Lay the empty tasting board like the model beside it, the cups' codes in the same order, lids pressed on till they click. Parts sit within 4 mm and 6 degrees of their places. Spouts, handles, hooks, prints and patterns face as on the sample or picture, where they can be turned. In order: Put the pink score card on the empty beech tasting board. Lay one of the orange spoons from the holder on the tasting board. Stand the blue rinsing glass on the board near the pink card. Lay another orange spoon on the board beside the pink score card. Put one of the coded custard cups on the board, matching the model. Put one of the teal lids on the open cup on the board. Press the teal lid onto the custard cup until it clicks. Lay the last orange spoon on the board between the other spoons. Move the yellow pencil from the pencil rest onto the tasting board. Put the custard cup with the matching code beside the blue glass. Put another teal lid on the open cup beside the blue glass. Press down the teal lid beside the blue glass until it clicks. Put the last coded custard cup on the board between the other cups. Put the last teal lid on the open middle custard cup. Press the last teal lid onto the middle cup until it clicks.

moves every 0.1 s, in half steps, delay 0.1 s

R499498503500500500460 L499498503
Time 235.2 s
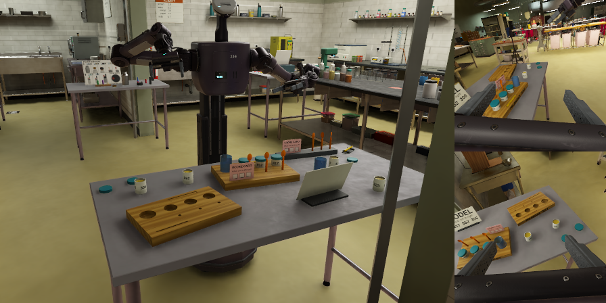C519 R441543611519556419402510485110e368528702 L567564669425515435439524576110e601572787

R507502502500498500460
R519508500501492502460
R539520498503484503500 L501500502
R563532495505476503500
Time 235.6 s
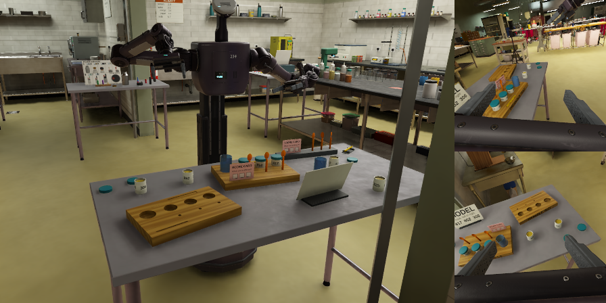C519 R444545611521557420402509480109e368528701 L567564669425515435439523576110e601572787

R580540494508472504460
R588542494508468506460
R591544495508466506460
R589544497508466504470
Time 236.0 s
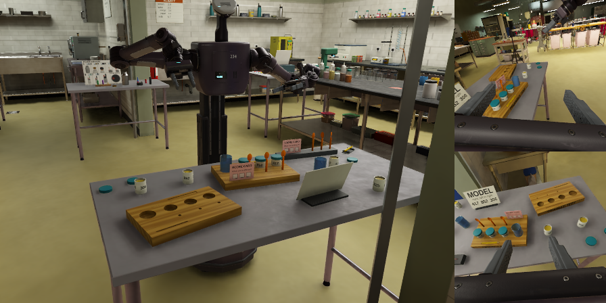C519 R462554609536562431409508459051e371529688 L567564669425515435439523576110e601572787

R590544499506466505500
R590544501506464506500
R592542505506464506500
R590542506506466506500
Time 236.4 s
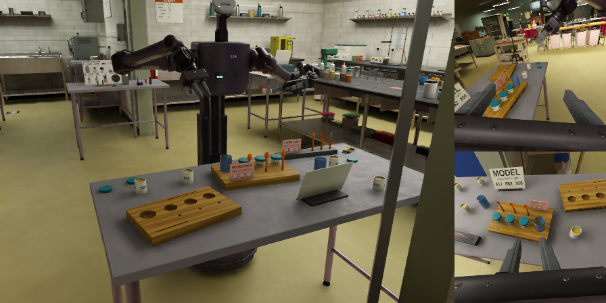C519 R482564608550568446423507437028e379535670 L567564669425515435439523576110e601572787

R588542508505466509500e560526429
R589542510505466509500e563522434
R590540512502466508500
R586542515502466508500
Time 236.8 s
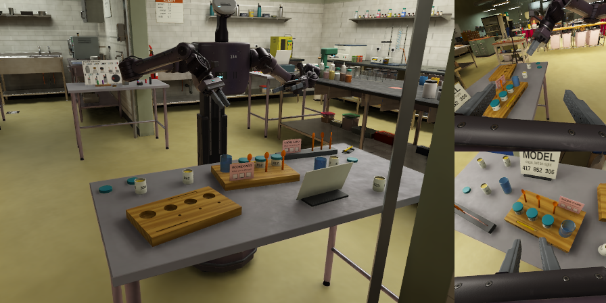C519 R503574609557573463442505419028e392541655 L567564669425515435439523576110e601572787

R587540517503466510500
R588540519503466510500
R586540521500466508500
R584540522500466508500
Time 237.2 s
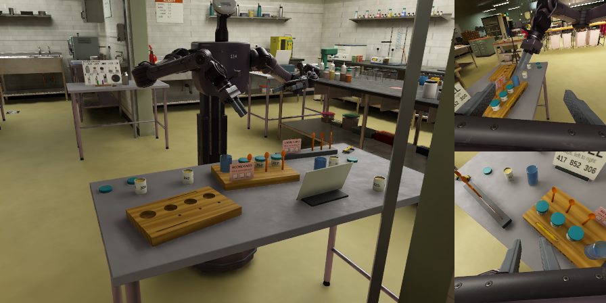C519 R523584613559578481465504406028e409546643 L567564669425515435439523576110e601572787

R583538524500466508500
R584538526499466509500
R582538527497466509500
R580540529497466509500
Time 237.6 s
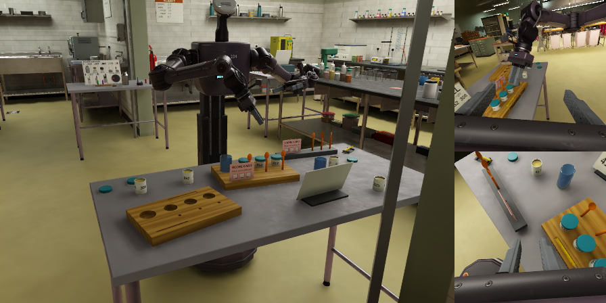C519 R542593618557582496491502400028e429548637 L567564669425515435439523576110e601572788

R581538531499466509500
R581538531499466509500
R574536529496468508500
R565532526495472506500
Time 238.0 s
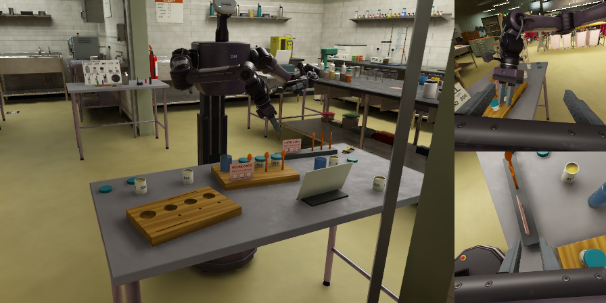C519 R561602624550586509517501402028e452546636 L567565669425515435439523576110e601572788

R548522521497480505500
R529512514499488503500
R513506507498494501500
R501502502500498500500
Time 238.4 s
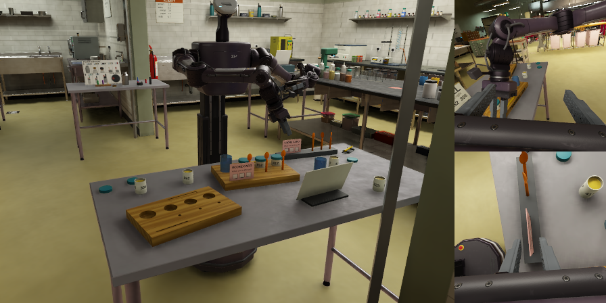C519 R571607628545588514531500405028e469544640 L567565669425514435439523576110e601572788

R496498501
R496498501500500500500
hold
R503514503
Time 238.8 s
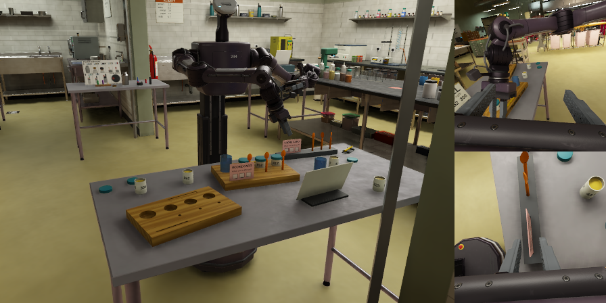C519 R571607628545588515531500405028e469544640 L567564669425515435439523576110e601572788

R511540503
R516560503
R519568509
R517558507
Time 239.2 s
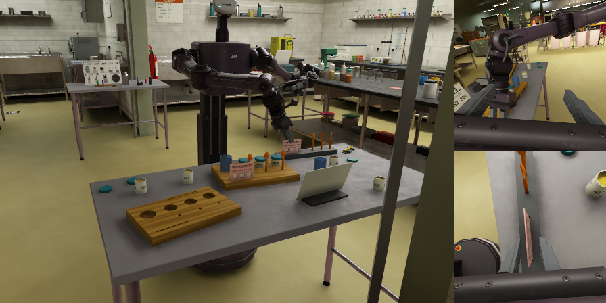C519 R575619629544588515531500405028e474549643 L567565669425515435439523576110e601572788

R508538506500500500472
R503518503
R499508503
hold
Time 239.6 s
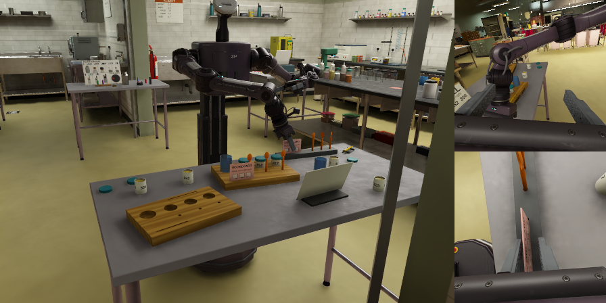C519 R577625629544588515531500405018e477551644 L567564669425515435439523576110e601572788

hold
hold
hold
hold
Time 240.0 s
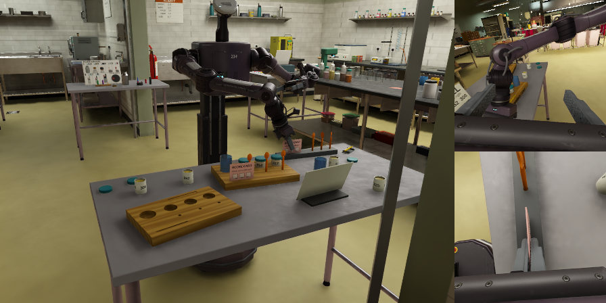C519 R577625629544588515531500405002e477551645 L567564669425514435439523576110e601572788

hold
hold
R495496504
hold
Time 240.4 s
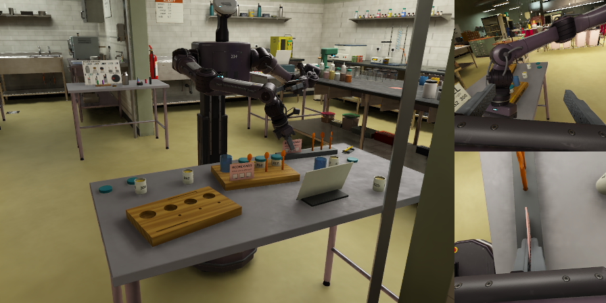C519 R577625629544588515531500405002e477551645 L567564669425515435439523576110e601572787

R495498504
hold
hold
hold
R496484501
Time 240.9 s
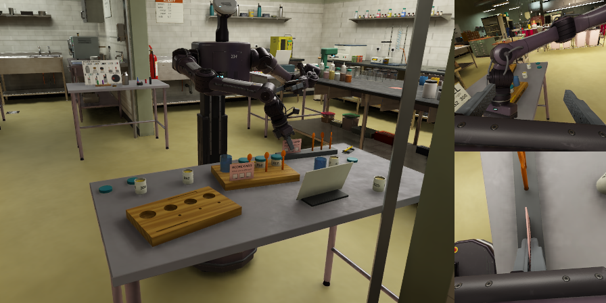C519 R576625629544588515531500405002e476551644 L567564669425515435439523576110e601572787

R496470501
R496452501
R492442500
R472448492500506500500
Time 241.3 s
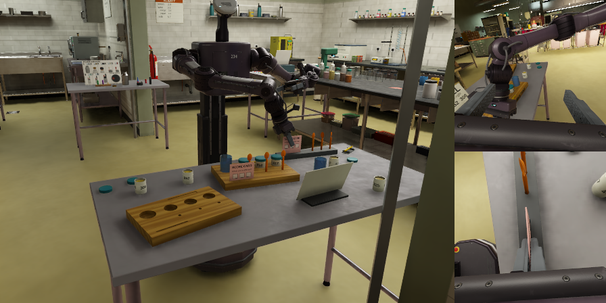C519 R576619629544588515531500405002e475548643 L567564669425515435439523576110e601572788

R448460483500514500500
R428460470499520498500
R415454463500524500500
R412450465500524500500
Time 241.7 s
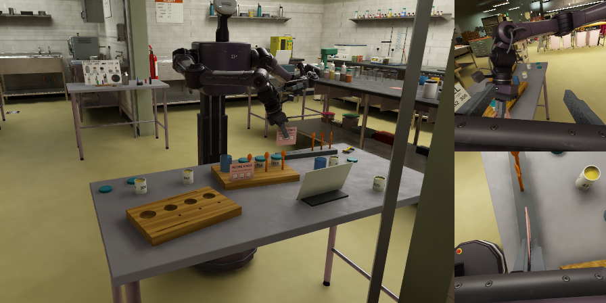C519 R567609625546588510522499402002e463546638 L567565669425514435439523576110e601572787

R412448467500524500500
R412448465500526500500
R413448464500526500500e425472496
R412448465503526501500e429462499
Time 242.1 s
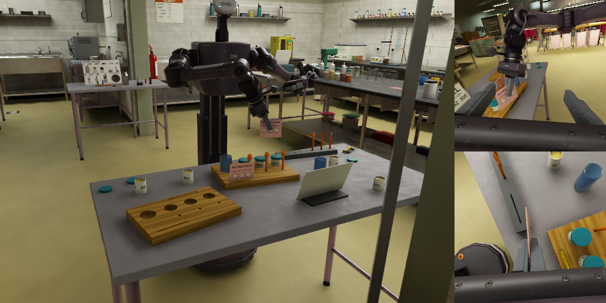C519 R547598617547588501503499400002e443544635 L567564669425514435439523576110e601572788

R413448464502524499500e430460505 Le503498497
R423452467500522500500e438458509
R435460474500520500500e449454512
R453476483501514502500e467468508
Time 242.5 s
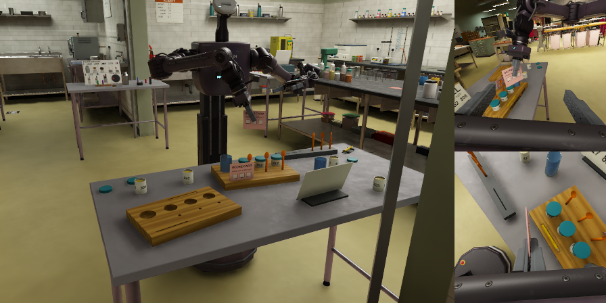C519 R529586609547588492484500401002e427535636 L567564669425515435439524576110e601572787

R472484490500508500500e483490505
R488492495e494496502
Re502498499
hold
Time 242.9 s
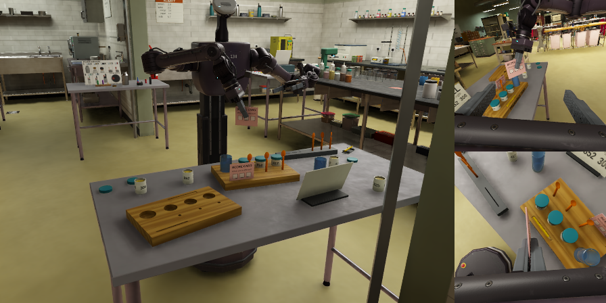C519 R522583606546588489476500403002e421530638 L567564669425515435439523576110e601572787

hold
R497498503
hold
B501498501
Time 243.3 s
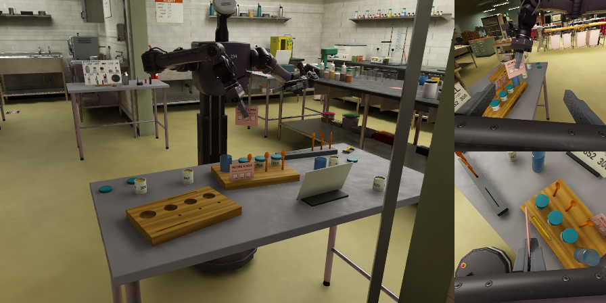C519 R522583606546588489477500403002e421530638 L567564669425515435439523576110e601572788

B503494502
B506487505
B510479507
B514472510
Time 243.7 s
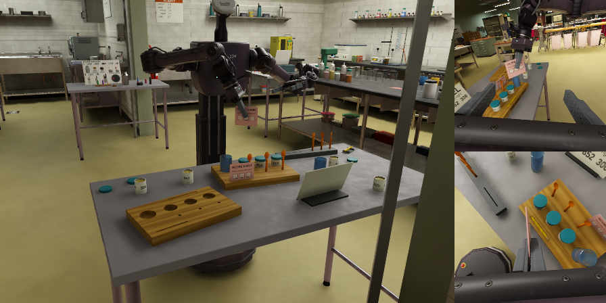C519 R522582604546588489478500403002e420530635 L566564667426514434438523575110e599572786

B517467512
B520461514
B522456515
B525451517
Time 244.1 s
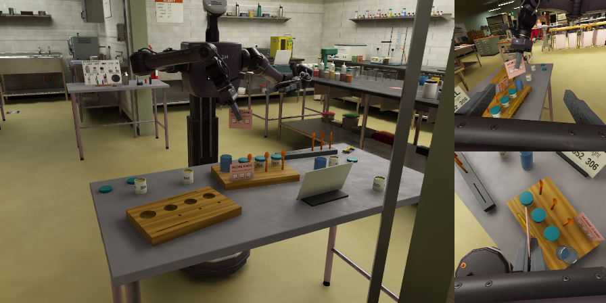C519 R515583591546588491481500402002e413531620 L557564656428515432435523573110e587572778

B527447519
B528444520
B529442521
B531440522
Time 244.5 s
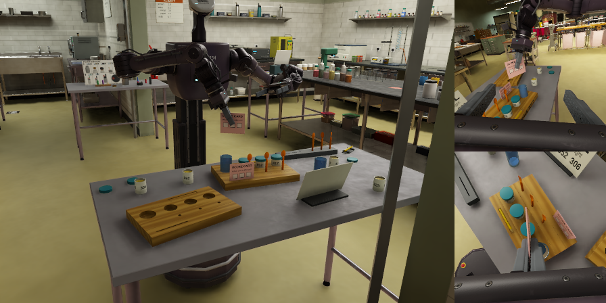C519 R506583573547588494487500401002e403530597 L544564640433515428431523569110e567572764

B532438522
B532438522
B531438522
B530440522
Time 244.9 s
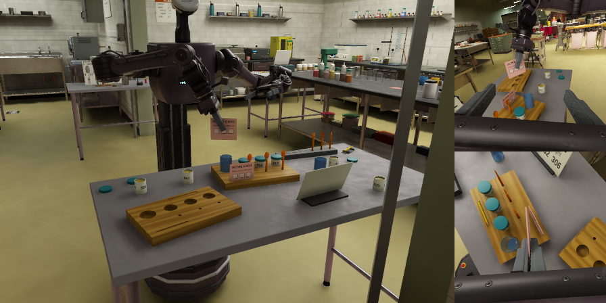C519 R498583551547588497494500400002e394530568 L531564621438515423427523564110e546572746

B530442521
B529445520
B526448519
B524452517
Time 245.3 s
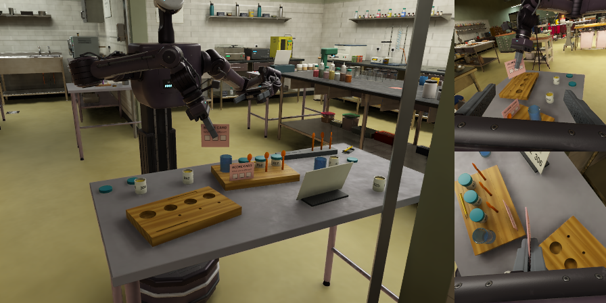C519 R491583528547588501501500400002e385530534 L519565600443515419422523558110e522572723

B522457515
B519463513
B516468512
B513474510
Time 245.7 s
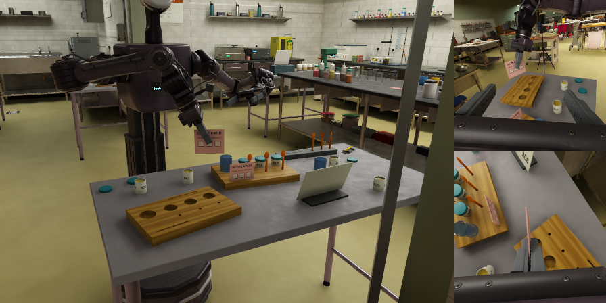C519 R487583514547588503506500400002e382530515 L512564587447515417420523555110e511572710

B509481507
B506488504
B503494502
hold
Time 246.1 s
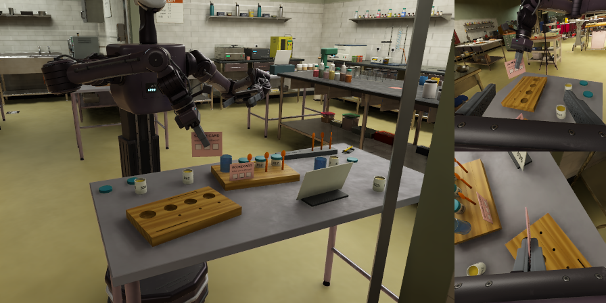C519 R486583509547588504507500400002e381530509 L510564582448515416419523554110e507572706

hold
hold
hold
hold
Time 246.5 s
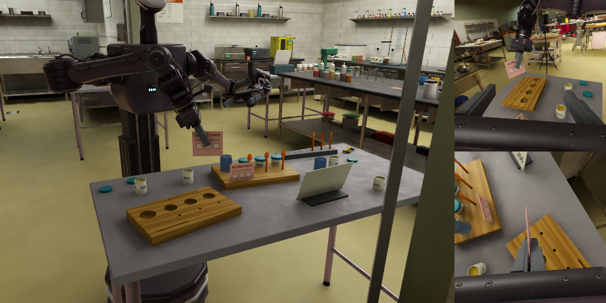C519 R487583509547588503507500400002e381530509 L511564583448514416419523554110e507572706

hold
hold
hold
R493506492500496500500
R487516479500492500500
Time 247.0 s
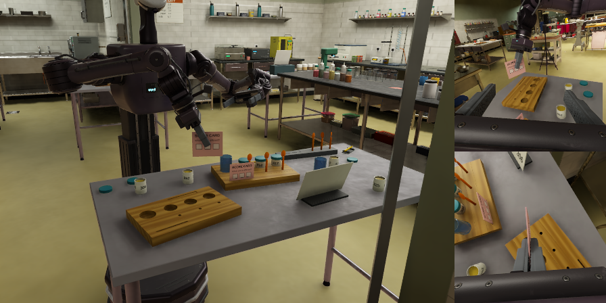C519 R487583509547588504508500400002e381531508 L511564583448515416419523554110e507572706

R475532460500486500500
R467544441500480500500
R462552430501474497500
R458558425499472498500
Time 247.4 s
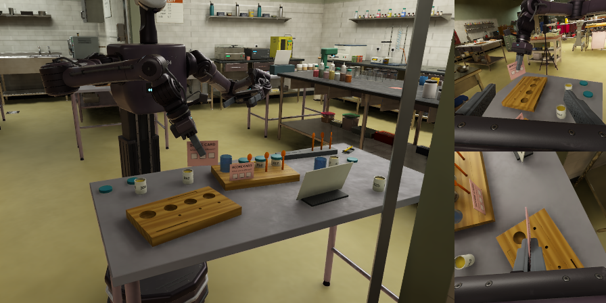C519 R483589501546588508518500402002e378533508 L511564583448515416419523554110e507572706

R458560425500472500500
R458558425500472500500
R458560425500470500500
R458560427500472500500
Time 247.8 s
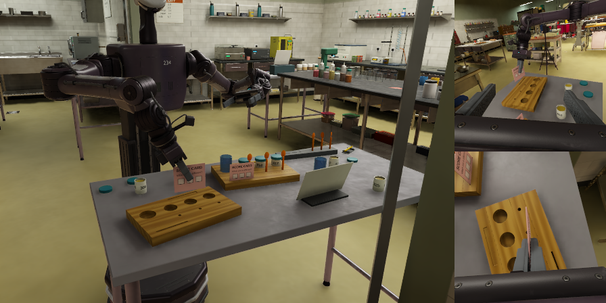C519 R472605481543588520541501409002e382536508 L510564582448515416419523554110e507572706

R463554434498476501500e578498509
R468544443497478499500e586494513
R477526459497484499500e574498515
R486512475498492501500e552502513
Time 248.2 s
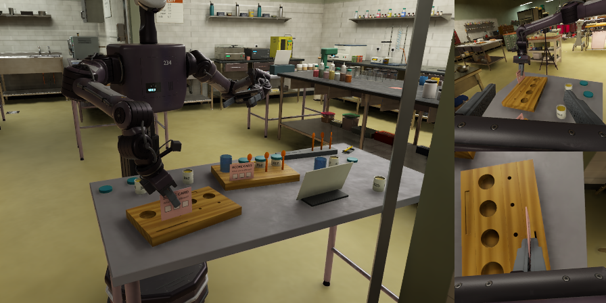C519 R466615469539588528556501417002e394535510 L510564582448515416419523554110e506572706

R491504490e531506507
hold
hold
hold
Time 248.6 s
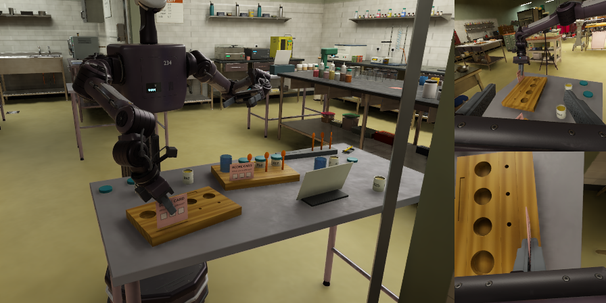C519 R464617465538588528559501419002e401535511 L510564582448515416419523554110e506572706

hold
R497500505
R498502507
hold
hold
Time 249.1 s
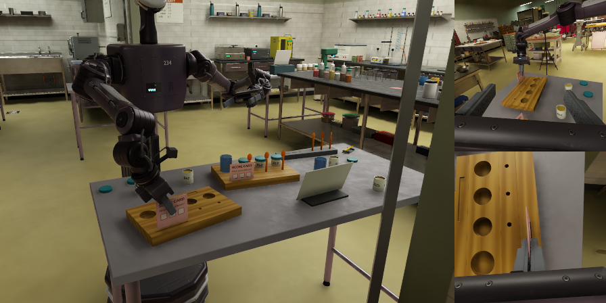C519 R464617465538588528559501419002e400535511 L510564582448515416419523554110e506572706

hold
R495500504
R494502502498500501500
R494504502e498498501
R494506502
R496508501
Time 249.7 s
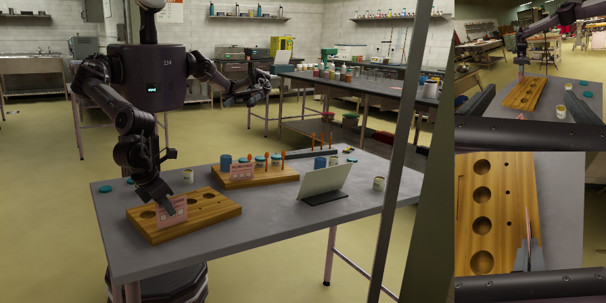C519 R464618465538588528559500419002e399535511 L510564582448515416419523554110e507572706

R499510503
R497508505
hold
hold
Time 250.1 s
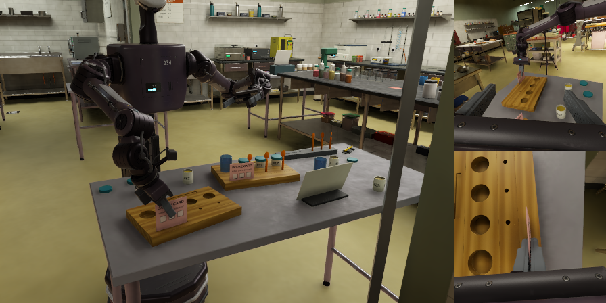C519 R464619465538588527559500419002e399535511 L510564583448514416419523554110e507572706

R497502505
R497496505
R497490505
R497484505
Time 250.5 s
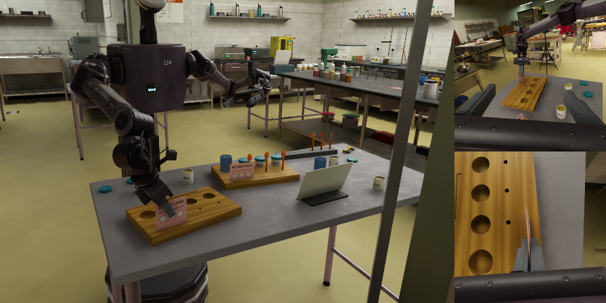C519 R464619465538588528559500419002e399535511 L511565582448515416419523554110e507572706

hold
hold
hold
hold
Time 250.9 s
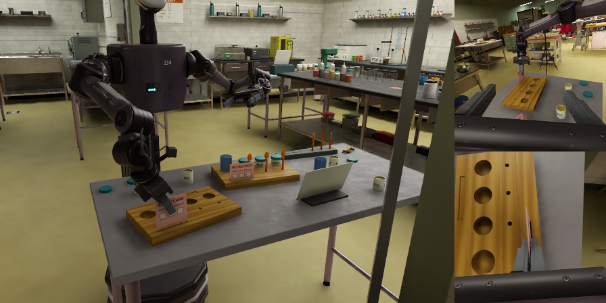C519 R464617465538588528559500419002e398534511 L510564583448515416419523554110e506572706

R496502501
R496504501
R497506503
R497508503
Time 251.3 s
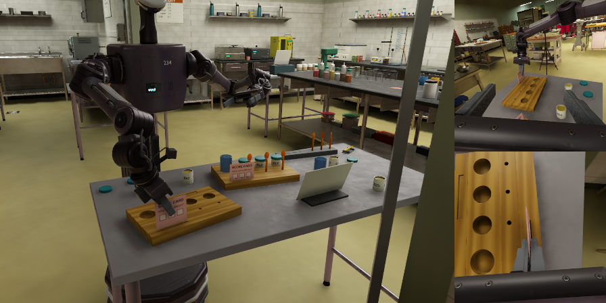C519 R464618465538588528559500419002e399535511 L510564582448515416419523554110e507572706

R499508503
R499508503
R497508505
R495508506500500500500
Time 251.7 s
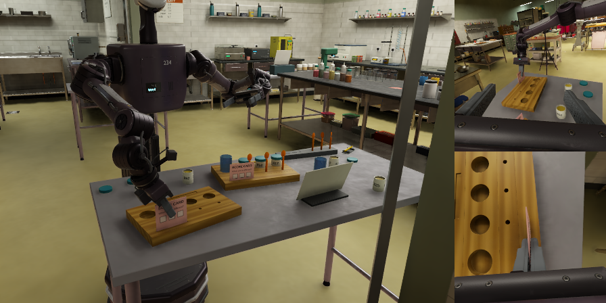C519 R464619464538588527559500419002e399535511 L510564583448515416419523554110e506572706

hold
hold
R495502506
R495496506
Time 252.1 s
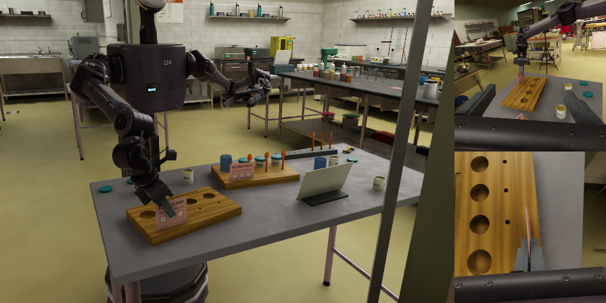C519 R464619464538588527559499419002e399535511 L510564583448515416419523554110e507572706

R497490505
R497486505
R497488503
hold
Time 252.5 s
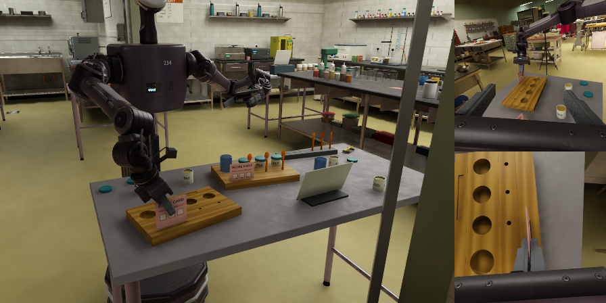C519 R464617465538588527559500419002e398534511 L511564582448515416419523554110e507572706

hold
hold
R497502503
R497504503498500501500
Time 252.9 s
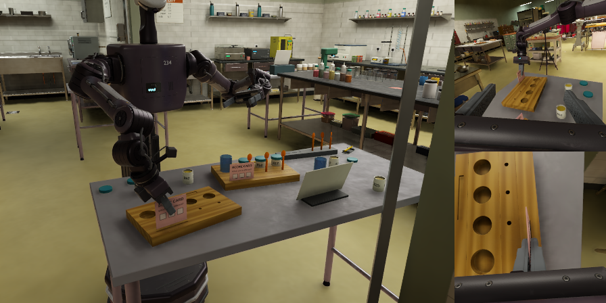C519 R464617465538588527559500419002e398534511 L510564582448515416419523554110e506572706

R497506503
R497508505
R499510504
R499510503
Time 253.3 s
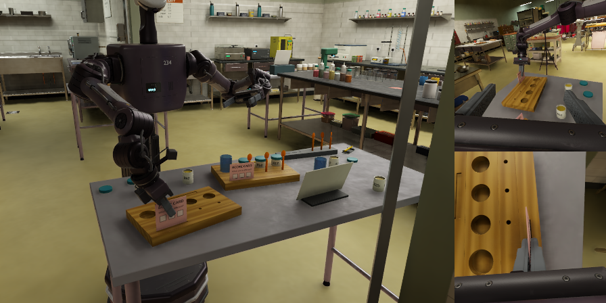C519 R464619465537589527559499419002e398535511 L510564582448515416419523554110e507572706

hold
hold
hold
hold
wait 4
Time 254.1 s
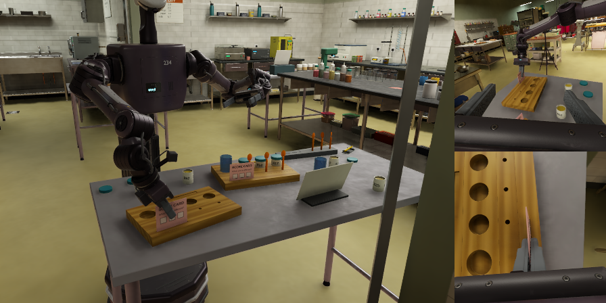C519 R464620465538589527559499419002e398536511 L510564582448515416419523554110e506572706

R497502503
R497508503
R499512503503500501500
R498510501
R501506502503500501500
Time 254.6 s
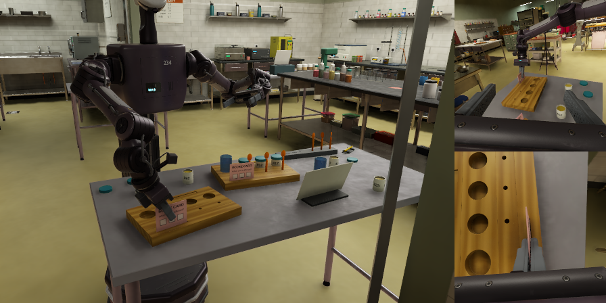C519 R464622465537589527559501419002e400537511 L510564582448515416419523554110e506572706

R499502503503500501500
R497500503501500502500
hold
hold
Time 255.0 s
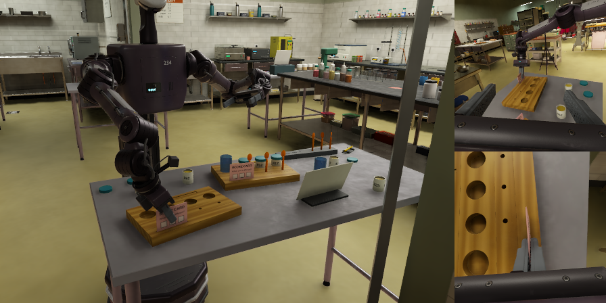C519 R464623464536589529559502419002e404538513 L511564582448515416419523554110e506572706

hold
R497498505500500500516
hold
hold
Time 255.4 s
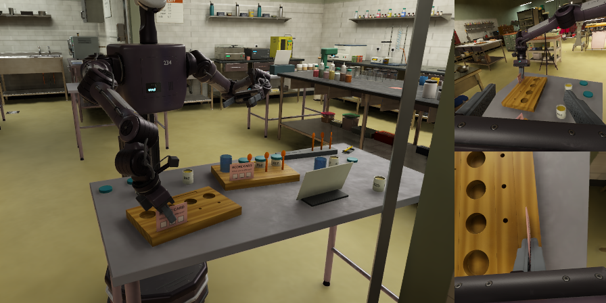C519 R464623464536589529559503419002e404538513 L510564582448515416419523554110e506572706

hold
R497500503
hold
hold
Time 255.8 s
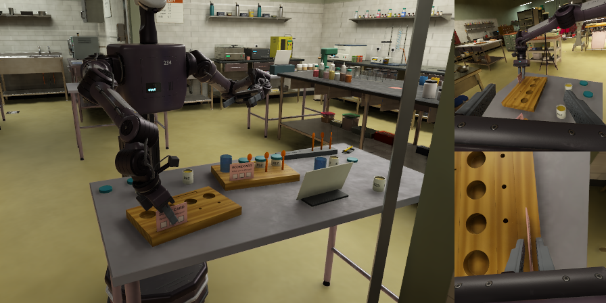C519 R464623464536589529559502419018e404538513 L510564582448515416419523554110e506572706

R497498503
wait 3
L497500499
L497502497503500501500
L498504492507500502500
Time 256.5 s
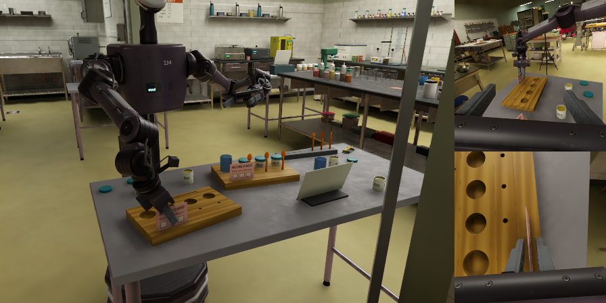C519 R464623464536589529559503419018e404538513 L510565582448515416419523554110e507572706

L498506488509500503500e522496485
L498508486510500505500e523500480
L497510484513500507500e527494479
L498512482516498505500e533488477
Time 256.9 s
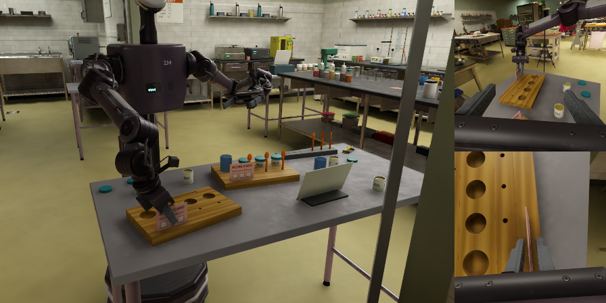C519 R464623464536589529559503419018e404538513 L510567579447519417418516555110e510572703

L502514480520498504500e537486476
L504518480523496506500e538482474
L508520479525494505500e538478474
L513524481526492502500e538474474
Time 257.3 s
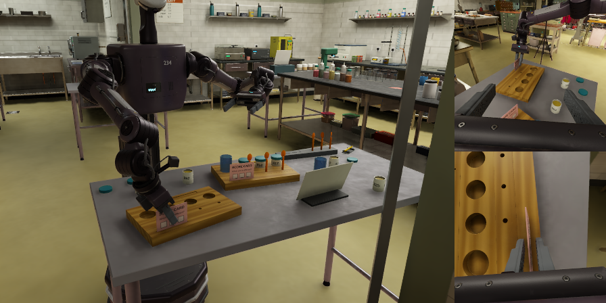C519 R464623464536589529559502419018e404538513 L512570574448530420417504555110e517569699

L519526486528490502500e537470476
L526528490530486501500e537466476
L536528493532482501500
L545528496533478498500
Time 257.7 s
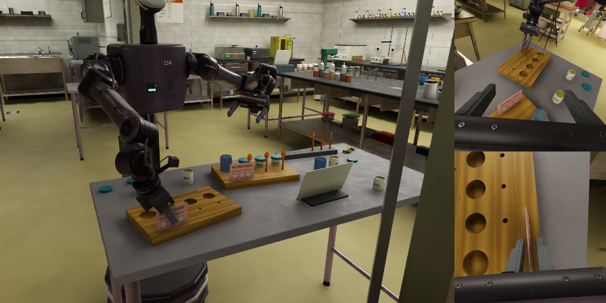C519 R464623464536589529559503419018e404538513 L518577570456549425411489545110e526561693

L554528504533474498500e528454483
L565526513532468496500e524450488
L574522523532464494500e519454492
L583518533530462495500e515458493
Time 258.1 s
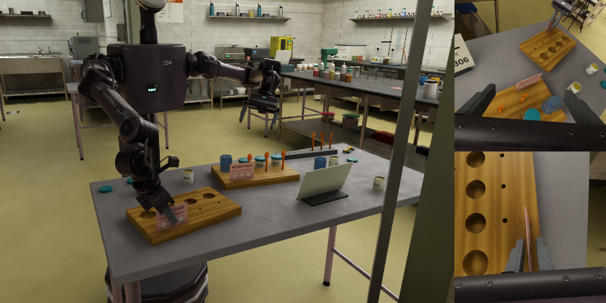C519 R464623464536589529559503419018e404538513 L533584572474568431403483519110e531550691

L590514541527458494500e510462497
L595508550527454492500e506462500
L598502558523452493500e502464506
L598496566519450492500e499472509
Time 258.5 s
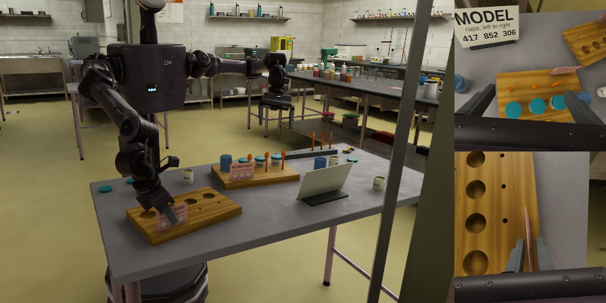C519 R464623464536589529559503419018e404538513 L555586582500581442403487482110e532539693

L595492575517448493500e496476514
L591490583515450493500e494480514
L585488585511450495500e492484513
L576488589509450495500e490484516
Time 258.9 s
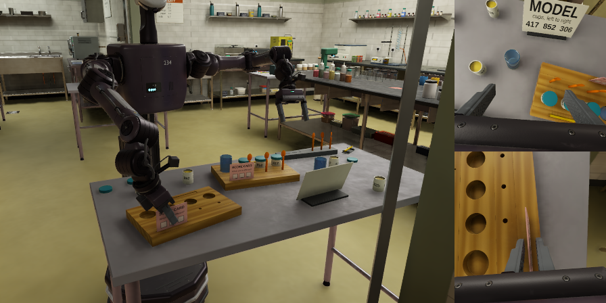C519 R464623464536589529559503419018e404538513 L574584598521586454414494449110e530534696

L568488590507452496500e488486516
L558488587505456496500e488490516
Re507504502 L549490583503458497500e490506514
L539492580503462497500e492510513
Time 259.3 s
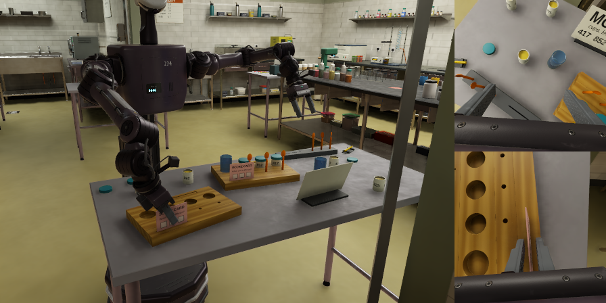C519 R464623464536589529559503419018e404538512 L588582617537587469437499422110e526530701

R497498503e508502504 L537492579501462497500e490508514
Re512504505 L527496567501468497500e491506511
L519498555501474497500e494506508
L512498545499480498500e495502506
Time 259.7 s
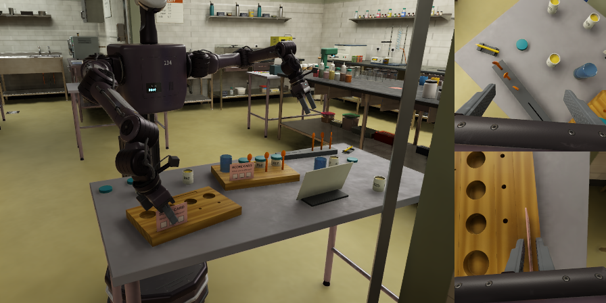C519 R464623464536589529559502419018e404538513 L596581632545587480459500409110e522531705

L509498535500484500500e495504506
L503498524500488500500e502504499
L500498513
L499498504
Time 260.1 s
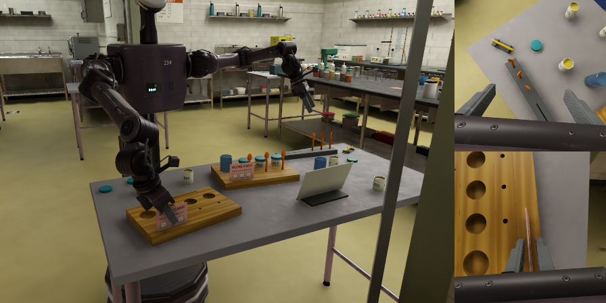C519 R464623464536589529559503419018e404538513 L598582639547587485470500405110e521531707

hold
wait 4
L494496502
hold
L494496502
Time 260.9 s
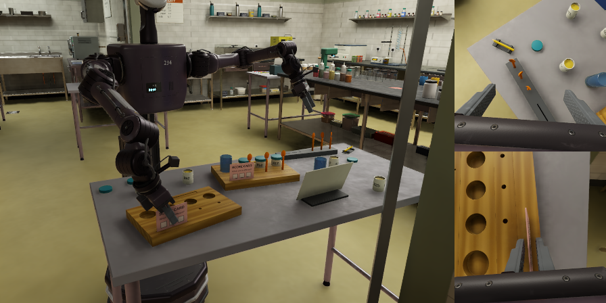C519 R464623464536589529559503419018e404538513 L598582639547587485470500405110e520531707

hold
hold
R494486500 L497504503500506500460
R489472497 L495512506500514500460
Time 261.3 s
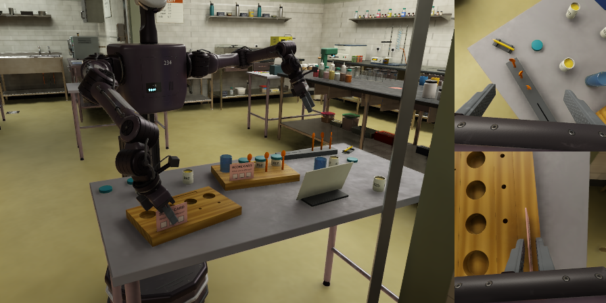C519 R464623464536589529559503419018e404538513 L598581640547587485469500405110e520531708

R483448493 L493524511500524500460
R476428491 L492530513500530500460
R474426496500506500500e465450490 L492532515500534500460
R473442506502514499540 L492534515503534501460
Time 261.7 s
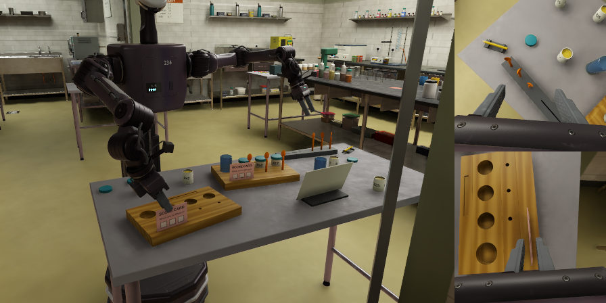C519 R461611462536589528558502419018e401532512 L597588642543587476451500413071e516530711

R469466516501524497540 L492534515503534501468
R467482523499532498540 L492534513501536502500
R465482523499536498540 L490534516500534500500
R465480523499536498540 L492530515500532500500
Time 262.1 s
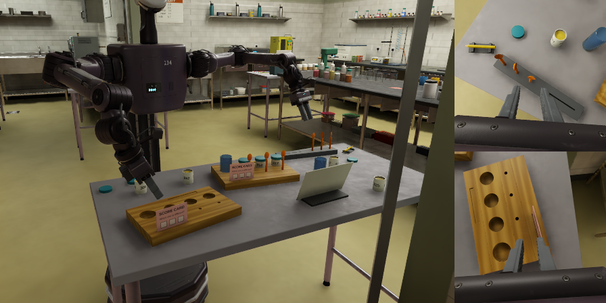C519 R454604465542589520541502409028e380526509 L596596645534588467430500429032e513529713

R465480523499534498535 L494524514501524502500
R465482521499534498500 L496516508500516500500
R464484520499536498500 L497508503500508500500
R462482520499536498500
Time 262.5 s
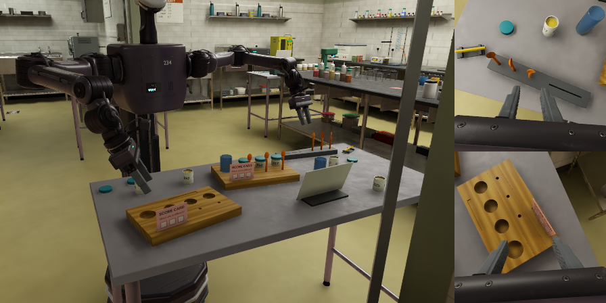C519 R447599470547588507514500401070e359528512 L595601647528588462419500441032e513529714

R460482521499536498500
R460482521499536496500
R462482520501534496500
R462482520501534497500
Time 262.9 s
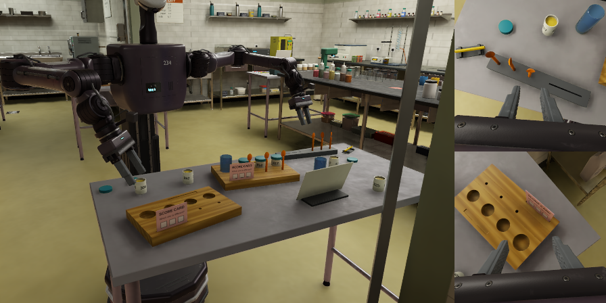C519 R439596474549587493486500401070e343530518 L595601647528588462419500442032e513529714

R462484520500534500500
R464484520499534498500
R471488515499526498500
R480490510500516500500
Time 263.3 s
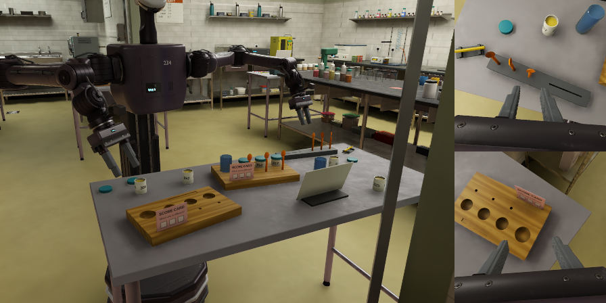C519 R431592478546586480461500408070e333532525 L595601647528588462419500442032e513529714

R489496505500508500500
hold
R498500501
hold
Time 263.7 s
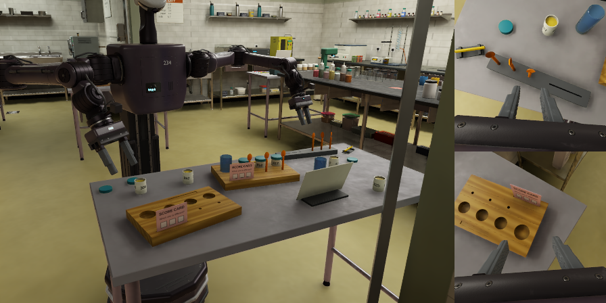C519 R430591479545586478456500410070e331532526 L595601647528588462419500442032e513529713

hold
hold
hold
R497500499
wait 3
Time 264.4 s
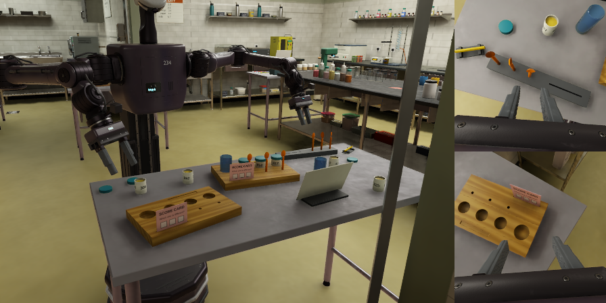C519 R430591479545586478456500410070e331532526 L595601647528588462419500442032e513529714

L504520492
L512544484
L518558476500502500500
L519562473
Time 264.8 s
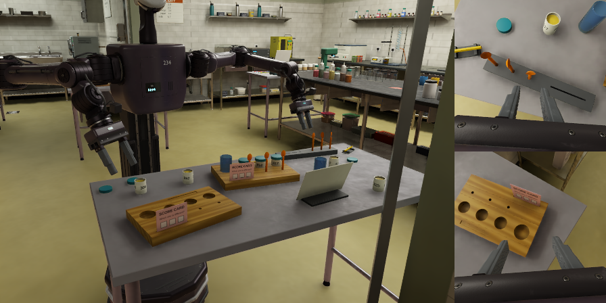C519 R429591479545586478456500410070e331532526 L597607645527588462419500442032e516529712

L518560476
L514550479
L508534485
L504520492500498500475
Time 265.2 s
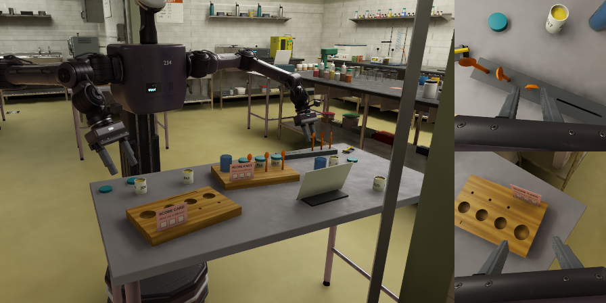C519 R430592479545586478457500410070e331532526 L601620639527588462418500442032e523532705

L501508497
L499502498
hold
hold
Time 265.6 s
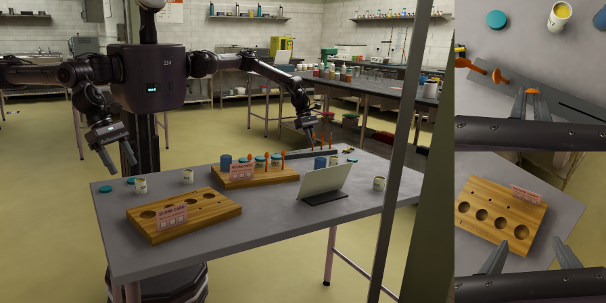C519 R430591479545586478456500410070e331532526 L602622639527588462419500442007e524533704

hold
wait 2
L498486501
L496470501
L496452499
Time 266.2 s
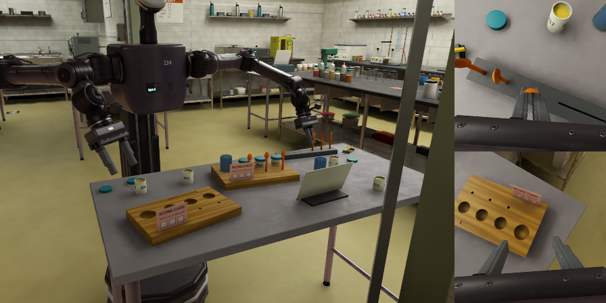C519 R430591479545586478456500410070e331532526 L602620638527588462419500442007e523532704

L492442496
L484440482
L470444463
L456450445e503506501
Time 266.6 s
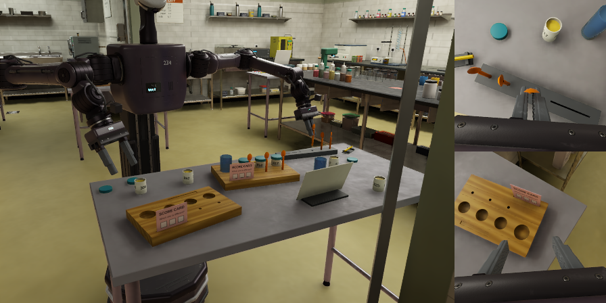C519 R430591479545586478456500410070e331532526 L600610637527588462419500442007e522531706

L443454432e507510496
L439456425500502500500
L438458423
L438458423
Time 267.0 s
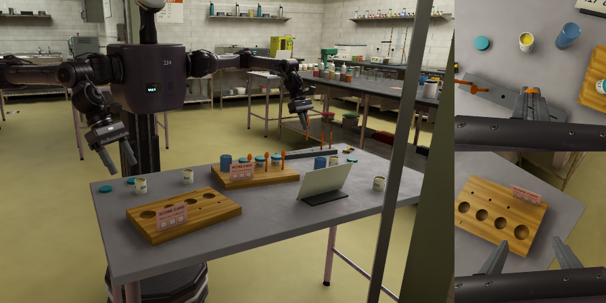C519 R430591479545586478456500410070e331532526 L588599620527588462418500442007e523533704

L439458425
L438462423
L438470423
L436478422
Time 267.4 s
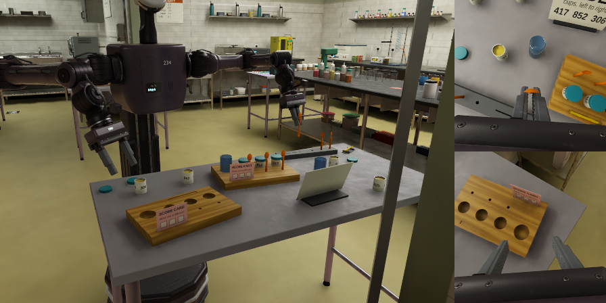C519 R429592479545586478456500410070e331532526 L574590603527588462418500442007e529533697

L435484420
L435492418
L435498420
L435502420e532500415
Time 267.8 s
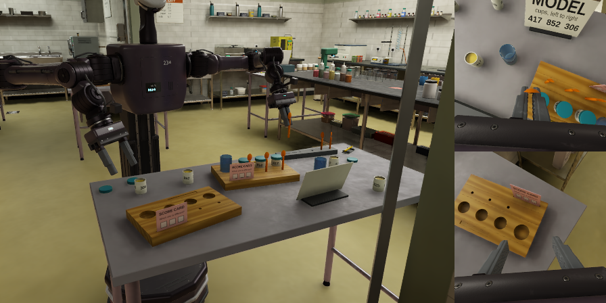C519 R429592479545586478456500410070e331532526 L562588587527588462418500442007e535534686

L433504418e528492409
L433510420e521480406
L436518422500502500500e513468408
L438522421e507470401
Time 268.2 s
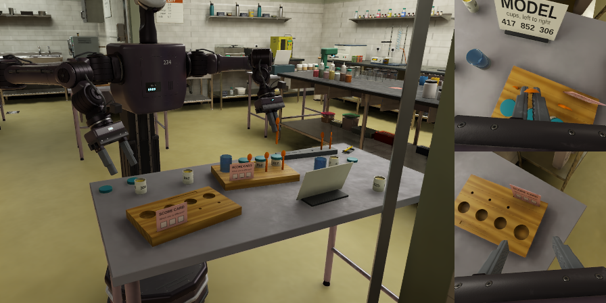C519 R429592479545586478456500410070e331532526 L548589568527588462418500442007e541532667

L436524423e500478399
L436528423e493482395
L439530425e486496395
L439528425e480504402
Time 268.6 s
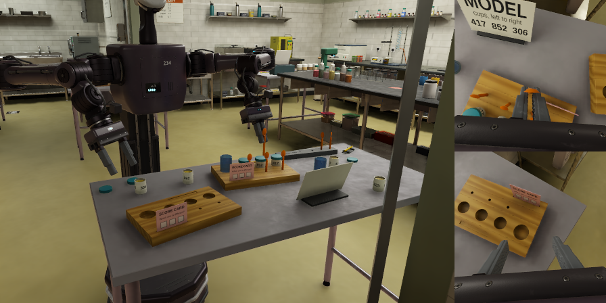C519 R429592479545586478456500410070e331532527 L534595550527589462418500443007e541527645

L437530425
L438528423
L438528423
L439530425
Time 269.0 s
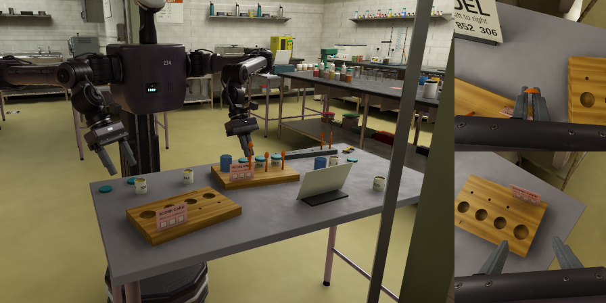C519 R429592479545586478456500410070e331532527 L520602533527589462418500443007e536528623

L439530425
L439528425
L439526427
L446524435
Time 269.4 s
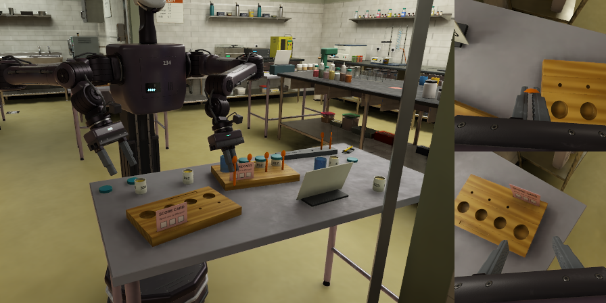C519 R429592479545586478456500410070e331532527 L506609515527589462418500443007e524532605

L454520447
L470512465
L483506480
L494502494
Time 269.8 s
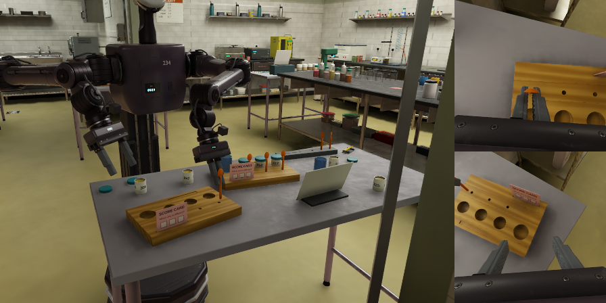C519 R429592479545586478456500410070e331532527 L496614502527589462418500443007e511536593

hold
L501498504
hold
hold
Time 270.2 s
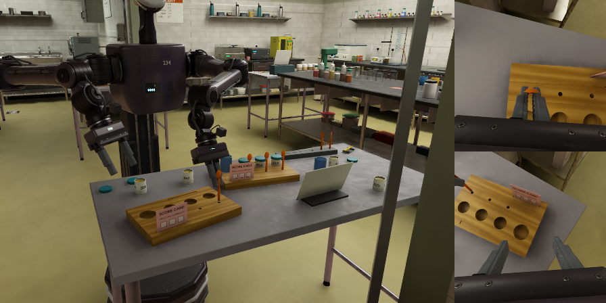C519 R429592479545586478457500410070e331532527 L495614501527588462418500443007e510536592

hold
L501498504
L504498505
hold
L502498506
hold
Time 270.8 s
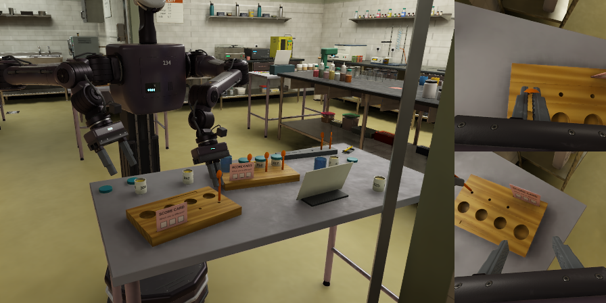C519 R429592479545586478456500410070e331532527 L496614501527588462418500443007e510536593

hold
L499486504499502498500
L498476507499504498500
L497482505500504500500
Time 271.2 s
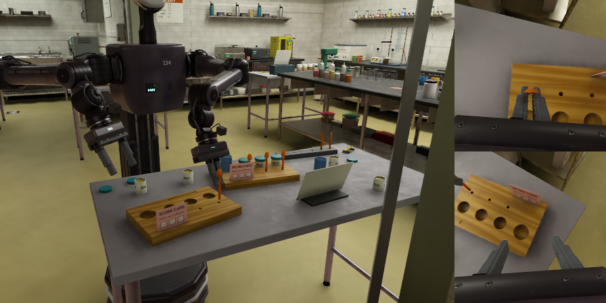C519 R429592479545586478456500410070e331532527 L496613502527588461417501444007e510536593

hold
hold
L499500504
L499504504
L499508504
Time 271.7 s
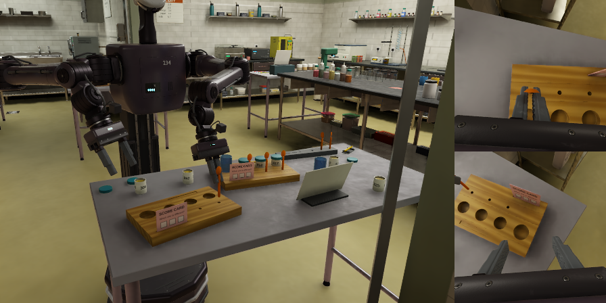C519 R429592479545586478456500410070e331532527 L495612502526588461417501445007e511535593

L499510504
L501514504
L501516502
L501516504
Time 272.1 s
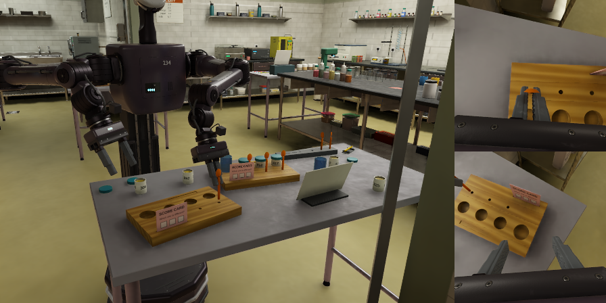C519 R429592479545586478456500410070e331532527 L495614502526588461417501445007e511536593

L499516504
L499516504
L499514503
L501508502
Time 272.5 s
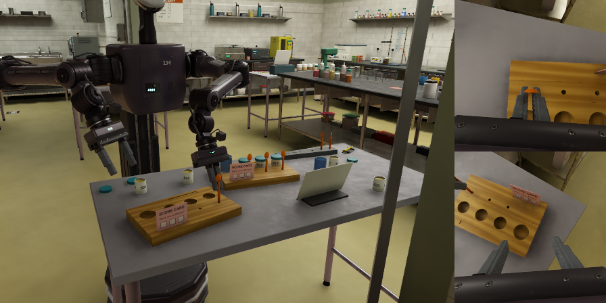C519 R429592479545586478456500410070e331532527 L495618502526588461417501445007e511538593

L501504504
hold
hold
hold
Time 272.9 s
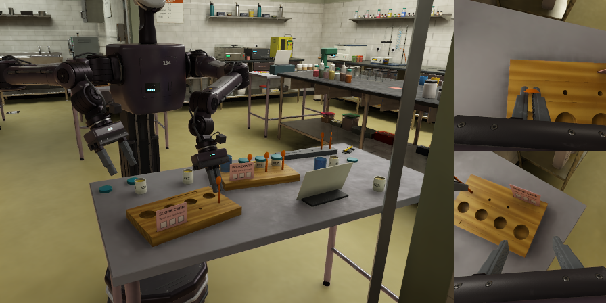C519 R429592479545586478456500410070e331532527 L495620502526588461417501445007e510539593

L499498503500500500517
hold
hold
L501498504
hold
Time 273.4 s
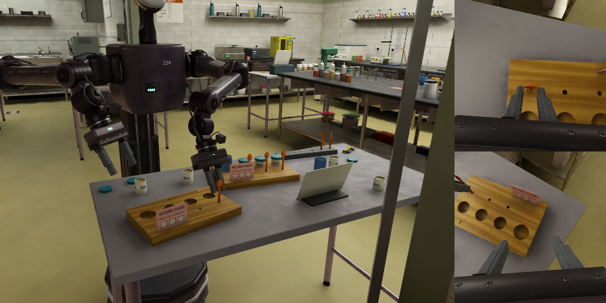C519 R429592479545586478456500410070e331532527 L495620502526588461417501445024e510539593

hold
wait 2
L496488508
L492472515
L487450525
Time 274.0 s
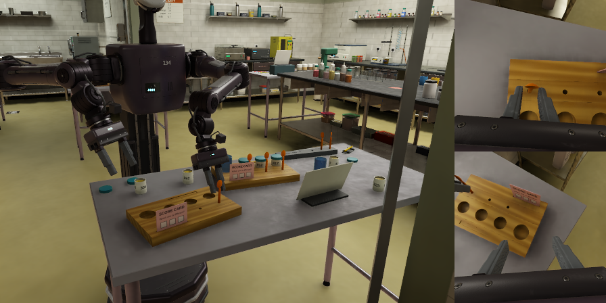C519 R429592479545586478456500410070e331532527 L495619502526588461417501445024e511538593

L481430533e513464507
L476418539e509444508
L478418538e503424510
L508452531500508500500e515436521
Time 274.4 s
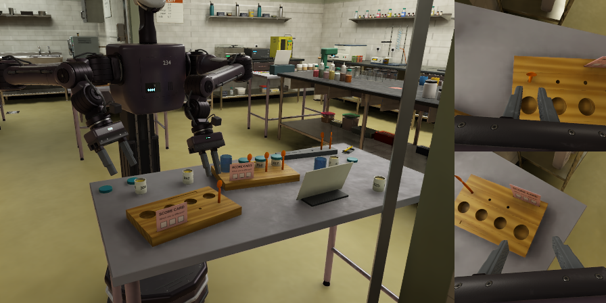C519 R429592479545586478457500410070e331532527 L491605508526588461416500445024e514530595

L540490527500516500540
L564496539498522501540
L576484556498524501540
L578474564497526499540
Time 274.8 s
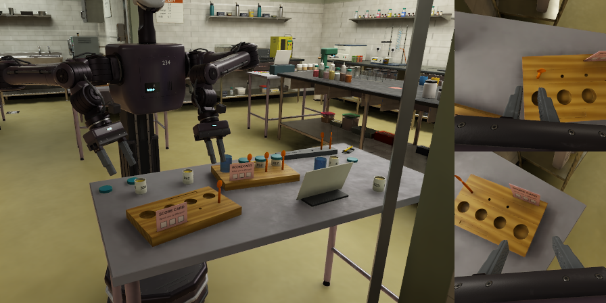C519 R429592478545586478456500410070e331532526 L497599515522588458411500454024e522521605

L573472565497526499540
L563474560497522499529
L553478549498518501500
L537486532500514500500e516494552
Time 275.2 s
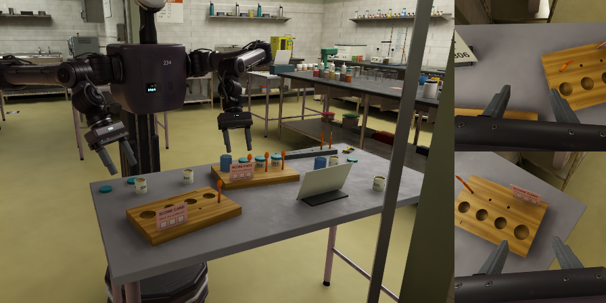C519 R429591479545586478457500410070e331532527 L514593529515587452404500471070e536520627

L525492519500508500500
L512496511
hold
hold
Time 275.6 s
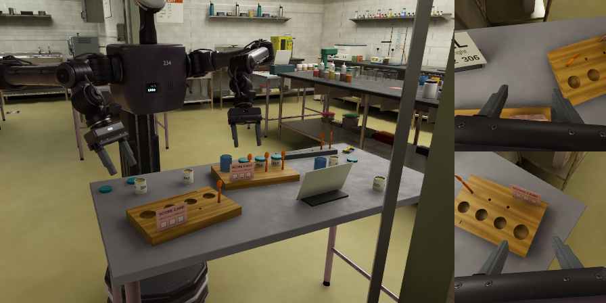C519 R429592479545586478456500410070e331532527 L520591533511587451402500478070e539519636

hold
B499501496
B498505486
B497511471
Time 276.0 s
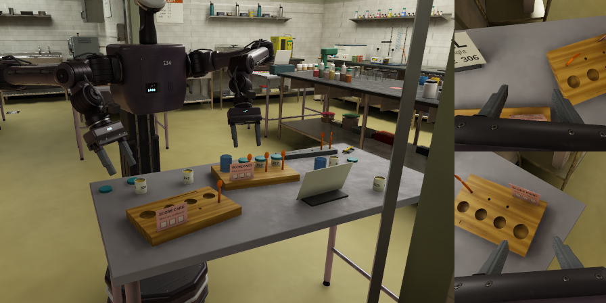C519 R428592479545586478456500410070e330532527 L519592533511587451402500479070e539519636

B495517456
B494521445
B493524437
B492525432
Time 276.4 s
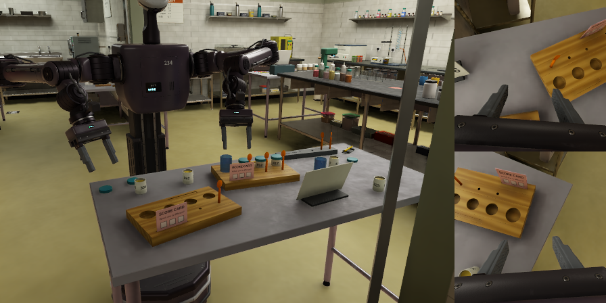C519 R411592485541586471443500418070e322532544 L508591525503587450400500493070e542519626

B492526430
B493525432
B494523437
B494520446
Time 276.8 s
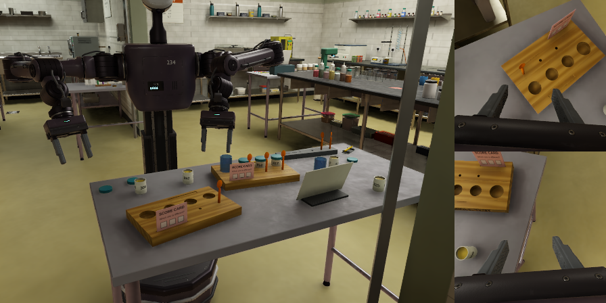C519 R384591500534586462426500433070e311532581 L488591516492587451401500517070e545519603

B495516457
B497510471
R501498502 B499505487
hold
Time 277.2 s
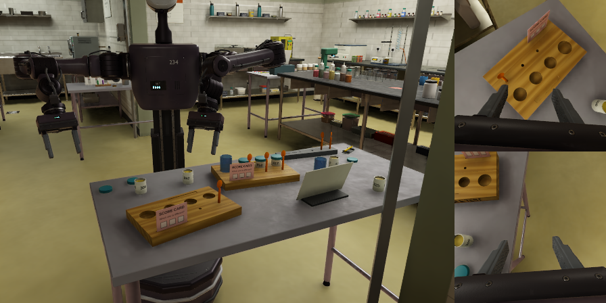C519 R375591508530586459420500440070e310532595 L480591514487587452403500526070e544519596

hold
hold
hold
hold
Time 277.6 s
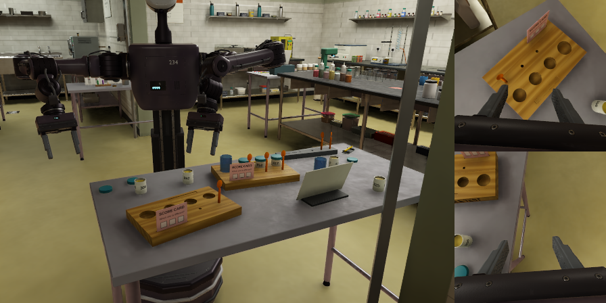C519 R375592507530586460420500440070e310532595 L480592514487587452403500526070e545519596

hold
hold
L513500508500498500500
L526502517500496500500
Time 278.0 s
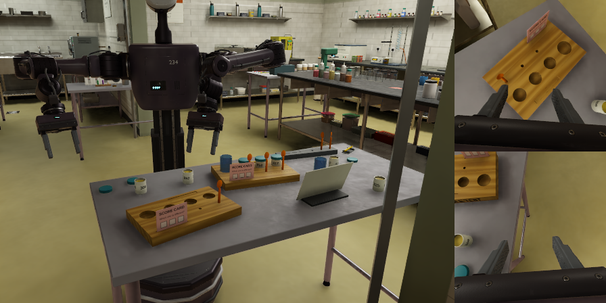C519 R375592507530586460420500440070e310532595 L481592514488587452403500525070e545519596

L549504531500492500500
L570506543500488500500
L585508551500484500500
L593510555500484500500
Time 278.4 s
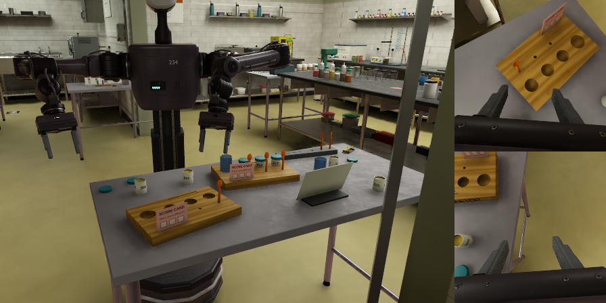C519 R375592507530586460420500440070e310532595 L495593522492587451401500517070e554522608

L593512555500484500500
L593512555502484499500e536516581
L593512555502484499500e527512582
L593510555502484499500
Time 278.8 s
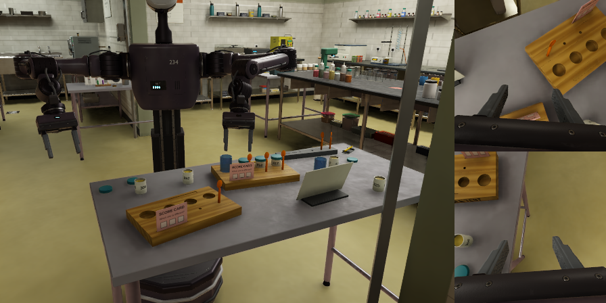C519 R375591507530586460420500440070e310532595 L513596533497587451400500506070e561525622

L591512558502484499500
L593512557500482500500
L593514555500482500500
L591514556502484499500
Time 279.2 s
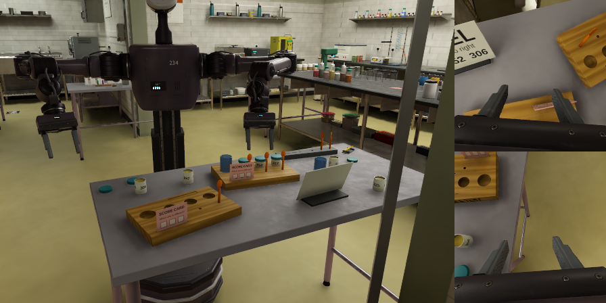C519 R375591507530586459420500440070e310533595 L534598545503587451400500493070e565530642

L591516556502484499500
L593518555500484500500
L591518556500482500500
L591518556502482499500
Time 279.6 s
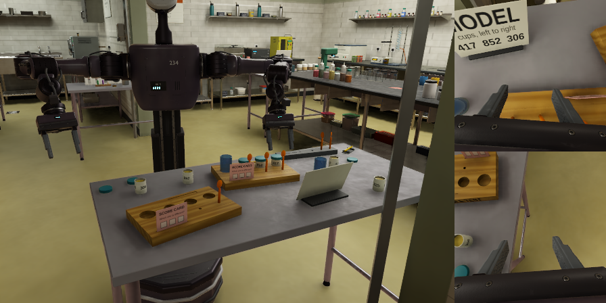C519 R375591507530586459420500440070e310533595 L557603558510588453402500479070e563537664

L590518554502484499500
L590518554500484500500e482514543
L591518556500484500500e483514539
L588518554500484500500e485510532
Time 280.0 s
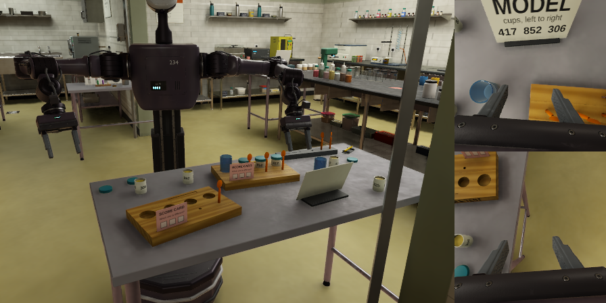C519 R375591507530586460420500440070e310532595 L575607569515588455405500468070e560539673

L578516549500484500500e488510523
L563512541500488500500
L542508529502492499500
L526504517502494499500
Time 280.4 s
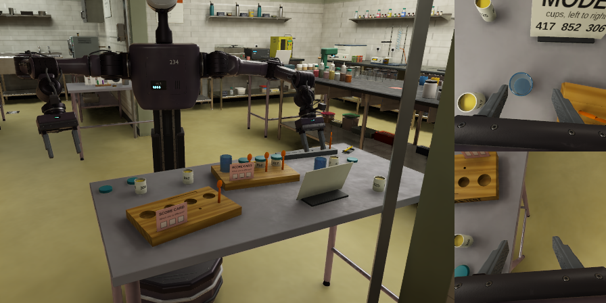C519 R375591507530586459420500440070e310532595 L592611579519588457409500458070e556541679

L511500509
L501498504
hold
hold
hold
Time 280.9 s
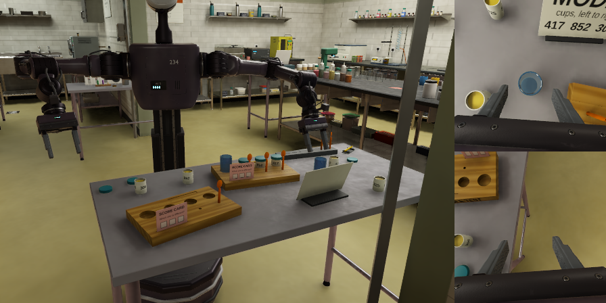C519 R375591507530586459420500440070e310532595 L593611580520588458410500457070e556541680

hold
L496498499
hold
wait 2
L503520497
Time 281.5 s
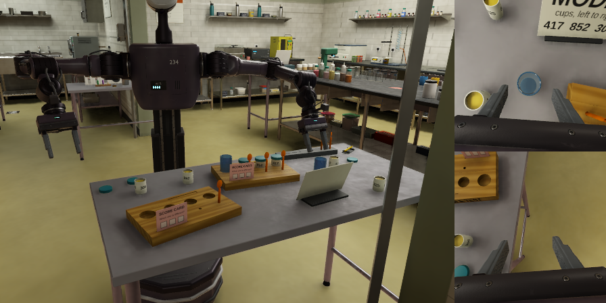C519 R375591507530586459420500440070e310532595 L593611580520588458410500457070e556541680

L508542491
L508556487499500498500
L507556483
L507542487
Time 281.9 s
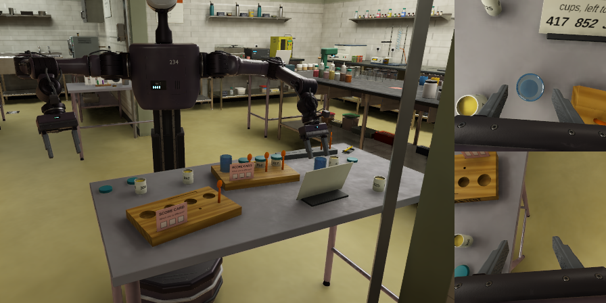C519 R375591507530586459420500440070e310532595 L594619578520588458410500457070e558540676

L504524492500500500473
L499510498
L500502500
hold
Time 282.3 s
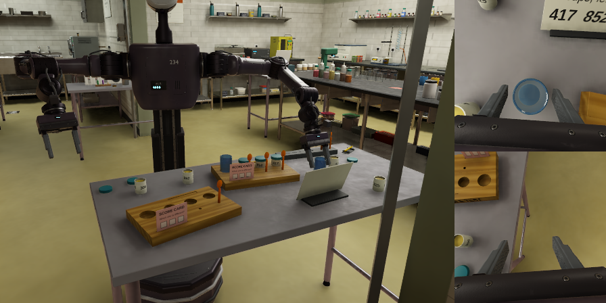C519 R375591507530586460420500440070e310532595 L596626575520588458410500457067e560539672

hold
hold
hold
L498498501498500501495
hold
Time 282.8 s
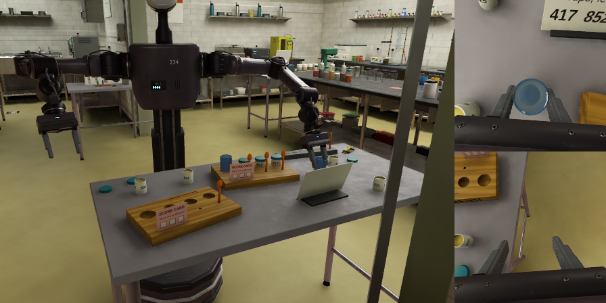C519 R375591507530586459420500440070e310532595 L596626575520588458410500457047e560539672

L499500503500500500500
hold
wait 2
L483472493500502500500e499506503
L465444482500504500500e499508503
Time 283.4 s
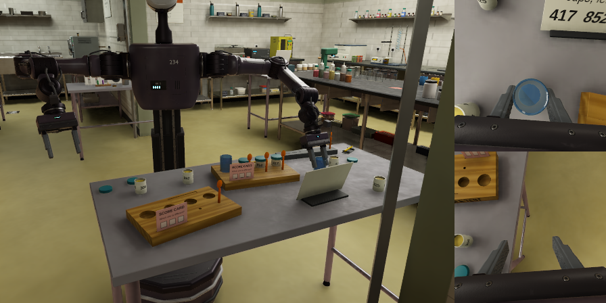C519 R375592507530586459420500440070e310532595 L595626575520588458410500457047e560539672

L446432467500508500500e503502491
L428436457500510500500
L420438452500512500500
L420438452500512500500
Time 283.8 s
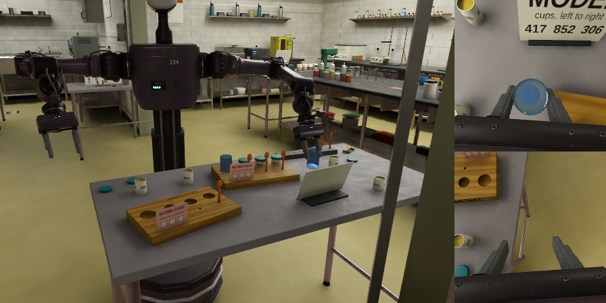C519 R375591507530586459420500440070e310532595 L585613568518588457408500462047e560539671

L423438453500510500500
L423440455500510500500
L421442453498512501500
L420446452498512501500
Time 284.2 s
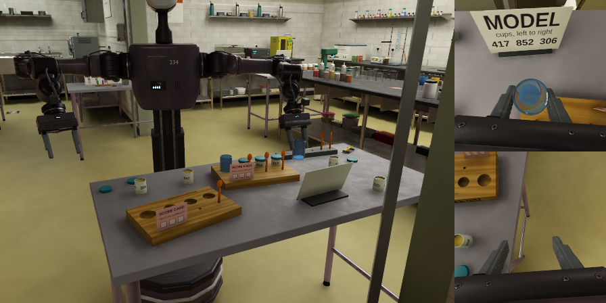C519 R375592507530586460420500440070e310532595 L567600558514588455405500470047e563536662

L419454450500512500500
L418464450500512500500
L413478448500510500500e500468420
L410488446500510500500e494462414
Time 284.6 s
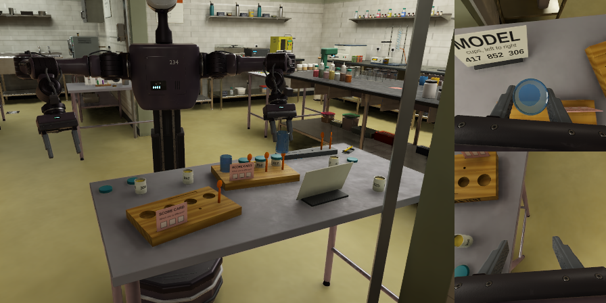C519 R375592507530586459420500440070e310532595 L549590546510588454402500479047e565531648

L408492447500512500500
L408496447500512500500
L407498445498510501500
L407498445498510501500
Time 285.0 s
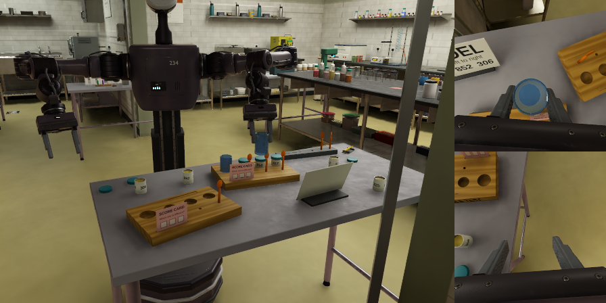C519 R375591507530586459420500440070e310533595 L529589534507588454401501487047e563524629

L408498447500512500500
L409498444500512500500
L409498444498512501500
L410498446498510501500e444484421
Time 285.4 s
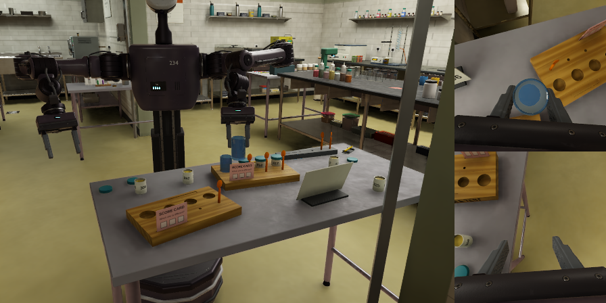C519 R375592507530586460420500440070e310533595 L506589519502588453400501496047e552519605

L411502448498510501500
L413508448500512500500
L415520449500512500500
L416528451498510501500
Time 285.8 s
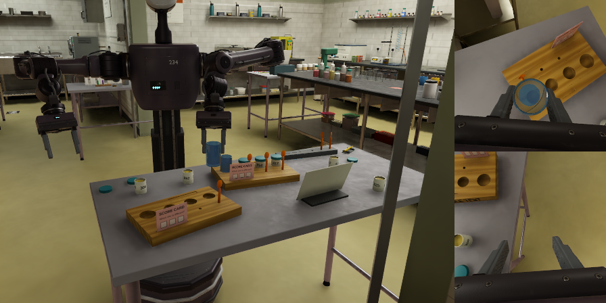C519 R375592507530586460420500440070e310532595 L488590508499588453400501504047e541518592

L418536452498510501500
L423542453498512501500
L423548455498512501500
L423550455500510500500
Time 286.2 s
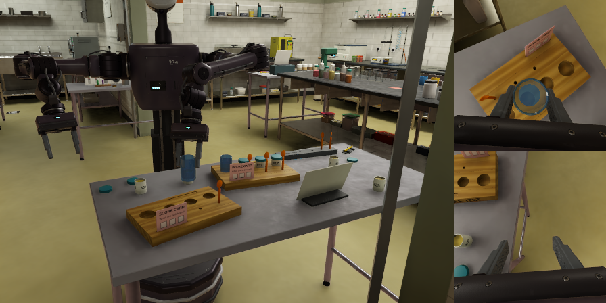C519 R375592507530586460420500440070e310532595 L469599496495588453401501512047e526522580

L423550455500510500500e407530462
L425548454498512501500
L433540458498510501500
L446534467498508501500
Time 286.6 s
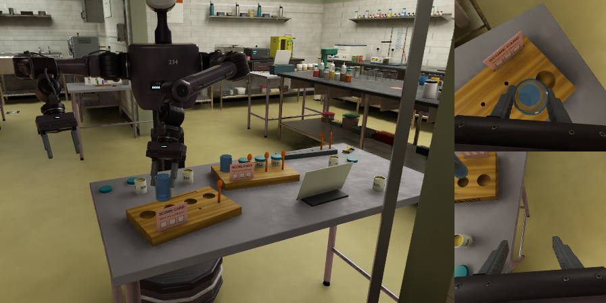C519 R375592507530586459420500440070e310532595 L452610486491588454402500521047e506529572

L464522478498506501500
L482514489
L495504497
hold
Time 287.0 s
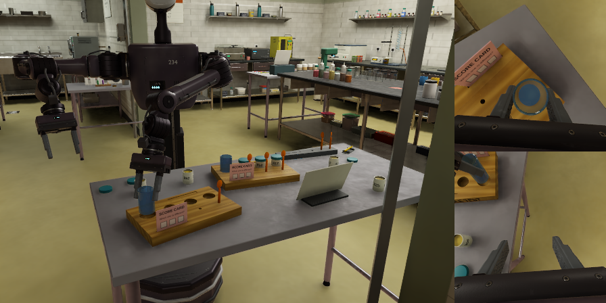C519 R375592507530586460420500440070e310532595 L442616479489588454403500525047e492535570

hold
hold
hold
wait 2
L506498505
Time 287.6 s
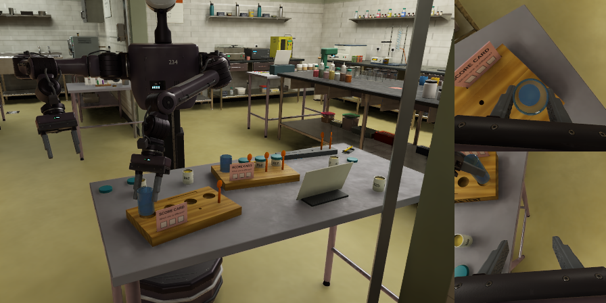C519 R375592507530586460420500440070e310532595 L442616479489588454403500525047e493535570

hold
L504496505
hold
hold
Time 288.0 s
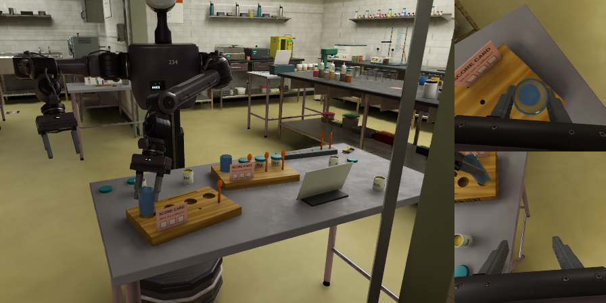C519 R375592507530586460420500440070e310532595 L442616480489588454403500525047e493535570

L501500504
L501502504
L502506506
L502510506
L503514503
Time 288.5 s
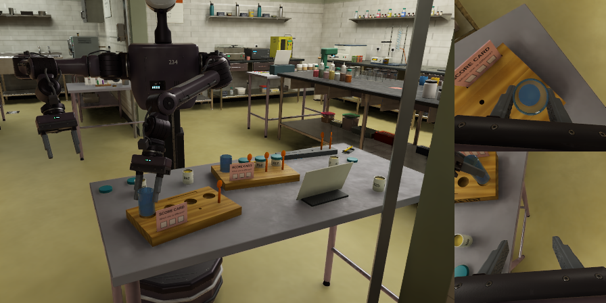C519 R375592507530586460420500440070e310532595 L442617480489588454403500525047e493535570

L503514503
L501512504
L501508504
L503506503
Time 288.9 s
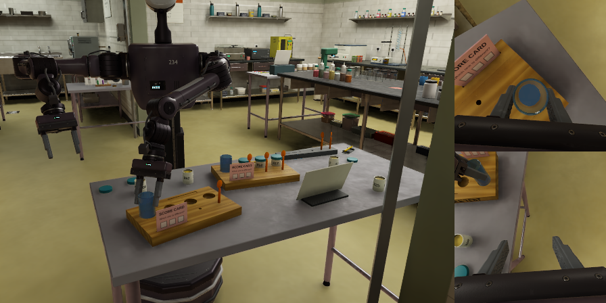C519 R375592507530586460420500440070e310532595 L442621480489588454403500525047e492537570

L503504503
hold
hold
L501498504500500500516
hold
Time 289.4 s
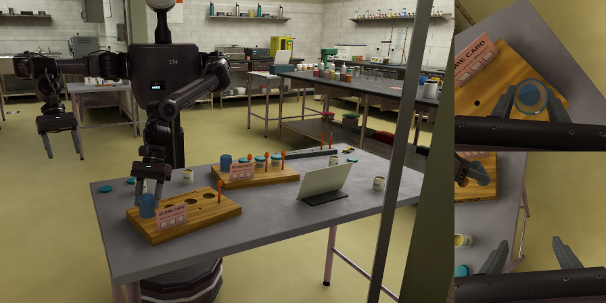C519 R375592507530586459420500440070e310532595 L442622480489588454403500525047e492538570

hold
hold
hold
hold
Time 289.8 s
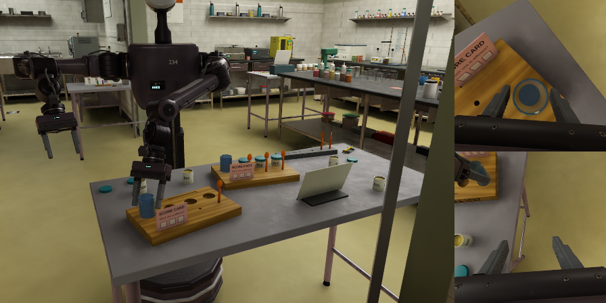C519 R375592507530586460420500440070e310532595 L442622480489588454403501525063e492538570

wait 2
L505486509
L505472515
L507448523
L512428532
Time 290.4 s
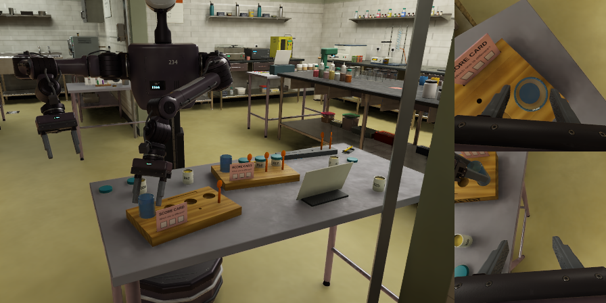C519 R375592507530586460420500440070e310532595 L443618481489588454403501525063e496534570

L522422537500498500500
L535432539500494500469
L557452541503488501500
L575470539503484501500
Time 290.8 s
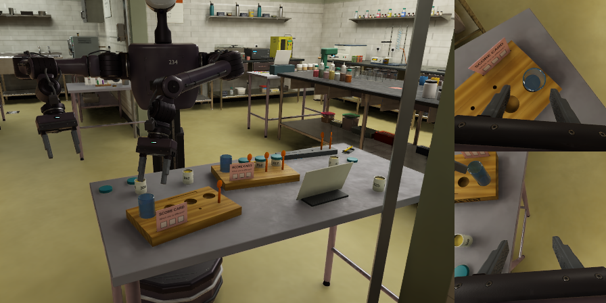C519 R375592507530586459420500440070e310532595 L447604488490588454403501523063e506526572

L592486540502480499500e567484525
L601496542502478499500
L603498541500476500500
L605498541500476500500
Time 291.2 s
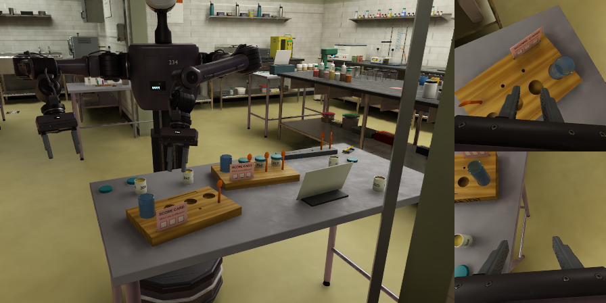C519 R375592507530586460420500440070e310532595 L466600497496589454400500508032e522523578

L603498541502476499500
L603498541502476499500
L602498544502476499500
L600500546502478499500e551496549
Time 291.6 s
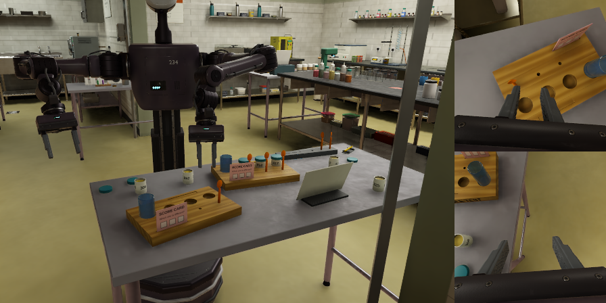C519 R375592507530586460420500440070e310532595 L489600505505589454401500489032e538523588

L598500551500476500500
L596498558500476500500
L591498564502476499500
L588500567502476499500
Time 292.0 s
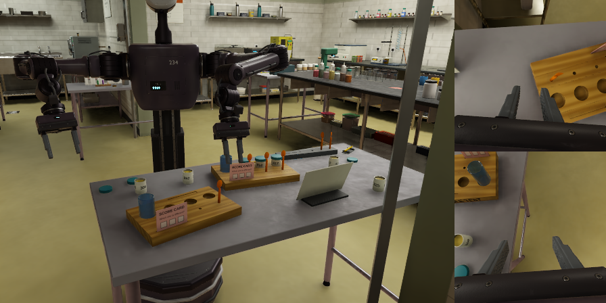C519 R375592507530586460420500440070e310532595 L511600516513589456404500472032e550523601

L587500569500476500500
L583498573500476500500
L584498574502476499500e529504573
L584500574503476501500e526508576
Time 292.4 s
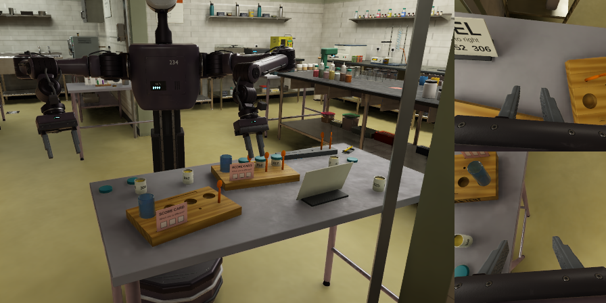C519 R375592507530586460420500440070e310532595 L530600531521589459411500454032e559525617

L582500575501478502500e522516577
L578500576500478500500
L576500581502476499500
L572498584502476499500
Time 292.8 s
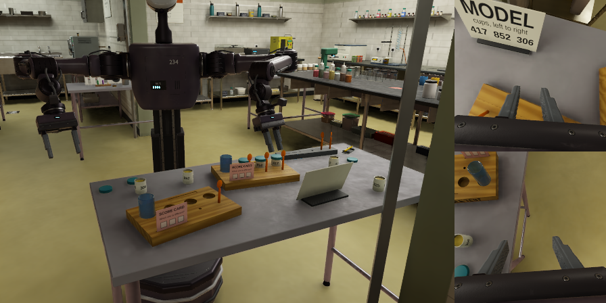C519 R375591507530586460420500440070e310532595 L548600548527589464420500440032e564528637

L567498586500476500500
L565498589500476500500
L565498589502476499500
L563500589502476499500
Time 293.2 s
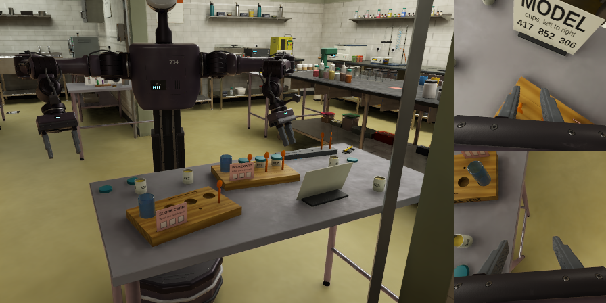C519 R375592507530586460420500440070e310532595 L563600567533590470433500426032e564534657

L561502590500476500500
L560500592500476500500e472508578
L557500595501476502500e469486575
L551500597501476502500e466470573
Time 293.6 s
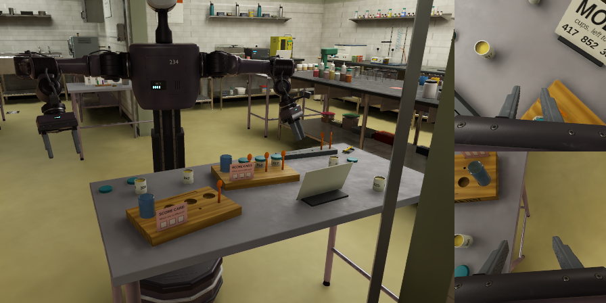C519 R375591507530586460420500440070e310532595 L577600586537590477448500415032e559538675

Re503502497 L545500599502476499500e460464567
L544500600502476499500e454452562
L542500600500476500500e454444554
L542500602500476500500e451452551
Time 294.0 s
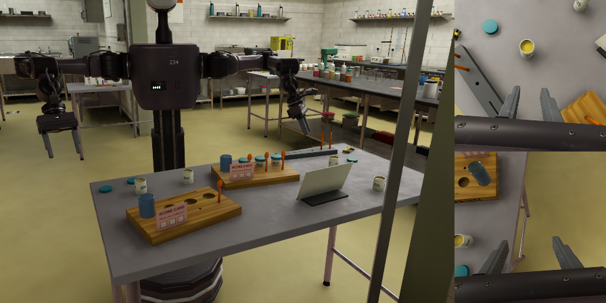C519 R375592507530586459420500440070e310532595 L588600608540590485464500407032e550530691

L542500602500478500500e450468547
L542502600500478500500e456486539
L536500589500478500500e463492530
L530500577500482500500e473496521
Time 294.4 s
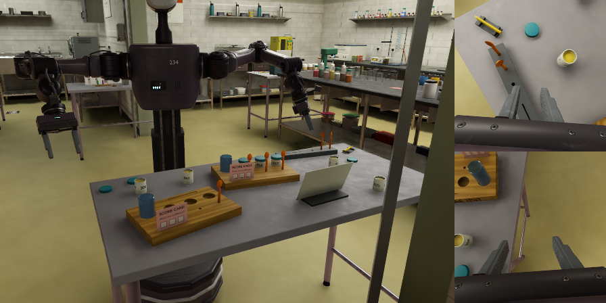C519 R375592507530586460420500440070e310532595 L598601630542590492481500402032e538523701

L520500552500488500500e481498514
L512500532500492500500e490498507
L505500515e497502503
hold
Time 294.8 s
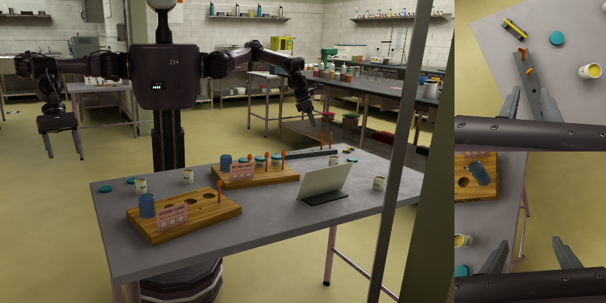C519 R375592507530586460420500440070e310532595 L603601643542591496492500400032e534522705

hold
hold
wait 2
L496500499
hold
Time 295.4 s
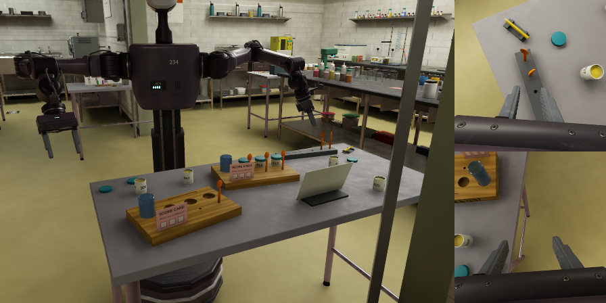C519 R375591507530586459420500440070e310532595 L603601643542591497492500400032e534522705

hold
hold
L499500504500506500500
L500500506500514500500
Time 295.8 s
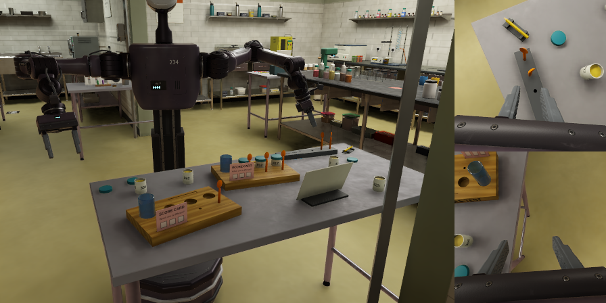C519 R375591507530586460420500440070e310532595 L603601643542591496491500400032e534522705

L501498510500522500500
L504498513500528500500
L502498514500532500500
L502498512498530501500
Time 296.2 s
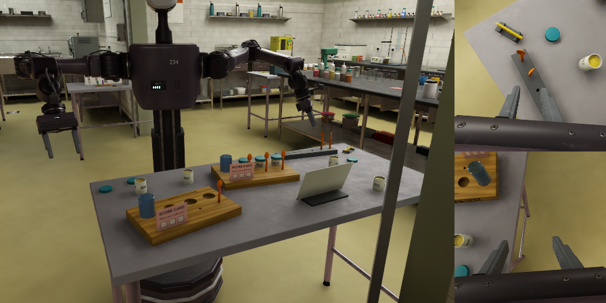C519 R375591507530586459420500440070e310532595 L604601645541591489473501404032e530522707

L501500510498522501500
L500500506500516500500
hold
hold
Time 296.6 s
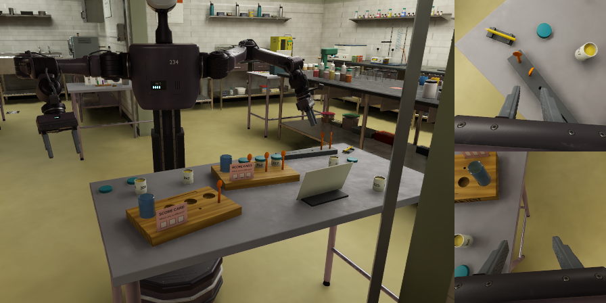C519 R375591507530586459420500440070e310532595 L604601646538591483458500409032e527521709

hold
L508520500e511516496
L519542494
L526558490
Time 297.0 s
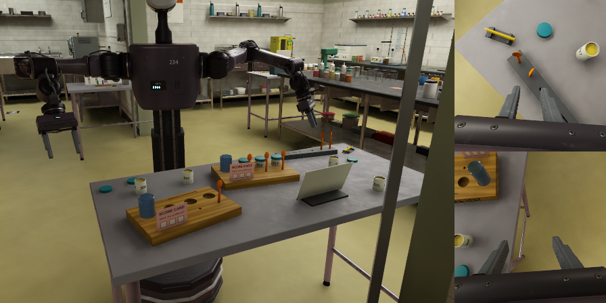C519 R375592507530586460420500440070e310532595 L605604646538591483458500409032e527522709

L527564487
L524560490
L519550492e524520484
L513534496499500498500e519522488
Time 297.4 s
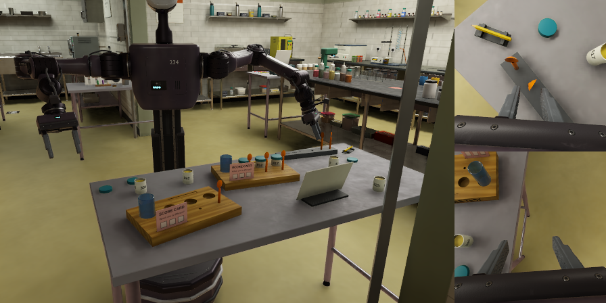C519 R375591507530586460420500440070e310532595 L611618643538591483458500409032e535526705

L508520498499500498475e512514492
L502510499e508502493
Le503498497
hold
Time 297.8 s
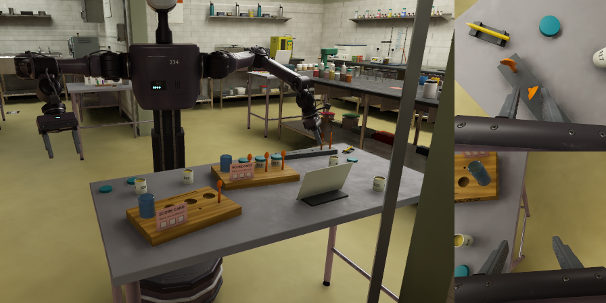C519 R375592507530586459420500440070e310532595 L613623642539591483458500409032e538529703

hold
hold
hold
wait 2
L501486502
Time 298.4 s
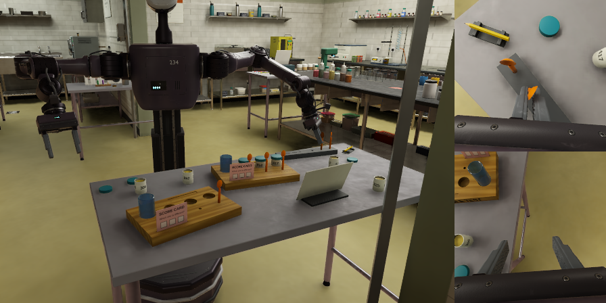C519 R375591507530586459420500440070e310532595 L613622642539591483458500409007e538529703

L501470502
L496454501
L494444494500502500500e490490507
L488448474500506500500
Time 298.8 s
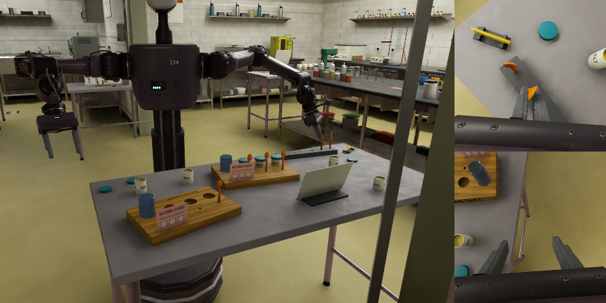C519 R375591507530586459420500440070e310532595 L613617642539591482458500409007e537527704

L478460450500510500500
L471474425500516500500
L463482409500520500500e532506473
L458484400500520500500e539510465
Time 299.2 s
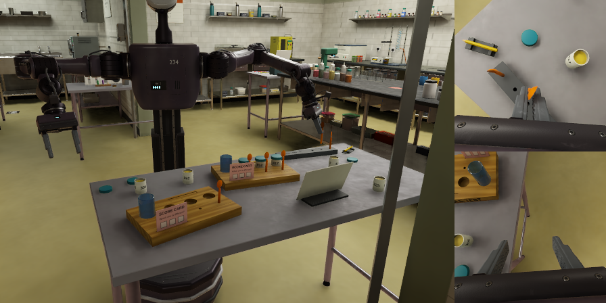C519 R375591507530586459420500440070e310532595 L608607629537591479450500414007e540526700

L458484400500520500500e542510460
L457486402498520501500
L457484402498520501500
L454482405500520500500
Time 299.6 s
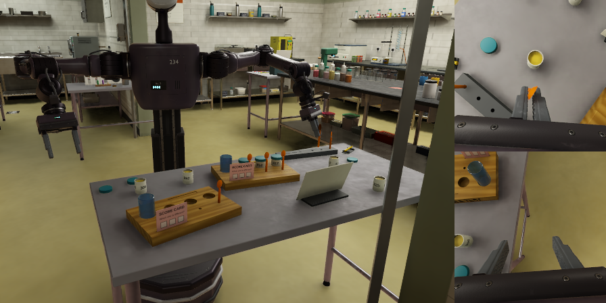C519 R375591507530586460420500440070e310532595 L600604609533591474438500421007e547527694

L450480407500520500500
L447476410500522500500
L443474411500522500500
L442472413500520500500
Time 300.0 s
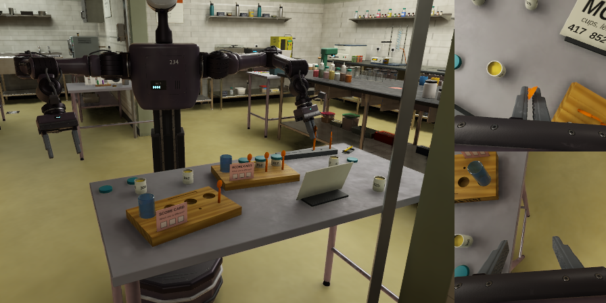C519 R375592507530586460420500440070e310532595 L589600588529591469427500432007e556528681

L440470414498520501500
L440470416498520501500
L440470416500520500500
L438472417500520500500
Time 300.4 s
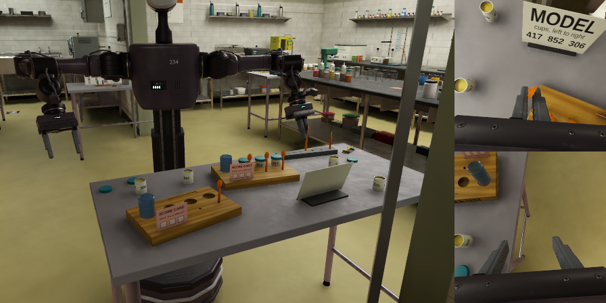C519 R375591507530586459420500440070e310532595 L576594568523591465417500444007e562531666

L437474417500520500500
L433478418500520500500
L429484421500520500500
Re501500497 L424490425500520500500e495504411
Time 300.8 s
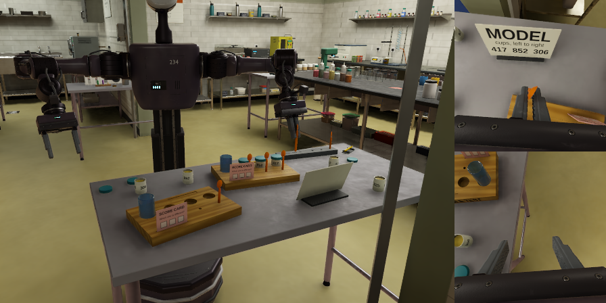C519 R375592507530586459420500440070e310532595 L562589549518591462409500458007e565534647

L421494428498522501500e490494415
L419496429497522499500e487484416
Re503500495 L419498429499520498500e478474417
L419498429500520500500e472470417
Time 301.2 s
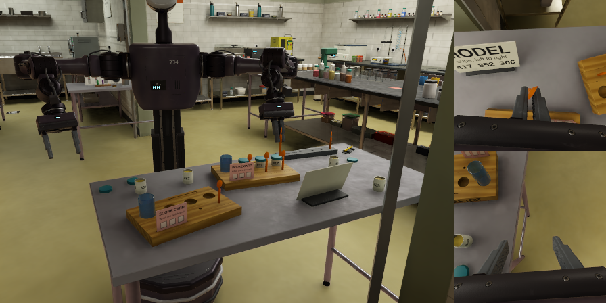C519 R375591507530586459420500440070e310532595 L545588532511591459404500473007e563533628

Re503500497 L420498431500520500500
L420496431498520501500e462492418
L418498431498520501500
L415502436500520500500
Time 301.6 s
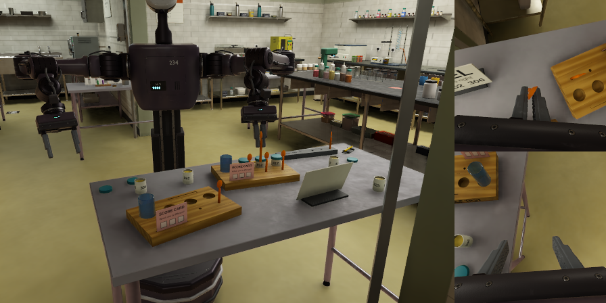C519 R375591507530586459420500440070e310532595 L527587516505591458401500488007e556528610

L414496439498520501500
L411500444498522501500
L410504446500522500500
L414516451500520500500
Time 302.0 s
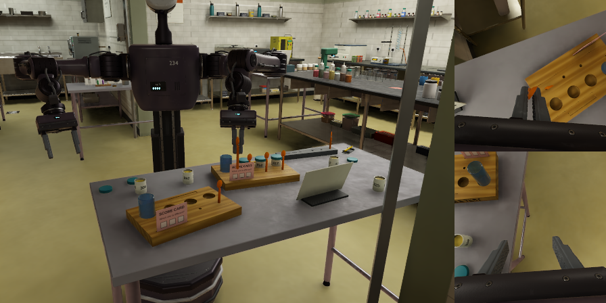C519 R375592507530586459420500440070e310533595 L505588500498591458400500507007e542528591

L417528455498520501500
L421542462498520501500
L424554465498520501500
L427564468500520500500
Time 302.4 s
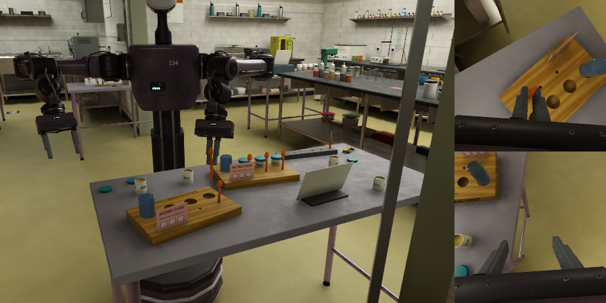C519 R375592507530586460420500440070e310533595 L488594491492591459402501520007e532530583

L428566470500520500500
L435558474498518501500
L447550479499516503500
L467532487499510503500
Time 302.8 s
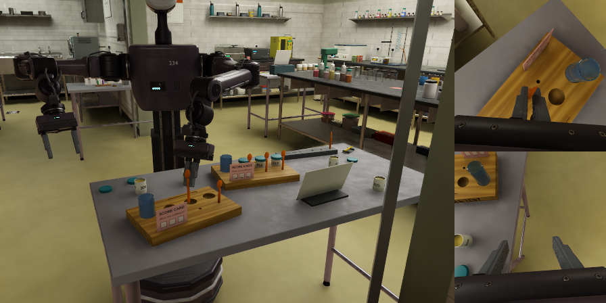C519 R375592507530586460420500440070e310533595 L472609483486591461406501535007e518536575

L480520496498506501500
L493506498
L499500503
L501498504500500500500
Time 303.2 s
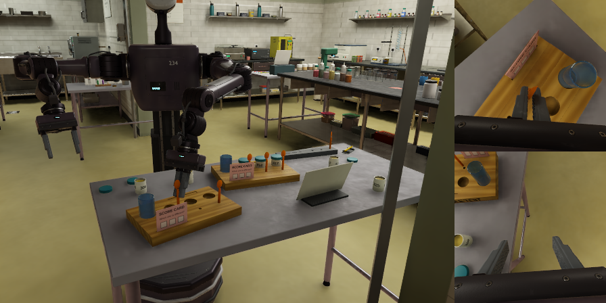C519 R375592507530586459420500440070e310533595 L466614480483591461408500540007e512539573

hold
hold
hold
hold
L504498505
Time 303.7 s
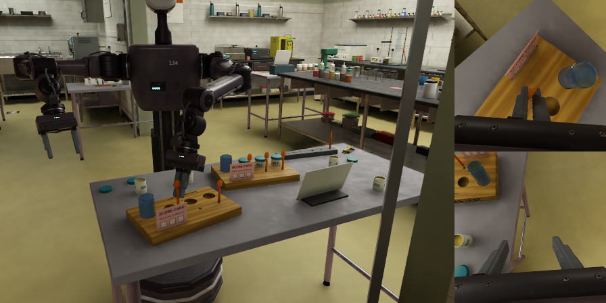C519 R375592507530586460420500440070e310533595 L466614481483591461408500540007e512539573

L506498506
hold
hold
hold
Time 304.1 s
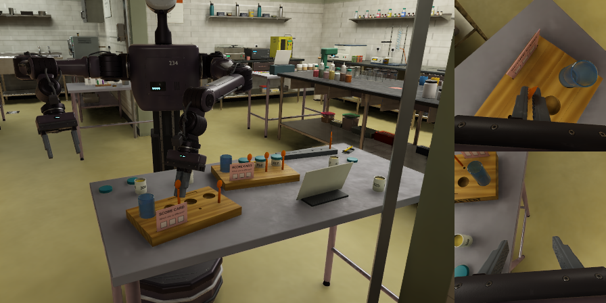C519 R375592507530586460420500440070e310533595 L467614481483591461408500540007e513539574

L501502504
L502504506
L502508506
L503510503
L501514504
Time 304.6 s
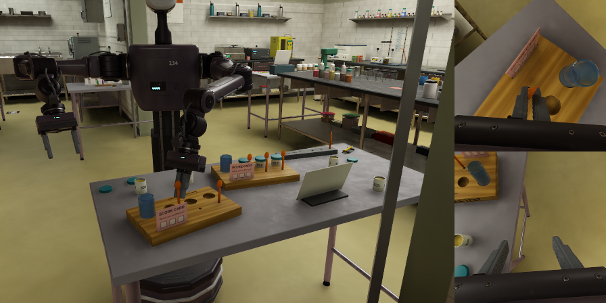C519 R375592507530586460420500440070e310533595 L467615481483591461408500540007e513540574

L501516504
L501516504
L501516504
L503516503
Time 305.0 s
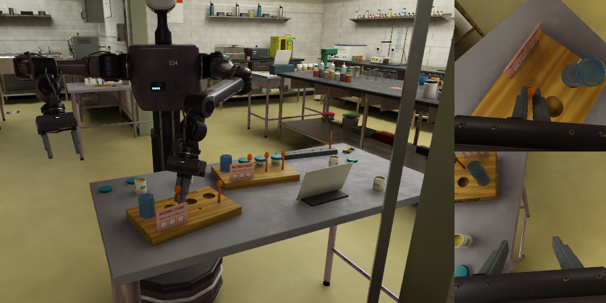C519 R375592507530586460420500440070e310533595 L467619481483591461408500540007e512541574

L503514503
L501508504
L499502504
L501500504
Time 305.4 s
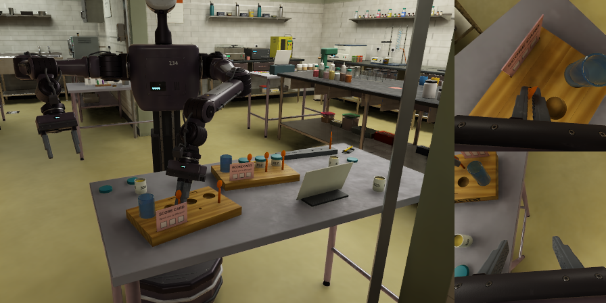C519 R375592507530586460420500440070e310533595 L467622481483591461408500540007e512543574

hold
hold
L501500504500500500517
hold
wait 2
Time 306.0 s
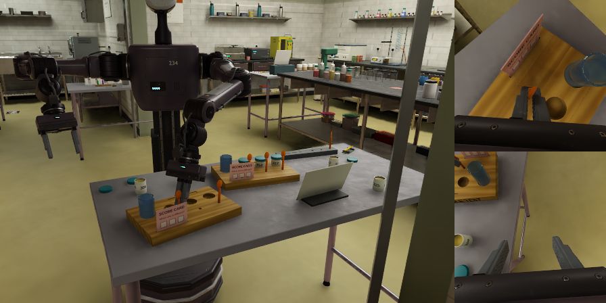C519 R375592507530586459420500440070e310533595 L467622481483591461408500540013e512543574

hold
hold
hold
hold
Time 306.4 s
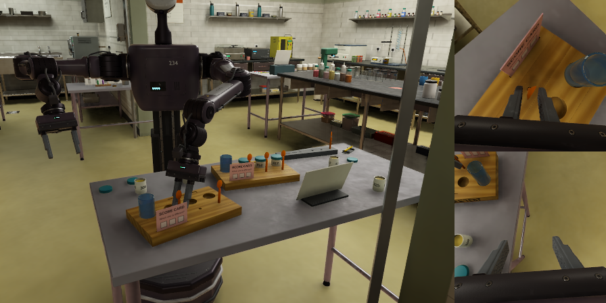C519 R375592507530586460420500440070e310533595 L467623481483591461408500540024e512543574

L504484507
L507470515
L512448524
L517430535
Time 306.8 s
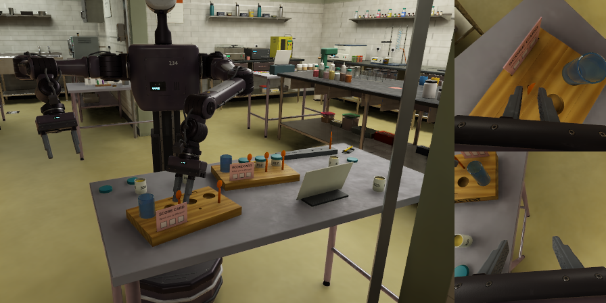C519 R375592507530586460420500440070e310533595 L468618483483591461408500540024e514542574

L521418540
L526422544500498500500
L543442551500492500500
L564470558502486499530
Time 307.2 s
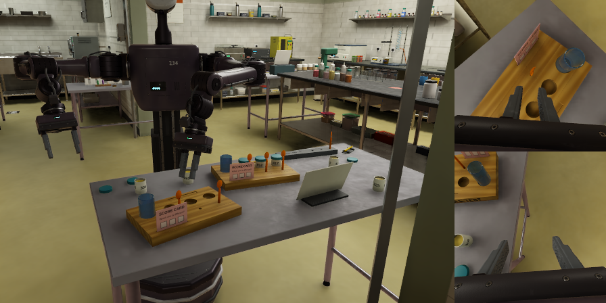C519 R375592507530586459420500440070e310533595 L473601491484590460408501538024e525534579

L580490561503482501500
L587502563501480502500
L590506566500480500500
L590506566500480500500
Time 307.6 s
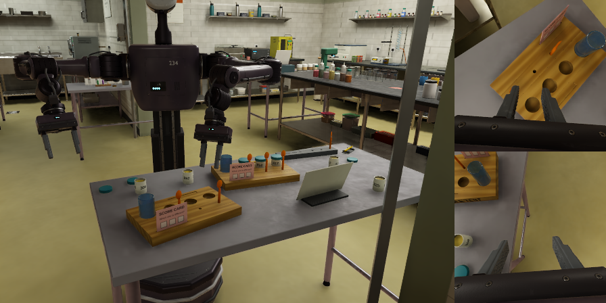C519 R375592507530586460420500440070e310533595 L490600505489590459403500525043e541534590

L588506567500480500500
L588506567502480499500
L588504567502478499500
L588502567500478500500
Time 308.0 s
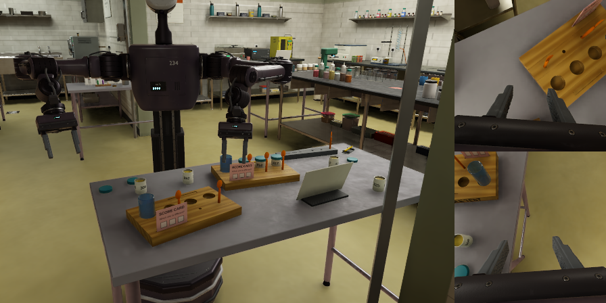C519 R375592507530586460420500440070e310533595 L510601519496591458400500509054e554536606

L588500569500480500500
L588500569500480500500
L587500569500478500500
L584502568500478500500e515492581
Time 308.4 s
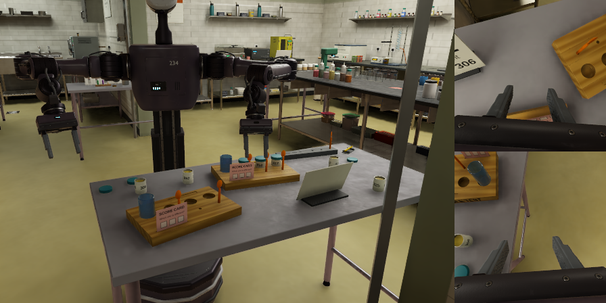C519 R375591507530586460420500440070e310533595 L529601534503590457400500493054e563536626

L584506568500480500500
L586508568500480500500
L587512569502480499500
L584514568502480499500
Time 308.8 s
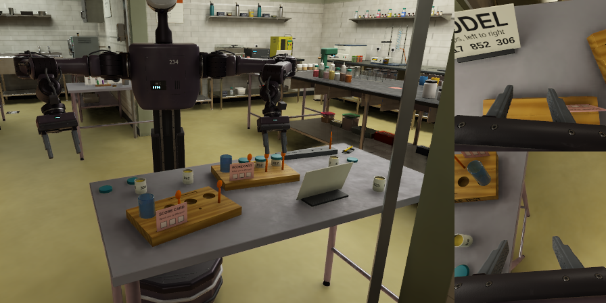C519 R375592507530586460420500440070e310532595 L551603551511591459403500475054e565534650

L584516568500478500500
L584516568500478500500
L584516568500478500500
L585518570500480500500e485498559
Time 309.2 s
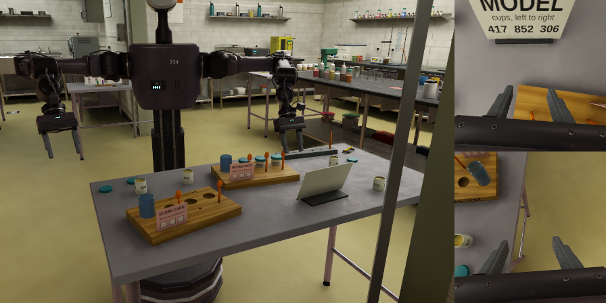C519 R375591507530586459420500440070e310532595 L570607566517591461409500459054e562532666

L585516570500480500500e483500552
L584516568500478500500e484498543
L584518568500478500500
L584516568500480500500
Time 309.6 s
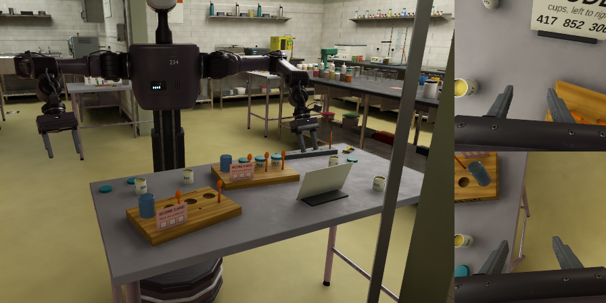C519 R375591507530586459420500440070e310532595 L587611579522591464415500447054e559532674

L582516569499480498500
L582516567499478498500
L573512561500480500500e493500513
L560510552500484500500e495506510
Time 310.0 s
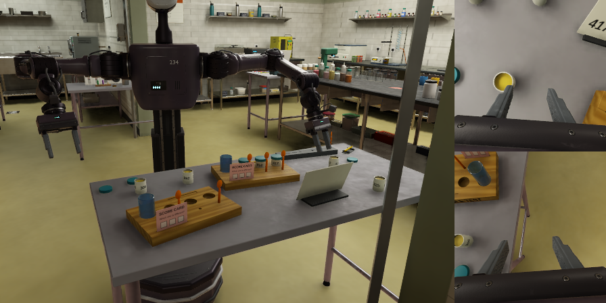C519 R375591507530586459420500440070e310532595 L605615594528591468425500434054e556530681

L543508537499490498500
L524504522500494500500
L508500512
hold
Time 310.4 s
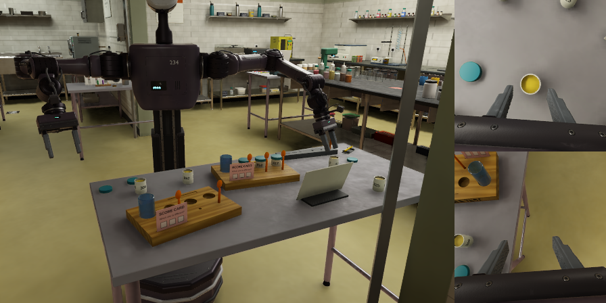C519 R375591507530586459420500440070e310532595 L614617601529591470430499429054e555531682

hold
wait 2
L498498501
L496498499
hold
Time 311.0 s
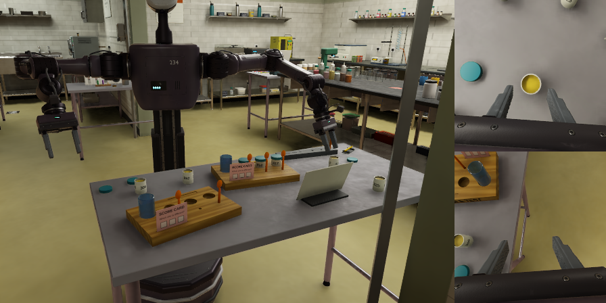C519 R375591507530586459420500440070e310532595 L613617601530591470430500429054e555531682

hold
hold
L501516497
L506534492
L511544488
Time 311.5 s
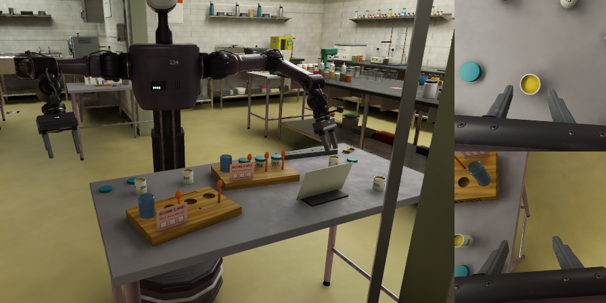C519 R375591507530586459420500440070e310532595 L613618600530591470430500429054e556531681

L513548490
L510538493
L505524496499500498497
L500510500
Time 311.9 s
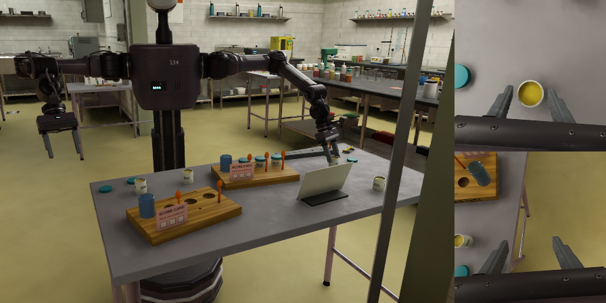C519 R375592507530586460420500440070e310532595 L616628597529591470430500429054e559532675

L498502501
L498500501500500500496
hold
L498498501500500500497
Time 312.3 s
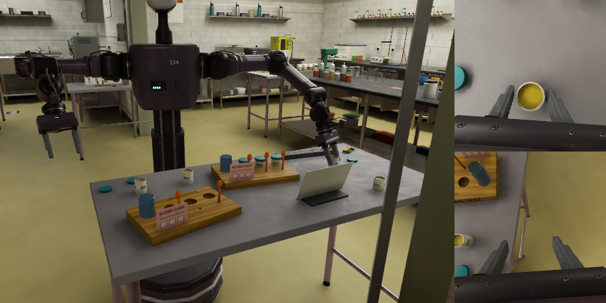C519 R375591507530586459420500440070e310532595 L616630597530591470430500429050e559532674

hold
L498496501500500500497
hold
L499498503500500500497
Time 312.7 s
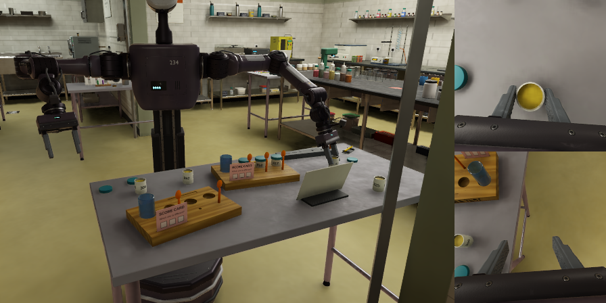C519 R375591507530586459420500440070e310532595 L616630597530591470430500429044e559532674

hold
L498498501500500500497
L498498501
L496494499
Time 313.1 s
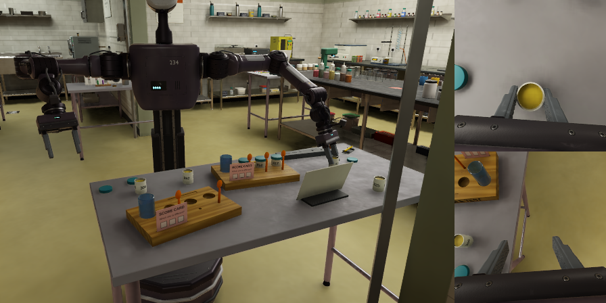C519 R375591507530586459420500440070e310532595 L616630597530591470430500429039e559532674

L483474493500504500497
L467452481499508498500
L444446467499512498500
L425450454500516500500e499504504
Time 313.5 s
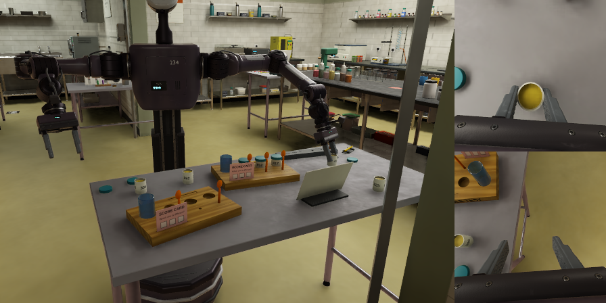C519 R375591507530586459420500440070e310532595 L613625595529591469428500431037e559531676

L419454448500518500500e501508497
L418454446500520500500e505506490
L419456448501520502500
L419454448500518500500
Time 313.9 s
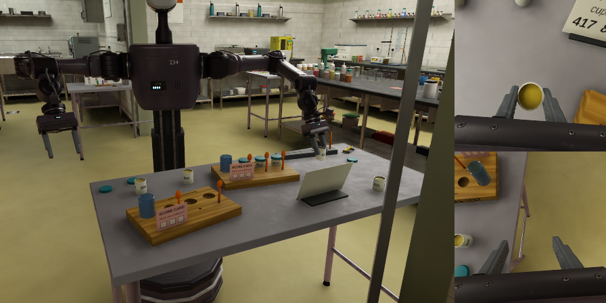C519 R375592507530586460420500440070e310532595 L596614583525591466419501442037e558532676

L419454450500518500500
L419454450500520500500
L417454448501520502500
L419456448501518502500
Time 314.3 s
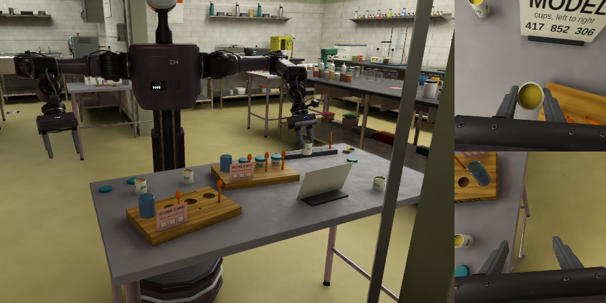C519 R375591507530586460420500440070e310532595 L576603570519591462410501456037e561533669

L419456450500518500500
L419458450498520501500
L418470450498520501500
L418484450500518500500
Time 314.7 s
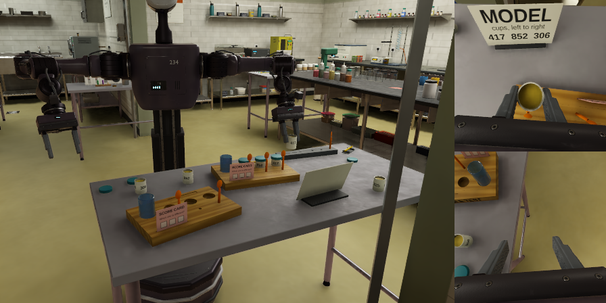C519 R375592507530586460420500440070e310532595 L560595560514591460405500467037e564533660

L419498448500518500500
L419512448500520500500
L417526448500520500500e498502421
L417534448500518500500e495502418
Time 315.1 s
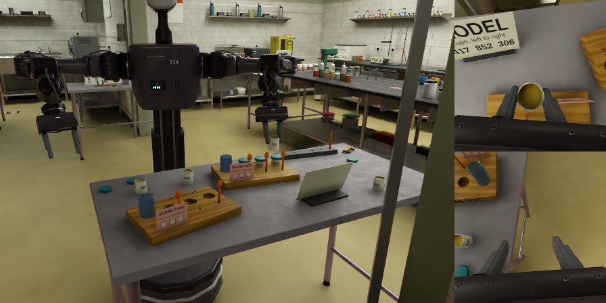C519 R375592507530586459420500440070e310532595 L542595548508591458402500482037e565534644

L418536450498518501500
L419536450498518501500
L418536450500520500500
L418536450500520500500
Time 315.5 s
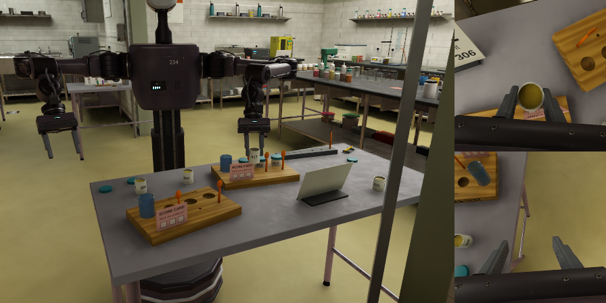C519 R375591507530586459420500440070e310532595 L521604534501591458400500498037e562537622

L418536450500518500500
L419536450499518503500e462512424
L419536450498520501500e456514426
L422534451498518501500
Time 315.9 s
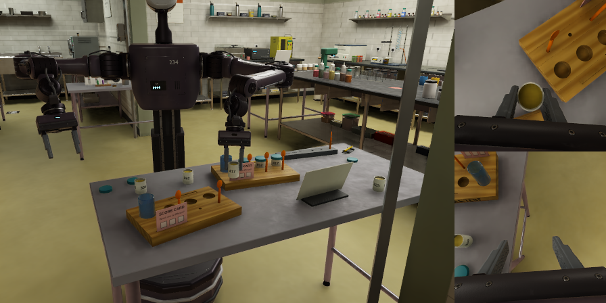C519 R375592507530586460420500440070e310532595 L505612524496591458401500511037e556540609

L429532459500516500500
L443524465500514500500
L461516476498510501500
L477510488498506501500
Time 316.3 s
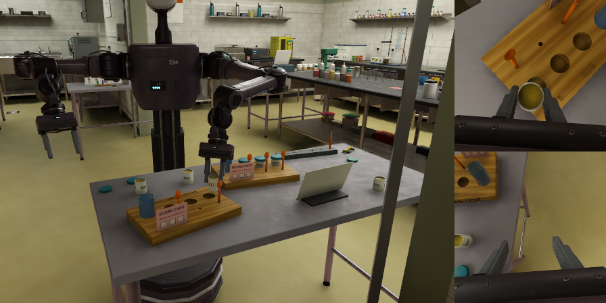C519 R375592507530586460420500440070e310532595 L489619514491591459403500523037e546543596

L491502497
hold
hold
hold
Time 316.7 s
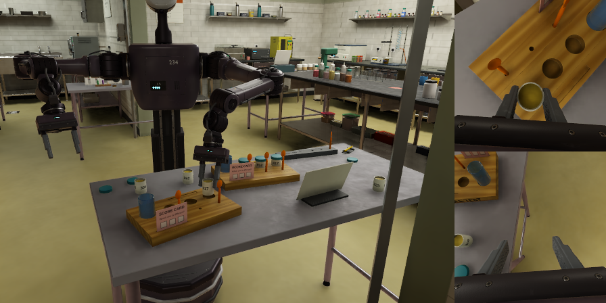C519 R375592507530586459420500440070e310532595 L486620512489591459403500526037e544544594

hold
L505498503
hold
L505498503
L503498503
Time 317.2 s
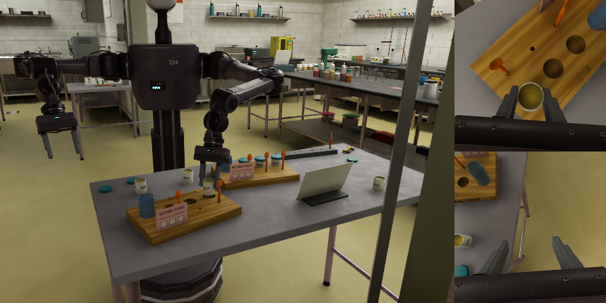C519 R375592507530586460420500440070e310532595 L486620512489591459403500526037e544544594

hold
hold
L501502504
L501504504
L501508504
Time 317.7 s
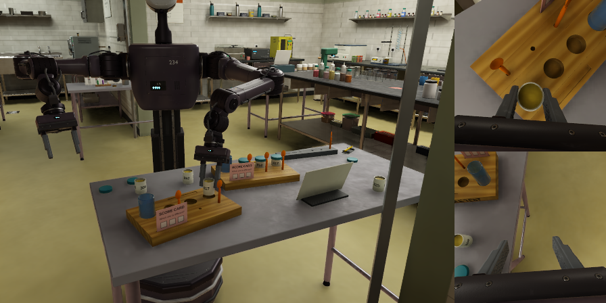C519 R375592507530586460420500440070e310532595 L487621512489591459403500526037e544545594

L501512504
L501514502
L501514502
L501512504
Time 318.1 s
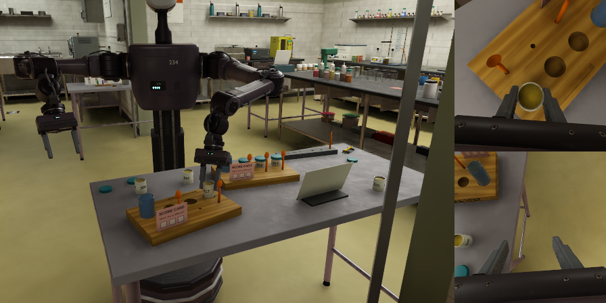C519 R375592507530586460420500440070e310532595 L487623512489591459403500526037e544546594

L501510504
L501508502
L501504502
hold
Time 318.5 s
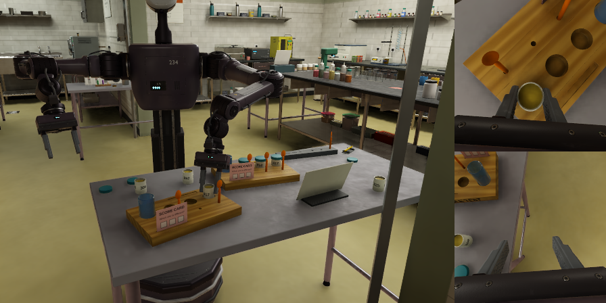C519 R375592507530586460420500440070e310532595 L487626512489591459403500526037e544547594

hold
L501500504500500500519
hold
hold
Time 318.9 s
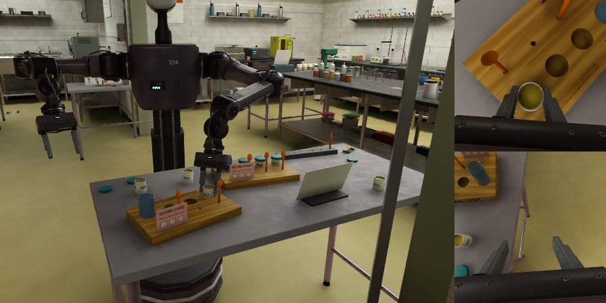C519 R375592507530586460420500440070e310532595 L487626512489591459403500526037e544547594

hold
hold
hold
hold
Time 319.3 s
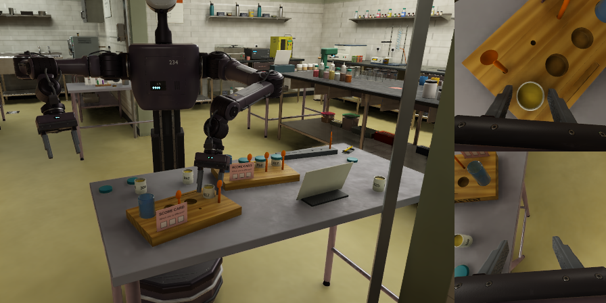C519 R375592507530586460420500440070e310532595 L487626512489591459403500526056e544547594

hold
L502484506
L506468513
L509444522
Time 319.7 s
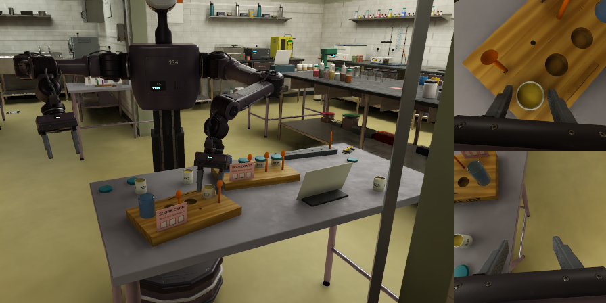C519 R375592507530586460420500440070e310532595 L486625513489591459403500526056e544547595

L516426533500498500500
L538434543500492500500
L559454549500488500500
L578474555500484500500
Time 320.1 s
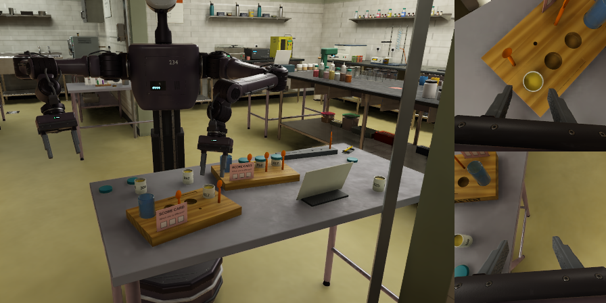C519 R375592507530586460420500440070e310532595 L491612519491591459403500523056e550541600

L590484560498480501500e546486580
L595490563500480500500e541488584
L594490561500480500500e532488584
L592490561500480500500
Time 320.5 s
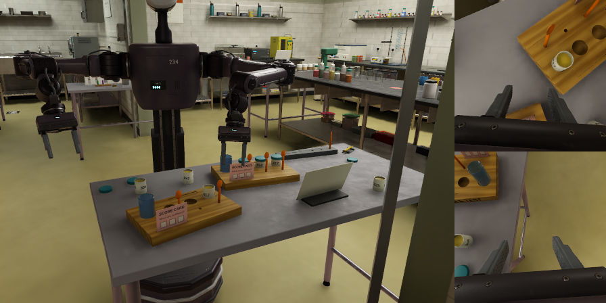C519 R375592507530586460420500440070e310532595 L512607533497590457400500508056e562538623

L592488561500480500500
L594490561500480500500
L594490561500480500500
L592490561498480501500
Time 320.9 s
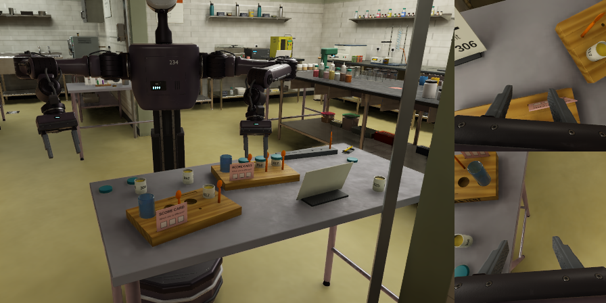C519 R375591507530586459420500440070e310532595 L533605547504590457400500492056e565535644

L592488561498480501500
L593490563500480500500
L592490561499480498500
L592492561499480498500
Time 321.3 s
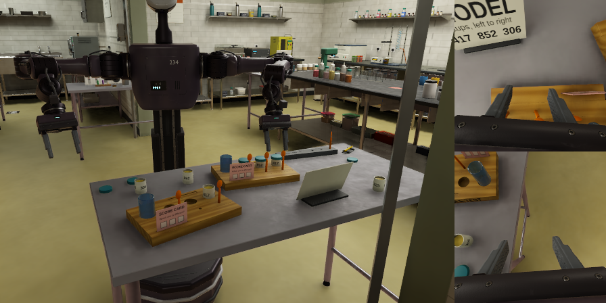C519 R375591507530586459420500440070e310532595 L551603558509590457402500479056e564534660

L593492563500480500500e480494565
L593494563500480500500e481502554
L591496564499480498500
L591498564499480498500
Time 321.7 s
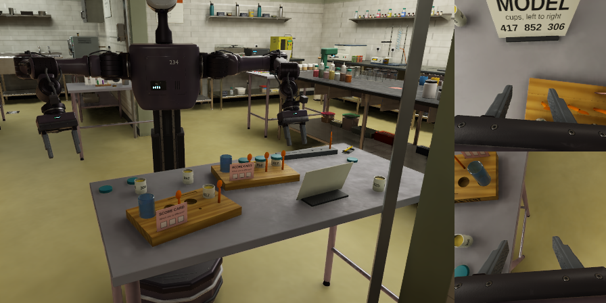C519 R375591507530586459420500440070e310532595 L575602574517589459407500462056e558532677

L591500564500480500510
L591500564500480500500
L591498564499480498500e488500521
L592498566499480498500e490502516
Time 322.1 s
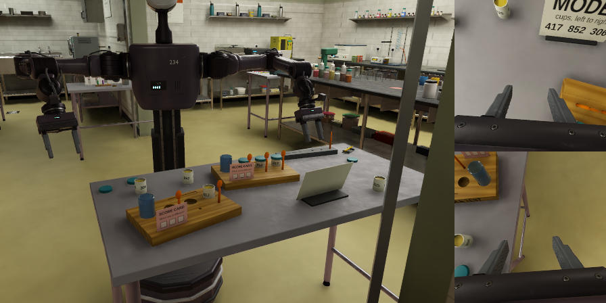C519 R375591507530586459420500440070e310532595 L593602586522589461413500450061e555531683

L589500564497480499500e493498511
L587506563497480499500e496500508
L586514561499478498500
L581528559499478498500
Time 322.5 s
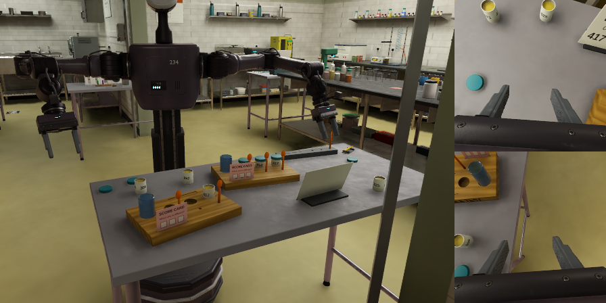C519 R375591507530586460420500440070e310532595 L613602600529589464422500437066e553531687

L574542555500480500500
L568556550499480498500
L565566547499480498500
L557564541499482498500e517518474
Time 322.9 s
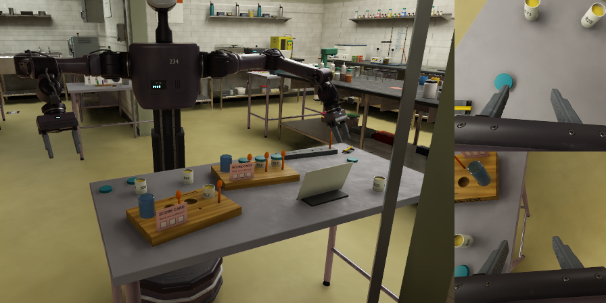C519 R375592507530586460420500440070e310531595 L630612612534589469433500426066e555531684

L546554534499486498500e515516474
L531536526499490498500
L515522516500492500500
L504508507
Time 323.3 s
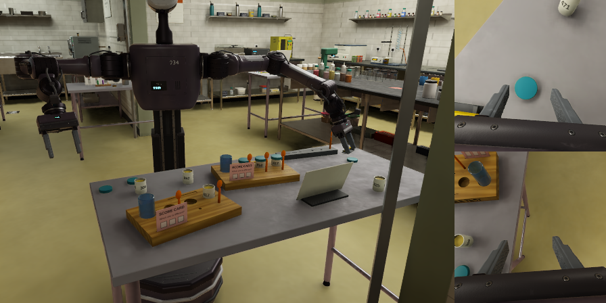C519 R376591507530586459420500440070e310532595 L641624619538588473442500419066e558533678

L501500502
hold
hold
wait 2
L494496502
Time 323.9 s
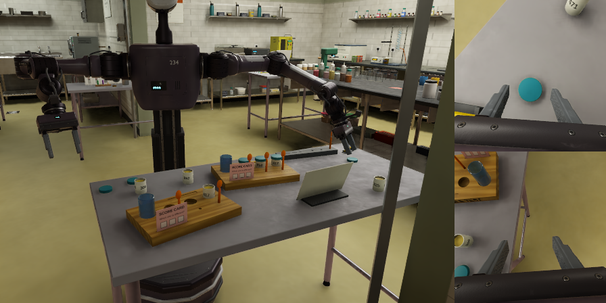C519 R375591507530586459420500440070e310532595 L642626620538588473443500418066e558533677

L492496500
hold
hold
hold
L504514499
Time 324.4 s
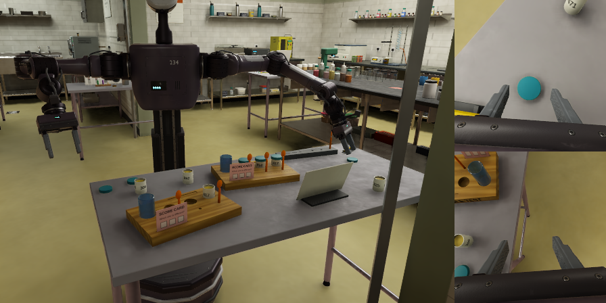C519 R375591507530586459420500440070e310532595 L642626620538588473443500418066e558533677

L508530498
L509536495
L509534495499500498475
L505520496
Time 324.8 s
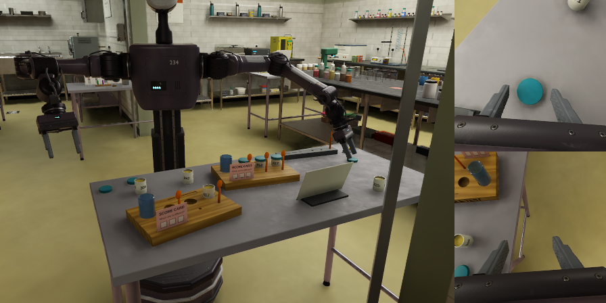C519 R375591507530586459420500440070e310532595 L643631619538589473443500418066e560534673

L500504500
L497498503
hold
hold
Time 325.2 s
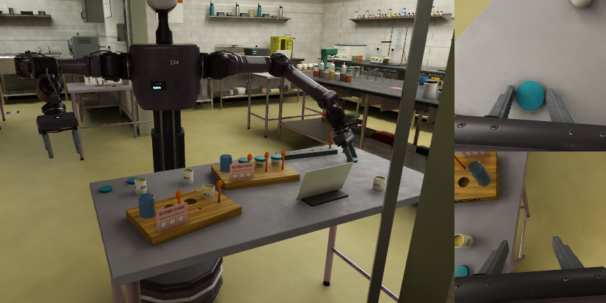C519 R375591507530586459420500440070e310532595 L644634619539588473443500418046e561535671

hold
hold
hold
L492472496500502500500
L482446489500504500500
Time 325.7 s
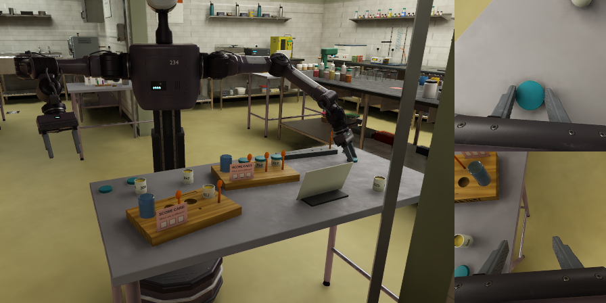C519 R375591507530586459420500440070e310532595 L644634619539588473443500418045e561535671

L452446473501508502500
L425458454501514502500e485498534
L413462441503516501500e486500529
L412464439503516501500e488498521
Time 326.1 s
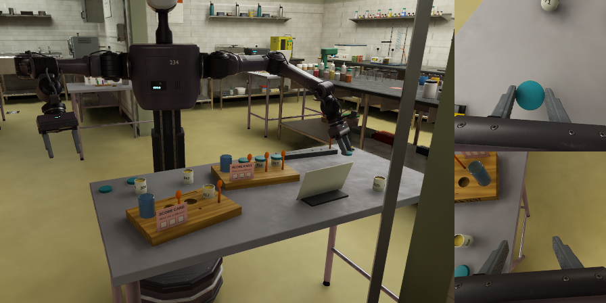C519 R375591507530586459420500440070e310532595 L632623611536589471437500423045e557533678

L413466441501518502500e492494513
L413466441501518502500e497498505
L413466441501516502500e500504500
L411466442501516502500
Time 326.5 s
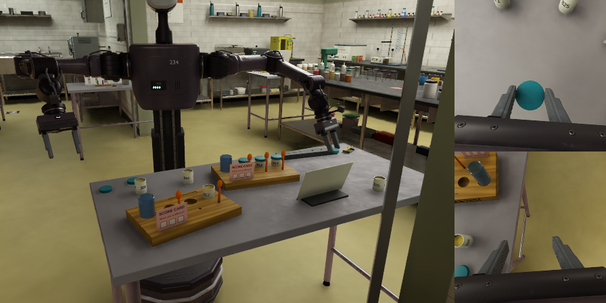C519 R375591507530586460420500440070e310532595 L613616597531589467427501432045e555532682

L411466442501518502500
L413466441501518502500
L413466443503516501500
L411466444503516501500
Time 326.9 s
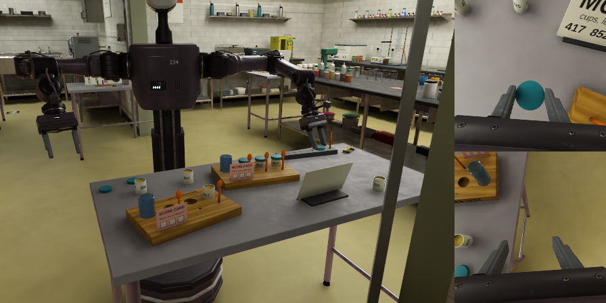C519 R375591507530586459420500440070e310532595 L594608584526590464419500442045e556533680

L411466444501516502500
L413466441501518502500
L413472441501518502500
L413480443503516501500
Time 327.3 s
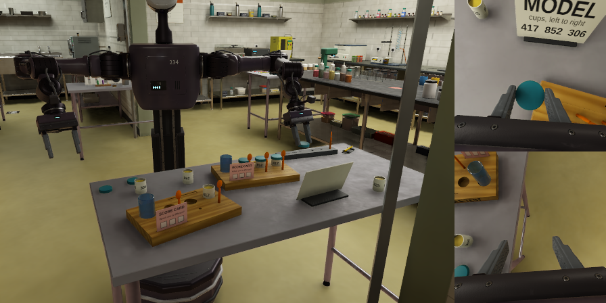C519 R375591507530586459420500440070e310532595 L574601571521590462412500453045e560533672

L413492443503516501500
L411502442501518502500
L411510442500518500500
L411516442500516500500
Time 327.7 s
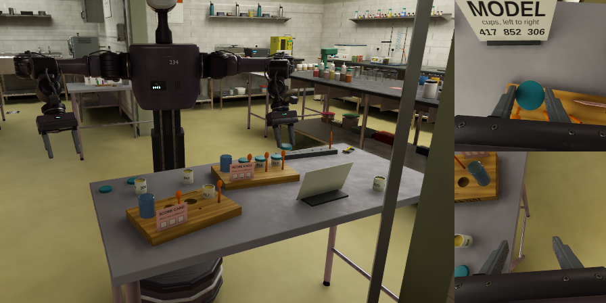C519 R375592507530586460420500440070e310532595 L555600557515591461406500465045e564534657

L409518442500516500500e504504406
L409518442503518501500e497500403
L413518441502518499500
L411520442500516500500
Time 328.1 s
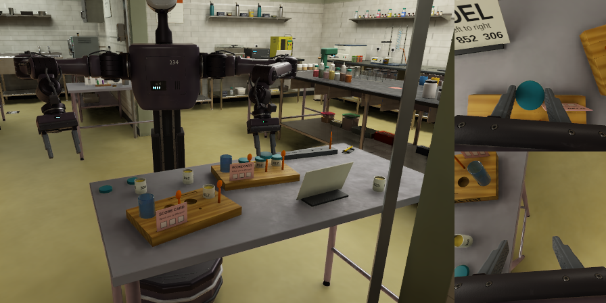C519 R375592507530586459420500440070e310532595 L535605544510592461403501477045e565535638

L411520442501516502500
L411518444501516502500
L411520444500516500500
L411520442502518499500
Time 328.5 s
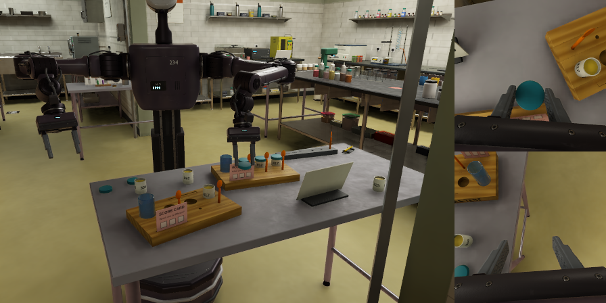C519 R375592507530586459420500440070e310532595 L515609531505592461401500489045e560537617

L411520442502518499500e448508414
L414518445501516502500e445502423
L423516453501514502500e446508435
L435512459500512500500e449508445
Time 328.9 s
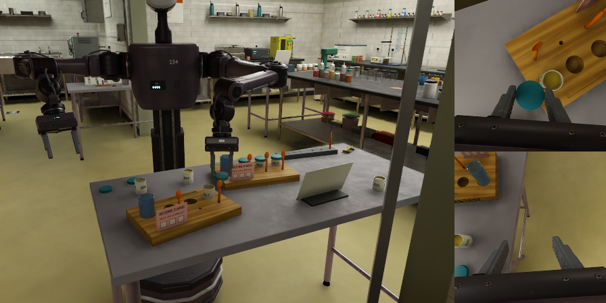C519 R375592507530586460420500440070e310532595 L495614517499593462400500502045e548539598

L456508472500508500500e463508463
L474504485500506500500e476504478
L490502495
hold
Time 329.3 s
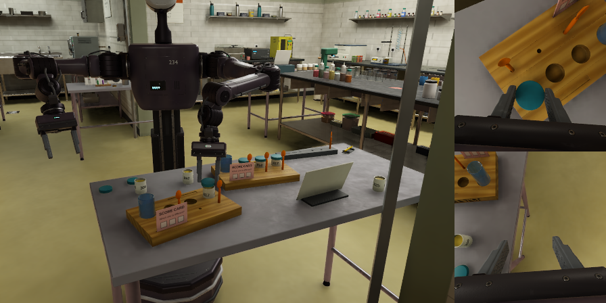C519 R375592507530586459420500440070e310532595 L486616512498593463400501508045e540540589

L501498504
hold
hold
hold
L503498503
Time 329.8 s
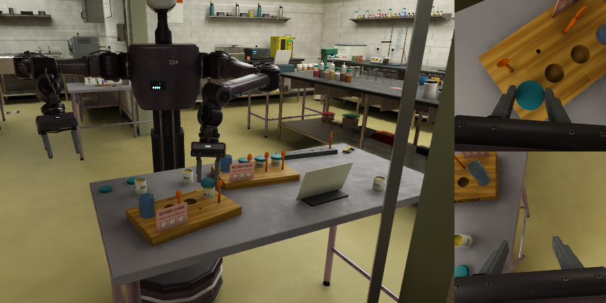C519 R375592507530586460420500440070e310532595 L486616512497593463400501508045e540540589

L508500504
hold
hold
L501498502
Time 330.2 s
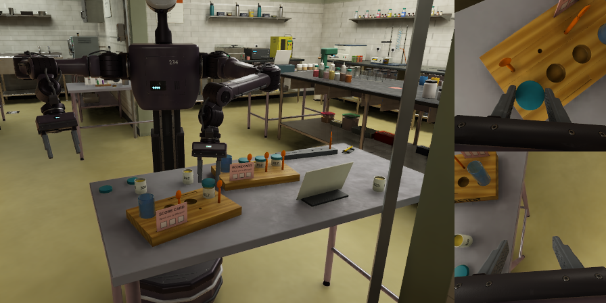C519 R375592507530586460420500440070e310532595 L487616512497593463400500508045e540540590

hold
hold
L501502502498500501500
L501504502
L503508503
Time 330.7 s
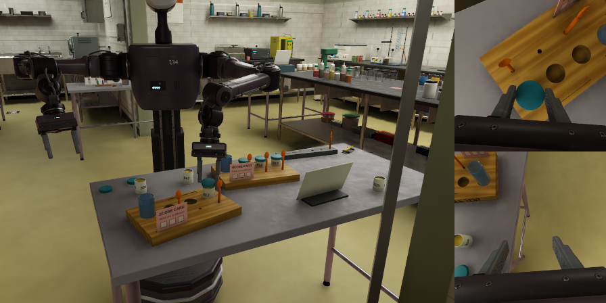C519 R375592507530586460420500440070e310532595 L487617512497593462400500508045e540540590

L503508501
L501506504
L501502504
L502502506498500501500
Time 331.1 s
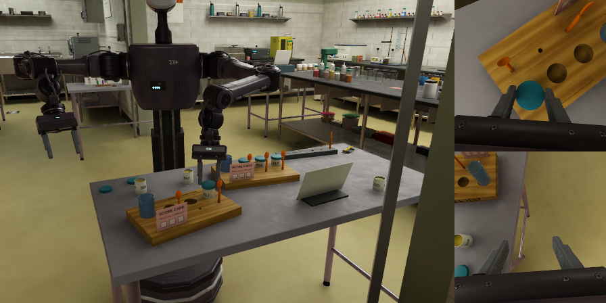C519 R375592507530586460420500440070e310532595 L487619512497593462400500508045e540541590

L502502508494500502500
L502502506490500501500
L501504504488500502500
L501504502490500501500
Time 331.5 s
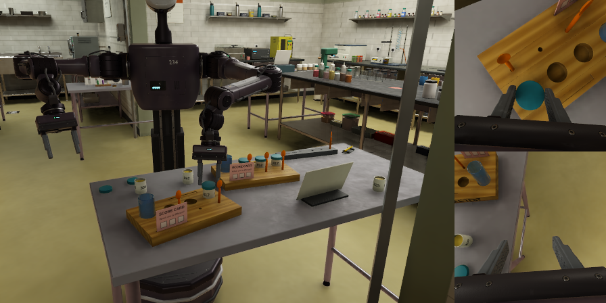C519 R375592507530586460420500440070e310532595 L487619512497591458400500508045e542542592

L503502501492500500500
hold
hold
L501500502500500500512
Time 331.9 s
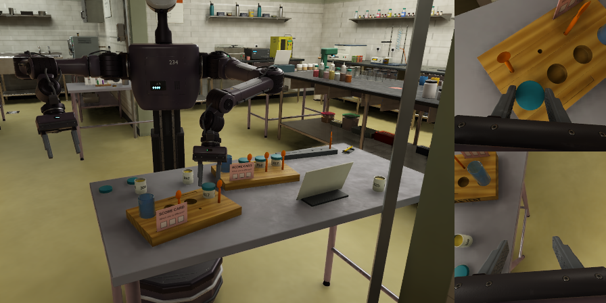C519 R375592507530586460420500440070e310532595 L487620512496588453400500508045e544543594

hold
hold
hold
hold
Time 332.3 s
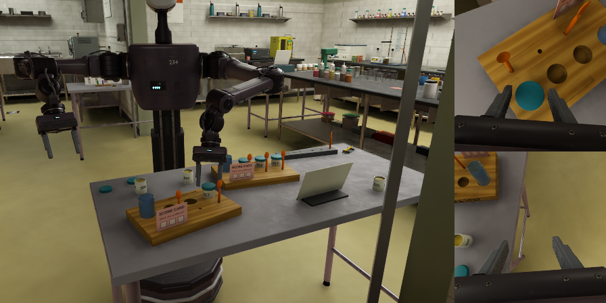C519 R375592507530586460420500440070e310532595 L487620512497588453400500508057e544543594

L503490501
L503480501
L500478500
L500484500
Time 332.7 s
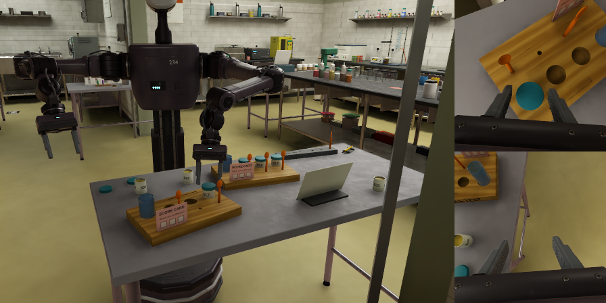C519 R375592507530586460420500440070e310532595 L487618512496588453400500508057e544542594

L502490499
hold
hold
L501498504498500501469
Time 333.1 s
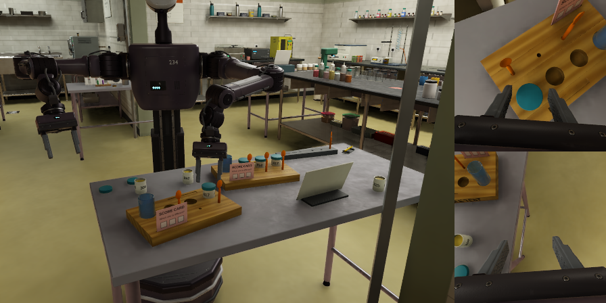C519 R375592507530586460420500440070e310532595 L487616511496588453400500508057e544542593

hold
hold
hold
hold
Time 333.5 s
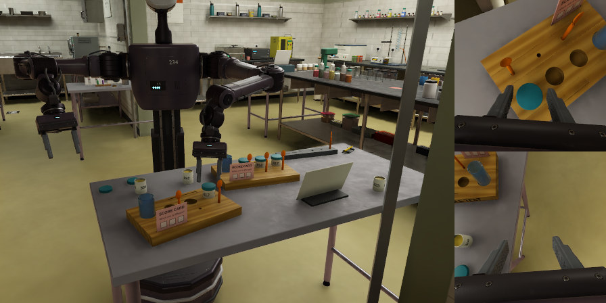C519 R375592507530586460420500440070e310532595 L487616512496588453400500508039e544542594

hold
hold
hold
L501502502
L503508501
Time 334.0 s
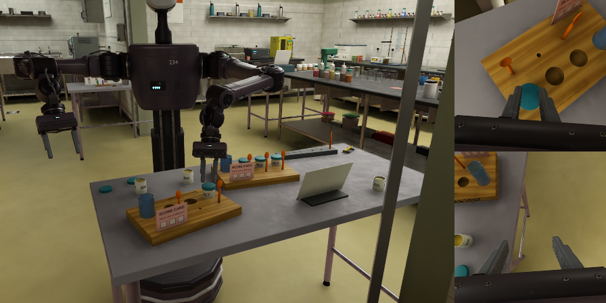C519 R375592507530586460420500440070e310532595 L487616512496588453400500508026e544542594

L503512501
L503516501
L501518502
L501526502
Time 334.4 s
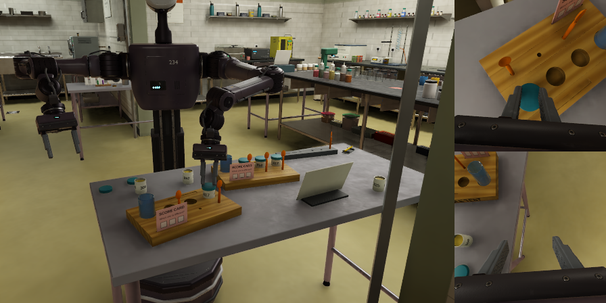C519 R375591507530586459420500440070e310532595 L487618511496588452400500508026e544543594

L503534501
L503540501
L503544501
hold
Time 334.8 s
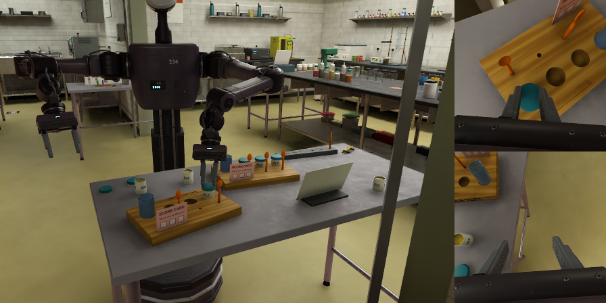C519 R375591508530586459420500440070e310532595 L487618511496587451400500508026e544543594

hold
L503526503
L504506505
L505474511
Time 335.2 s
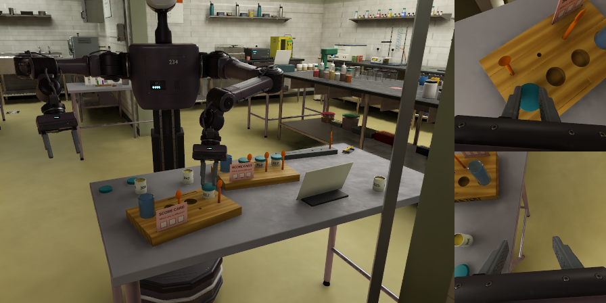C519 R375592507530586459420500440070e310532595 L487618511496587452400500508026e544543594

L513440521502498499506
L533430544500496500500
L552450567500492500500
L568470577500490500500
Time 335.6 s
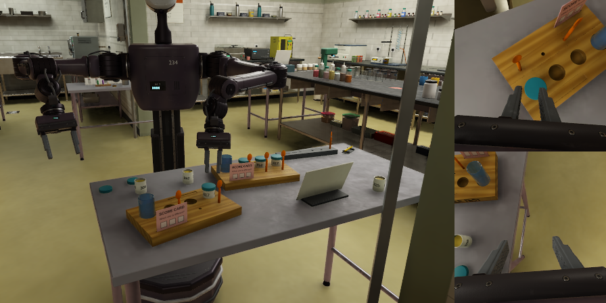C519 R375591507530586459420500440070e310532595 L493607520498588453400500505026e551538601

L574480577500490500500
L577482579500488500500e546486588
L576482581500488500500e538482595
L574482582500488500500
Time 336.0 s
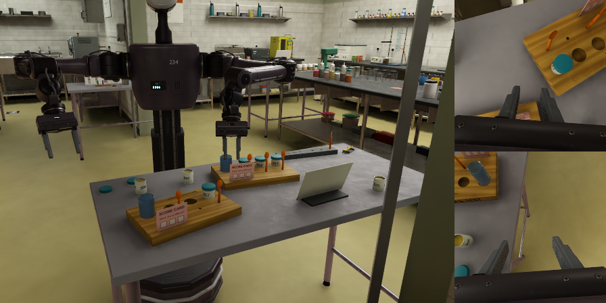C519 R375591507530586460420500440070e310532595 L508603535502588452400500497032e559536616

L574484582502488499500
L573486580502490499500
L573490580500490500500
L576496581501488502500
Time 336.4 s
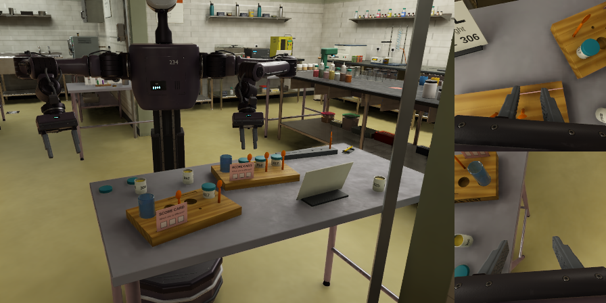C519 R375591507530586459420500440070e310532595 L524599553506588453401501489032e565534640

L576498581500488500500
L574498584500488500500
L574498584500488500500
L574500582502490499500e454500607
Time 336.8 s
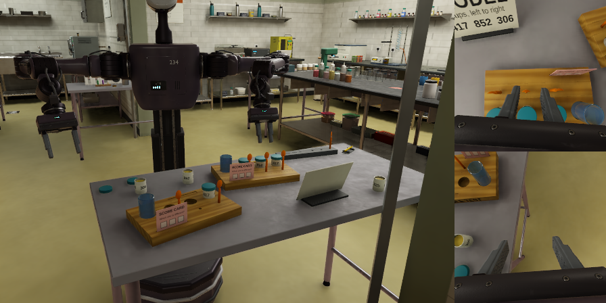C519 R375591507530586460420500440070e310532595 L541599571510588453402500480032e561533669

L574502582502488499500e448504596
L574502582500488500500e441502587
L576502583500488500500e437496580
L574500584500488500500e439500567
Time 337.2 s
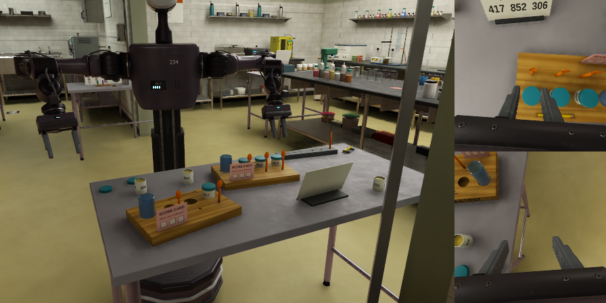C519 R375592507530586460420500440070e310532595 L557599589514588455404500471032e549533692

L574500584500488500500e442496556
L574502582500488500500e449494543
L574502582500488500500e454496535
L574500582500490500500e462500526
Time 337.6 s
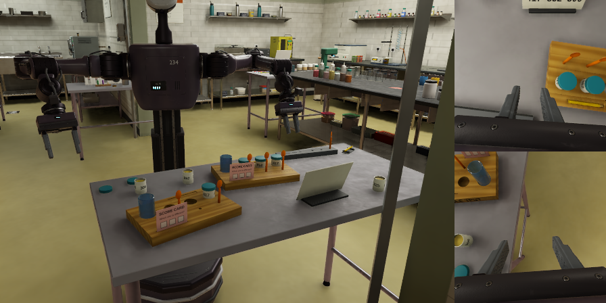C519 R375592507530586460420500440070e310532595 L574600607517588456407500463032e536532705

L574502582500490500500e469496522
L574504584502488499500e479494513
L574502584502488499500e485492511
L574500582500488500500e491492505
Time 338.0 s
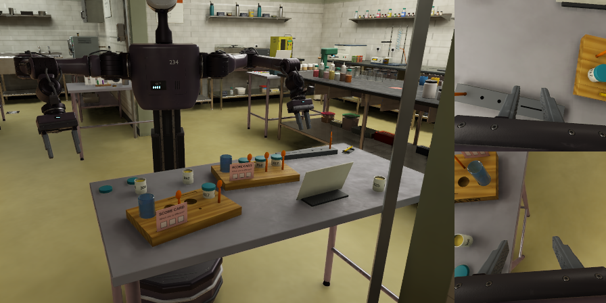C519 R375592507530586460420500440070e310532595 L593600627521588458411500454032e528531710

L572502582500488500500e496492501
L572502582499488498500e500494500
L571500581499488498500e506494498
L564500572500490500500e514492491
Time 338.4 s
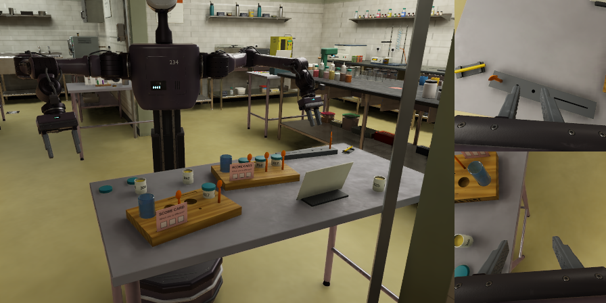C519 R375591507530586459420500440070e310532595 L607600643525588460415500447032e527530710

L553502563502492499500e514494491
L536500543502494499500
L521498527500496500500
L508498512
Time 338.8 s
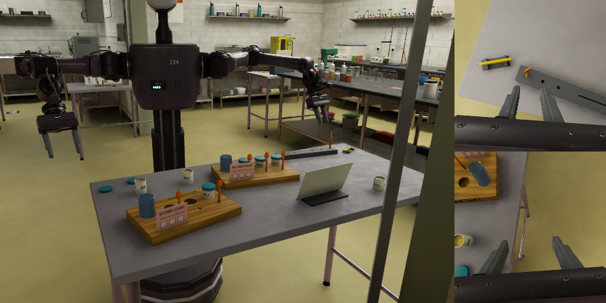C519 R375591507530586459420500440070e310532595 L618601655527588461418500443032e530528708

hold
hold
L499500503
hold
L503510497
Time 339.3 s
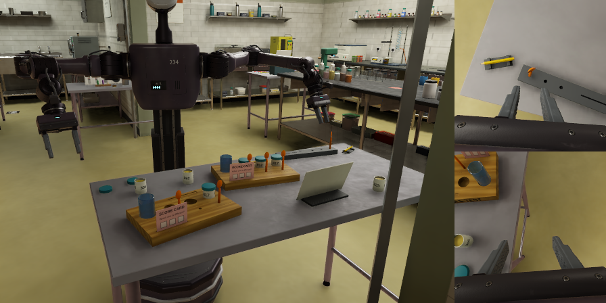C519 R375591507530586459420500440070e310532595 L618601656527588461418500443032e530528708

L510530486
L516548478
L517560474
L518562476e529530480
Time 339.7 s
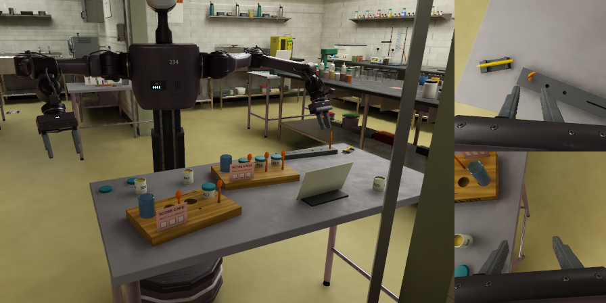C519 R375591507530586460420500440070e310532595 L622611651527588461418499443032e535532705

L516556478e525532480
L513544481
L507528489
L503512495499498498475
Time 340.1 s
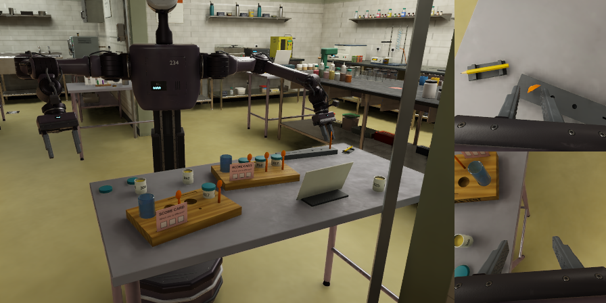C519 R375591507530586459420500440070e310532595 L625621647527588461418499443032e540537702

L499506498
L498500501500500500500
hold
hold
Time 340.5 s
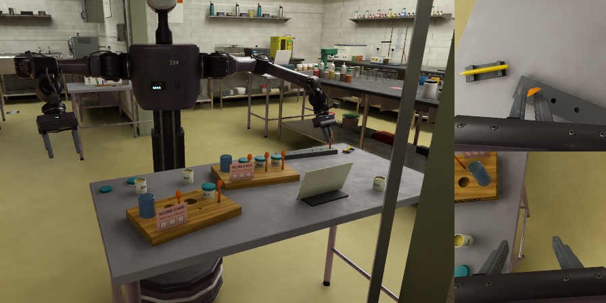C519 R375591507530586459420500440070e310532595 L625622646527588461418500442008e540537701

hold
hold
L499498503500500500497
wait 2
L498498501
hold
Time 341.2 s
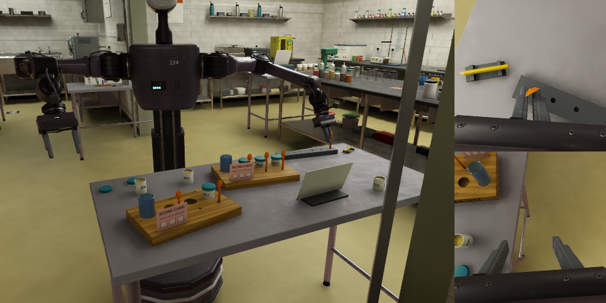C519 R375591507530586459420500440070e310532595 L625622646527588461418500442007e541537701

L498492501
L498480501
L498462501
L496446501
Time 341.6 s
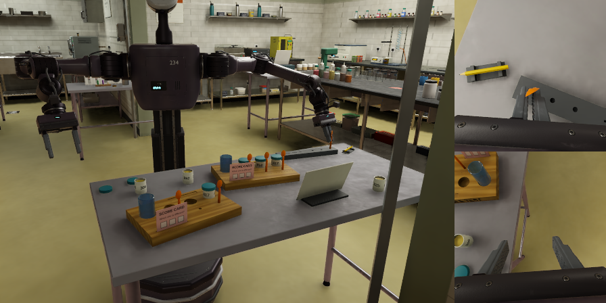C519 R375591507530586459420500440070e310532595 L625621646527588461418500442006e540536701

L490444488
L480452464500502500500e499494504
L472466437500506500500
L464478417500506500500
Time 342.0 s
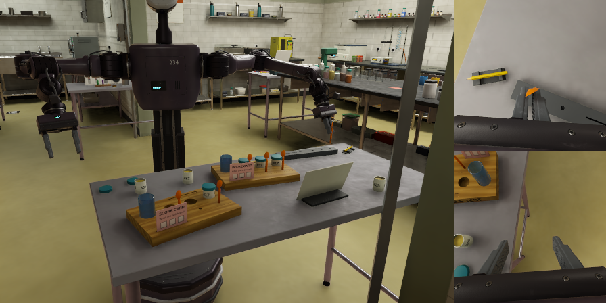C519 R375591507530586459420500440070e310532595 L623610642527588461418500443006e539533702

L456486407500506500500
L455484403500508500500e521508479
L454484405500508500500e526510477
L454484405500508500500e526508469
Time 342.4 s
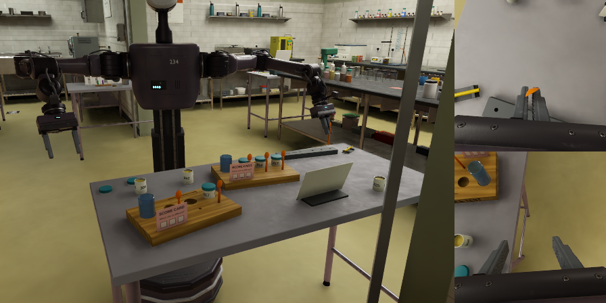C519 R375592507530586460420500440070e310532595 L613605620524588460415500448006e544534698

L452484406498506501500
L450482407498506501500
L447476410500508500500
L444474413500508500500
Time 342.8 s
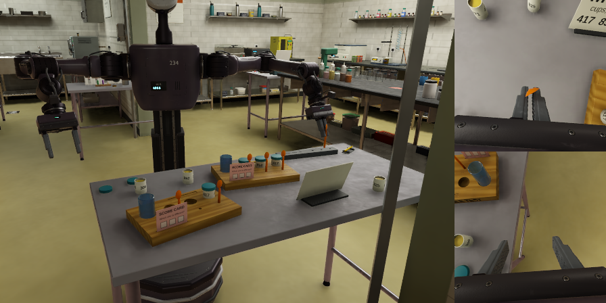C519 R375591507530586459420500440070e310532595 L604602601523588459413500451006e549534692

L440472416500508500500
L439472418500506500500
L437470419500506500500
L437470419500508500500
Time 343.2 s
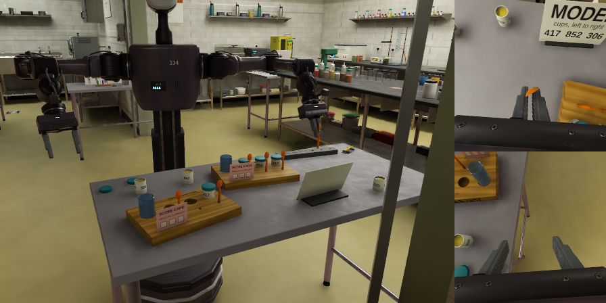C519 R375591507530586459420500440070e310532595 L592597582520588458410500456006e556534682

L437472419498508501500
L437472419498506501500
L433476420500506500500
L430480423500508500500
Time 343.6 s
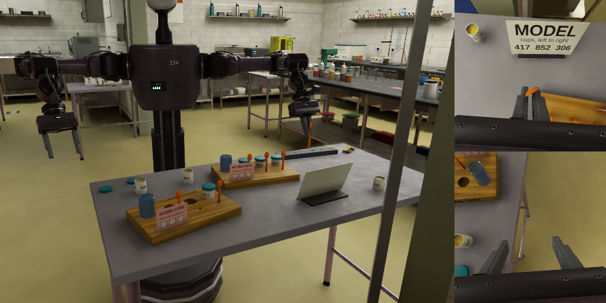C519 R375591507530586459420500440070e310532595 L578591563518588457408500461006e562534667

L427486426499508498500
L423492428499508498500e508494410
Re502492499 L421494428500506500500e503488409
L420496431498506501500e496490407
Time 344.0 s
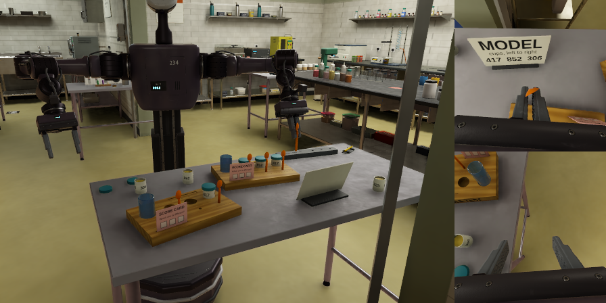C519 R375591507530586459420500440070e310531595 L559588544516588456406500467006e565532643

L418498431498508501500
L420498433500508500500
L418498433500506500500
L415498434500506500500e470490409
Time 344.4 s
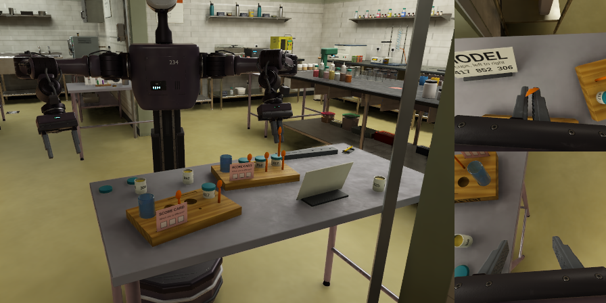C519 R375592507530586459420500440070e310532595 L544588530513588455404500472006e563532628

Re503500495 L414498439500508500500e464478413
L413496441498508501500e460476418
L410498446498506501500e452468419
L409500451500506500500e447476422
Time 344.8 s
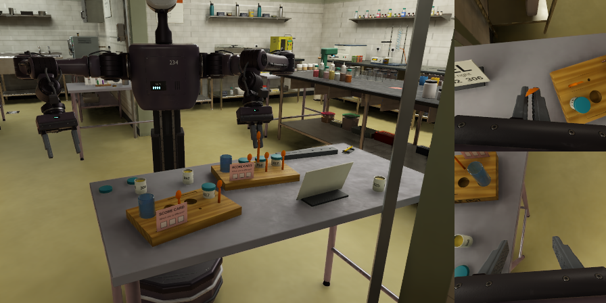C519 R375591507530586459420500440070e310532595 L524587515511588454403500477006e556528609

L407496451500508500500
L405500452500508500500
L407500451498508501500
L410502453498506501500
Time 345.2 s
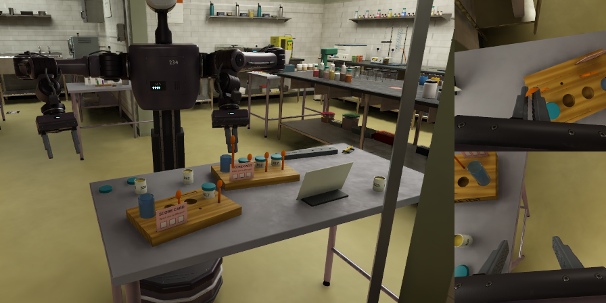C519 R375592507530586459420500440070e310532595 L504588503509588454402500482006e543524593

L418510458500506500500
L431526467500508500500
L453548477498508501500
L473572487498506501500
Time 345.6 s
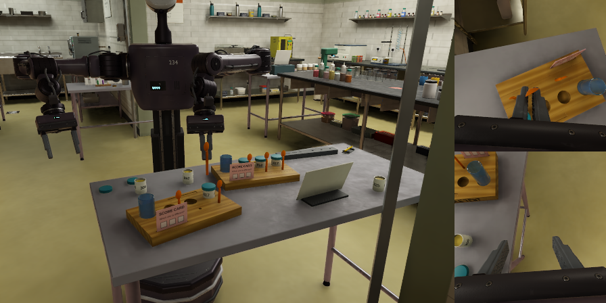C519 R375592507530586460420500440070e310532595 L485591493506589454401501487006e529525581

L490582495498506501500
L498580501500506500500
L501562504500504500500
L499542504498504501500
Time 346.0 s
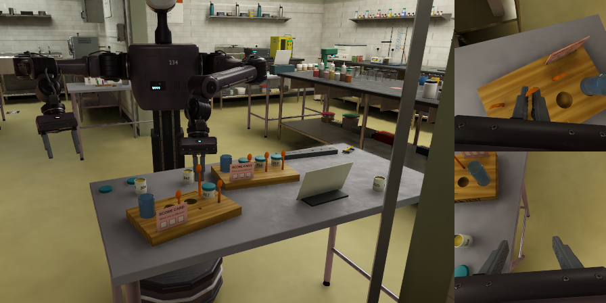C519 R375592507530586459420500440070e310532595 L481608491504588454400501492006e526533579

L501522504
hold
hold
hold
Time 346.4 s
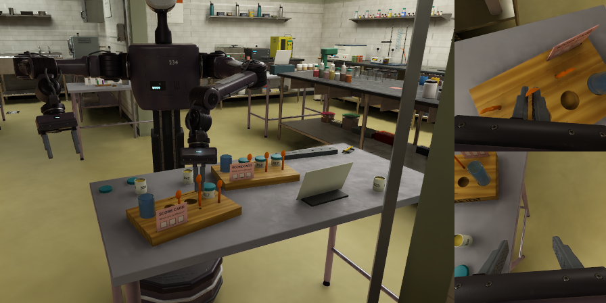C519 R375592507530586459420500440070e310532595 L481614491504588453400501493006e526536579

L501500504500510500500
L501504504500520500500
L501508504501514502500
L503510503
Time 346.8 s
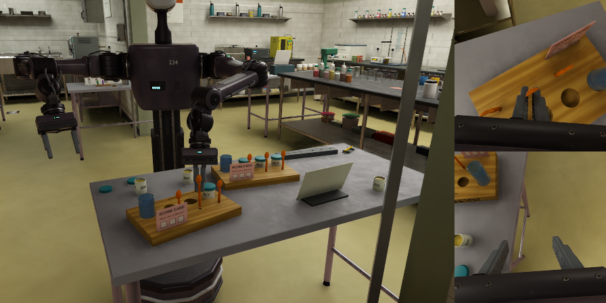C519 R375592507530586460420500440070e310532595 L481615491499588453400500502006e528537580

L503514503
L501516502
L501516502
L501516504
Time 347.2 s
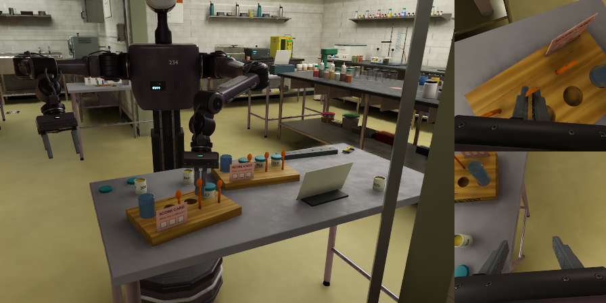C519 R375592507530586460420500440070e310532595 L481618491499588453400500503006e528538580

L501516504
L501514504
L501508504
L501504504
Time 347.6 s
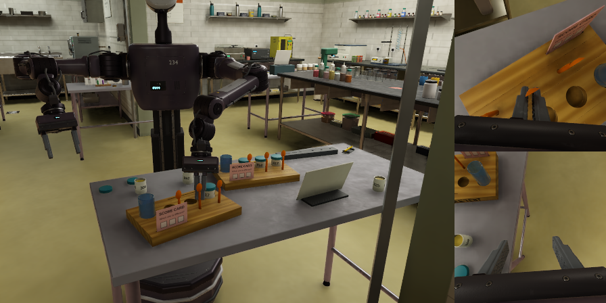C519 R375592507530586460420500440070e310532595 L481622491499588453400500503006e528540580

hold
hold
L501500502500500500518
hold
hold
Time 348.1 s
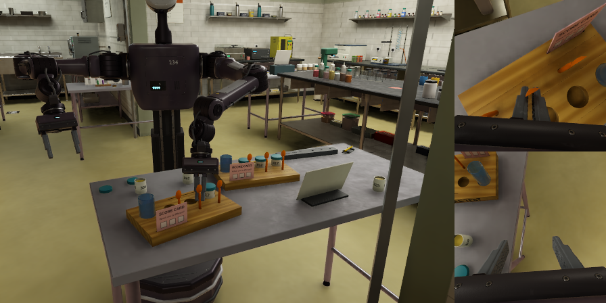C519 R375592507530586459420500440070e310532595 L481622491499588453400500503006e528540580

hold
hold
hold
hold
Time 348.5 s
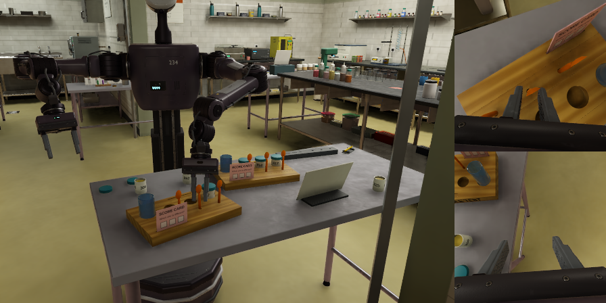C519 R375592507530586460420500440070e310532595 L481623491499588453400500503024e527540580

hold
hold
hold
L503486510
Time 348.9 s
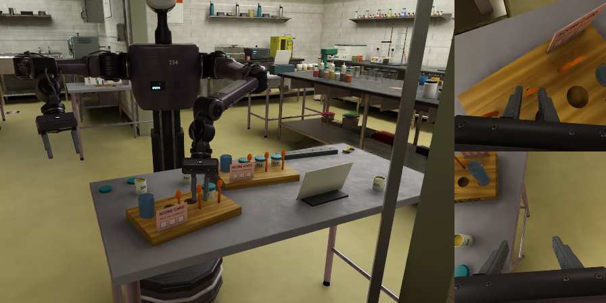C519 R375592507530586460420500440070e310532595 L481623491499588453400500503024e527540580

L502470518
L503448529
L502428539
L503414543
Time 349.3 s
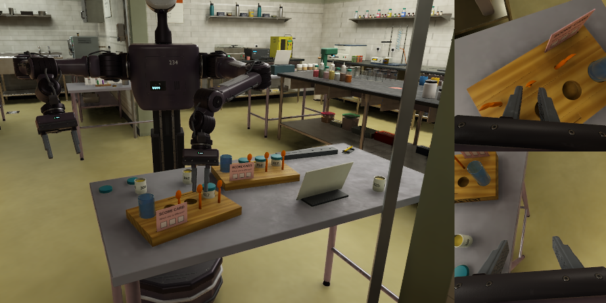C519 R375592507530586460420500440070e310532595 L481614496499588453400500503024e531537582

L508414539500496500500
L531432520500484500500
L561454500502474499509
L589476497502470499500
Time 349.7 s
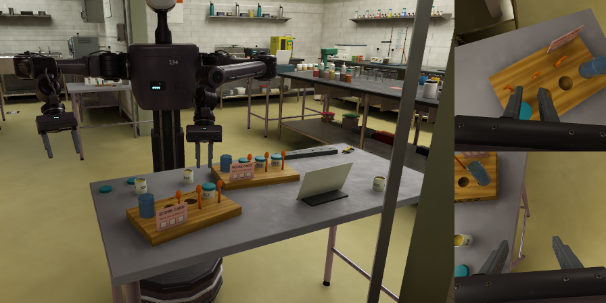C519 R375591507530586459420500440070e310532595 L486598501503588452400500495024e536530586

L607494507500470500500
L615500512500470500500
L615498514500470500500e530496530
L613498513500470500500
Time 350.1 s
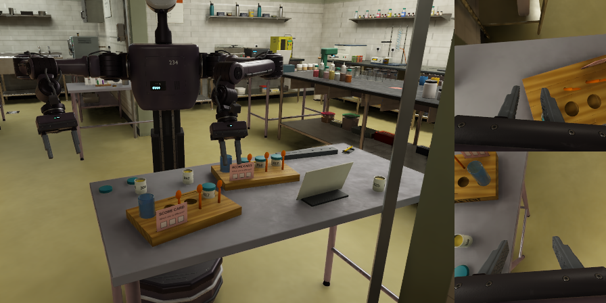C519 R375592507530586460420500440070e310532595 L509596502513588455404500472033e543529592

L611498514500470500500
L610500516500470500500
L609498521500470500500
L609498529500470500500
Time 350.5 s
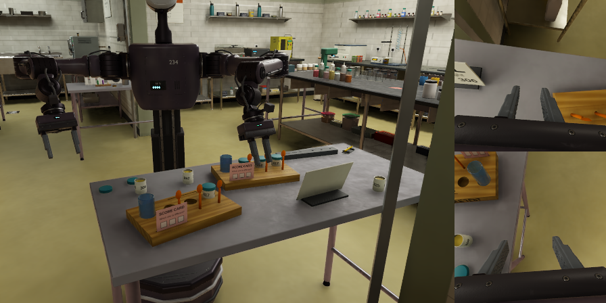C519 R375592507530586460420500440070e310532595 L534596505523588459413500450033e549529599

L606498538500470500500
L603500548499470498500
L598500553499470498500
L599498555500470500500e519498534
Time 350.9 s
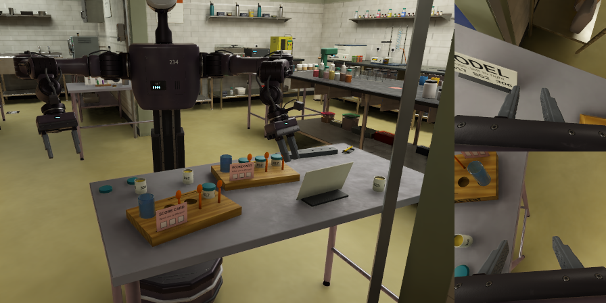C519 R375592507530586460420500440070e310532595 L557596514532588466427500432033e555530607

L597498556500470500500e516494531
L598498558500470500500
L598498558500470500500
L596500560500470500500
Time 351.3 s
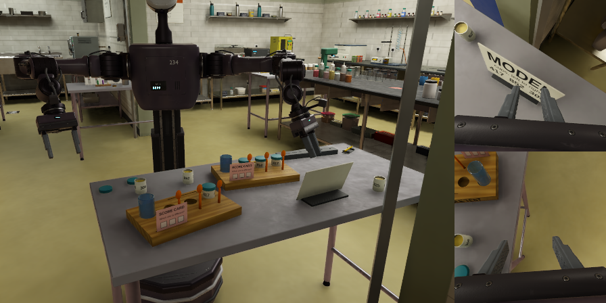C519 R375592507530586460420500440070e310532595 L579596526539588474445500417033e559529616

L590504562499470498500
L584506568499470498500
L578510574500470500500
L574516582500470500500
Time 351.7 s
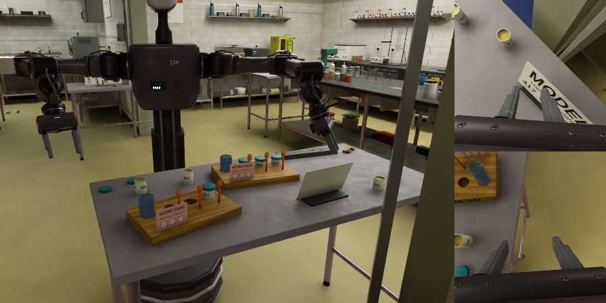C519 R375591507530586459420500440070e310532595 L599598540544588484465500406033e562531624

L569520587500470500500
L565520589500470500500
L563520589500470500500
L561522590500470500500
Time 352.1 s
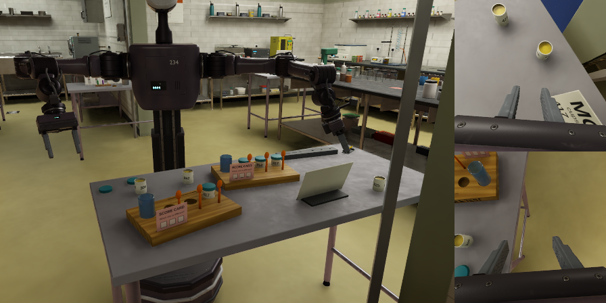C519 R375591507530586459420500440070e310532595 L615602559546589494488500401033e564533633

L561522590499470498500
L561520590501472497500
L560520592502470499500
L552520595500470500500
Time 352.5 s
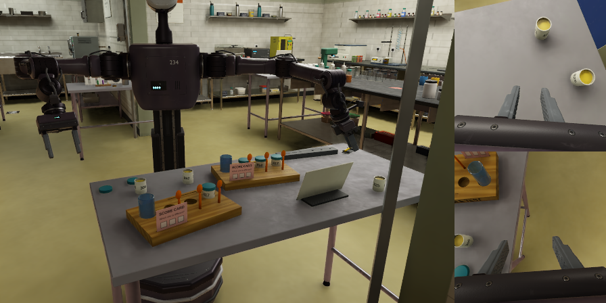C519 R375591507530586459420500440070e310532595 L629607579547588505511500401033e565534640

L543520598500470500500
L536520604500470500500
L528520604500470500500
L523520606500470500500
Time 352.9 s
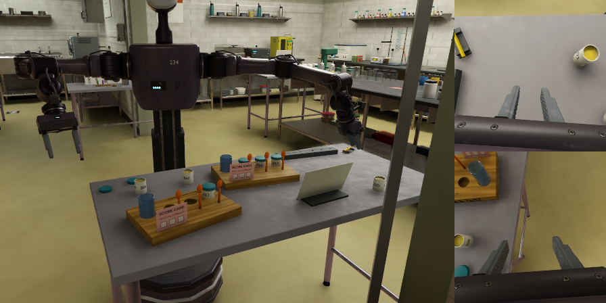C519 R375591507530586459420500440070e310532595 L639613601544588516533500406033e565535647

L521520607499470498500
L521520609499470498500
L521518609500472500500
L521518607500472500500
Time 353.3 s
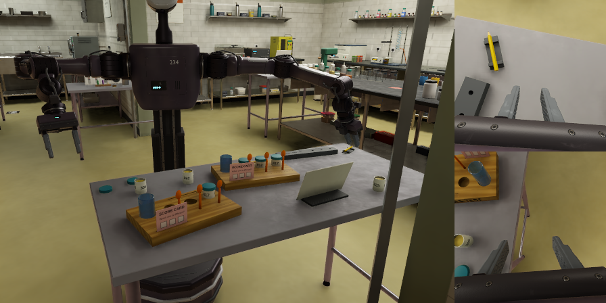C519 R375591507530586459420500440070e310532595 L645618627539588526556500417033e564535656

L520520605500470500500
L517518595500472500500
L514514577500478500500
L508508554500486500500
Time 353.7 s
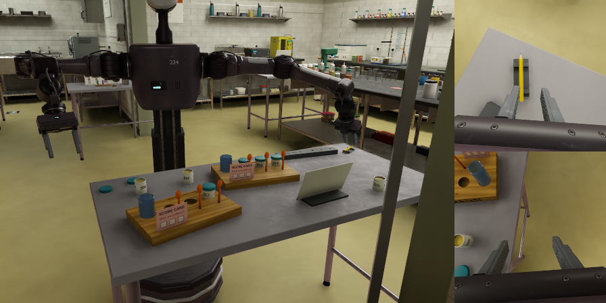C519 R375591507530586459420500440070e310532595 L649623648532588534572500431033e564536656

L504502534500492500500
L501498516
L497498505
hold
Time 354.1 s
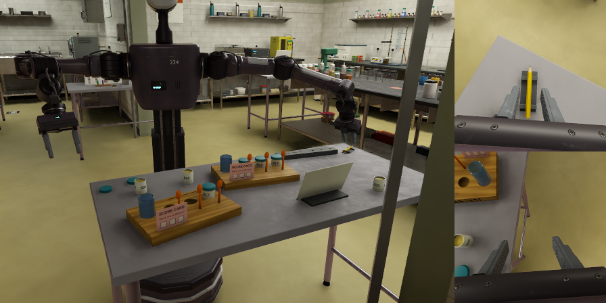C519 R375591507530586459420500440070e310532595 L650623652531589535575500433033e564537655

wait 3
L496498501
L494498500500498500500
L494498500
hold
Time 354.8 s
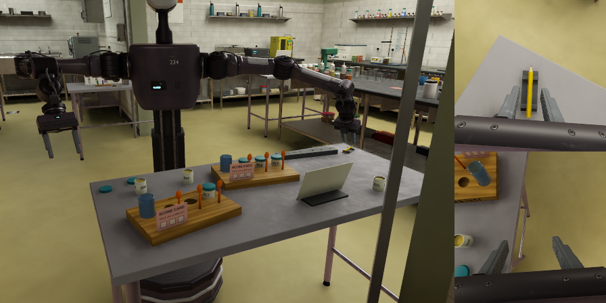C519 R375591507530586459420500440070e310532595 L649623652531588535575500434033e564536655

hold
L500510506500498500500
L504524511
L505532511499498498500
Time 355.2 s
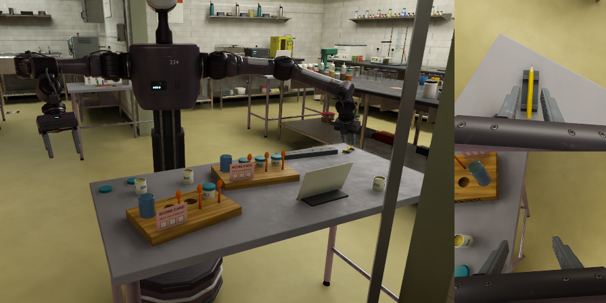C519 R375591507530586459420500440070e310532595 L650625653530588536576500435033e565537654

L505530509499498498475
L502518508500498500500
L499506503
L496500501
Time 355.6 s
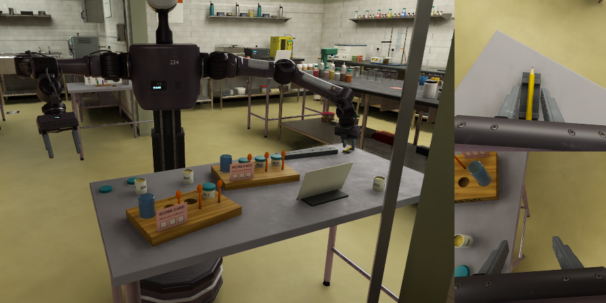C519 R375591507530586459420500440070e310532595 L651631654530588536577500436028e565540649

hold
hold
L498498501500500500497
hold
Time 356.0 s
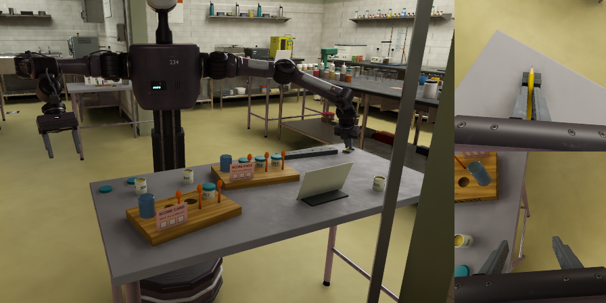C519 R375591507530586459420500440070e310532595 L651631654530588536577500436008e565540649

hold
L494470500500502500500
L488446495500504500500
L471446482500514500500
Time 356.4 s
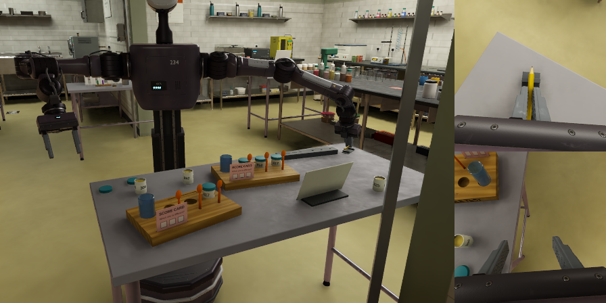C519 R376591507530586460420500440070e310532595 L651627654530588536576500435007e565539651

L454456466500526500500
L442458455499532498500
L436460449499534498500
L433462445500536500500
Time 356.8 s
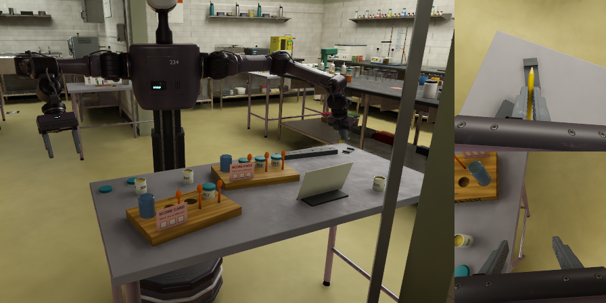C519 R375591507530586459420500440070e310532595 L640618646538588529562500421007e562532668

L432464444501536502500e480492544
L433466445499536503500e481498539
L433464445498536501500e483490533
L433464447500536500500e486472521
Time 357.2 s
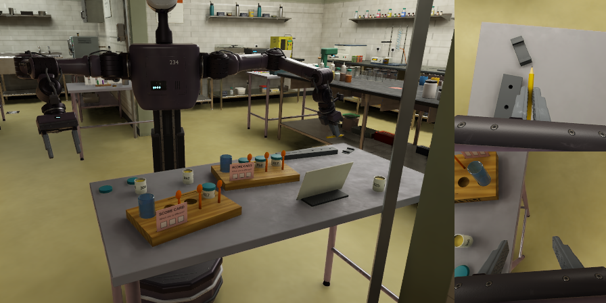C519 R375591507530586460420500440070e310532595 L624608632545588516534500406007e556529682

L433464447501538502500e488466514
L431464446501536502500e488462510
L431466446500536500500e490466507
L431470446500536500500e491472505
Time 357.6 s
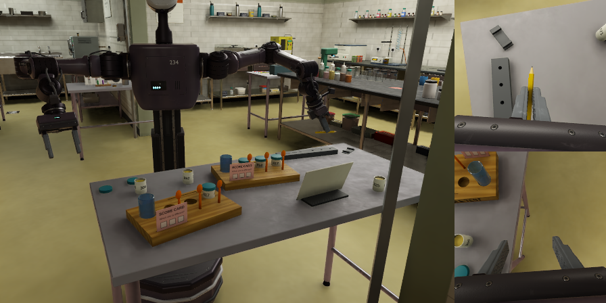C519 R375591507530586459420500440070e310532595 L609601620548588503506500400007e553521685

L431474446499536503500e494482502
L428482443499536503500e500498500
L428488443500536500500
L428492443500536500500
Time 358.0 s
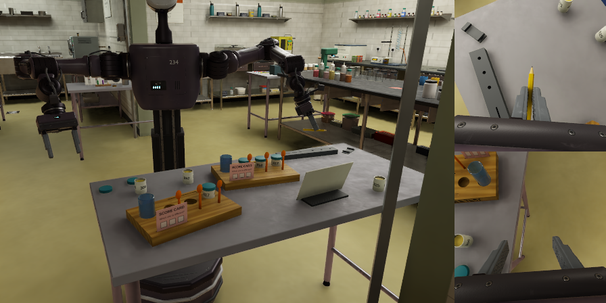C519 R375591507530586459420500440070e310532595 L595597608546588492482500402007e552519685

L426496443500536500500
L425498442500536500500
L424500444498536501500
L424500444498536501500
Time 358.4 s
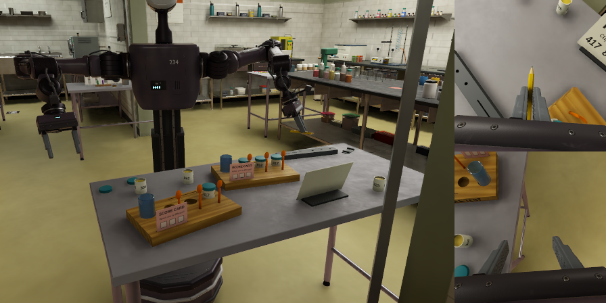C519 R375592507530586459420500440070e310532595 L579596595543588479456500410007e554520682

L424500444501536502500
L425500442501538502500e524528457
L426500443500536500500
L424498444498536501500
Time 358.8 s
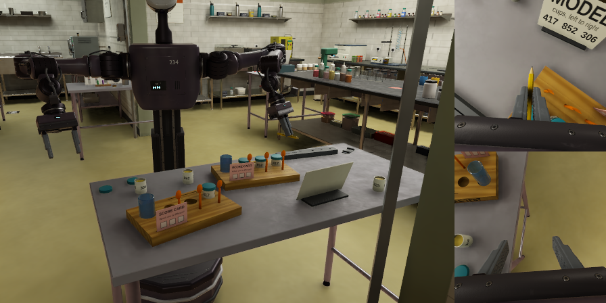C519 R375592507530586460420500440070e310532595 L562596582535588469432500426007e558524675

L422498445500536500500
L424498444500536500500
L424498444498536501500
L423500447498536501500
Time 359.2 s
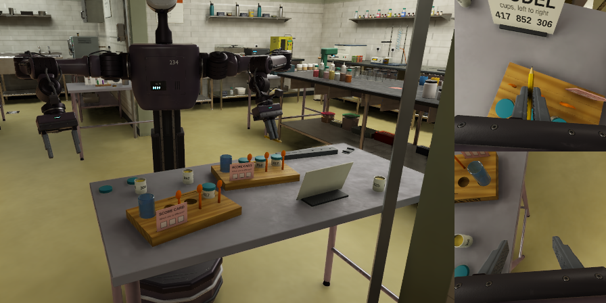C519 R375591507530586459420500440070e310532595 L545596569525588460415500448007e563530663

L422500445500536500500
L425498446500536500500
L422498445500536500500e503524422
L423498447500536500500e497522421
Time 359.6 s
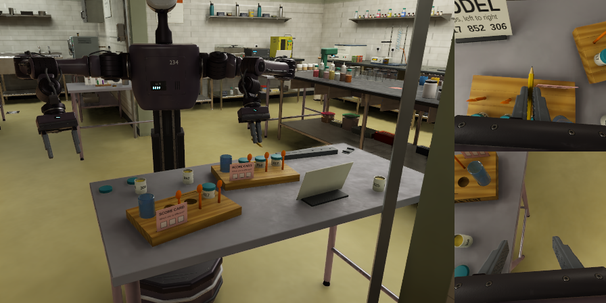C519 R375592507530586460420500440070e310532595 L528596557513588455404500473007e565538647

L423498447498536501500e491520425
L421500449501536502500e487508424
L423498448500536500500e483496424
L423498448498536501500e477494427
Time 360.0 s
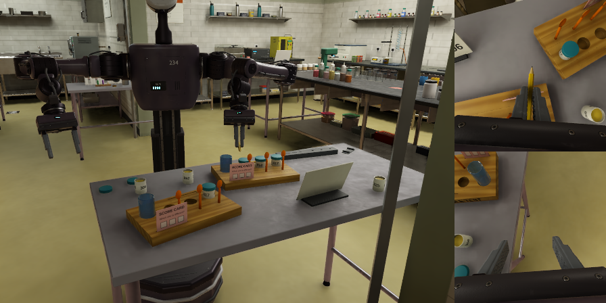C519 R375591507530586459420500440070e310532595 L509596543498588453400500505007e562540626

L423498448498536501500e476492430
L426502450500536500500e472498429
L426508452500536500500e472506436
L431522454499536503500
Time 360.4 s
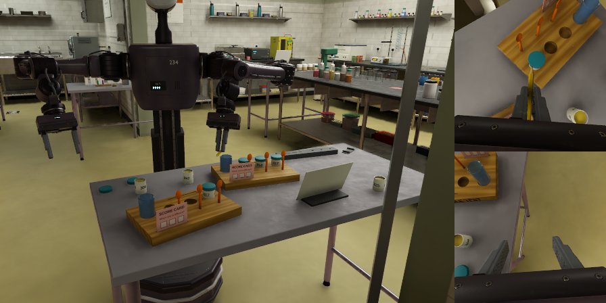C519 R375592507530586459420500440070e310532595 L494597532487589455404501529007e558540614

L437536459499536503500
L443548463500536500500
L443556465500536500500
L445560465498536501500
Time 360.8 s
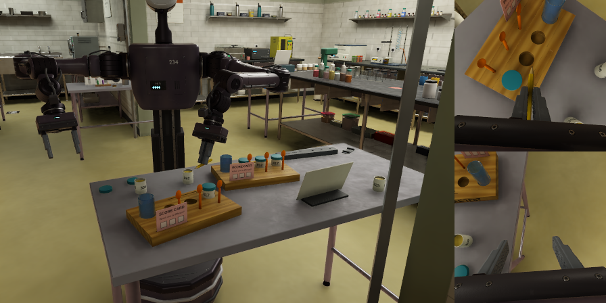C519 R375592507530586459420500440070e310532595 L479606523475589461416500554007e551543602

L446560467498536501500
L449558470500534500500
L454552472498532501500
L466538479498524501500
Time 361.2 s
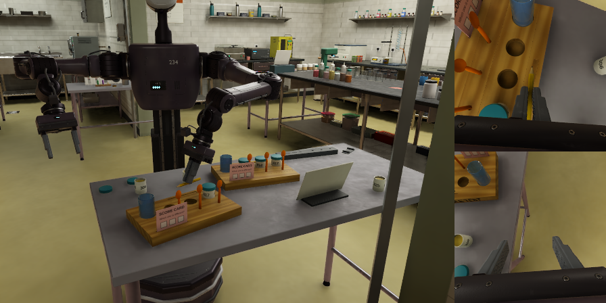C519 R375592507530586460420500440070e310532595 L467619515465589469434500575007e542549593

L481522487500514500500
L492508496
L499500503498502501500
hold
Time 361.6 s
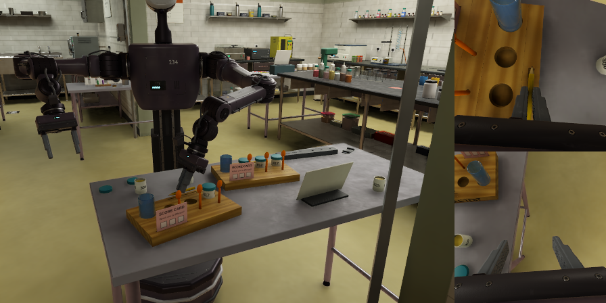C519 R375592507530586460420500440070e310532595 L463624512463589473441500581007e536551588

hold
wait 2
L503498501
L505498503
hold
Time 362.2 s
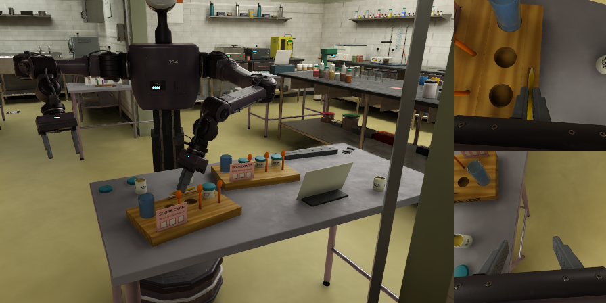C519 R375592507530586460420500440070e310532595 L463624512462588472441501581007e536551588

hold
hold
L501506502
L501512502
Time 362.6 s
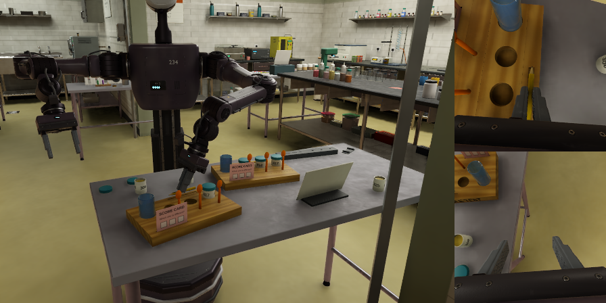C519 R375592507530586460420500440070e310532595 L464624512462588472441501581007e536551589

L501514502
L501512502
L501508504
L501504504
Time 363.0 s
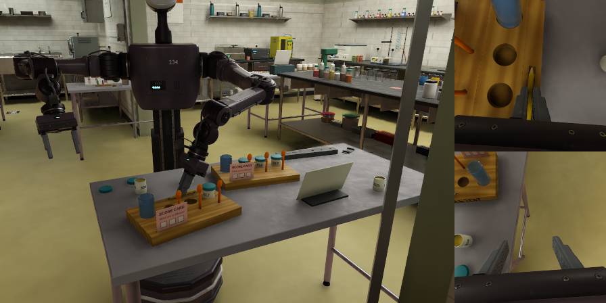C519 R375592507530586460420500440070e310532595 L463627512462588472441500581007e536552588

hold
hold
hold
hold
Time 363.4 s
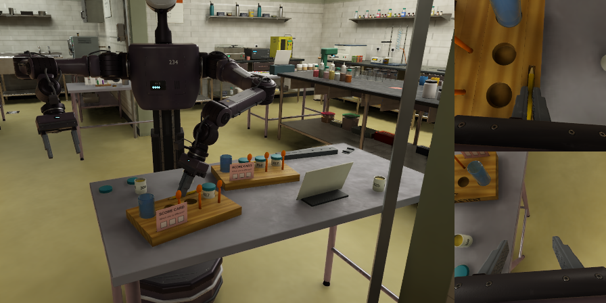C519 R375592507530586460420500440070e310532595 L463628512462588472441501581007e536553589

L501498502500498500511
hold
hold
hold
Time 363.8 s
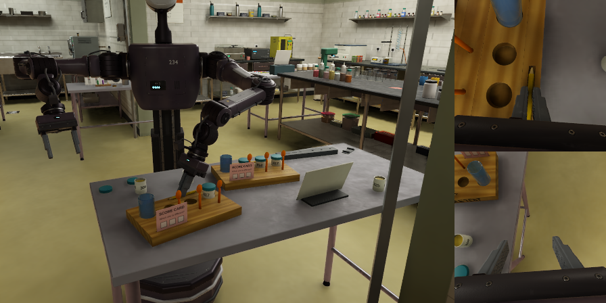C519 R375592507530586460420500440070e310532595 L463628512463588472441500580015e536553588

hold
hold
hold
hold
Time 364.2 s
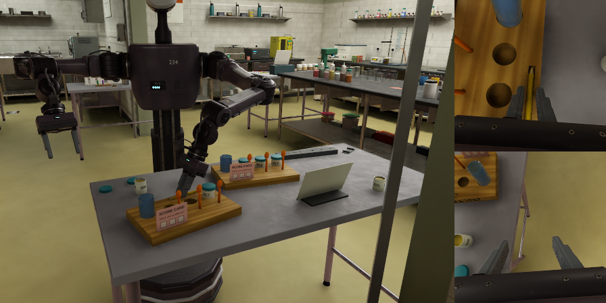C519 R375592507530586460420500440070e310532595 L463628512463588472441500580018e536553588

hold
hold
hold
L506474506
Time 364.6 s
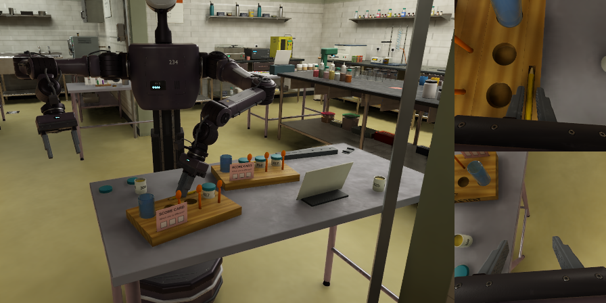C519 R375592507530586460420500440070e310532595 L463628512463588472441500580018e536553588

L504454511501500502535
L475466527
L442488541500502500500
L422492552
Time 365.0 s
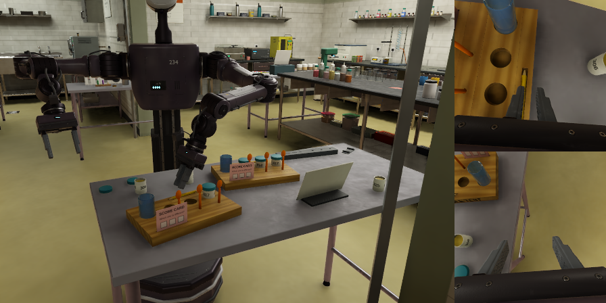C519 R375592507530586459420500440070e310532595 L460621516462588472441500581021e537551589

L415488558
L416484560
L418484559500502500500
L429486554
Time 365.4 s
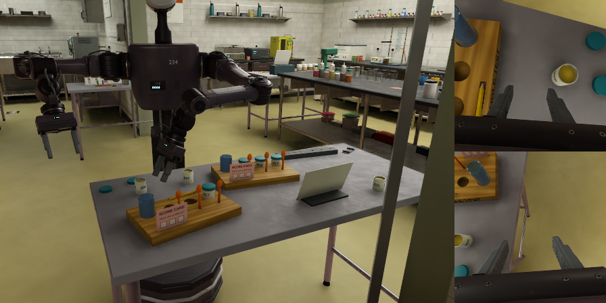C519 R375592507530586460420500440070e310532595 L441619528462588472441500581053e532552586

L441488546
L460490531
L477494520
L491496511
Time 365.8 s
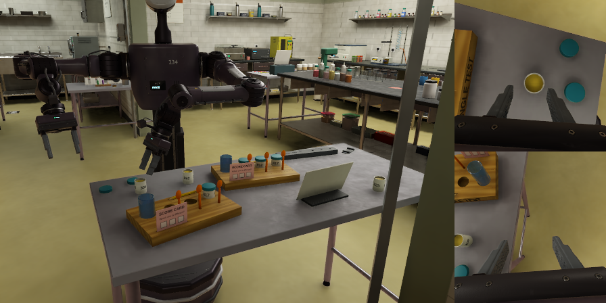C519 R375592507530586460420500440070e310532595 L429616536462588473442500581053e525553581

hold
hold
L495516497
L487534493
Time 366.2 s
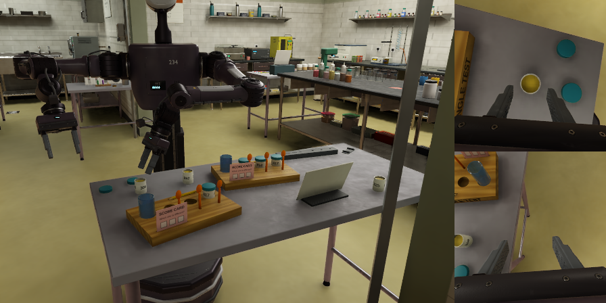C519 R375592507530586460420500440070e310532595 L428617536462588473442500581053e524553581

L482546491
L484550490
L490540495
L494524495500500500497
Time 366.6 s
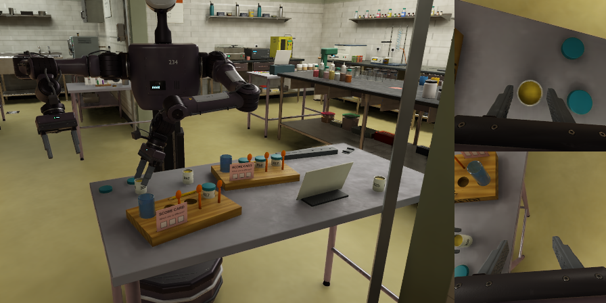C519 R375592507530586460420500440070e310532595 L424627534462589473442500581053e520558581

L497512499500500500496
hold
hold
hold
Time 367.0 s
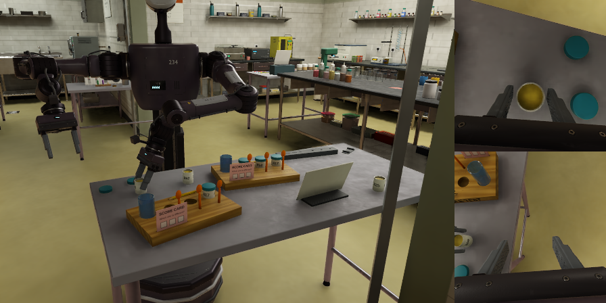C519 R375592507530586460420500440070e310532595 L424630533462589473442500582050e519559580

L501498502500500500497
hold
L501498502499500503497
hold
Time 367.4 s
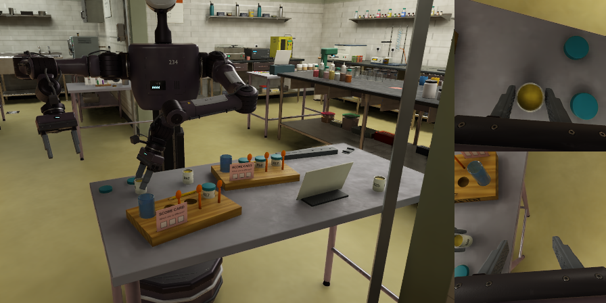C519 R375592507530586460420500440070e310532595 L423630533462588473442500582043e519559581

L503498503500500500497
hold
L501498502500500500497
hold
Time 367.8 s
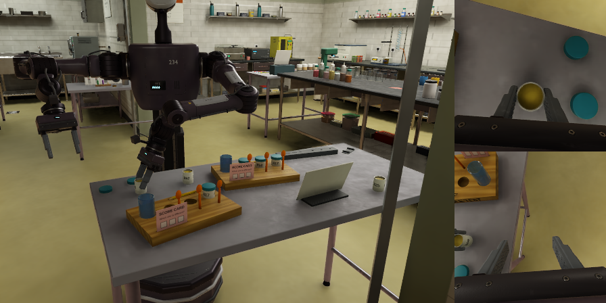C519 R375592507530586460420500440070e310532595 L424630533462588473442500582039e519559581

L502494499500498500500
L511472488500490500500
L524448476500482500500
L531438465500474500500
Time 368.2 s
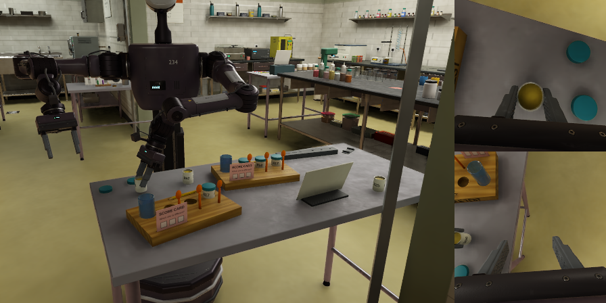C519 R375592507530586460420500440070e310532595 L425626531463588471438500578038e519558580

L536438460500468500500
L540448454500468500500
L543460449500468500500
L547472443500468500500
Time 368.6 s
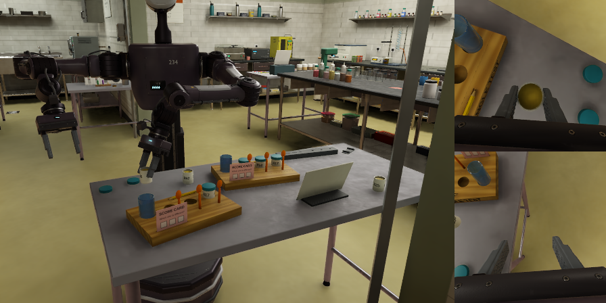C519 R375592507530586460420500440070e310532595 L433614521471588464421500562038e521552579

L551482440498468501500
L554492439498466501500
L554498439500466500500
L554500437499468498500
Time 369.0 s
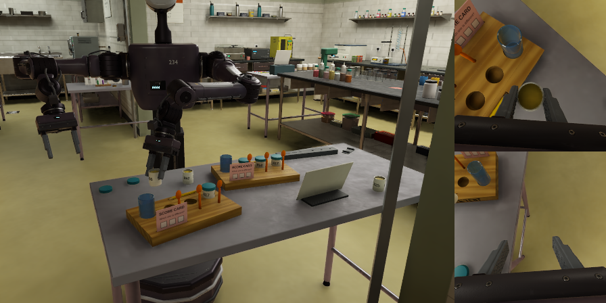C519 R375592507530586460420500440070e310532595 L444611507481588457408499540038e520550578

L551506440499468498500
L545524450500468500500
L538540461498470501500
L529538472498476501500
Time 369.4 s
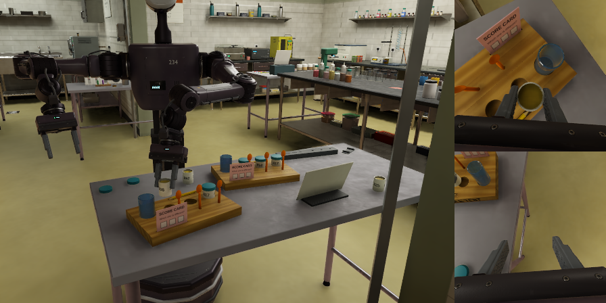C519 R375592507530586460420500440070e310532595 L455615494492589454401500516038e516549576

L518526484500484500500
L509512495
hold
hold
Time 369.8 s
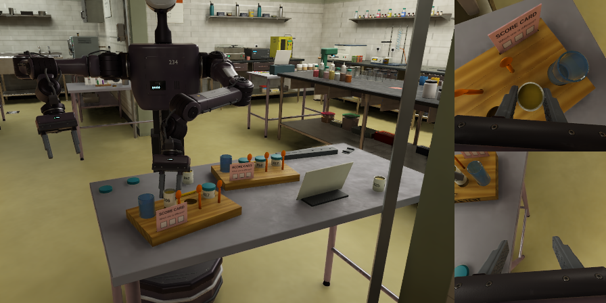C519 R375592507530586460420500440070e310532595 L458620491497589454400500506038e513551576

hold
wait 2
L501500502
L501504502
L501508504
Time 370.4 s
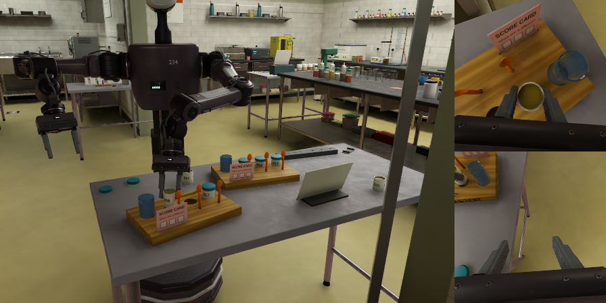C519 R375592507530586460420500440070e310532595 L458621491497589454400500506038e513551576

L503510503
L503512503
L501512504
L501512504
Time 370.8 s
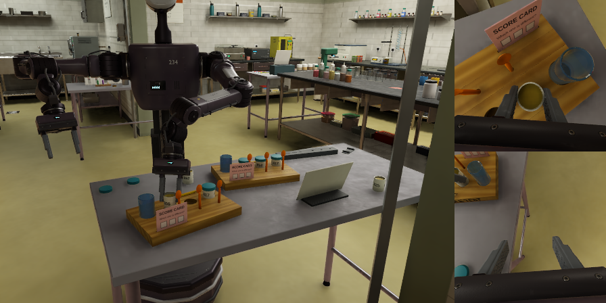C519 R375592507530586460420500440070e310532595 L458624491497589454400500507038e513553576

L501510502
L501506502
L501504504
hold
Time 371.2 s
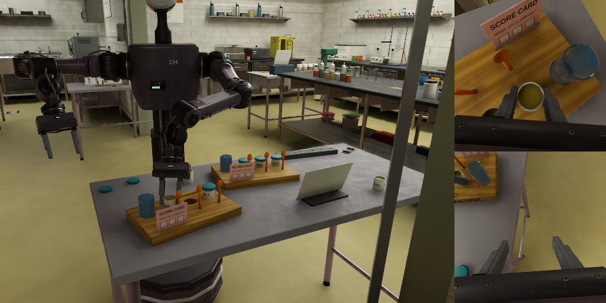C519 R375592507530586460420500440070e310532595 L458626491497589454400500507038e513554576

hold
hold
L503500503500500500518
hold
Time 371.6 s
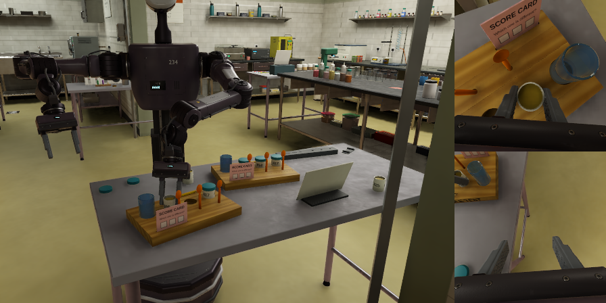C519 R375592507530586459420500440070e310532595 L458626491497588453400500507038e513554576

hold
hold
hold
hold
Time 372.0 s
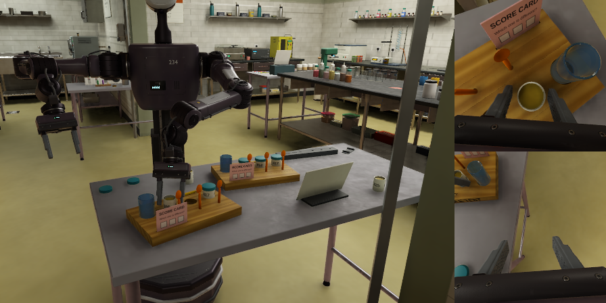C519 R375592507530586460420500440070e310532595 L458626491497589454400500507056e513554576

hold
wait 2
L502484508
L502468514
L501446525
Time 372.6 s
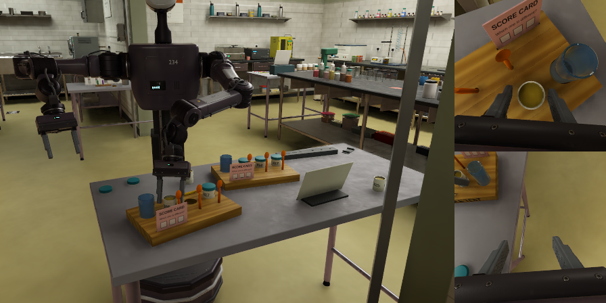C519 R375592507530586460420500440070e310532595 L458623492497588453400500507056e514553577

L499432532
L481454533500506500500
L456490535500516500510
L433512540500522500500
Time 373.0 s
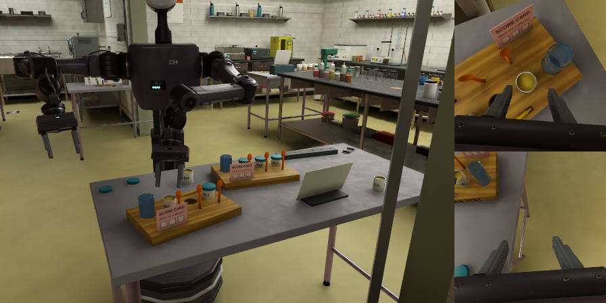C519 R375591507530586459420500440070e310532595 L455614498495588453401500510056e517550577

L419516548500526500500
L411510557500528500500
L411504563500528500500
L411504565500528500500
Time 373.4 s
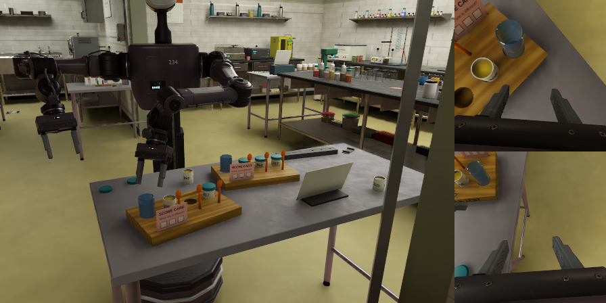C519 R375592507530586460420500440070e310532595 L436617509486588455405500530066e512552576

L411508563500530500500
L413514563500528500500
L413518563501528502500
L413520563501528502500
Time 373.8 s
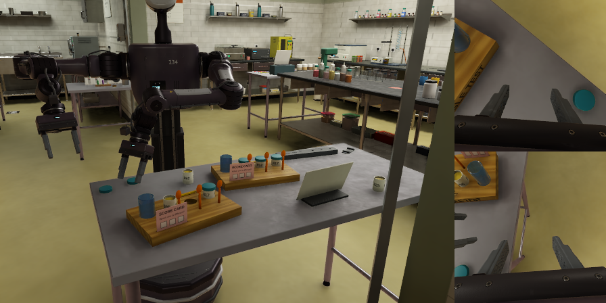C519 R375592507530586460420500440070e310532595 L416620522477588459413500550066e504554574

L417520562500528500500
L425520557500524500500
L439516546500520500500
L458510534498514501500
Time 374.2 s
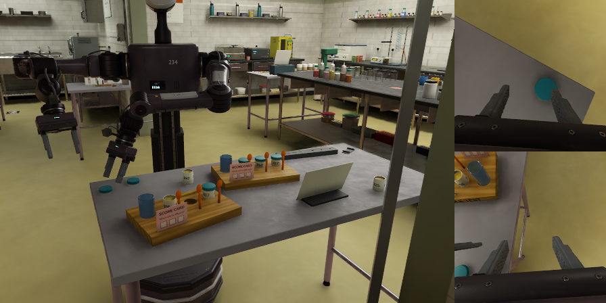C519 R375592507530586459420500440070e310532595 L397625536469589466426500567066e492558574

L477504520499508503500
L491502511501504502500
hold
hold
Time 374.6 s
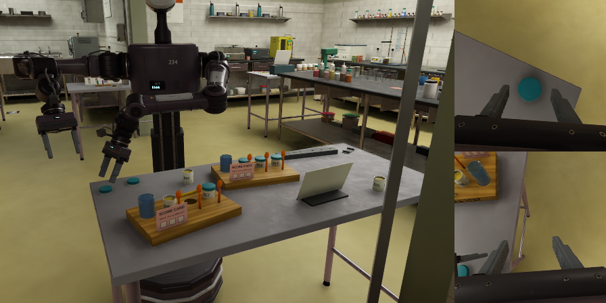C519 R375592507530586460420500440070e310532595 L393626538467588466429500570066e490558574

hold
L497514499
L494530495
L494536494
L494534494500500500476
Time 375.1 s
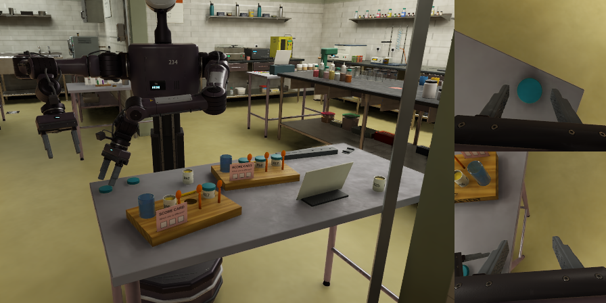C519 R375592507530586459420500440070e310532595 L392629538467588467429500570066e489559574

L497520497
L500506500
hold
hold
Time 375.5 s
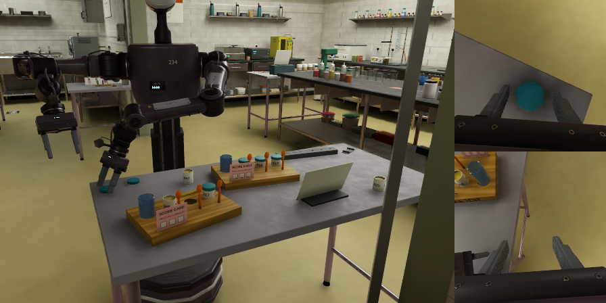C519 R375592507530586460420500440070e310532595 L391634536467588467429500570058e487561575

hold
hold
hold
L501498504500500500495
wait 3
L516470491500496500500
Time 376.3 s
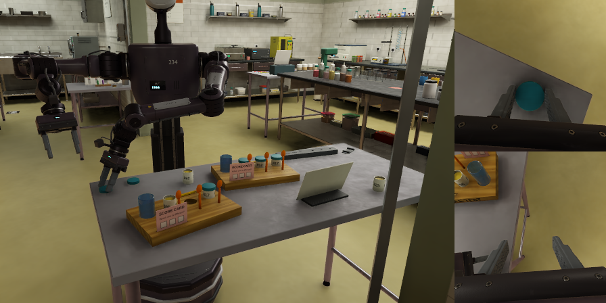C519 R375592507530586460420500440070e310532595 L391634536467588467429500570046e487561575

L533440479500492500500
L554430466501488497500
L569432458503484497500
L577440451503480497500
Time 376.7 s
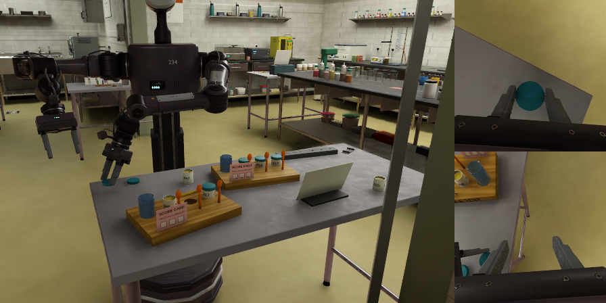C519 R375592507530586459420500440070e310532595 L398624532469589465425500566045e492557574

L580452446503480497500
L581468445503480497500
L587480444503480497500
L590490440504482499500
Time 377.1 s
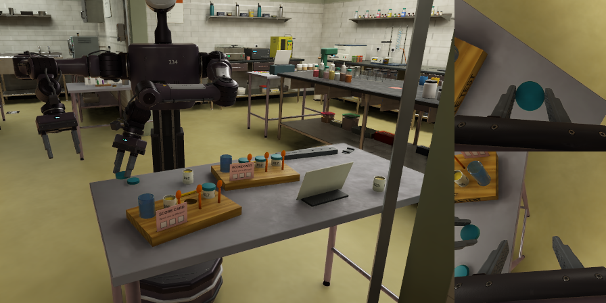C519 R375592507530586460420500440070e310532595 L417613518478590464415500552045e502550573

L592496440504482499500
L592498440501480497500
L592500440501480497500
L592504440502480499500
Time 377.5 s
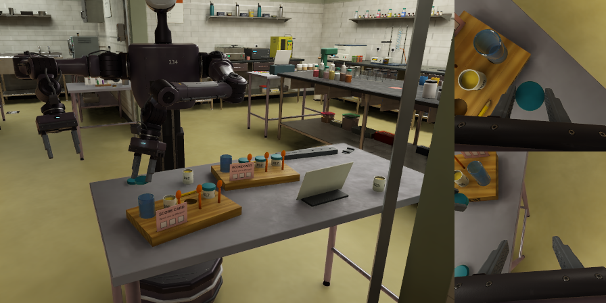C519 R375592507530586460420500440070e310532595 L435613506483592463409500541045e508548573

L589508443504482499500
L573512452501484497500
L553514467502488499500
L529510485
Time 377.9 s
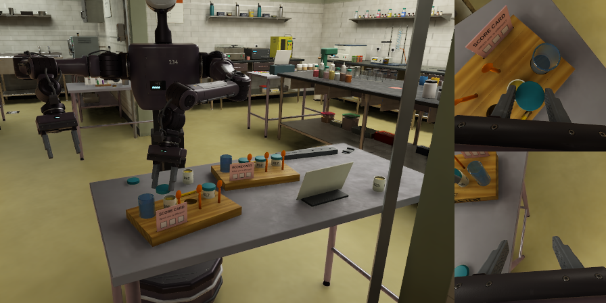C519 R375592507530586460420500440070e310532595 L454615493489593464404500528045e510546574

hold
hold
hold
hold
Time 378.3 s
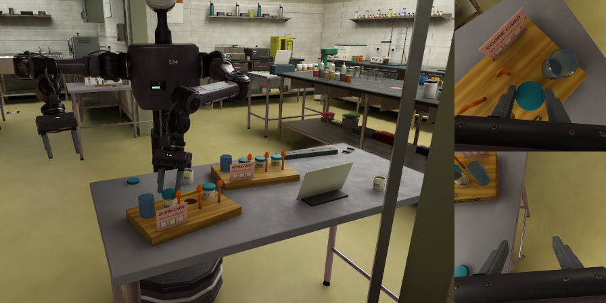C519 R375592507530586460420500440070e310532595 L457616490490593464403500526045e510546574

hold
L501502502
L501506502
L501508504
L501508504
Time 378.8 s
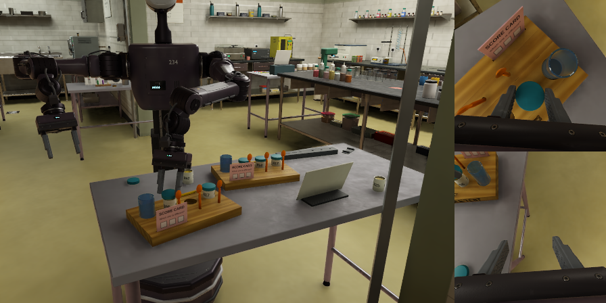C519 R375592507530586460420500440070e310532595 L457617490490593464403500526045e510547574

L501506504
L502504506
L502502508498498501500
L504500507496498501500
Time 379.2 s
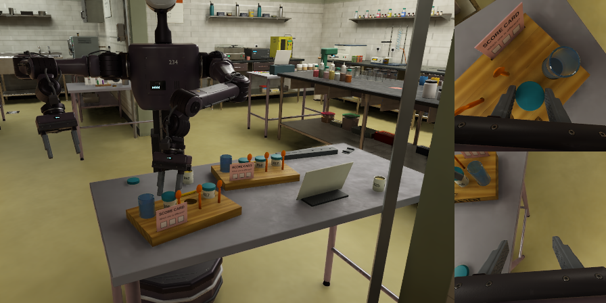C519 R375592507530586460420500440070e310532595 L457619490490593464403500526045e510548574

L504500505492500502500
L503502503489500504500
L501504504489500504500
L501504504490500503500
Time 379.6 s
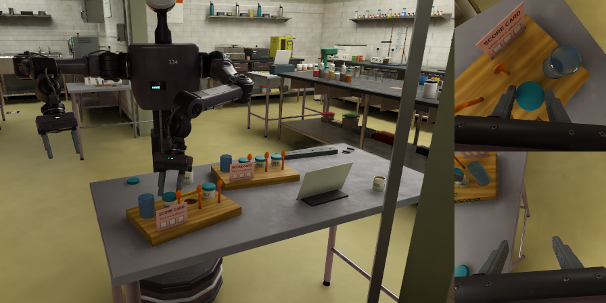C519 R375592507530586460420500440070e310532595 L457619491489591459403500525045e514549576

L501502502494500502500
hold
hold
L501500504500500500512
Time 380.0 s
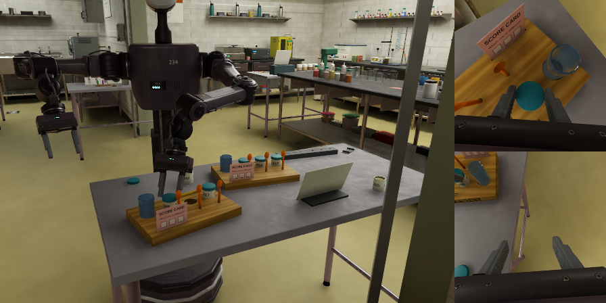C519 R375592507530586459420500440070e310532595 L457620491488588455403500525045e517551577

hold
hold
hold
L503496501
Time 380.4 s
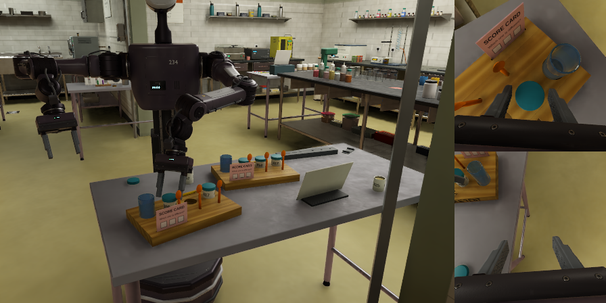C519 R375592507530586460420500440070e310532595 L457620491488588455403500525057e517551577

L503486501
L500478500
L500480500
L500484500
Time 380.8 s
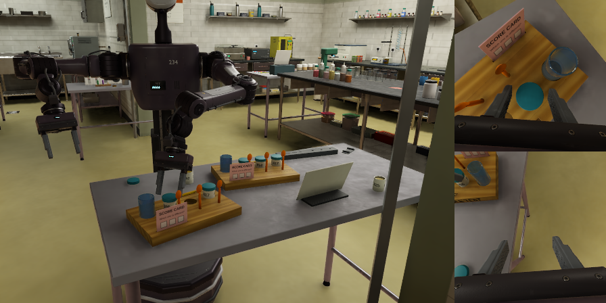C519 R375592507530586460420500440070e310532595 L457618491488588455403500525057e517550577

hold
hold
L501498504500500500468
hold
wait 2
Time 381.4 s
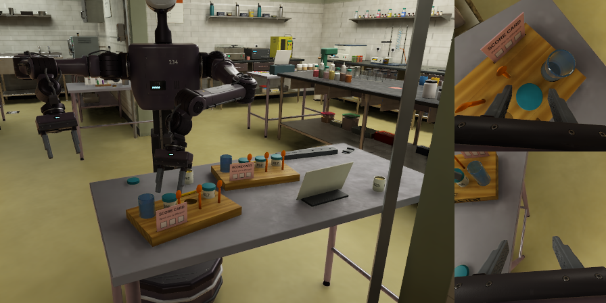C519 R375592507530586460420500440070e310532595 L457616490488589455403500525057e516549576

hold
hold
L503500501
L503506501
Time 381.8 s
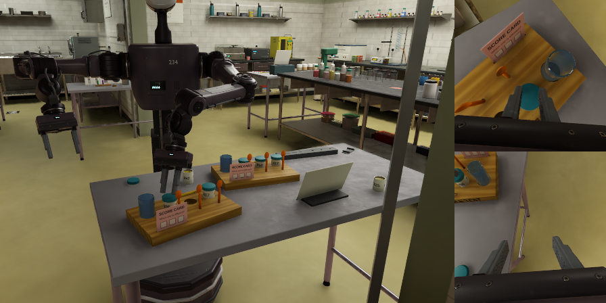C519 R375592507530586460420500440070e310532595 L457616490488588455403500525025e516549576

L501512504
L501516504
L501516502
L503524501
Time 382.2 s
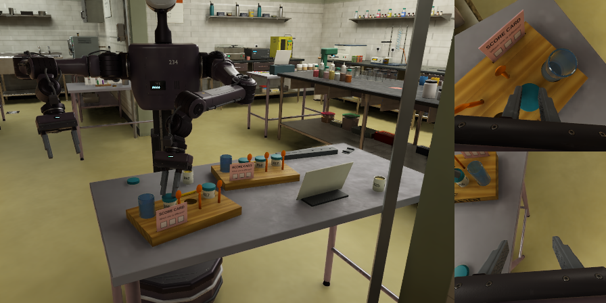C519 R375591507530586459420500440070e310532595 L457618490488588454403500525025e516550577

L503532501
L503538501
L503544501
hold
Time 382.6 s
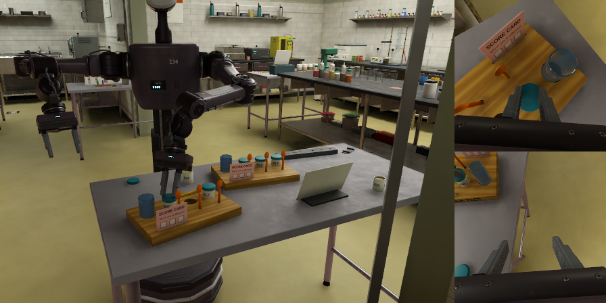C519 R375591508530586459420500440070e310532595 L457618490488587453403500525025e516550577

L503544501
hold
hold
hold
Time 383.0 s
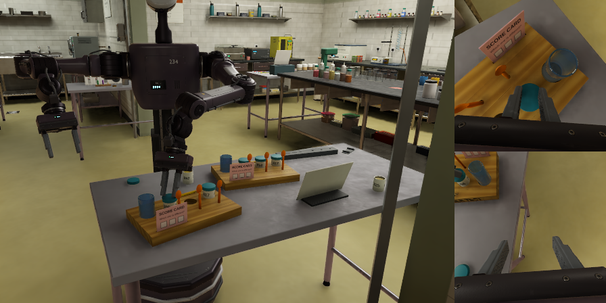C519 R375591508530586459420500440070e310532594 L457618490488587453403500525025e516551577

L501526502
L501506504
L499474509
L495446518500500500528
L483460547500498500500
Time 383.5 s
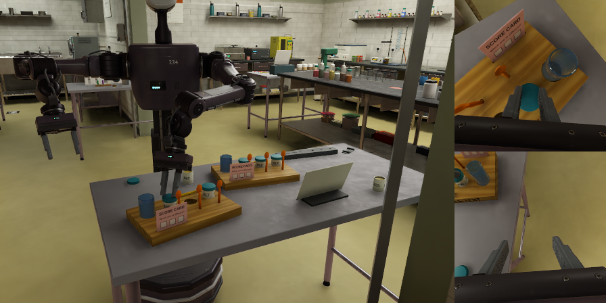C519 R375592506530587460420500440070e310532595 L457615490488589455403500525025e517548576

L471498576500496500500e509520508
L461514592502494499500
L459510597502492499500
L457504597502494499500e496504499
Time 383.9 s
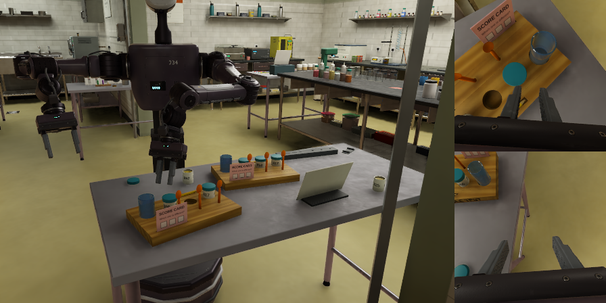C519 R375591508530586459420500440070e310532595 L451613504490589455402500522035e519551578

L456502600503494501500e491476490
L456500602503494501500e480454483
L457502603504494499500e466444477
L457504603504494499500e453444477
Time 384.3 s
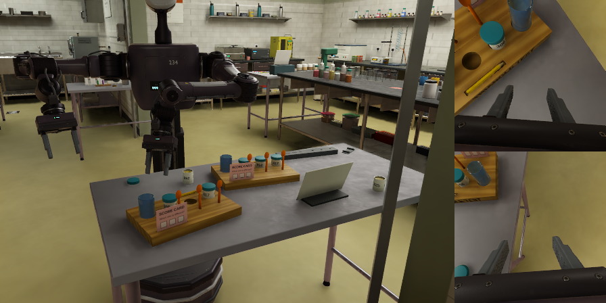C519 R375592507530586460420500440070e310532595 L441614526492589455402499517053e518547576

L457506603502492499500e440444477
L456504602502492499500e426440477
L458506601504494499500e416436484
L463504589503494501500e418442492
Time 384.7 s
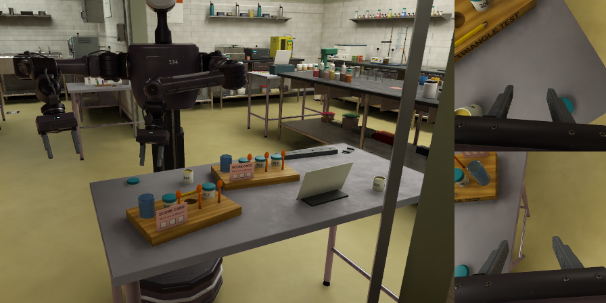C519 R375592507530586460420500440070e310532595 L431615548495590456401500512053e505534571

L469504577503494501500e420452500
L479502555502496499500e438468503
L487502533e463482503
L497502516e486490502
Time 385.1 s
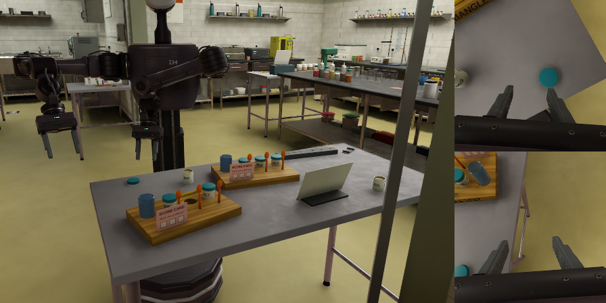C519 R375591507530586459420500440070e310532595 L424616565497590457400500509053e488523571

Le498496501
L501498502
hold
hold
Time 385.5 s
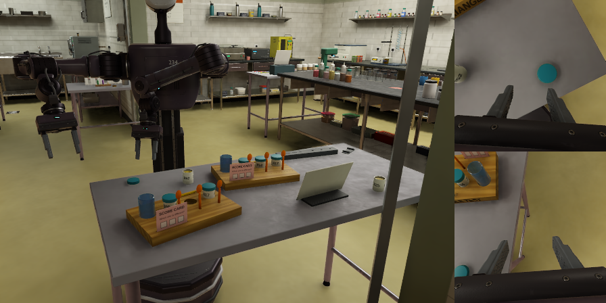C519 R375592507530586460420500440070e310532595 L423617566497591458400500508053e486522571

hold
L499498504
hold
hold
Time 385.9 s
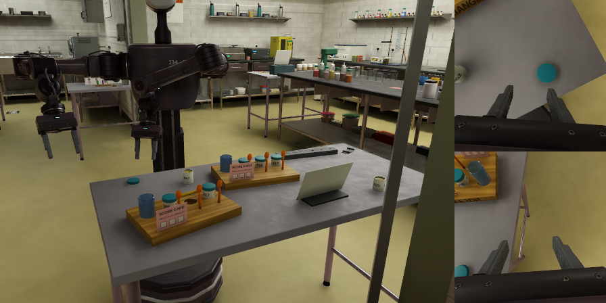C519 R375592507530586460420500440070e310532595 L423616567496591458400500509053e486522571

L501500502500498500500
hold
hold
L513498500
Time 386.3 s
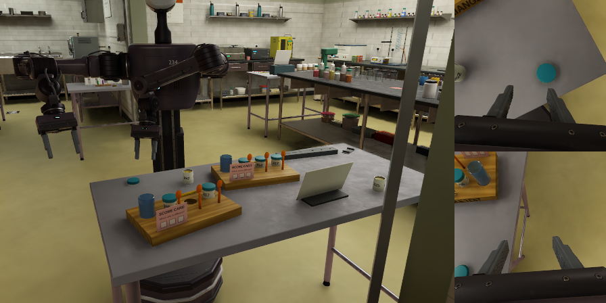C519 R375592507530586460420500440070e310532595 L423617566497591458400500508053e485522571

L527498500e523484501
L549498495e545480503
L570498491e573484505
L589500489
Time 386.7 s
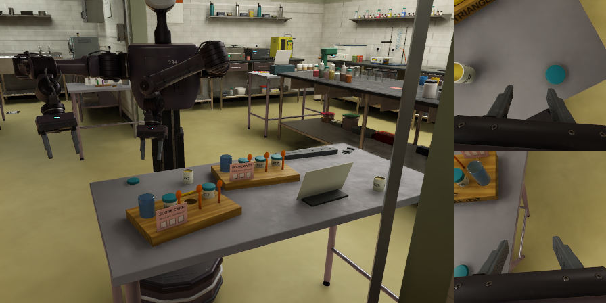C519 R375592507530586460420500440070e310532595 L430617565497591458400500508053e491519571

L597500489
L597498489
L595498487
L583500491500502500500
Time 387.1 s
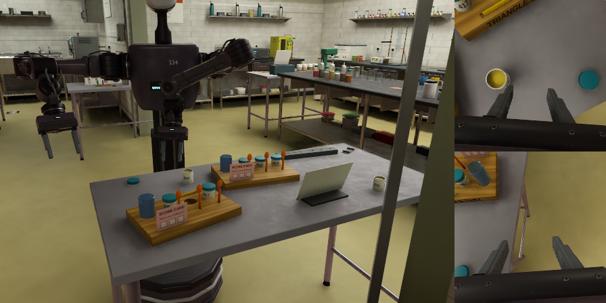C519 R375592507530586460420500440070e310532595 L451616562497591458400500508053e513517575

L567500494
L546498494
L529498497e527494519
hold
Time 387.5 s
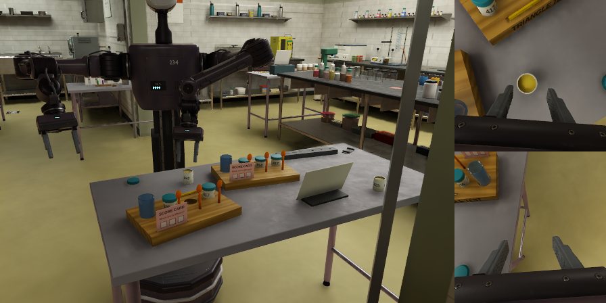C519 R375591507530586460420500440070e310532595 L464617560496591458400500509053e530517584

L503500501
hold
hold
hold
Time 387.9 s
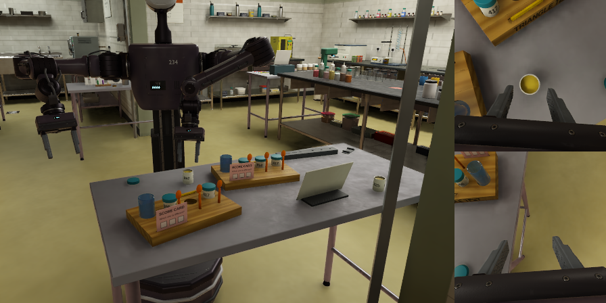C519 R375592507530586460420500441070e310532595 L465617560496591458400500509053e532516585

hold
L503498503
hold
hold
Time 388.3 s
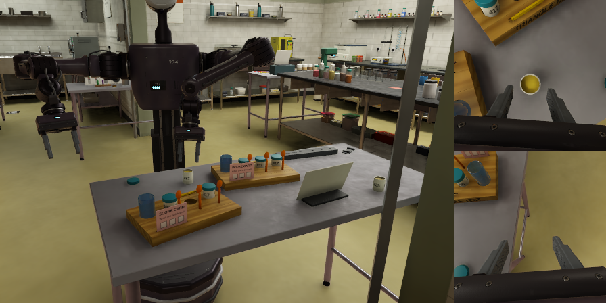C519 R375592507530586460420500440070e310532595 L465616560496591458400500509053e532516585

hold
L501516496
L499536490
L500548485
L500550485
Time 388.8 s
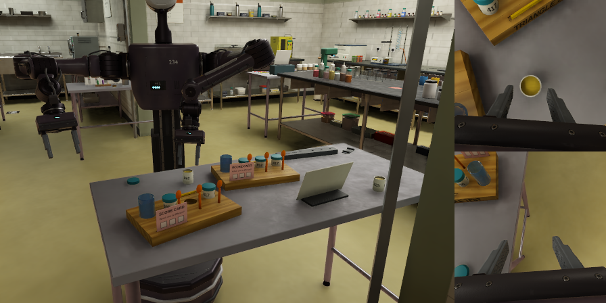C519 R375592507530586459420500440070e310532595 L465620559496591458400500508053e531519584

L498538488
L500524494500500500497
L501510497500500500496
L501504502
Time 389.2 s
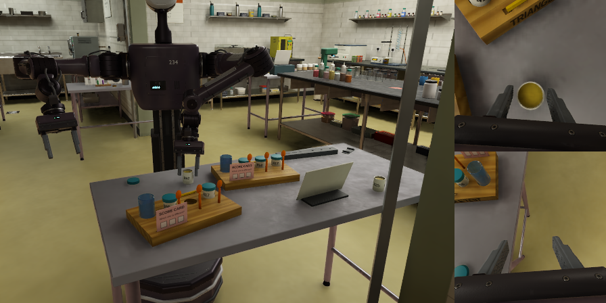C519 R375592507530586460420500440070e310532595 L465630555497591458400500508053e530525582

hold
L501500502498500501497
hold
L503498503500500500497
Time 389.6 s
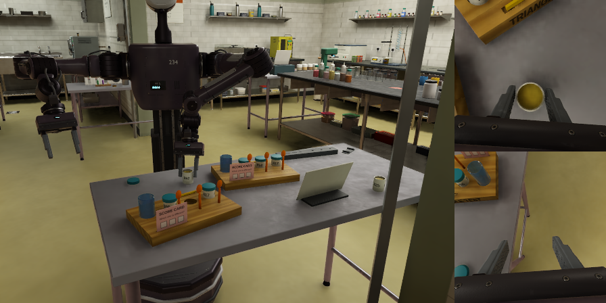C519 R375592507530586459420500440070e310532595 L464630555496590458400500509046e530526582

hold
L501498502500500500497
hold
L501500502500500500497
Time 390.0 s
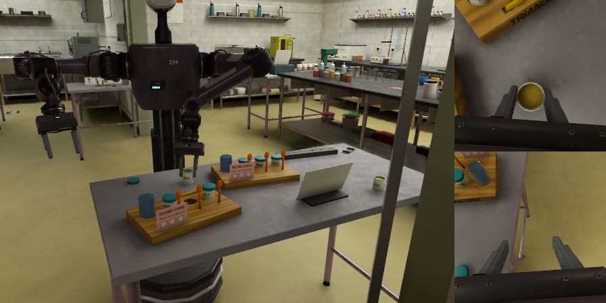C519 R375592507530586460420500440070e310532595 L465630555497591458400500509040e530525582

hold
L502494499
L504470486500502500500
L507440469500504500497e514458517
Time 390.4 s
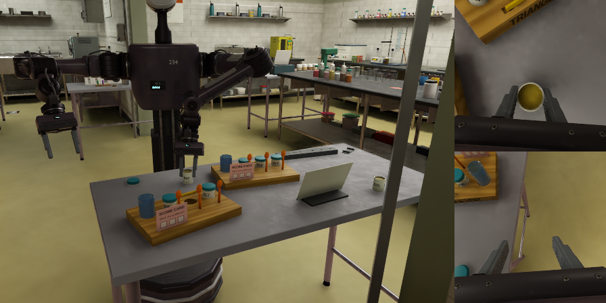C519 R375592507530586460420500440070e310532595 L465630555497591458400500509038e530525582

L509426447500508500496e518450524
L511426427500510500509e518458524
L512430419501510502500e513464521
L514434416498510501509
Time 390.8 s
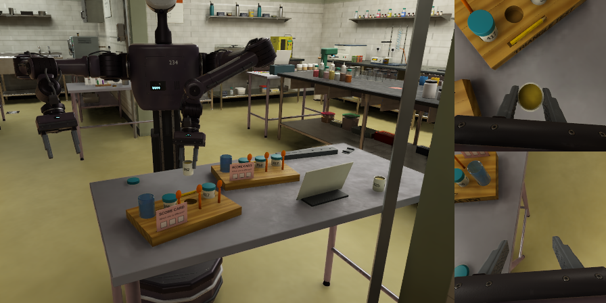C519 R375591507530586459420500440070e310532595 L467613541494591459401500515037e534514588

L513444414498510501500
L514458410500510500500
L516474403498512501500
L515490401498512501500
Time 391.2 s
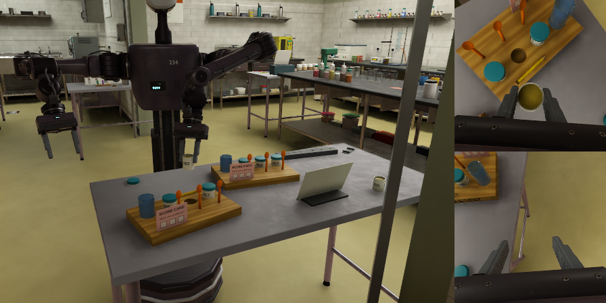C519 R375592507530586460420500440070e310532595 L469603524491591459402500522038e534511588

L514512412498510501500e466514471
L512534431498510501500
L507558460498510501500
L502576487500510500500
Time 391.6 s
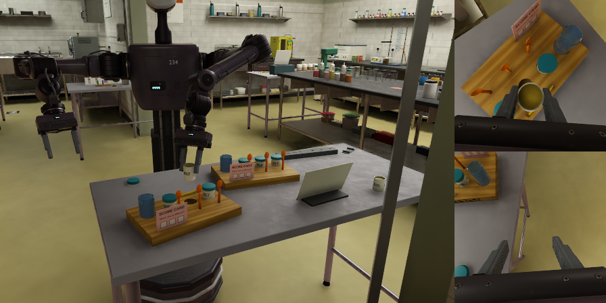C519 R375592507530586460420500440070e310532595 L472606504487591460405500530037e528514583

L502568499
L501544504498504501500
L502520506
hold
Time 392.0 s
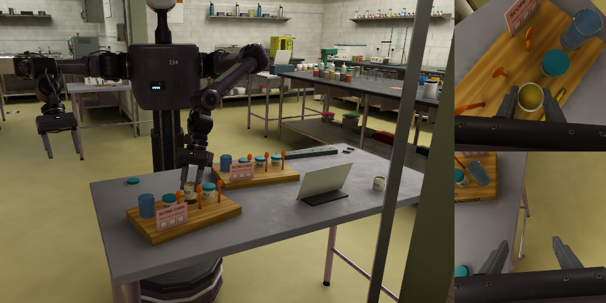C519 R375592507530586460420500440070e310532595 L472620501485591460406500535037e526522580

hold
hold
L501502502
L501504502
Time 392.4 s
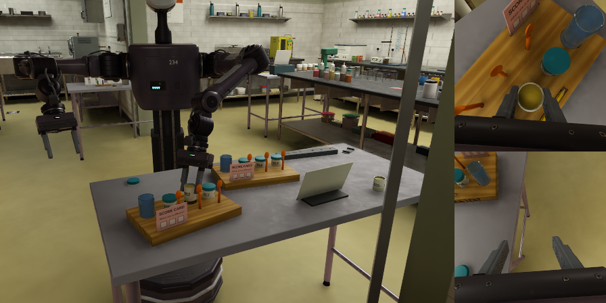C519 R375592507530586459420500440070e310532595 L472621502485590460407500536037e526523580

L501508502
L501510502
L501512504
L501512504
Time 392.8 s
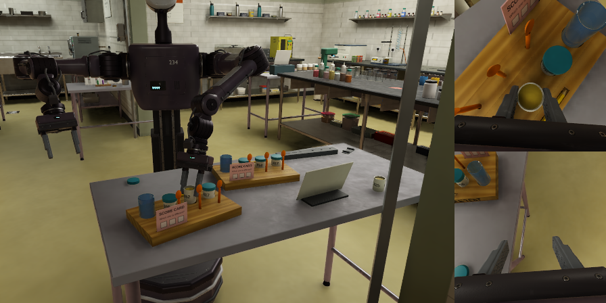C519 R375592507530586460420500440070e310532595 L472623501485590460407500536037e526524580

L501512504
L501512504
L503508503
L503504501
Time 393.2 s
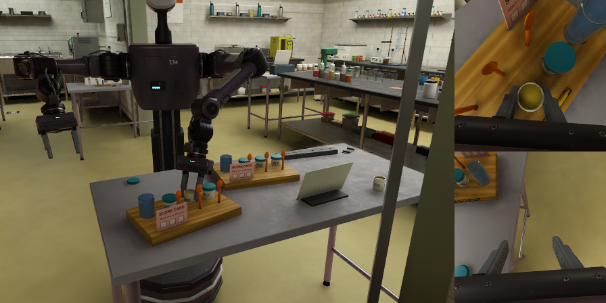C519 R375592507530586460420500440070e310532595 L472626502485591460407500536037e526526579

hold
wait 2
L501500502500500500519
hold
hold
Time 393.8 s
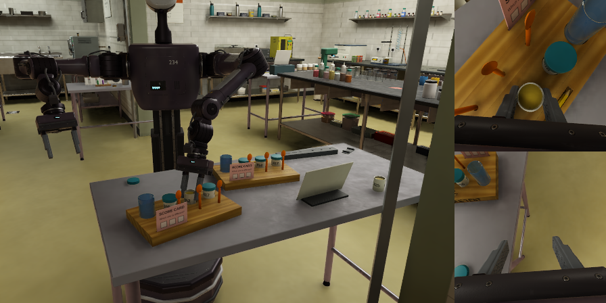C519 R375592507530586460420500440070e310532595 L472626502485590460406500535037e525526579

hold
hold
hold
hold
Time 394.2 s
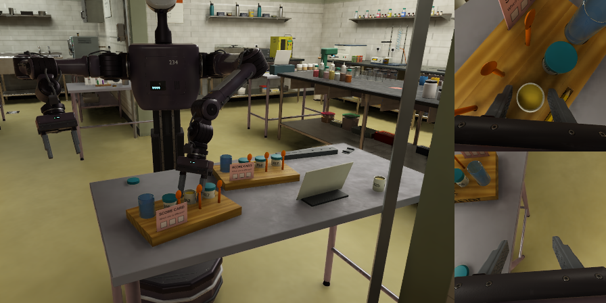C519 R375592507530586460420500440070e310532595 L472626501485591460407500536056e525526579

hold
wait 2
L504486507
L506468513
L507444523
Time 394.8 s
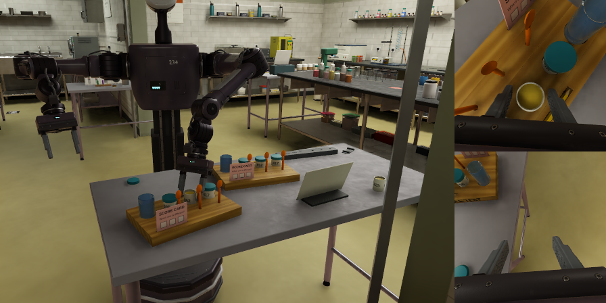C519 R375592507530586460420500440070e310532595 L472624502485590460407500536056e527524580

L502432533500502500500
L481448541500504500500e505466511
L459478548502506499500
L436506556502506499500
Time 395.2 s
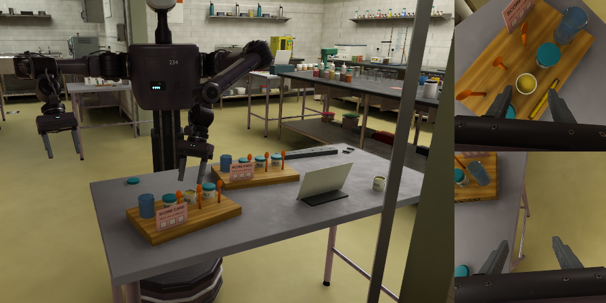C519 R375591507530586459420500440070e310532595 L471613508484590460407500537056e530518584

L420520558500508500510
L416520566500510500500
L419512571500510500500
L421508575500510500500e458500480
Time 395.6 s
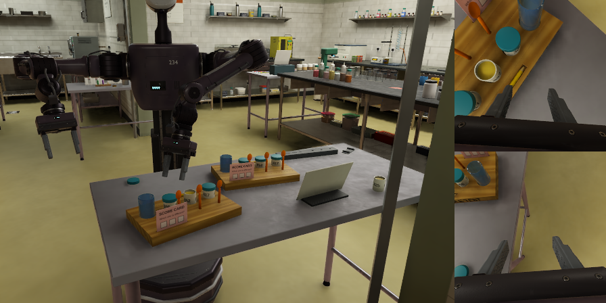C519 R375592507530586460420500440070e310532595 L454616521482591462410500543057e525518580

L420508573500508500500
L420514573500508500500
L422520572501510502500
L422524572501510502500
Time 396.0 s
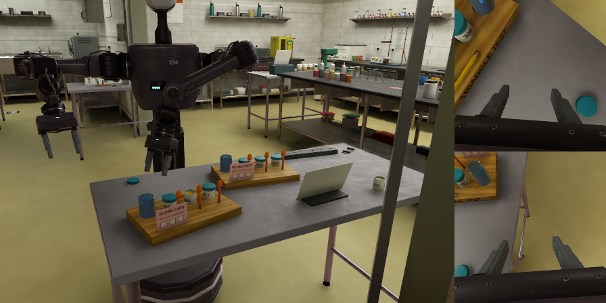C519 R375592507530586459420500440070e310532595 L436619537480591463413500549066e515520576

L424522572500510500500
L431520568500508500500
L442516556500506500500
L459510538500506500500
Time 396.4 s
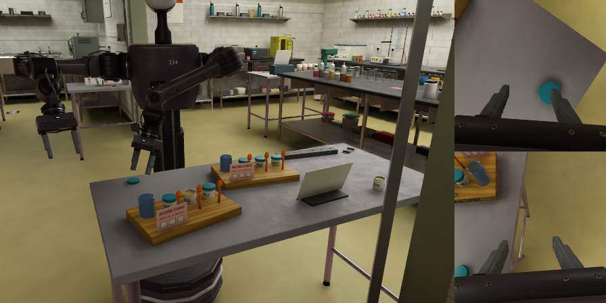C519 R375592507530586460420500440070e310532595 L419624552477591465416500555066e501525571

L478506524e474504498
L493502513e487496500
Le494498500
hold
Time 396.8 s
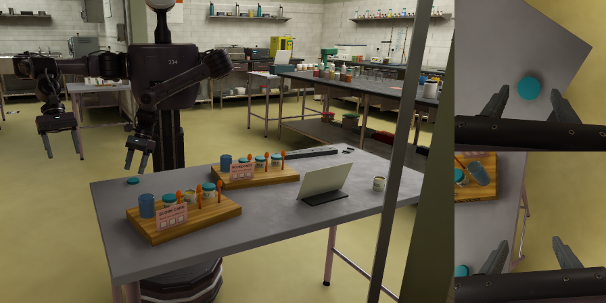C519 R375592507530586459420500440070e310532595 L413626558476591465418500557066e494526571

L501498502
hold
hold
L499514498
L498530492
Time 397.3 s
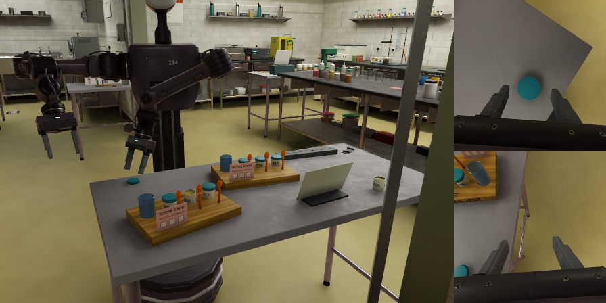C519 R375592507530586460420500440070e310532595 L413626558476591466418500557066e494526571

L495538491
L496534493498500501476
L497520497
L500506500
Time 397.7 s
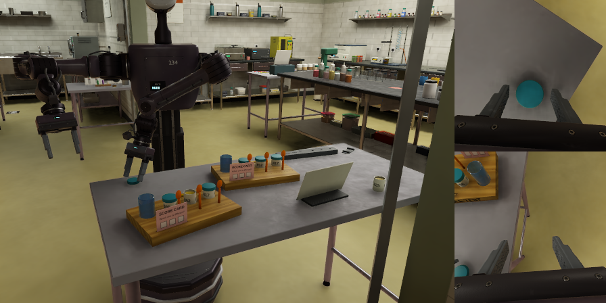C519 R375592507530586460420500440070e310532595 L412633555476591465418500557066e492531570

hold
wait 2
L501500502500500500495
hold
hold
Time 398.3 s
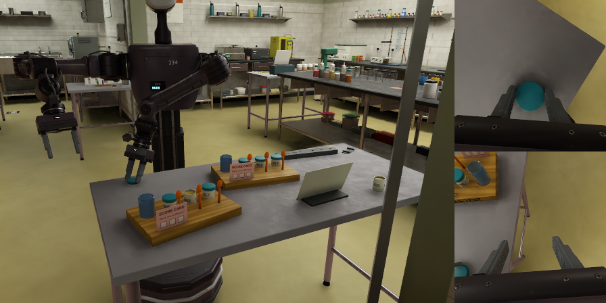C519 R375592507530586460420500440070e310532595 L412634555476591465418500557046e491531570

L514476491500498500500
L531454478498496501500
L552448459499492503500
L566454448499488503500
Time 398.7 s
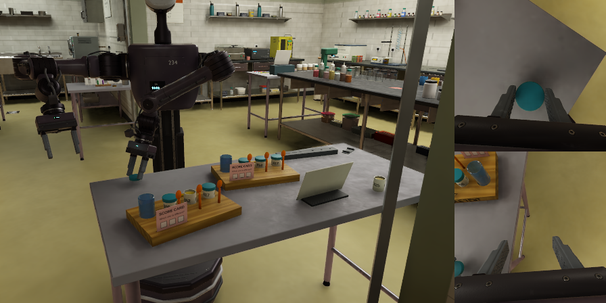C519 R375592507530586460420500440070e310532595 L416628551477590464417500555045e495528570

L570456441496488501500
L571456440496488501500
L571458440496488501500e555468521
L571460440496488501500
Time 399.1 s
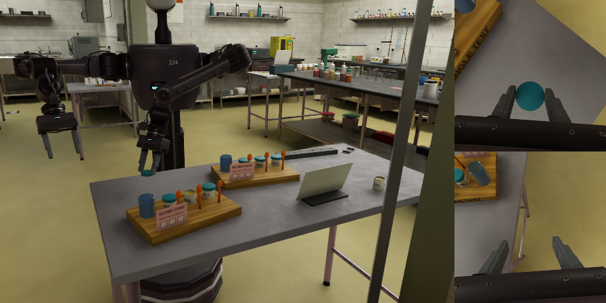C519 R375592507530586460420500440070e310532595 L431618538479589460412500547045e510521574

L571468440496488501500
L575476437497488503500
L577488436496488501500
L577498436496488501500
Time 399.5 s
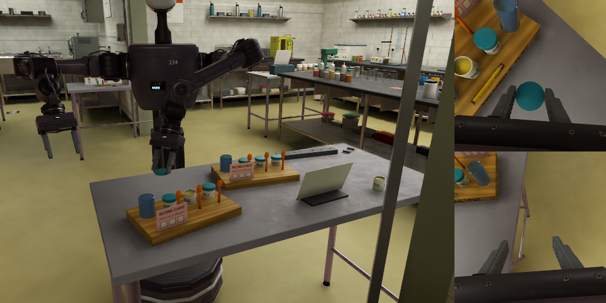C519 R375592507530586460420500440070e310532595 L450612522482588455407500538045e523517580

L577506436496486501500
L577510436496486501500
L569512445496490501500e514510506
L559510454496492501500
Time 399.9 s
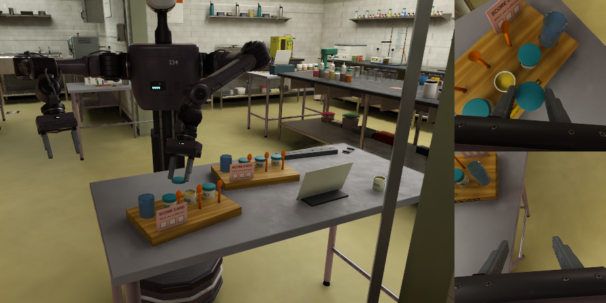C519 R375592507530586460420500440070e310532595 L464614509485587452404500529045e528519582

L542506466496494501500
L526504482498496501500
L513500494
hold
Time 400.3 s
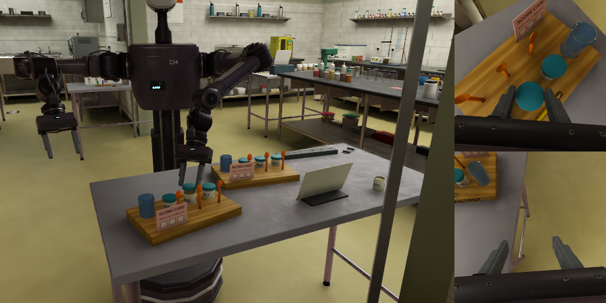C519 R375592507530586460420500440070e310532595 L472616502487586450403500526045e530521583

hold
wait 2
L503502501
L503506501
L501508502
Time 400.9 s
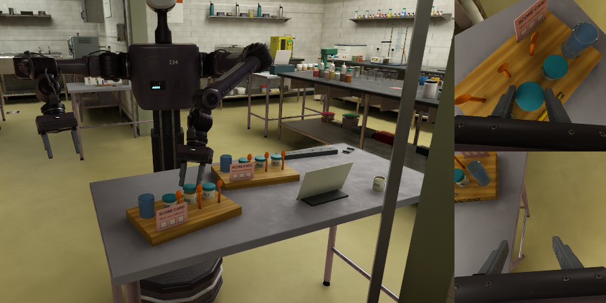C519 R375592507530586460420500440070e310532595 L472617502487586450403500526045e530521583

L501508502
L501506502
L500504500
L500502500
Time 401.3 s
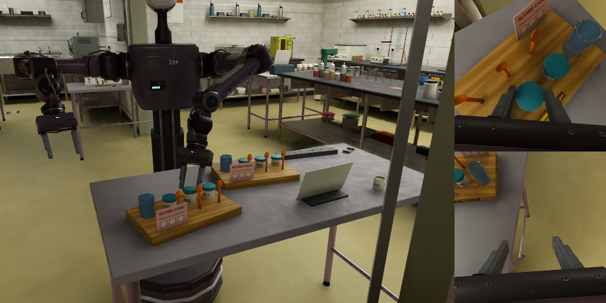C519 R375592507530586460420500440070e310532595 L472618502487586450403500526045e530522582

L500502500504500499500
L500504500508500498500
L501504502511500496500
L501504504511498496500
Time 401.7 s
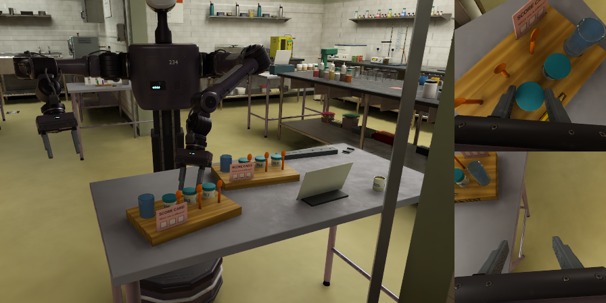C519 R375592507530586459420500440070e310532595 L472619501488588454403500526045e528523581

L501502504508498498500
L503502503504500499500
hold
hold
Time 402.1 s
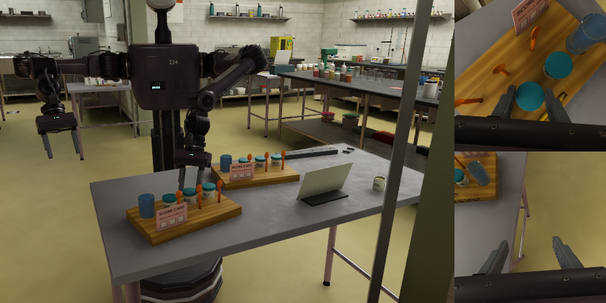C519 R375592507530586460420500440070e310532595 L472620501489590458403500525045e525523580

L501500504500500500512
hold
hold
hold
hold
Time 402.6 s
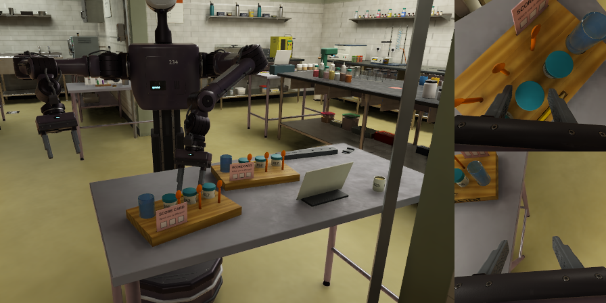C519 R375592507530586460420500440070e310532595 L472620502490590459403500525057e525523579

hold
L503496501
L503488501
L500478500
L500480500
L500486500
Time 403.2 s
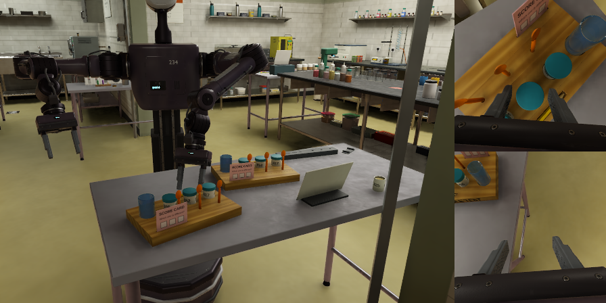C519 R375592507530586460420500440070e310532595 L472617501490590459403500525057e525521580

L500492500
hold
hold
L503498503500500500468
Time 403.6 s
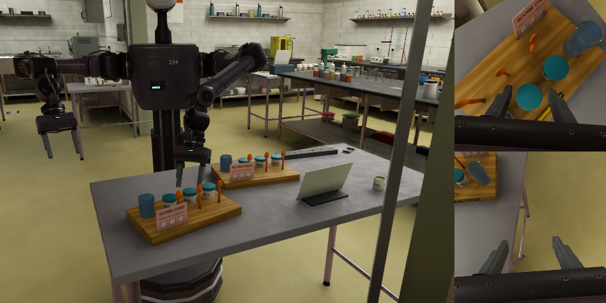C519 R375592507530586460420500440070e310532595 L472616501490590459403500525057e525521580

hold
hold
hold
hold
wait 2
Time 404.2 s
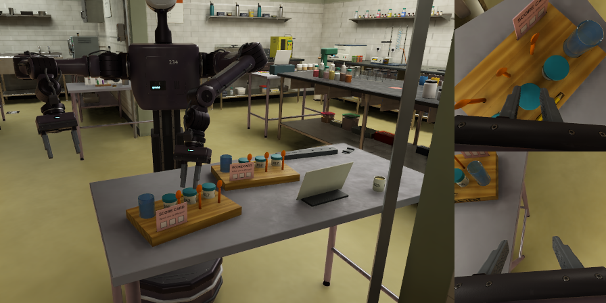C519 R375592507530586460420500440070e310532595 L472616501490590459403500525025e525521580

hold
L501500502
L501506502
L501512504
L503514501
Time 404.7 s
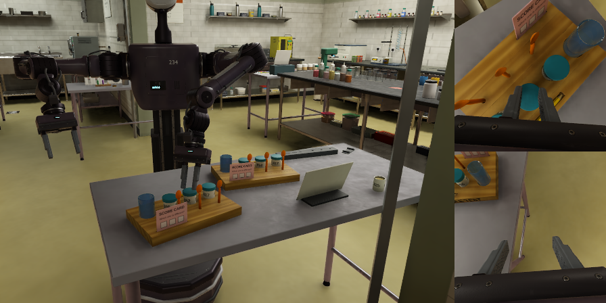C519 R375592507530586460420500440070e310532595 L471617501490591459403500525025e525521580

L503516501
L503524501
L503532501
L503538501
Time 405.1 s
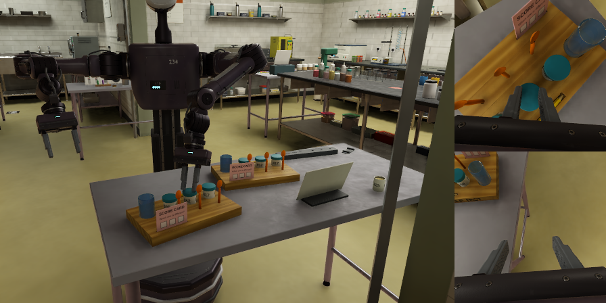C519 R375591508530586459420500440070e310532595 L471618501489590457403500525026e524522579

L503542501
L503544501
hold
hold
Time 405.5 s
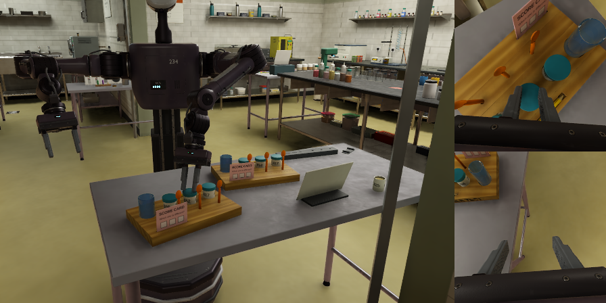C519 R375591508530586459420500440070e310532594 L471618501489590457403501525026e524523579

L503530501
L503512501
L501480504e499478504
L501448510
L508442531498500501500
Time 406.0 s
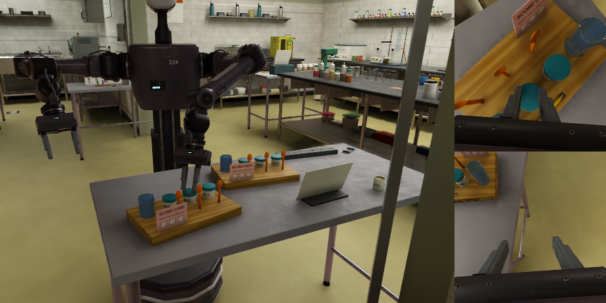C519 R375592507530587460420500441070e310532595 L472617500490591459403500525025e524521579

L517460555496500501500
L526460569494500502500
L527450573494502502540
L525446574494502502540
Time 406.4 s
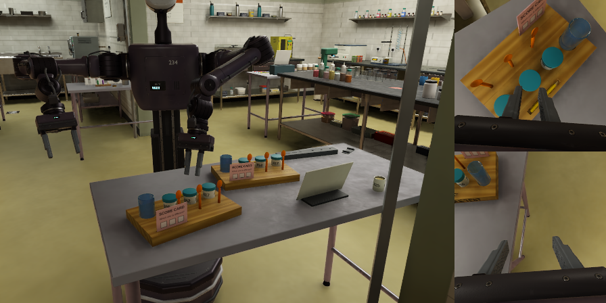C519 R375591507530586459420500440070e310532595 L474607510489589457403500525025e533514587

L524446572494500502540
L522454564496500501540
L519462553496500501540
L513474536498500501540
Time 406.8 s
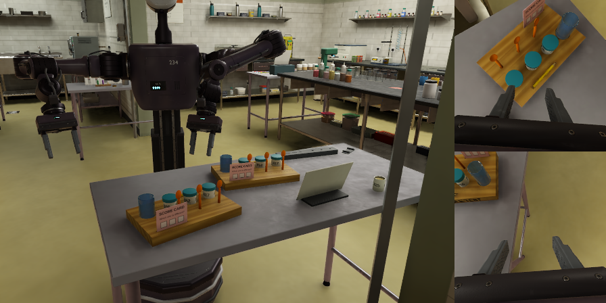C519 R375591507530586460420500440070e310532595 L480594527487587452403500526063e547509603

L509484522500500500540e507490517
L503492510
hold
hold
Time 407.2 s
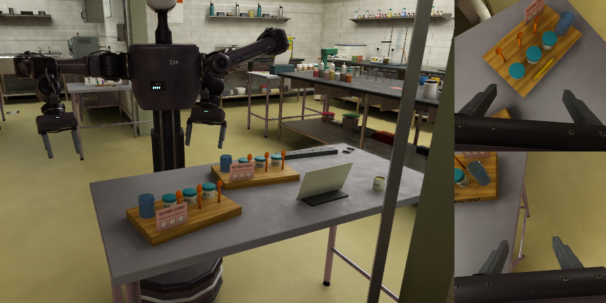C519 R375592507530586460420500440070e310532595 L481591531487587452403500526110e548508605

hold
L507502496501494502460
L510508486503486501460
L515512474504476501460
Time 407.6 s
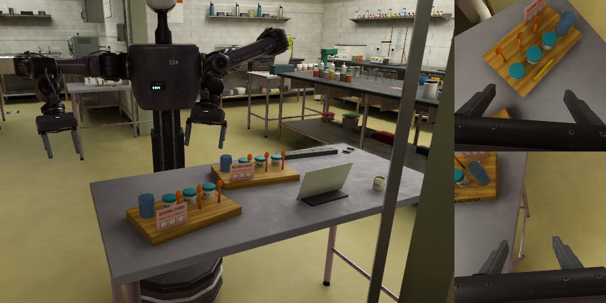C519 R375592507530586460420500440070e310532595 L482592530488587452403500524110e548508605

L520516464506470500460
L522518462506466500460
L522518462506466500460
L522516464506466500462
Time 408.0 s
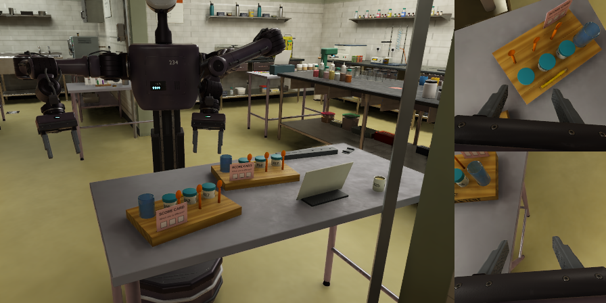C519 R375592507530586460420500440070e310532595 L486596521499589455400499499064e541509596

L523516466506466500500
L522516464506466500500
L521516466506468500500
L515512474504476501500e466504473
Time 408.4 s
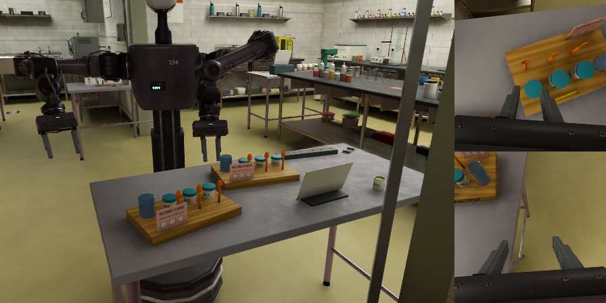C519 R375592507530586459420500440070e310532595 L490599514509591460403499476032e535511590

L512508486502484499500
L506500494500492500500
hold
hold
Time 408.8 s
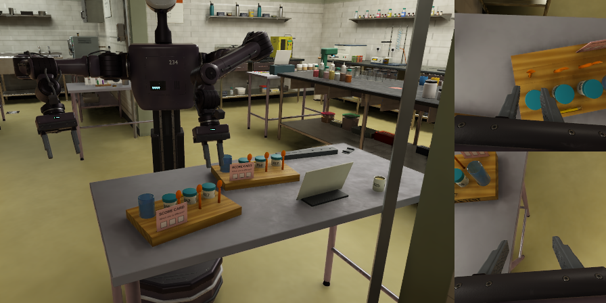C519 R375592507530586460420500440070e310532595 L493601509514592464407500463032e530511586

hold
L506520494
L510544486
L511560482
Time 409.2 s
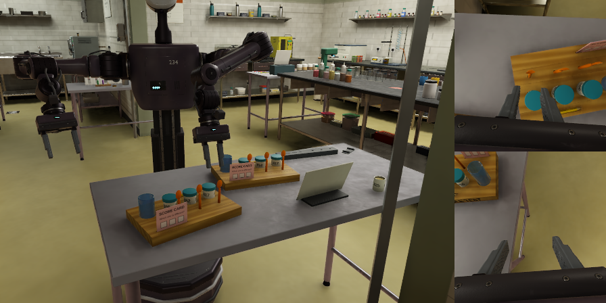C519 R375591507530586459420500440070e310532595 L493603508514592464407500463032e530512585

L512564477
L510558478
L509550482
L505534490
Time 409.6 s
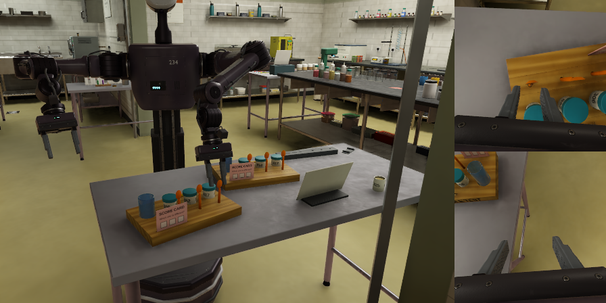C519 R375592507530586460420500440070e310532595 L495617503514592464407500463032e527520581

L503520497500500500475
L504508499
L503502501
hold
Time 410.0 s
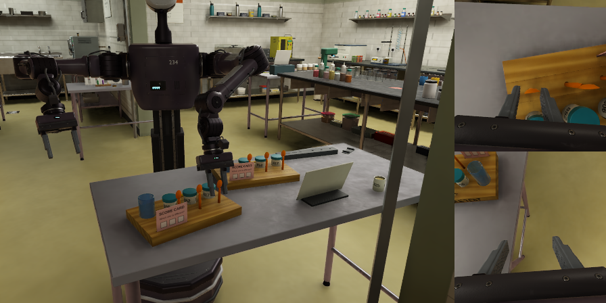C519 R375592507530586460420500440070e310532595 L496622501514593465407500463032e526524580

hold
hold
hold
hold
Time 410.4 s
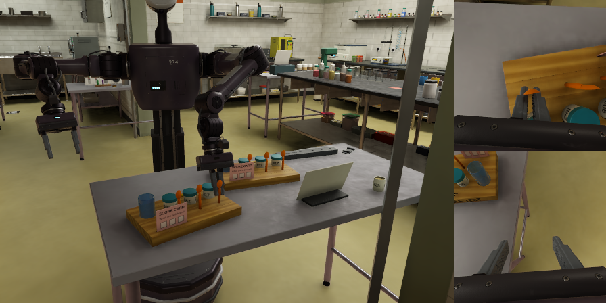C519 R375592507530586460420500440070e310532595 L496622501514592465407500463007e526524580

hold
L501498504495498497500
L499496504490496495500
L500498506490496495500
L500500506492496496500
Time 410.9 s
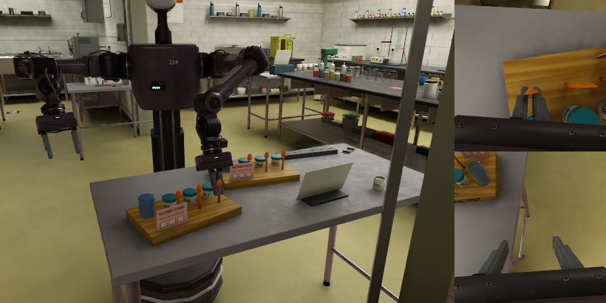C519 R375592507530586460420500440070e310532595 L495622502517590461408501462007e526524580

hold
hold
L503500501
hold
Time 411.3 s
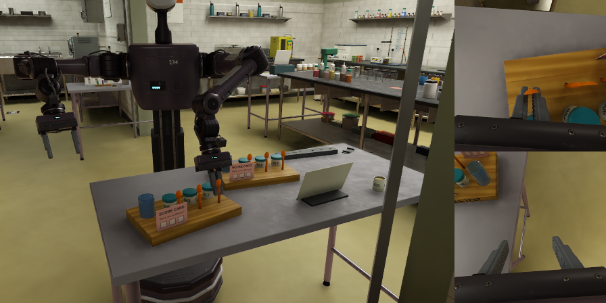C519 R375592507530586460420500440070e310532595 L495622502519589459408501460007e526524580

L501500504
hold
hold
hold
L501500504500500500517
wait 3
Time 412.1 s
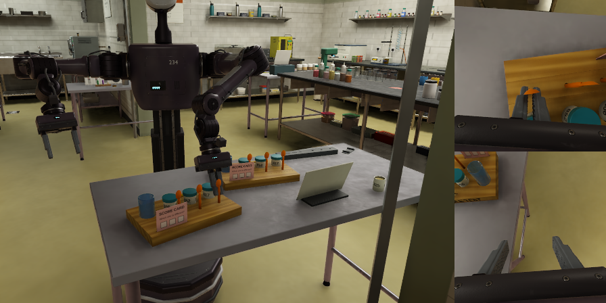C519 R375592507530586460420500440070e310532595 L495622502519589458408501460007e526524580

hold
hold
hold
hold
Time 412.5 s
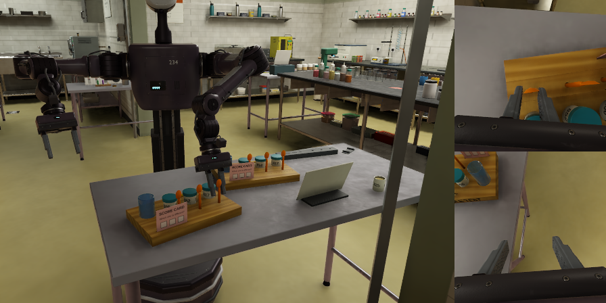C519 R375592507530586460420500440070e310532595 L495623502519589459408501460024e526524580

hold
hold
hold
L500488506
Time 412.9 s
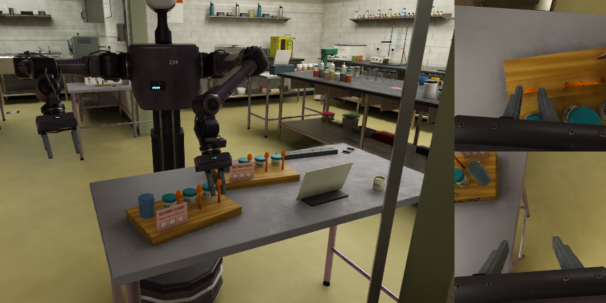C519 R375592507530586460420500440070e310532595 L495623502519589459408501460024e526524580

L497474511
L492456521
L489440531e505464511
L487424538e505452515
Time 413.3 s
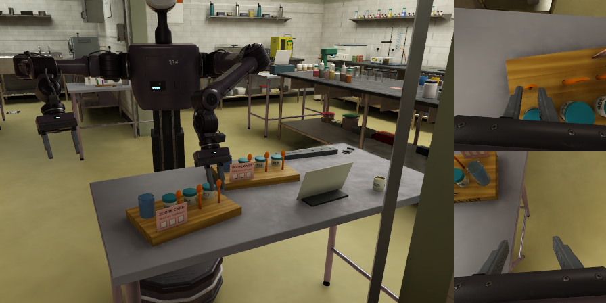C519 R375592507530586460420500440070e310532595 L494617504519589459408501460024e527521581

L484422536
L482446516
L475476493503498501508
L456494467505498503500
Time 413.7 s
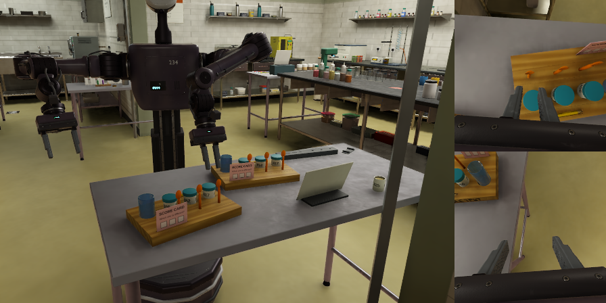C519 R375591507530586459420500440070e310532595 L490602510519589458408501460024e528512585

L440500456503498503500
L444496463501498502500
L462492478501498502500
L483492493501500502500
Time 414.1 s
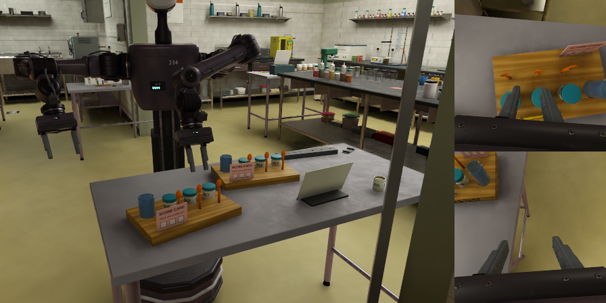C519 R375592507530586460420500440070e310532595 L478602501518590461409500459032e515514577

L498496501
hold
hold
L506520494
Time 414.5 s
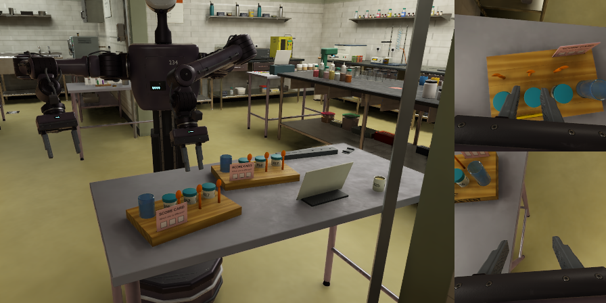C519 R375591507530586459420500440070e310532595 L477601500517591461409500459032e514514577

L510544484
L512558477
L513562475
L514560477
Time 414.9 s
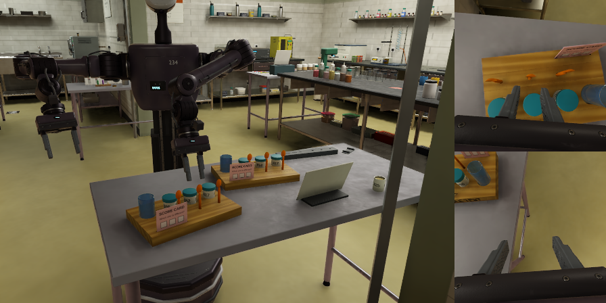C519 R375592507530586460420500440070e310532595 L478609497517591462409500459032e513519575

L511552482
L509534489
L506520494500500500475
L503508497
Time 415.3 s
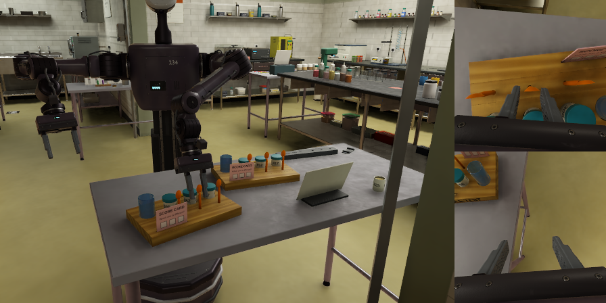C519 R375592507530586460420500440070e310532595 L481621492517591462409500459032e510527573

L503502501
hold
hold
hold
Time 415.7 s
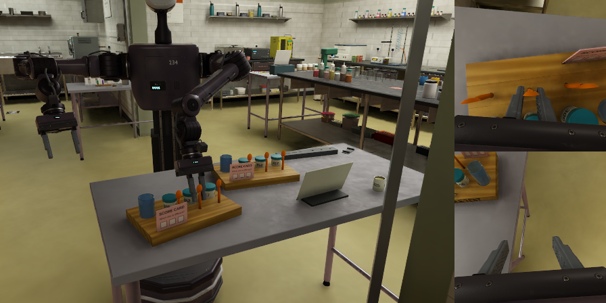C519 R375592507530586459420500440070e310532595 L481622491517591462409500459012e509528573

hold
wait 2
L501498504500494500500
L501498504500490500500
L501500502500490500500
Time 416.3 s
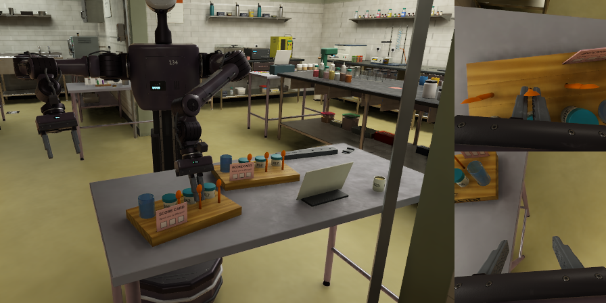C519 R375592507530586460420500440070e310532595 L481622491519591462410500456007e508528572

L501500504500492500500
hold
hold
L501500504500500500517
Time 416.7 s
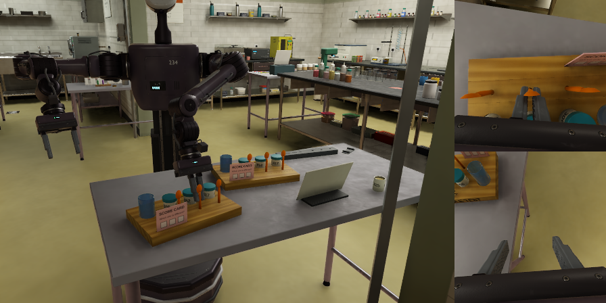C519 R375592507530586460420500440070e310532595 L481622491520591463412500452007e507529572

hold
hold
hold
hold
hold
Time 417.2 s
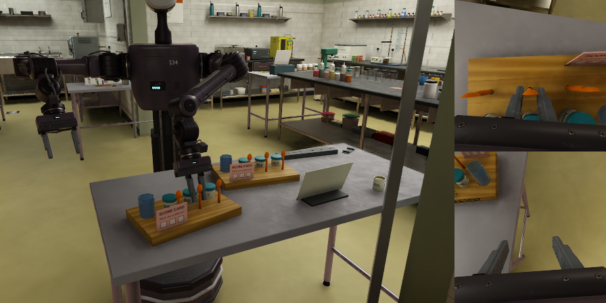C519 R375592507530586460420500440070e310532595 L481623492521591463412500452024e507529572

hold
hold
L500486506
L497472511e496478501
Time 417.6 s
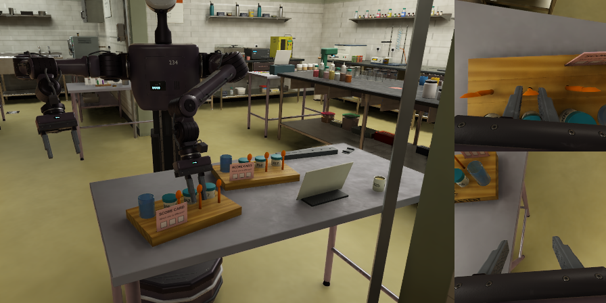C519 R375592507530586460420500440070e310532595 L481622492521591463412501452024e507529572

L492452521e504466505
L486432529
L483418534
L488420537500502500500
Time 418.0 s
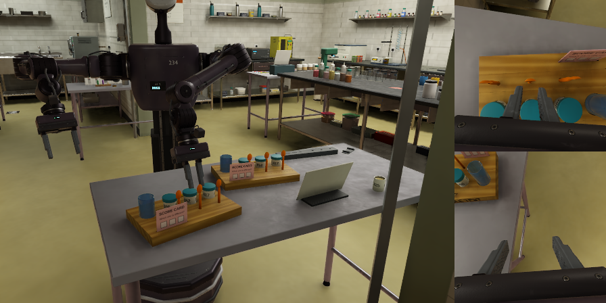C519 R375592507530586460420500440070e310532595 L478610496520591463412500452024e509521574

L510454532500508500500
L539488530497516499540
L561496540497522499540
L571486553496526499540
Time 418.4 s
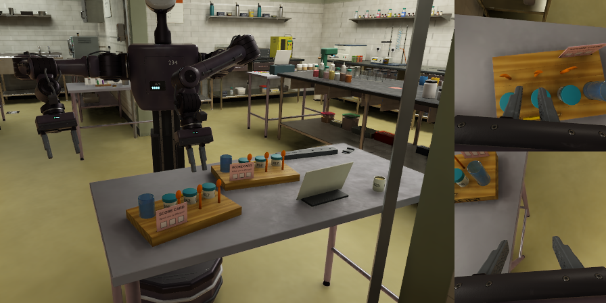C519 R375592507530586460420500440070e310532595 L482602503518590460408500460024e518514578

L572476563494528500540e598478572
L570472570496528499540
L568470569496528499540
L566472565496528499540
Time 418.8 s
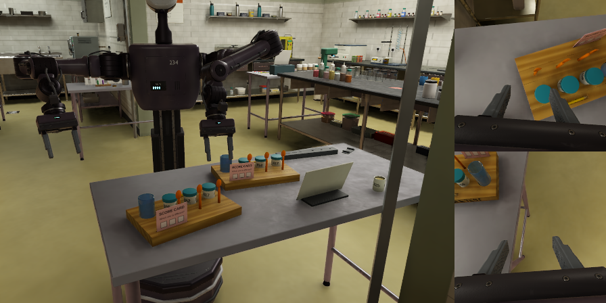C519 R375591507530586459420500440070e310532595 L498597517509588454402500480069e540510594

L560478559496524499534
L551482549497520499500
L536486535500514500500
L521490521500508500500
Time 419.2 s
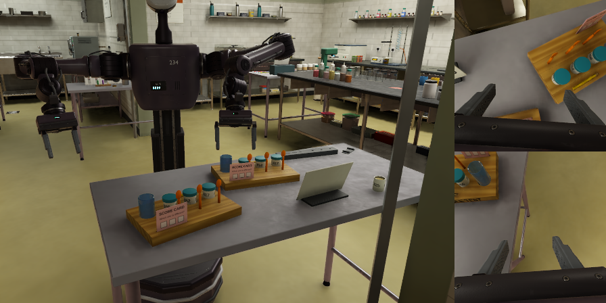C519 R375591507530586460420500440070e310532595 L510592529501587450400500498110e556512616

L509496510
hold
hold
hold
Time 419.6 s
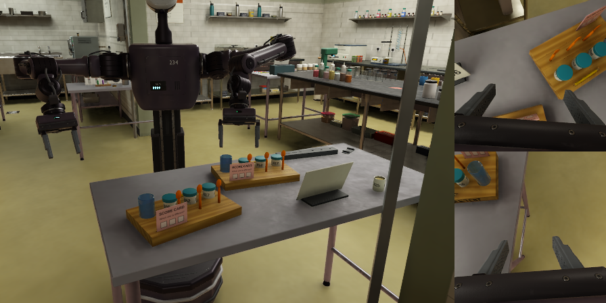C519 R375592507530586460420500440070e310532595 L512591530500587450400500500110e558514621

L501498502498500501500
hold
L501500504
hold
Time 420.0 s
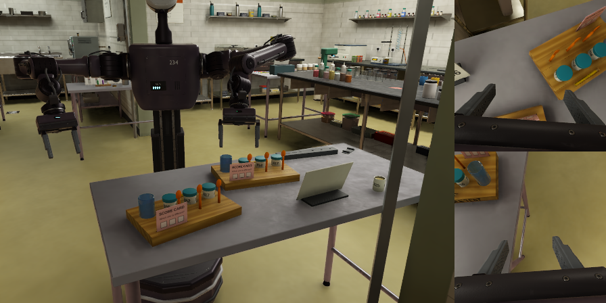C519 R375592507530586459420500440070e310532595 L512591530500586450400500500110e558514621

hold
hold
L501498502
hold
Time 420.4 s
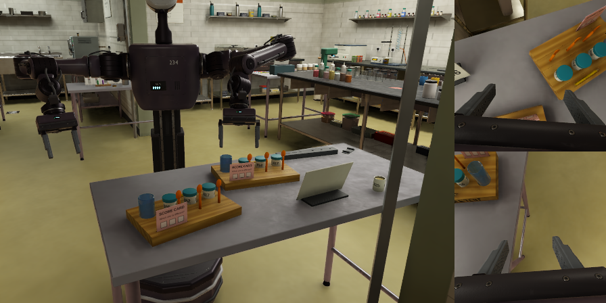C519 R375592507530586460420500440070e310532595 L512592530500586450400500500110e558514621

hold
hold
hold
hold
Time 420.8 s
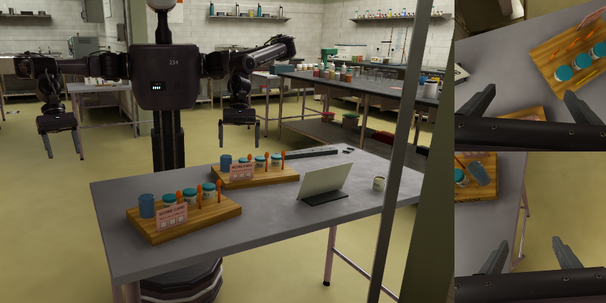C519 R375592507530586460420500440070e310532595 L512592530500586450400500500110e558514621

done
